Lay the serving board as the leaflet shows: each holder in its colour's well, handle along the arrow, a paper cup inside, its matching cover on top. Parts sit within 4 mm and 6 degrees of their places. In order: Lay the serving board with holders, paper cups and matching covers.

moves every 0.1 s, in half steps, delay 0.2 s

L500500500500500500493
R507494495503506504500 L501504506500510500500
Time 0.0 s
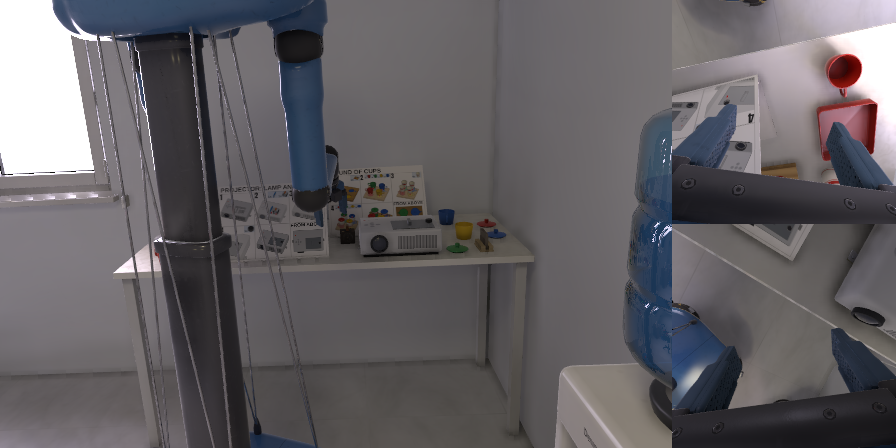C515 R493613679502594533575477561094e484570581 L367598717500600500407500538094e379565642

R518486487510514511500 L501510518498528500500
R531474477517524518500 L500518530494548503500
R544464469524536523500 L502522542493566505500
R553456458530546524500 L502524552493580509500
R557450447534554523500 L500524557492588513500
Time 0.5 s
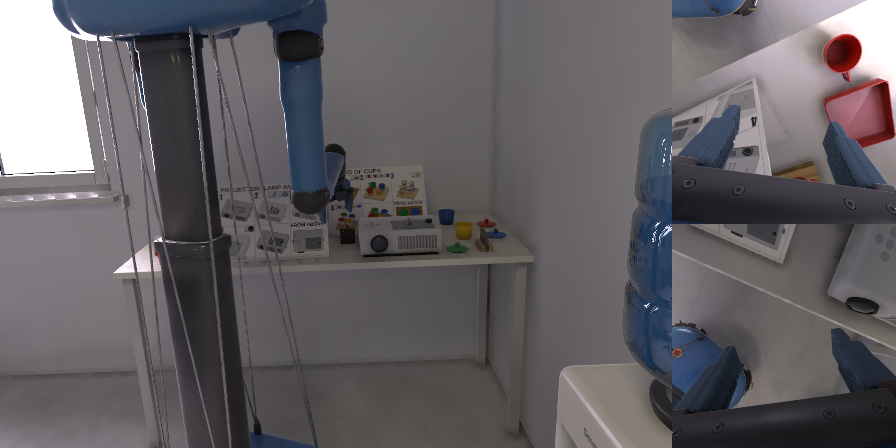C515 R499609676498591542585480548094e484570576 L367602722498600497421500561087e379564646

R554442440535556521500 L498512559491588520500
R547436437535556519500 L497496563492586529500
R538432442530548514500 L496478559495576537500
R529432451526538510500 L498462553500560540500
R521446465519528507500 L503452550504548542500
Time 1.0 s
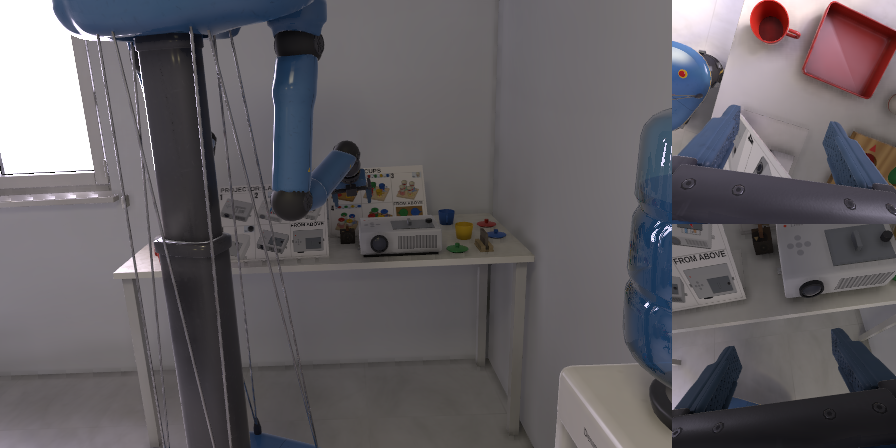C515 R513593661508574567600493496094e474567554 L367605738476597497490500599087e382557660

R514464474515520504500 L507446551508540541500
R508480485508512503500 L515446559512538539500
L524448571513542534500
L531460576512542529500
L535474576511538523500
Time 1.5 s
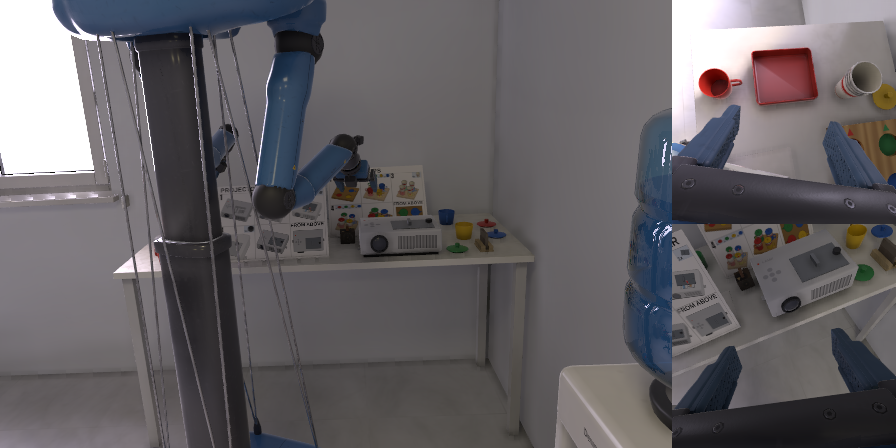C515 R517582653518565574597500475094e465563543 L370590756444579523537500593087e391554664

L531488562508530515500
L524498541507520507500
L513502522505512503500
hold
hold
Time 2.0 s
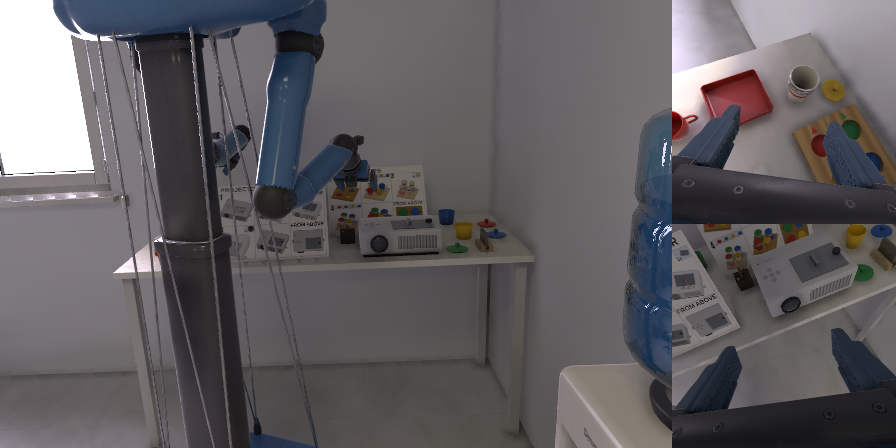C515 R517583653518565574597500475094e465563543 L377587770442570542558500581087e395551667

hold
hold
B502501498
B505505492
B511510484
B517516477
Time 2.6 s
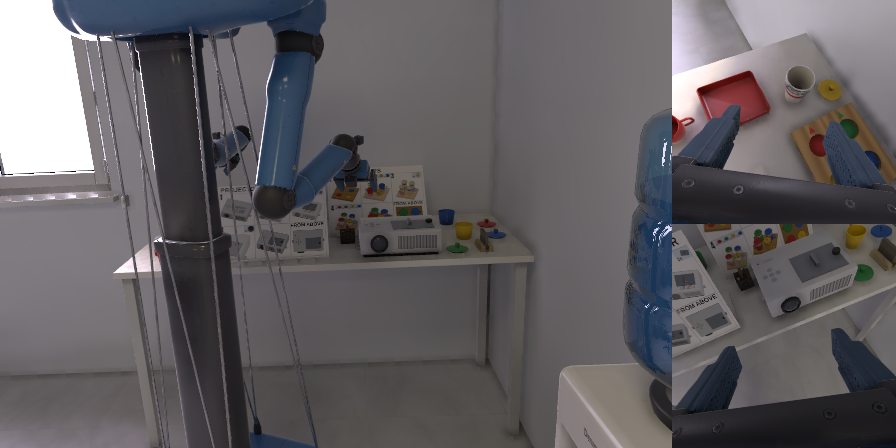C515 R517582653519565574597500475094e464563544 L378586771442569543560500580087e395551669

B522520470
B526524464
B530526459
L500502502 B533529454
B535531450
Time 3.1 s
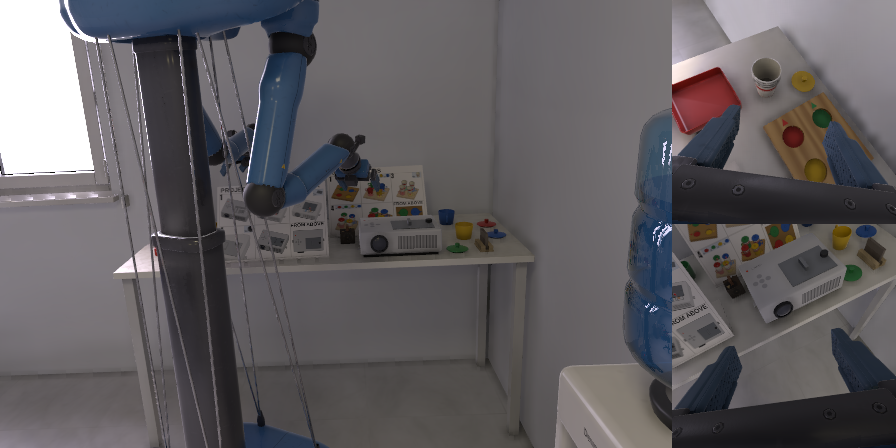C515 R520582656526565572594500466094e457563553 L392586787447569548567500574087e400551683

B537532448
B538532448
B538533448
B537532449
B535530452
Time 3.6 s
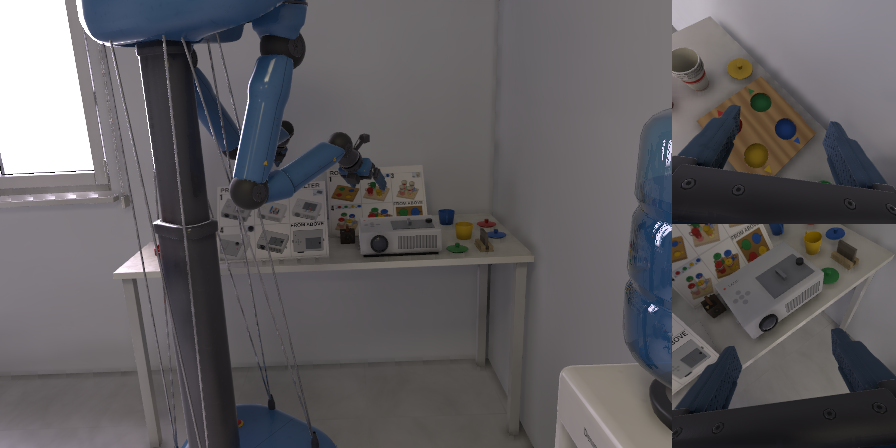C515 R527582663540565565585500447094e443563576 L429587817458569558581500559087e417551716

B531527456
B527525461
R500498493502500499500 B524521467
B519517473
B513513480
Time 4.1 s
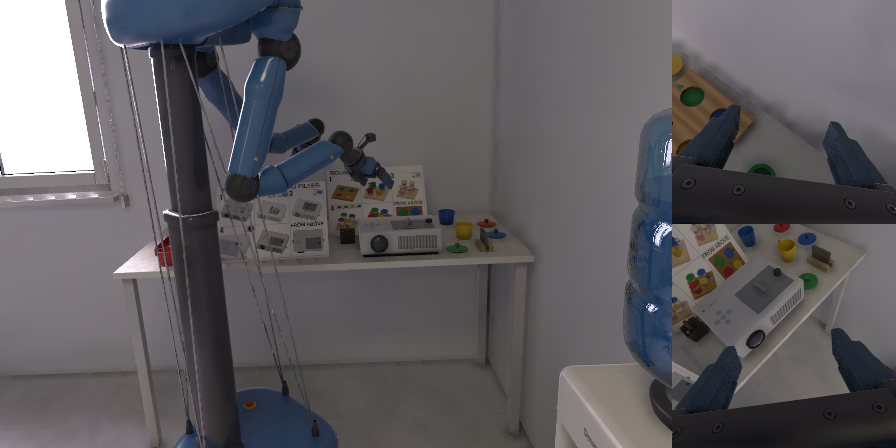C515 R534583667550565558576500435094e438563592 L461587835467570564589500545087e431551734

B508508488
hold
R499500496
hold
hold
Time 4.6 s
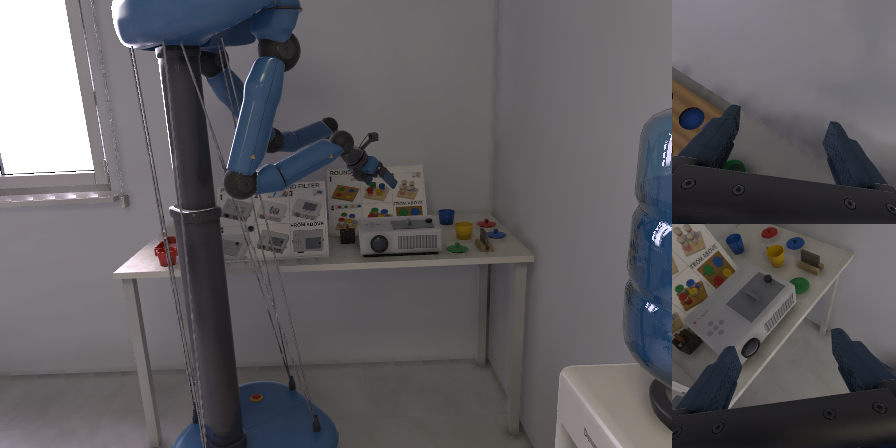C515 R536583668554564555571500430094e436563599 L475587840471570566592500539087e438551742

hold
hold
L487516493497500500500
L471528483496500498500
L453542471495498497500
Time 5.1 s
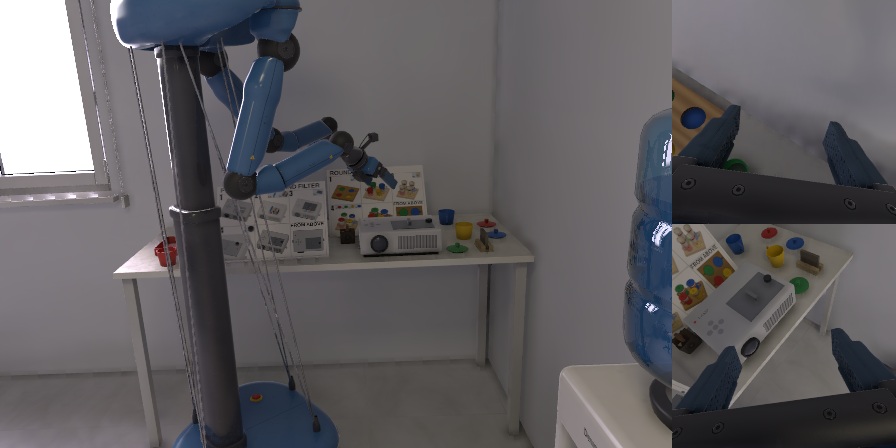C515 R536583667554564555571500430094e436563599 L475587839472569566592500539087e438551742

L444554462492494496500
L438568460493488498500
L437576463496480498500
L448586464496478498500
L468594464492480496500
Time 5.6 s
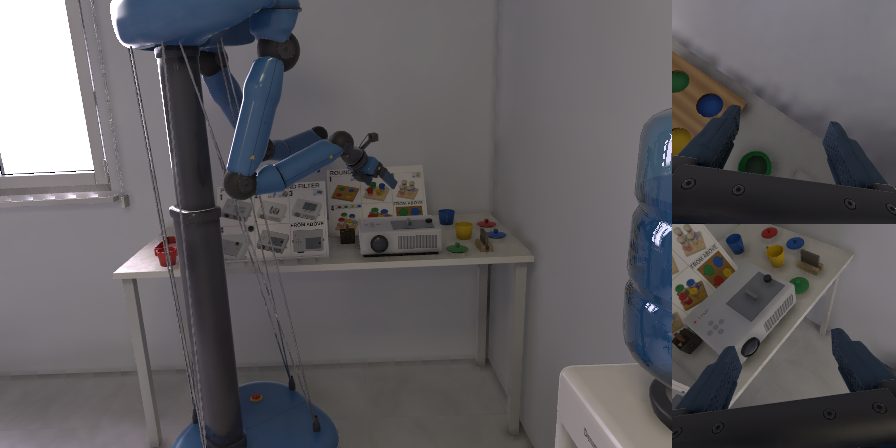C515 R536583667554564555571500430094e436563599 L460602830469574560589500546087e427560733

L498598463485496491500
L524596463480512488500
L534588465478520489500
L533572471481522489500
L526550482485516491500
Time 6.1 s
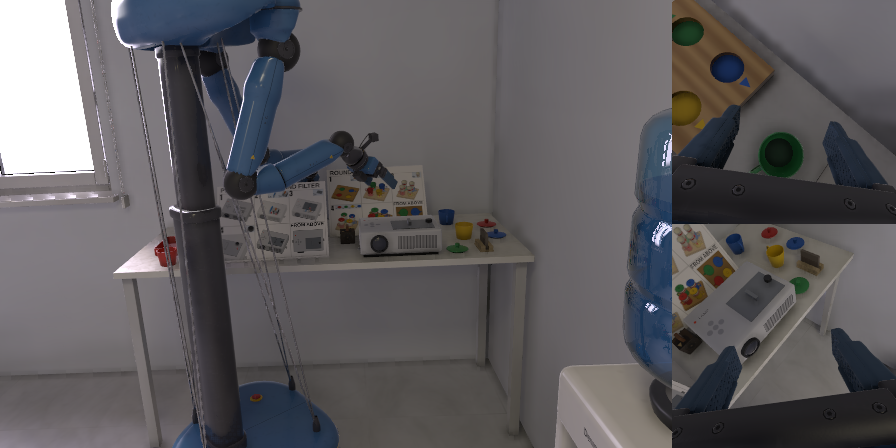C515 R536583667554564555571500430094e436563599 L458628821472583549587501549087e426561732

L517532489491510495500
L509514495
hold
hold
hold
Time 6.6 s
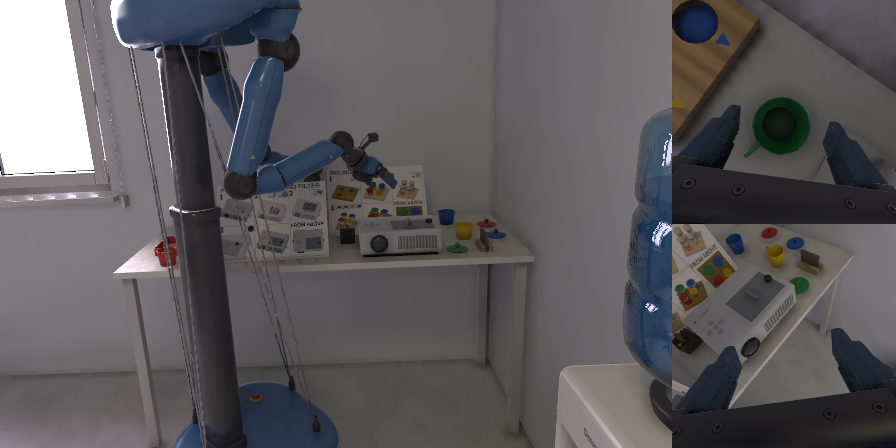C515 R536583667554564555571500430094e436563599 L463638817481588543592500540087e427560733

hold
hold
L494520512
L491540520500502500500
L494540515
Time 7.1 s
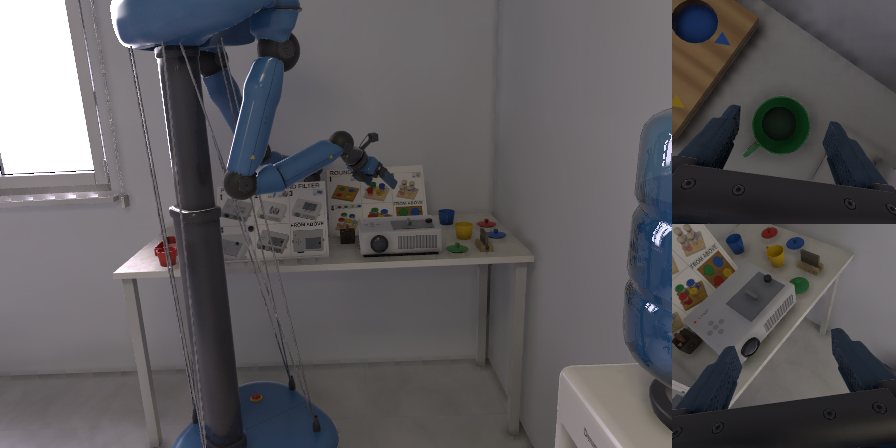C515 R536583667554564555571500430094e436563599 L463640818481588543592500540087e428559734

L498534504
L500524500
L499516498
L502508499
L502502499499500498500
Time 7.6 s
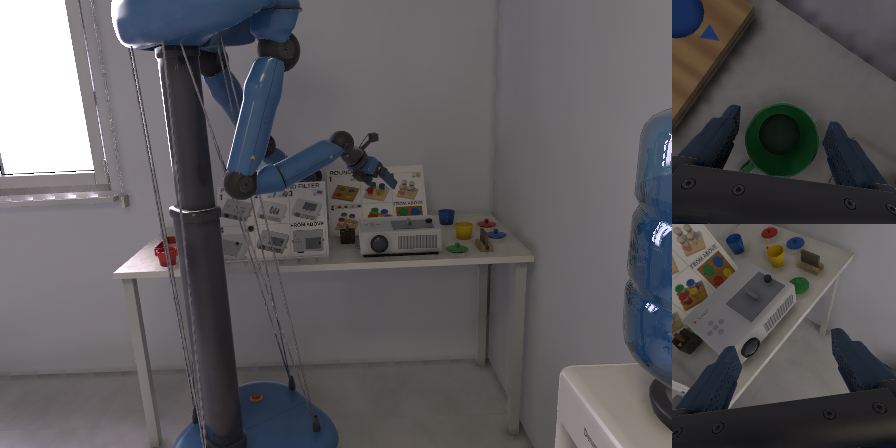C515 R536583667554564555571500430094e436563599 L462649820481588543592500539087e431555740

hold
hold
L500500500500500500479
hold
hold
hold
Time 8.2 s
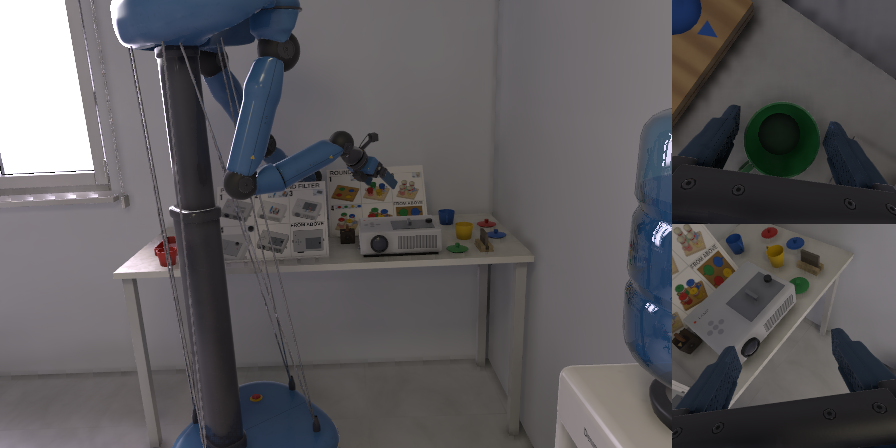C515 R536583667554564555571500430094e436563599 L462649820482589543592500539087e431555741

hold
hold
hold
hold
L500494500
L500488500
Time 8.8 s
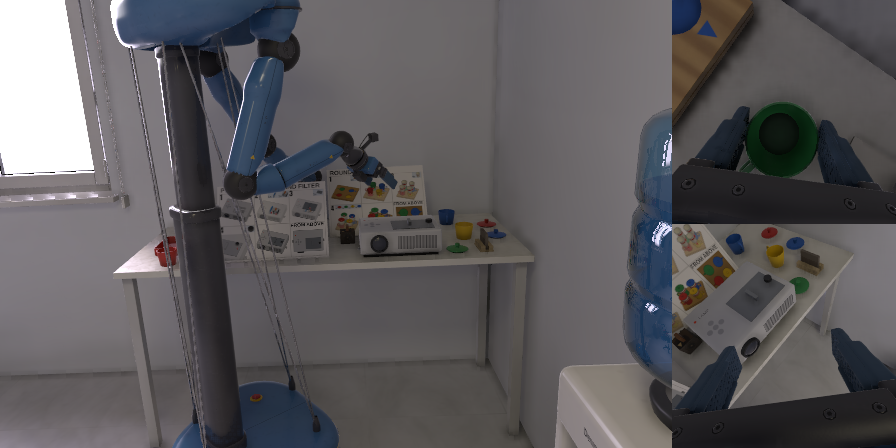C515 R536583667554564555571500430094e436563599 L462649820482589543592500539069e431555741

L497480500
L496470498500498500500
L486458496500488500500
L474452493501474502500
L454460488501454502500
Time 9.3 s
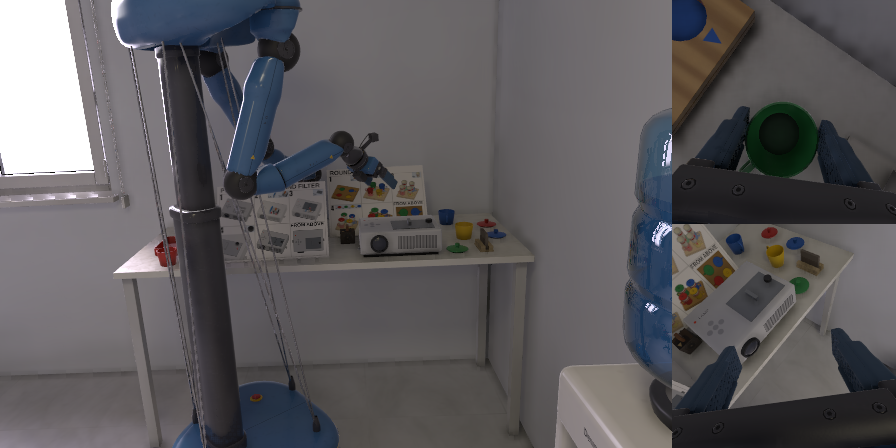C515 R536583667554564555571500430094e436563599 L462644819482589543591500540069e428558736

L438470483501436502500
L433478480501428502500
L435484480501426504500
L438488480501426504500
L441488481500426503500
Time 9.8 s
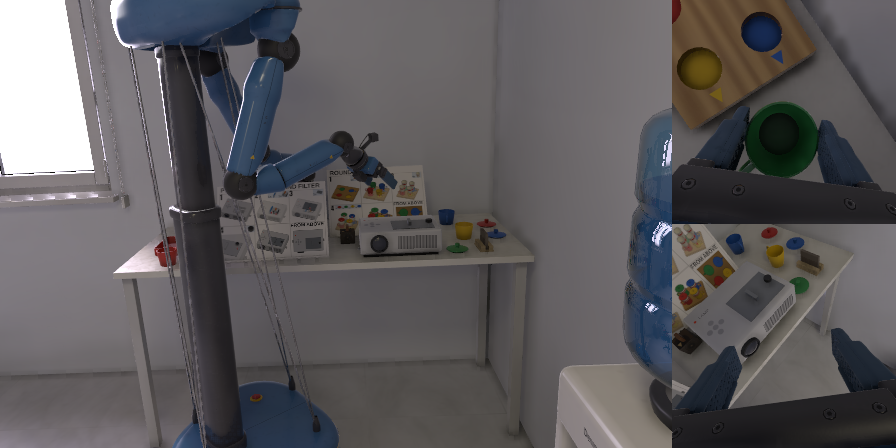C515 R536583667554564555571500430094e436563599 L447635815462588529559499581069e426559737

L444492478500426503500
L447490478500426503500
L451492480500426503500
L455492482500426503500
L461490483497426502500
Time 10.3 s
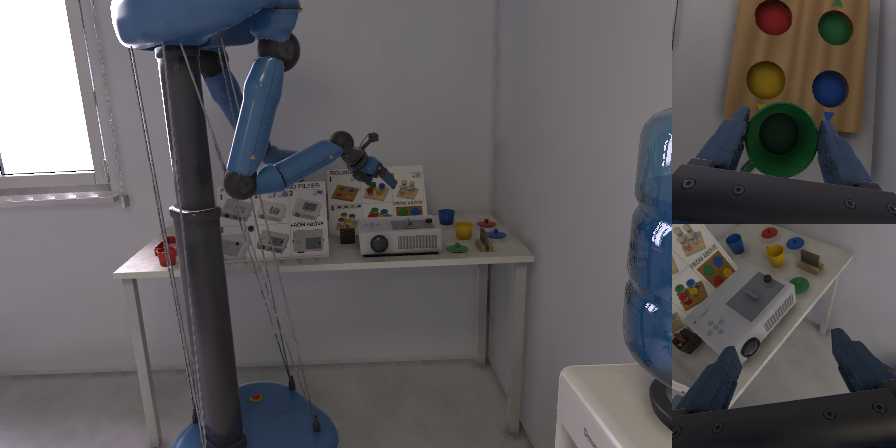C515 R536583667554564555571500430094e436563599 L432632809450587497492500600069e425554746

L463490483497426502500
L468490485498426501500
L473490486498426501500
L477490490497426502500
L481490492497426502500
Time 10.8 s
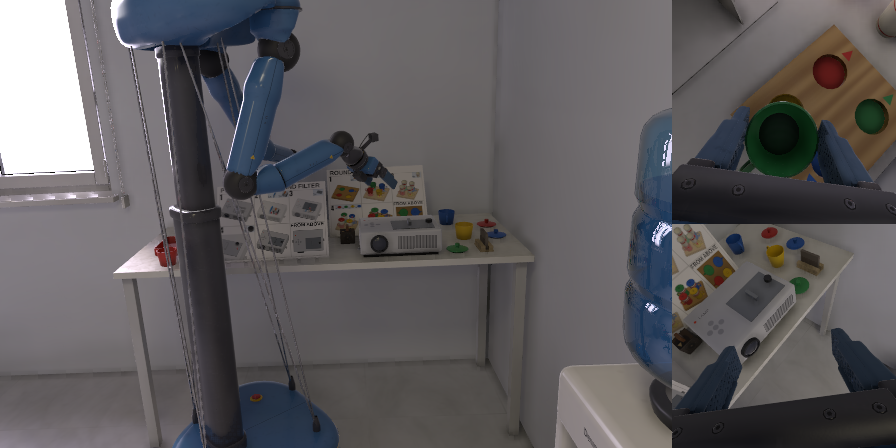C515 R536583667554564555571500430094e436563599 L423630805461585466434500575069e420549756

L485492497498426501500
L487492500497424500500
L488490504497424500500
L489492506497424500500
L489496509498424501500
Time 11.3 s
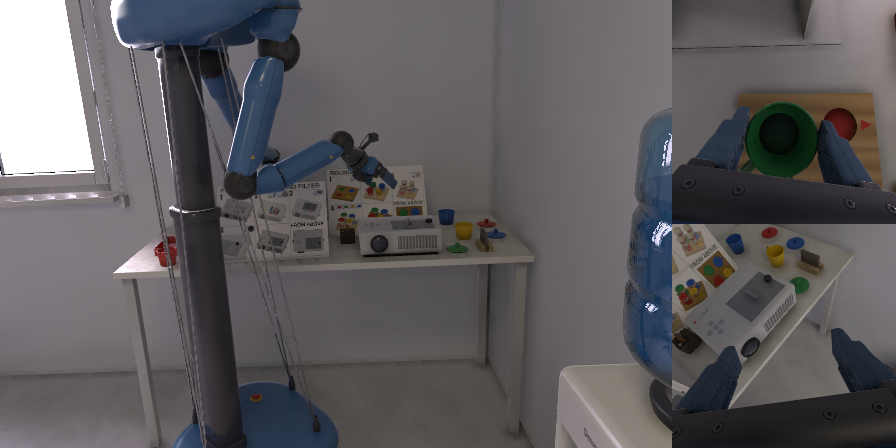C515 R536583667554564555571500430094e436563599 L418628803493584446401500513069e411543764

L488496514500424500500
L489498519500424500500
L485500522500424500500
L481504528501424502500
L478506530501424502500
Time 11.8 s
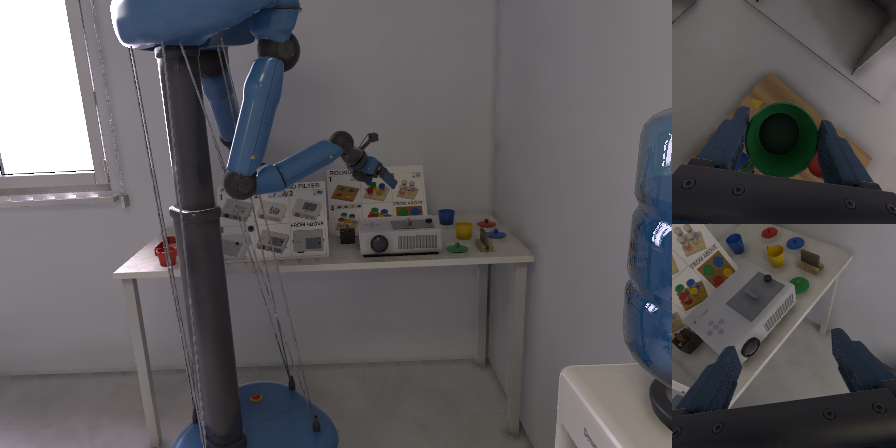C515 R536583667554564555571500430094e436563599 L414626808534583456422499438069e397550758

L471508534502424503500
L466512537502424503500
L463516540501426504500
L458518541502426506500
L455522543501426507500
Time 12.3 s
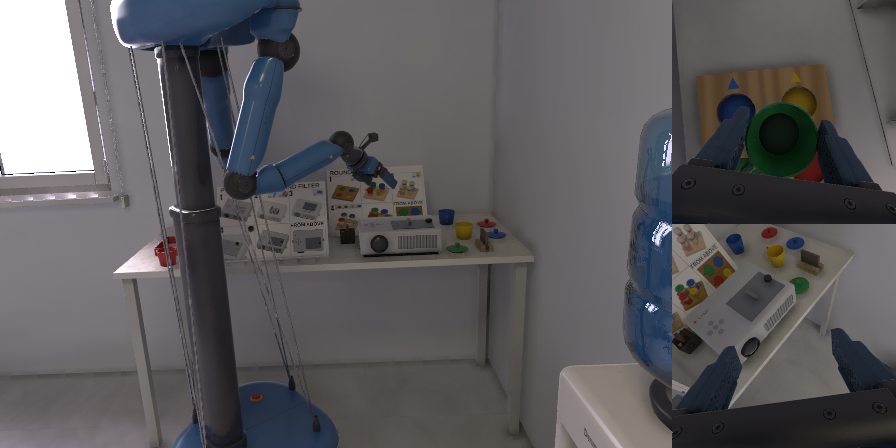C515 R536583667554564555571500430094e436563599 L407628816552584487476499403069e391556749

L453526543501428507500
L453526540498434507500
L459526535498444507500
L467522526499458506500
L478516517500470503500
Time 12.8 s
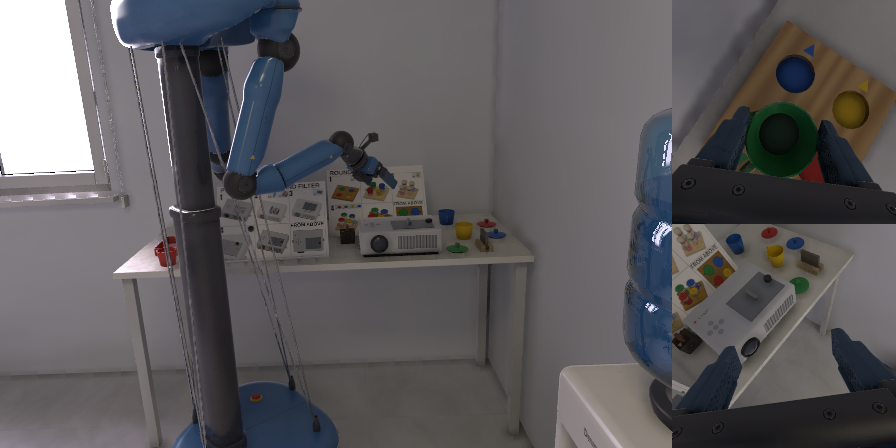C515 R536583667554564555571500430094e436563599 L394635828543588522547499412069e389559742

L489508509500484503500
hold
hold
hold
hold
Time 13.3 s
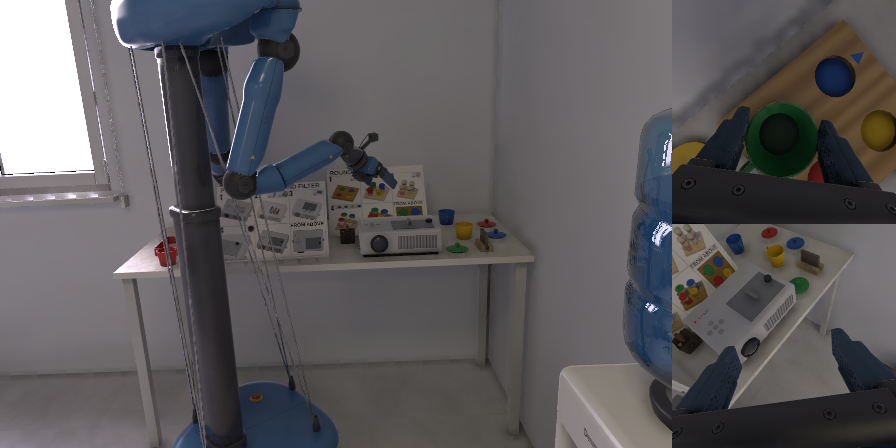C515 R536583667554564555571500430094e436563599 L390638832536589529563500422069e389559742

L511512507
L520524512499502498500
L513524510
L505518503
L502514499
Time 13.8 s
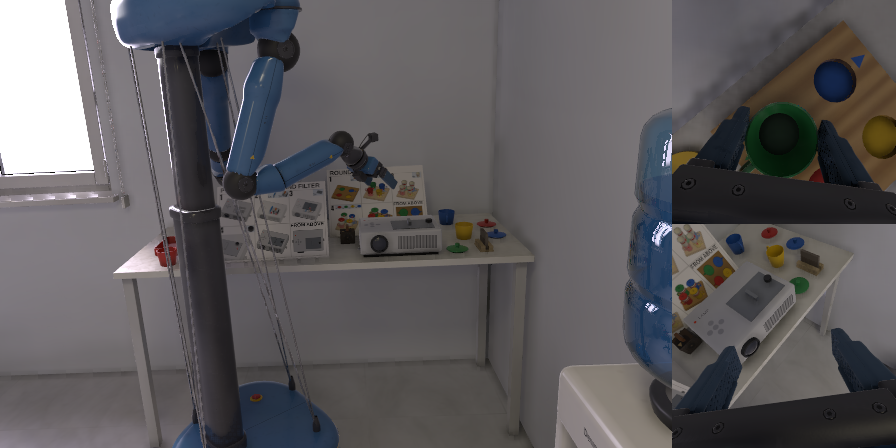C515 R536583667554564555571500430094e436563599 L393642833537589528562499422069e389558745

L499514498
L499512498
L500508500
hold
hold
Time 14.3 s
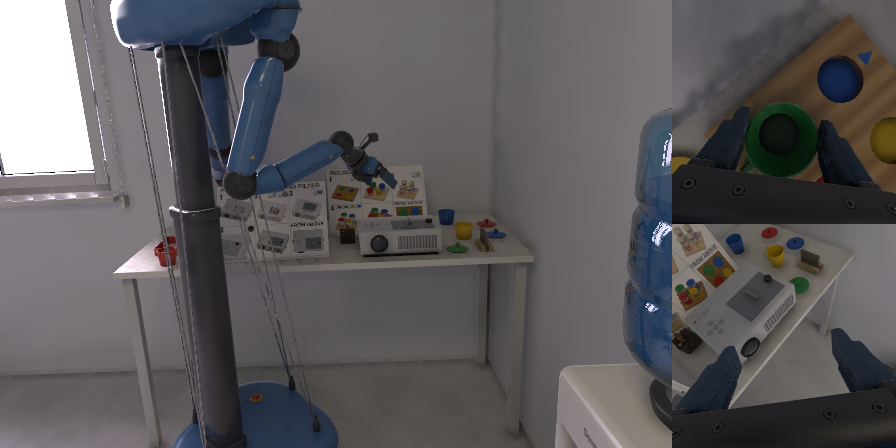C515 R536583667554564555571500430094e436563599 L393646833537589528562499422069e388555749

hold
L500500500500500500517
hold
hold
hold
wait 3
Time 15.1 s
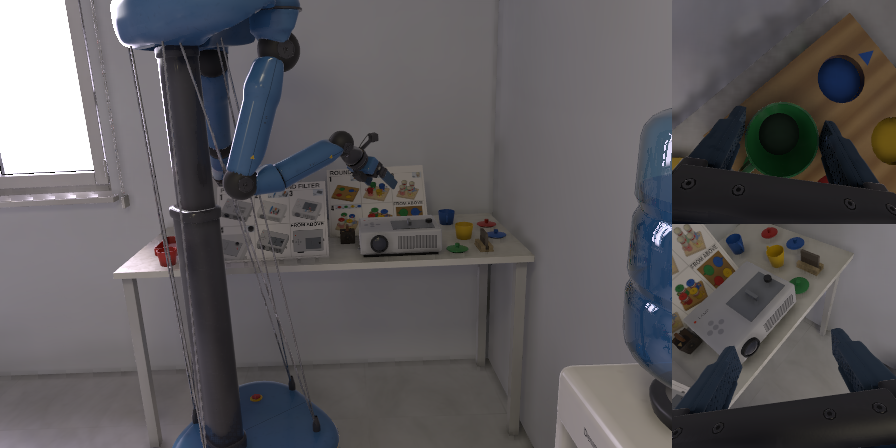C515 R536583667554564555571500430094e436563599 L393646833537589528562499422083e388555749

hold
L500490500
L500480500
L499468498
L502458496500504500500
L513454487498526501500
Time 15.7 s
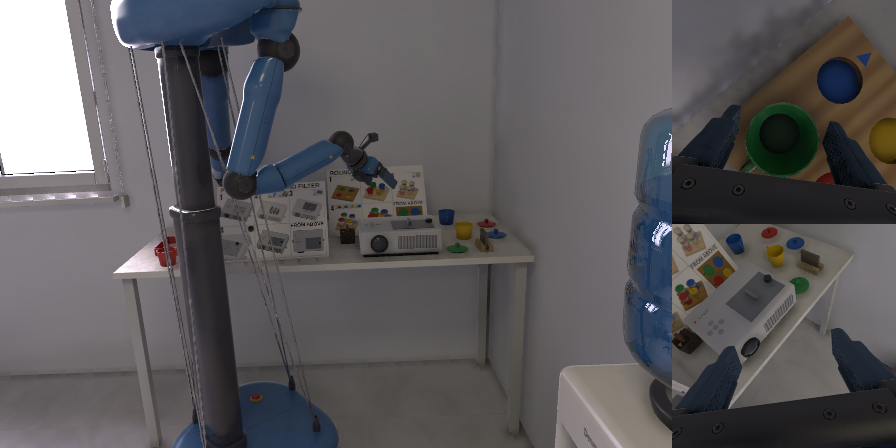C515 R536583667554564555571500430094e436563599 L393643833537589528562499422086e389557746

L526458474498552501500
L535470464500578503500
L540482458500596503500
L543488458500604503500
L543492458500606503500
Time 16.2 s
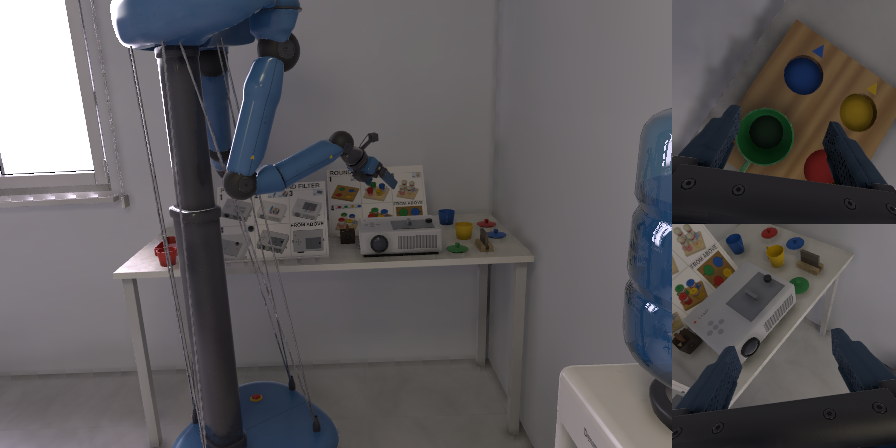C515 R536583667554564555571500430094e436563599 L397633828543589514531500405086e390557746

L543490461500606503500
L541488465500606503500
L539484469501606502500
L538478474501604502500
L538474480501604502500
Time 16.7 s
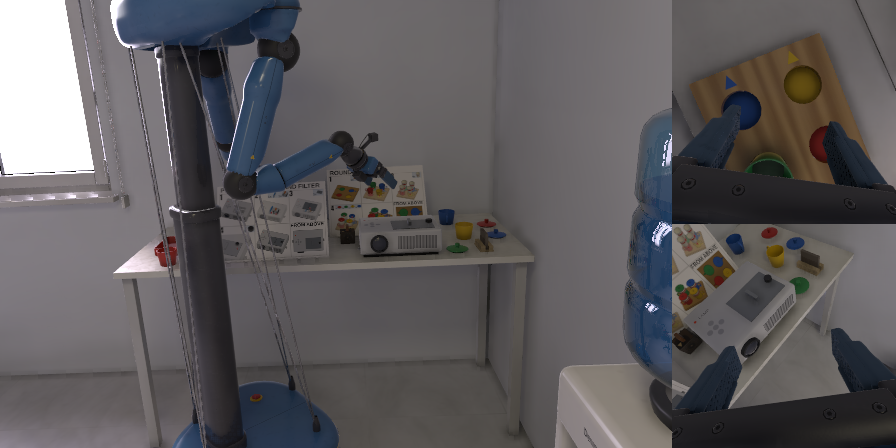C515 R536583667554564555571500430094e436563599 L409631818532591473437500423086e396549758

L537470488500604500500
L538466493500604500500
L540460499497604500500
L542456505496604501500
L544452511497604502500
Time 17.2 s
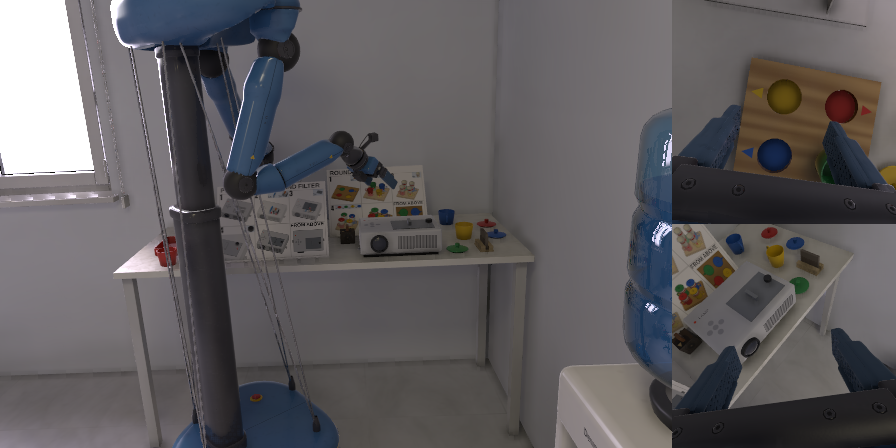C515 R536583667554564555571500430094e436563599 L420622813491591460402500521086e413546761

L545450515495604504500
L546448519495602507500
L548446525495596509500
L547448529497590512500
L546450532500586516500
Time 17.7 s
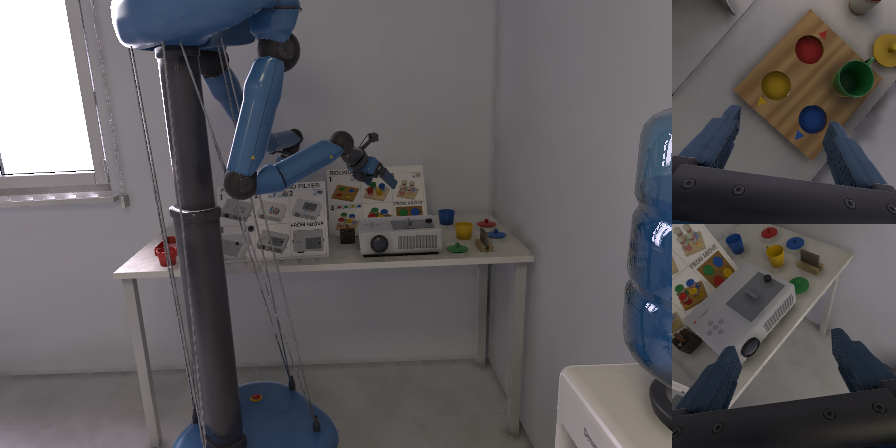C515 R536583667554564555571500430094e436563599 L433609817457589483464500593086e426548754

L547452534501580520500
L547454537503574520500
L544458536508568519500
L544462536511562520500
L544464536513558520500
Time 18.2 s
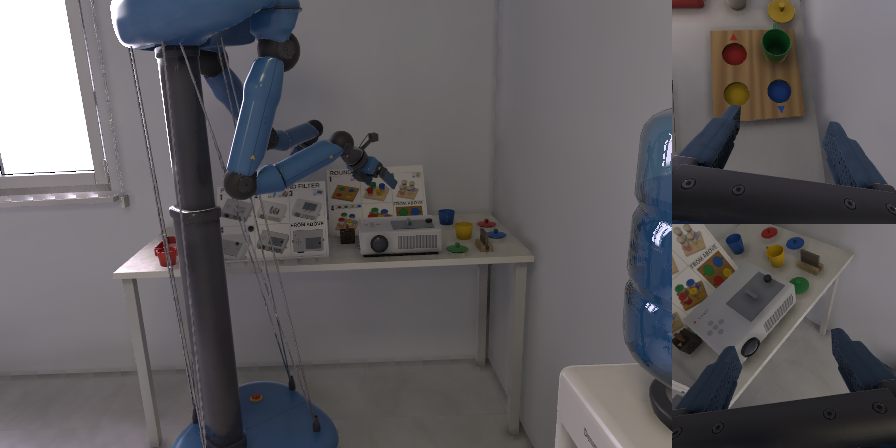C515 R536583667554564555571500430094e436563599 L445596826445581519533500594086e433550748

L544466539517556517500
L544470536518552516500
L539476533518544513500
L534480527517538512500
L526488520513528507500
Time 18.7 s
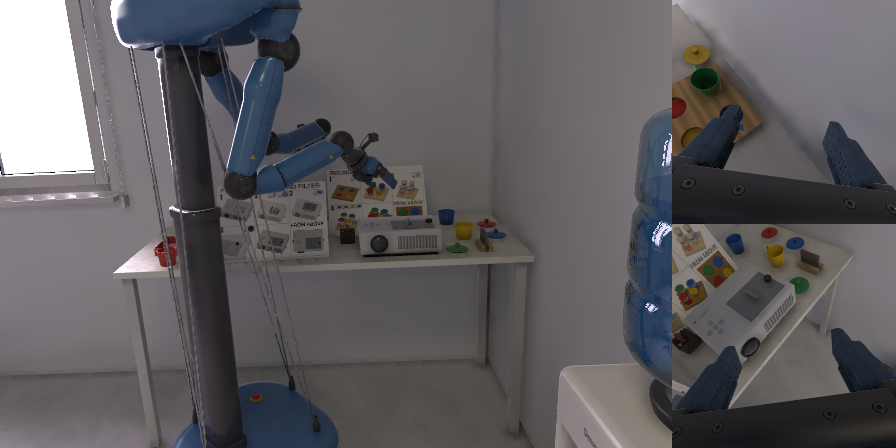C515 R536583667554564555571500430094e436563599 L457587836453566558578500563086e434554741

L517492515511518504500
L508496507507510502500
hold
hold
L500500500
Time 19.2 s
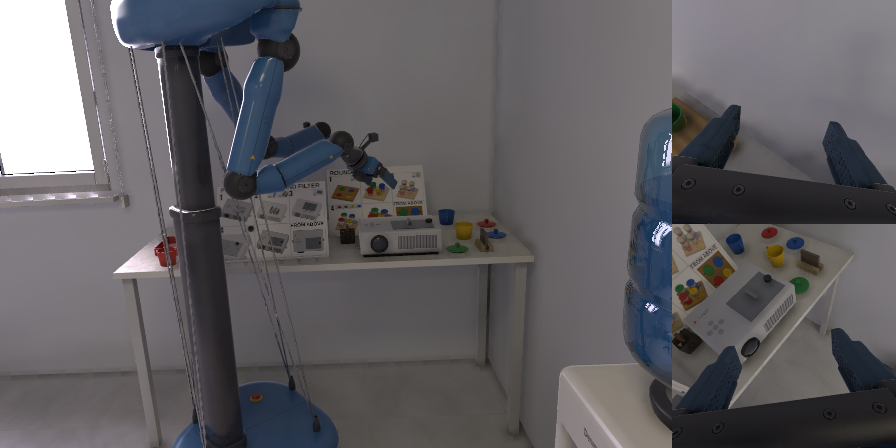C515 R536583667554564555571500430094e436563599 L463583841464556575590500543086e432556737

B502499498
B506497496
B510495493
B514494490
B518492487
B522490485
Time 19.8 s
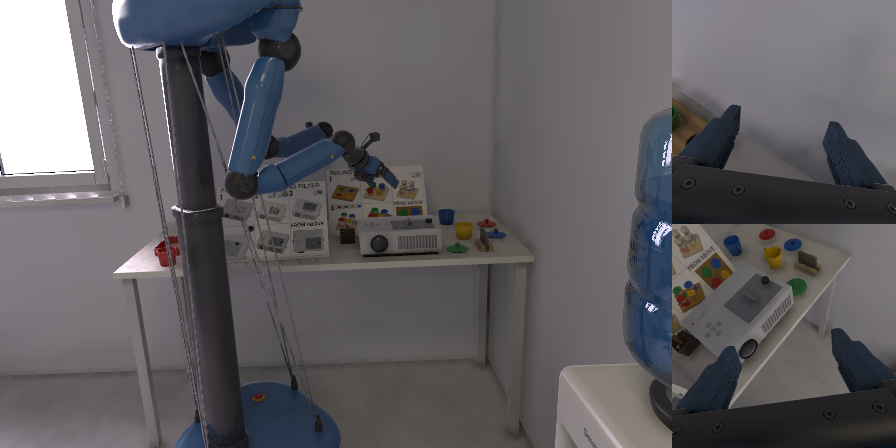C515 R538582666555564554570500429094e438563599 L468583841465556575591500542086e436556737

B525489482
B528488480
B531486479
B534485477
B535484475
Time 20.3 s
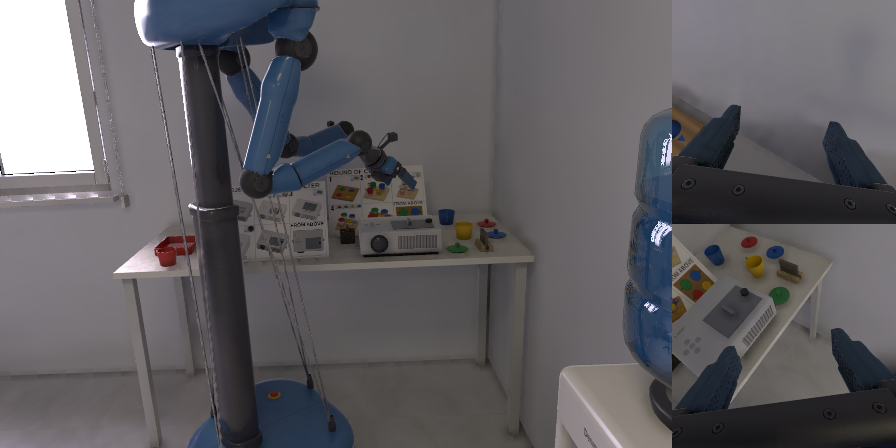C515 R555583661558564550565500424094e451563602 L497583840471556578594500535086e460556739

B536484474
B538483473
B539482473
B538482473
B537483473
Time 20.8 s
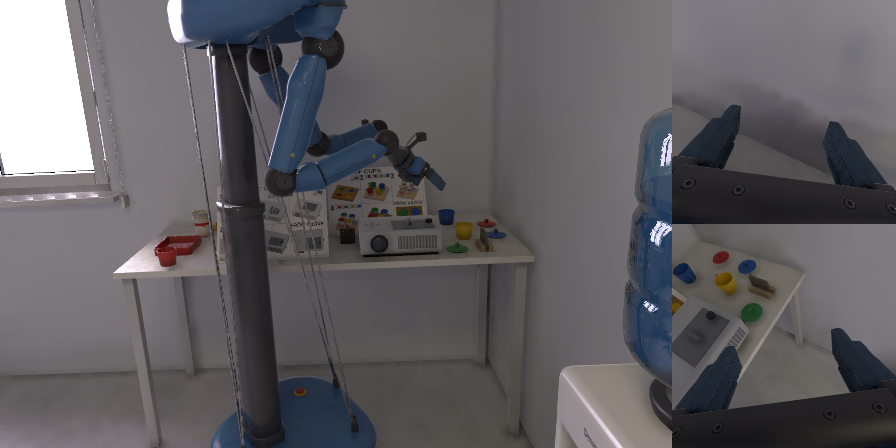C515 R578583652563564544557500418094e469563603 L538583836478556580597500526086e491556739

B537484474
B536484475
B534484476
B532485477
B530487479
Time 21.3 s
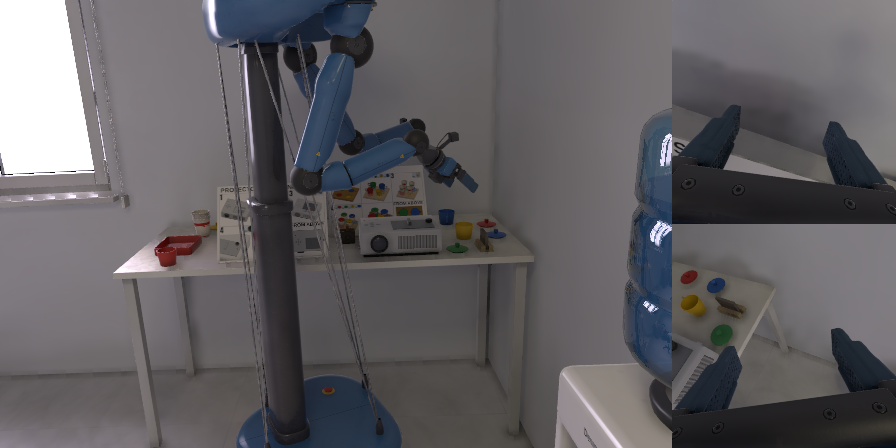C515 R600583641567564538549500413094e486563603 L578584828486556582599500516086e522556736

B527488481
B524489483
B520491486
B516493489
B512495491
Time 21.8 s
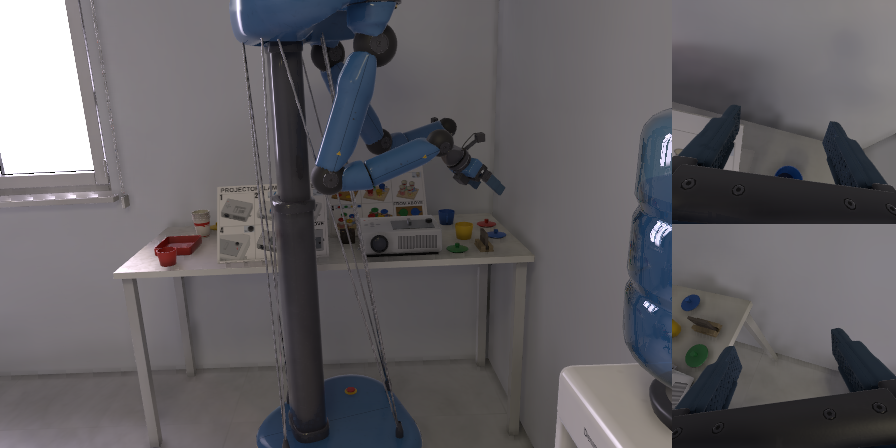C515 R614583631569564533543500410094e496563602 L606584819492556583600500510086e540556732

B509497494
B505498497
hold
hold
hold
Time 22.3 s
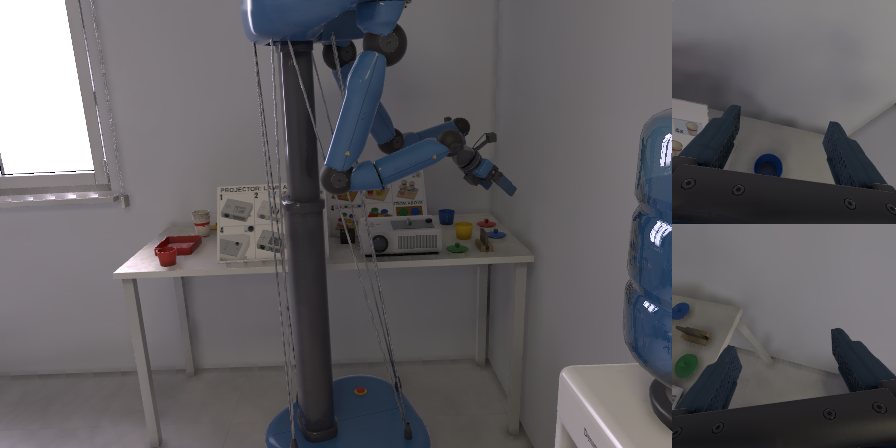C515 R620583627570564531540500408094e501563601 L617584815495556583600500507086e549556730

R498504499 L498502499
R500516500e500516500 L500514500e500516500
R502530501e502532501 L502530501e500532500
R502540501e500542500 L502542501e500540500
R500548500e497540501 L500550500e500540500
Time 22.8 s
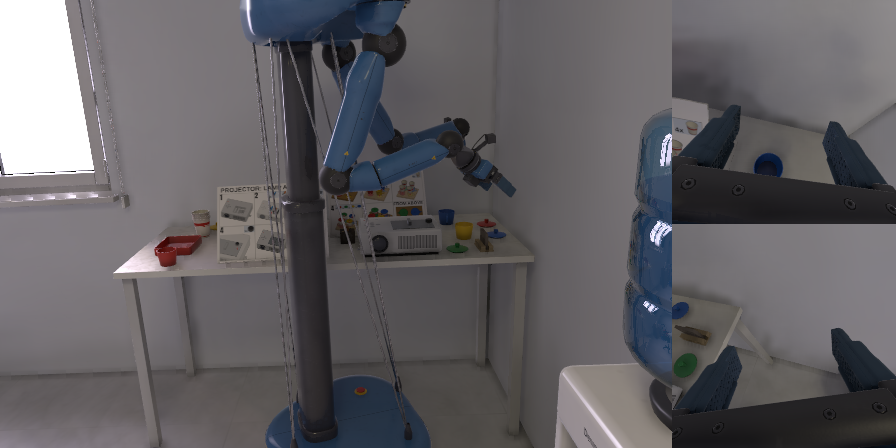C515 R620585627570564531540500408094e501567601 L617586815495556583600500506086e549560730

R498550499e497540501 L498550499e500542500
R498542499e500542500 L498542499e500542500
R500540500e500542500 L500540500e500542500
R500540500e500542500 L500540500e500540500
R500540500e500540500 L500540500e500540500
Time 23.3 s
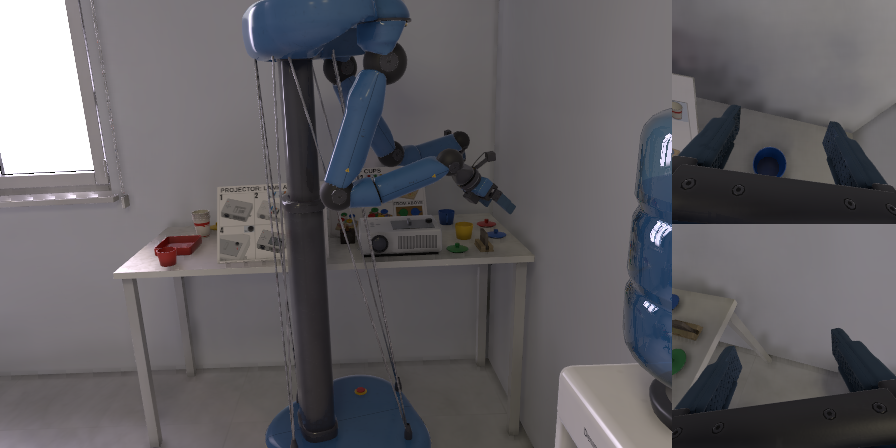C515 R620598627570564531540500408094e501578601 L617599815495556583600500507086e549571730

R500540500e500540500 L500540500e500540500
R500538500e500540500 L500540500e500540500
R500538500e500540500 L500538500e500540500
R500532500e502542501 L500530500e500540500
R500518500e504534500 L500518500e500532500
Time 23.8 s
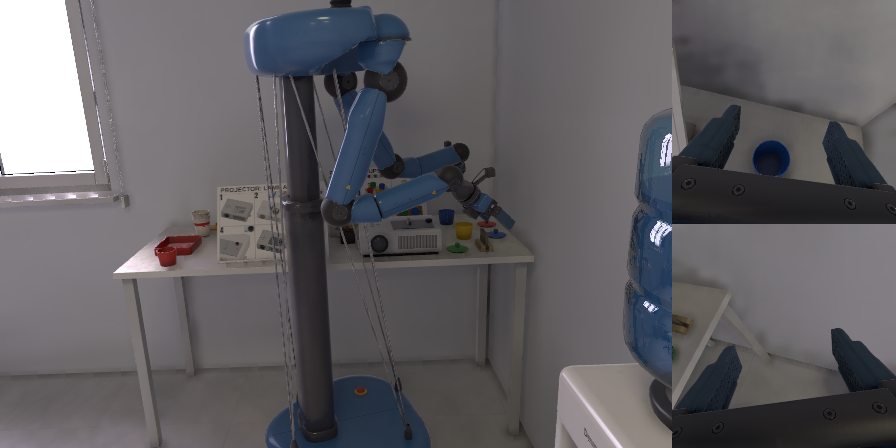C515 R620609627570564531540500408094e501589601 L617610816495556583600500507086e549582730

hold
L500498500
hold
hold
hold
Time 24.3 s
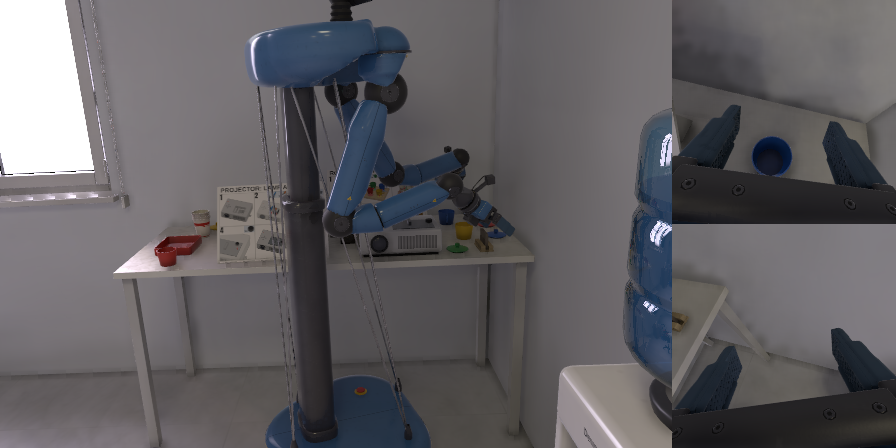C515 R620612627570564531540500408094e501593601 L617613816495556583600500507086e549586730

L501520498493500501500
L501542498487500499500
L503560499479498497500
L501572498473498499500
L499570497473500499500
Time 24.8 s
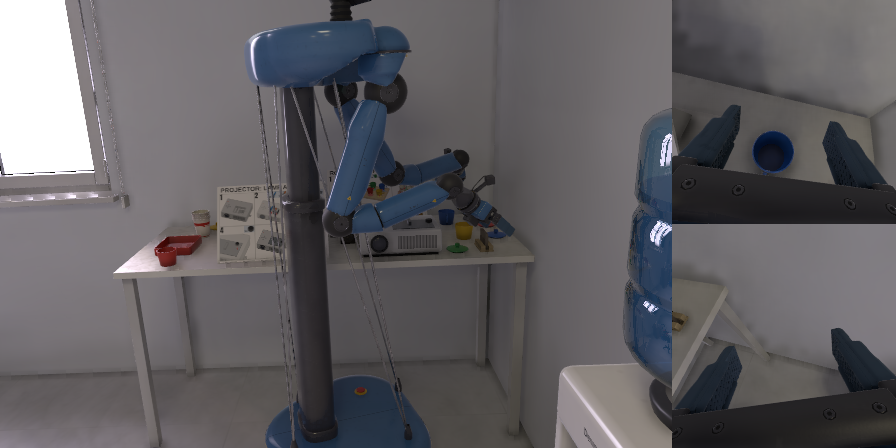C515 R620613627570564531540500408094e501593601 L617620815495561579600500507086e550585732

L498562496474500497500
L498548496479500497500
L498534496487502499500
L499516497493502501500
L498504499
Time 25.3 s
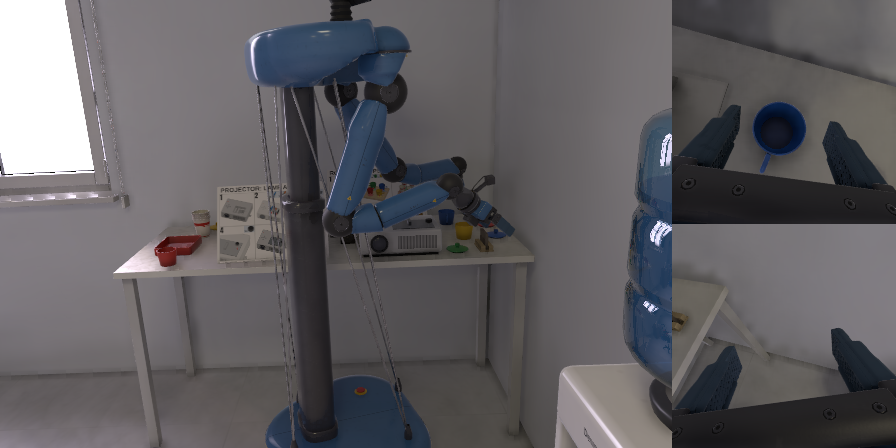C515 R620613627570564531540500408094e501593601 L617636815495577563600500507086e552583736

hold
hold
L499522518
L499542534
L499544527500498500500
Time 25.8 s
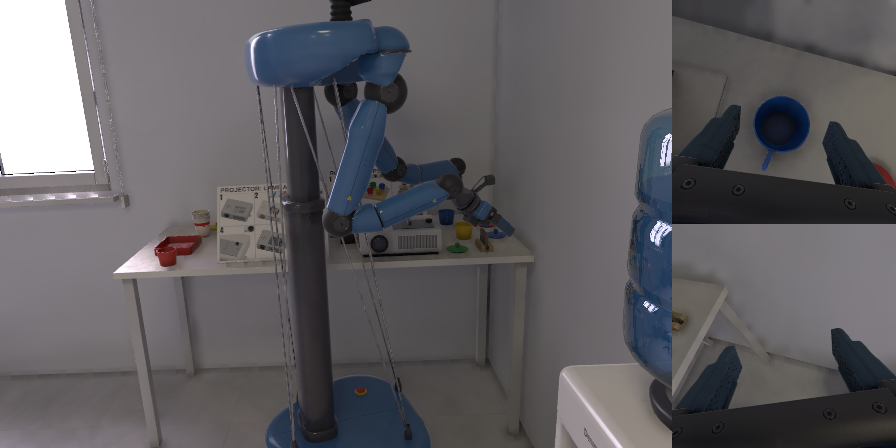C515 R620613627570564531540500408094e501593601 L617638815496579561600500507086e552582737

L500536509
L500526500
L499516497
hold
L500502500
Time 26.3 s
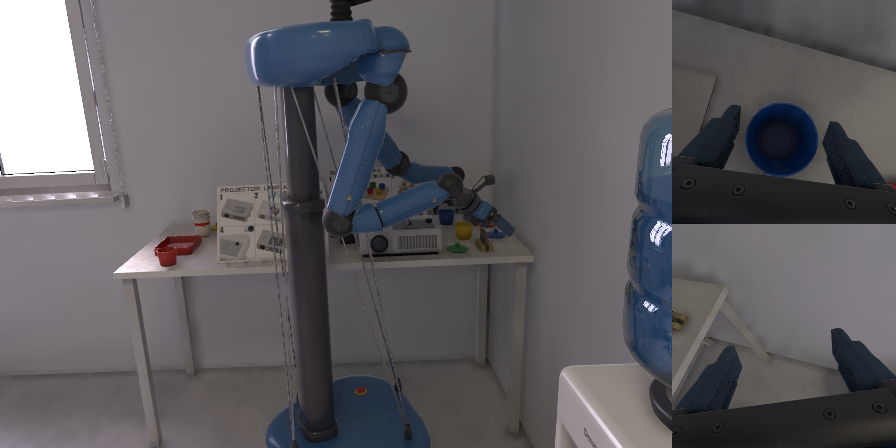C515 R620613627570564531540500408094e501593601 L616648819495579561600500508086e556578741

hold
hold
L500498500501500498479
hold
hold
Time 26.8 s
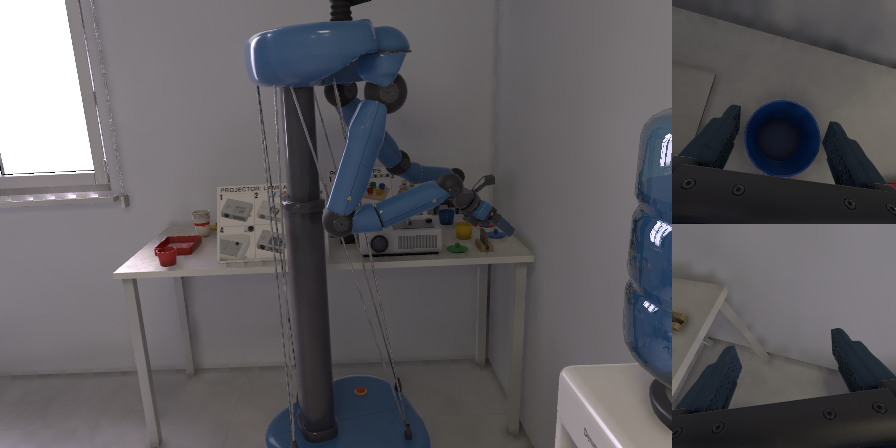C515 R620613627570564531540500408094e501593601 L616649819495579561600500508086e556578741

hold
hold
hold
hold
hold
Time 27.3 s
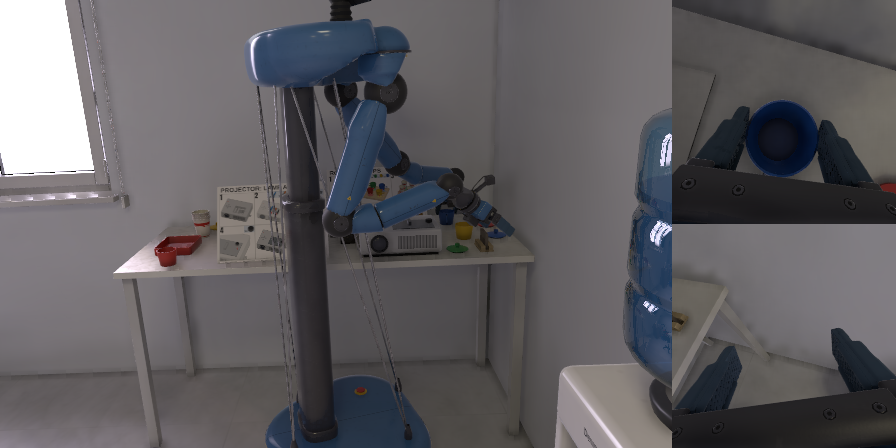C515 R620613627570564531540500408094e501593601 L616648819496578562600499508069e555578741

L500492500
L500482500
L497468501
L495450504497498501500
L499422513497500501500
L505398519497506501500
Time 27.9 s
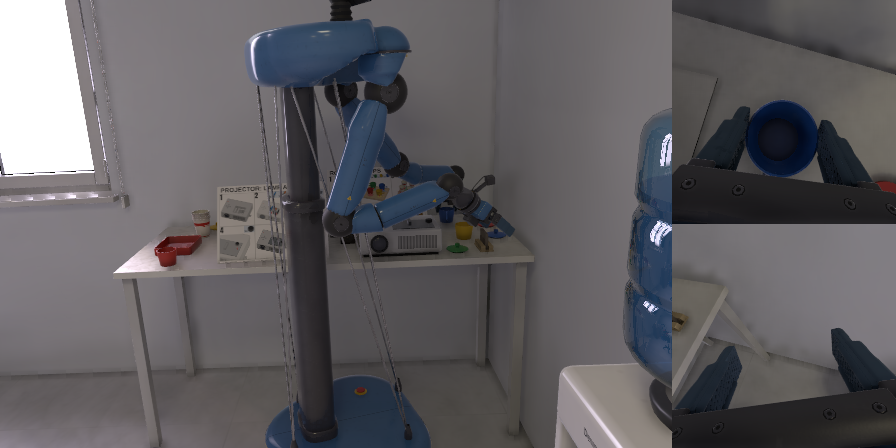C515 R620613627570564531540500408094e501593601 L616643819496579561600500508069e553580740

L515388518497518501500
L524384518500532500500
L522382517503540499500
L514384512503542499500
L496390511503538499500
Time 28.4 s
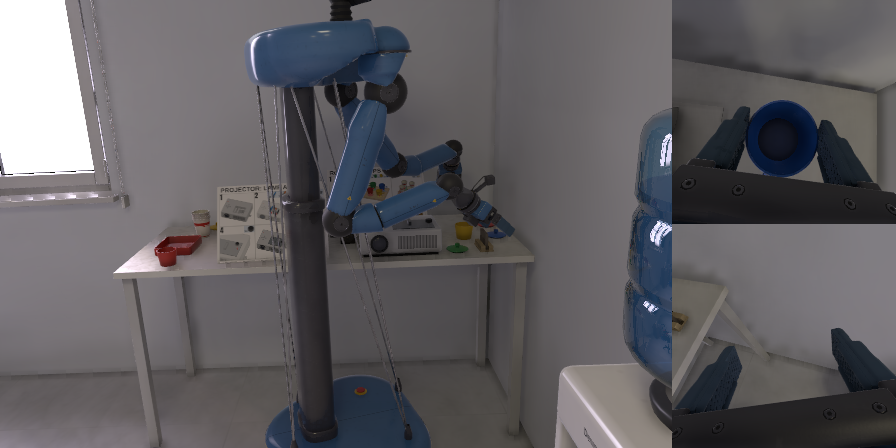C515 R620613627570564531540500408094e501593601 L619618824504580560600500494069e553580742

L477396512505532498500
L454406513505522498500
L433416513505510498500
L413428515506498497500
L398438518508490498500
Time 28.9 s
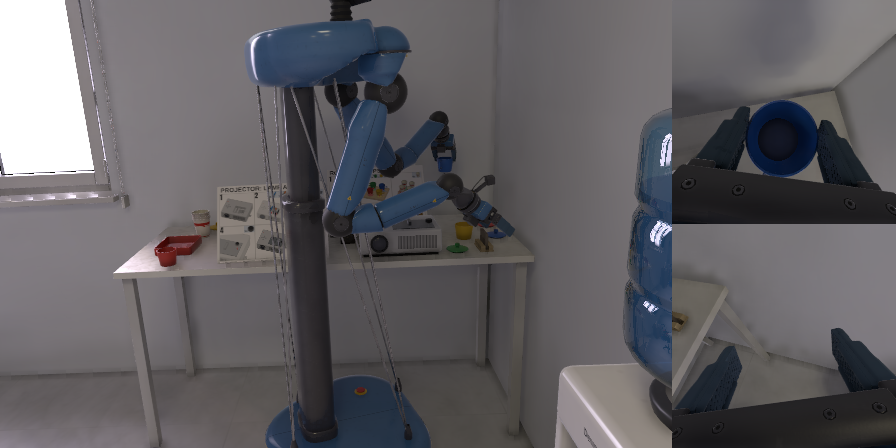C515 R620613627570564531540500408094e501593601 L614586827525577559592500462069e547581746

L386448518508480498500
L381458520506474497500
L376464519505468498500
L375470518506464501500
L373474517506462501500
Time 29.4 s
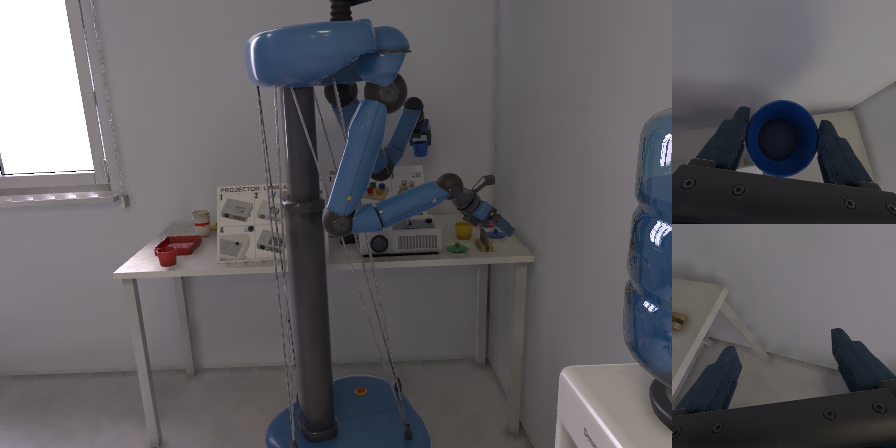C515 R620613627570564531540500408094e501593601 L588571831520572566596499472069e539584748

L371478516504460500500
L369482515504458500500
L367484516504454500500
L366486513504452500500
L367490512503452502500
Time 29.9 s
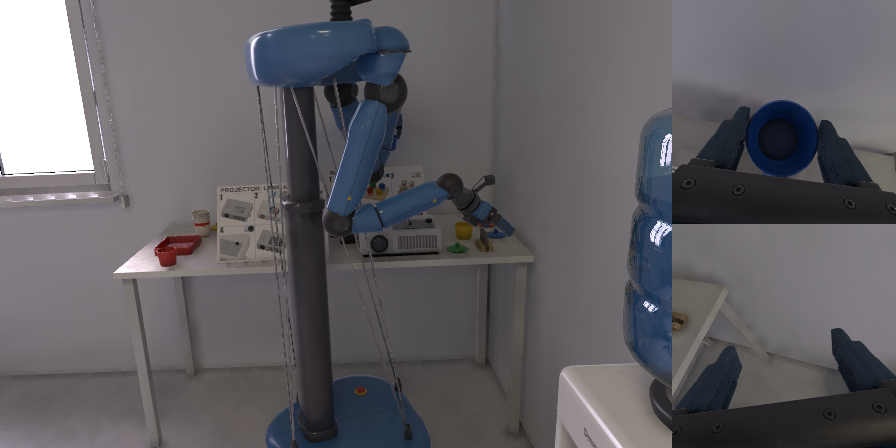C515 R620613627570564531540500408094e501593601 L553564835496568573600499506069e530586749

L367492512503452502500
L368494510503450502500
L367498507501450503500
L367500507499450502500
L368502506500448500500
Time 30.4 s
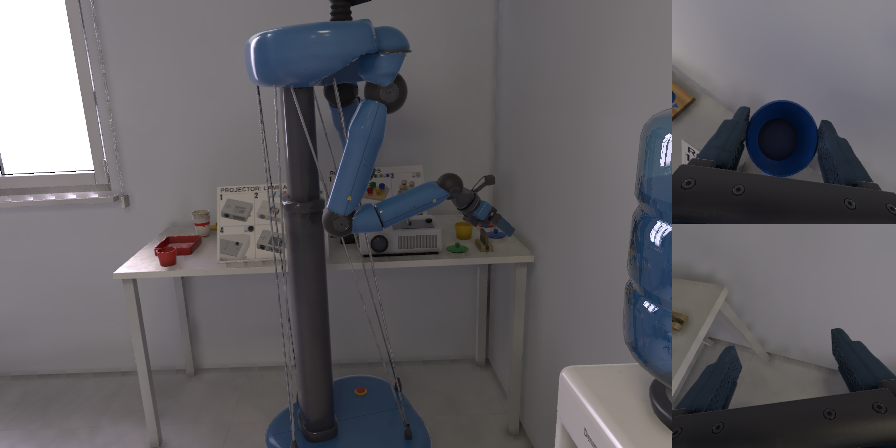C515 R620613627570564531540500408094e501593601 L513561838462566565585499552069e520586755

L368506501500448500500
L369510499500450500500
L372516499498452499500
L373522497498452496500
L375526493498452495500
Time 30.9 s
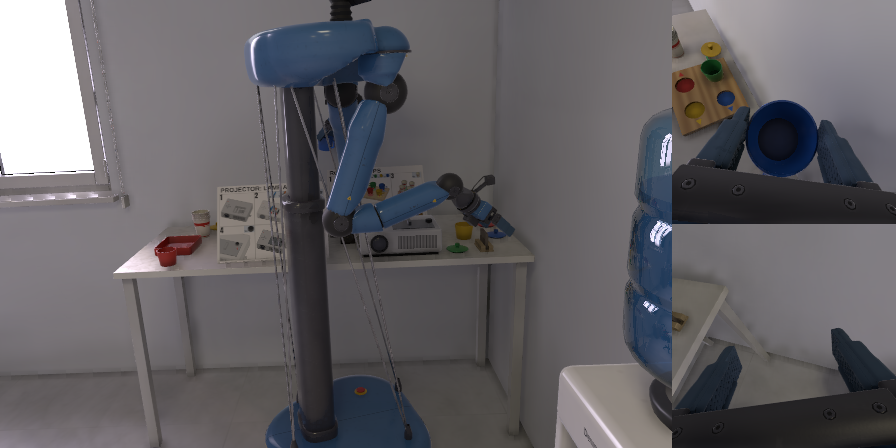C515 R620613627570564531540500408094e501593601 L478563839437567540553499585069e509582762

L379536491498454492500
L384546489498456492500
L391556486499460490500
L396566485499464486500
L403574484500468484500
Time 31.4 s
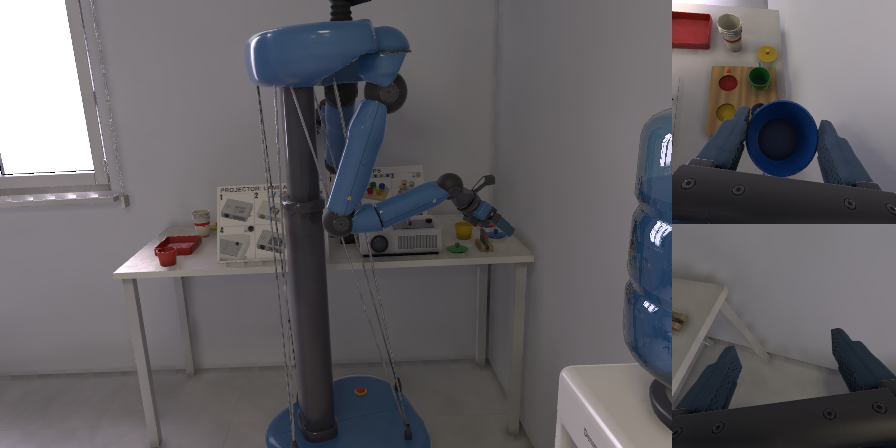C515 R620613627570564531540500408094e501593601 L448571837431571512517500599069e497578767

L410584484502470485500
L421594485502474485500
L432602487502480485500
L447612488502484488500
L461618492504488493500
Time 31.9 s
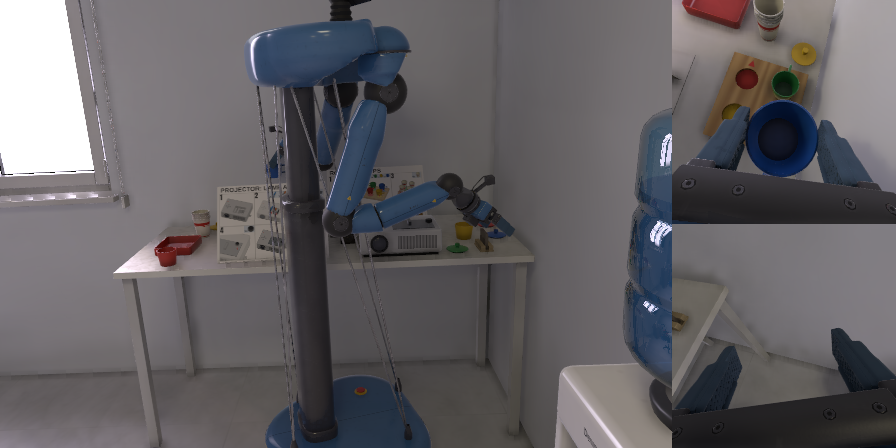C515 R620613627570564531540500408094e501593601 L420595832443582492486500599069e481574767

L481620496502492501500
L500620500500496504500
L517606503500500509500
L526586503499502511500
L526560503499502511500
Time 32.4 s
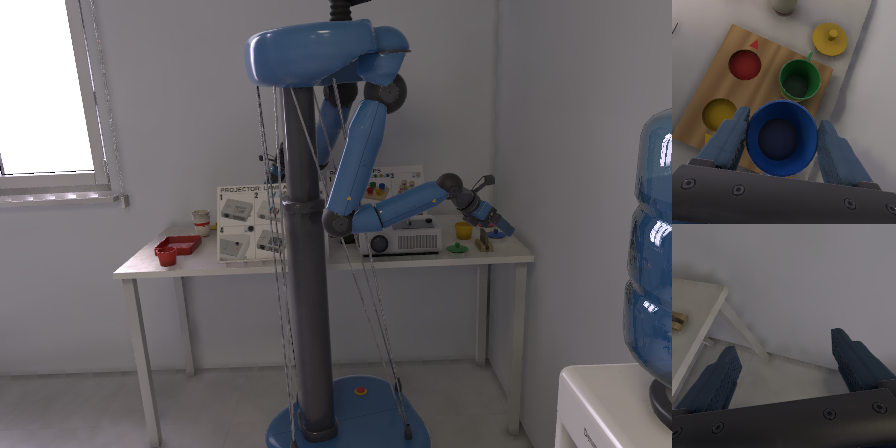C515 R620613627570564531540500408094e501593601 L414627830446583488477500597069e480575765

L519536504500502509500
L509518500
L503506499
hold
hold
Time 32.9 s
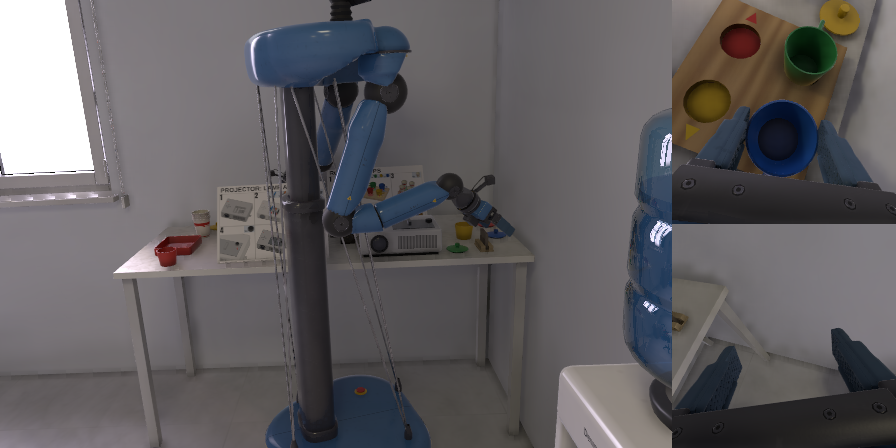C515 R620613627570564531540500408094e501593601 L418638831439579488479499598069e483576766

L488510498
L475518495497498501500
L481520496
L494516499500500500500
L501516498
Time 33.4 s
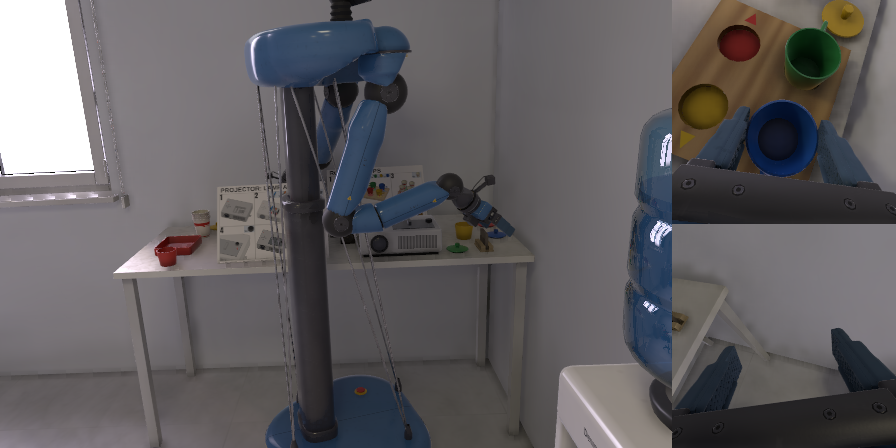C515 R620613627570564531540500408094e501593601 L415641831439578486478500598069e481574767

L501514498
L502512501
L500508500
L500504500
hold
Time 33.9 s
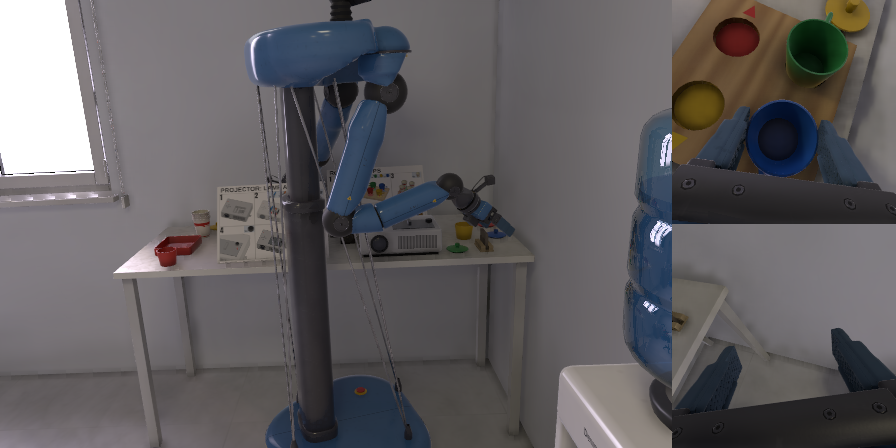C515 R620613627570564531540500408094e501593601 L415645830439578487478500598069e480571769

hold
L500500500500500500518
hold
hold
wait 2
L500500500
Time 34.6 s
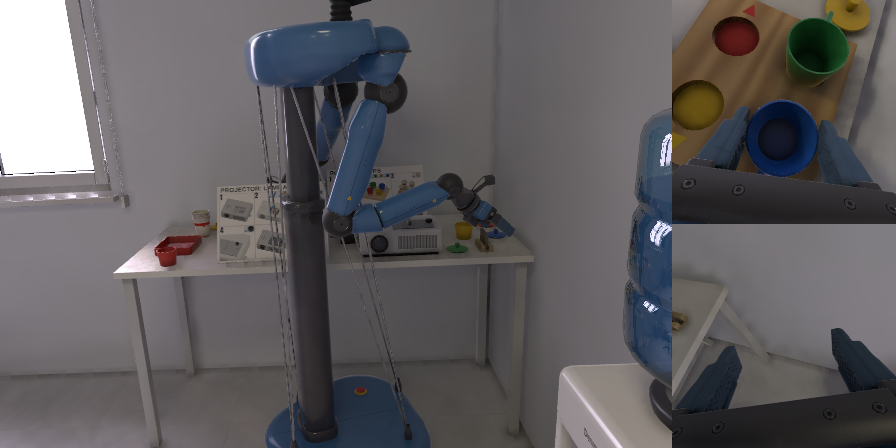C515 R620613627570564531540500408094e501593601 L415646830439578487478500598083e480571770

hold
hold
L500490500
L500480500
L498466499
L493452501501502498500
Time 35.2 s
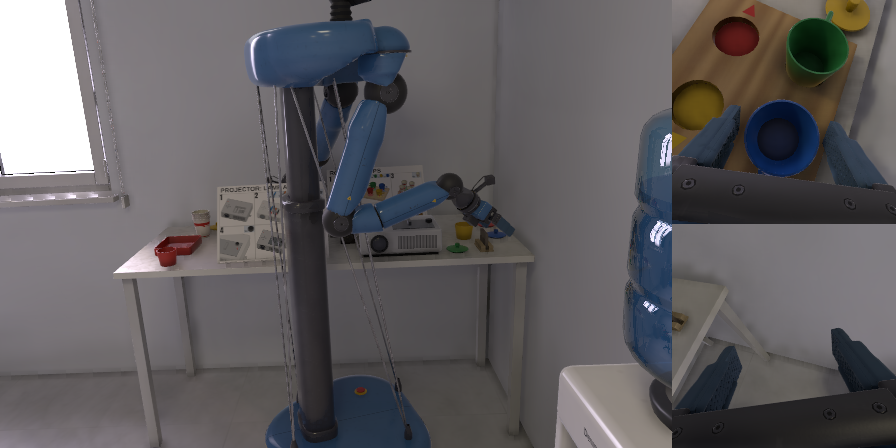C515 R620613627570564531540500408094e501593601 L415644831439578487478500598087e480572769

L473430503501506489500
L458408506502508485500
L465392505502508492500
L485386503499504502500
L502382501498502508500
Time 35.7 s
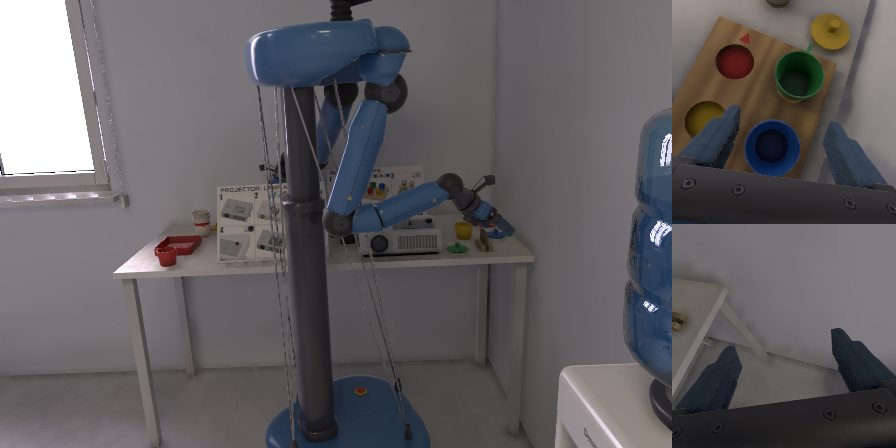C515 R620613627570564531540500408094e501593601 L410629831444582490482500598087e478574766

L513378501498502512500
L522380498497500517500
L528382495497500517500
L535384495497502517500
L545388493496504519500
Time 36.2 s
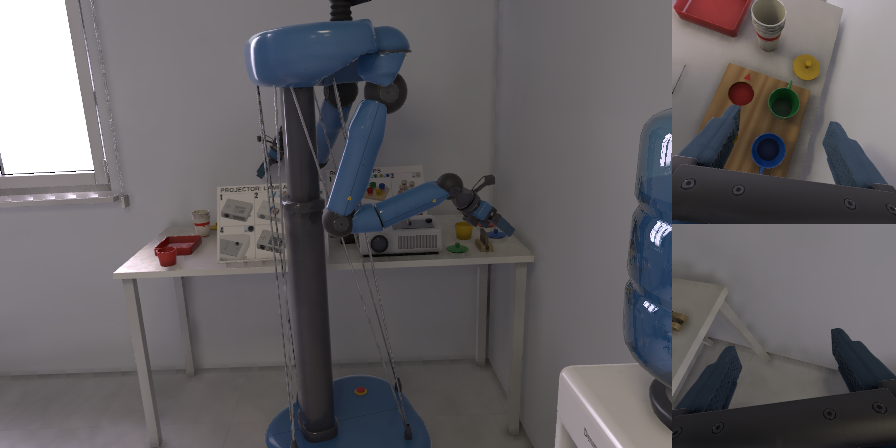C515 R620613627570564531540500408094e501593601 L410596831438578491485499599087e479573767

L558394491495506520500
L569402488497508521500
L584418486497510521500
L598436482496514523500
L607460478499518522500
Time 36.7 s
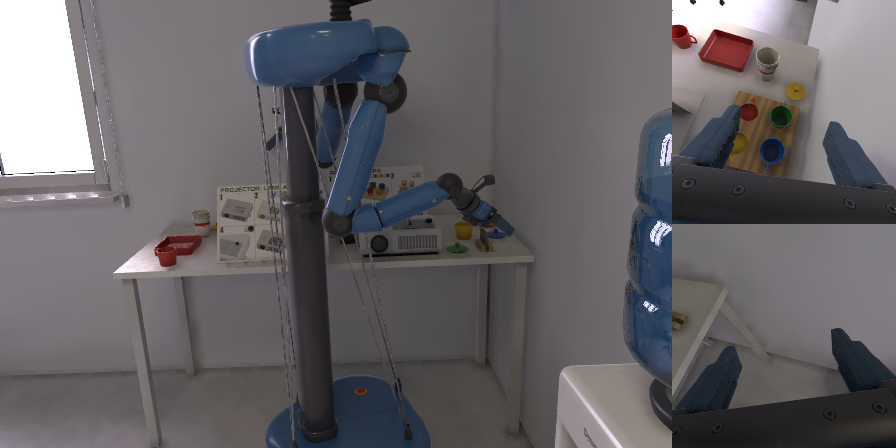C515 R620613627570564531540500408094e501593601 L426564829424564495492499600087e490574770

L612482476500518521500
L612498476499520518500
L613512475500522516500
L613522475501524514500
L612530474502524513500
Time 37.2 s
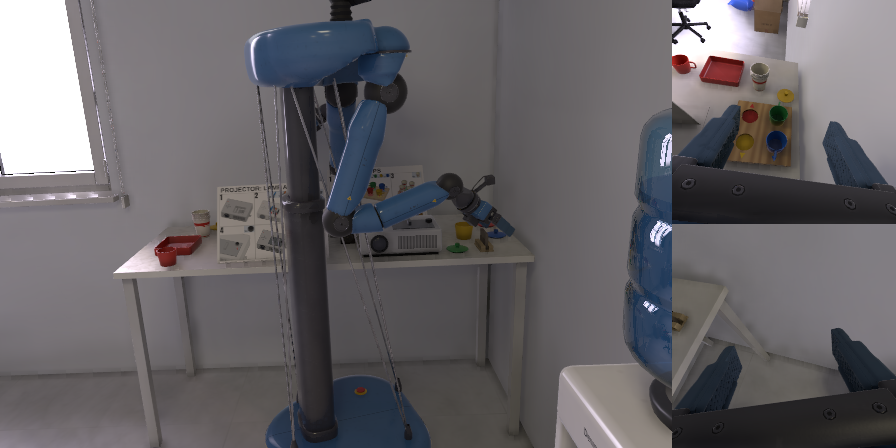C515 R620613627570564531540500408094e501593601 L456557823414549509511500599087e508585758

L610536473503524511500
L610540473502524508500
L608544472502526508500
L608548472503526506500
L606550471502526504500
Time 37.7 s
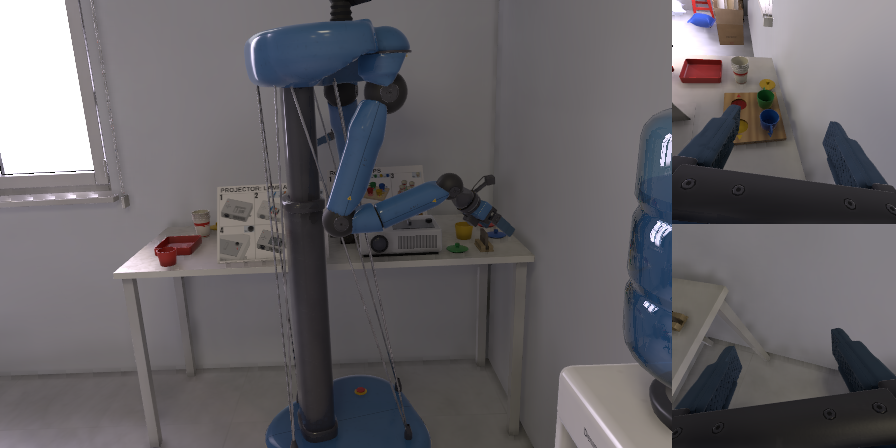C515 R620613627570564531540500408094e501593601 L487566815414540531534500594087e517595737

L606550471501528503500
L606552468501530503500
L607554466501528503500
L607554466502528501500
L607554466500530500500
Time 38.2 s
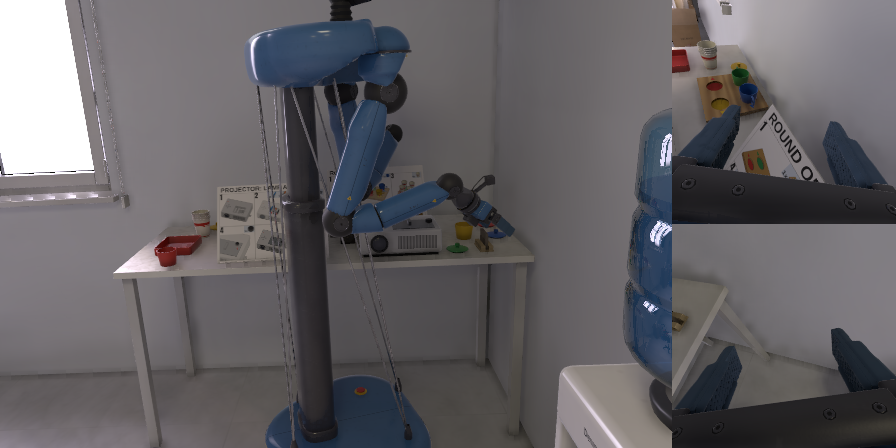C515 R620613627570564531540500408094e501593601 L513578808422537551555500584087e517598723

L606556464498530499500
L606556459499530497500
L607556457498528496500
L605554456495528497500
L606552455493528496500
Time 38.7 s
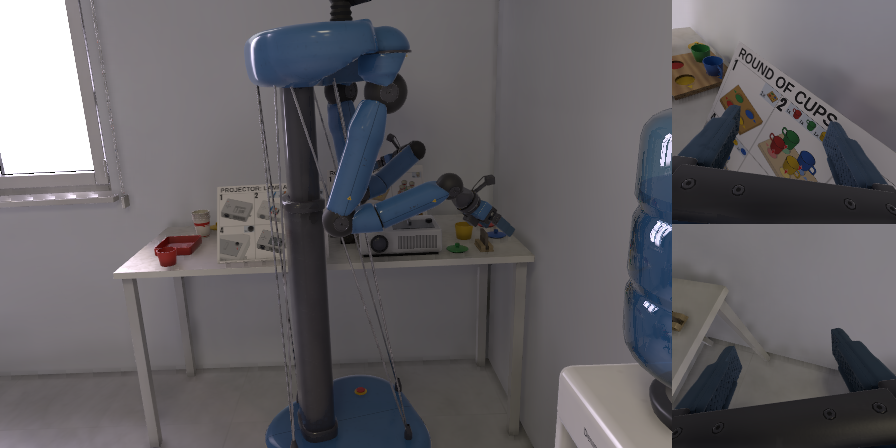C515 R620613627570564531540500408094e501593601 L542593798439537570575500566087e516599715

L606554452492526493500
L605554449490526494500
L606554447488526493500
L604554446488524493500
L602554445487522495500
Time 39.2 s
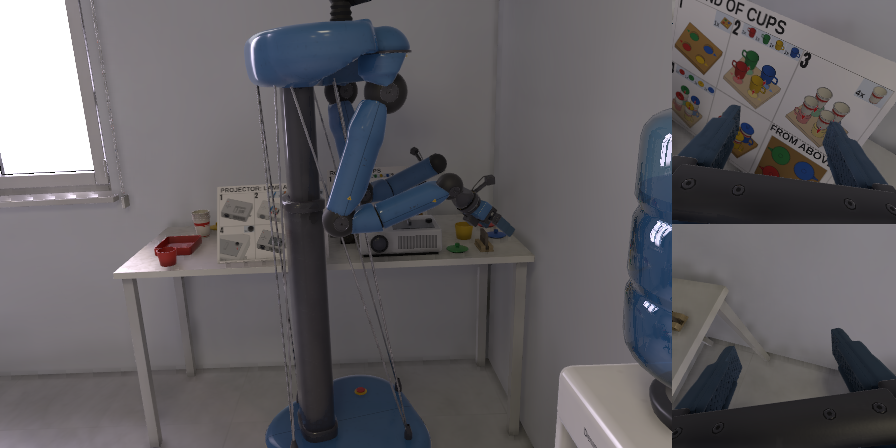C515 R620613627570564531540500408094e501593601 L573608784461545581590500543087e522599713

L603556444485520494500
L605558445483522493500
L602558445484524496500
L601558447486526497500
L594554452486528497500
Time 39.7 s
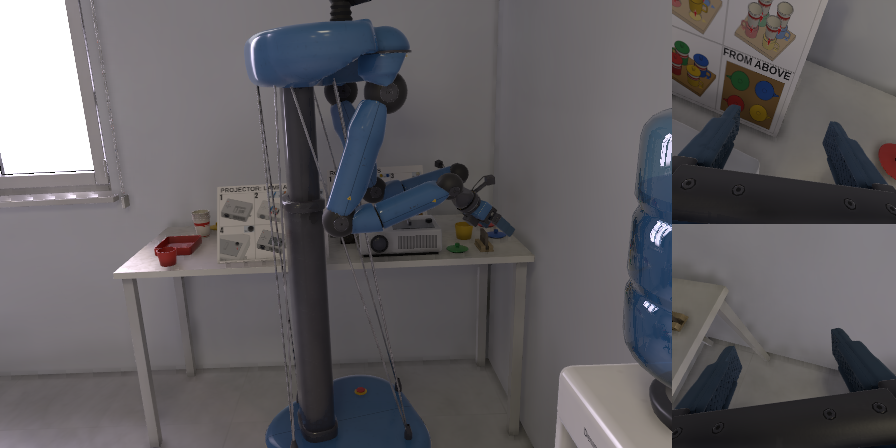C515 R620613627570564531540500408094e501593601 L601623769480556580597500524087e535595712

L581548459488528498500
L562538468492524498500
L542526478497520498500
L522514490498512499500
hold
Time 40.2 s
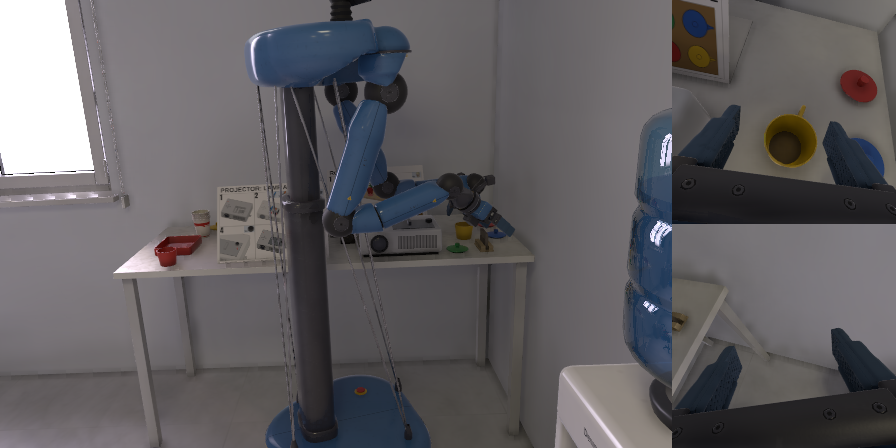C515 R620613627570564531540500408094e501593601 L622635758498564577600500502087e543592710

L501502498
hold
L499502502
L499508513
L501518523
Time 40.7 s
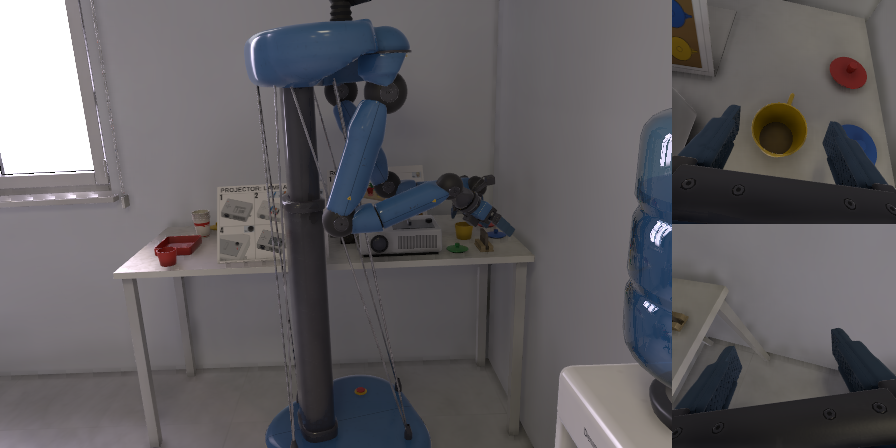C515 R620613627570564531540500408094e501593601 L624636758501564577600500498087e543592710

L501528523
L499532518
L500534509
L501532503
L500524500
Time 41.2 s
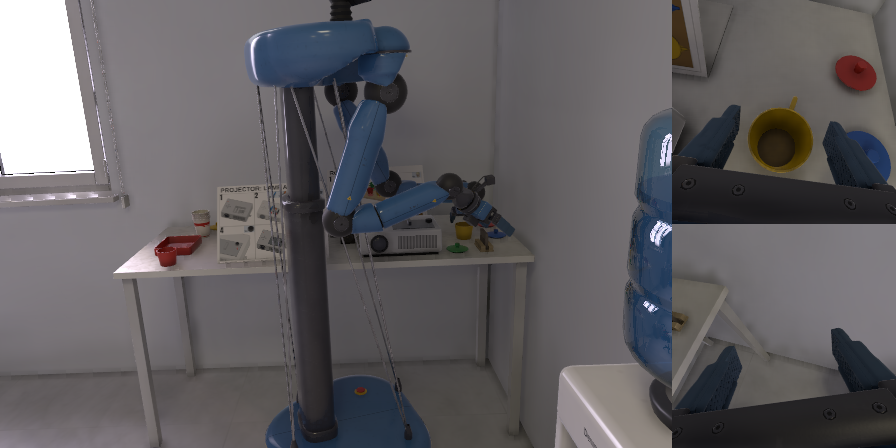C515 R620613627570564531540500408094e501593601 L624644763501564577600500499087e545591711

L500516500
L500510500
hold
hold
hold
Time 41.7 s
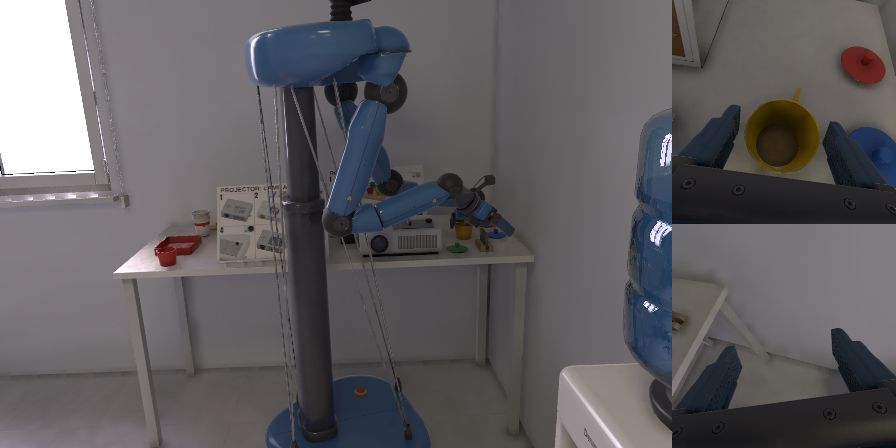C515 R620613627570564531540500408094e501593601 L624648763501564577600500499087e546591711

L498498499498502499479
hold
L500500500500500500500
hold
hold
hold
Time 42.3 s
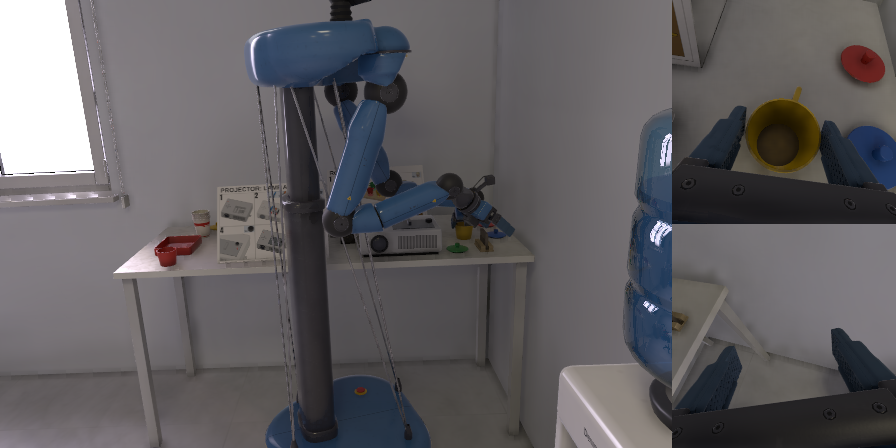C515 R620613627570564531540500408094e501593601 L624648763502565576600500498071e545591711

hold
hold
L500490500
L500478500
L499462502
L500444504
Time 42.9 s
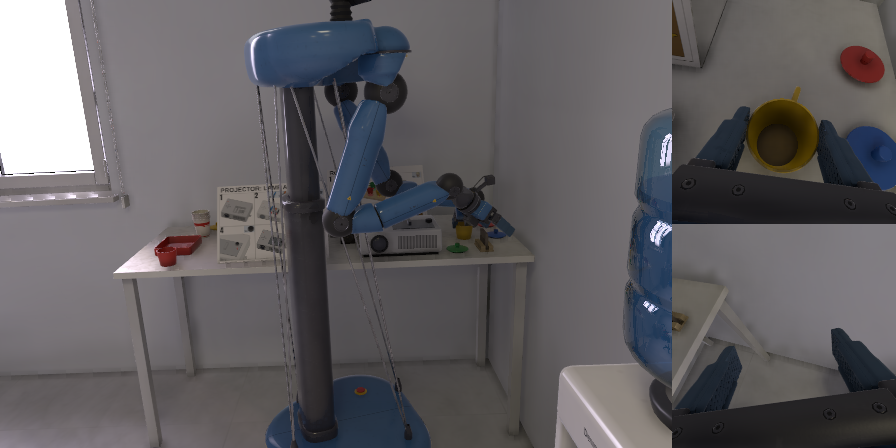C515 R620613627570564531540500408094e501593601 L624647763502565576600500498069e545591711

L507418516
L514400528502500501500
L519396539502502501500
L524396543502506501500
L523396545502510501500
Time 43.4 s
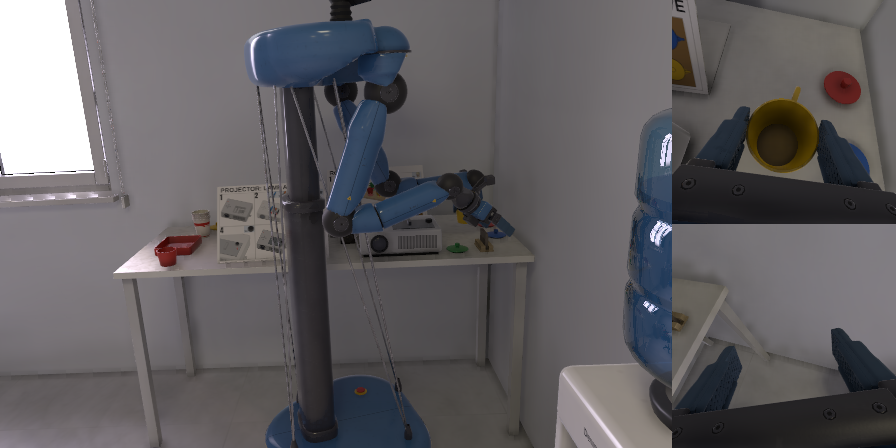C515 R620613627570564531540500408094e501593601 L626626767502565576600500497069e546591713

L523396545501512498500
L521396544501518498500
L520394541500522500500
L518394538500526500500
L518392538500530500500
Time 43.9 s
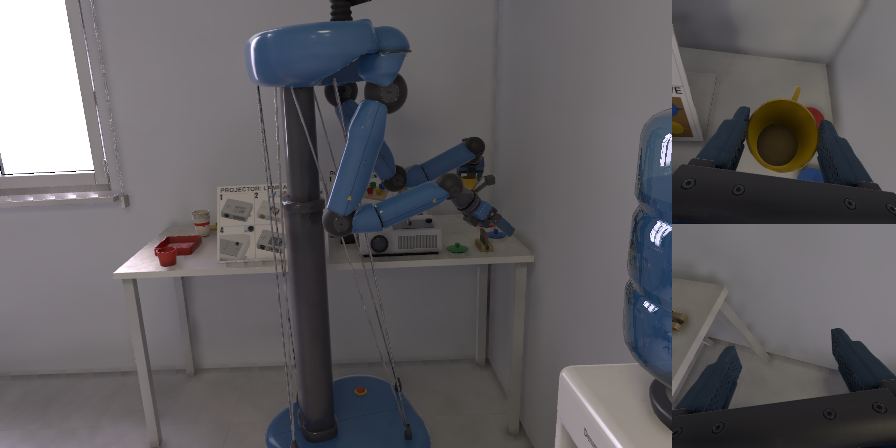C515 R620613627570564531540500408094e501593601 L632598779512564575599500484069e552587719

L519392536500530500500
L517394535500528500500
L516404532500524500500
L515418527500520500500
L513438521500516500500
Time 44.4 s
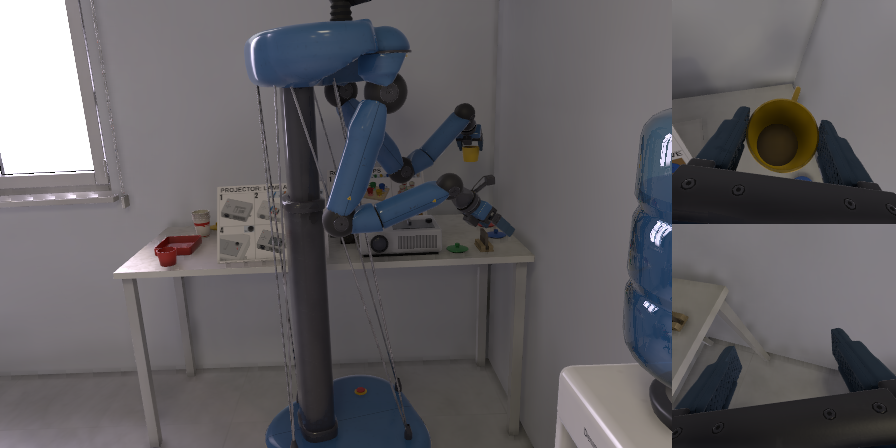C515 R620613627570564531540500408094e501593601 L637569789532565569591500459069e560579728

L511460518501512498500
L506480510
L501492503500502500500
hold
L500500500
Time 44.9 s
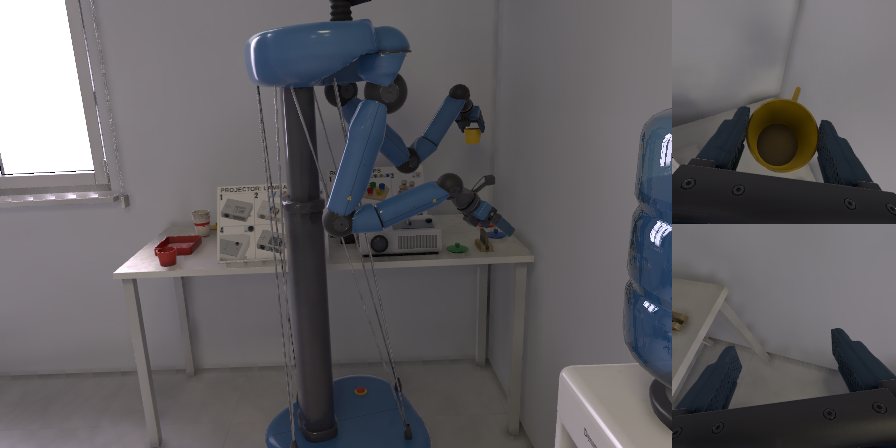C515 R620613627570564531540500408094e501593601 L639556794539564565586499449069e564575733

hold
B498500499
B495500499
B490499498
B486499498
B482499497
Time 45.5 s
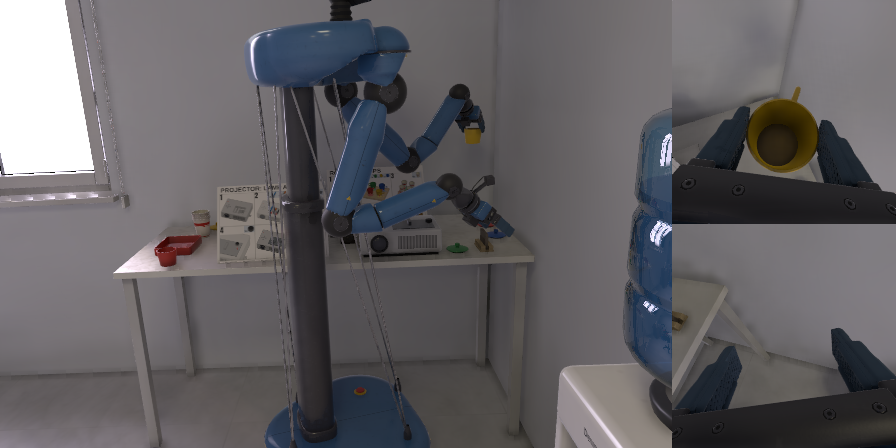C515 R619613627570564531540500408094e500593601 L639557794539565565586500448069e563575733

B479499496
B475499495
B471499494
B467499494
B463498493
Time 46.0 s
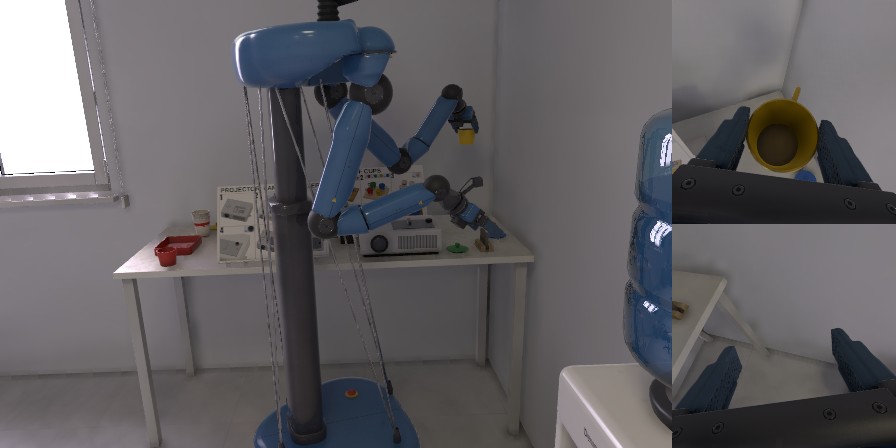C515 R607613621571564530539500408094e486593596 L630557787540565565585500447069e552575727

B460498493
B457498492
B454498491
B450498490
B447498490
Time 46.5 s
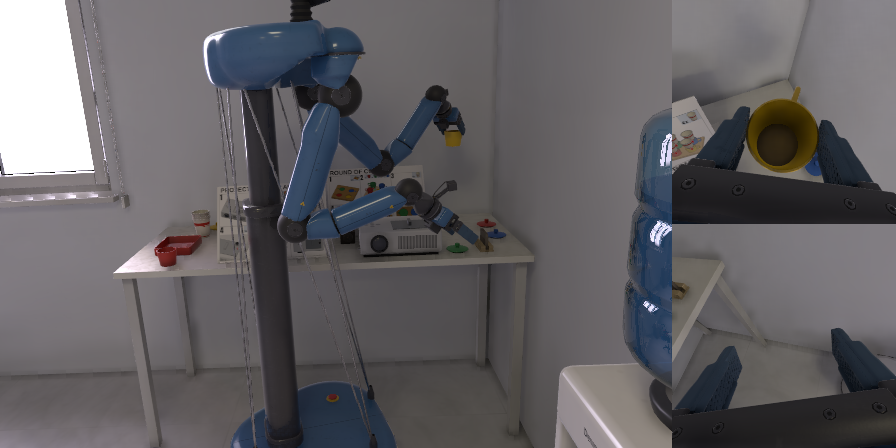C515 R588613612571564528536500407094e468593591 L615556778542565564584500445069e537575721

B445498490
B443497490
B439497489
B437498488
B435498488
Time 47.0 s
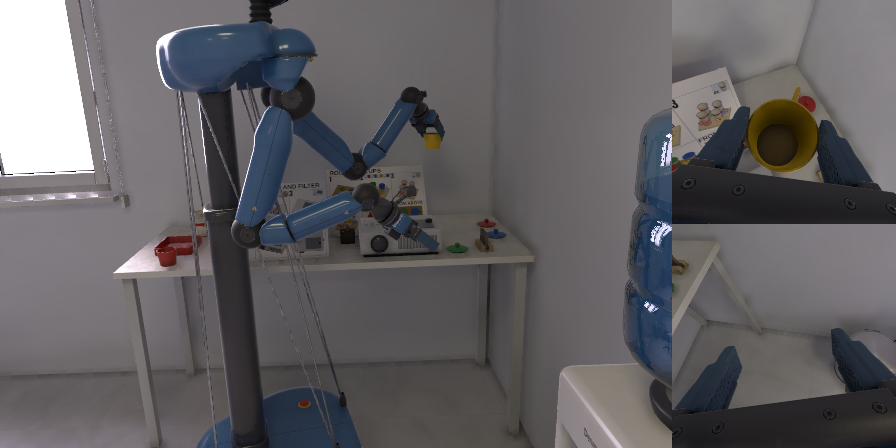C515 R559613600572564525533500405094e438593584 L591557765544565562581500442069e511575710

B433497487
B432497487
B431498487
B429497487
B427497486
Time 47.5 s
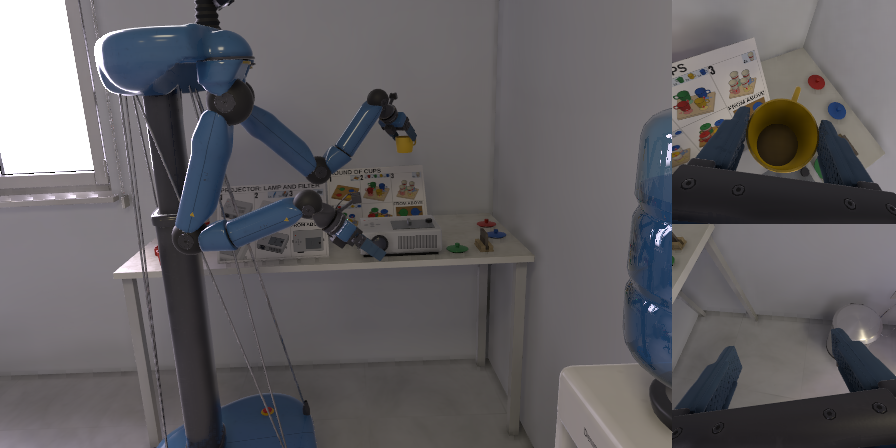C515 R521613587574564522528500404094e400593576 L562556750547565560578500438069e480575699

B426497486
B426497486
B425497486
B425498486
B425497486
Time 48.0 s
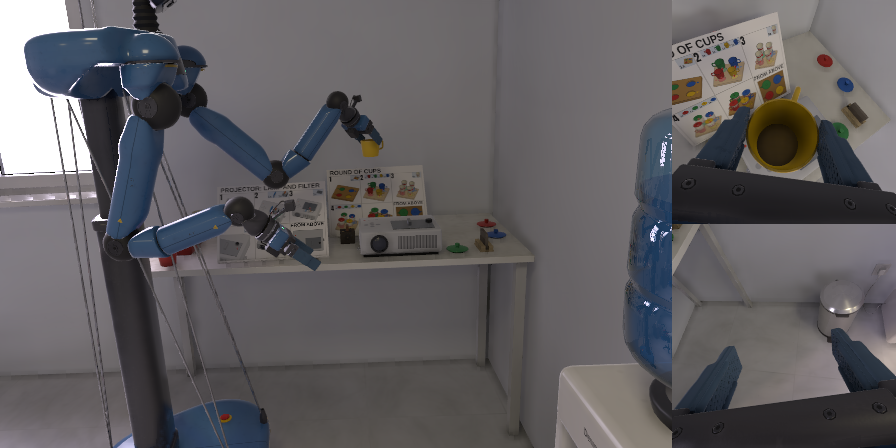C515 R475613572575564517522500403094e349593568 L525556733551565557575500434069e436575686

B426497486
B426497486
B426497486
B427497487
B428498487
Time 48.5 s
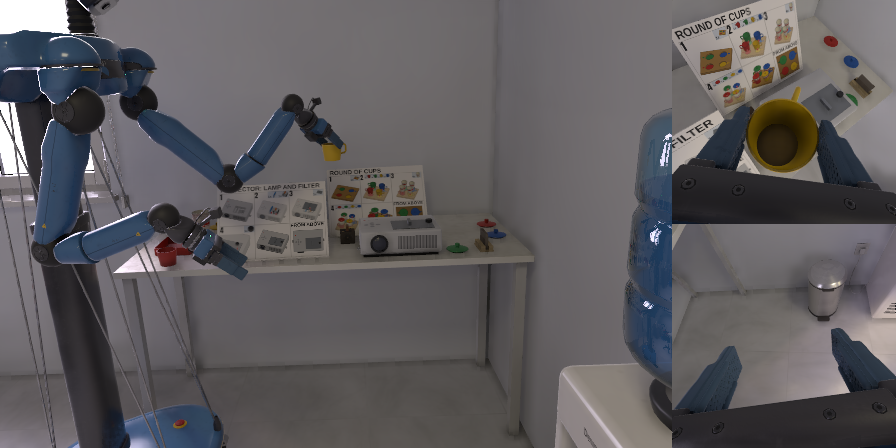C515 R431613562576564513517500401094e306593564 L490556719554565554571500430069e399575677

B429498487
B431497487
B433497487
B434497487
B436497488
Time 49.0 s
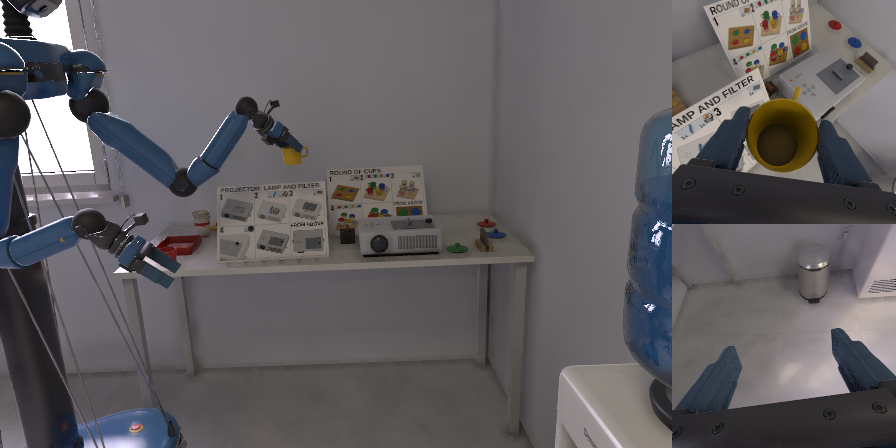C515 R389613554576564509512500401094e264593563 L456556708557565551567500426069e363575671

B439498489
B441498489
B443498489
B446498490
B450498491
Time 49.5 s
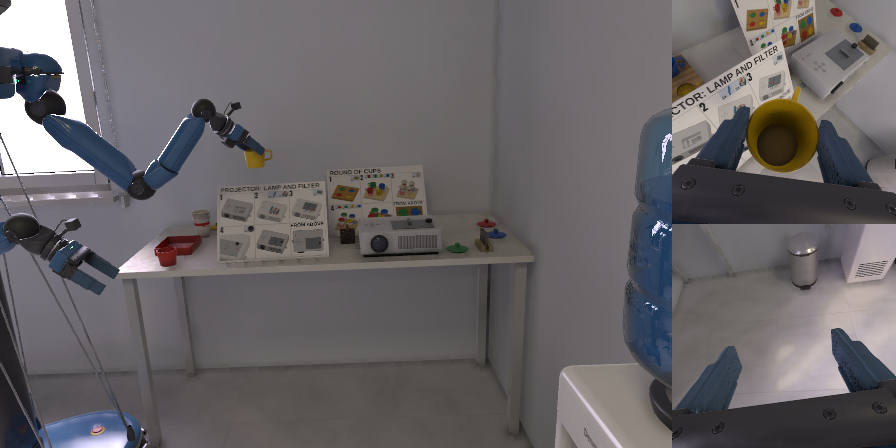C515 R356613549577564506508500400094e235593563 L429556700559565549564500423069e338575668

B453497491
B455498491
B458498492
B462498493
B465498494
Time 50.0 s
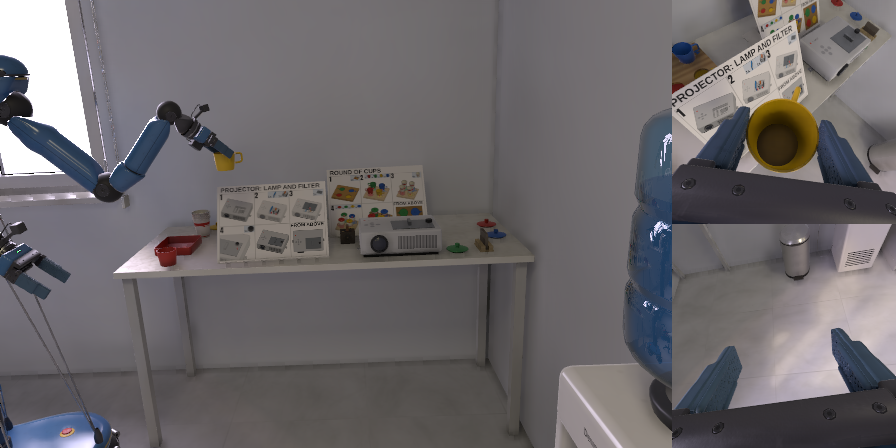C515 R323613546577564503504500400094e201593565 L402556694560565547561500421069e308575665

B469499494
B473499495
B477499496
B481499496
B485499497
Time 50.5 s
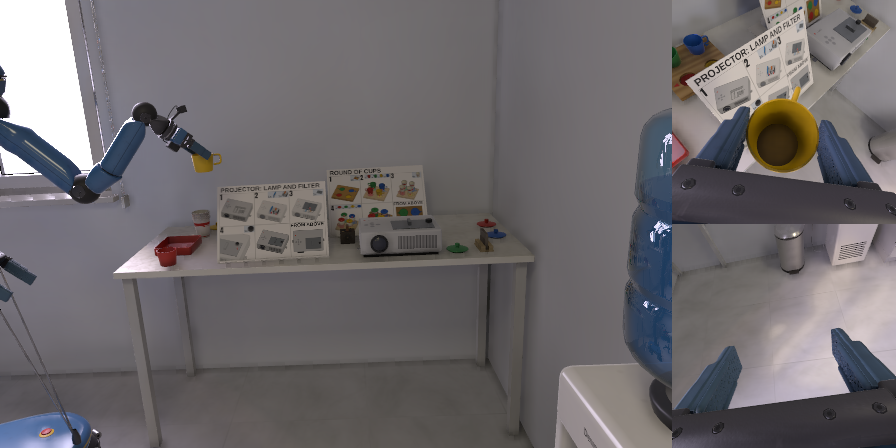C515 R304613545577564502502500400094e184593566 L386556691561565545559500420069e293575664

B488500498
B492500499
hold
B499501499
B499505498
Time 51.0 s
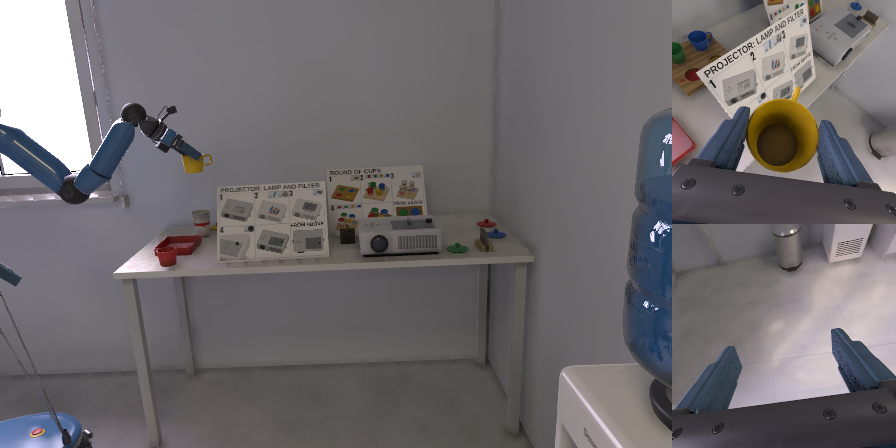C515 R297613544577564501501500400094e178593567 L380556690562565545559500419069e288575664

B498511498
B498516497
L497500508498500500500 B497521496
B496525495
B495530494
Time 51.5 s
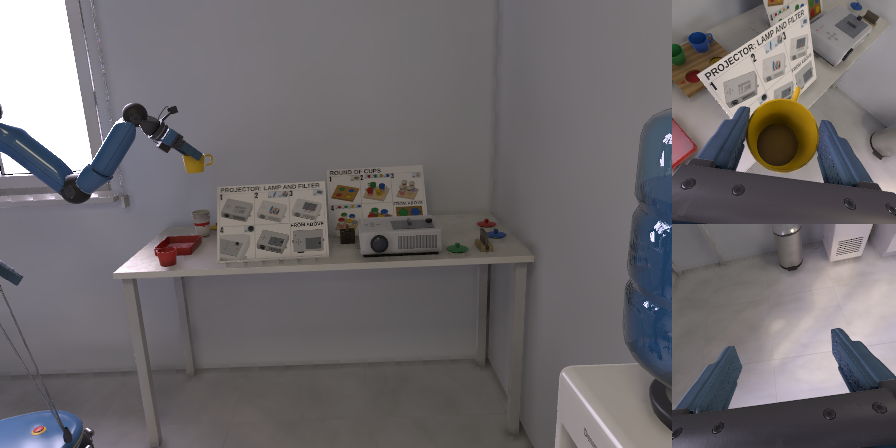C515 R297613548577564500500500400094e177593574 L381556693562565544558500419069e288575670

B495533493
B494537493
B493541492
B493545491
B493548491
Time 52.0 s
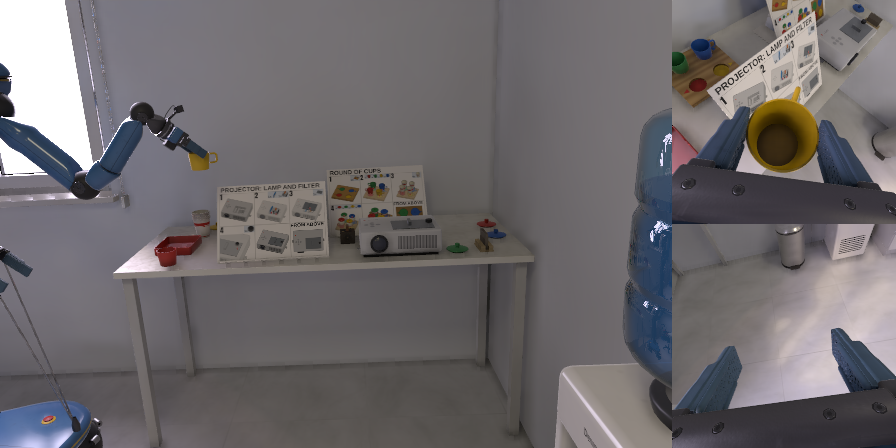C515 R295613562577564499498500400094e176593589 L383556706563565543556499417069e289575683

B492550490
B492552489
B492554489
B492556489
B492556489
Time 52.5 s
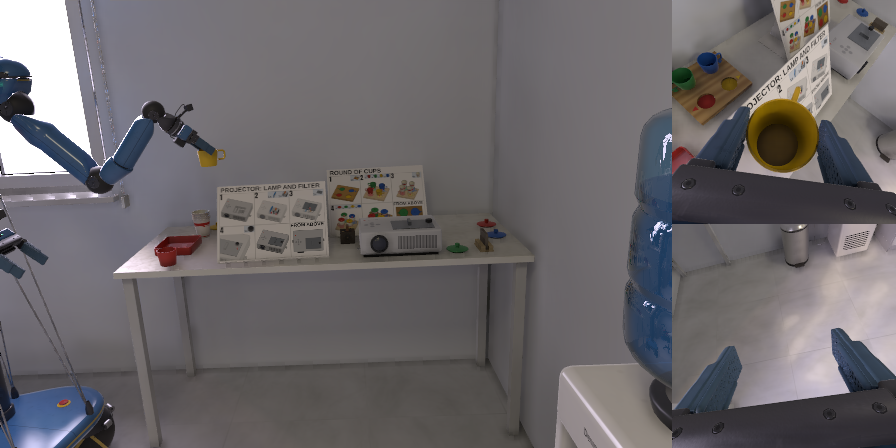C515 R292613589577564495494500400094e175593623 L386556728565565540553499415069e291575712

B491556489
B491557489
B491557489
B492555489
B492554489
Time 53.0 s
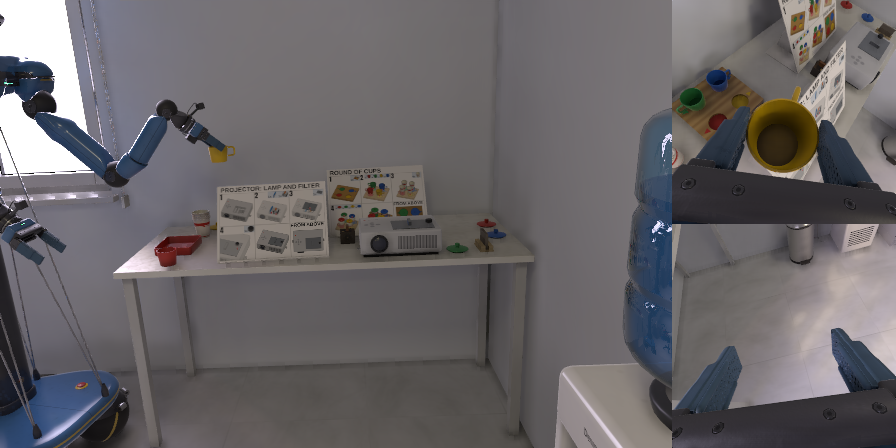C515 R291613614576564493490500400094e175593649 L390557750566565537550499413069e294575734

B492552489
B492550490
B493547491
B493545491
B494541492
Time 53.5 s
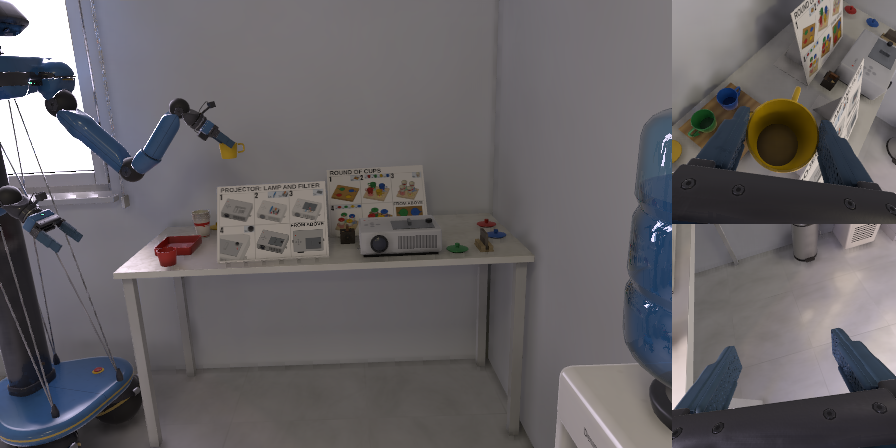C515 R291613642576564489486500401094e176593685 L395557773568565534546499411069e300575764

B494538492
B495533493
B495529494
B496525495
B497520496
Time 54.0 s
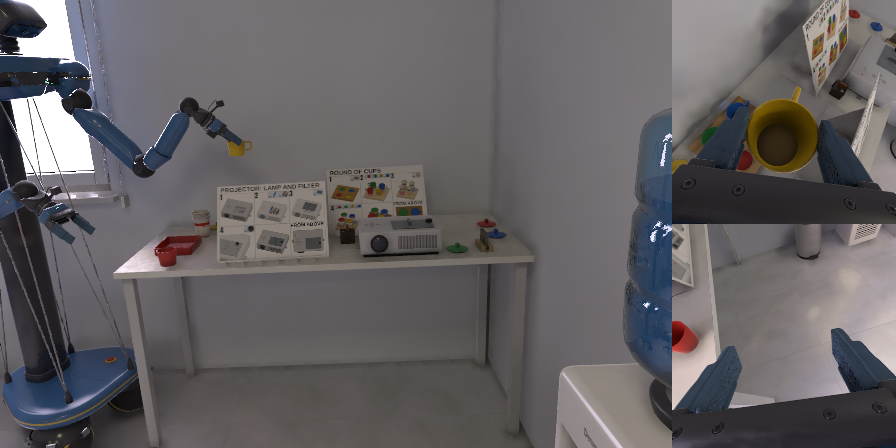C515 R291613661576564487483500402094e178593706 L400557789569565532543499410069e304575781

B498515497
B498511498
hold
hold
hold
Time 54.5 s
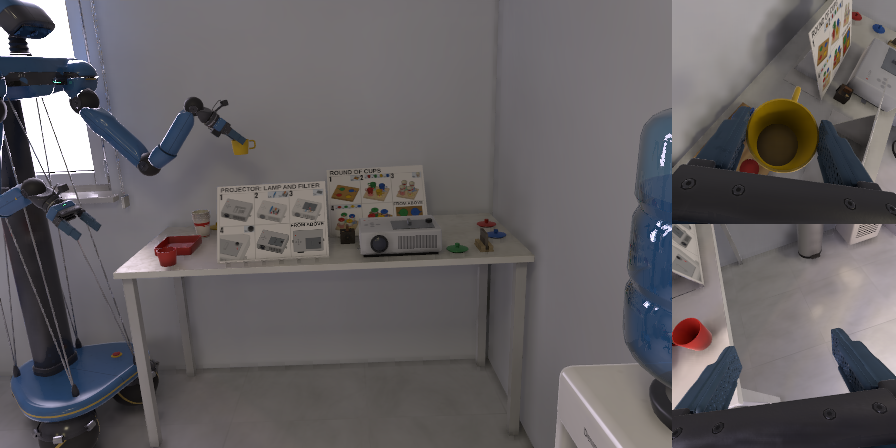C515 R291613669575564486481500402094e178593714 L402557795569565531542499409069e305575788

hold
hold
L500500502
hold
hold
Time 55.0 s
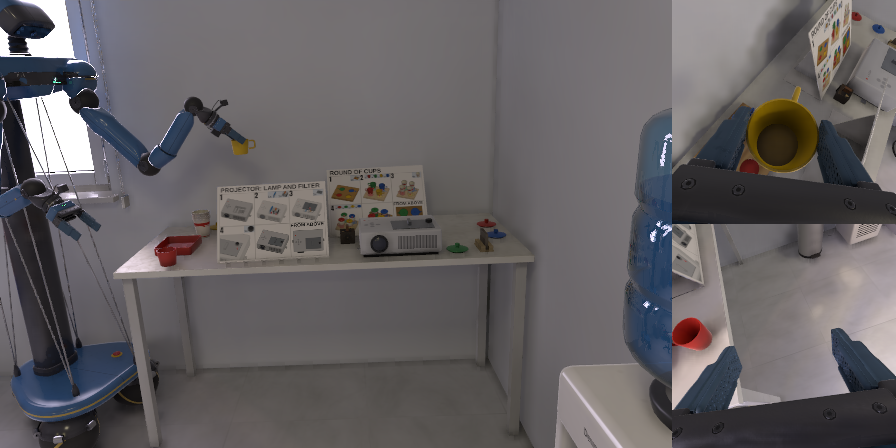C515 R291613668575564486481500402094e178593714 L401556795569565531542499409069e305575787

hold
hold
L504522500500504500500
L510546503500508500500
L517572507500510500500
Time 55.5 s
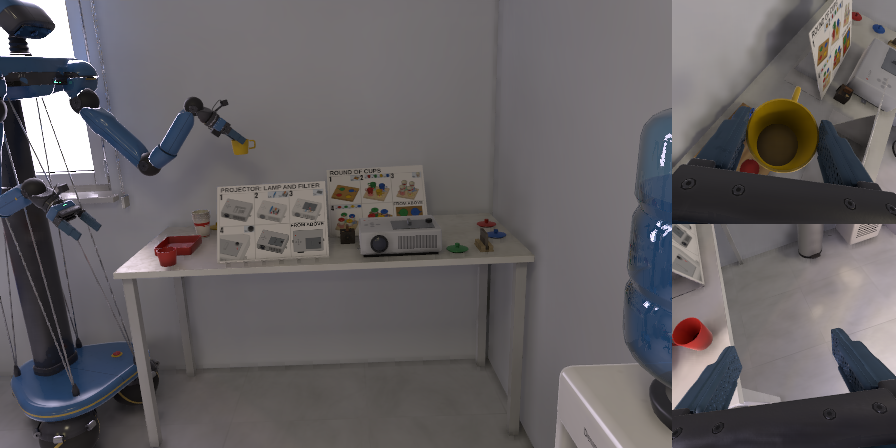C515 R291613668575564486481500402094e178593714 L401556795569565531542499409069e305575787

L523588508500512498500
L527602510500510498500
L529608510500508498500
L529612510500508498500
L527614512500508500500
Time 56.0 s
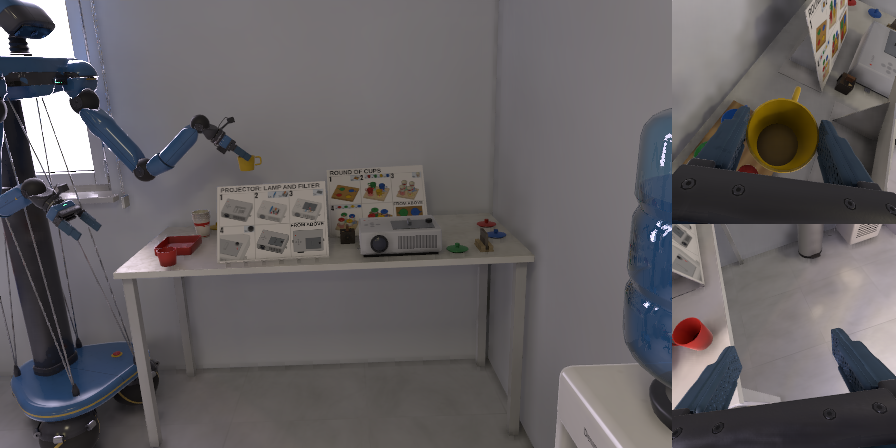C515 R291613668575564486481500402094e178593714 L407577796572565525534499406069e298581791

L525614512500506500500
L521614514500506498500
L515614513500508498500
L507612511500510500500
L499602512500510500500
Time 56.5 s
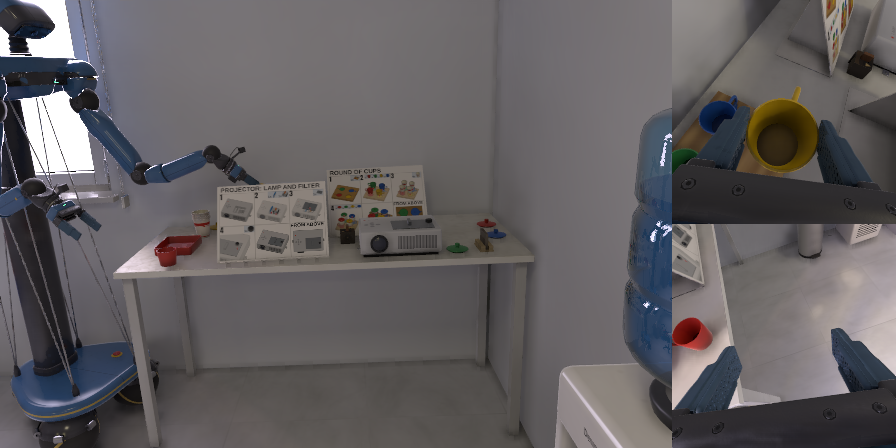C515 R291613668575564486481500402094e178593714 L415612800574564520527499404069e292586795

L493588511500508500500
L493566507500506500500
L494544504500504500500
L496522502
hold
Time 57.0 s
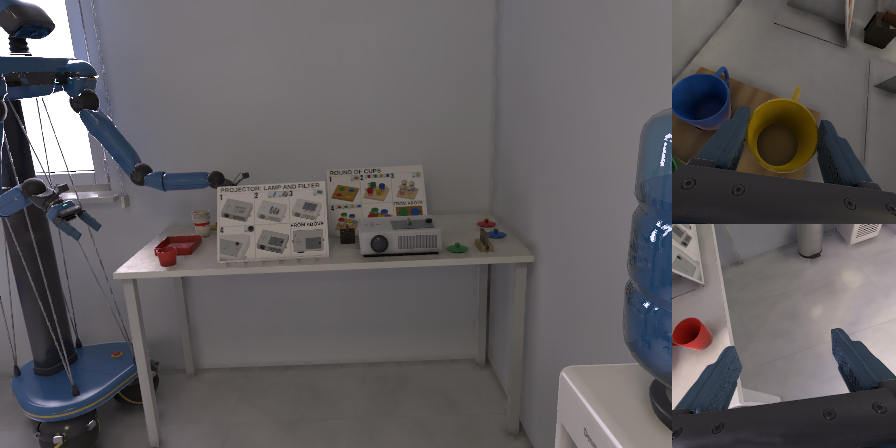C515 R291613668575564486481500402094e178593714 L414635803575564515520499402069e291586797

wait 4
L500498500
hold
L500498500
hold
hold
L520514504500502500500
L539528509
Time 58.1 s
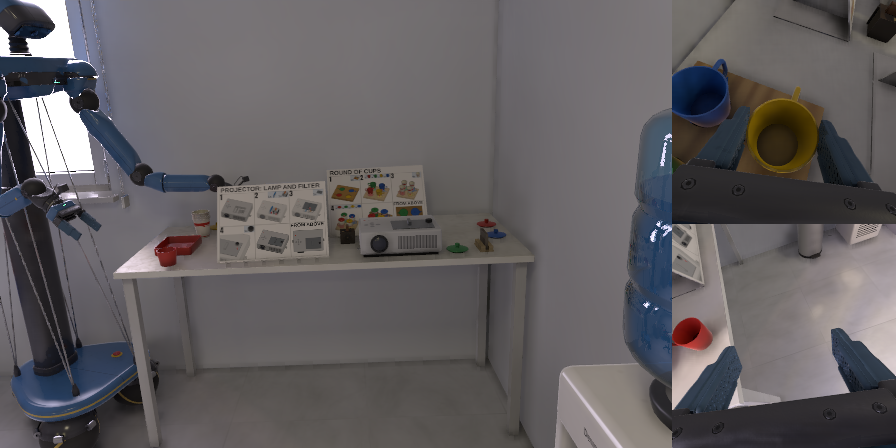C515 R291613668575564486481500402094e178593714 L414637803575565514519499402069e291586798

L531526505
L510520501
L500516500
L496512500
L496510500
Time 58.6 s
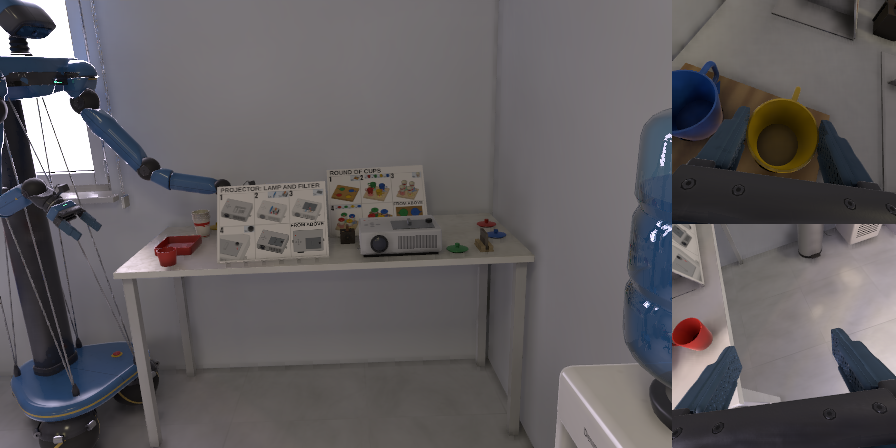C515 R291613668575564486481500402094e178593714 L420643804575565514519499402069e299580798

L500508500
L502506500
hold
hold
hold
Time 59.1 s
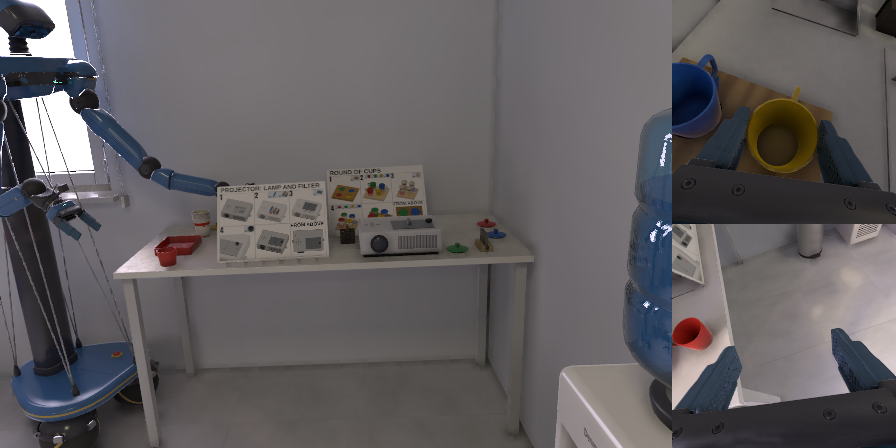C515 R291613668575564486481500402094e178593714 L419645804575564514519499402069e300580798

L498500500500500502518
hold
L500500500500500500500
hold
hold
hold
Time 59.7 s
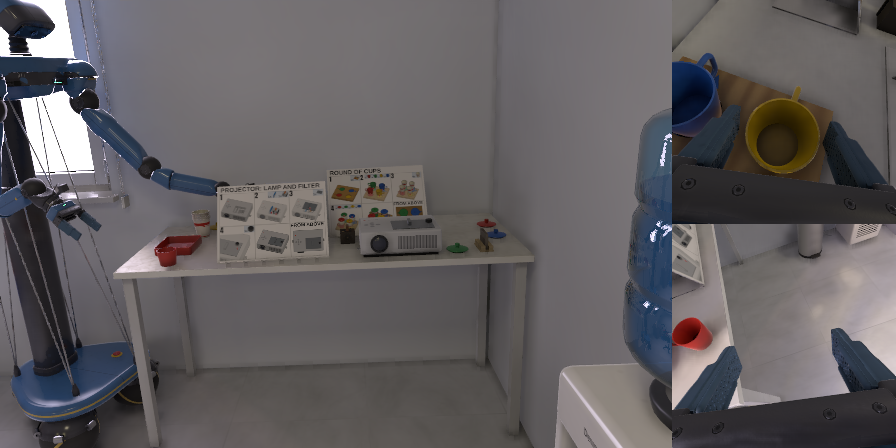C515 R291613668575564486481500402094e178593714 L419645804575565514518500402087e300580798

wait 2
L500490500
L500476500
L498462500
L494454499
L481462490500498500500
L462478481500496500500
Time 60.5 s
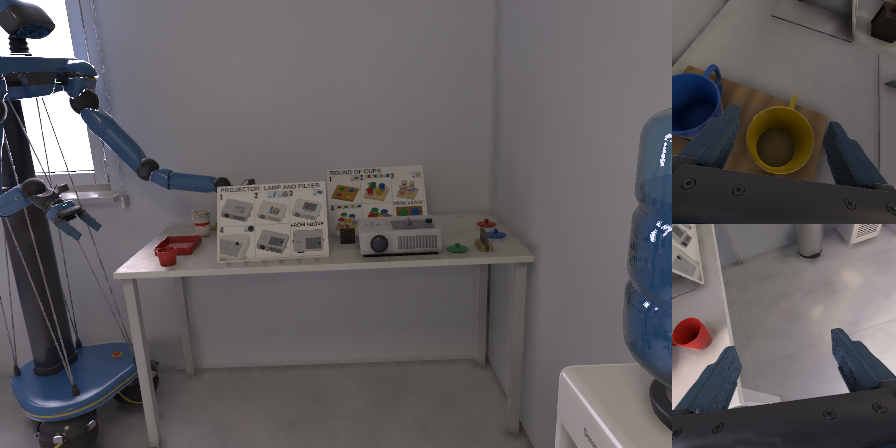C515 R291613668575564486481500402094e178593714 L419639804575565514519500402087e298581798

L442492473500494498500
L425504466500492498500
L412516455502492498500
L403522450502494498500
L399524444
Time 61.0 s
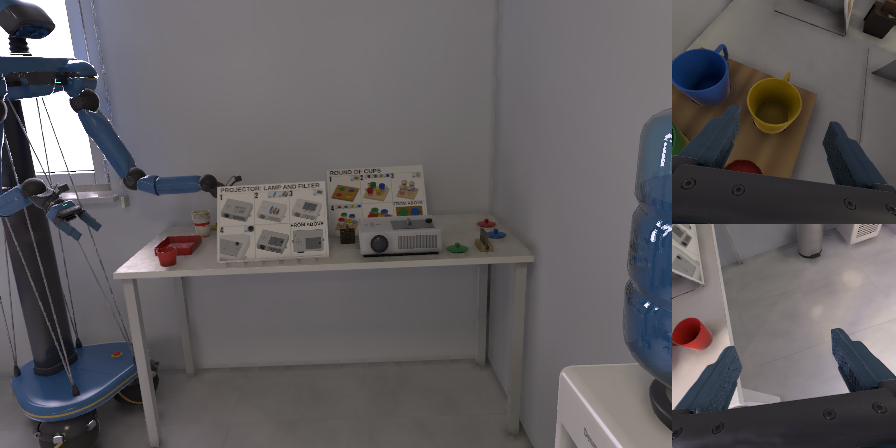C515 R291613668575564486481500402094e178593714 L404636797575564517523499403087e284590796

L401524440500502500500
L402522436500506500500
L406518432500512500500
L411508421500524498500
L416498413500534500500
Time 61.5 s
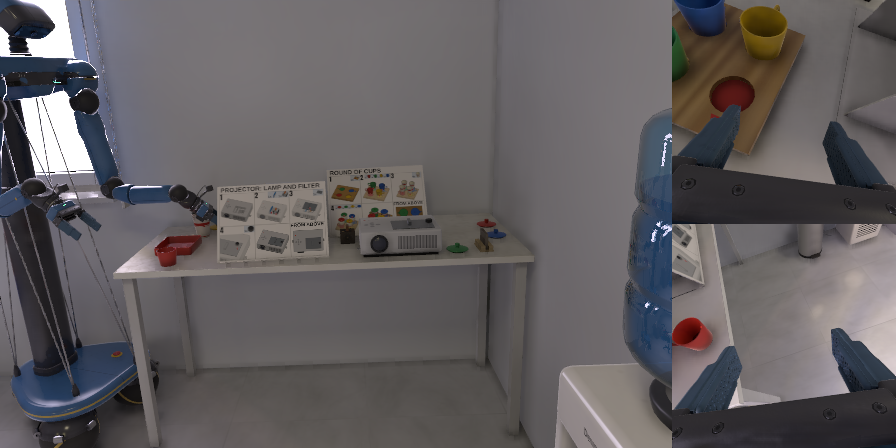C515 R291613668575564486481500402094e178593714 L377641780575564517522500402087e259598795

L424488404500542502500
L429478398500548502500
L433474393500550500500
L433474393500548500500
L431478395500542502500
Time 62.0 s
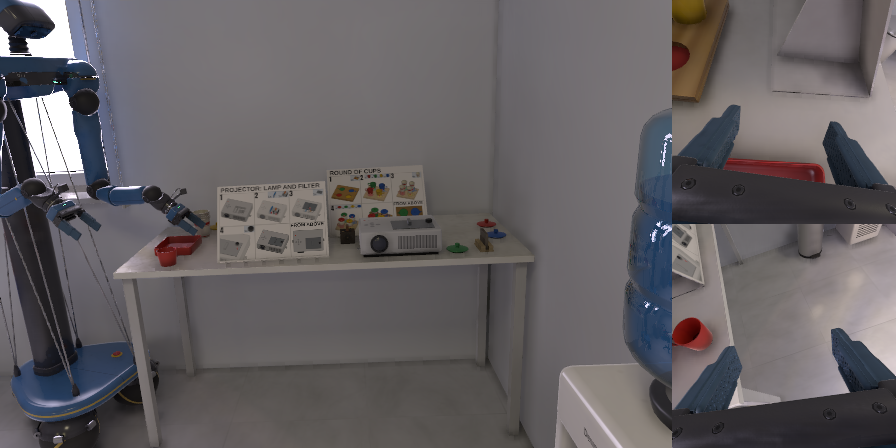C515 R291613668575564486481500402094e178593714 L356638755576564490486500401087e242600800

L429484398498536502500
L432492409498530500500
L439500423500526500500
L455504442500518500500
L470506458498512502500
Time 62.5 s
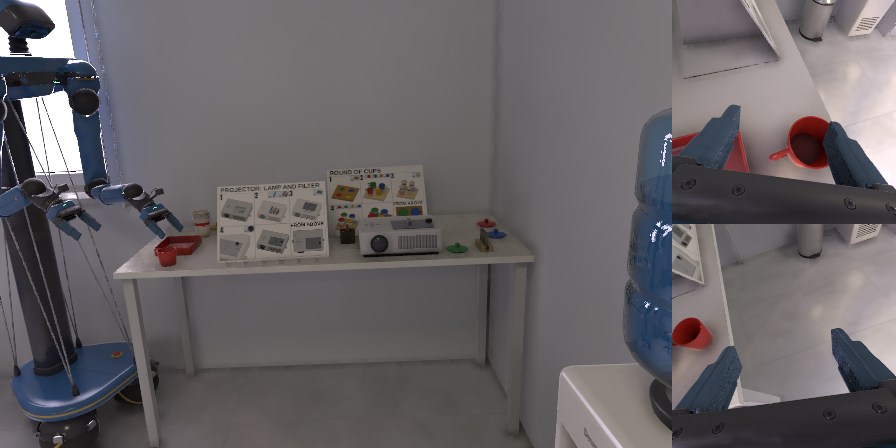C515 R291613668575564486481500402094e178593714 L336634727568564464453501412087e239600804

L484504477
L495502492500502500500
hold
hold
L513508491
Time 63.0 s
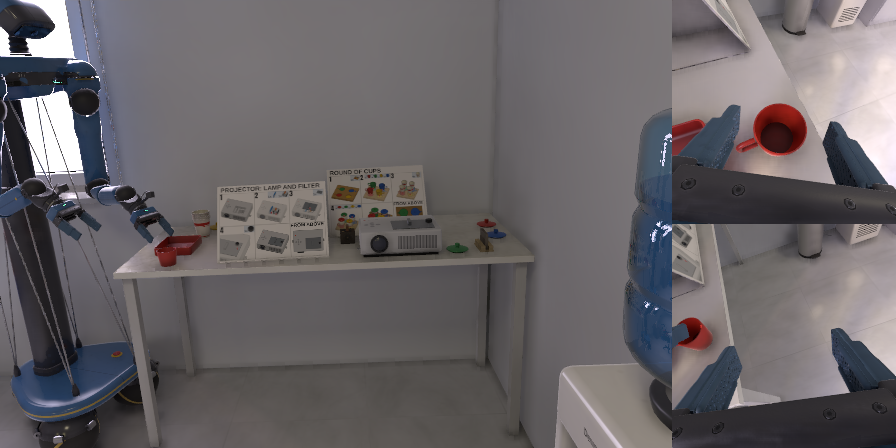C515 R291613668575564486481500402094e178593714 L332635721565564460448500415087e239600803

L525518484
L525526484
L519532486
L509534493
L502530498
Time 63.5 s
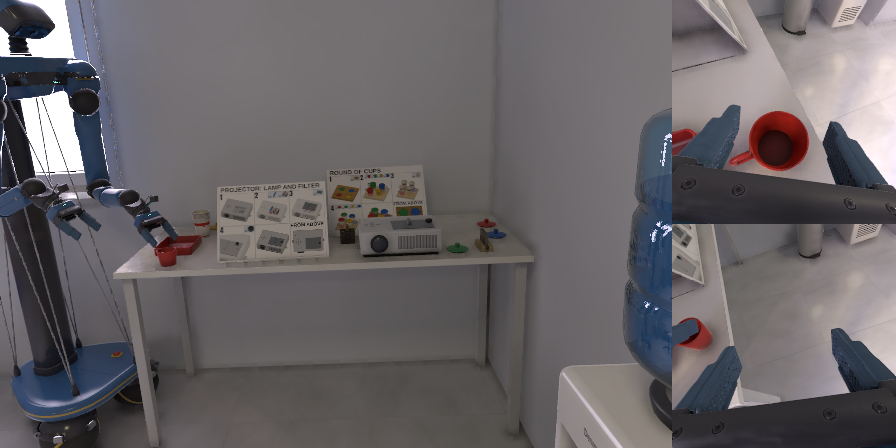C515 R291613668575564486481500402094e178593714 L337640718565564460448500415087e243600799

L500524502
L500518500
hold
L500502500
hold
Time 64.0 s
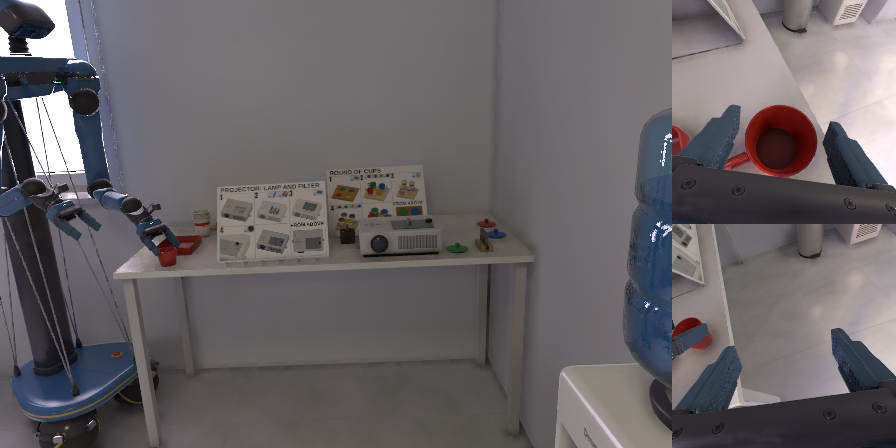C515 R291613668575564486481500402094e178593714 L337646718565564460448500415087e244600798

hold
L498498500500500500479
hold
L500500500
hold
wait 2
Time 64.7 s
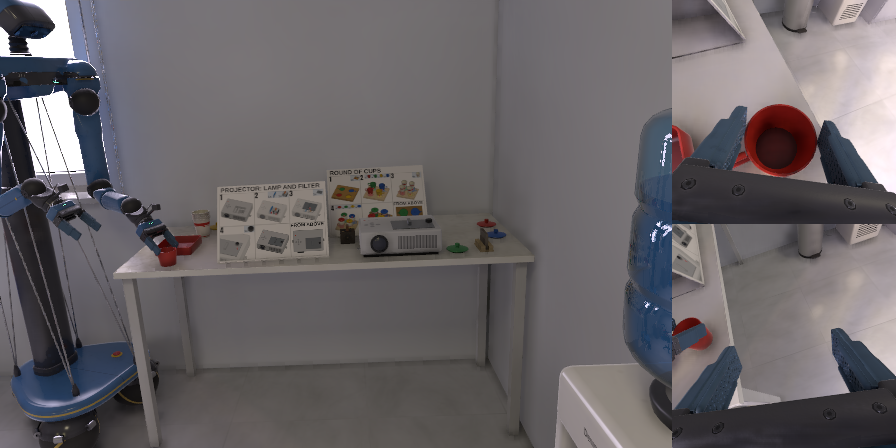C515 R291613668575564486481500402094e178593714 L337646718565564460448500415071e244600799

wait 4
L500502500
hold
hold
L500490500
L502474502
L507454507500496500500
L512442523500490500500
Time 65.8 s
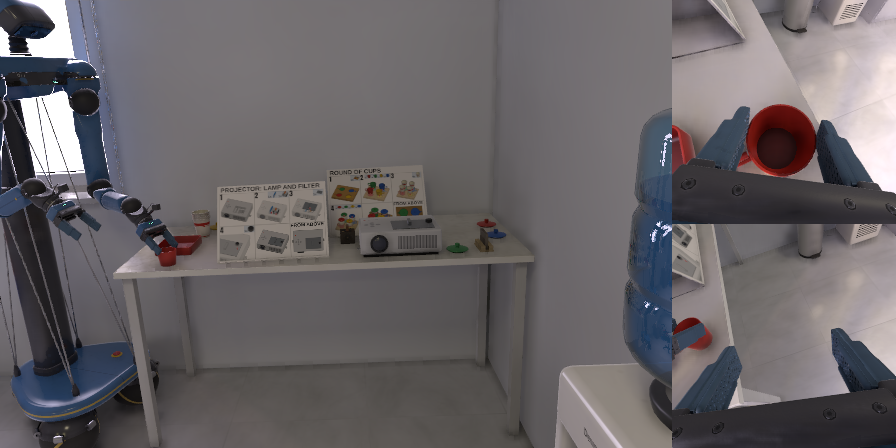C515 R291613668575564486481500402094e178593714 L337645718565564460448500415069e244600799

L529444554500474500500
L549456584500458500500
L560472599500448500500
L563482605500446500500
L563490605500444500500
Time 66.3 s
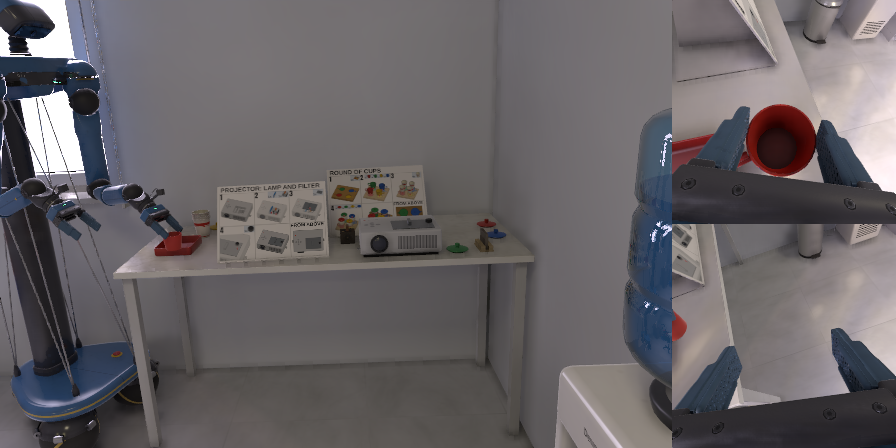C515 R291613668575564486481500402094e178593714 L345632732572565476469500405069e244600799

L565496603502444498500
L567502601502444498500
L568506599500444498500
L570510596500446500500
L570512594502446500500
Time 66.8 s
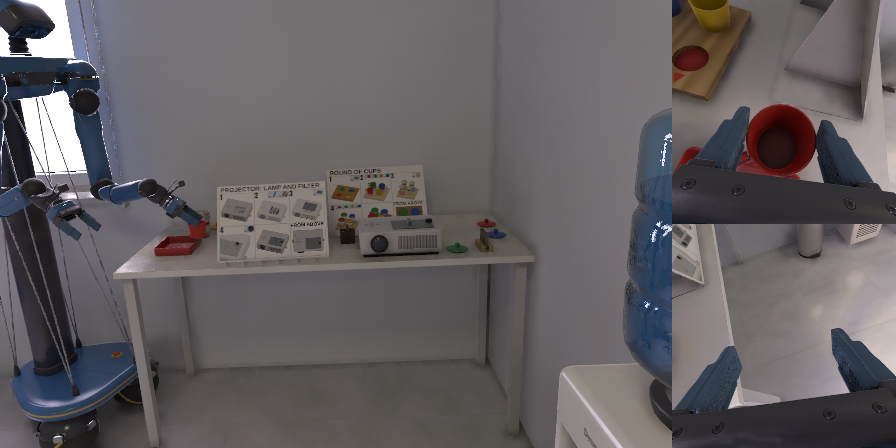C515 R291613668575564486481500402094e178593714 L363631760575564515520499402069e253599793

L566510591502448498500
L559508587502452500500
L553506586500454500500
L549504582500458500500
L538504571500464500500
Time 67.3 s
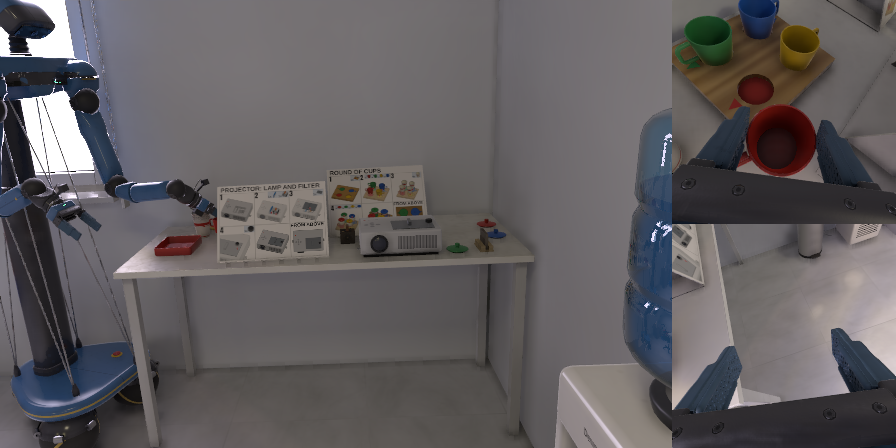C515 R291613668575564486481500402094e178593714 L380634785560564549563500423069e273594787

L529506556500472500500
L517506539500482500500
L510506521498488500500
L505502510
L500500502
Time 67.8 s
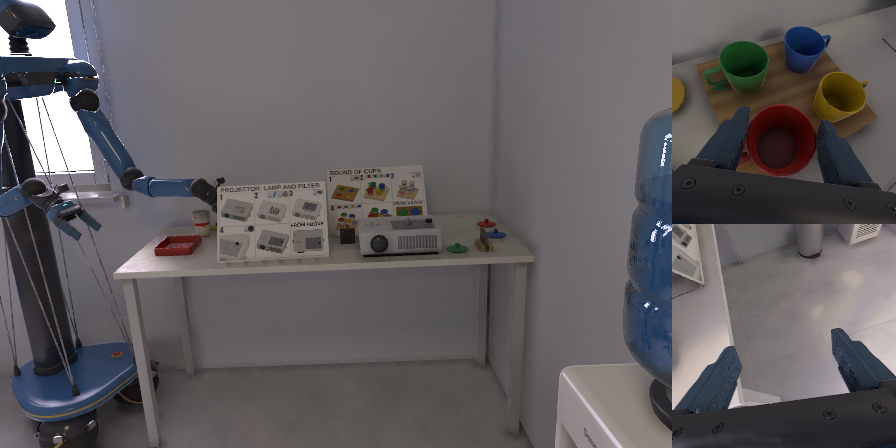C515 R291613668575564486481500402094e178593714 L388635801544564563582500442069e286588787

hold
hold
hold
hold
L511512517502500502500
L521524534
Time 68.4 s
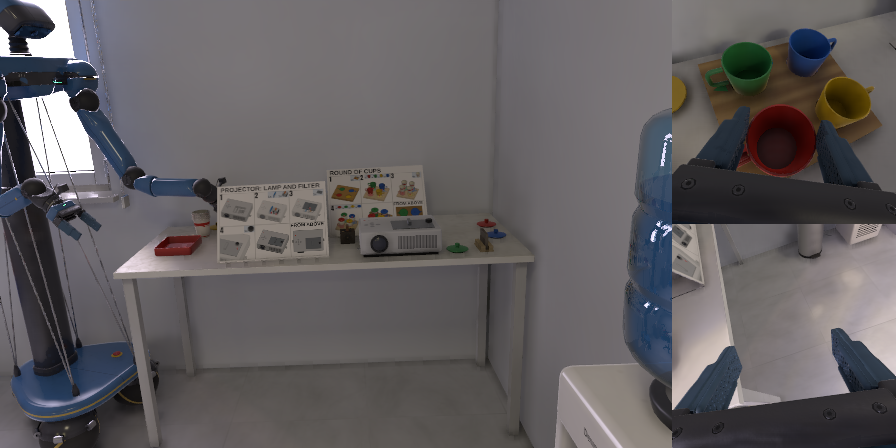C515 R291613668575564486481500402094e178593714 L388636802543564563583499444069e287588787

L516524527
L505520508
L500514500
L498512498
L498512500
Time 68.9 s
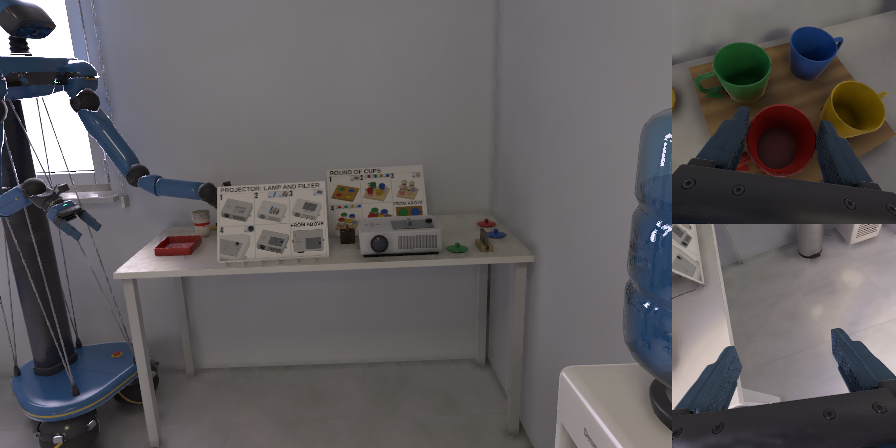C515 R291613668575564486481500402094e178593714 L392641806543564564583500444069e291586788

L500510500
hold
hold
L498502500500500500518
hold
hold
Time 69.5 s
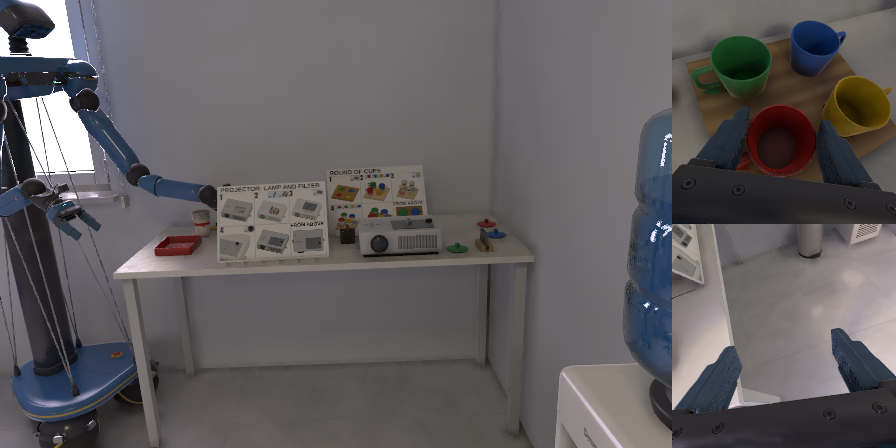C515 R291613668575564486481500402094e178593714 L392643806543564563583500444069e291585788

hold
hold
hold
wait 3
L500484500500500500460
L500468500500500500460
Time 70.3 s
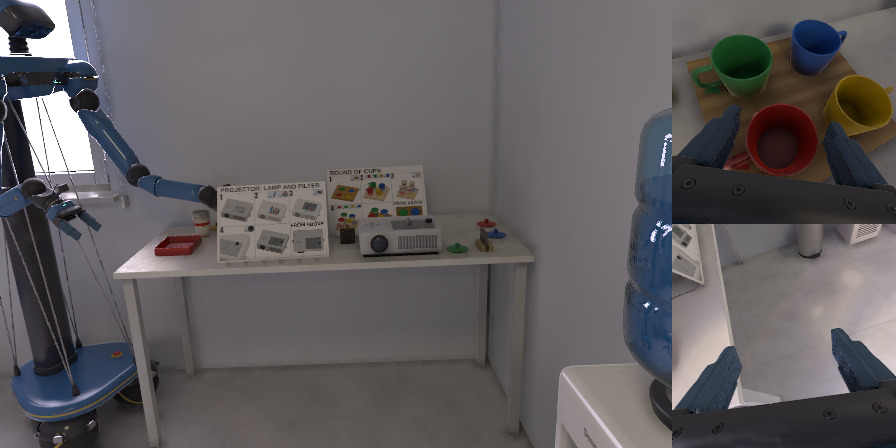C515 R291613668575564486481500402094e178593714 L391644806543564564583500444087e291585788

L498454500500500500460
L494442499500502500460
L484448497500506502460
L470462497500512502472
L461474493500516502500
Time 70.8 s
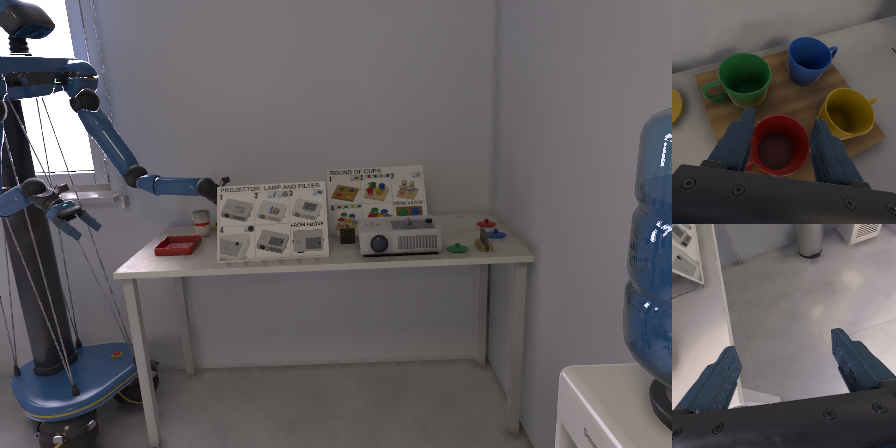C515 R291613668575564486481500402094e178593714 L390632806544564563582500442047e286588789

L453484492502520504500
L447488490506526501500
L441490489508528499500
L437488487510532499500
L435484485512534497500
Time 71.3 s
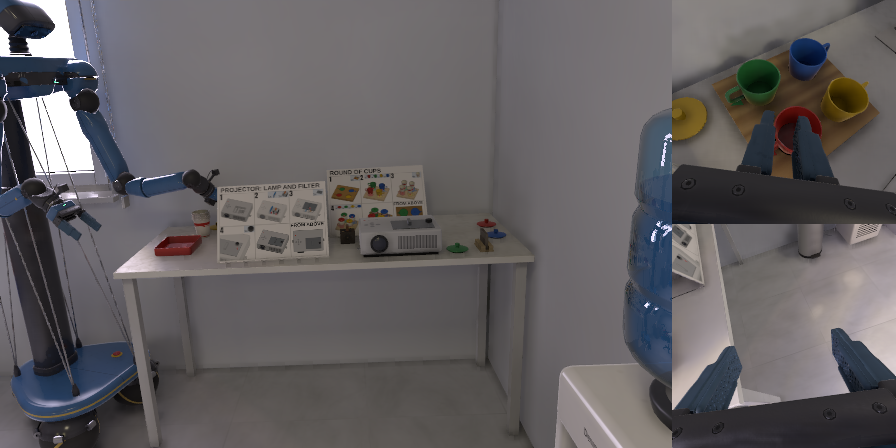C515 R291613668575564486481500402094e178593714 L378627804554564555569504428022e267597793

L431482486510534497500
L427482486506532500500
L427486488502526504500
L431492492501522508500
L441500495501516508500
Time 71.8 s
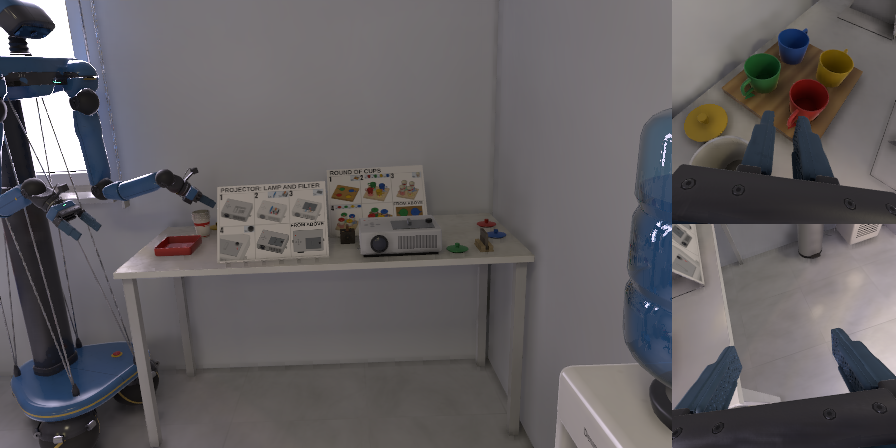C515 R291613668575564486481500402094e178593714 L359622800569560540544509411022e241600800

L455504496501512508500
L478504498
hold
L500502500
hold
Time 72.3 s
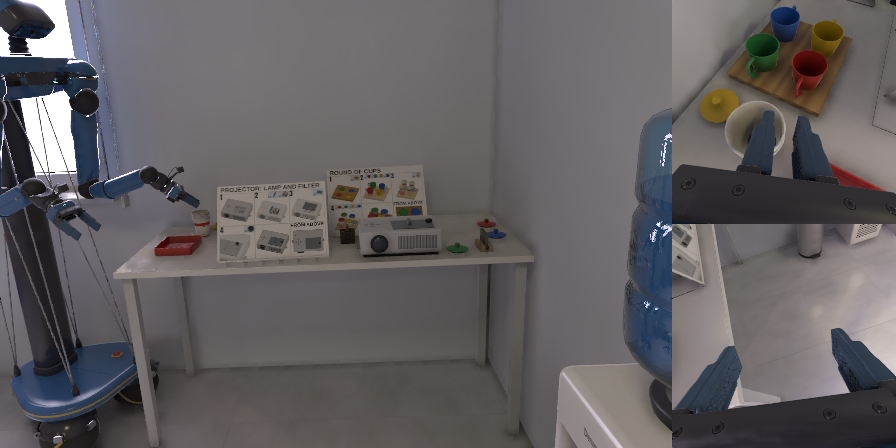C515 R291613668575564486481500402094e178593714 L347622798570564532532512406022e231599803

L502502500
L516518505
L529536510498500500500
L523534508
L506524503
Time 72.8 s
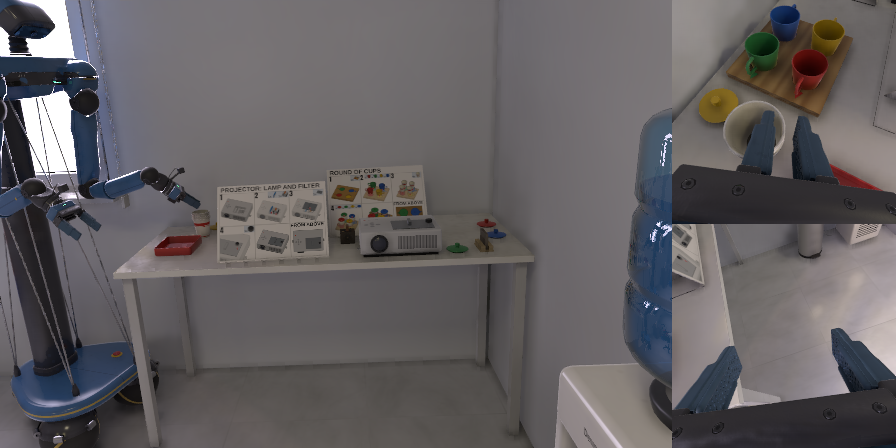C515 R291613668575564486481500402094e178593714 L349625799570564532532512406022e233599802

L500518500
L498514500
L498508500
hold
hold
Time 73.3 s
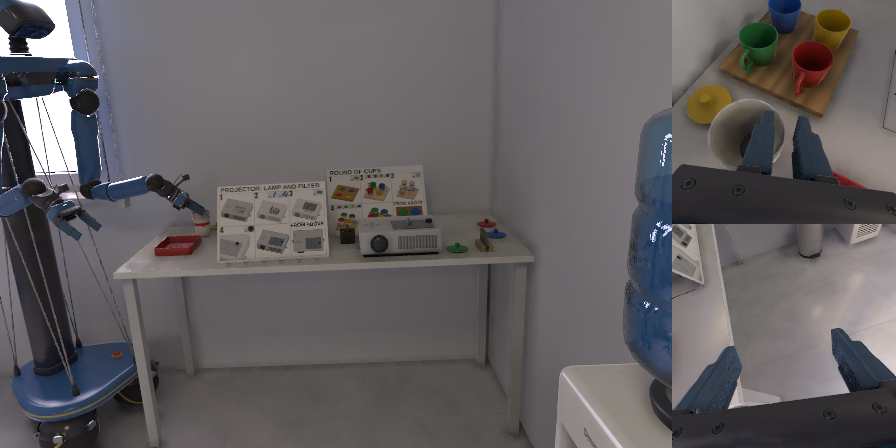C515 R291613668575564486481500402094e178593714 L351631800570564532533511406022e233599802

hold
L500498500500502500478
hold
hold
L500500500
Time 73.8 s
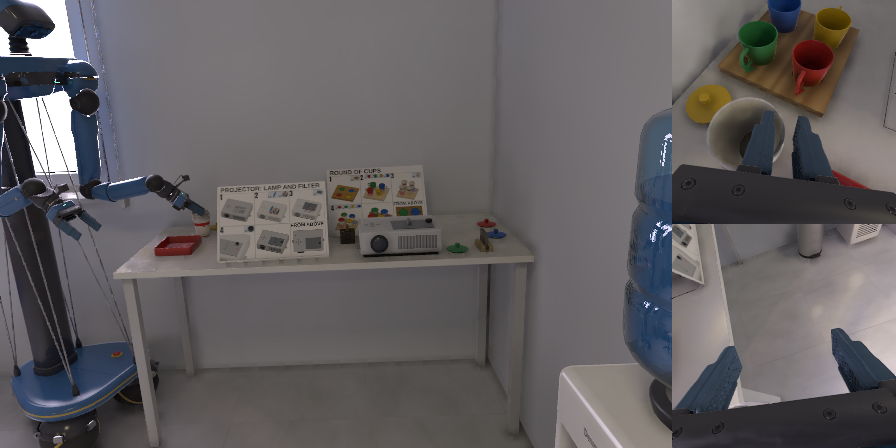C515 R291613668575564486481500402094e178593714 L351631800570564531532511406022e233599802

hold
hold
hold
hold
L500484500
L500462500
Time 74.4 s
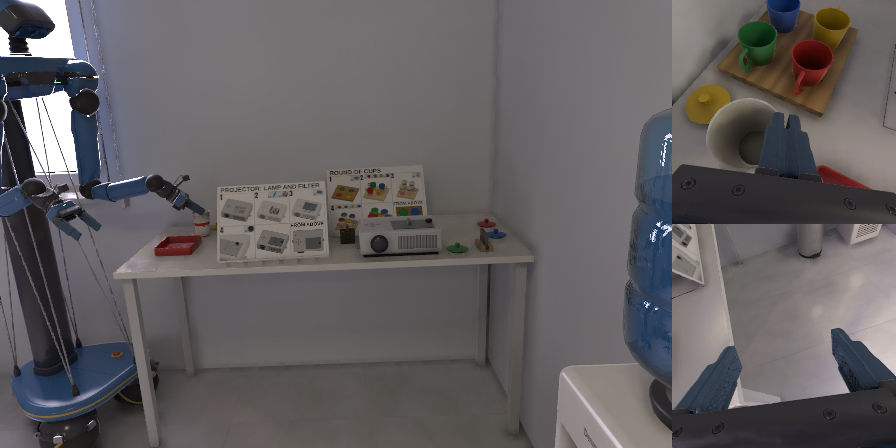C515 R291613668575564486481500402094e178593714 L351631800570564531532511406003e233599802

L500436500
L500420500
L500424500
L500442500
L500470500
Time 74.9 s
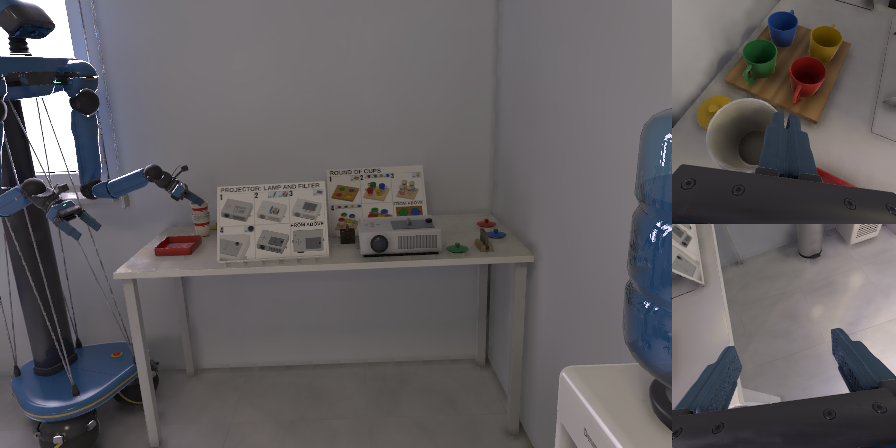C515 R291613668575564486481500402094e178593714 L351619800570564531532511406003e235600802

L502490500
hold
hold
L500486500
L506470500500498498500
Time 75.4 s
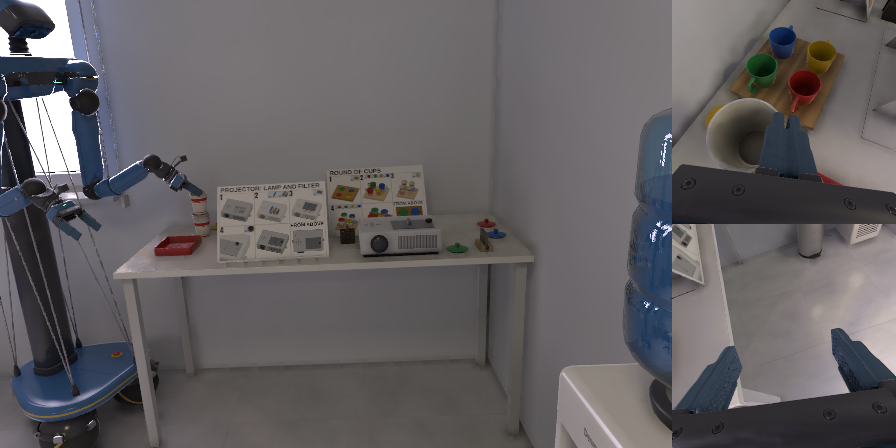C515 R291613668575564486481500402094e178593714 L351611800570564531532511406003e237600801

L532468497
L560474495500498498500
L584490493500496498500
L594506492500496498500
L594514492500496498500
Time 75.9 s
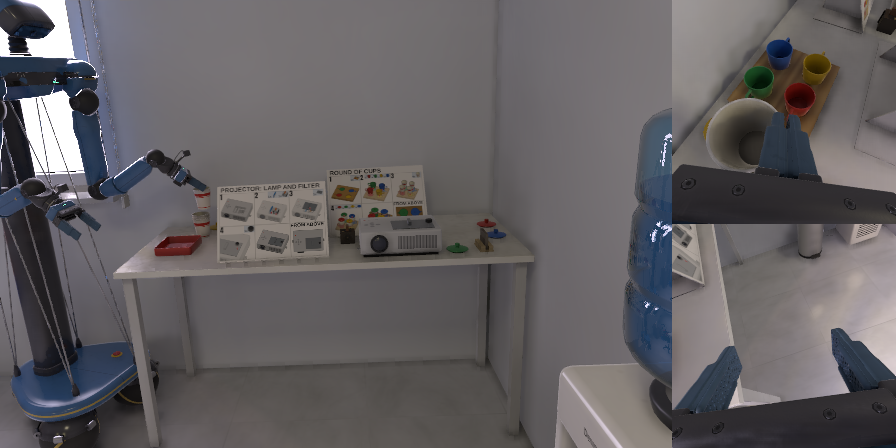C515 R291613668575564486481500402094e178593714 L360604799571563532533510406003e251600798

L588516493500496498500
L584516495
L582514495498498500500
L580512493498500502500
L580512493496502502500
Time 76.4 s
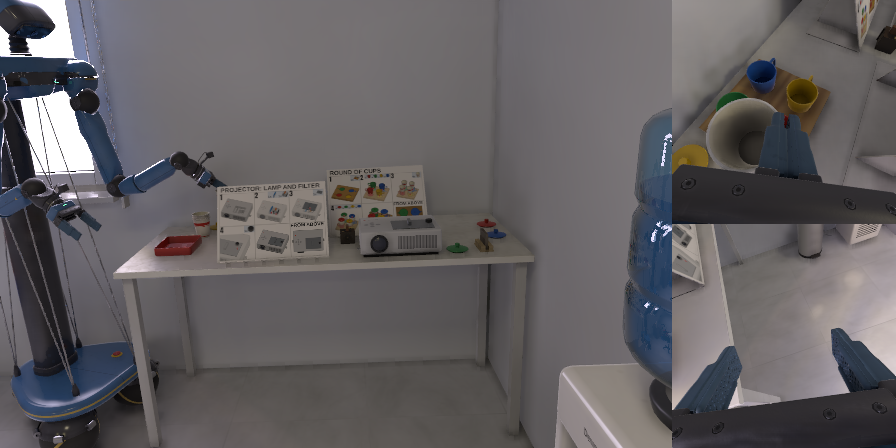C515 R291613668575564486481500402094e178593714 L383608797570562535537510408003e268596794

L578512496496504502500
L574510496
L568510492500504500500
L562512493
L552514494498502500500
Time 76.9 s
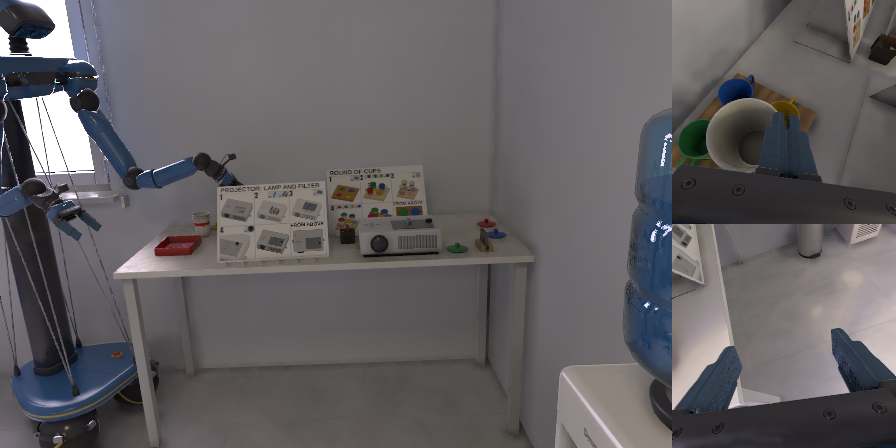C515 R291613668575564486481500402094e178593714 L407612796569565533535509407003e290586791

L542516497498502498500
L528514498
L516510499500502500500
L508504497
hold
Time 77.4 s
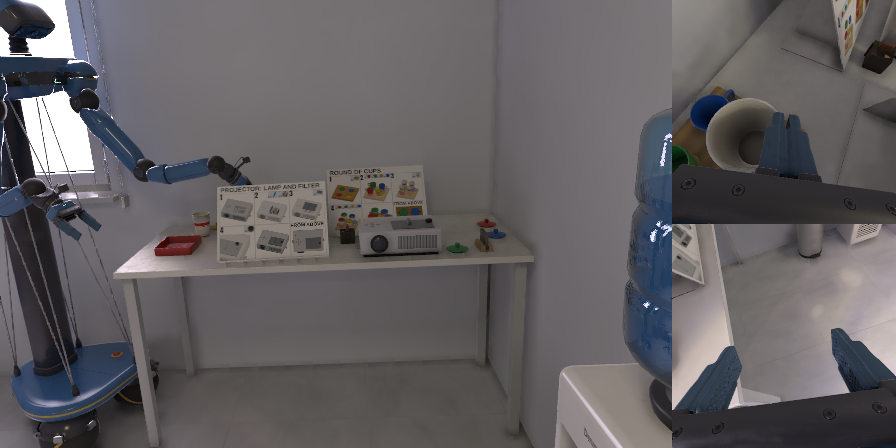C515 R291613668575564486481500402094e178593714 L419615795570564531534509406003e299580790

hold
hold
L512514505
L525532508
L519546506
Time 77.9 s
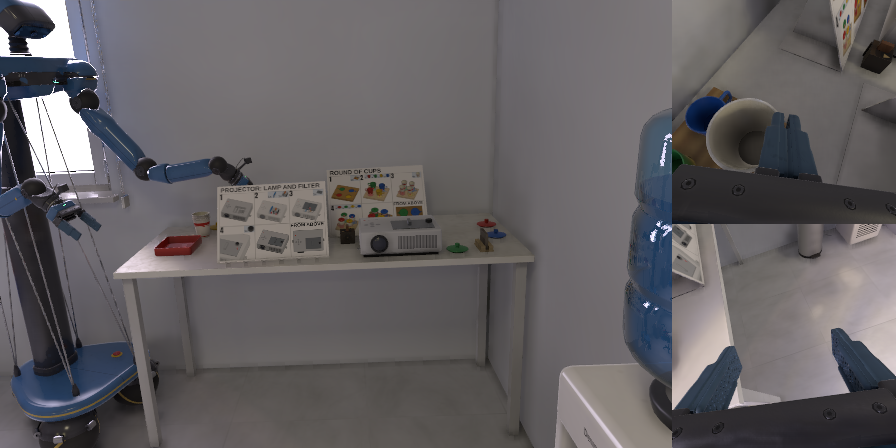C515 R291613668575564486481500402094e178593714 L420617795570565531533509406003e300579790

L506556501
L500556500500502500500
L498546498
L498530498
L500518500
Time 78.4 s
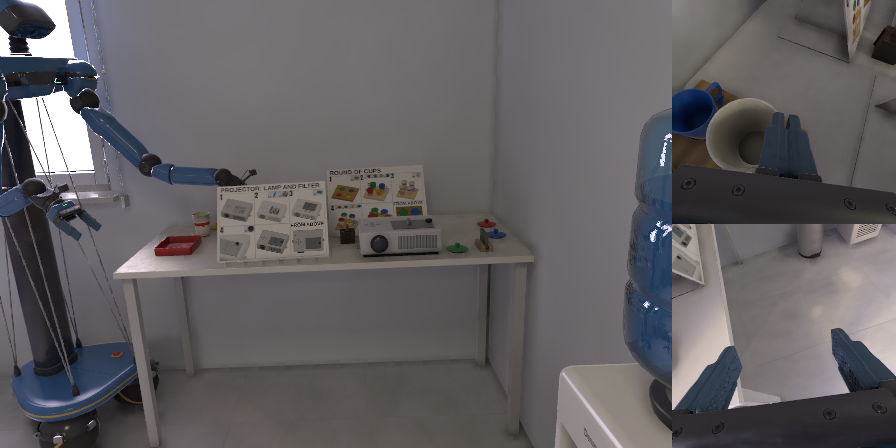C515 R291613668575564486481500402094e178593714 L423631796570565530533509406003e305575790

L500512500
L500508500
hold
L498500500
hold
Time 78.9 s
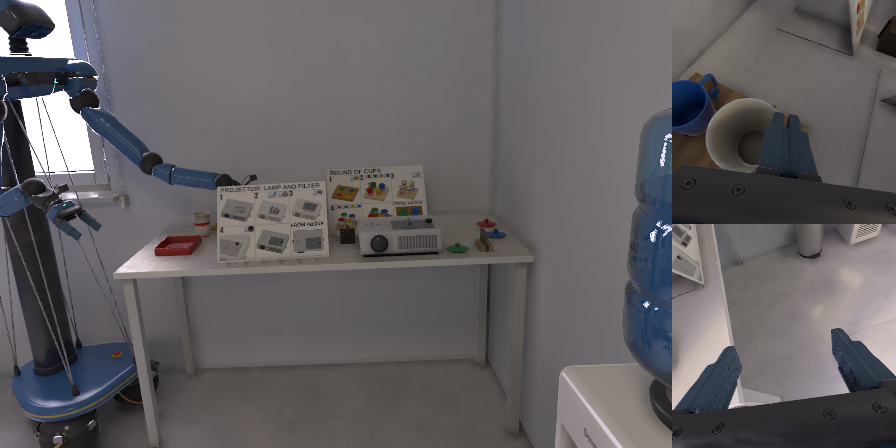C515 R291613668575564486481500402094e178593714 L423634796570565530533509406003e306574790

hold
L500500500500500500519
hold
hold
hold
hold
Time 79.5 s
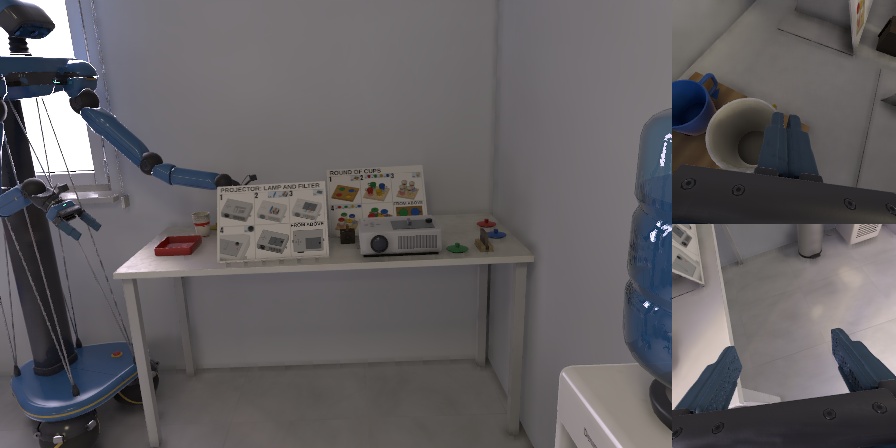C515 R291613668575564486481500402094e178593714 L423634796570565530533509406019e306574790

hold
hold
L500488500
L500476500
L496464500
L490458501
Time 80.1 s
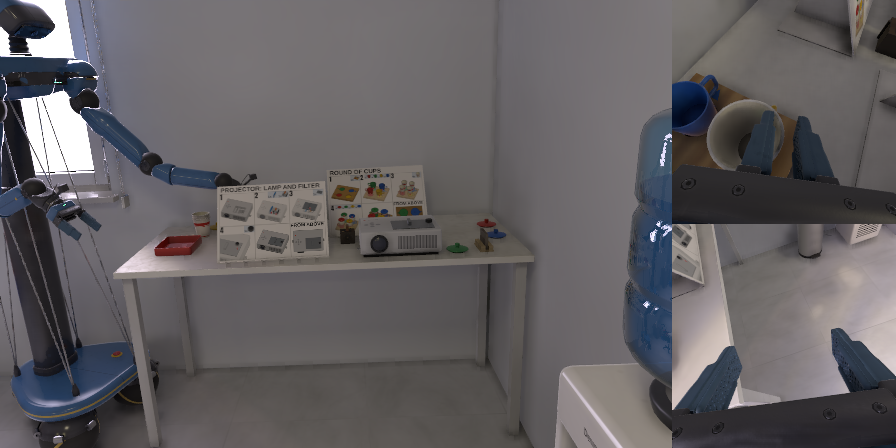C515 R291613668575564486481500402094e178593714 L423632796570565530533509406022e305575790

L480462502
L466476503500498500500
L454488502
L444496503500498500500
L436504503500496500500
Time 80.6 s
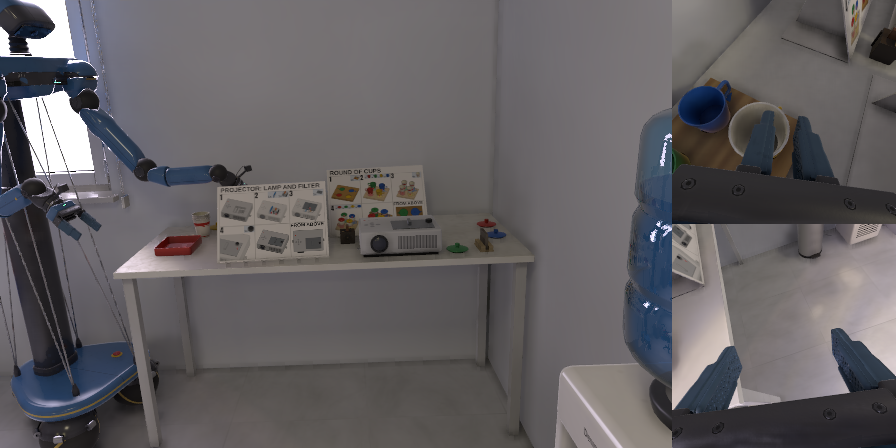C515 R291613668575564486481500402094e178593714 L417624796570565530533508406022e298581791

L428510504502496500500
L418514505502496500500
L412514505502494500500
L406512506502492498500
L400510506504492496500
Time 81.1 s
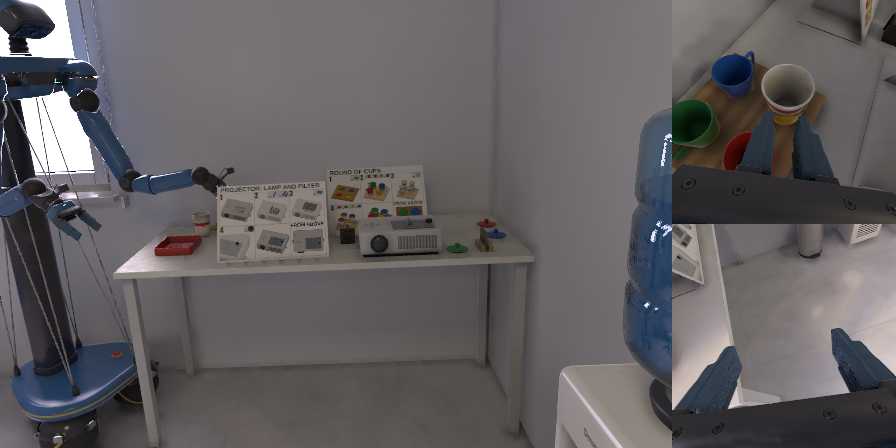C515 R291613668575564486481500402094e178593714 L394626797569565534537509407022e276594793

L396506509504492496500
L394500509504494496500
L398494506
L402488504
L416486503500502502500
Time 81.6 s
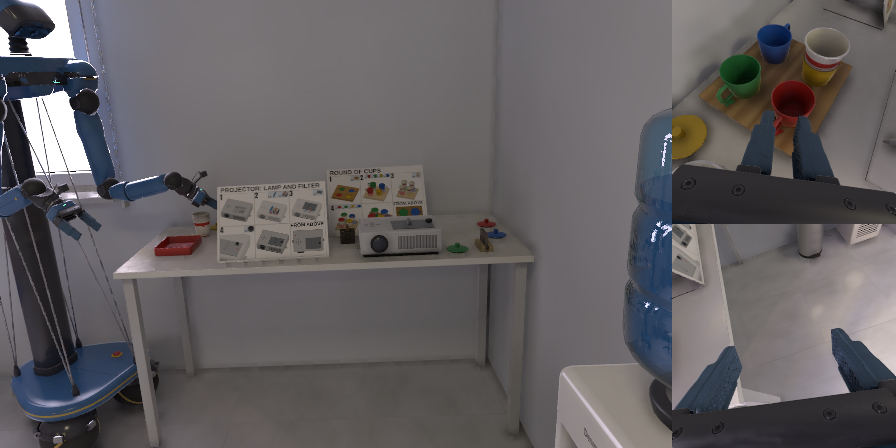C515 R291613668575564486481500402094e178593714 L366627798569561539542510410022e249600798

L430488502500506504500
L446494499500506504500
L462502497498506504500
L480504500
hold
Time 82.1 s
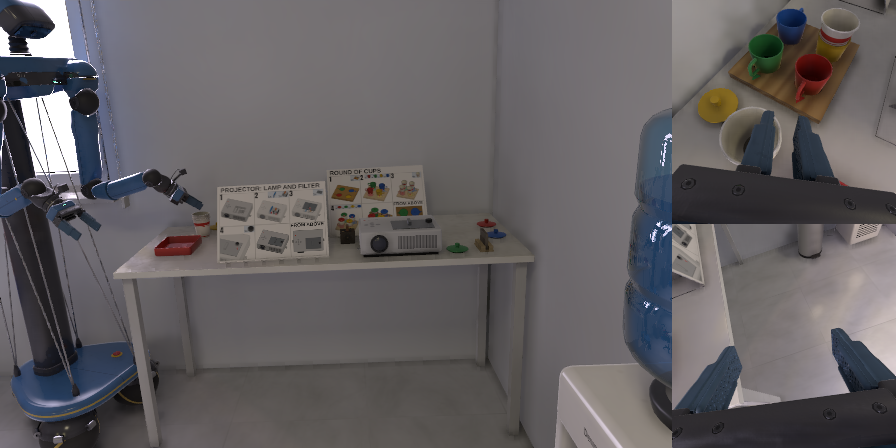C515 R291613668575564486481500402094e178593714 L349624798569563536538511408022e234600802

hold
hold
L517518507500500502500
L529536512
L523534508
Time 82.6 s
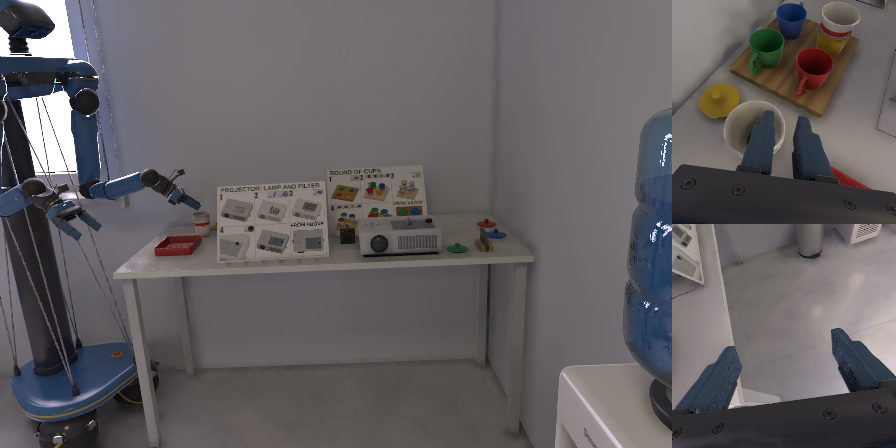C515 R291613668575564486481500402094e178593714 L349626799568564535537511408022e233599803

L508524503
L500518500
L498514500
L498508500
hold
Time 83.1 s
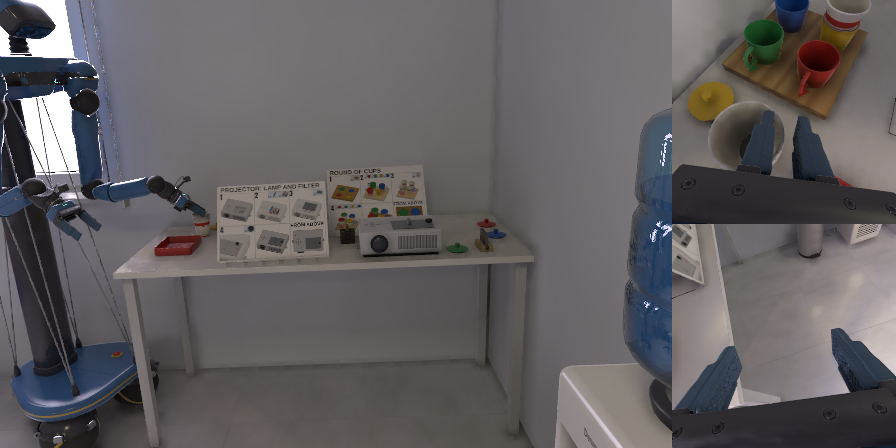C515 R291613668575564486481500402094e178593714 L352633800568564535537511408022e235600802

hold
L500500500500500500478
hold
hold
hold
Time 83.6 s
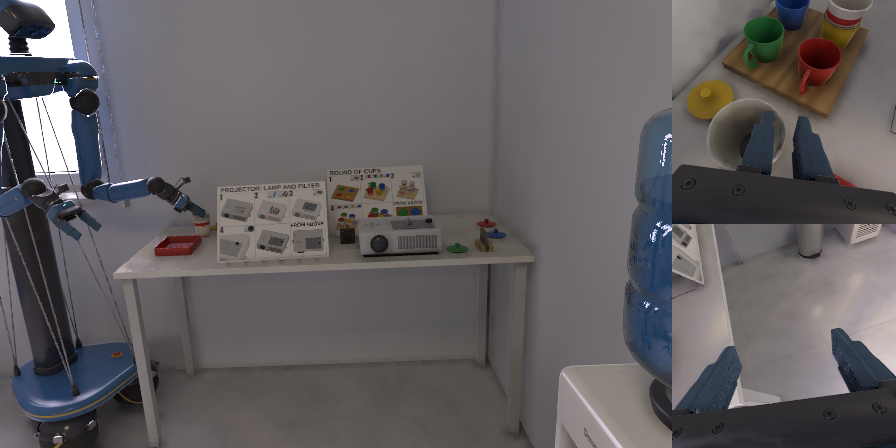C515 R291613668575564486481500402094e178593714 L351634800568564535537511408022e235600802

hold
hold
hold
hold
L500482500
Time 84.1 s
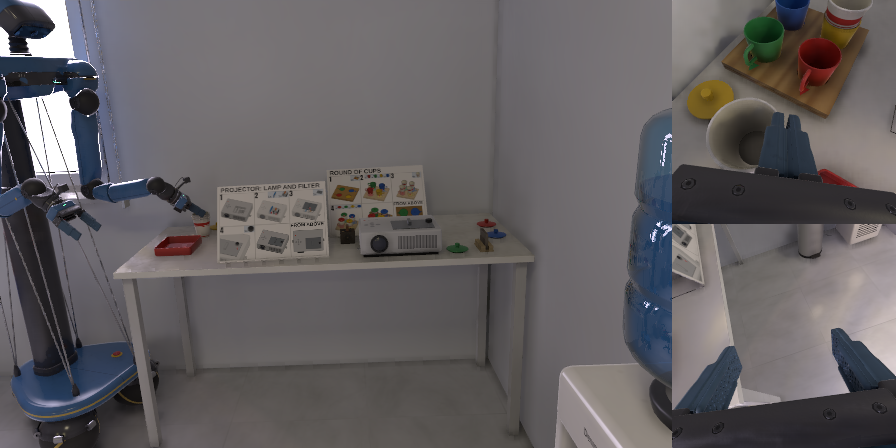C515 R291613668575564486481500402094e178593714 L351634800568564535537511408004e235600802

L500462498
L500438498
L500420500
L500424502
L500442500
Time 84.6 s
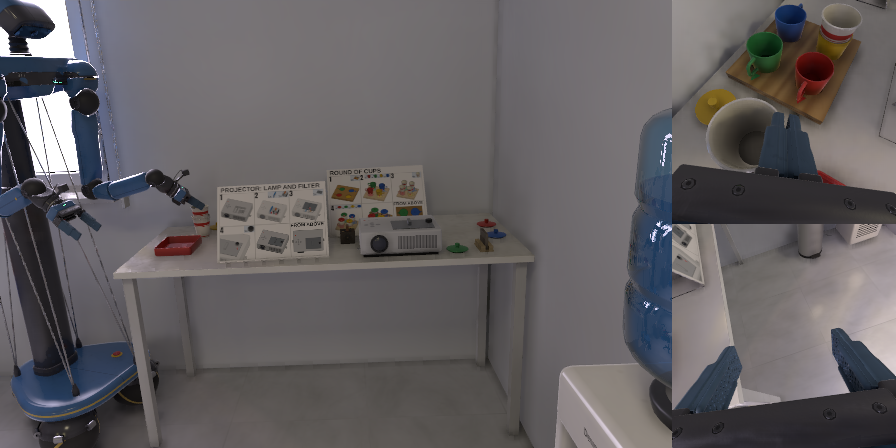C515 R291613668575564486481500402094e178593714 L351623800568564535537511408004e235600802

L502468500
hold
hold
hold
L500486502
L506472503502498500500
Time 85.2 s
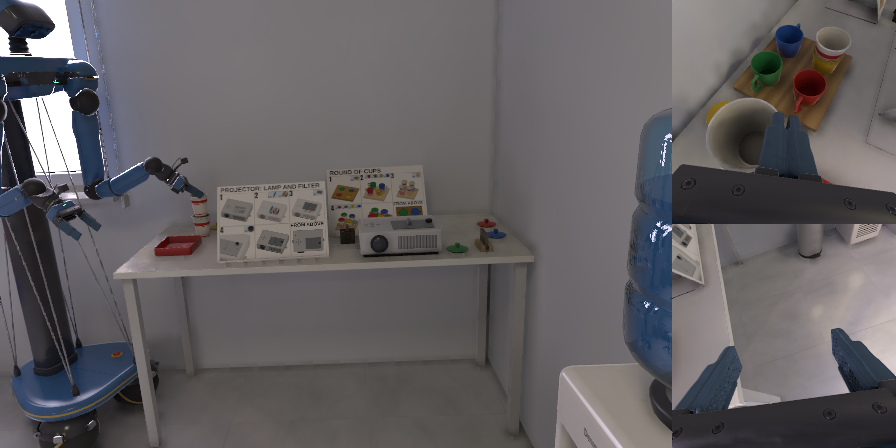C515 R291613668575564486481500402094e178593714 L352613800568564535537511408004e239600801

L529468508502494500500
L555472515500490500500
L578488524500488500500
L589504527500488498500
L589512527500490498500
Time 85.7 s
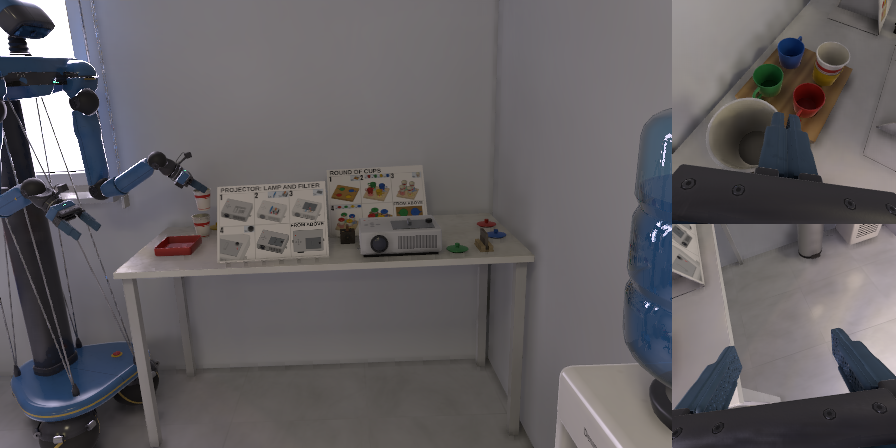C515 R291613668575564486481500402094e178593714 L358607802567564538541512409004e247600798

L584514525500492498500
L582514523
L582514523498500500500
L587512527496506500500
L591510529496512500500
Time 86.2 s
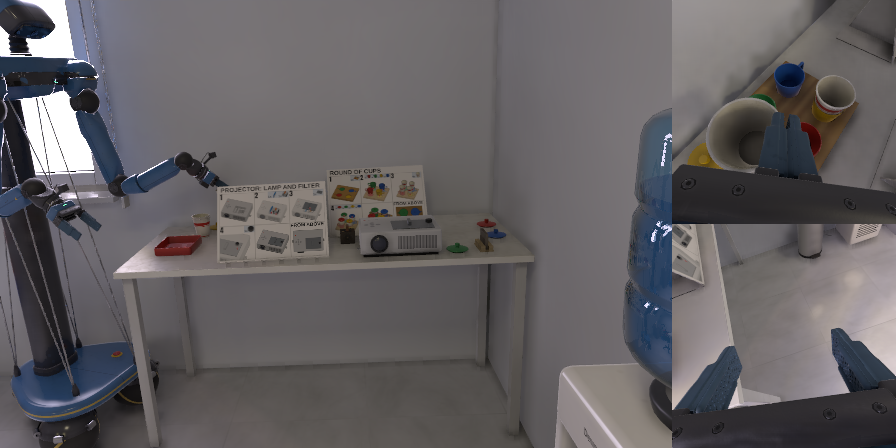C515 R291613668575564486481500402094e178593714 L382610809564563544549511413004e269596795

L589508529498514500500
L581506529498512500500
L570506526
L562508523500504498500
L552512518500504498500
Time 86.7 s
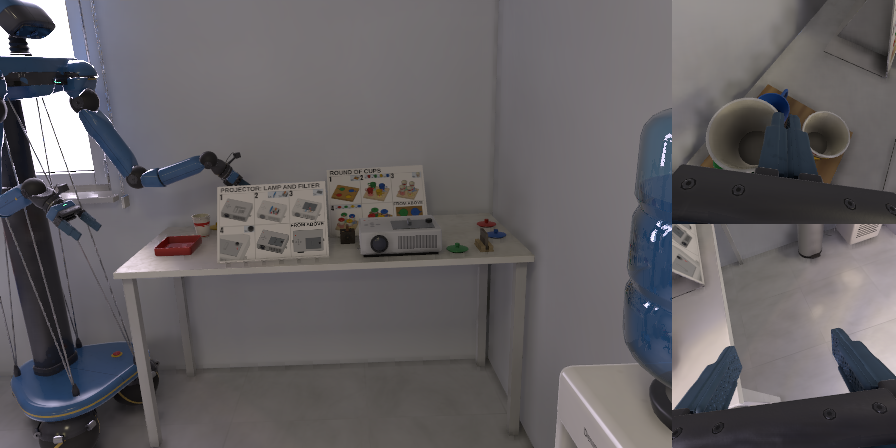C515 R291613668575564486481500402094e178593714 L408613818567565537541510409004e291586799

L541514513
L527512510
L517508507500502500500
L508504503
hold
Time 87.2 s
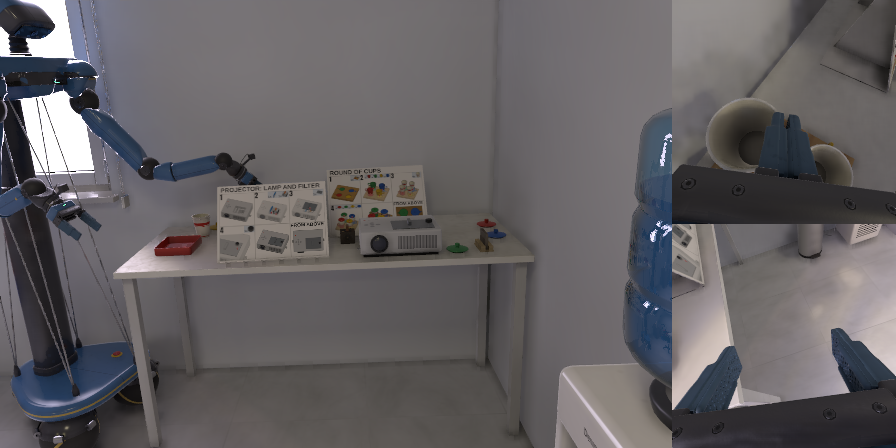C515 R291613668575564486481500402094e178593714 L419616822568565535539509408004e299581800

hold
hold
hold
L512512503
L525528506498502500500
L518544504
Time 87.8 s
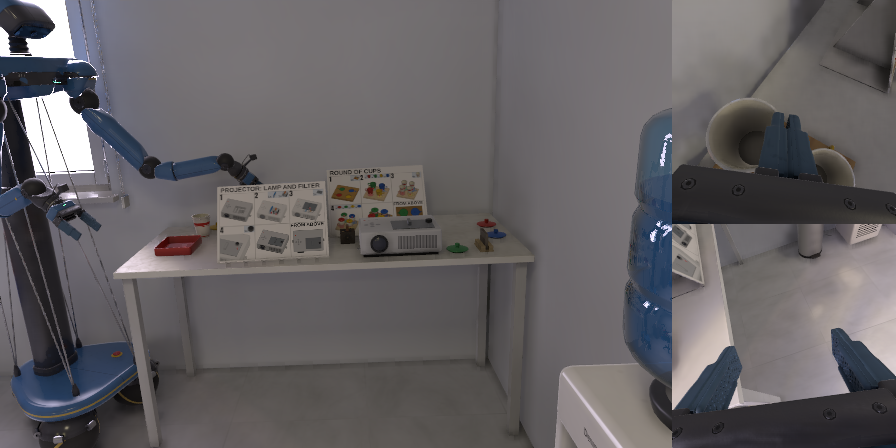C515 R291613668575564486481500402094e178593714 L420617823568565535538509408004e301579801

L506556500
L500554498
L498544498
L498530500
L500520500
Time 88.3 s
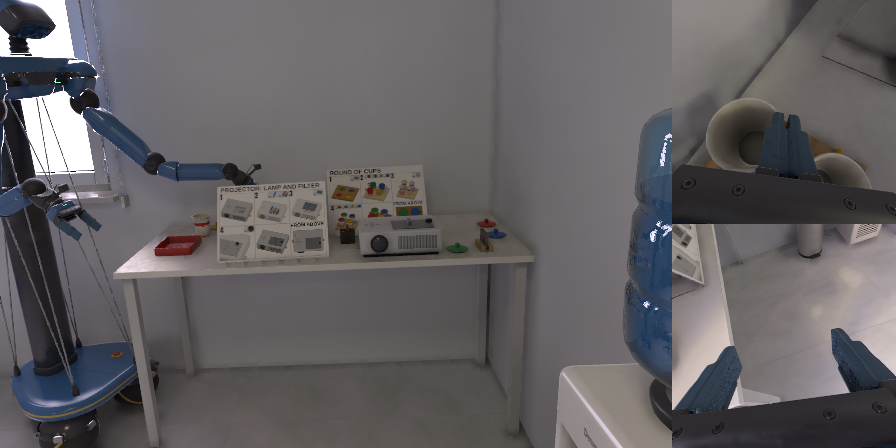C515 R291613668575564486481500402094e178593714 L424630824568565534537508408004e305575801

L500512500
L500508500
hold
hold
hold
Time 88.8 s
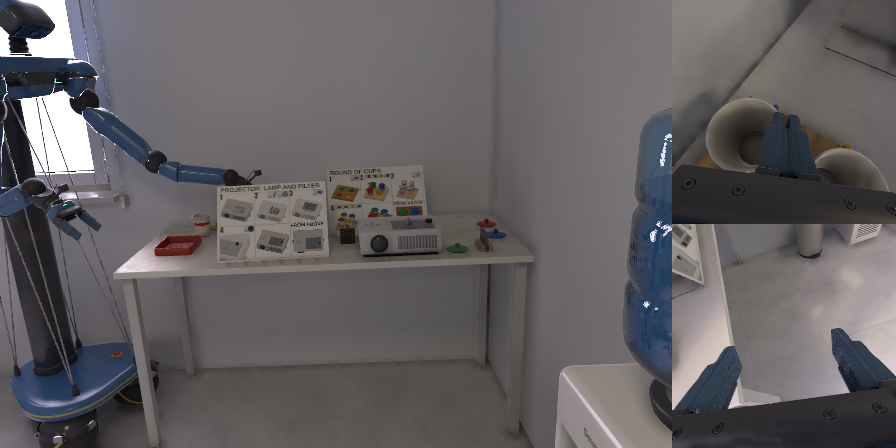C515 R291613668575564486481500402094e178593714 L424634824568565534537508408004e307574801

L498498500500500498518
hold
L500500500
hold
hold
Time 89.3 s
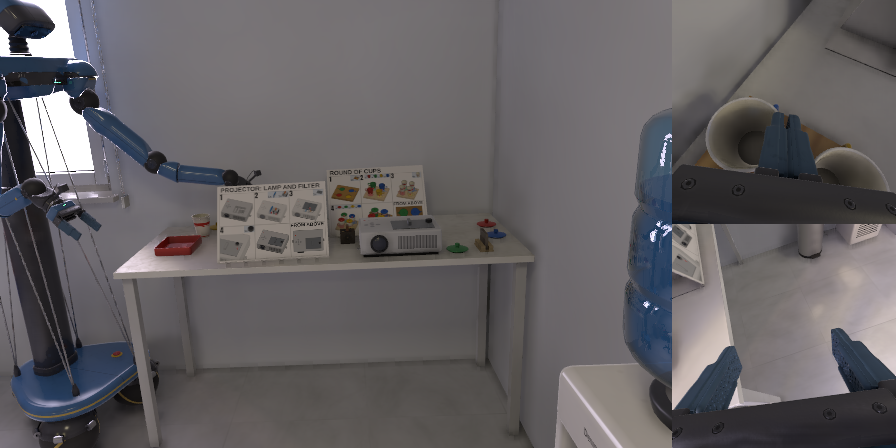C515 R291613668575564486481500402094e178593714 L423634824569564534537508408004e306575801

hold
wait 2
L500488500
L498476500
L496464498
L492456497
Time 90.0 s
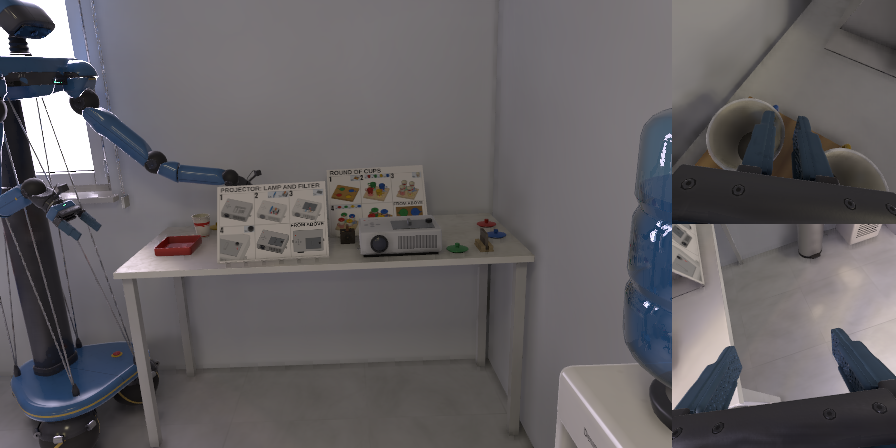C515 R291613668575564486481500402094e178593714 L424632824569564534537508408022e305576801

L479462494500498502500
L465478491500496502500
L453490486502496500500
L440500481502496500500
L430510478500494500500
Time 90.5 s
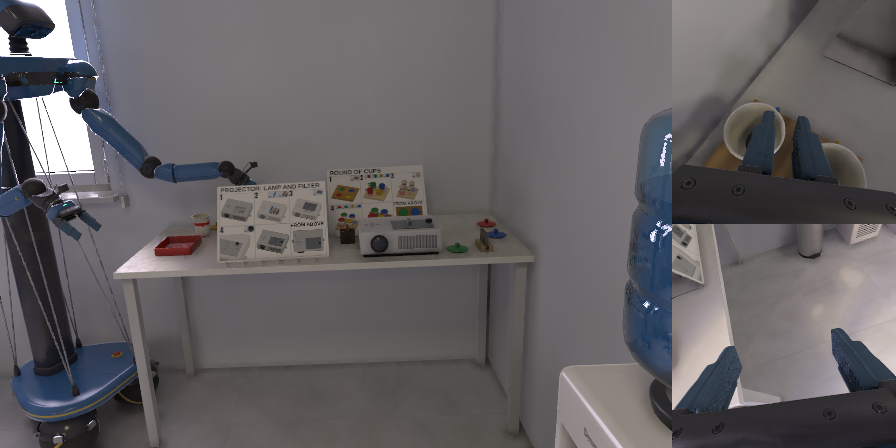C515 R291613668575564486481500402094e178593714 L418624822568565535539508408022e296583800

L422516474500494500500
L411518471502494500500
L405518468502494500500
L401516466502494500500
L399512464
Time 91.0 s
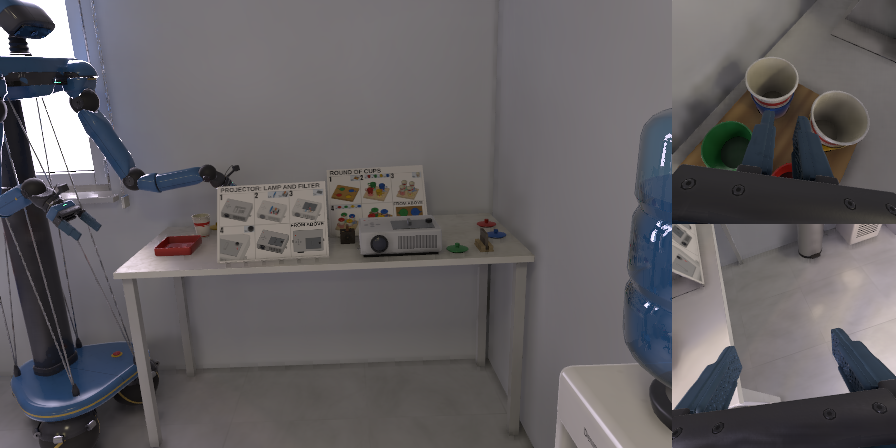C515 R291613668575564486481500402094e178593714 L396627814566565539543509410022e275594797

L399506466
L399500468502502500500
L403494470500506502500
L407490472498510504500
L418490475498514504500
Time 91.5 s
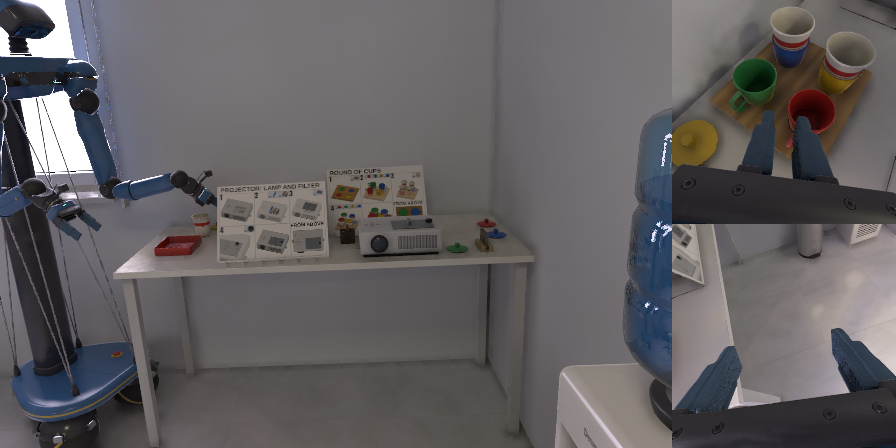C515 R291613668575564486481500402094e178593714 L368629805566564540544510411022e249600798

L428494478498516504500
L443498485500514504500
L459502489500510504500
L479502494
hold
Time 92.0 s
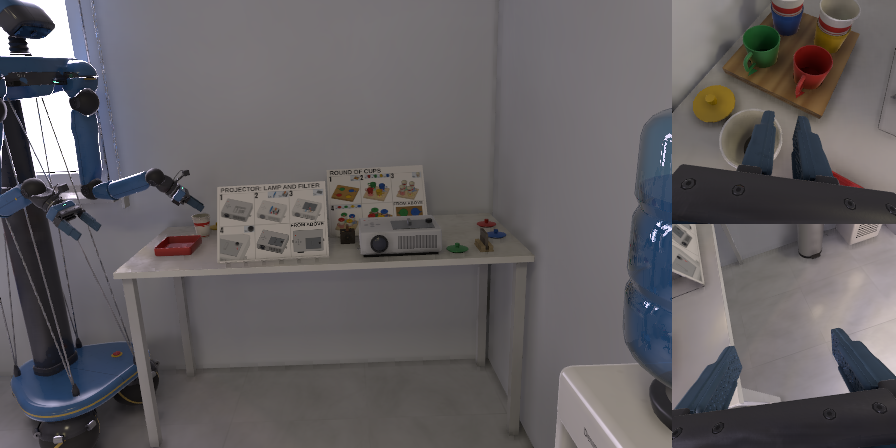C515 R291613668575564486481500402094e178593714 L348627799568567531532511406022e232599803

hold
hold
L517520507500502502500
L529536512
L523534508
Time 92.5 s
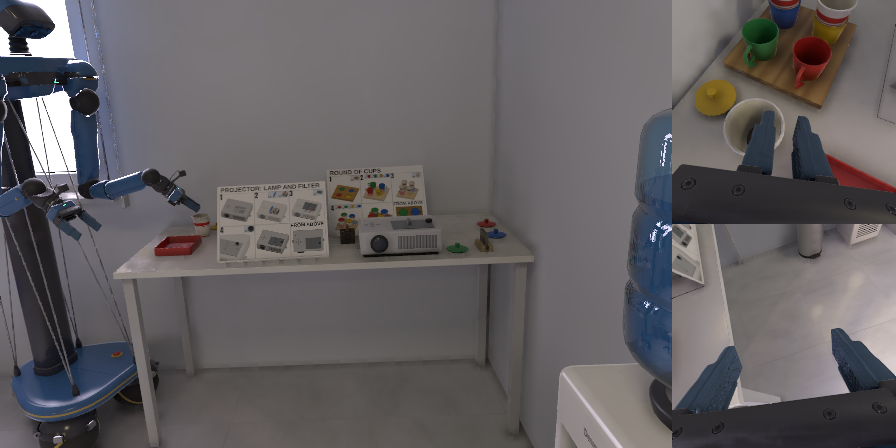C515 R291613668575564486481500402094e178593714 L347627799568567530531511405022e232599802

L508526501
L500518500
L498514500
L498508500
hold
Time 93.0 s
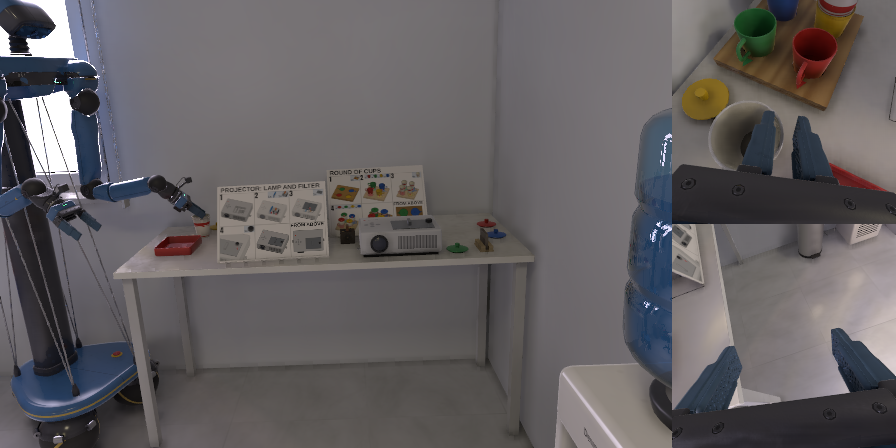C515 R291613668575564486481500402094e178593714 L351635800567568529530511405022e234600802

hold
hold
L500498500500500500478
hold
hold
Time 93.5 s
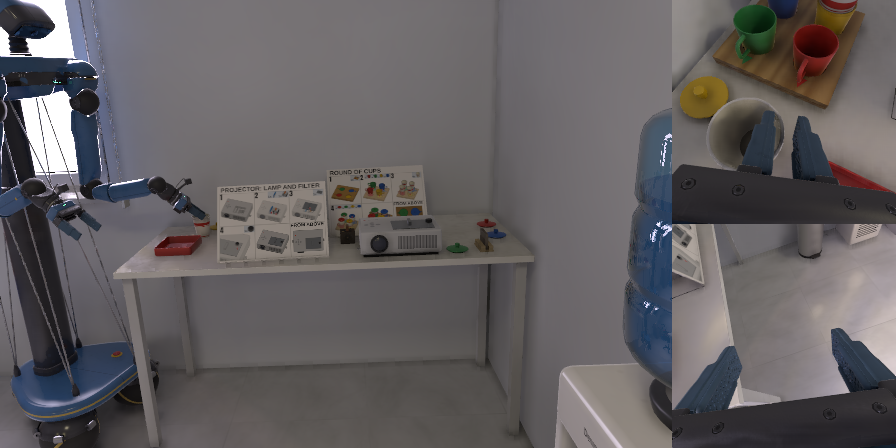C515 R291613668575564486481500402094e178593714 L351636800567568529530511405022e234600802

L500500500
hold
hold
hold
hold
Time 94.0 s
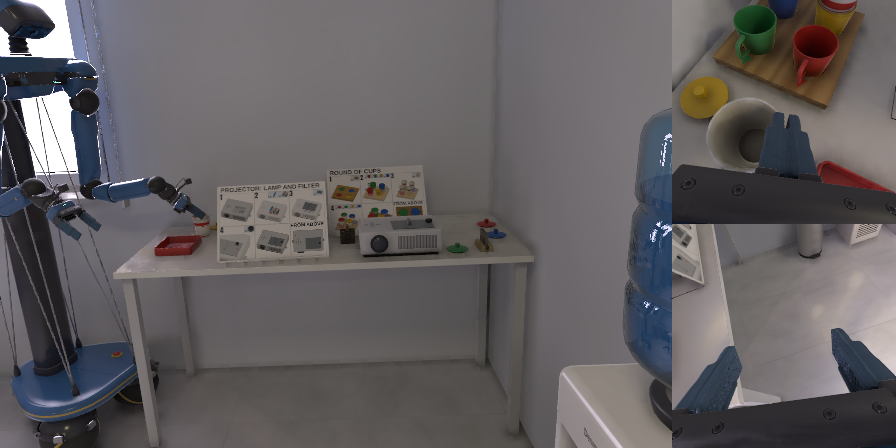C515 R291613668575564486481500402094e178593714 L351636800567568529530511405003e234600802

L500484500
L500464500
L500436500
L500420500
L500424500
L500442500
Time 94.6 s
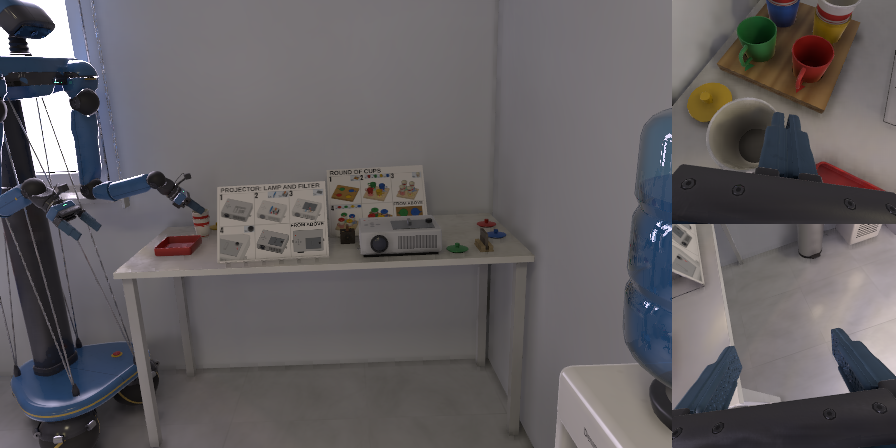C515 R291613668575564486481500402094e178593714 L351626800567568529530511405003e235600801

L500468502
hold
hold
hold
L502486500
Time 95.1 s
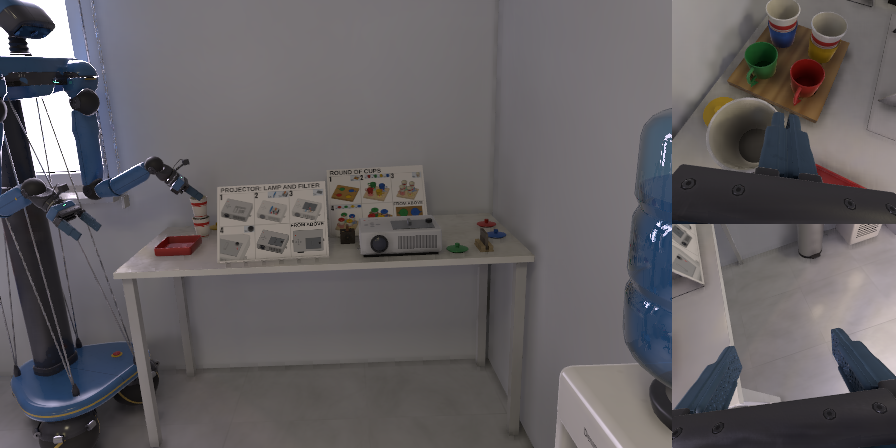C515 R291613668575564486481500402094e178593714 L351616800567568529530511405003e237600801

L506472498
L524466496500498500500
L548470492500496498500
L569484488500494498500
L581500487500492498500
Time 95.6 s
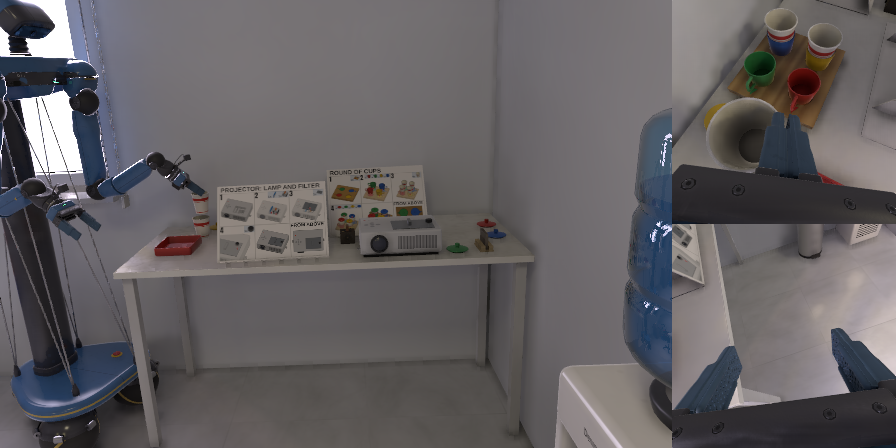C515 R291613668575564486481500402094e178593714 L354610800567568530531511406003e241600800

L579510487500492498500
L575514488498496498500
L578514492496500500500
L578514496494502502500
L568514496494504502500
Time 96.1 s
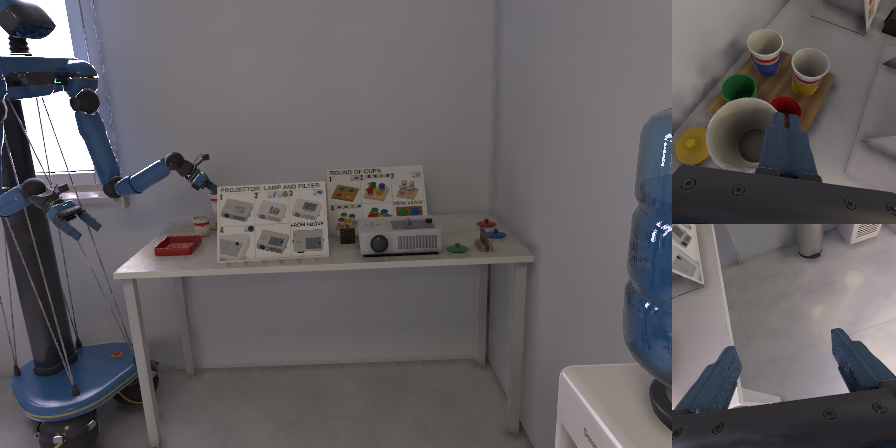C515 R291613668575564486481500402094e178593714 L378612796566567533536510407003e266597794

L556516495496506500500
L538516495
L522514496500502498500
L510506499
hold
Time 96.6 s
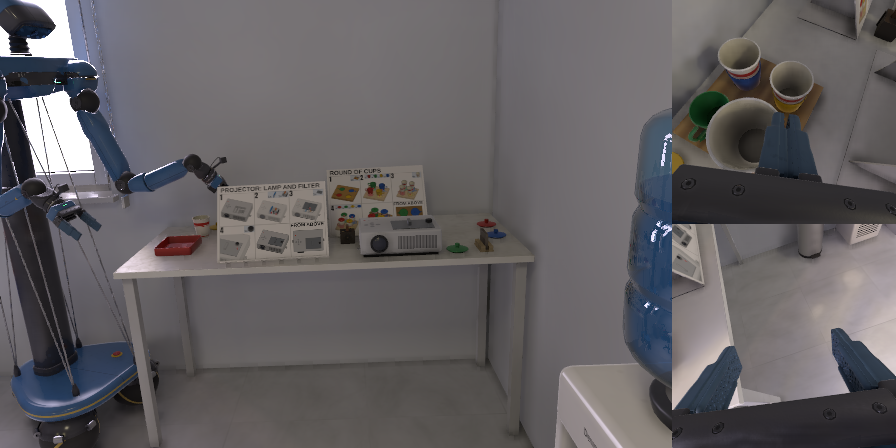C515 R291613668575564486481500402094e178593714 L392616795566569529533507406003e276593793

L498500500
hold
L502504500
L512514503
L523528506
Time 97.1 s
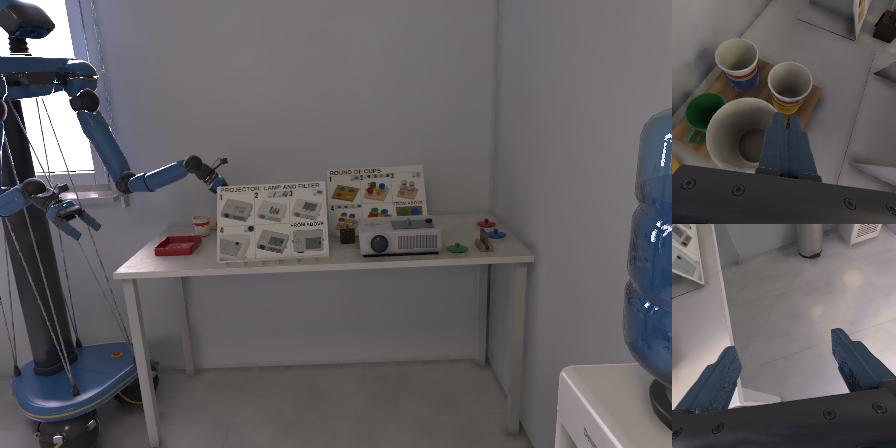C515 R291613668575564486481500402094e178593714 L392616795567569529533507406003e276593793

L516546505
L506556501
L498554500
L498546500
L498532500
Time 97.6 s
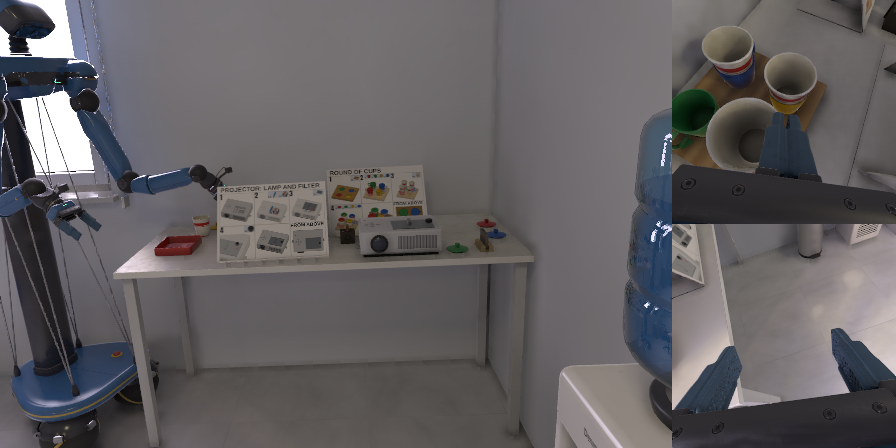C515 R291613668575564486481500402094e178593714 L396627796567569529533508406003e278593793

L498518500
L500512500
L500508500
hold
hold
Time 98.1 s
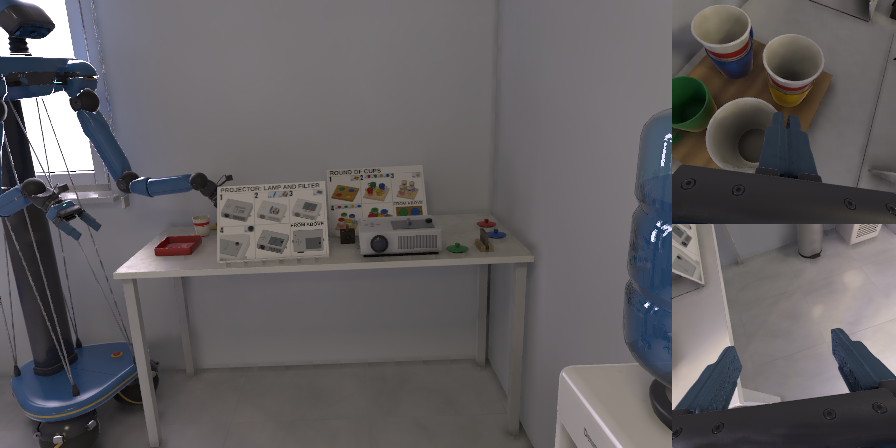C515 R291613668575564486481500402094e178593714 L396634796567568529533507406003e278593793

L498500500500500500519
hold
hold
hold
hold
hold
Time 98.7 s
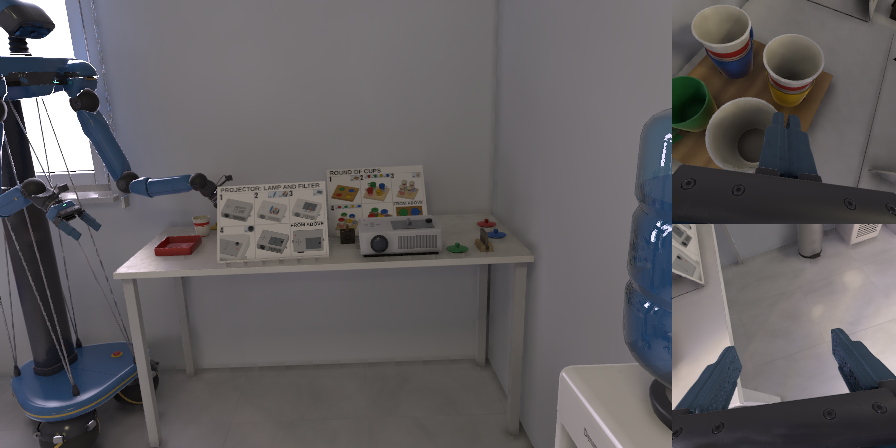C515 R291613668575564486481500402094e178593714 L395634796567568529533507406014e277593793

hold
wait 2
L500478500
L496458500
L474454504502494500500
L448464506502486502500
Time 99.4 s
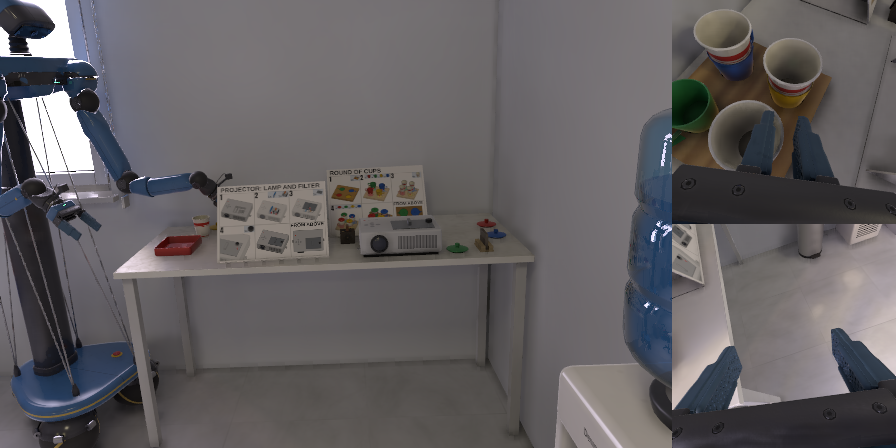C515 R291613668575564486481500402094e178593714 L395631796567568529533507406022e277593793

L418488507502484500500
L392512509504486496500
L380516510505490494500
L382506508506494496500
L392502505504498500500
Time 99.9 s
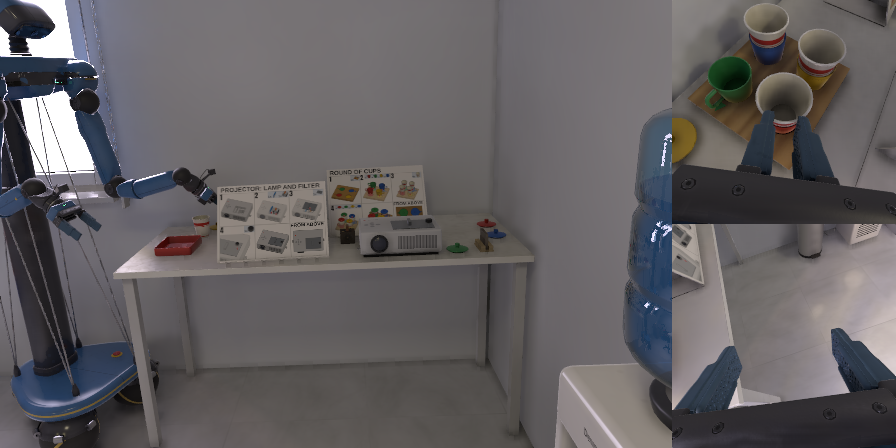C515 R291613668575564486481500402094e178593714 L371627798565566538544509411022e257599796

L406502504502498504500
L430508504499498506500
L456514502499500506500
L478512502
hold
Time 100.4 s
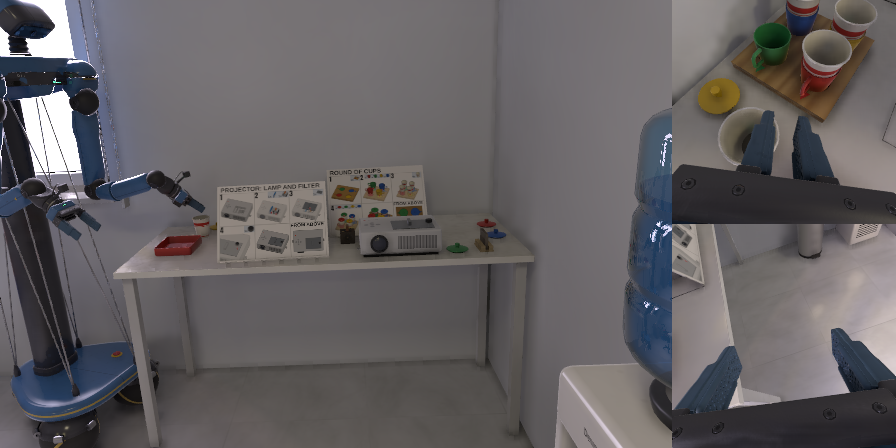C515 R291613668575564486481500402094e178593714 L349629799562567540545511411022e238600801

L500500500
hold
L502502500
L513518507498498502500
L523534514
L519534510
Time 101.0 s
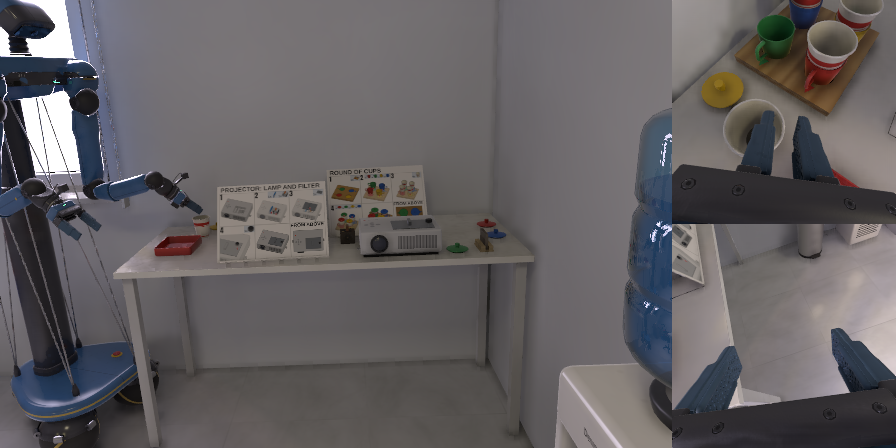C515 R291613668575564486481500402094e178593714 L349630799562568540545511411022e238600801

L506526503
L500518500
L498514500
L498508500
hold
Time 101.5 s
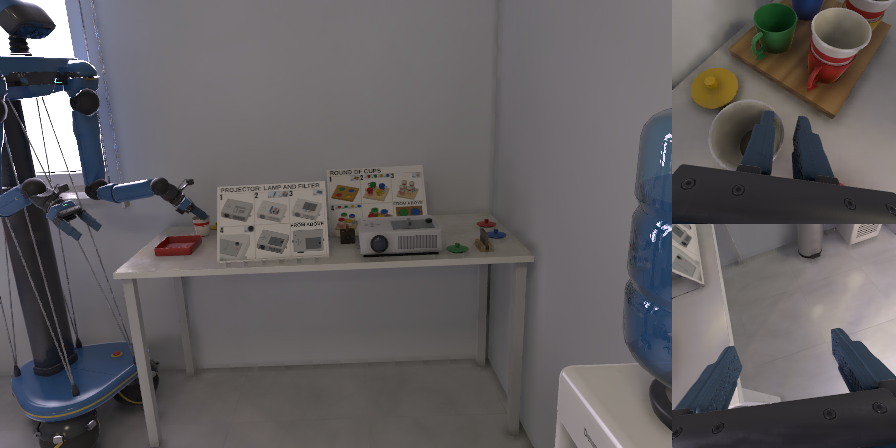C515 R291613668575564486481500402094e178593714 L352638801561568540545511412022e239600801

hold
hold
L500500500500500500478
hold
L500498500
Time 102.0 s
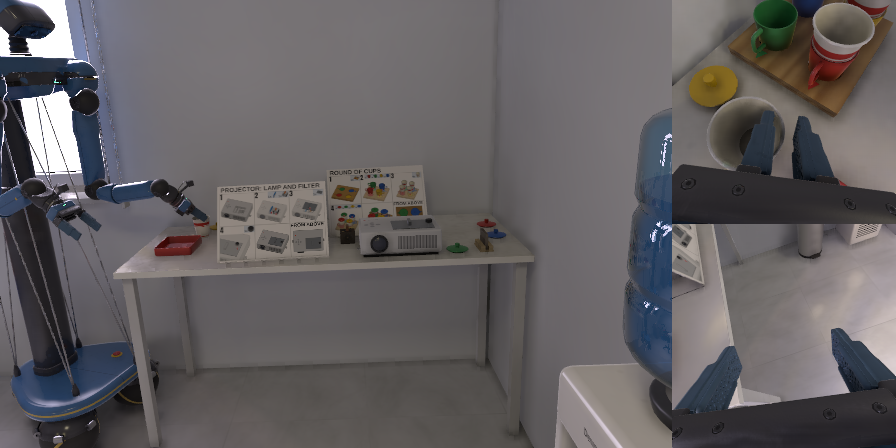C515 R291613668575564486481500402094e178593714 L352638801561568540545511412022e239600801

hold
hold
hold
hold
hold
hold
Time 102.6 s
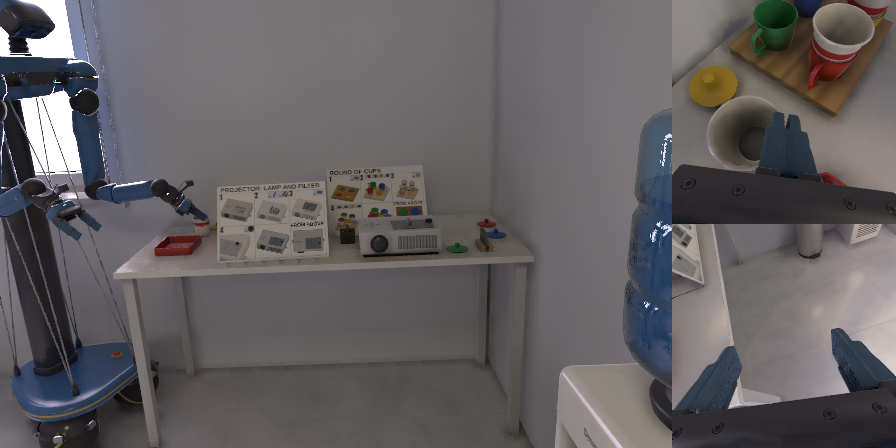C515 R291613668575564486481500402094e178593714 L352638801561568540545511412003e239600801

hold
L500486500
L500470500
L504450502
L513438507500498500500
L542444523500494500500
L574456540500492500500
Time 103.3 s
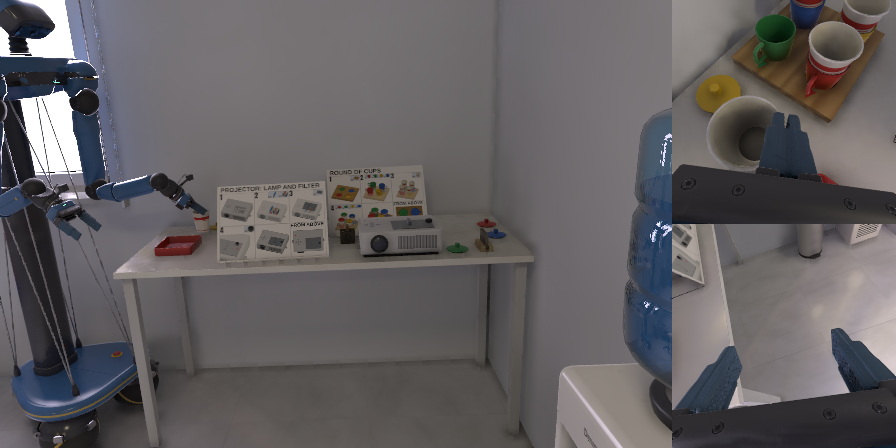C515 R291613668575564486481500402094e178593714 L353630801561568540545511412003e240600800

L590466549500488500500
L592470548502488500500
L590462547502492498500
L586458545
L578472542500506498500
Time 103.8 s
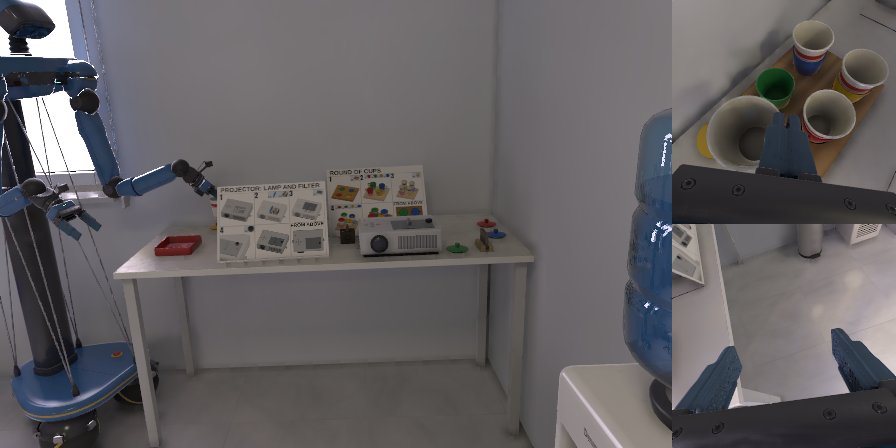C515 R291613668575564486481500402094e178593714 L374619813557568546553512416003e260598797

L567492537500516500500
L550508526500516502500
L532514517498512502500
L513510507
hold
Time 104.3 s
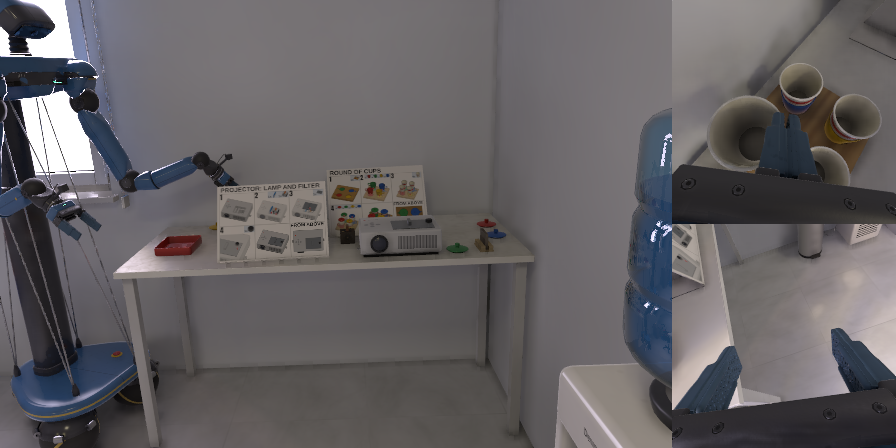C515 R291613668575564486481500402094e178593714 L392616823561569540545511412003e279593800

hold
L500500500
hold
L502502502
L512512505498502498500
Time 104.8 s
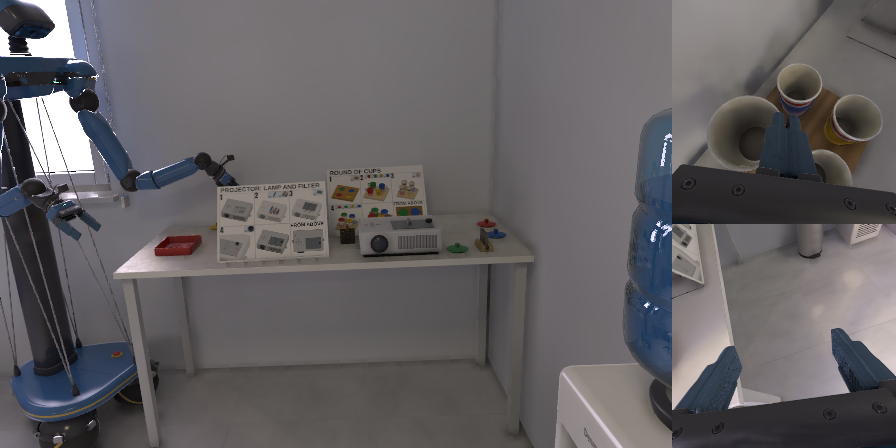C515 R291613668575564486481500402094e178593714 L393616823561569539545511411003e279593800

L523526508494502497500
L517544507
L506556501498500498500
L500554498
L498546498
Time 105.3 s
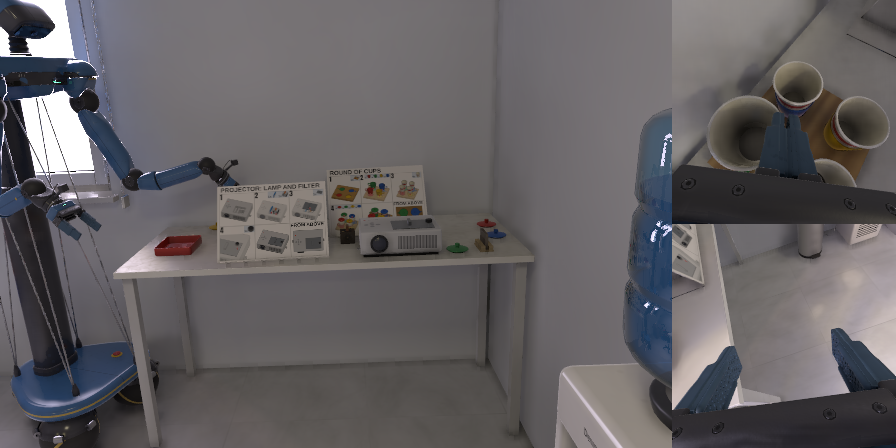C515 R291613668575564486481500402094e178593714 L397625825563569537544508411003e280592801

L498532500
L498520500
L500512500
L500508500
hold
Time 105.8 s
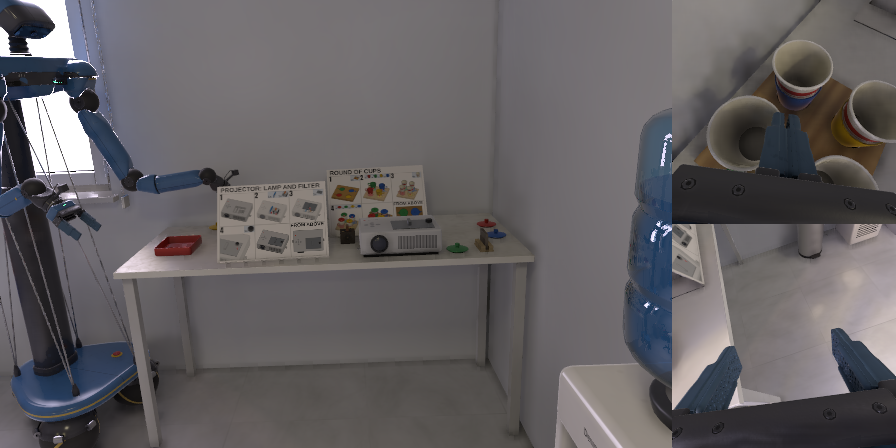C515 R291613668575564486481500402094e178593714 L396634824563569537544507411003e279592801

hold
L500500500500500500519
hold
hold
hold
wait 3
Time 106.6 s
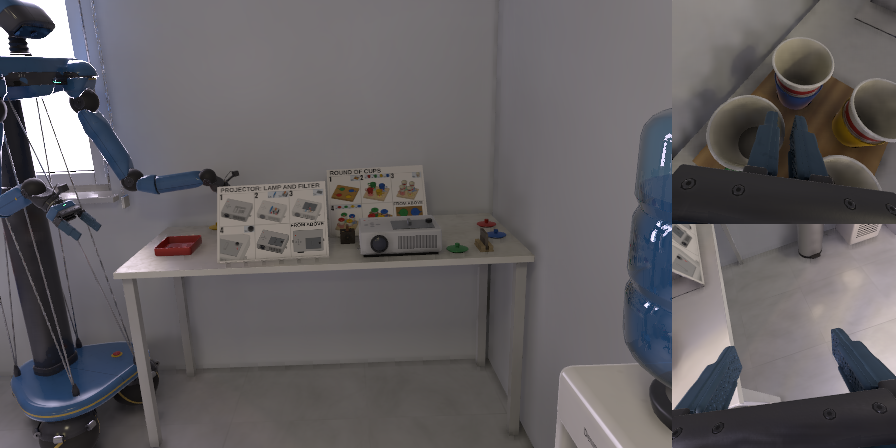C515 R291613668575564486481500402094e178593714 L396634824563569537544508411022e280592801

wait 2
L500480500500500500508
L496460500
L482452503500496498500
L463456509502488496500
L435480515501480494500
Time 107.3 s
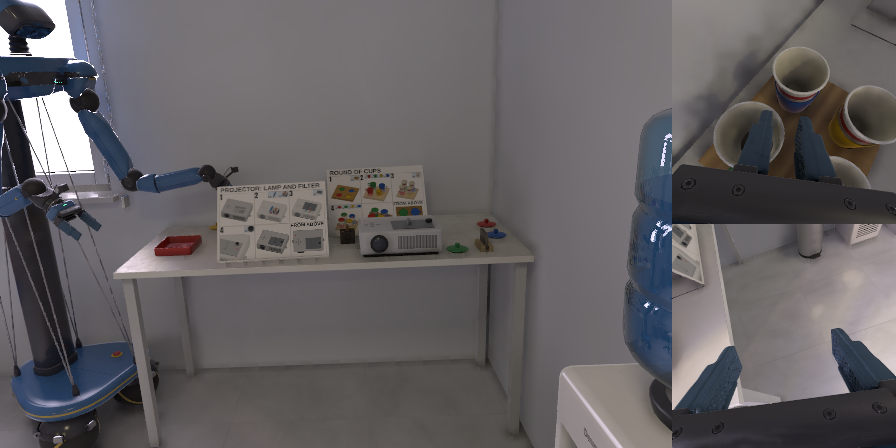C515 R291613668575564486481500402094e178593714 L395627825563568537545507411030e278593800

L411508521501476492500
L402528526501482492500
L404540530499492492500
L408548532498504494500
L414550531496514496500
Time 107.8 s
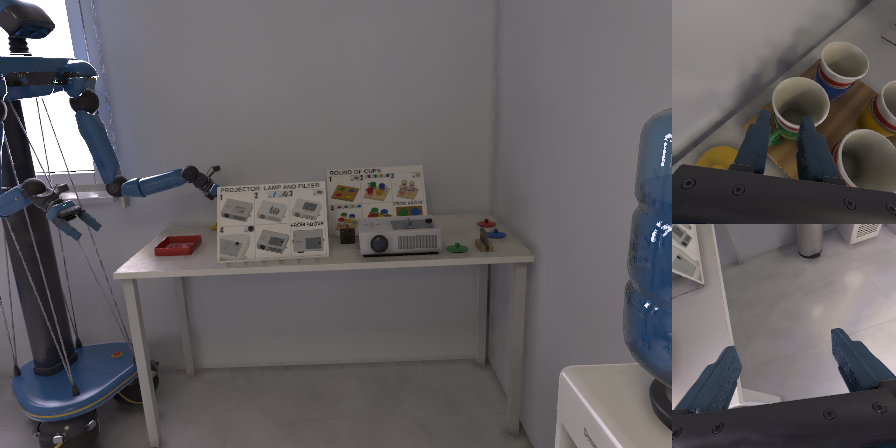C515 R291613668575564486481500402094e178593714 L375628830561564547558505419030e262598800

L426546528498514496500
L438542523500508496500
L455536516
L471530510
L486518505500500500500
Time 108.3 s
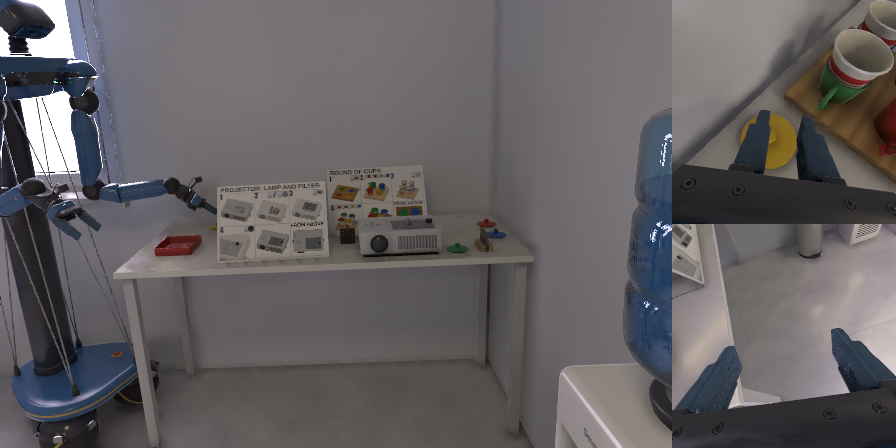C515 R291613668575564486481500402094e178593714 L353642837567563540551500414030e236600798

hold
hold
L500498500
L502502502
L515520509
L527538516498498500500
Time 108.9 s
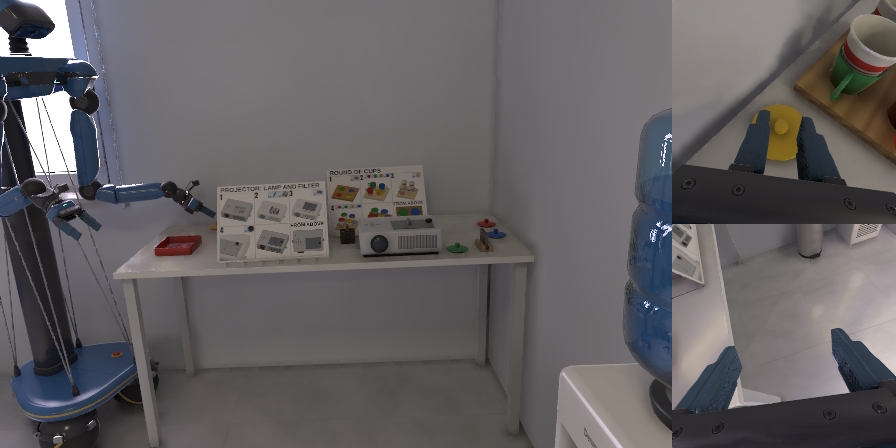C515 R291613668575564486481500402094e178593714 L352644838567563540551500414030e235600798

L521542512
L508536503
L500526500
L498516498
hold
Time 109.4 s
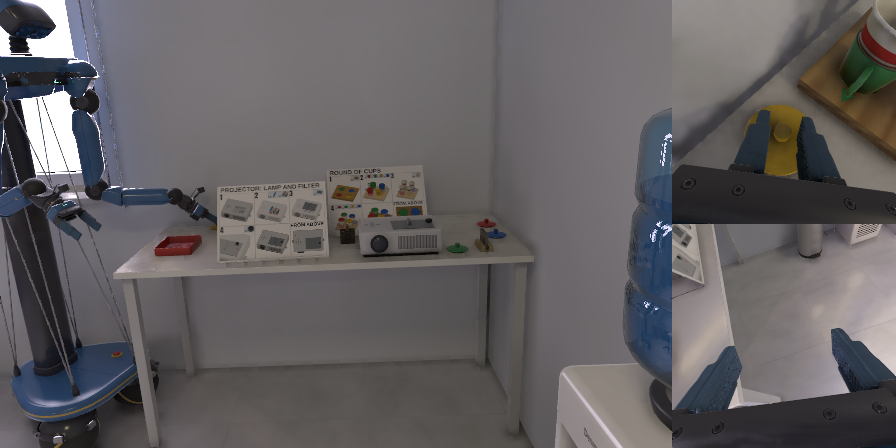C515 R291613668575564486481500402094e178593714 L356654840566563540552500414030e240600799

L500502500
hold
hold
L498500500500500500470
hold
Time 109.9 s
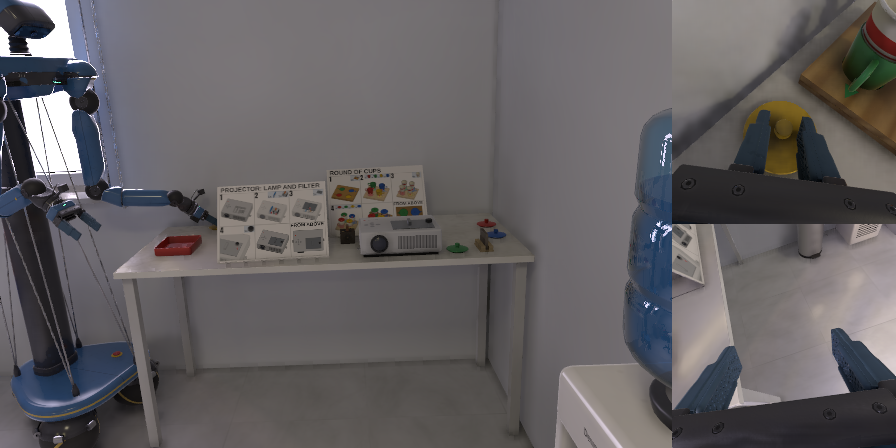C515 R291613668575564486481500402094e178593714 L356655840567563540552500414030e241600799

hold
hold
hold
hold
hold
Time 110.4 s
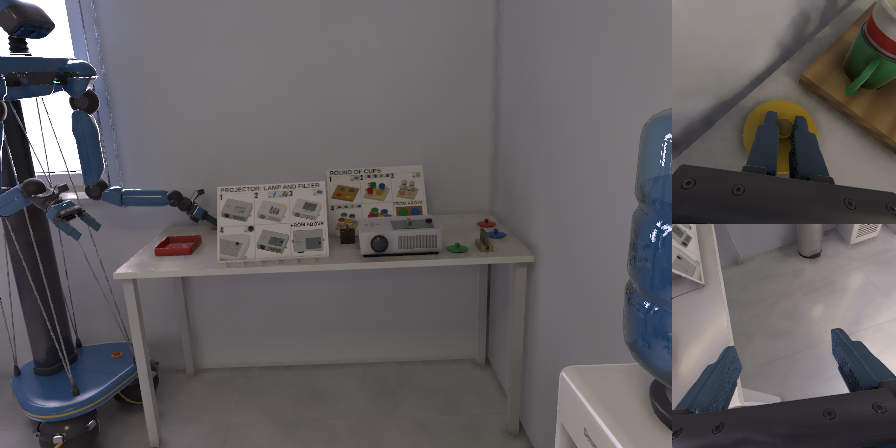C515 R291613668575564486481500402094e178593714 L355655840567563540552500414016e240600799

hold
L500488500
L500472500
L502454498
L505436492
L516418471500496500500
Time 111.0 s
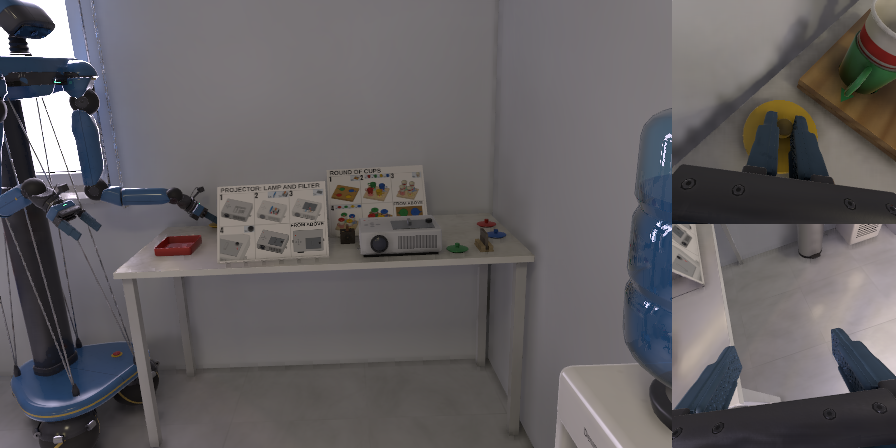C515 R291613668575564486481500402094e178593714 L355651840567563540552500414016e240600799

L530412449502490498500
L545418436504484496500
L558428429502480496500
L570440426502484496500
L580452427502488498500
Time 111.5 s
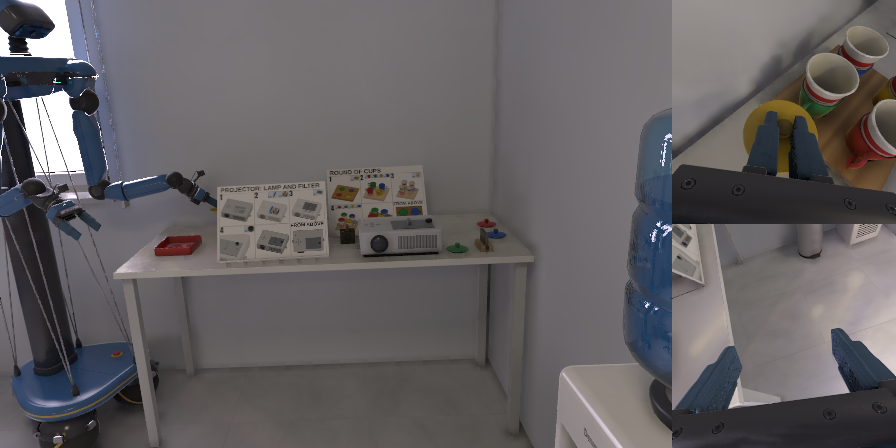C515 R291613668575564486481500402094e178593714 L365628826563561548561500421016e248600799

L590464428500498500500
L597472430498506502500
L597484436498512502500
L595492440496516502500
L582500449496518502500
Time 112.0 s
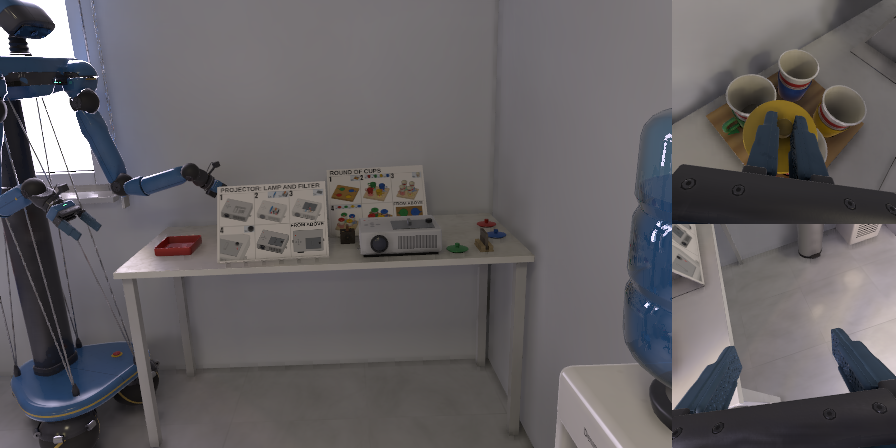C515 R291613668575564486481500402094e178593714 L387619809562560550563500422016e270596795

L565506460498516502500
L544508474498510502500
L527506484498506500500
L513504493498504500500
hold
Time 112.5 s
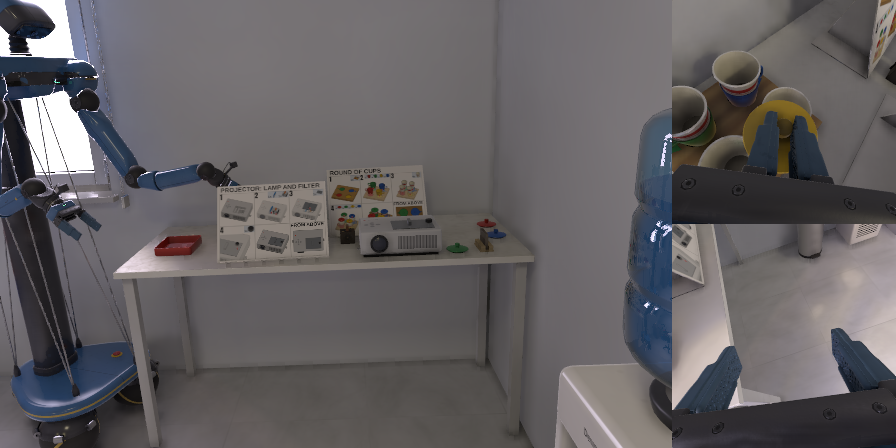C515 R291613668575564486481500402094e178593714 L406620797566563541553500415016e289587790

hold
hold
L528510518
L553520532
L553530532
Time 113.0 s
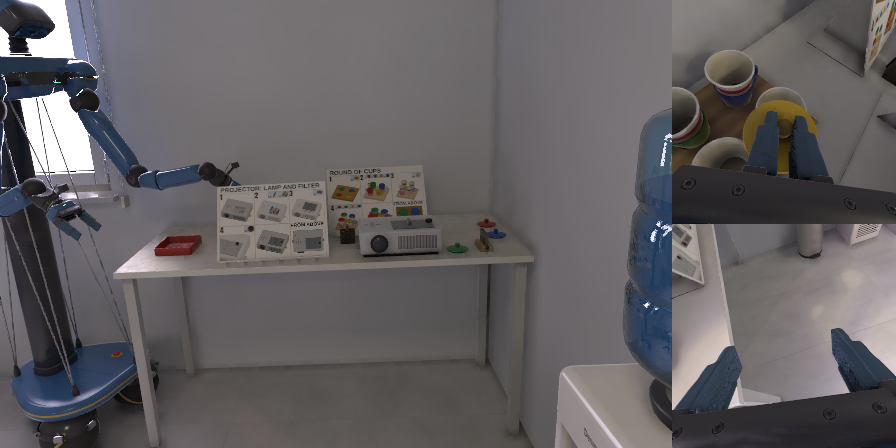C515 R291613668575564486481500402094e178593714 L409621799566563540552499415016e291586790

L538536525
L521530512
L506518503
L498512500
L498510500
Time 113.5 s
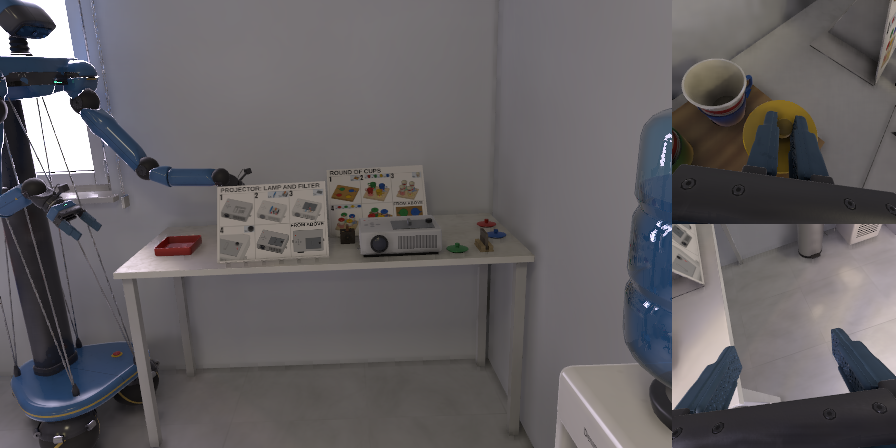C515 R291613668575564486481500402094e178593714 L418629804566563540552499415016e300579791

L500508500
L500504500
L500502500
hold
hold
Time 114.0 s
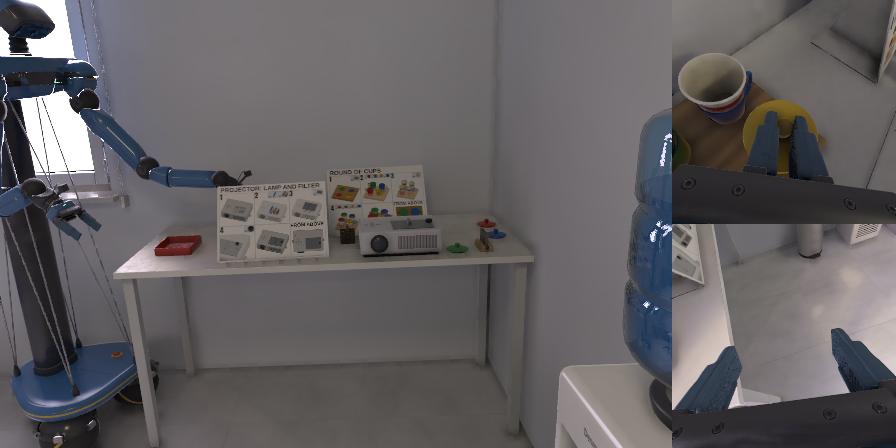C515 R291613668575564486481500402094e178593714 L418631804566563540552499415016e301579791

hold
hold
L500500500502500500514
hold
hold
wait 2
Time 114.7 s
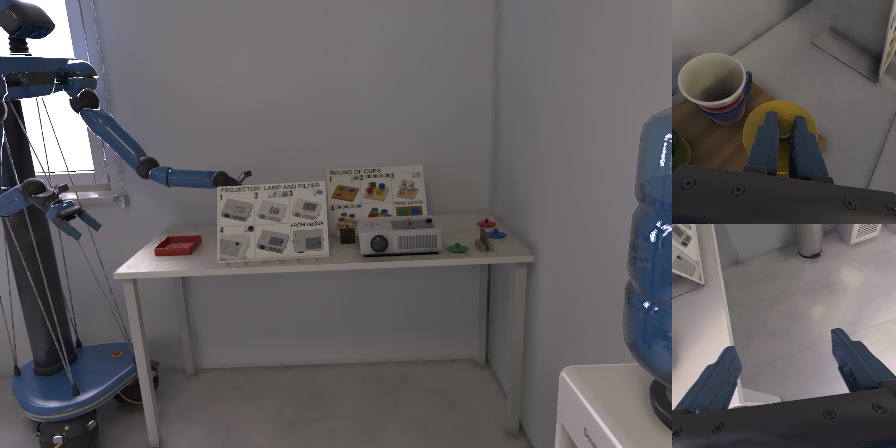C515 R291613668575564486481500402094e178593714 L418631804567563540552500415027e301579791

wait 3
R491518509500500504500 L500486500
R481540518501502508500 L498470500
R470562525503500508500 L498450498
R460578529503500508500 L496438496
R452588530500498506500 L489432489498502500500
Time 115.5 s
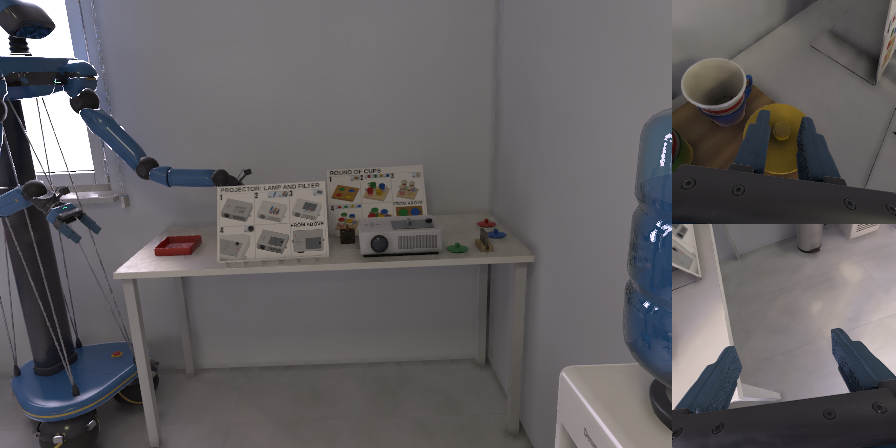C515 R289619671573567486481500402094e174591714 L417626804566563541552500415030e300580791

R448592530500496504500 L480434482498502502500
R444594531500496506500 L474438472500504502500
R442594531501496508500 L469440464500504502500
R443594533503494510500 L463440461500506502500
R441592535503492510500 L462436459500508502500
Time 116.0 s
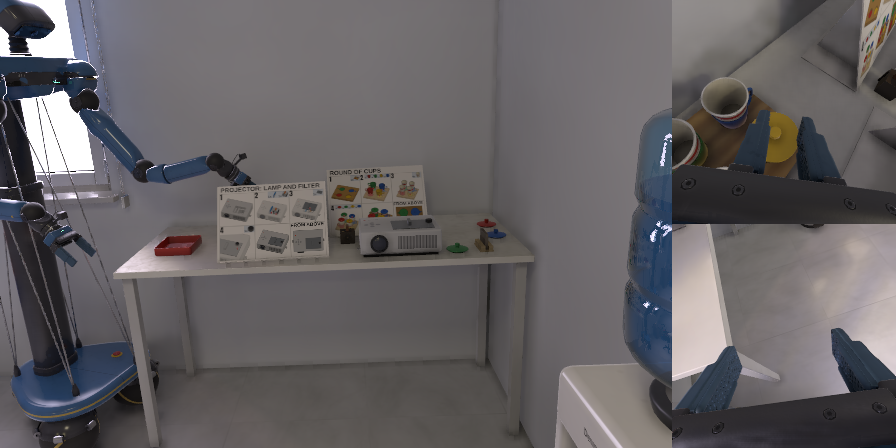C515 R275644679569571488483500401094e162585718 L413609799567564538550500413030e295583790

R441592537501492512500 L462430457500510502500
R441590537501492514500 L462424457500512500500
R446584531501492512500 L462428459498514500500
R456572526501492510500 L467436467498512502500
R470554521501492508500 L474452474500510502500
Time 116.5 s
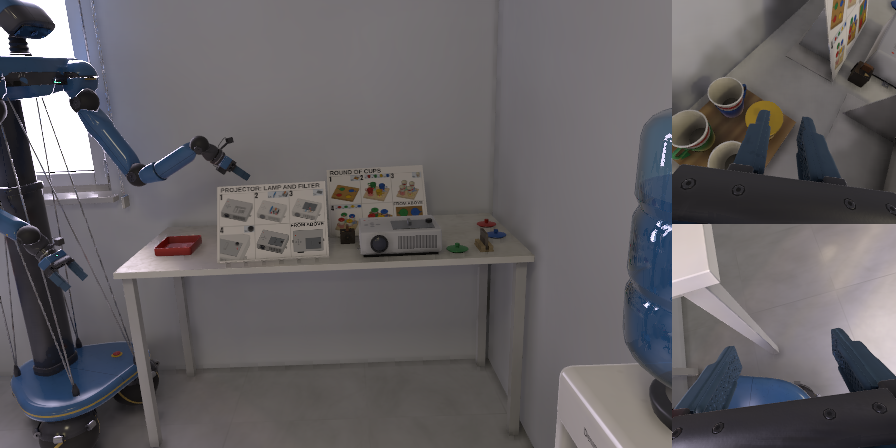C515 R259669689562579494491500400094e158582716 L402590787570564531541500409030e291586787

R481536514500494506500 L481472484500508502500
R491518507 L489490491
R496506502
hold
hold
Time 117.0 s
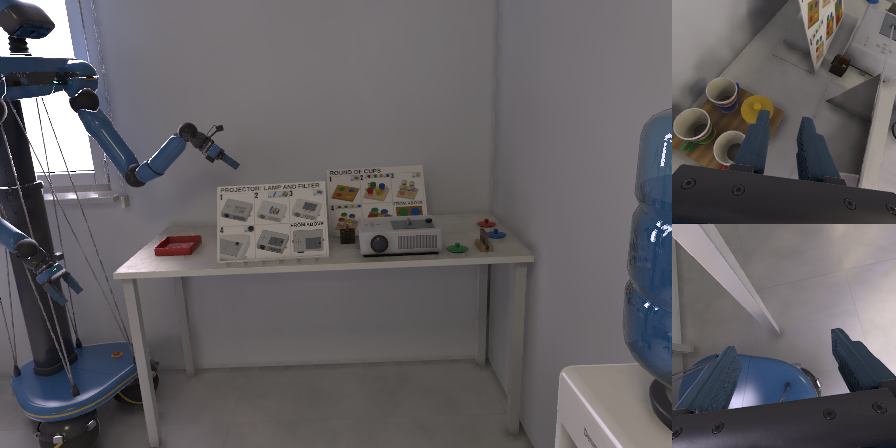C515 R253680692558582497496500400094e159583713 L396581782571566526534500406030e290586786

L500498500
B501496501
B503489503
B504480506
B506473508
B508465510
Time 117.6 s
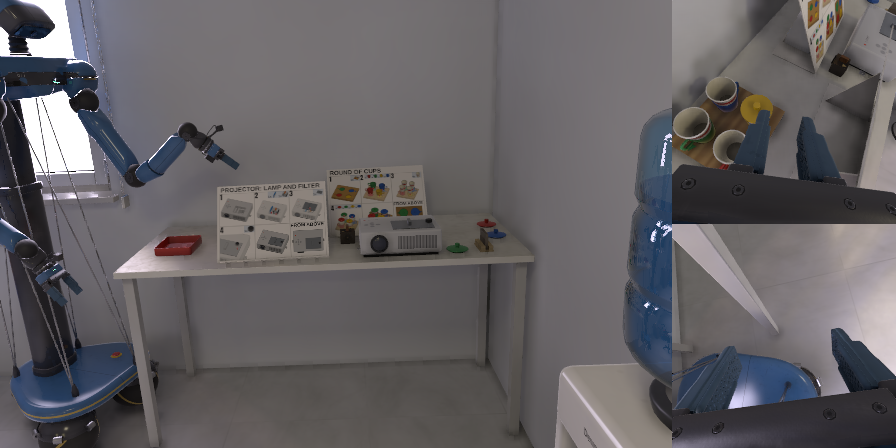C515 R253680691558582497496499400094e159583711 L396581782571566526535499406030e290585784

L500498494 B510459512
B511453514
B513447516
B514443517
B515439518
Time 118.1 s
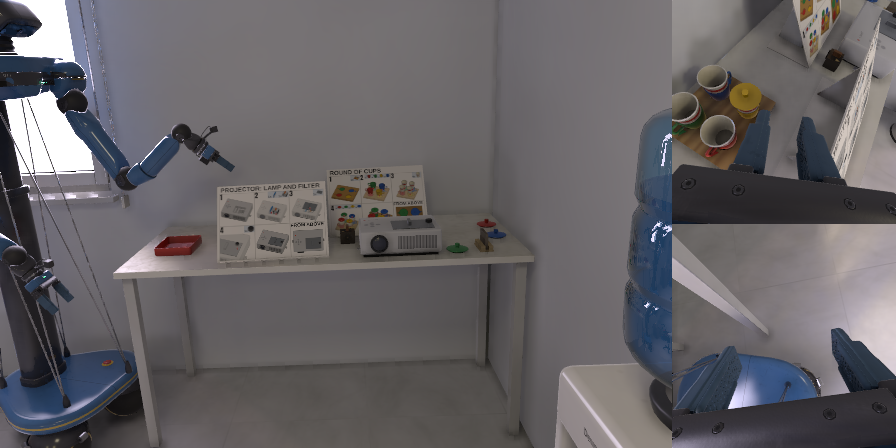C515 R253680672558582500500500400094e159583689 L393580768570566529539500408030e287585767

B515436519
B516433520
B516432520
B516432520
B516434520
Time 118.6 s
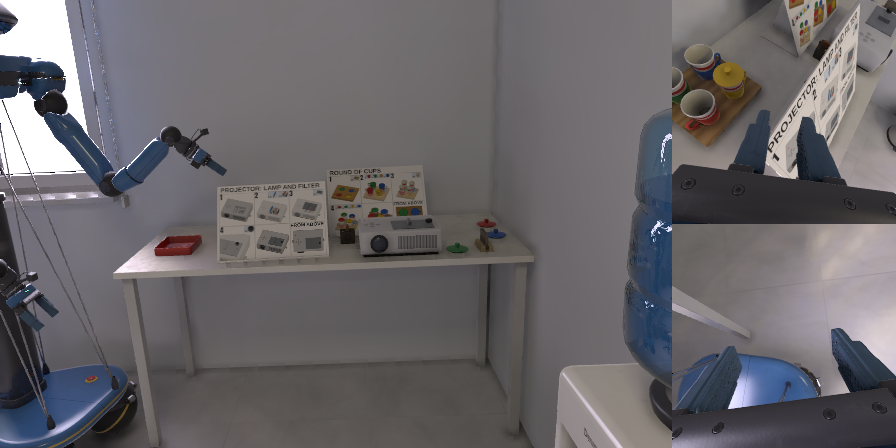C515 R257680640558582504507500400094e161583650 L389580746567566534545500411030e284585737

B516435519
B515438519
B514441518
B513445516
B512451514
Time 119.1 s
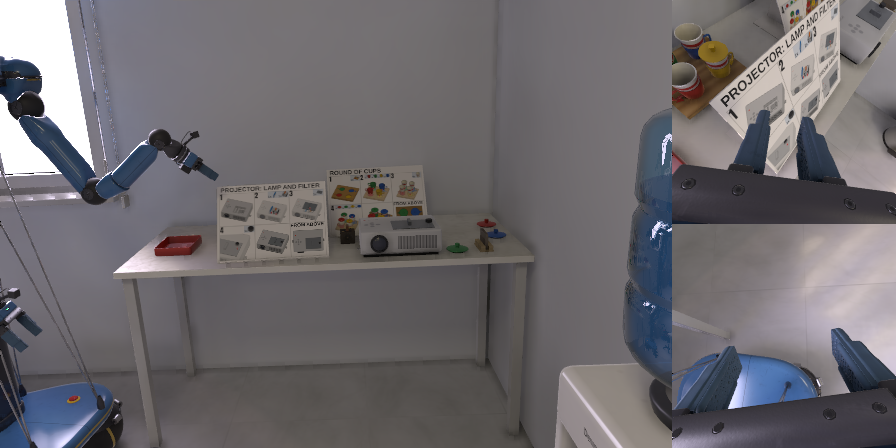C515 R263680607557582508515500401094e167583610 L387580722565566539552500414030e282585706

B510457513
R500498502500500502500 B509463511
B507470509
R500498502500500500500 B505478507
B503486504
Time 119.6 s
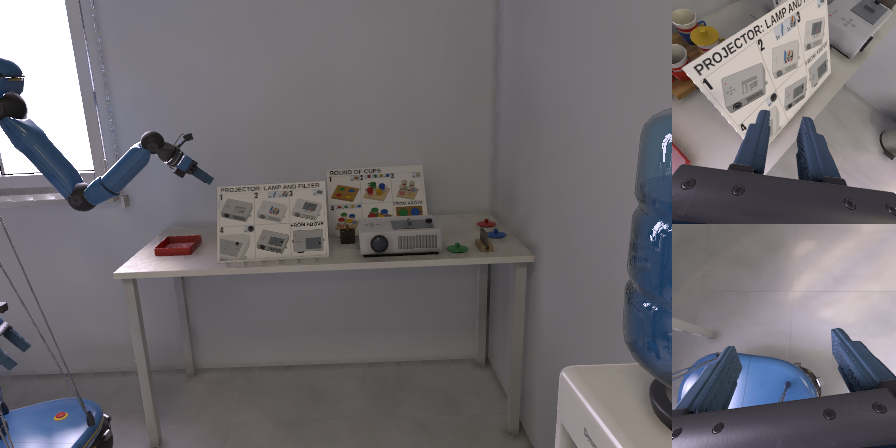C515 R269680582556582512520500402094e173583578 L387580704562565543557500418030e283585681

B501493502
B501498501
hold
B503500500
B504499501
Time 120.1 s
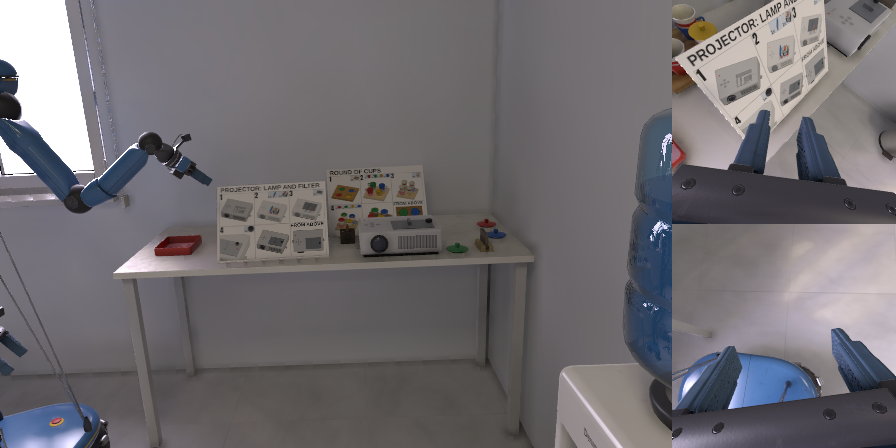C515 R270680577556582513522500402094e175583575 L386580701562565543558500418030e283585677

B506499502
B507498502
B509498502
B510498503
B511498503
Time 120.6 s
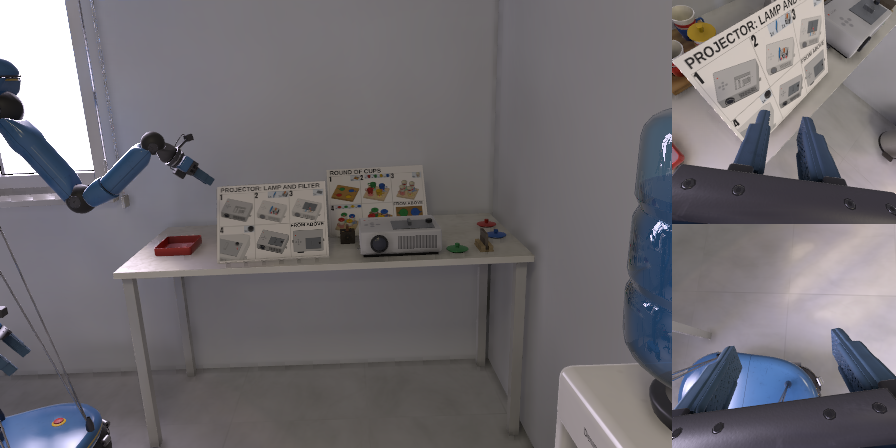C515 R273680577556582513522500402094e177583574 L389580701562566544558500418030e285585677

B512497503
B513497504
B514497504
B516497504
B517496505
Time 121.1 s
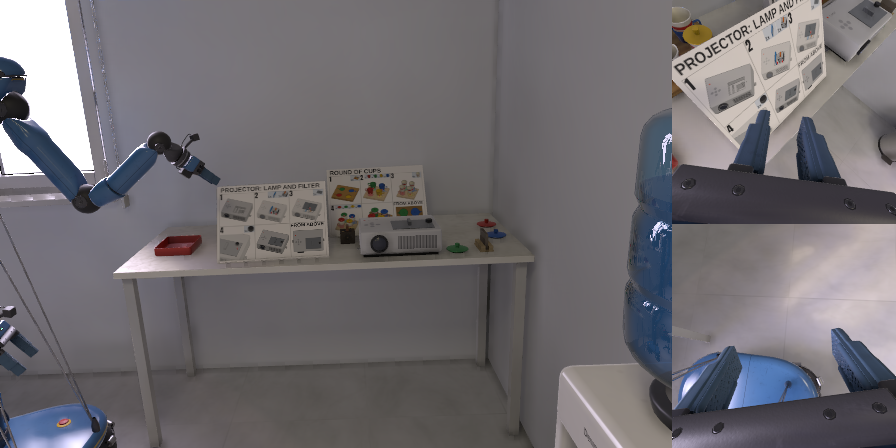C515 R281680576556582514523500403094e186583571 L394580702561566545559500419030e292585676

B518496506
B520496506
R500500500 B521495506
B522495506
B523495506
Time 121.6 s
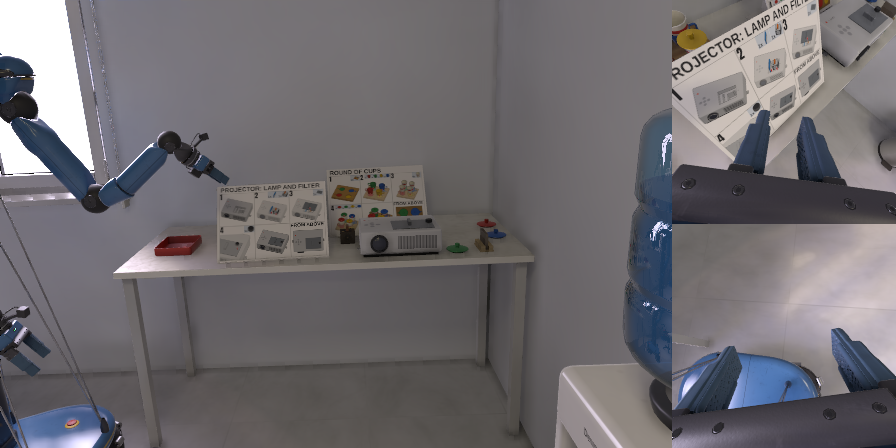C515 R290680575555582514525500403094e195583569 L402580703560566546561500420030e299585675

B524495507
B525494508
B527494508
B528494508
B528494508
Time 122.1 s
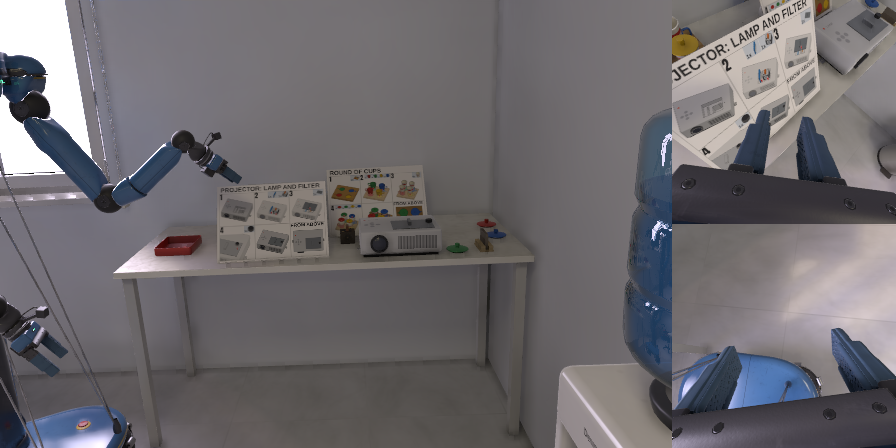C515 R306680573555582516528500404094e212583563 L414580704559566547563500422030e314585673

B529494508
B531494508
B532493509
B532493510
B533493510
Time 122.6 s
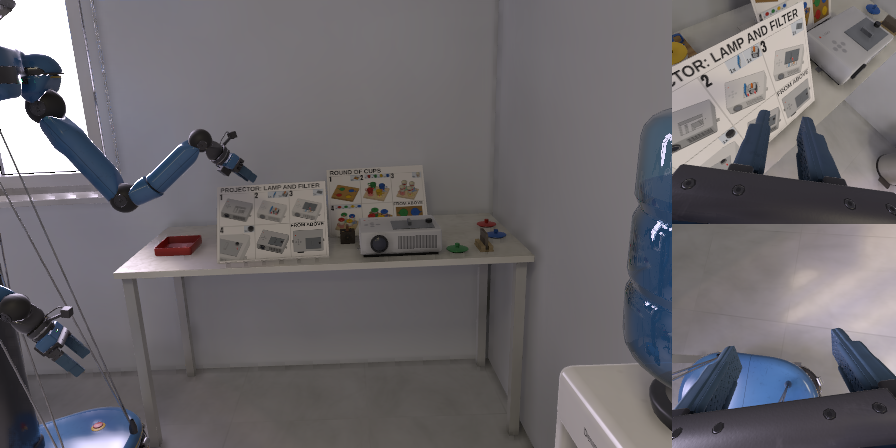C515 R324680572555582518531500405094e231583559 L427580707557566549565500424030e328585672

B535492510
B535492510
B536492510
B537492510
B538492511
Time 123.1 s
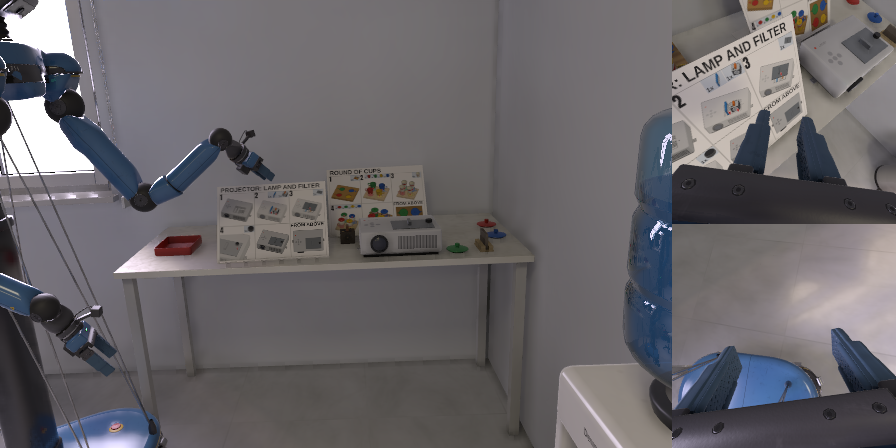C515 R344680571554582520535500406094e252583555 L443580710555566551568500427030e345585672

B538492511
B539492511
B539492511
B540491512
B541491512
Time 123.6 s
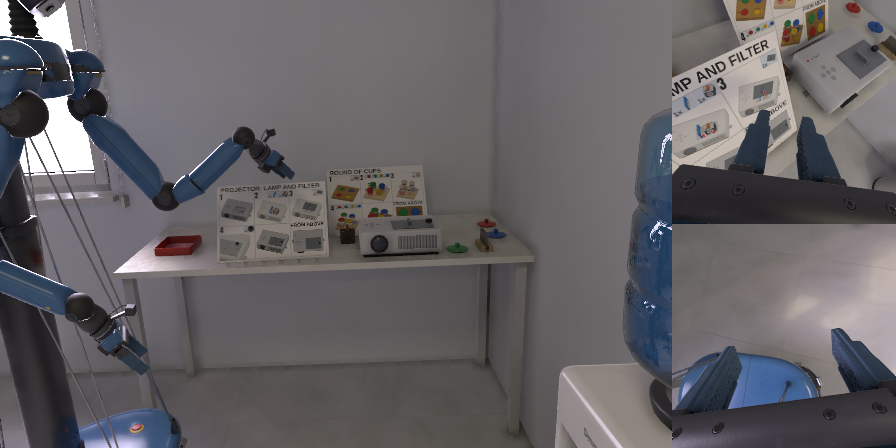C515 R368680571553582522539500408094e276583551 L460580714553566554571500430030e364585672

B541491512
B542491512
B543491512
B543491512
B543491512
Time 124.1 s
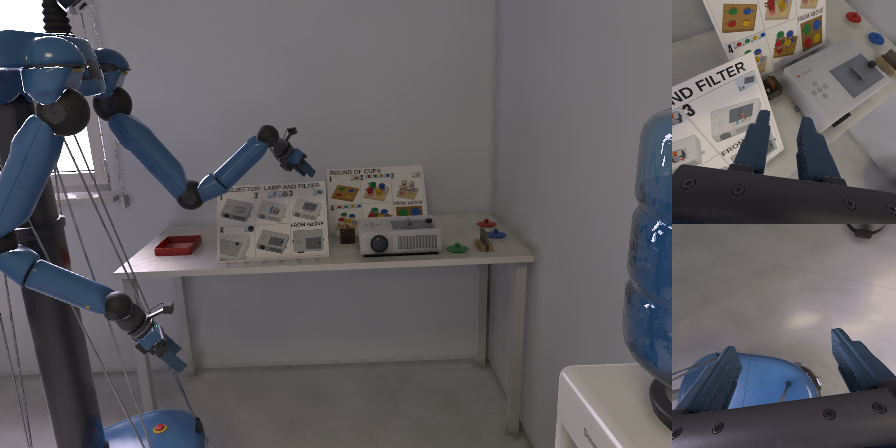C515 R393680572552582525543500410094e302583548 L478580719551566556574500433030e385585673

B544491513
B544491513
B544490513
B544490512
B545491513
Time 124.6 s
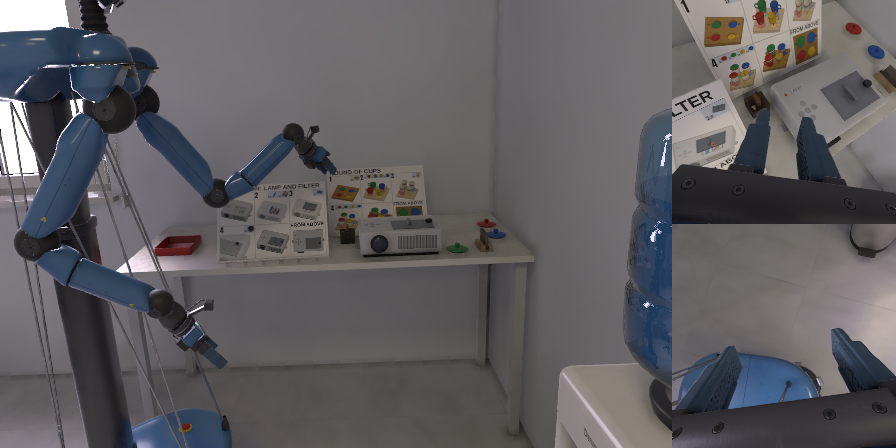C515 R419680575551582527547500412094e330583546 L497580726548566558577500437030e406585675

B545491513
B545490513
B545490513
B546491513
B546491513
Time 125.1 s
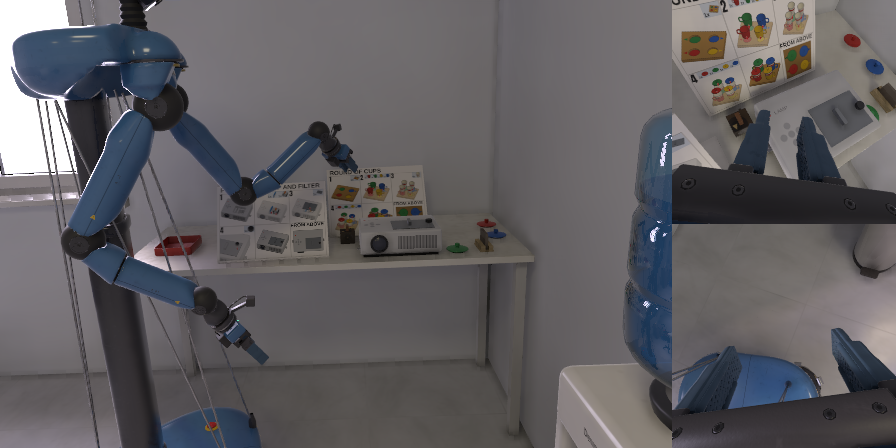C515 R446680579549582530551500414094e358583546 L516581733545566561580500441030e428585678

B545490513
B545490513
B545490513
B545490513
B545490513
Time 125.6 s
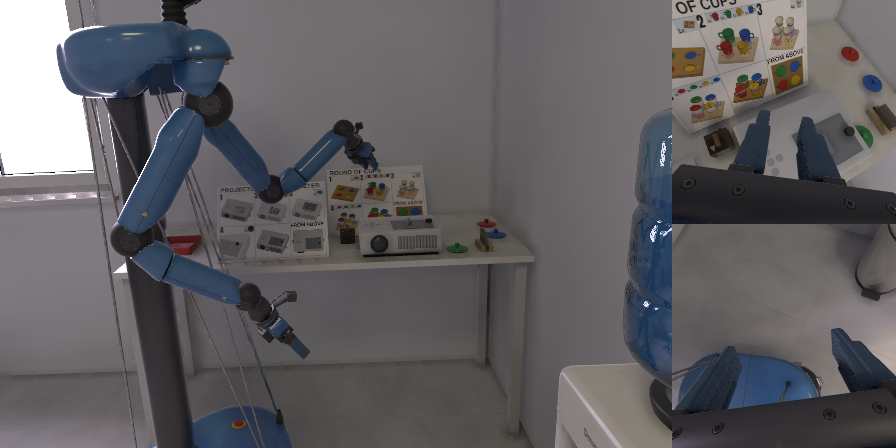C515 R470680584548582532555500417094e381583546 L534581741542566563583500444030e446585681

B545491513
B545491513
B544491512
B544490512
B544491513
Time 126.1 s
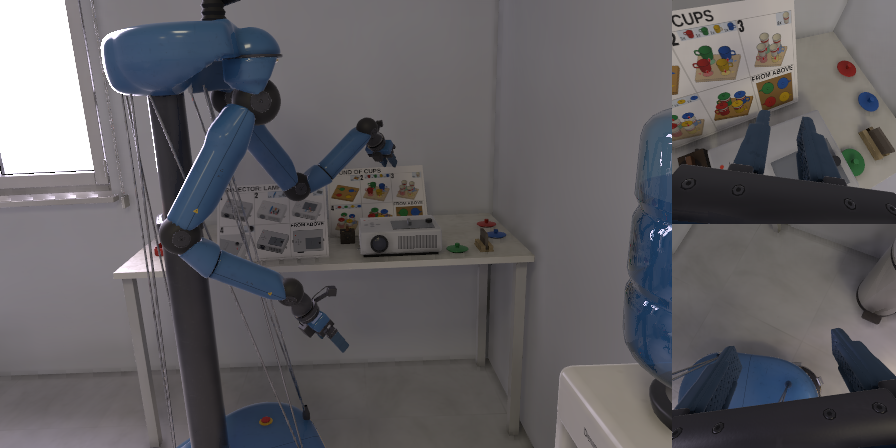C515 R499680591546582534560500420094e415583549 L554581751539566565586500449030e472585688

B543491513
B542491512
B542491512
B542491512
B542491512
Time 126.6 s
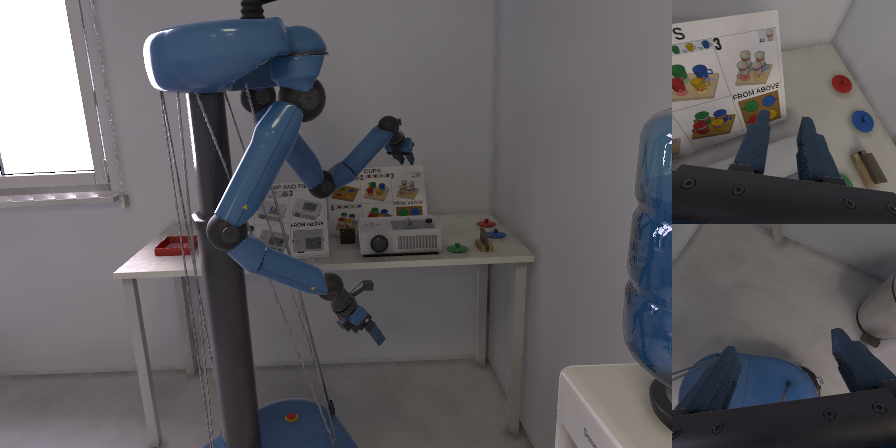C515 R524680598544582536563500423094e442583553 L571581761535566567588500453030e492585694

B541491512
B540491511
B539491511
B539492511
B538492511
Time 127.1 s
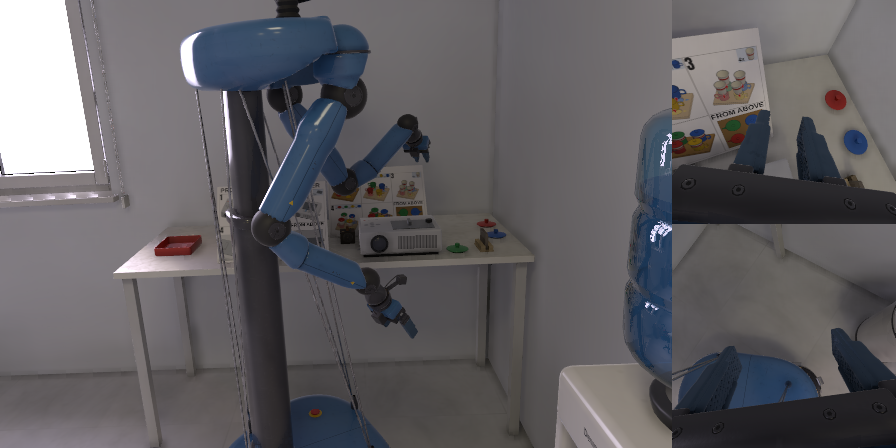C515 R545680606543582538567500425094e463583556 L586581770533566568590500457030e507585699

B537492511
B537492511
B536493510
B535493510
B534493510
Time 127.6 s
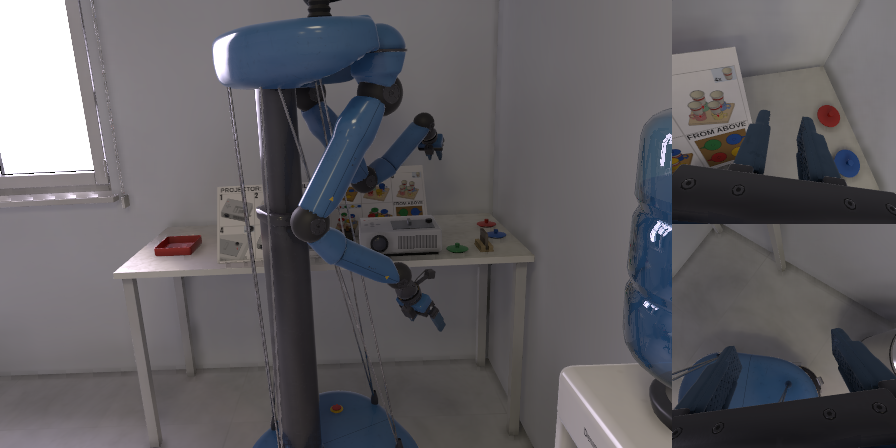C515 R568680615541582540570500429094e490583562 L601581782530566569592500461030e528585707

B533492509
B532493509
B531493509
B530493509
B530494509
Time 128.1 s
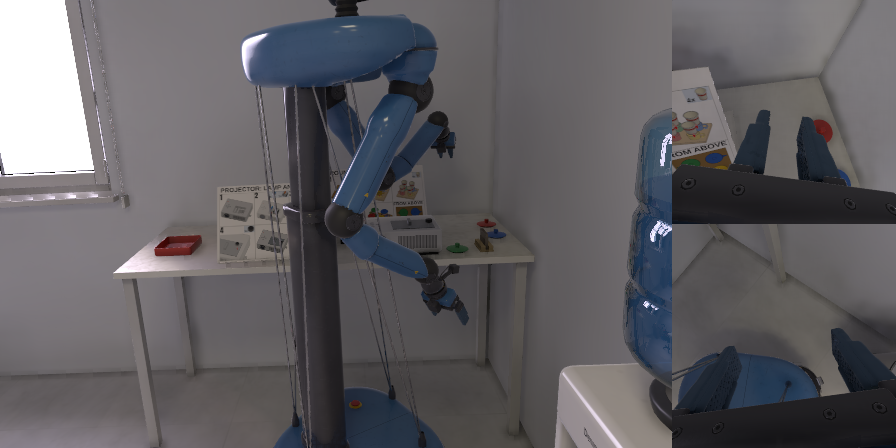C515 R587680623539582542573500431094e510583568 L613580791527566571593500464030e542585714

B529494508
B527494507
B526494507
B525495508
B524495507
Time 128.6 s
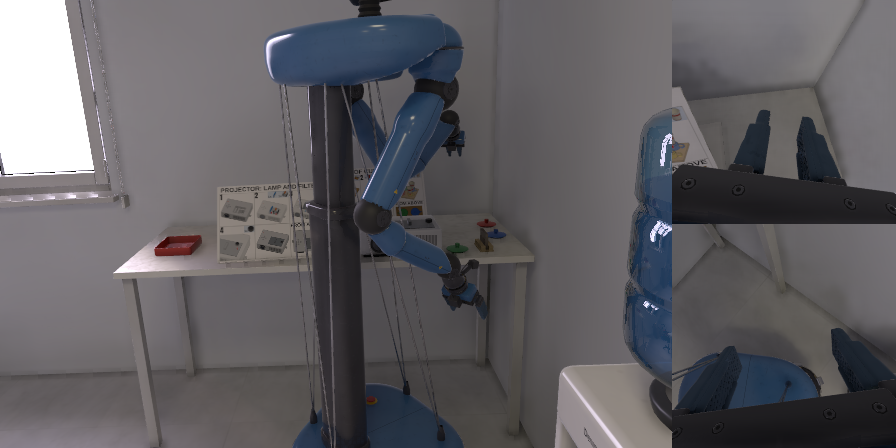C515 R601680630538582543574500433094e524583572 L623581799525566571594500467030e553585719

B523495506
B522495506
B520496506
B519496506
B518496505
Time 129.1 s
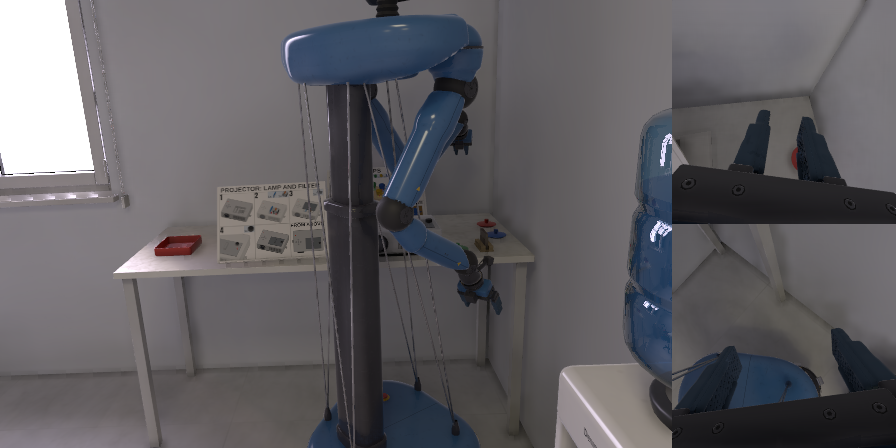C515 R615680637537582544576500435094e541583577 L632581806523566572595500470030e565585725

B517496505
B516496505
B514497504
B513497503
B512497503
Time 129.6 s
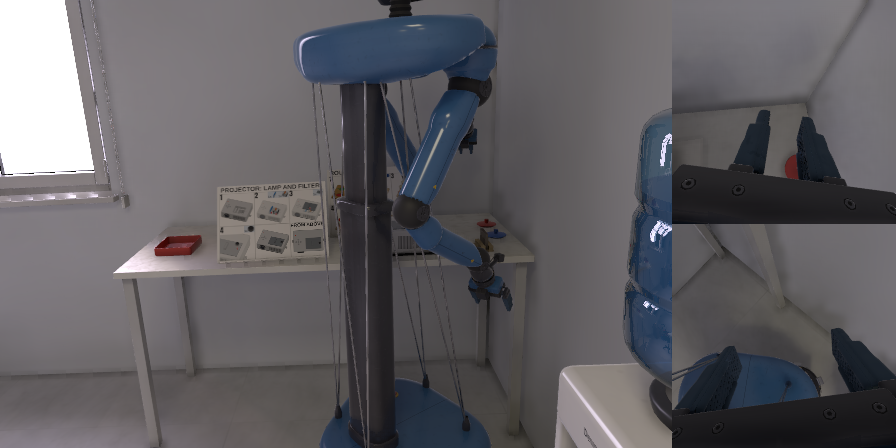C515 R624680642536582545578500437094e551583581 L637581812521566572596500472030e572585729

B511498503
B509498503
B508498503
B506499502
B505499501
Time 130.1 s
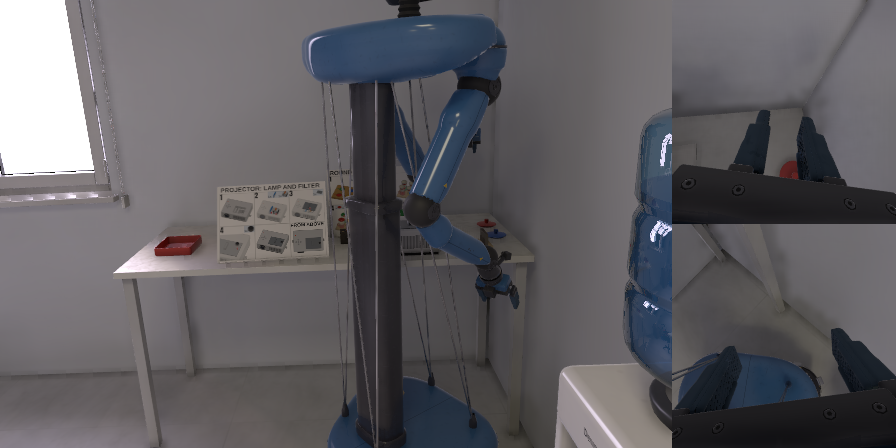C515 R629680646536582545578500438094e557583583 L641581815521566573596500473030e576585731

B504499501
B503499501
hold
hold
hold
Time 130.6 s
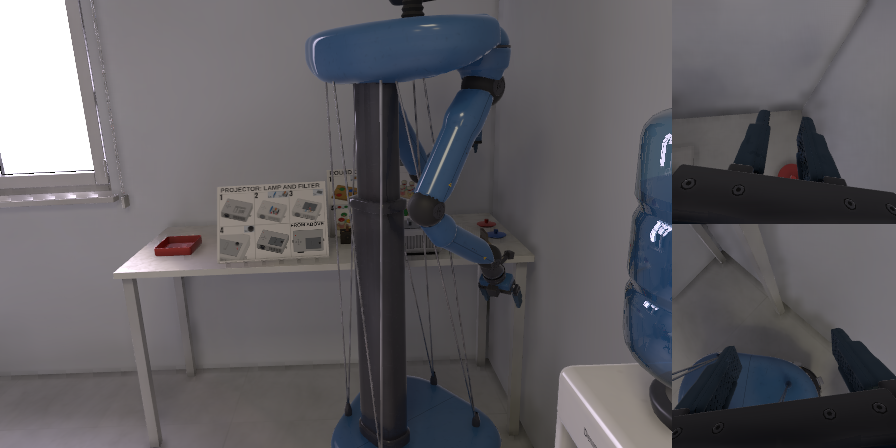C515 R631680647535582545579500438094e559583584 L642581816520566573596500473030e578585732

L499502496
L503516485500502500500
L507534468500506500500
L511552448502510499500
L512568434502512499500
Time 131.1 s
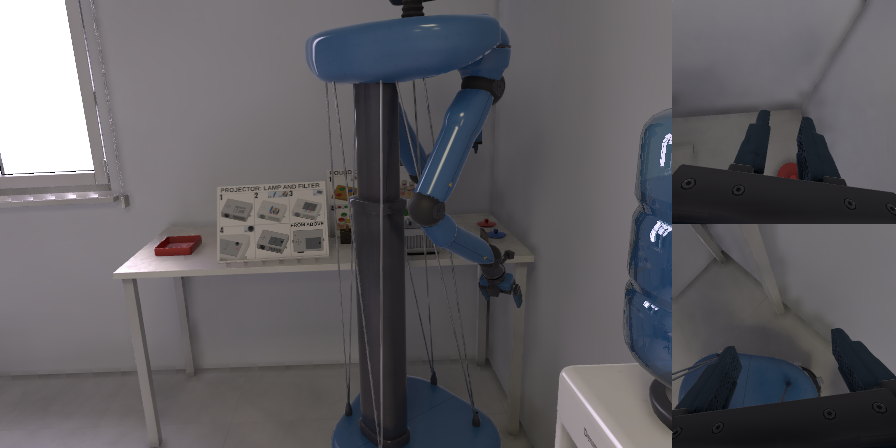C515 R631680647535582545579500438094e559583584 L643583814521566572596500472030e576587729

L513580423500512500500
L513584420500514500500
L515588419500516500500
L514590417500518500500
L514590417498518501500
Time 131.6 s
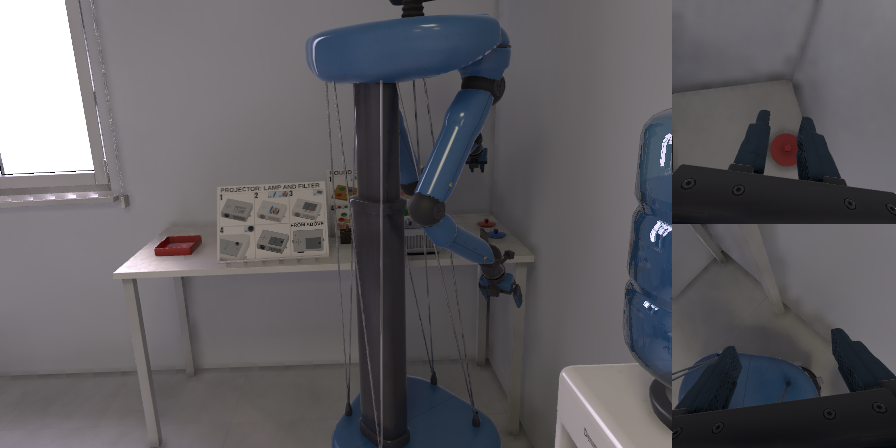C515 R631680647535582545579500438094e559583584 L647604794530565570592500461030e563596715

L515588416497518503500
L515588413496518501500
L514586415494518502500
L513580426493518504500
L512570437493516504500
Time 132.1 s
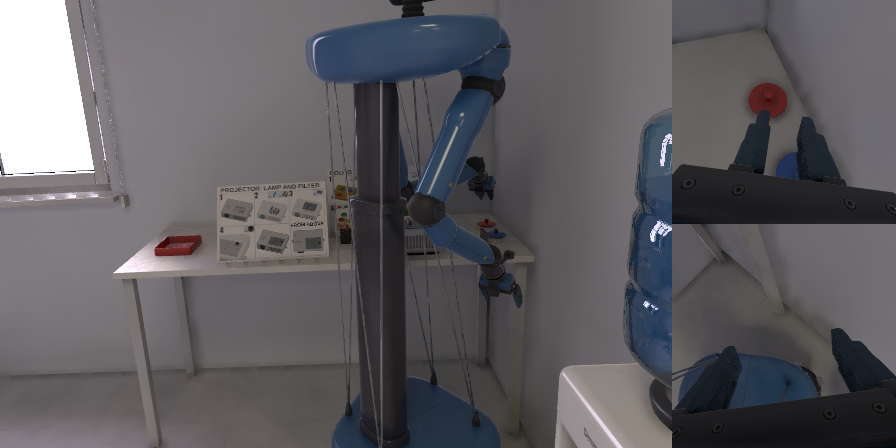C515 R631680647535582545579500438094e559583584 L651628771540567563584500446030e552599706

L508554454497510503500
L504538471497506503500
L501520486
L502506496
L500500500500502500500
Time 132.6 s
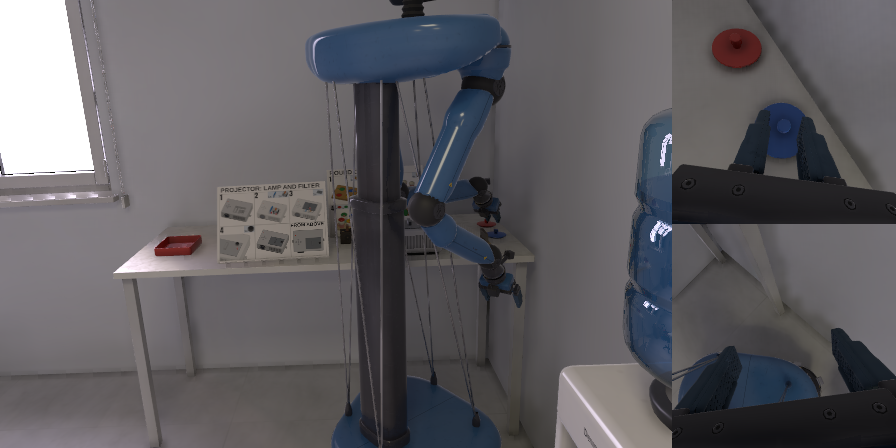C515 R631680647535582545579500438094e559583584 L653643758544570556578500438030e550599705

hold
L500500500
L501504502
L512522514
L521540524
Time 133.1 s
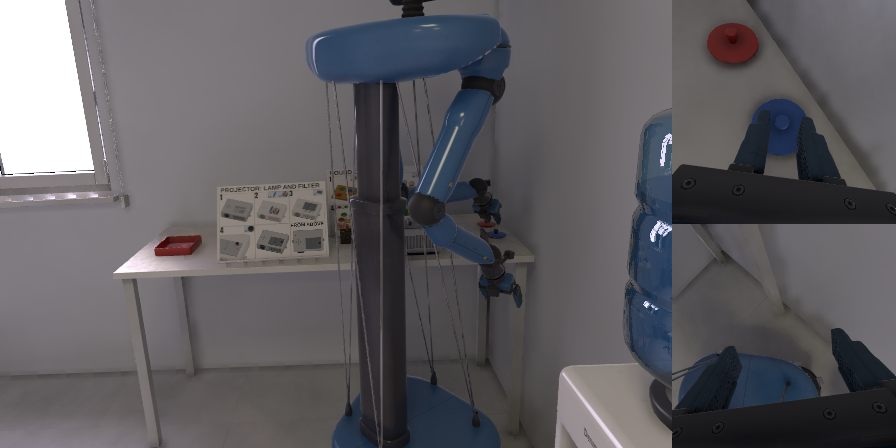C515 R631680647535582545579500438094e559583584 L653644758544571555578500437030e550599705

L516542518
L505536506
L500526500
L500516497
hold
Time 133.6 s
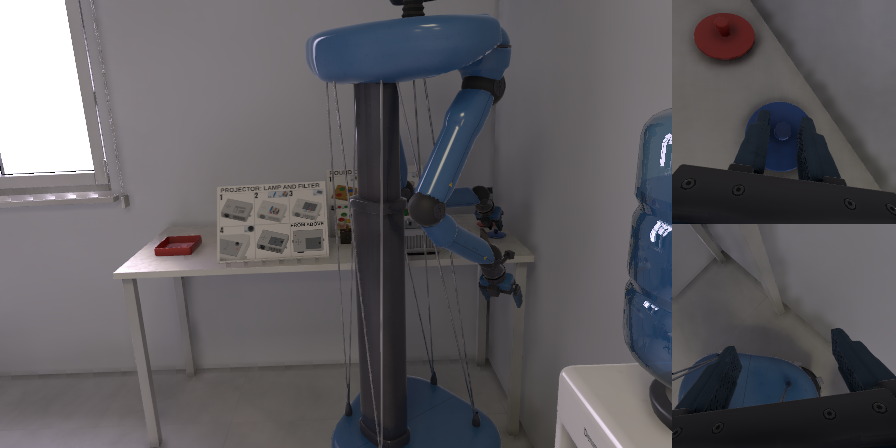C515 R631680647535582545579500438094e559583584 L656653761544571555578500437030e555599706

L500502500
hold
hold
L500498500499500498470
hold
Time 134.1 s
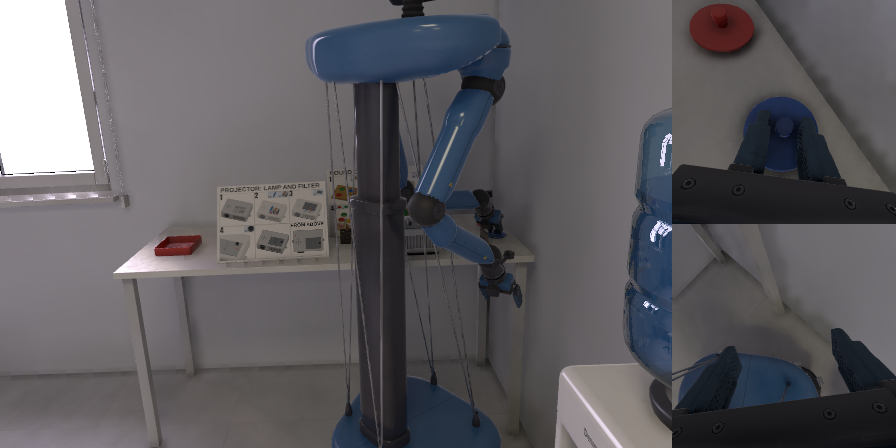C515 R631680647535582545579500438094e559583584 L656655761544571555578500437030e555598707

hold
hold
hold
hold
hold
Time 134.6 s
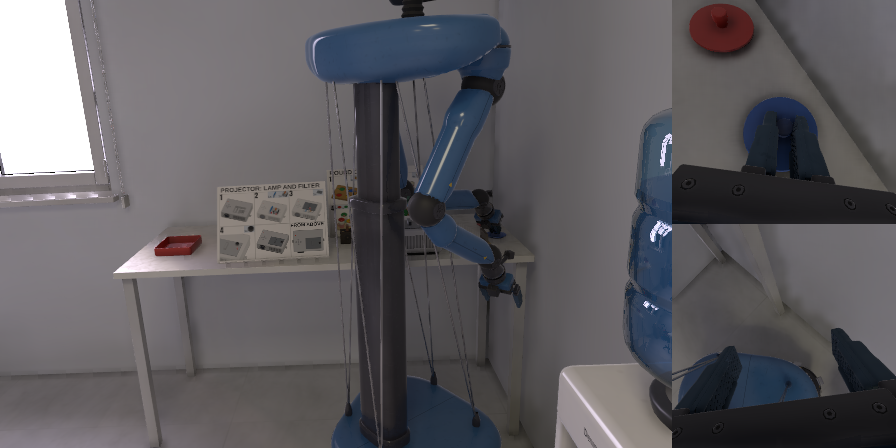C515 R631680647535582545579500438094e559583584 L656655761545571555578499437016e555598706

hold
L500488500
L496476501501498502500
L479464510502490499500
L460454521502482499500
L435446532502476499500
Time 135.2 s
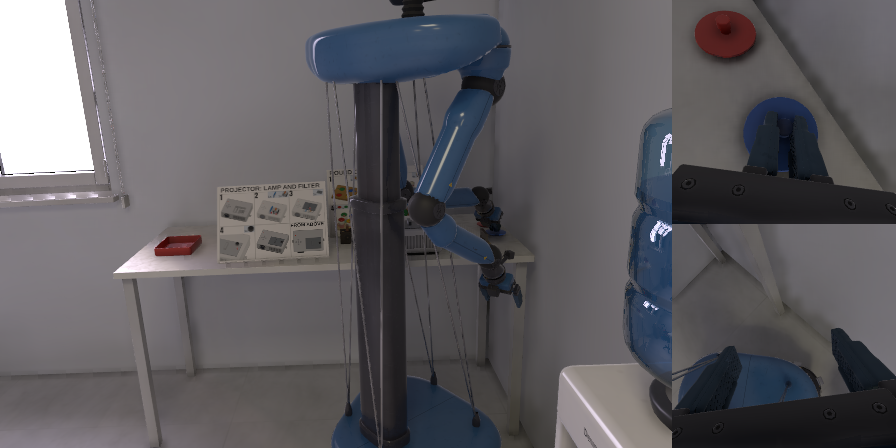C515 R631680647535582545579500438094e559583584 L654651762543570556580500439016e553599706

L416440537504472499500
L403438541504470499500
L399436542503470500500
L396438541503468500500
L393438538504466499500
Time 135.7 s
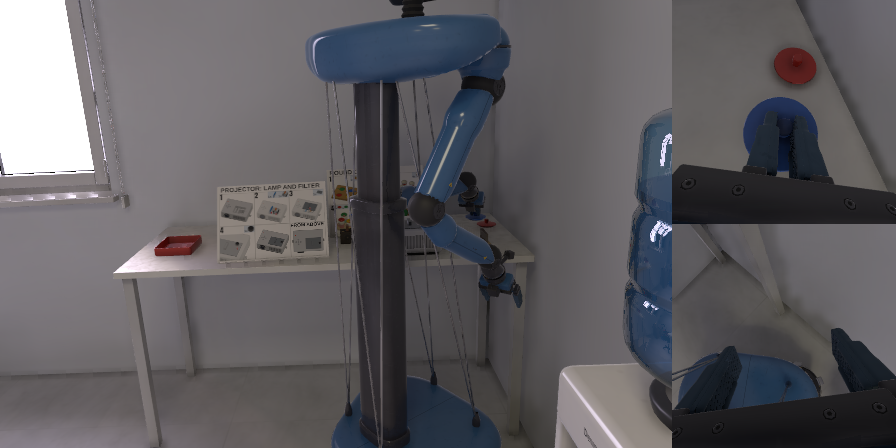C515 R631680647535582545579500438094e559583584 L634636770531569566591499459016e543600703

L392440537504466499500
L391442538504464502500
L391442538504462502500
L389442537503460500500
L388444535503460500500
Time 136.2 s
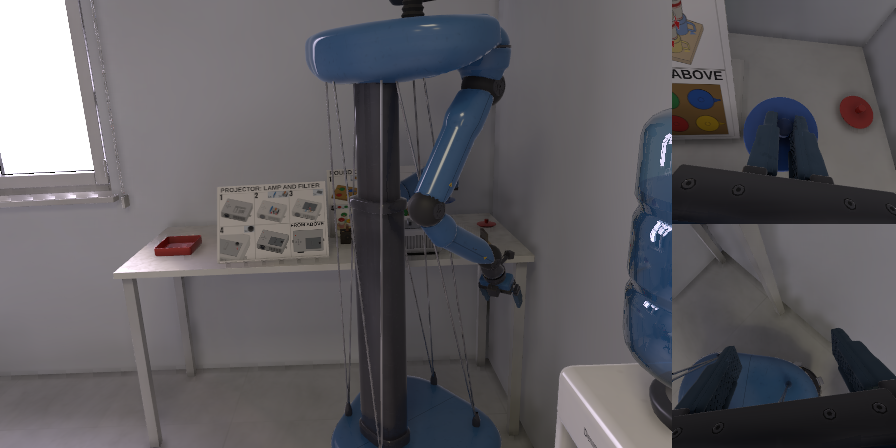C515 R631680647535582545579500438094e559583584 L602618782506567574600499492016e533600698

L388446535503458503500
L386448536501456502500
L386448536501454502500
L386450536501454502500
L386450536501452502500
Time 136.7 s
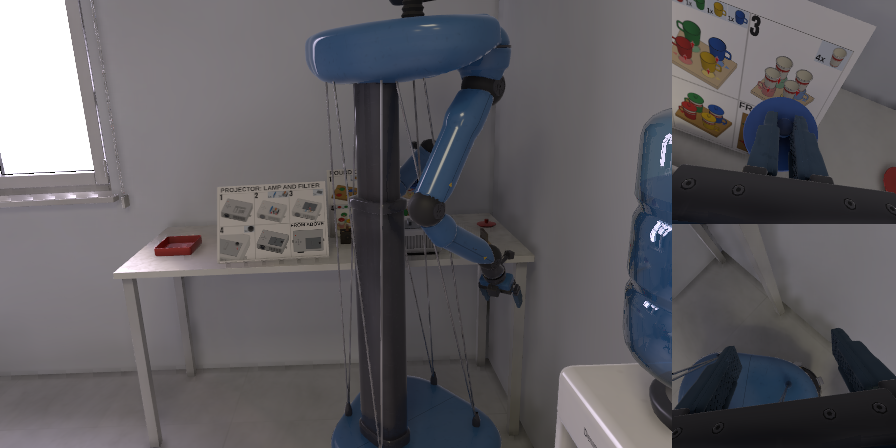C515 R631680647535582545579500438094e559583584 L571603791477566572595499531016e535600698

L385452535498452501500
L385454535498454501500
L384458536498454501500
L385460538498454501500
L385462538500456500500
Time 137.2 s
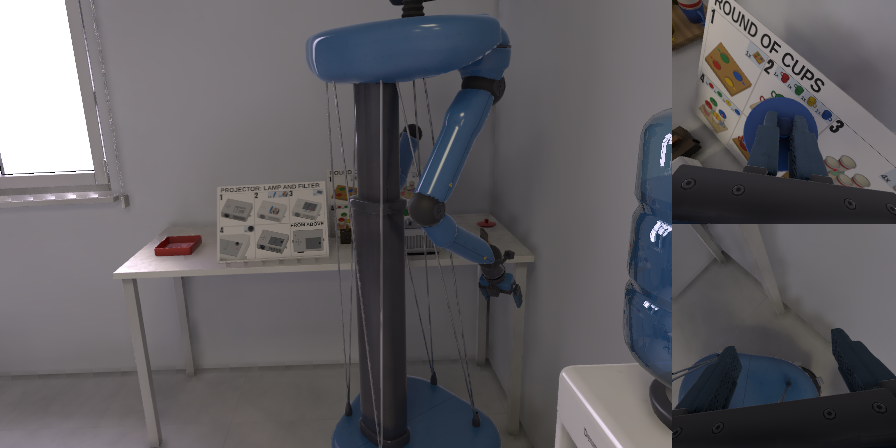C515 R631680647535582545579500438094e559583584 L540591800449567555573499568016e543600710

L385464538500458500500
L385468538499460498500
L385474538499462498500
L383480539499466498500
L385486541499468498500
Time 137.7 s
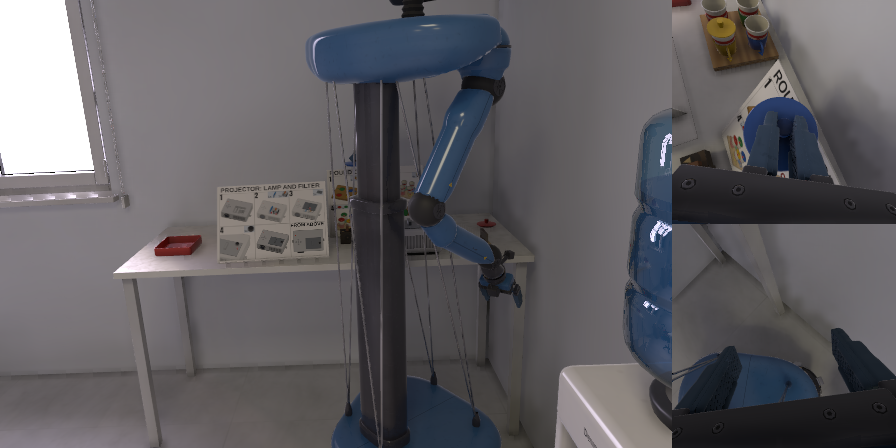C515 R631680647535582545579500438094e559583584 L509582810434568531542499591016e542595732

L385496541499472498500
L385508541502476499500
L385522538502480499500
L388532535500484497500
L392546534502488499500
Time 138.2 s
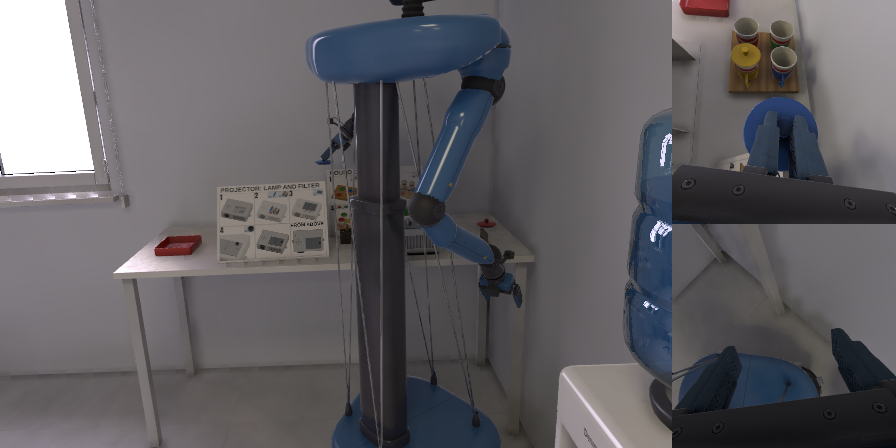C515 R631680647535582545579500438094e559583584 L480582820430570514519499598016e533588746

L398558532500494500500
L403568528
L409574525502504499500
L412580520503506500500
L415584512503508500500
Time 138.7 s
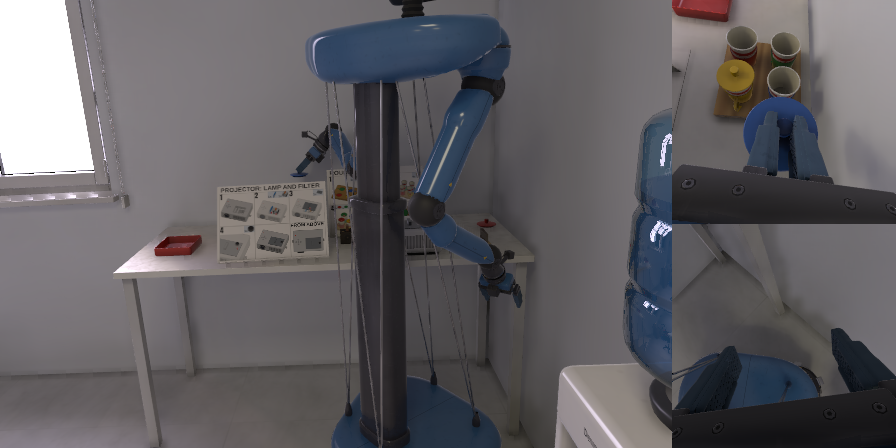C515 R631680647535582545579500438094e559583584 L452598827430571508511500599016e521583752

L424578504500510500500
L435566498500508500500
L451548495
L466532495502504499500
L482516497
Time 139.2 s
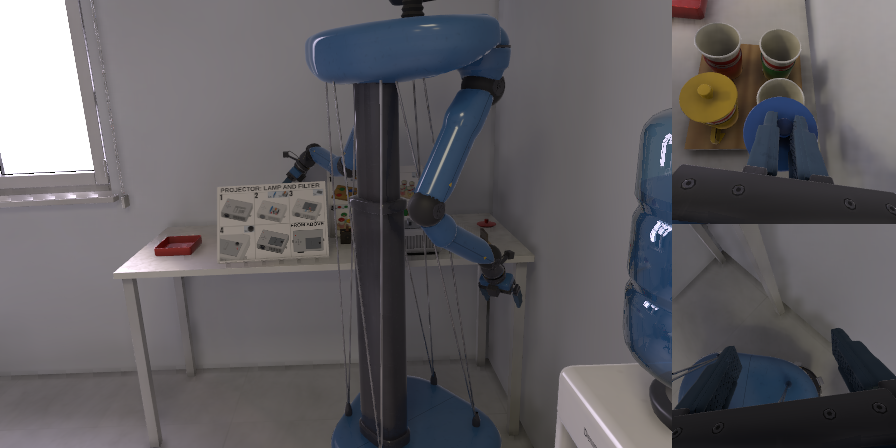C515 R631680647535582545579500438094e559583584 L431619829431571512517500599016e511580752

hold
hold
hold
L472510508500500503500
L446520514
L446528514
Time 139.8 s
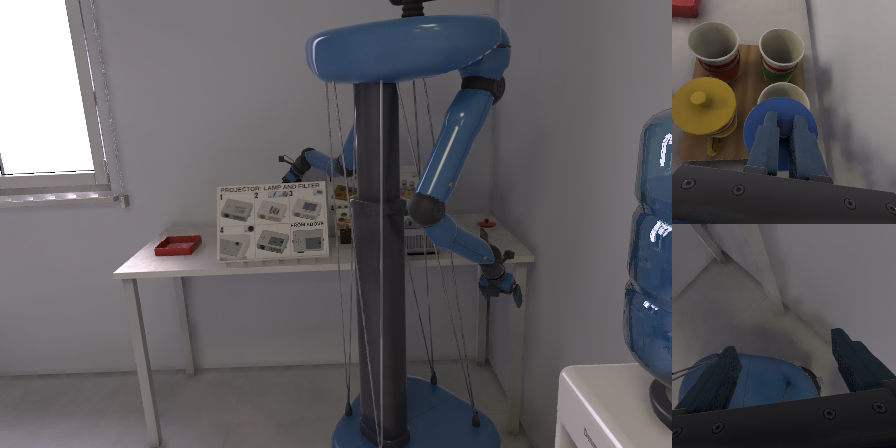C515 R631680647535582545579500438094e559583584 L428621829431571514519499598016e508578753

L458532509
L478526505
L496518501
L502512499
L502510499
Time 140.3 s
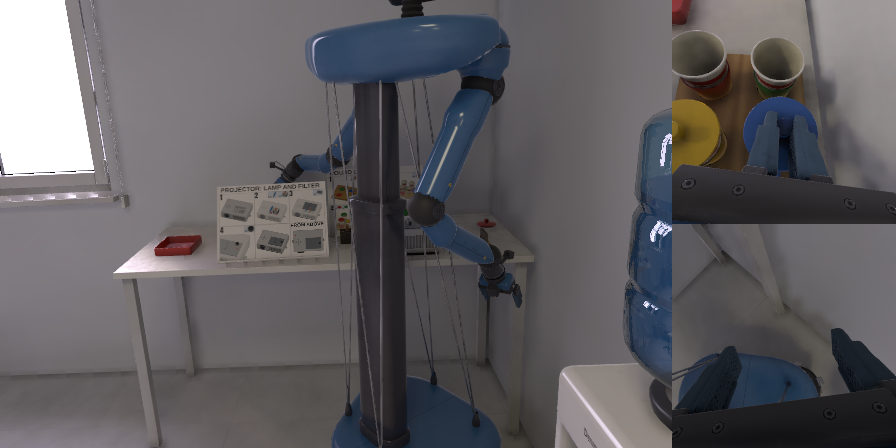C515 R631680647535582545579500438094e559583584 L417628831430571513519500598016e501570758

L500508500
L498506501
hold
hold
hold
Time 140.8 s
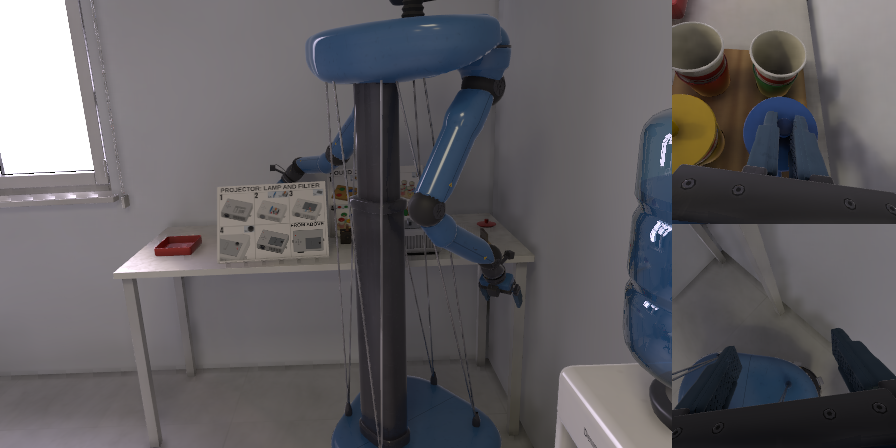C515 R631680647535582545579500438094e559583584 L417631831430570514519499598016e501569759

hold
hold
L500500497
hold
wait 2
L500500500500500500514
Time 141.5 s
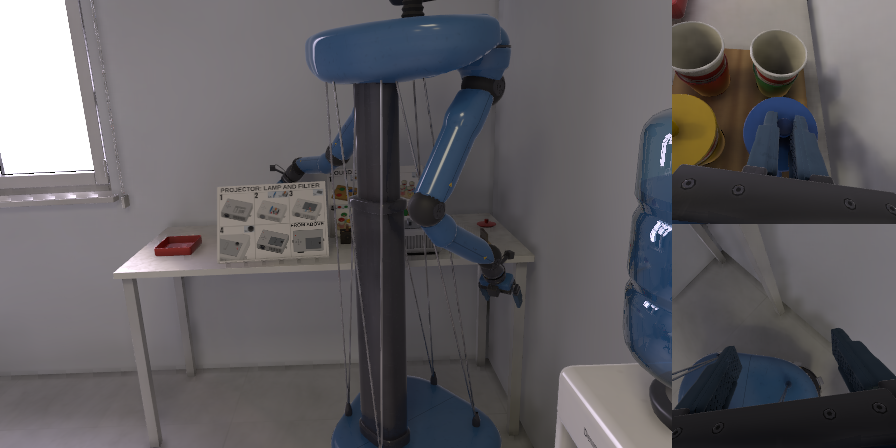C515 R631680647535582545579500438094e559583584 L417631831430570514519499598016e501569759

hold
hold
hold
hold
hold
hold
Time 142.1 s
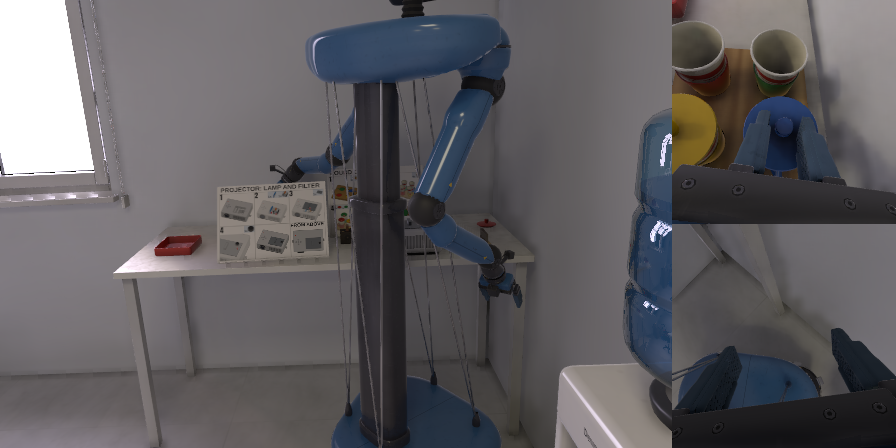C515 R631680647535582545579500438094e559583584 L417631831430570514519499598030e501569759

hold
L500488500
L503474500
L512456505500498500500
L526442512500496500500
L555434519500494500500
L583432524500494500500
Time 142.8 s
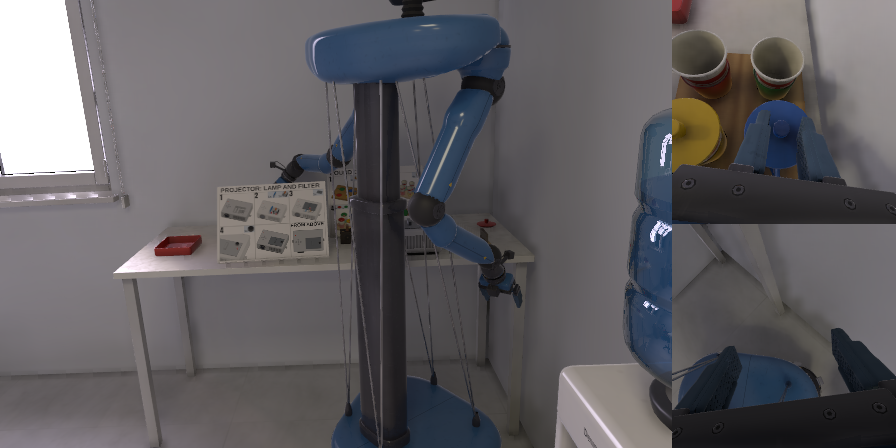C515 R631680647535582545579500438094e559583584 L418626832430571513518499598030e502571758

L600436522500494500500
L606440517499494498500
L610444509497496500500
L610448503498498501500
L612454496
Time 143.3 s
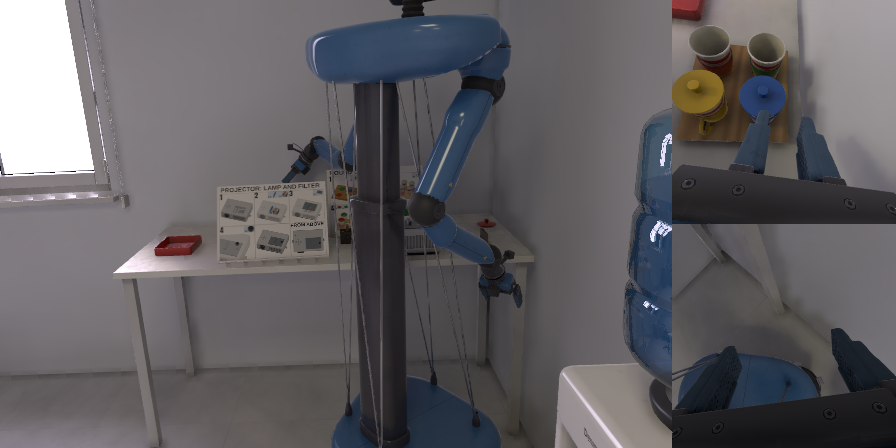C515 R631680647535582545579500438094e559583584 L443606837430571510513499599030e516577758

L614456492500502503500
L615460486500504506500
L615462481500506506500
L614466476500508506500
L613468472501510507500
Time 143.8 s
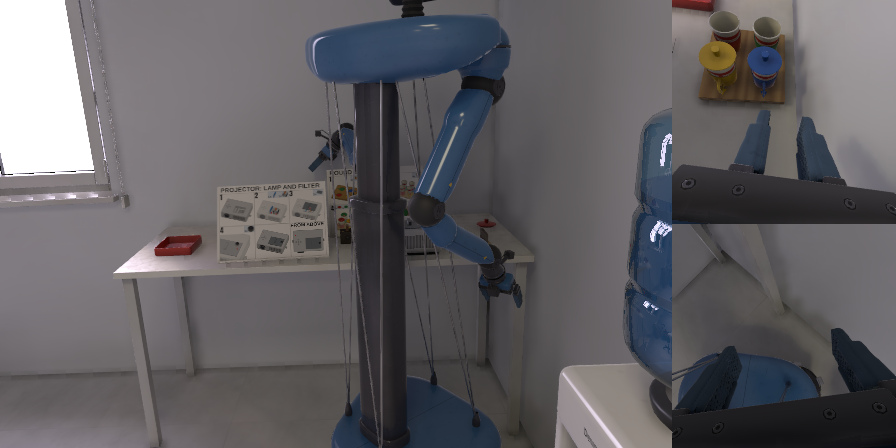C515 R631680647535582545579500438094e559583584 L472595836428569511515499599030e528582756

L615472468502512509500
L615476465501516510500
L615482465501518510500
L614486464503520510500
L615492462503524510500
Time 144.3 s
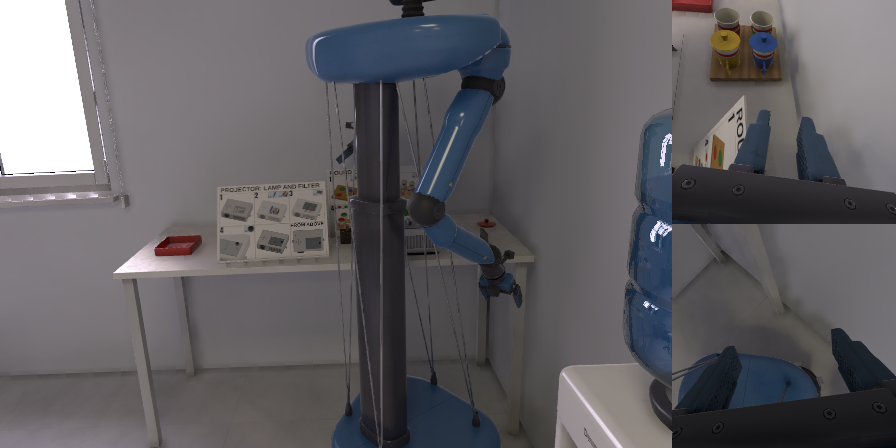C515 R631680647535582545579500438094e559583584 L506586827425563522528500596030e544589744

L616496464503526510500
L618504465502528509500
L617510468502530506500
L619518470502534506500
L619524473502536506500
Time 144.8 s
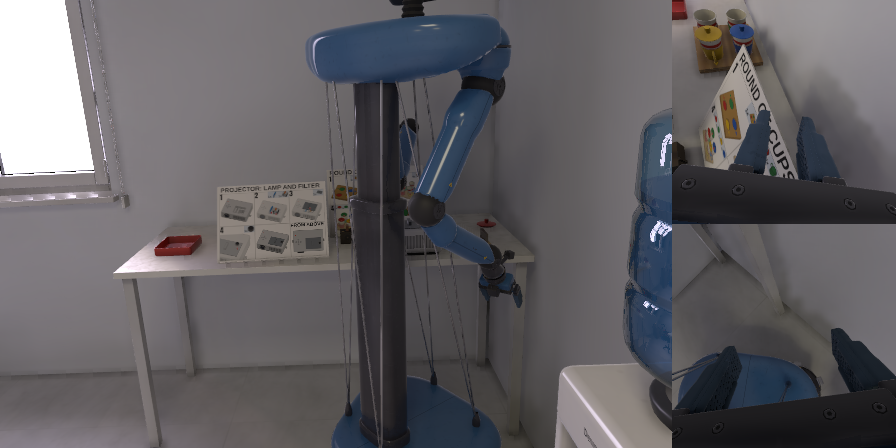C515 R631680647535582545579500438094e559583584 L538585817428556542550500587030e553595729

L620532477503536503500
L619538480501538502500
L621546481500540500500
L620550484499540498500
L617558487497540497500
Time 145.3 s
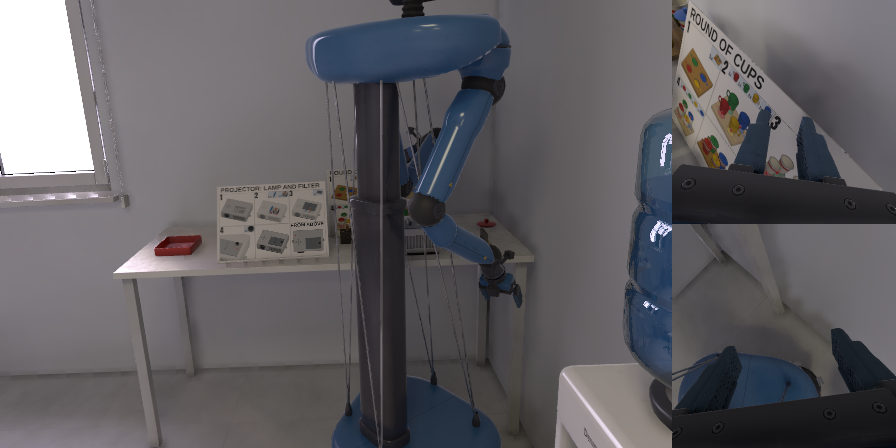C515 R631680647535582545579500438094e559583584 L571593810445552565576501565030e555597718

L616560488496540498500
L616564488496540498500
L617566489495540497500
L614570489495540497500
L612570489493540498500
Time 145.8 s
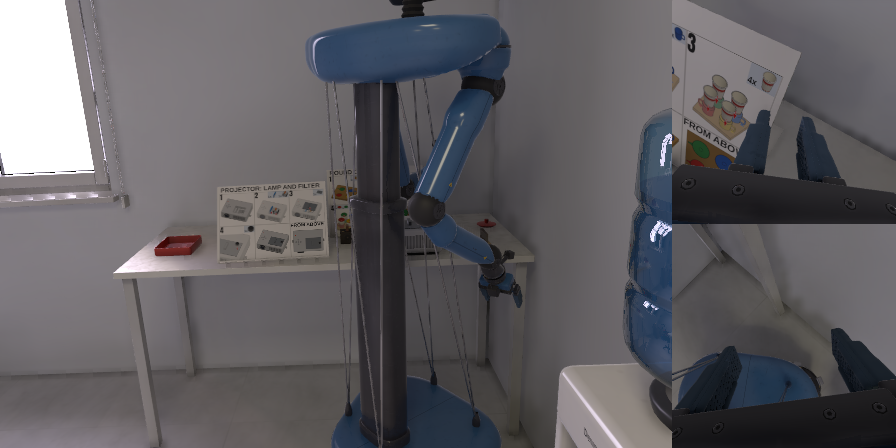C515 R631680647535582545579500438094e559583584 L599607807469554578593501537030e556597715

L610574487493538498500
L610576487492538497500
L610576485490540498500
L607574480490540501500
L596568476490538501500
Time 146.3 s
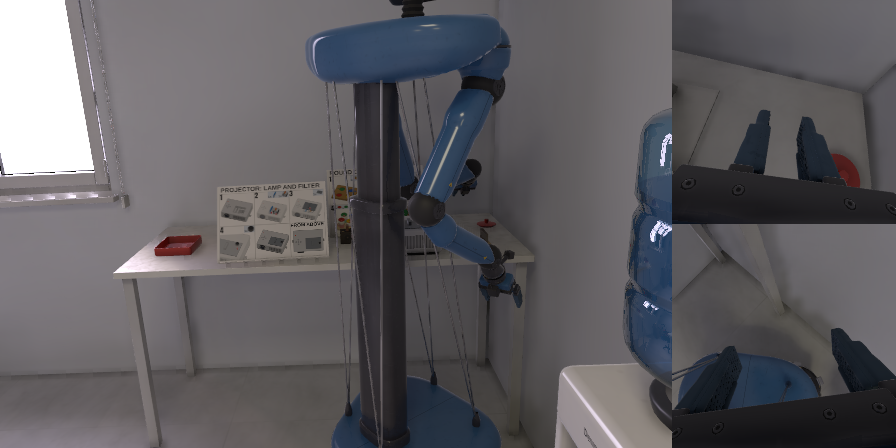C515 R631680647535582545579500438094e559583584 L632628804501560580600501499030e564595716

L581560475490534501500
L561546476492528499500
L541532481494520500500
L521516490497512500500
hold
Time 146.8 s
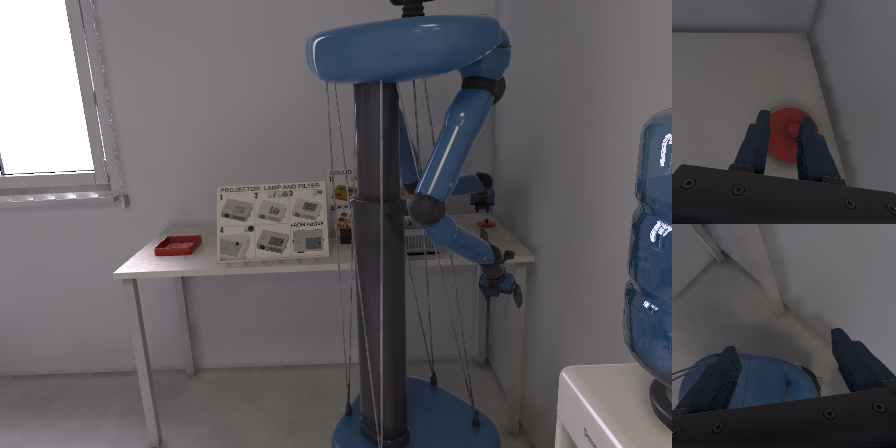C515 R631680647535582545579500438094e559583584 L653643798521566572596501471030e571593719

hold
L500500500
L501502502
L506518516
L512534529
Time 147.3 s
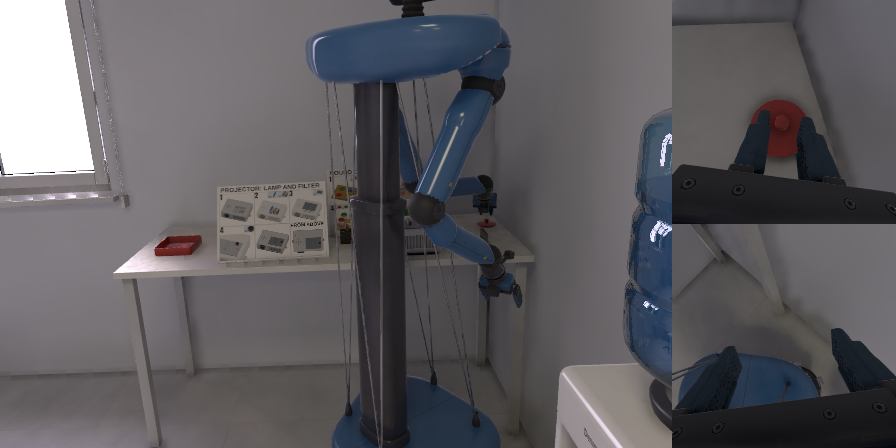C515 R631680647535582545579500438094e559583584 L655645797525567570594500466030e571592719

L509538523
L504534507499502498500
L500524500
L499516498
hold
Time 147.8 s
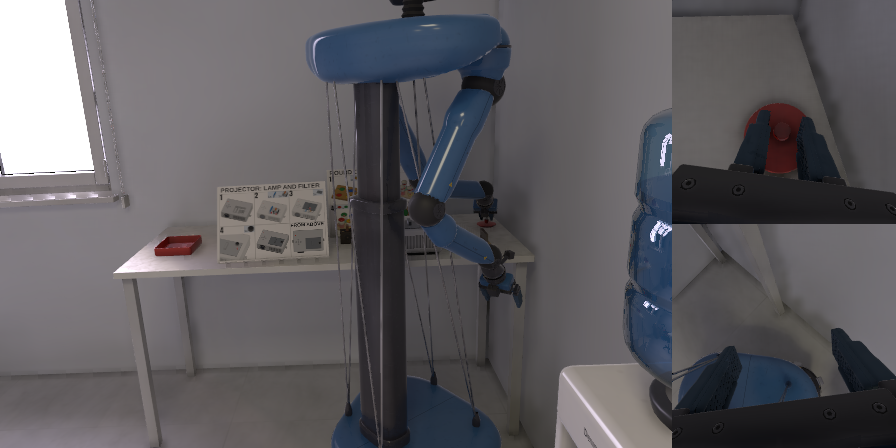C515 R631680647535582545579500438094e559583584 L657654801526567569594500465030e576589723

hold
hold
hold
L500500500500500500470
hold
hold
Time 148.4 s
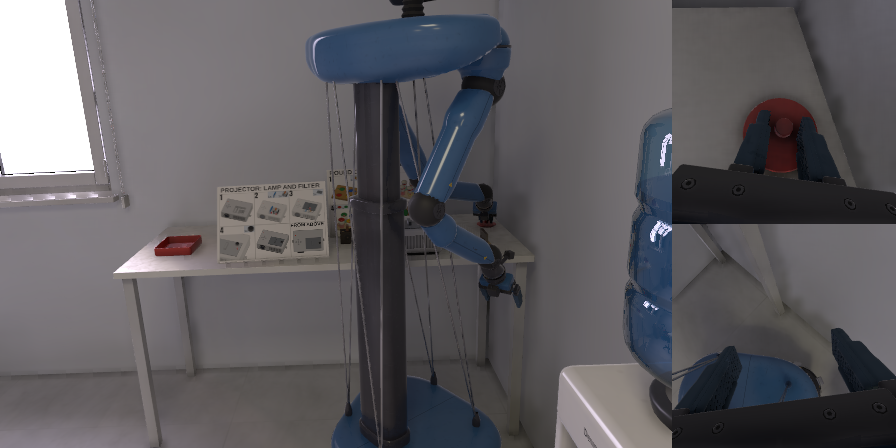C515 R631680647535582545579500438094e559583584 L657655801526567569594500465030e577589723

hold
hold
hold
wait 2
L500492500
L500482500
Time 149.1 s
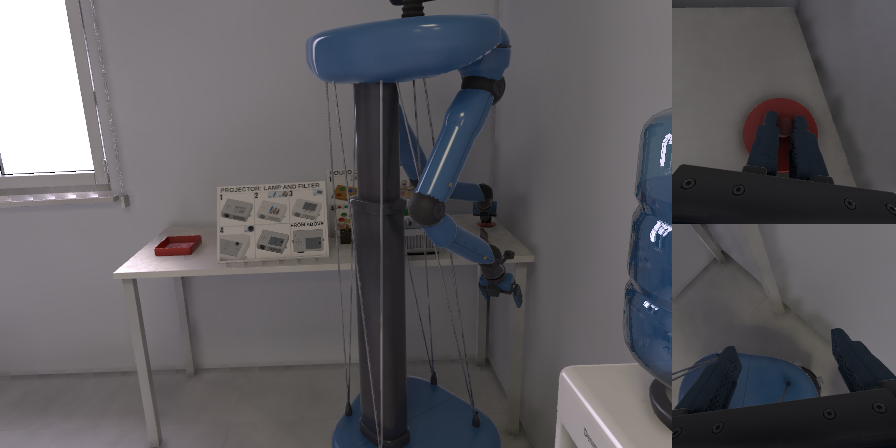C515 R631680647535582545579500438094e559583584 L657655801526567569594500465016e577589723

L498466501
L494452505500496500500
L476434521500486500500
L457420539500476500500
L440418553500468500500
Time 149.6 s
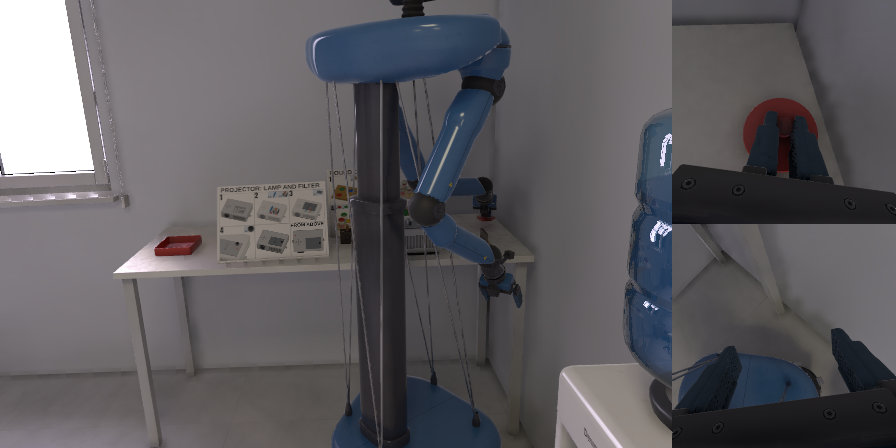C515 R631680647535582545579500438094e559583584 L656647802524567570595500468016e574590722

L429422558501464502500
L423424555501468502500
L422420551500472500500
L421418543500476500500
L419416538501480502500
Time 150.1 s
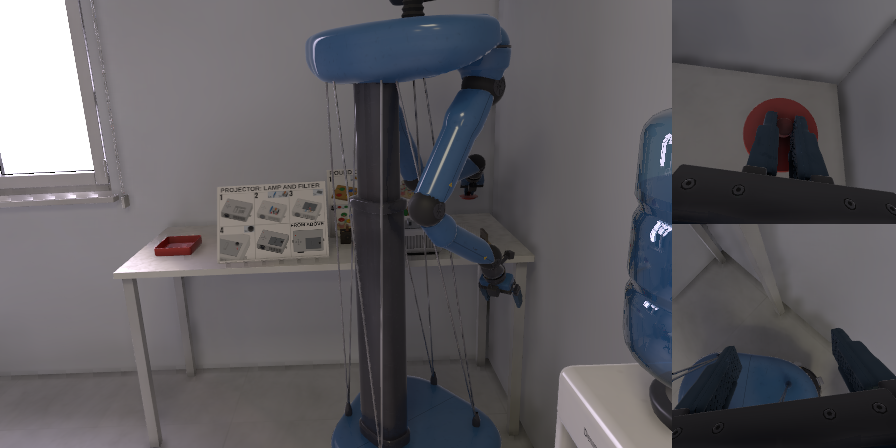C515 R631680647535582545579500438094e559583584 L636623817502567574600499497016e571591726

L421416533501484502500
L422414532501486502500
L425412532501484502500
L428412533501482502500
L435418532500484500500
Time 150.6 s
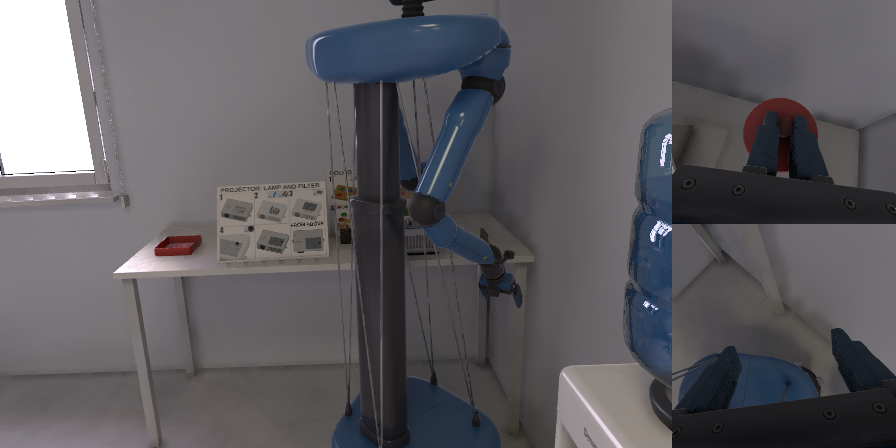C515 R631680647535582545579500438094e559583584 L615599827491567574599500513016e568590731

L444432530500484500500
L455450525500486500500
L469470519500490500500
L482484510500494500500
hold
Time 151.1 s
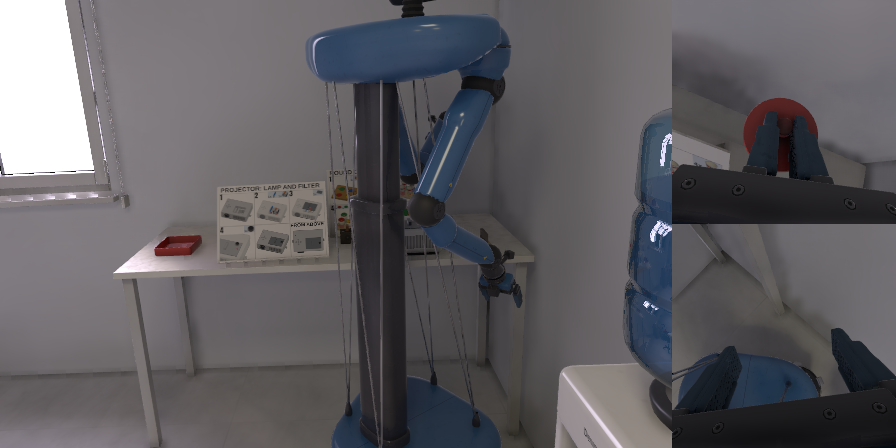C515 R631680647535582545579500438094e559583584 L601584833482567572597499525016e569587738

hold
hold
R500496500 L500496500
R500484500e500484500 L500484500e501484502
R500468500e500466500 L500468500e501466502
R500454500e497456500 L500454500e501456502
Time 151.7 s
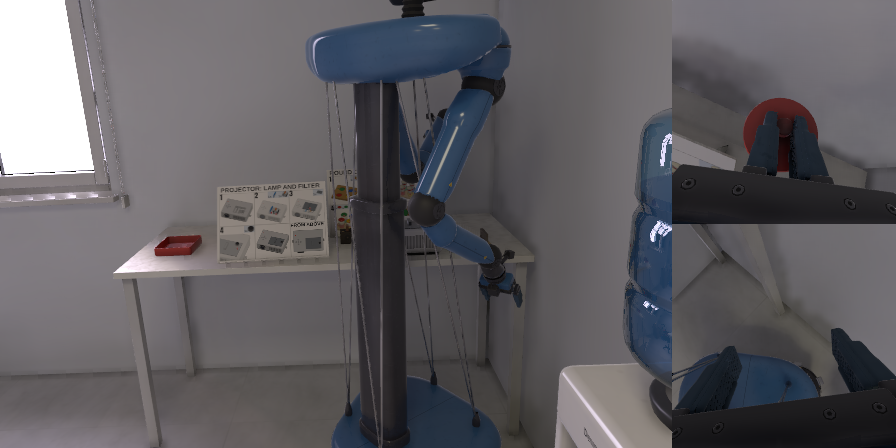C515 R631679647535582545579500438094e559582584 L600581834481567571596500527016e569585740

R500448500e496456498 L500448500e504456505
R499452498e497458497 L500452500e503458503
R500462500e500460500 L500460500e500460500
R500462500e501460502 L500462500e500460500
R500460500e500460500 L500460500e500460500
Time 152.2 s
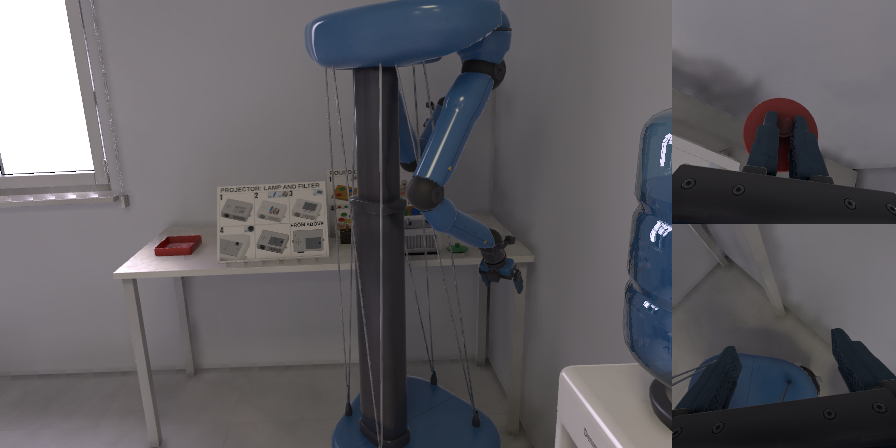C515 R631666647535582545579500438094e558570583 L600568834481567572596499527016e570573740

R500462500e501462502 L499464498e499462498
R500474500e505466503 L499474498e496466495
hold
hold
hold
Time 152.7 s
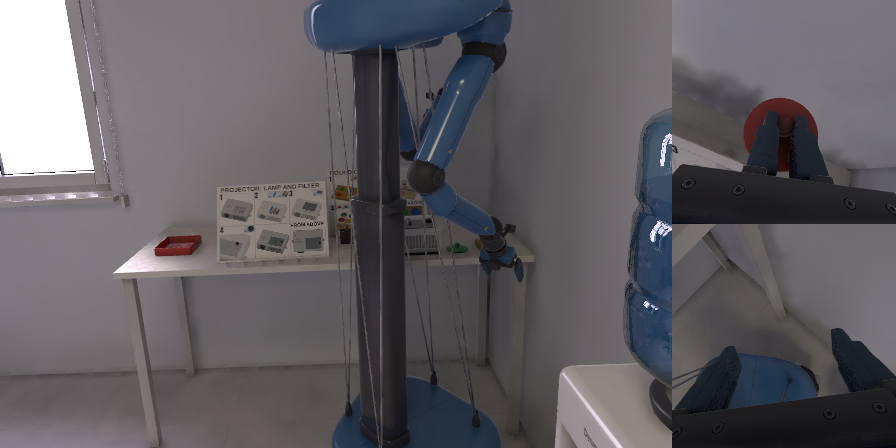C515 R631659647535582545579500438094e559561584 L600561834481567572596499527016e569564739

hold
hold
B499501501
B493504503
B484509507
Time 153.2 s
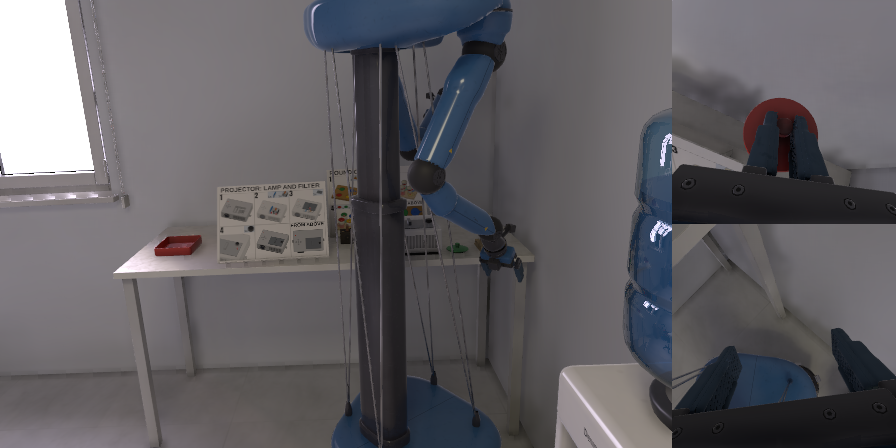C515 R631659647535582545579500438094e559562584 L600561834481567571596500527016e569564740

L494498500500500500500 B474514511
B466518515
L486496499 B459521517
B456523519
B457522519
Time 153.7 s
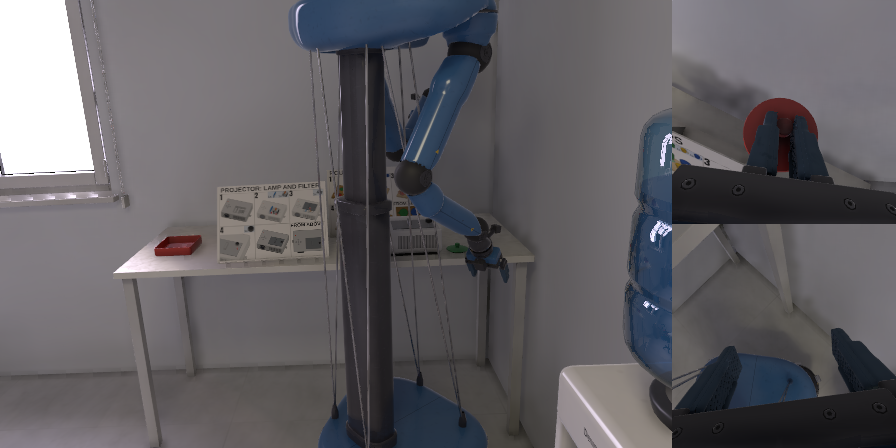C515 R617659648533582546581500441094e549562582 L579561834477567571595500531016e554564738

B460521518
B464519516
B471515513
B481510509
B491505504
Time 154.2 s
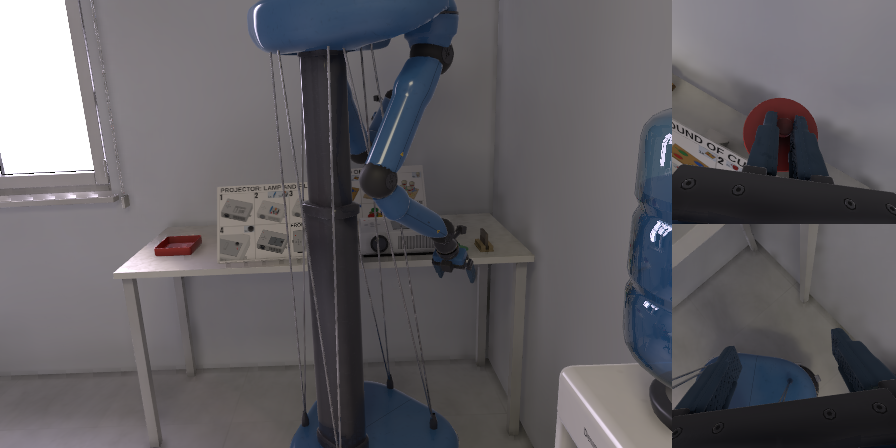C515 R590658648530582549585500447094e525562577 L538561831473567569593499537016e519564733

hold
hold
hold
hold
hold
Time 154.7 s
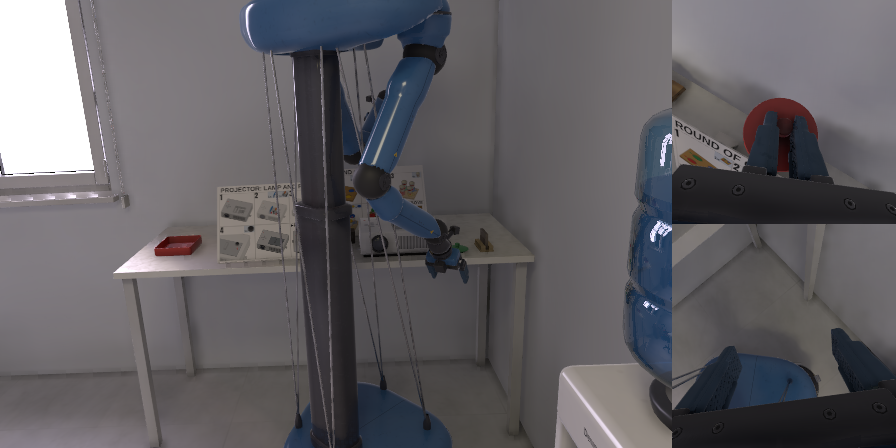C515 R589659648530582549585500448094e523562577 L536561830472567569593500538016e516564733

L471504496500496500500
L451514495500490500500
L431524493499484498500
L416532489497480499500
L399538486498476501500
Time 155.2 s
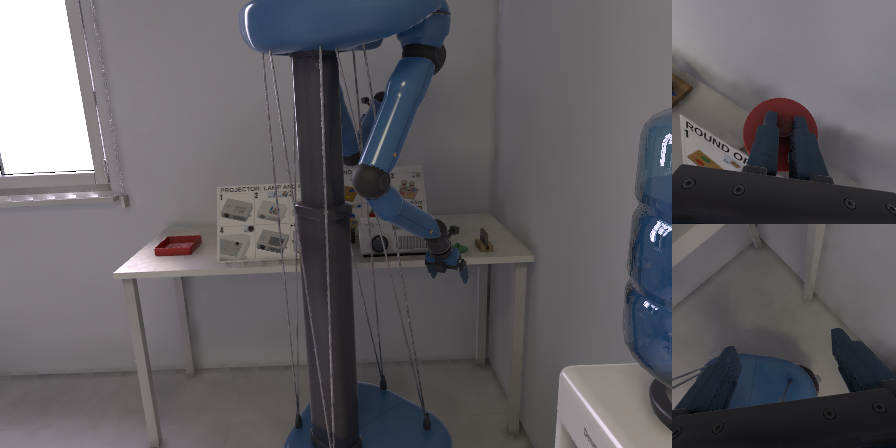C515 R588658648530582549585500448094e523562577 L528563829469567567591499542016e513565732

L390540482500474500500
L387542482500470500500
L385542483500464500500
L387542482501460502500
L390540482501456502500
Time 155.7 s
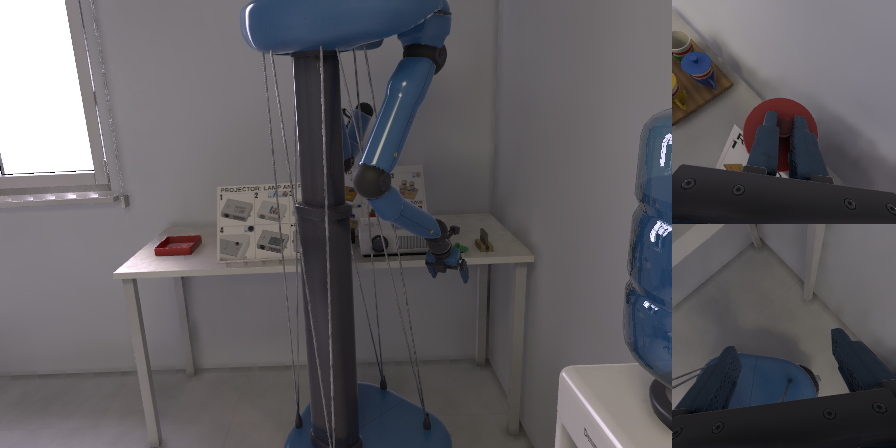C515 R588658648530582549585500448094e523562577 L496575825452568555575499567016e501571725

L390542482499454503500
L388542483501452502500
L387540482500452500500
L388540481500452500500
L391540481501454502500
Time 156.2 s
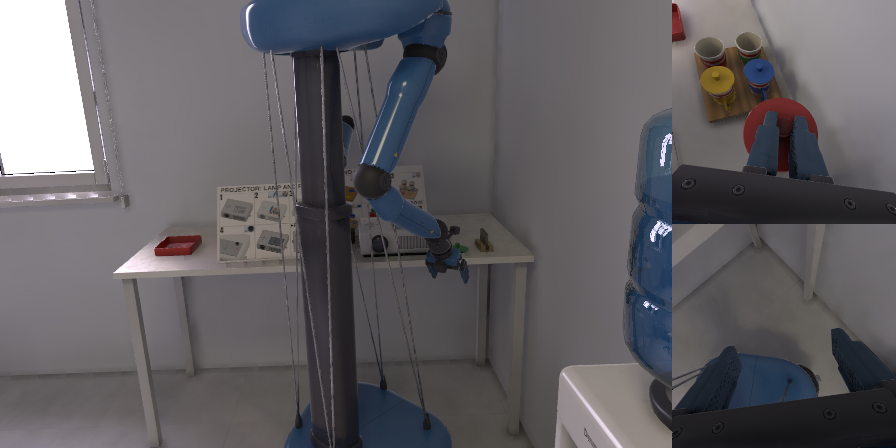C515 R588659648530582549585500448094e523562577 L465587820432567529539500592016e494571727

L393542480499456503500
L393542480499460503500
L395544479500466500500
L397546480500472500500
L399548478500476500500
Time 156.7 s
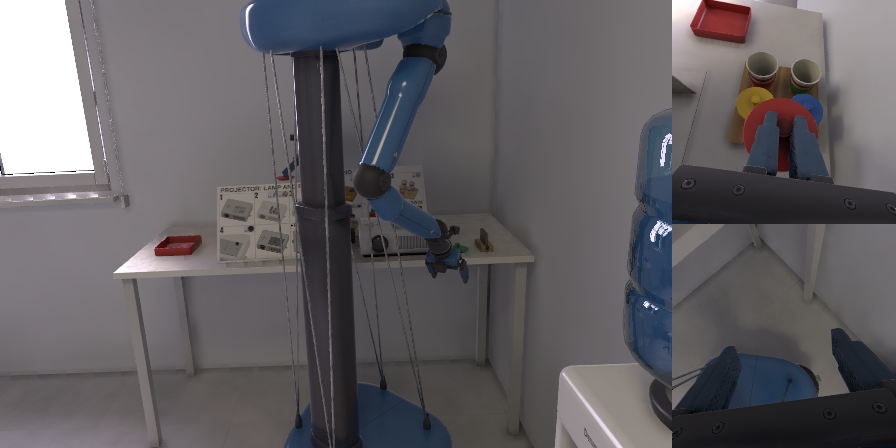C515 R588659648530582549585500448094e523562577 L435599814425566500500500600016e486568735

L399550478502482499500
L403552478502490499500
L416554479502496499500
L431550483
L453540488
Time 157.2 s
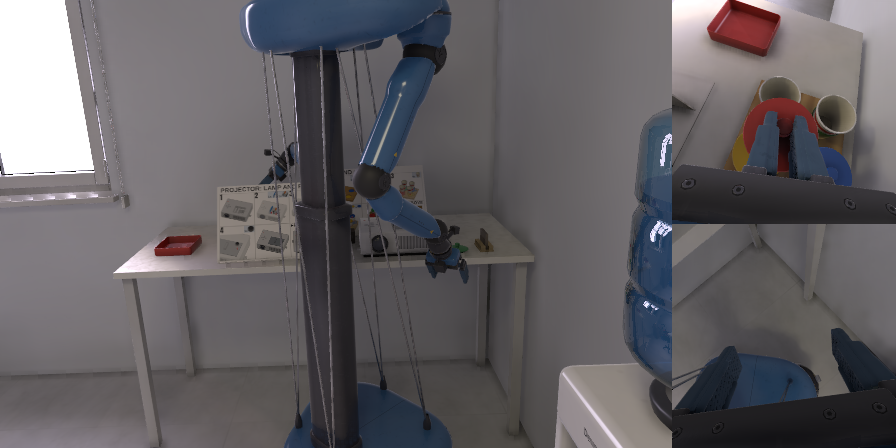C515 R588658648530582549585500448094e523562577 L408614807426567489485500599016e475564738

L471530493
L488516496500502500500
L497504499
hold
hold
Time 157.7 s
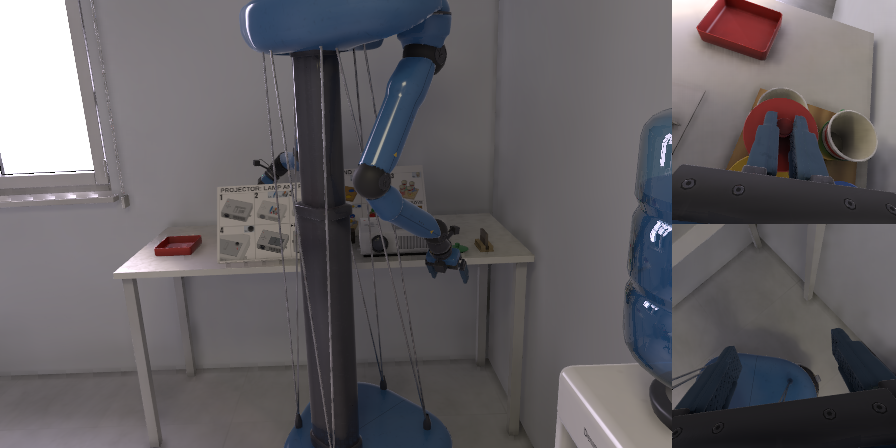C515 R588659648530582549585500448094e523562577 L400621805426567490486500599016e471563739

hold
hold
L501498502
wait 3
L471510496
L445522493501502497500
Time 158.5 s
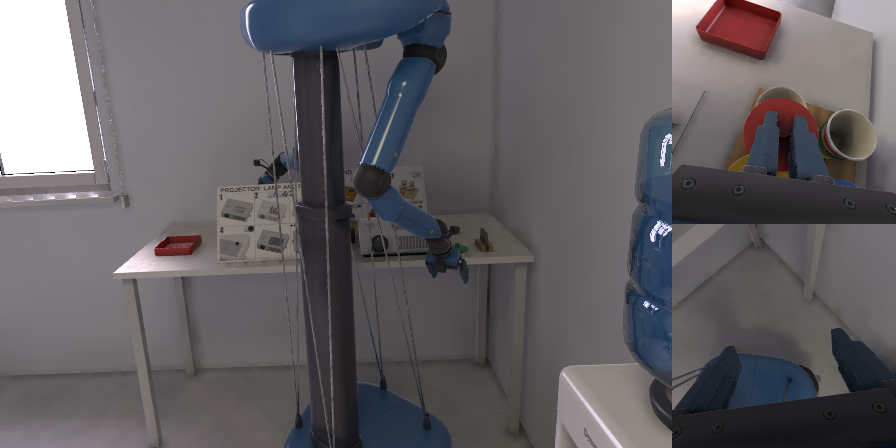C515 R588659648530582549585500448094e523562577 L400620806426567490486500599016e471563739

L445532493501502497500
L459536496
L479530497
L494518499
L502512499
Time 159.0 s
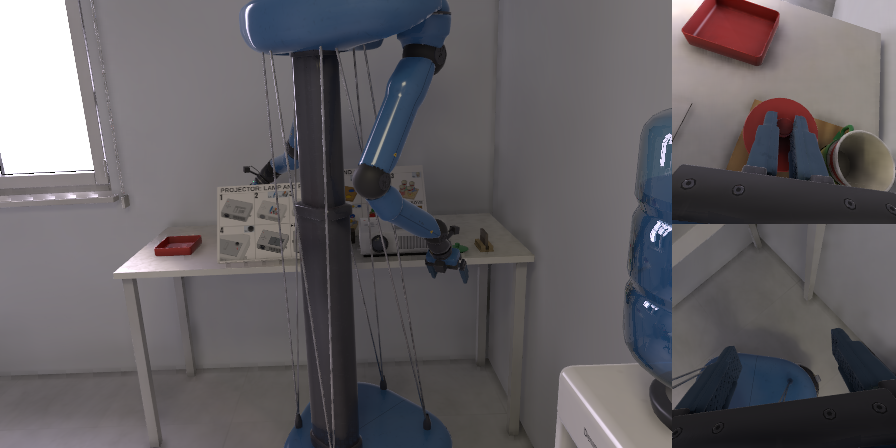C515 R588658648530582549585500448094e523562577 L389628804427568490486500599016e465558743

L502510499
L502508499
L500504500
hold
hold
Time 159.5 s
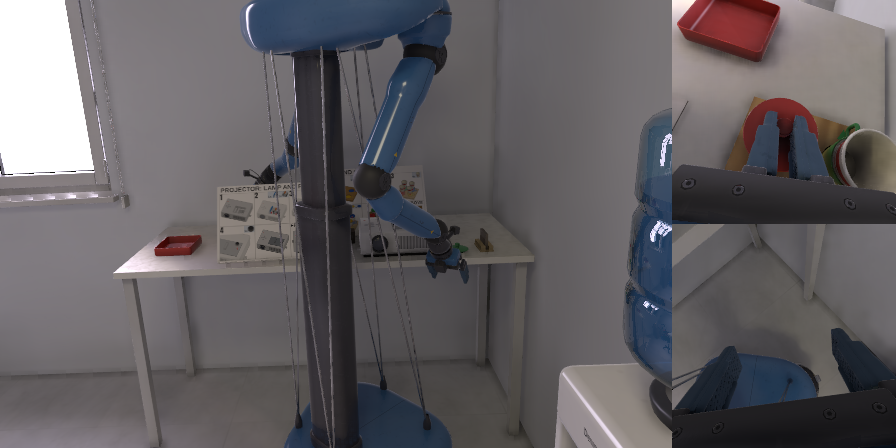C515 R588659648530582549585500448094e523562577 L389631804427568490486500599016e463556745

hold
L500502500500500500514
hold
hold
hold
hold
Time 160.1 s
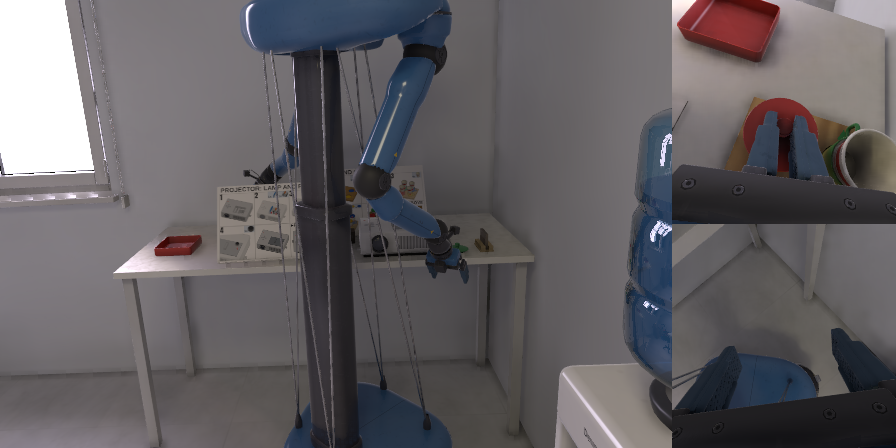C515 R588659648530582549585500448094e523562577 L389631804427567490486500599027e463556746

L500500500
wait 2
L500492500
L500484500
L500472500
L503462501
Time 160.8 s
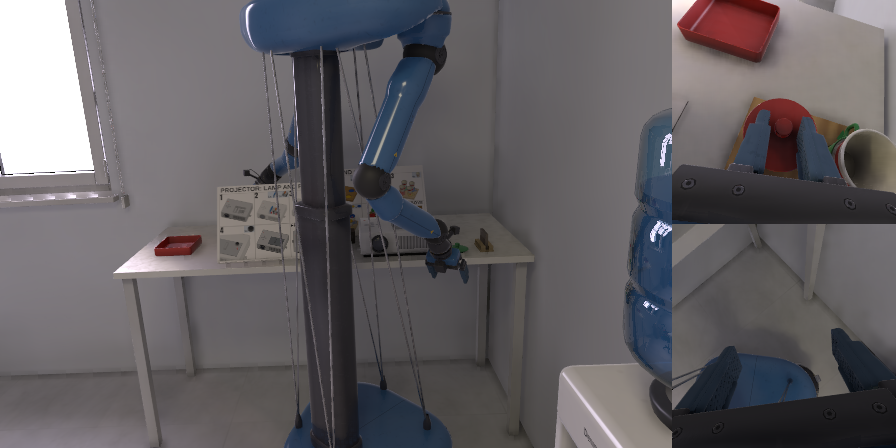C515 R588659648530582549585500448094e523562577 L389629804427568490487500599030e464557744

L523446509501496497500
L550436517500492493500
L577438521502494492500
L598446517500496493500
L609454509499498496500
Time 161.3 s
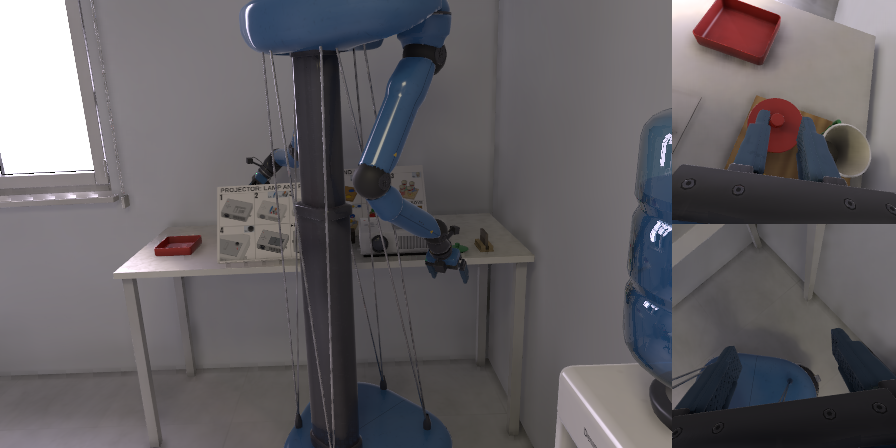C515 R588658648530582549585500448094e523562577 L399615807430571489483499599030e470561741

L614462501499500496500
L615470493499504496500
L615474485501506497500
L615480481500508500500
L615486478500512500500
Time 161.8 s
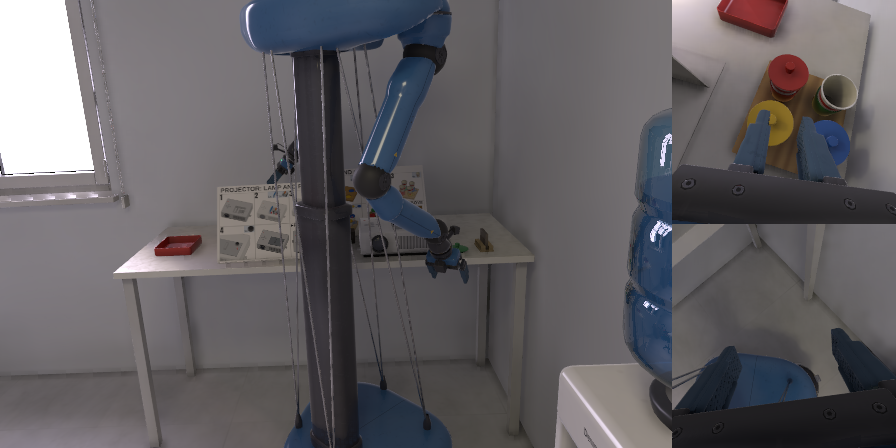C515 R588659648530582549585500448094e523562577 L427606808433574490485500599030e480566736

L616490475500516500500
L615492471498518501500
L614496469499520503500
L613500468499522503500
L612502466499524503500
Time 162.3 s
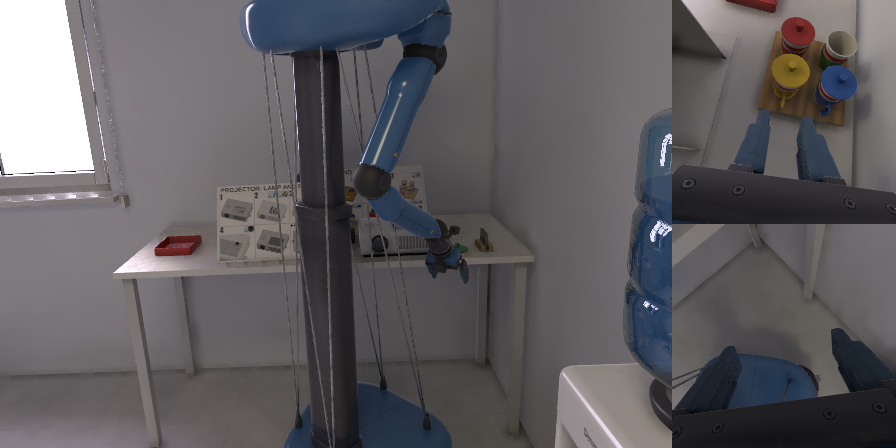C515 R588659648530582549585500448094e523562577 L458602801432573500499499600030e491572724

L612504466499526503500
L613506463499528503500
L611508462501530504500
L611508462501532504500
L611510462502532503500
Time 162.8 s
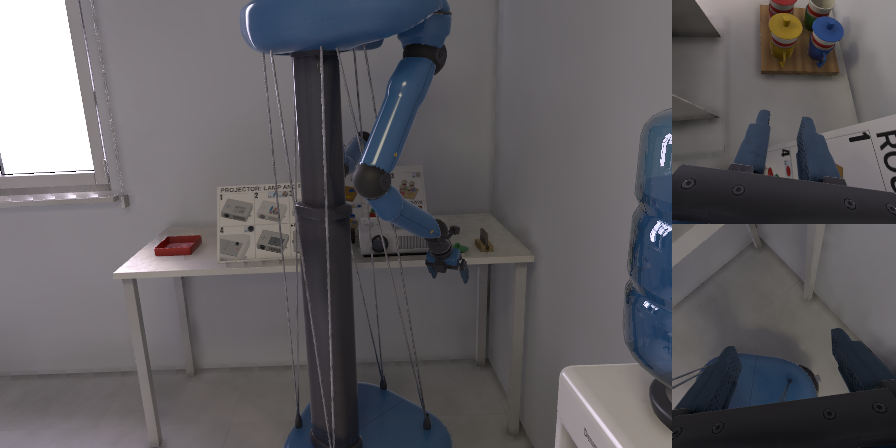C515 R588659648530582549585500448094e523562577 L492603791432570519527499596030e498576708

L612512459501534502500
L612512459501536502500
L612514459502536503500
L613516456502536503500
L613516456502536503500
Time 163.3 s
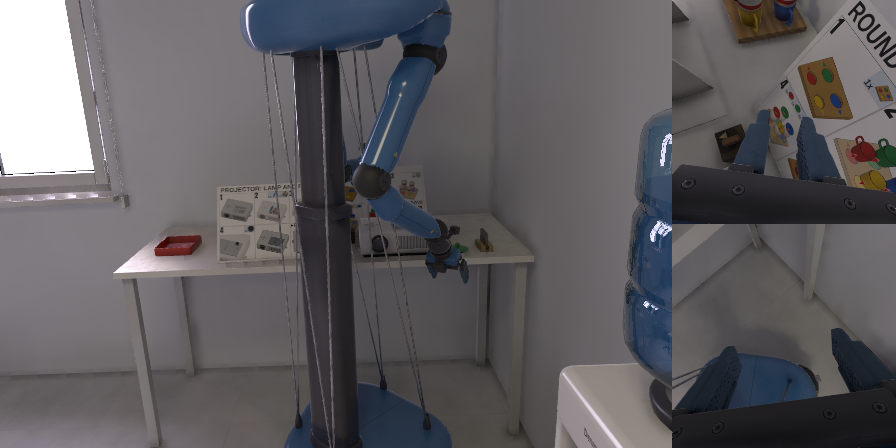C515 R588659648530582549585500448094e523562577 L520605781438568540554499584030e499577702

L613518453501536502500
L612520452501536502500
L611520450503536501500
L610522448503534501500
L609524447502534499500
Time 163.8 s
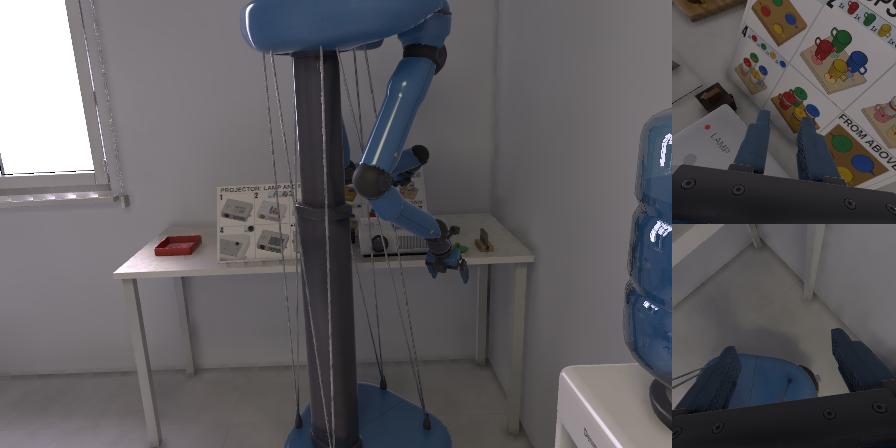C515 R588659648530582549585500448094e523562577 L550610768453565560578500562030e505577699

L609526444500534500500
L607528441500536500500
L604532436499536498500
L599536432499536498500
L594540428497536499500
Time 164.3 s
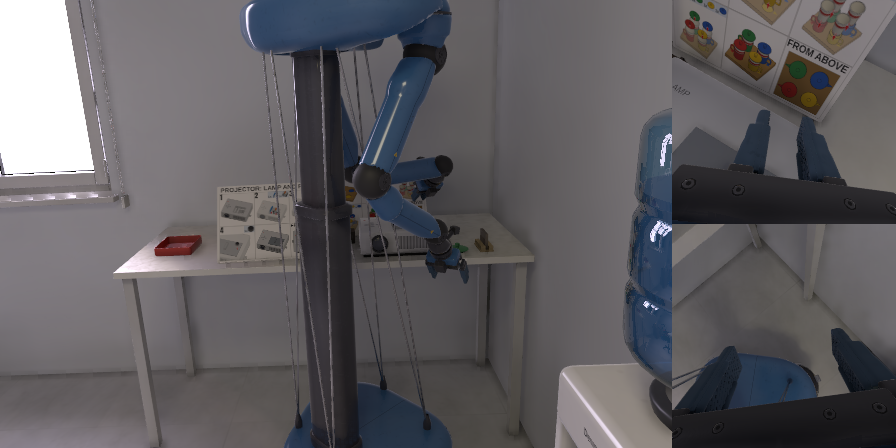C515 R588659648530582549585500448094e523562577 L582618751477564573595500531030e517574696

L588548422494536499500
L577558417492538498500
L563564415489540498500
L543566421487536499500
L527562432488530501500
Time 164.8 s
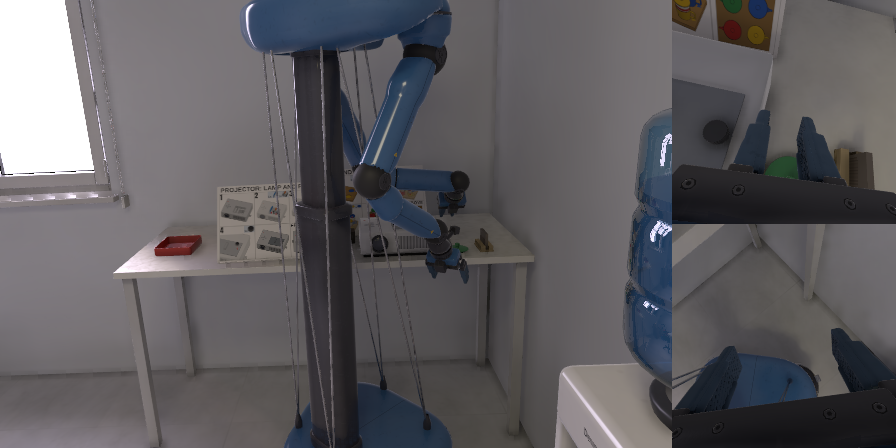C515 R588659648530582549585500448094e523562577 L604632730502568573600500497030e525571690

L515550447490522499500
L508534461493514500500
L503518479496508501500
hold
hold
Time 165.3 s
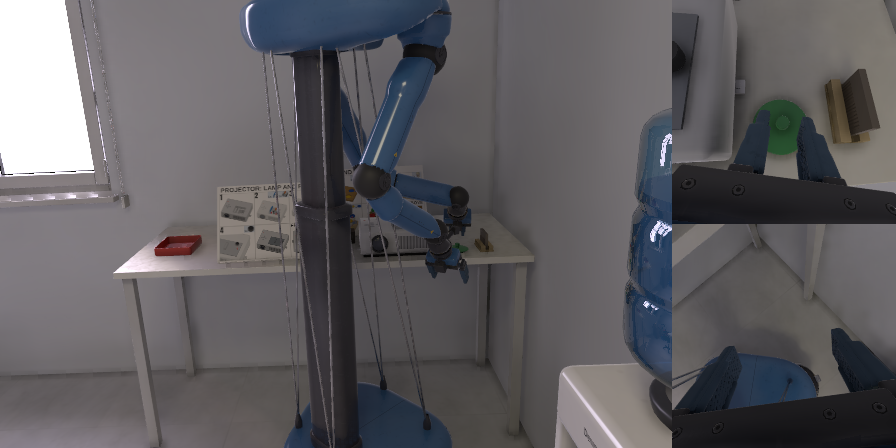C515 R588659648530582549585500448094e523562577 L608643717514573567598500479030e525571687

hold
L503510512
L507520524
L507530524
L505536518
L504536509
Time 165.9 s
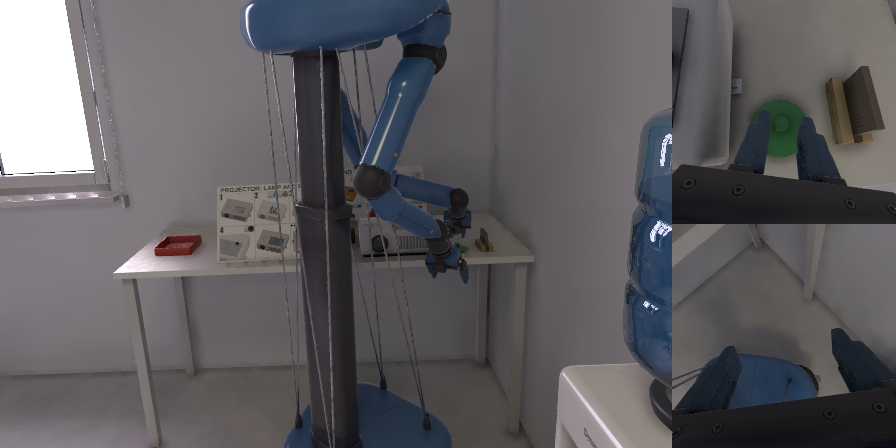C515 R588658648530582549585500448094e523562577 L609646721515573567598500479030e528570688

L501532502
L500524500
L499516498
L499508498
L500502500
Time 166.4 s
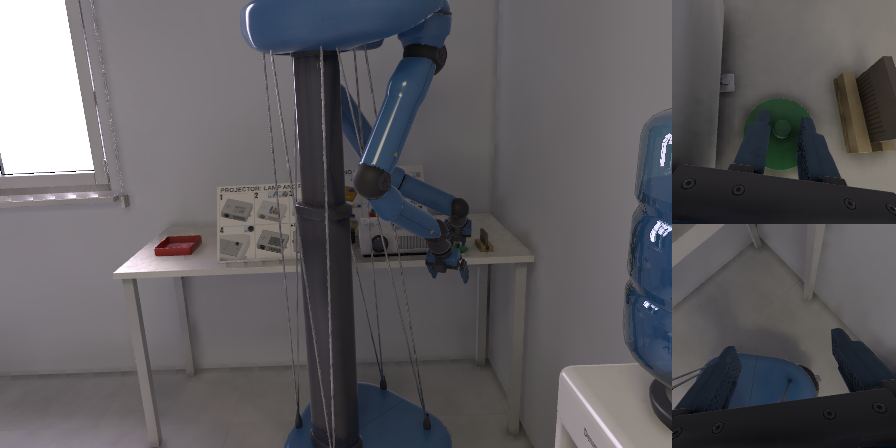C515 R588659648530582549585500448094e523562577 L609654722515573567598500479030e535566688

hold
L500500500
hold
L500500500500500500470
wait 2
L500498500
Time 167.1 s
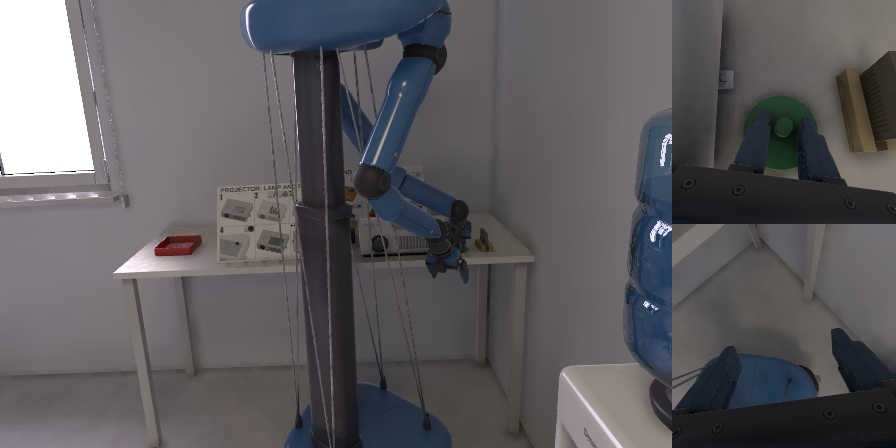C515 R588659648530582549585500448094e523562577 L609655722515573567598500479030e536566688

hold
hold
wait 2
L500496500
L500490500
L500482500
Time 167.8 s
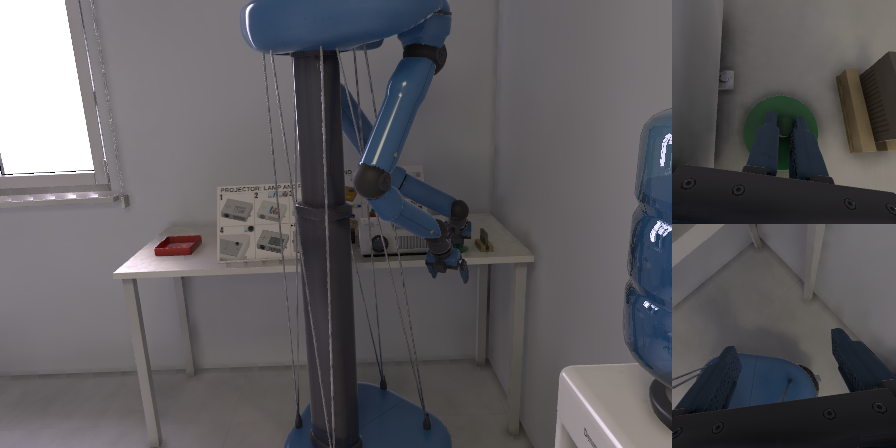C515 R588659648530582549585500448094e523562577 L609655722515573567598500479016e535566688

L502472503500498500500
L507446522500490500500
L512422543502480499500
L502414564503470501500
L486412577503464501500
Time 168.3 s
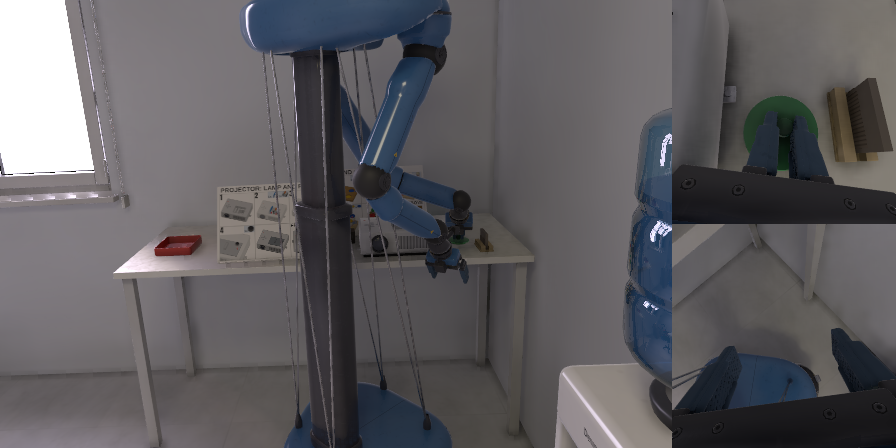C515 R588658648530582549585500448094e523562577 L611643727510573568599499486016e532568690

L467418580506460501500
L449424582506462501500
L435432579504466502500
L422440574503468501500
L413446568503470501500
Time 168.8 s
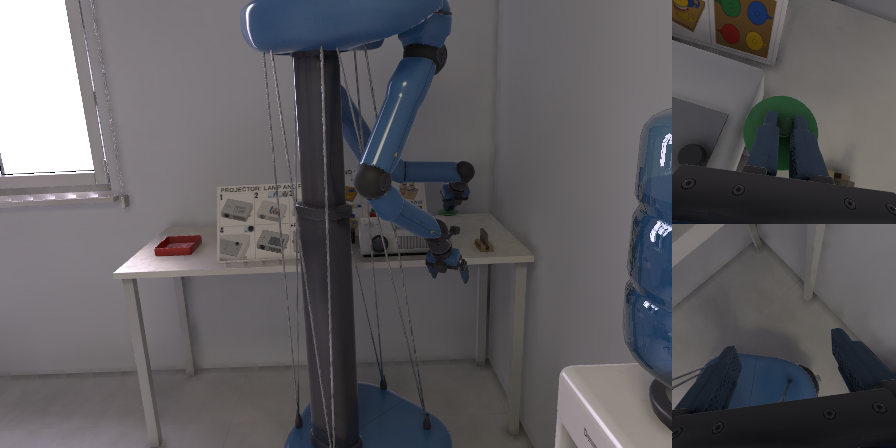C515 R588659648530582549585500448094e523562577 L602623746489572569599499517016e531568696

L406454565503474501500
L401458561501476502500
L398462556501476502500
L396466553501478502500
L393468552501478502500
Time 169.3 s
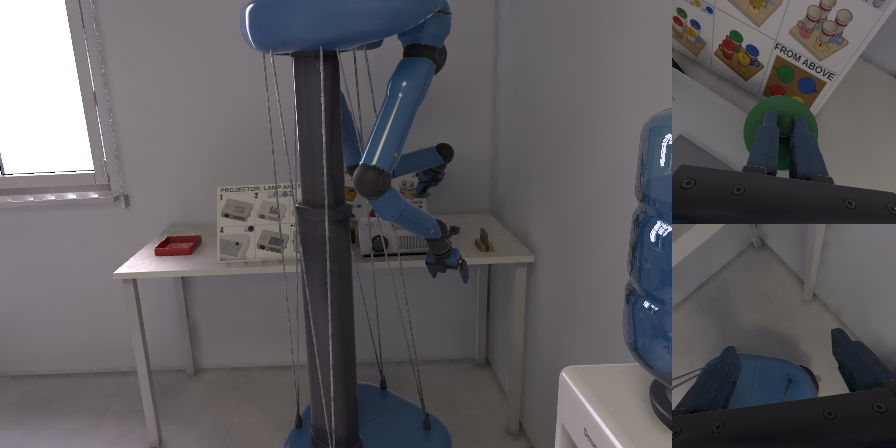C515 R588659648530582549585500448094e523562577 L577610764472571564591499541016e520573701

L392468551500478500500
L391470549498478501500
L391474546498478501500
L390476544500478500500
L390478544500480500500
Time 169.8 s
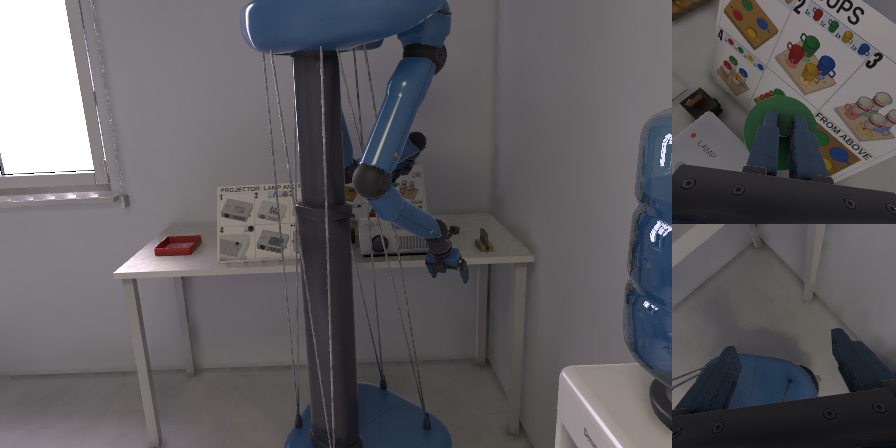C515 R588659648530582549585500448094e523562577 L545600779458572555579500561016e505576702

L389478546500480500500
L389478546500480500500
L389482543500480500500
L389484543500482500500
L389486543498482501500
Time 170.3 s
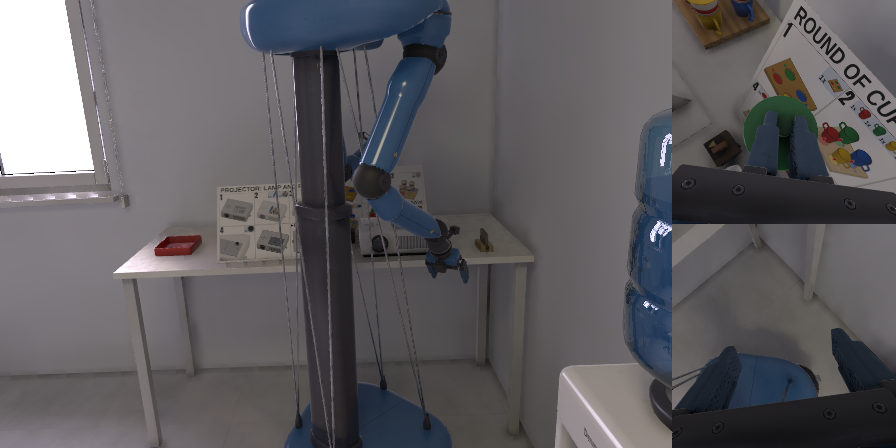C515 R588659648530582549585500448094e523562577 L514595791450574545566499575016e499577703

L388486541500484500500
L386490542500486500500
L387492544499486498500
L387494544499488498500
L387498544500492500500
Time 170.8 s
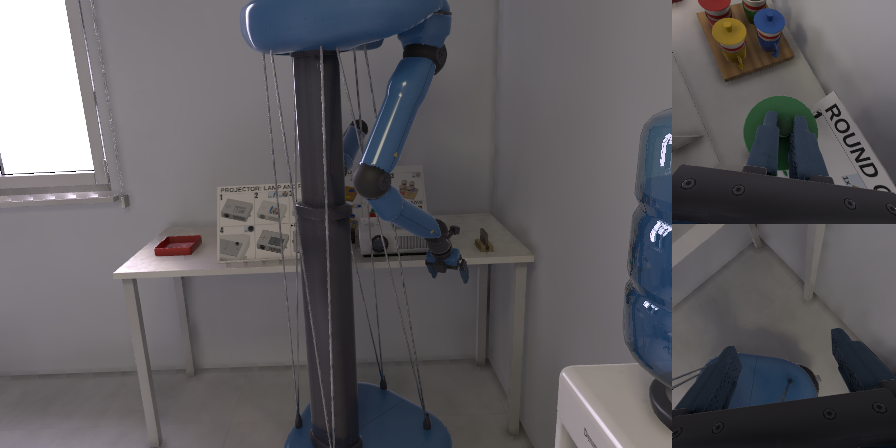C515 R588659648530582549585500448094e523562577 L484592802445575536554500584016e495576709

L389504543500494500500
L389510543500496500500
L389514543500498500500
L389520543
L391526542500504500500
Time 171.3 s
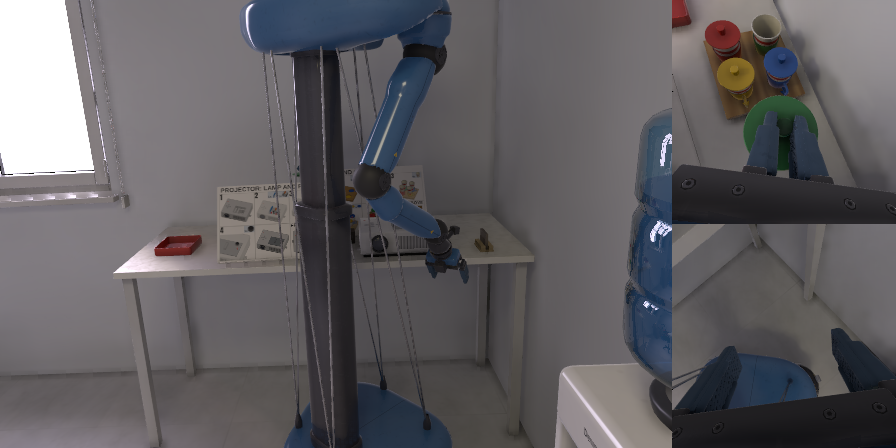C515 R588659648530582549585500448094e523562577 L453593813444576532549500587016e489574719

L392532541500508500500
L394538539503510501500
L395546537503512501500
L399550532501514502500
L404554526502518503500
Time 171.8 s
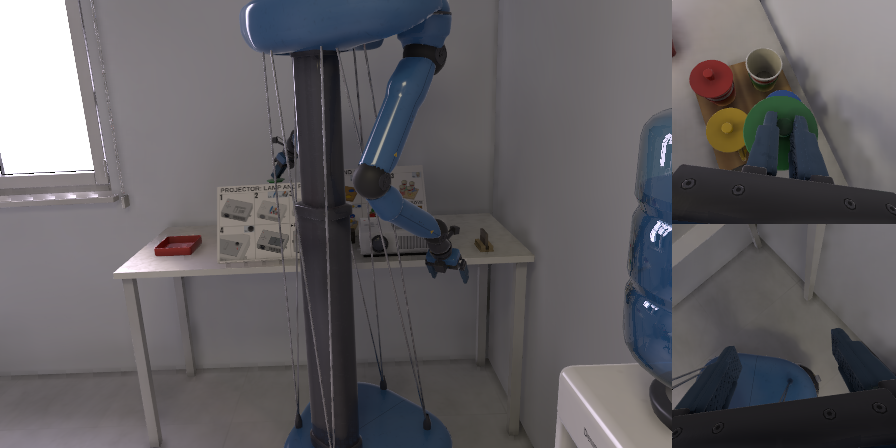C515 R588659648530582549585500448094e523562577 L423603823446576536555500584016e478570727

L412556520504518502500
L427554510504514502500
L441550501502512503500
L458540494502508503500
L473528492
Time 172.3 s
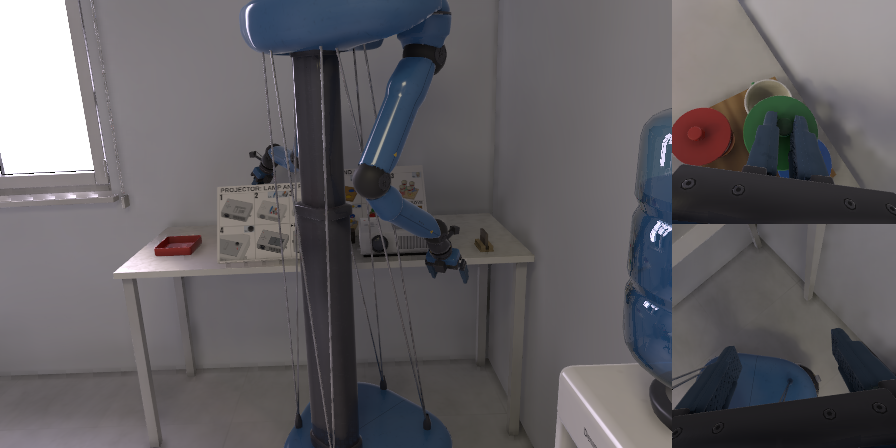C515 R588658648530582549585500448094e523562577 L401617827450574544566500575016e468566731

L488514496
L497504499501500502500
hold
hold
L482508517
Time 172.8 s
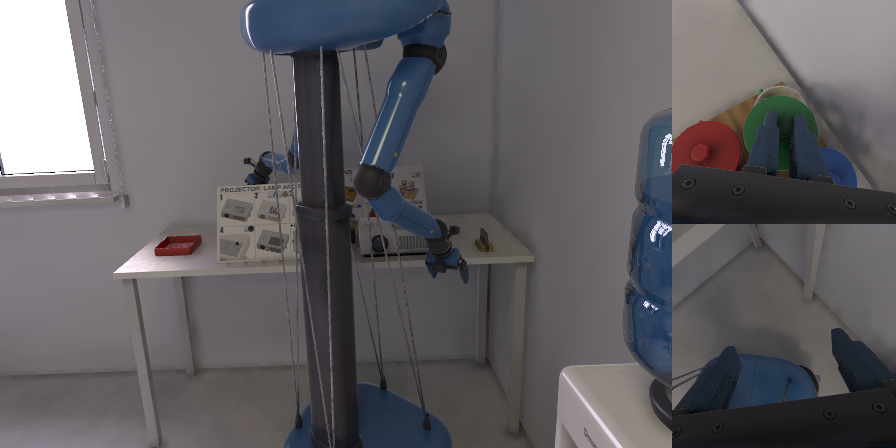C515 R588659648530582549585500448094e523562577 L397621826449573546567500574016e467566731

L467520529
L466528528502500499500
L475534519
L486526512
L498516504
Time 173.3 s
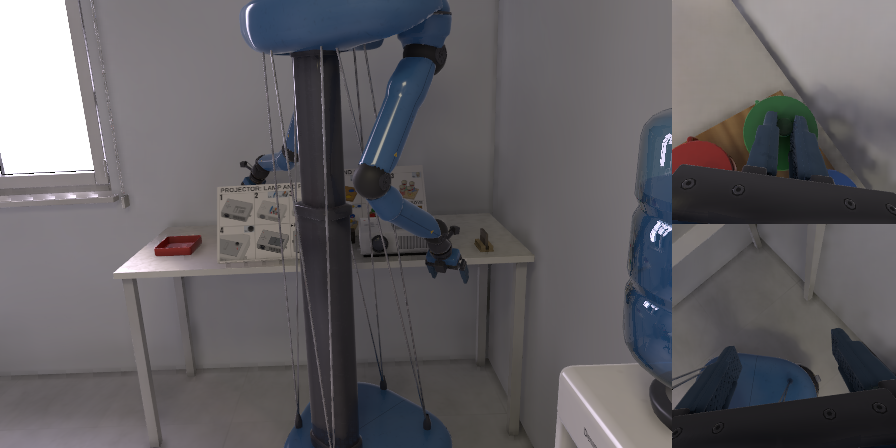C515 R588658648530582549585500448094e523562577 L390627832450573546567499574016e460558740

L502512499
L503510498
L502508499
L498506501
hold
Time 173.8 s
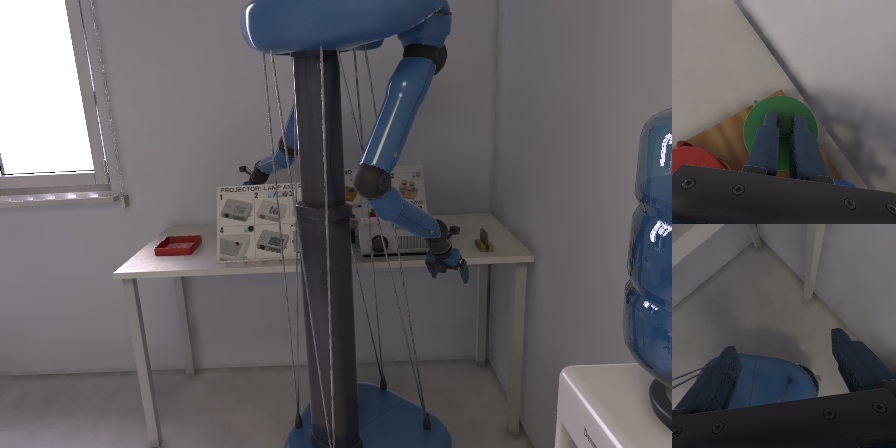C515 R588659648530582549585500448094e523562577 L390631832450573546567499574016e458556743

hold
hold
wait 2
L501502497
hold
hold
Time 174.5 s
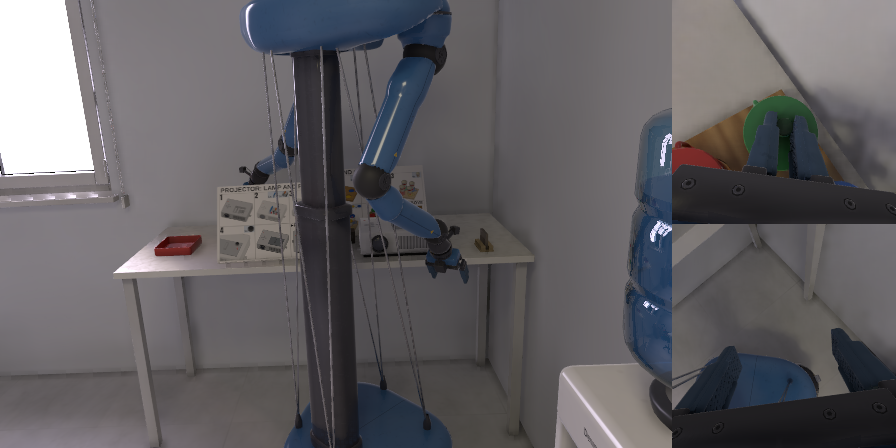C515 R588659648530582549585500448094e523562577 L390631832450573546567499574016e458555743

hold
L502502499500500500514
hold
L500502500
hold
hold
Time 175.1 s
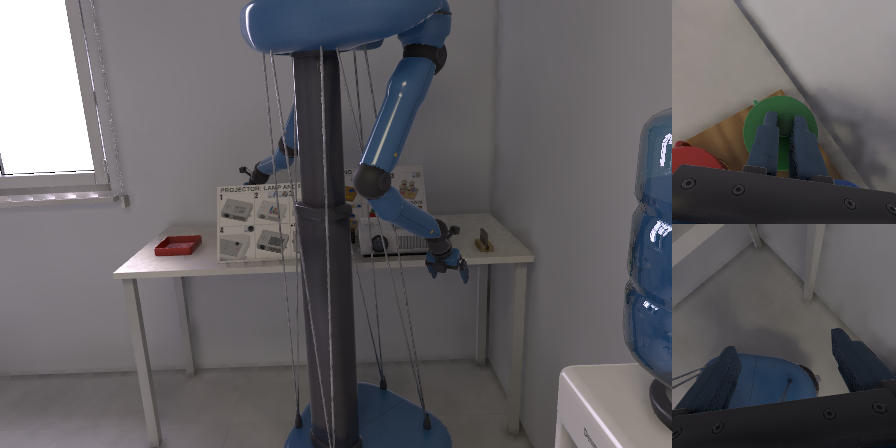C515 R588659648530582549585500448094e523562577 L390631832449573547567499574020e458556743

hold
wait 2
L500494500500500500540
L500484500500500500540
L498470501500502500540
L500460500500502500540
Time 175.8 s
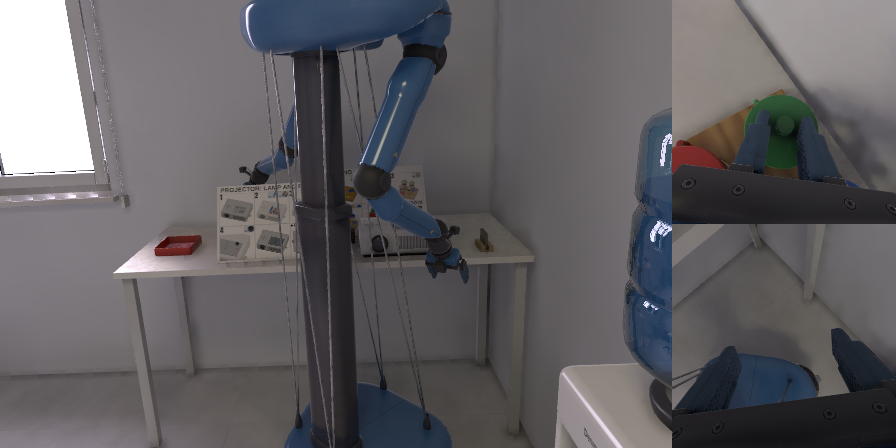C515 R588659648530582549585500448094e523562577 L390631832450573546567499574030e458556742

L502454496500500500540
L507450493500498500539
L513454487
L517460482
L519464475
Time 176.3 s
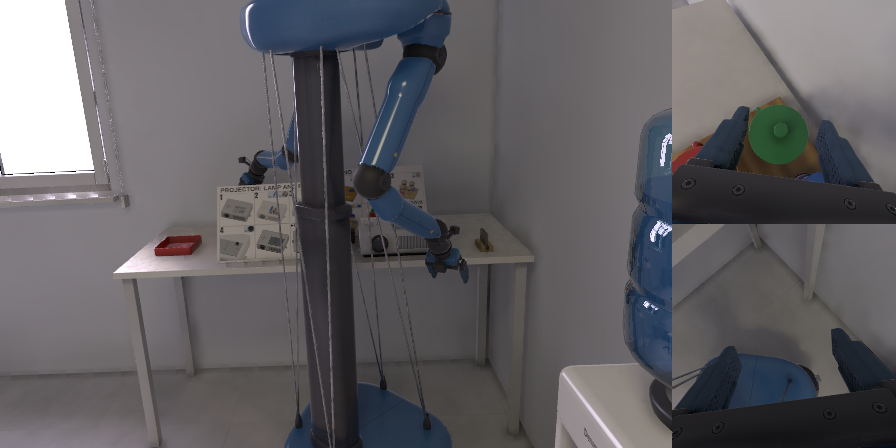C515 R588658648530582549585500448094e523562577 L391619831450573546567499574077e461561737

L523466470
L528470467501498502500
L530472463
L535474459502500503500
L537474458503500505500
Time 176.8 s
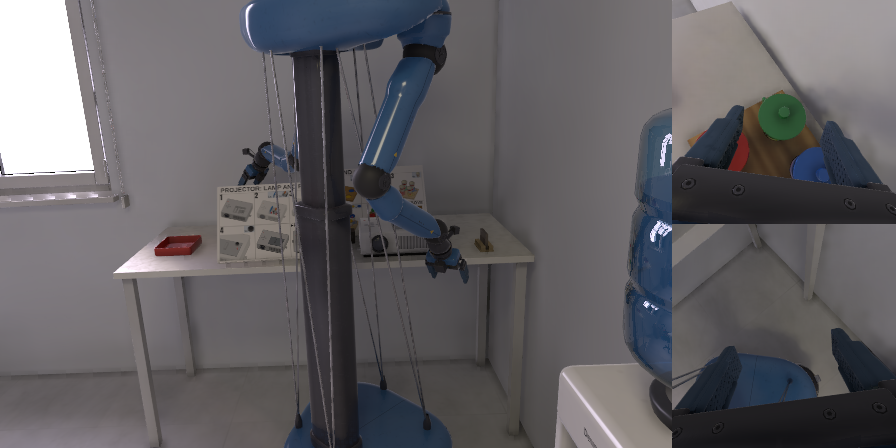C515 R588659648530582549585500448094e523562577 L398609823449572546566499575080e468568728

L539474454502500503500
L541474453
L539474454499502498500
L535476459498502497500
L529484468496500498500
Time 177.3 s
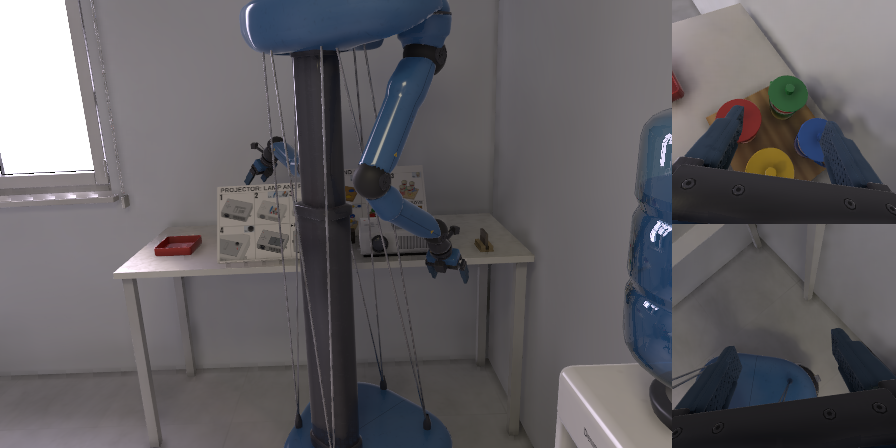C515 R588659648530582549585500448094e523562577 L410601809448571548567499574080e478575712

L521494477496500498500
L511498488498500497500
hold
L500500500
hold
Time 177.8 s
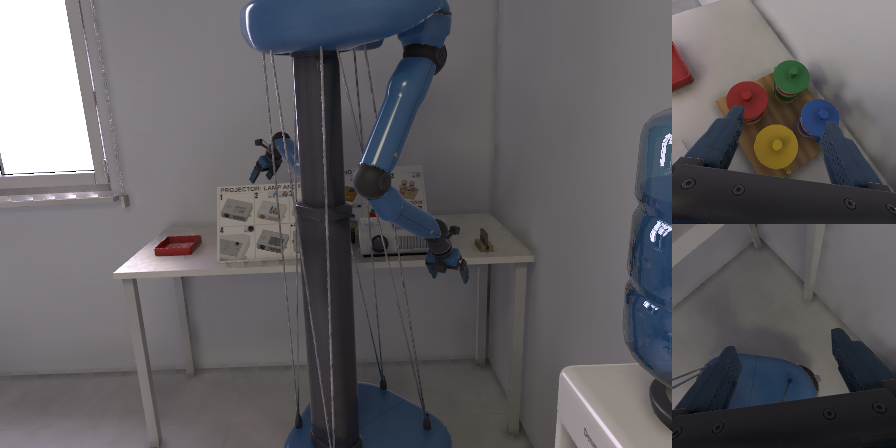C515 R588659648530582549585500448094e523562577 L415599804450573546567499574080e481576708

hold
hold
hold
hold
hold
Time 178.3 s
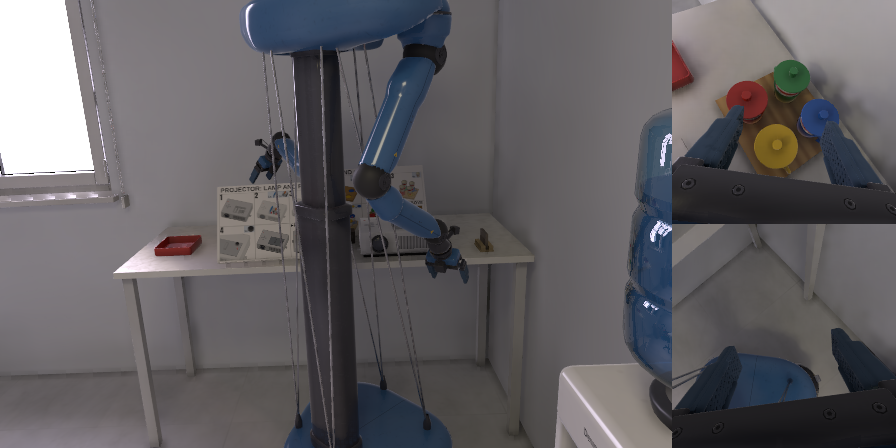C515 R588659648530582549585500448094e523562577 L415599804450573546567499574080e481576708

hold
hold
hold
hold
hold
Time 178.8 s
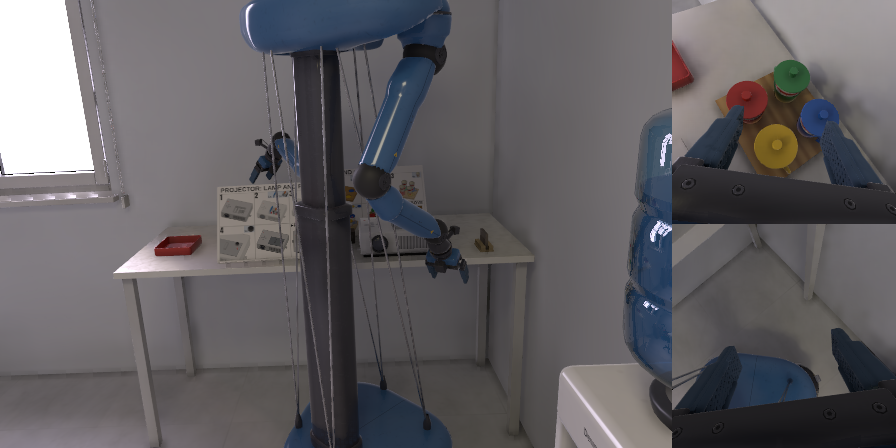C515 R588659648530582549585500448094e523562577 L415599804450573546567499574080e481576708

done
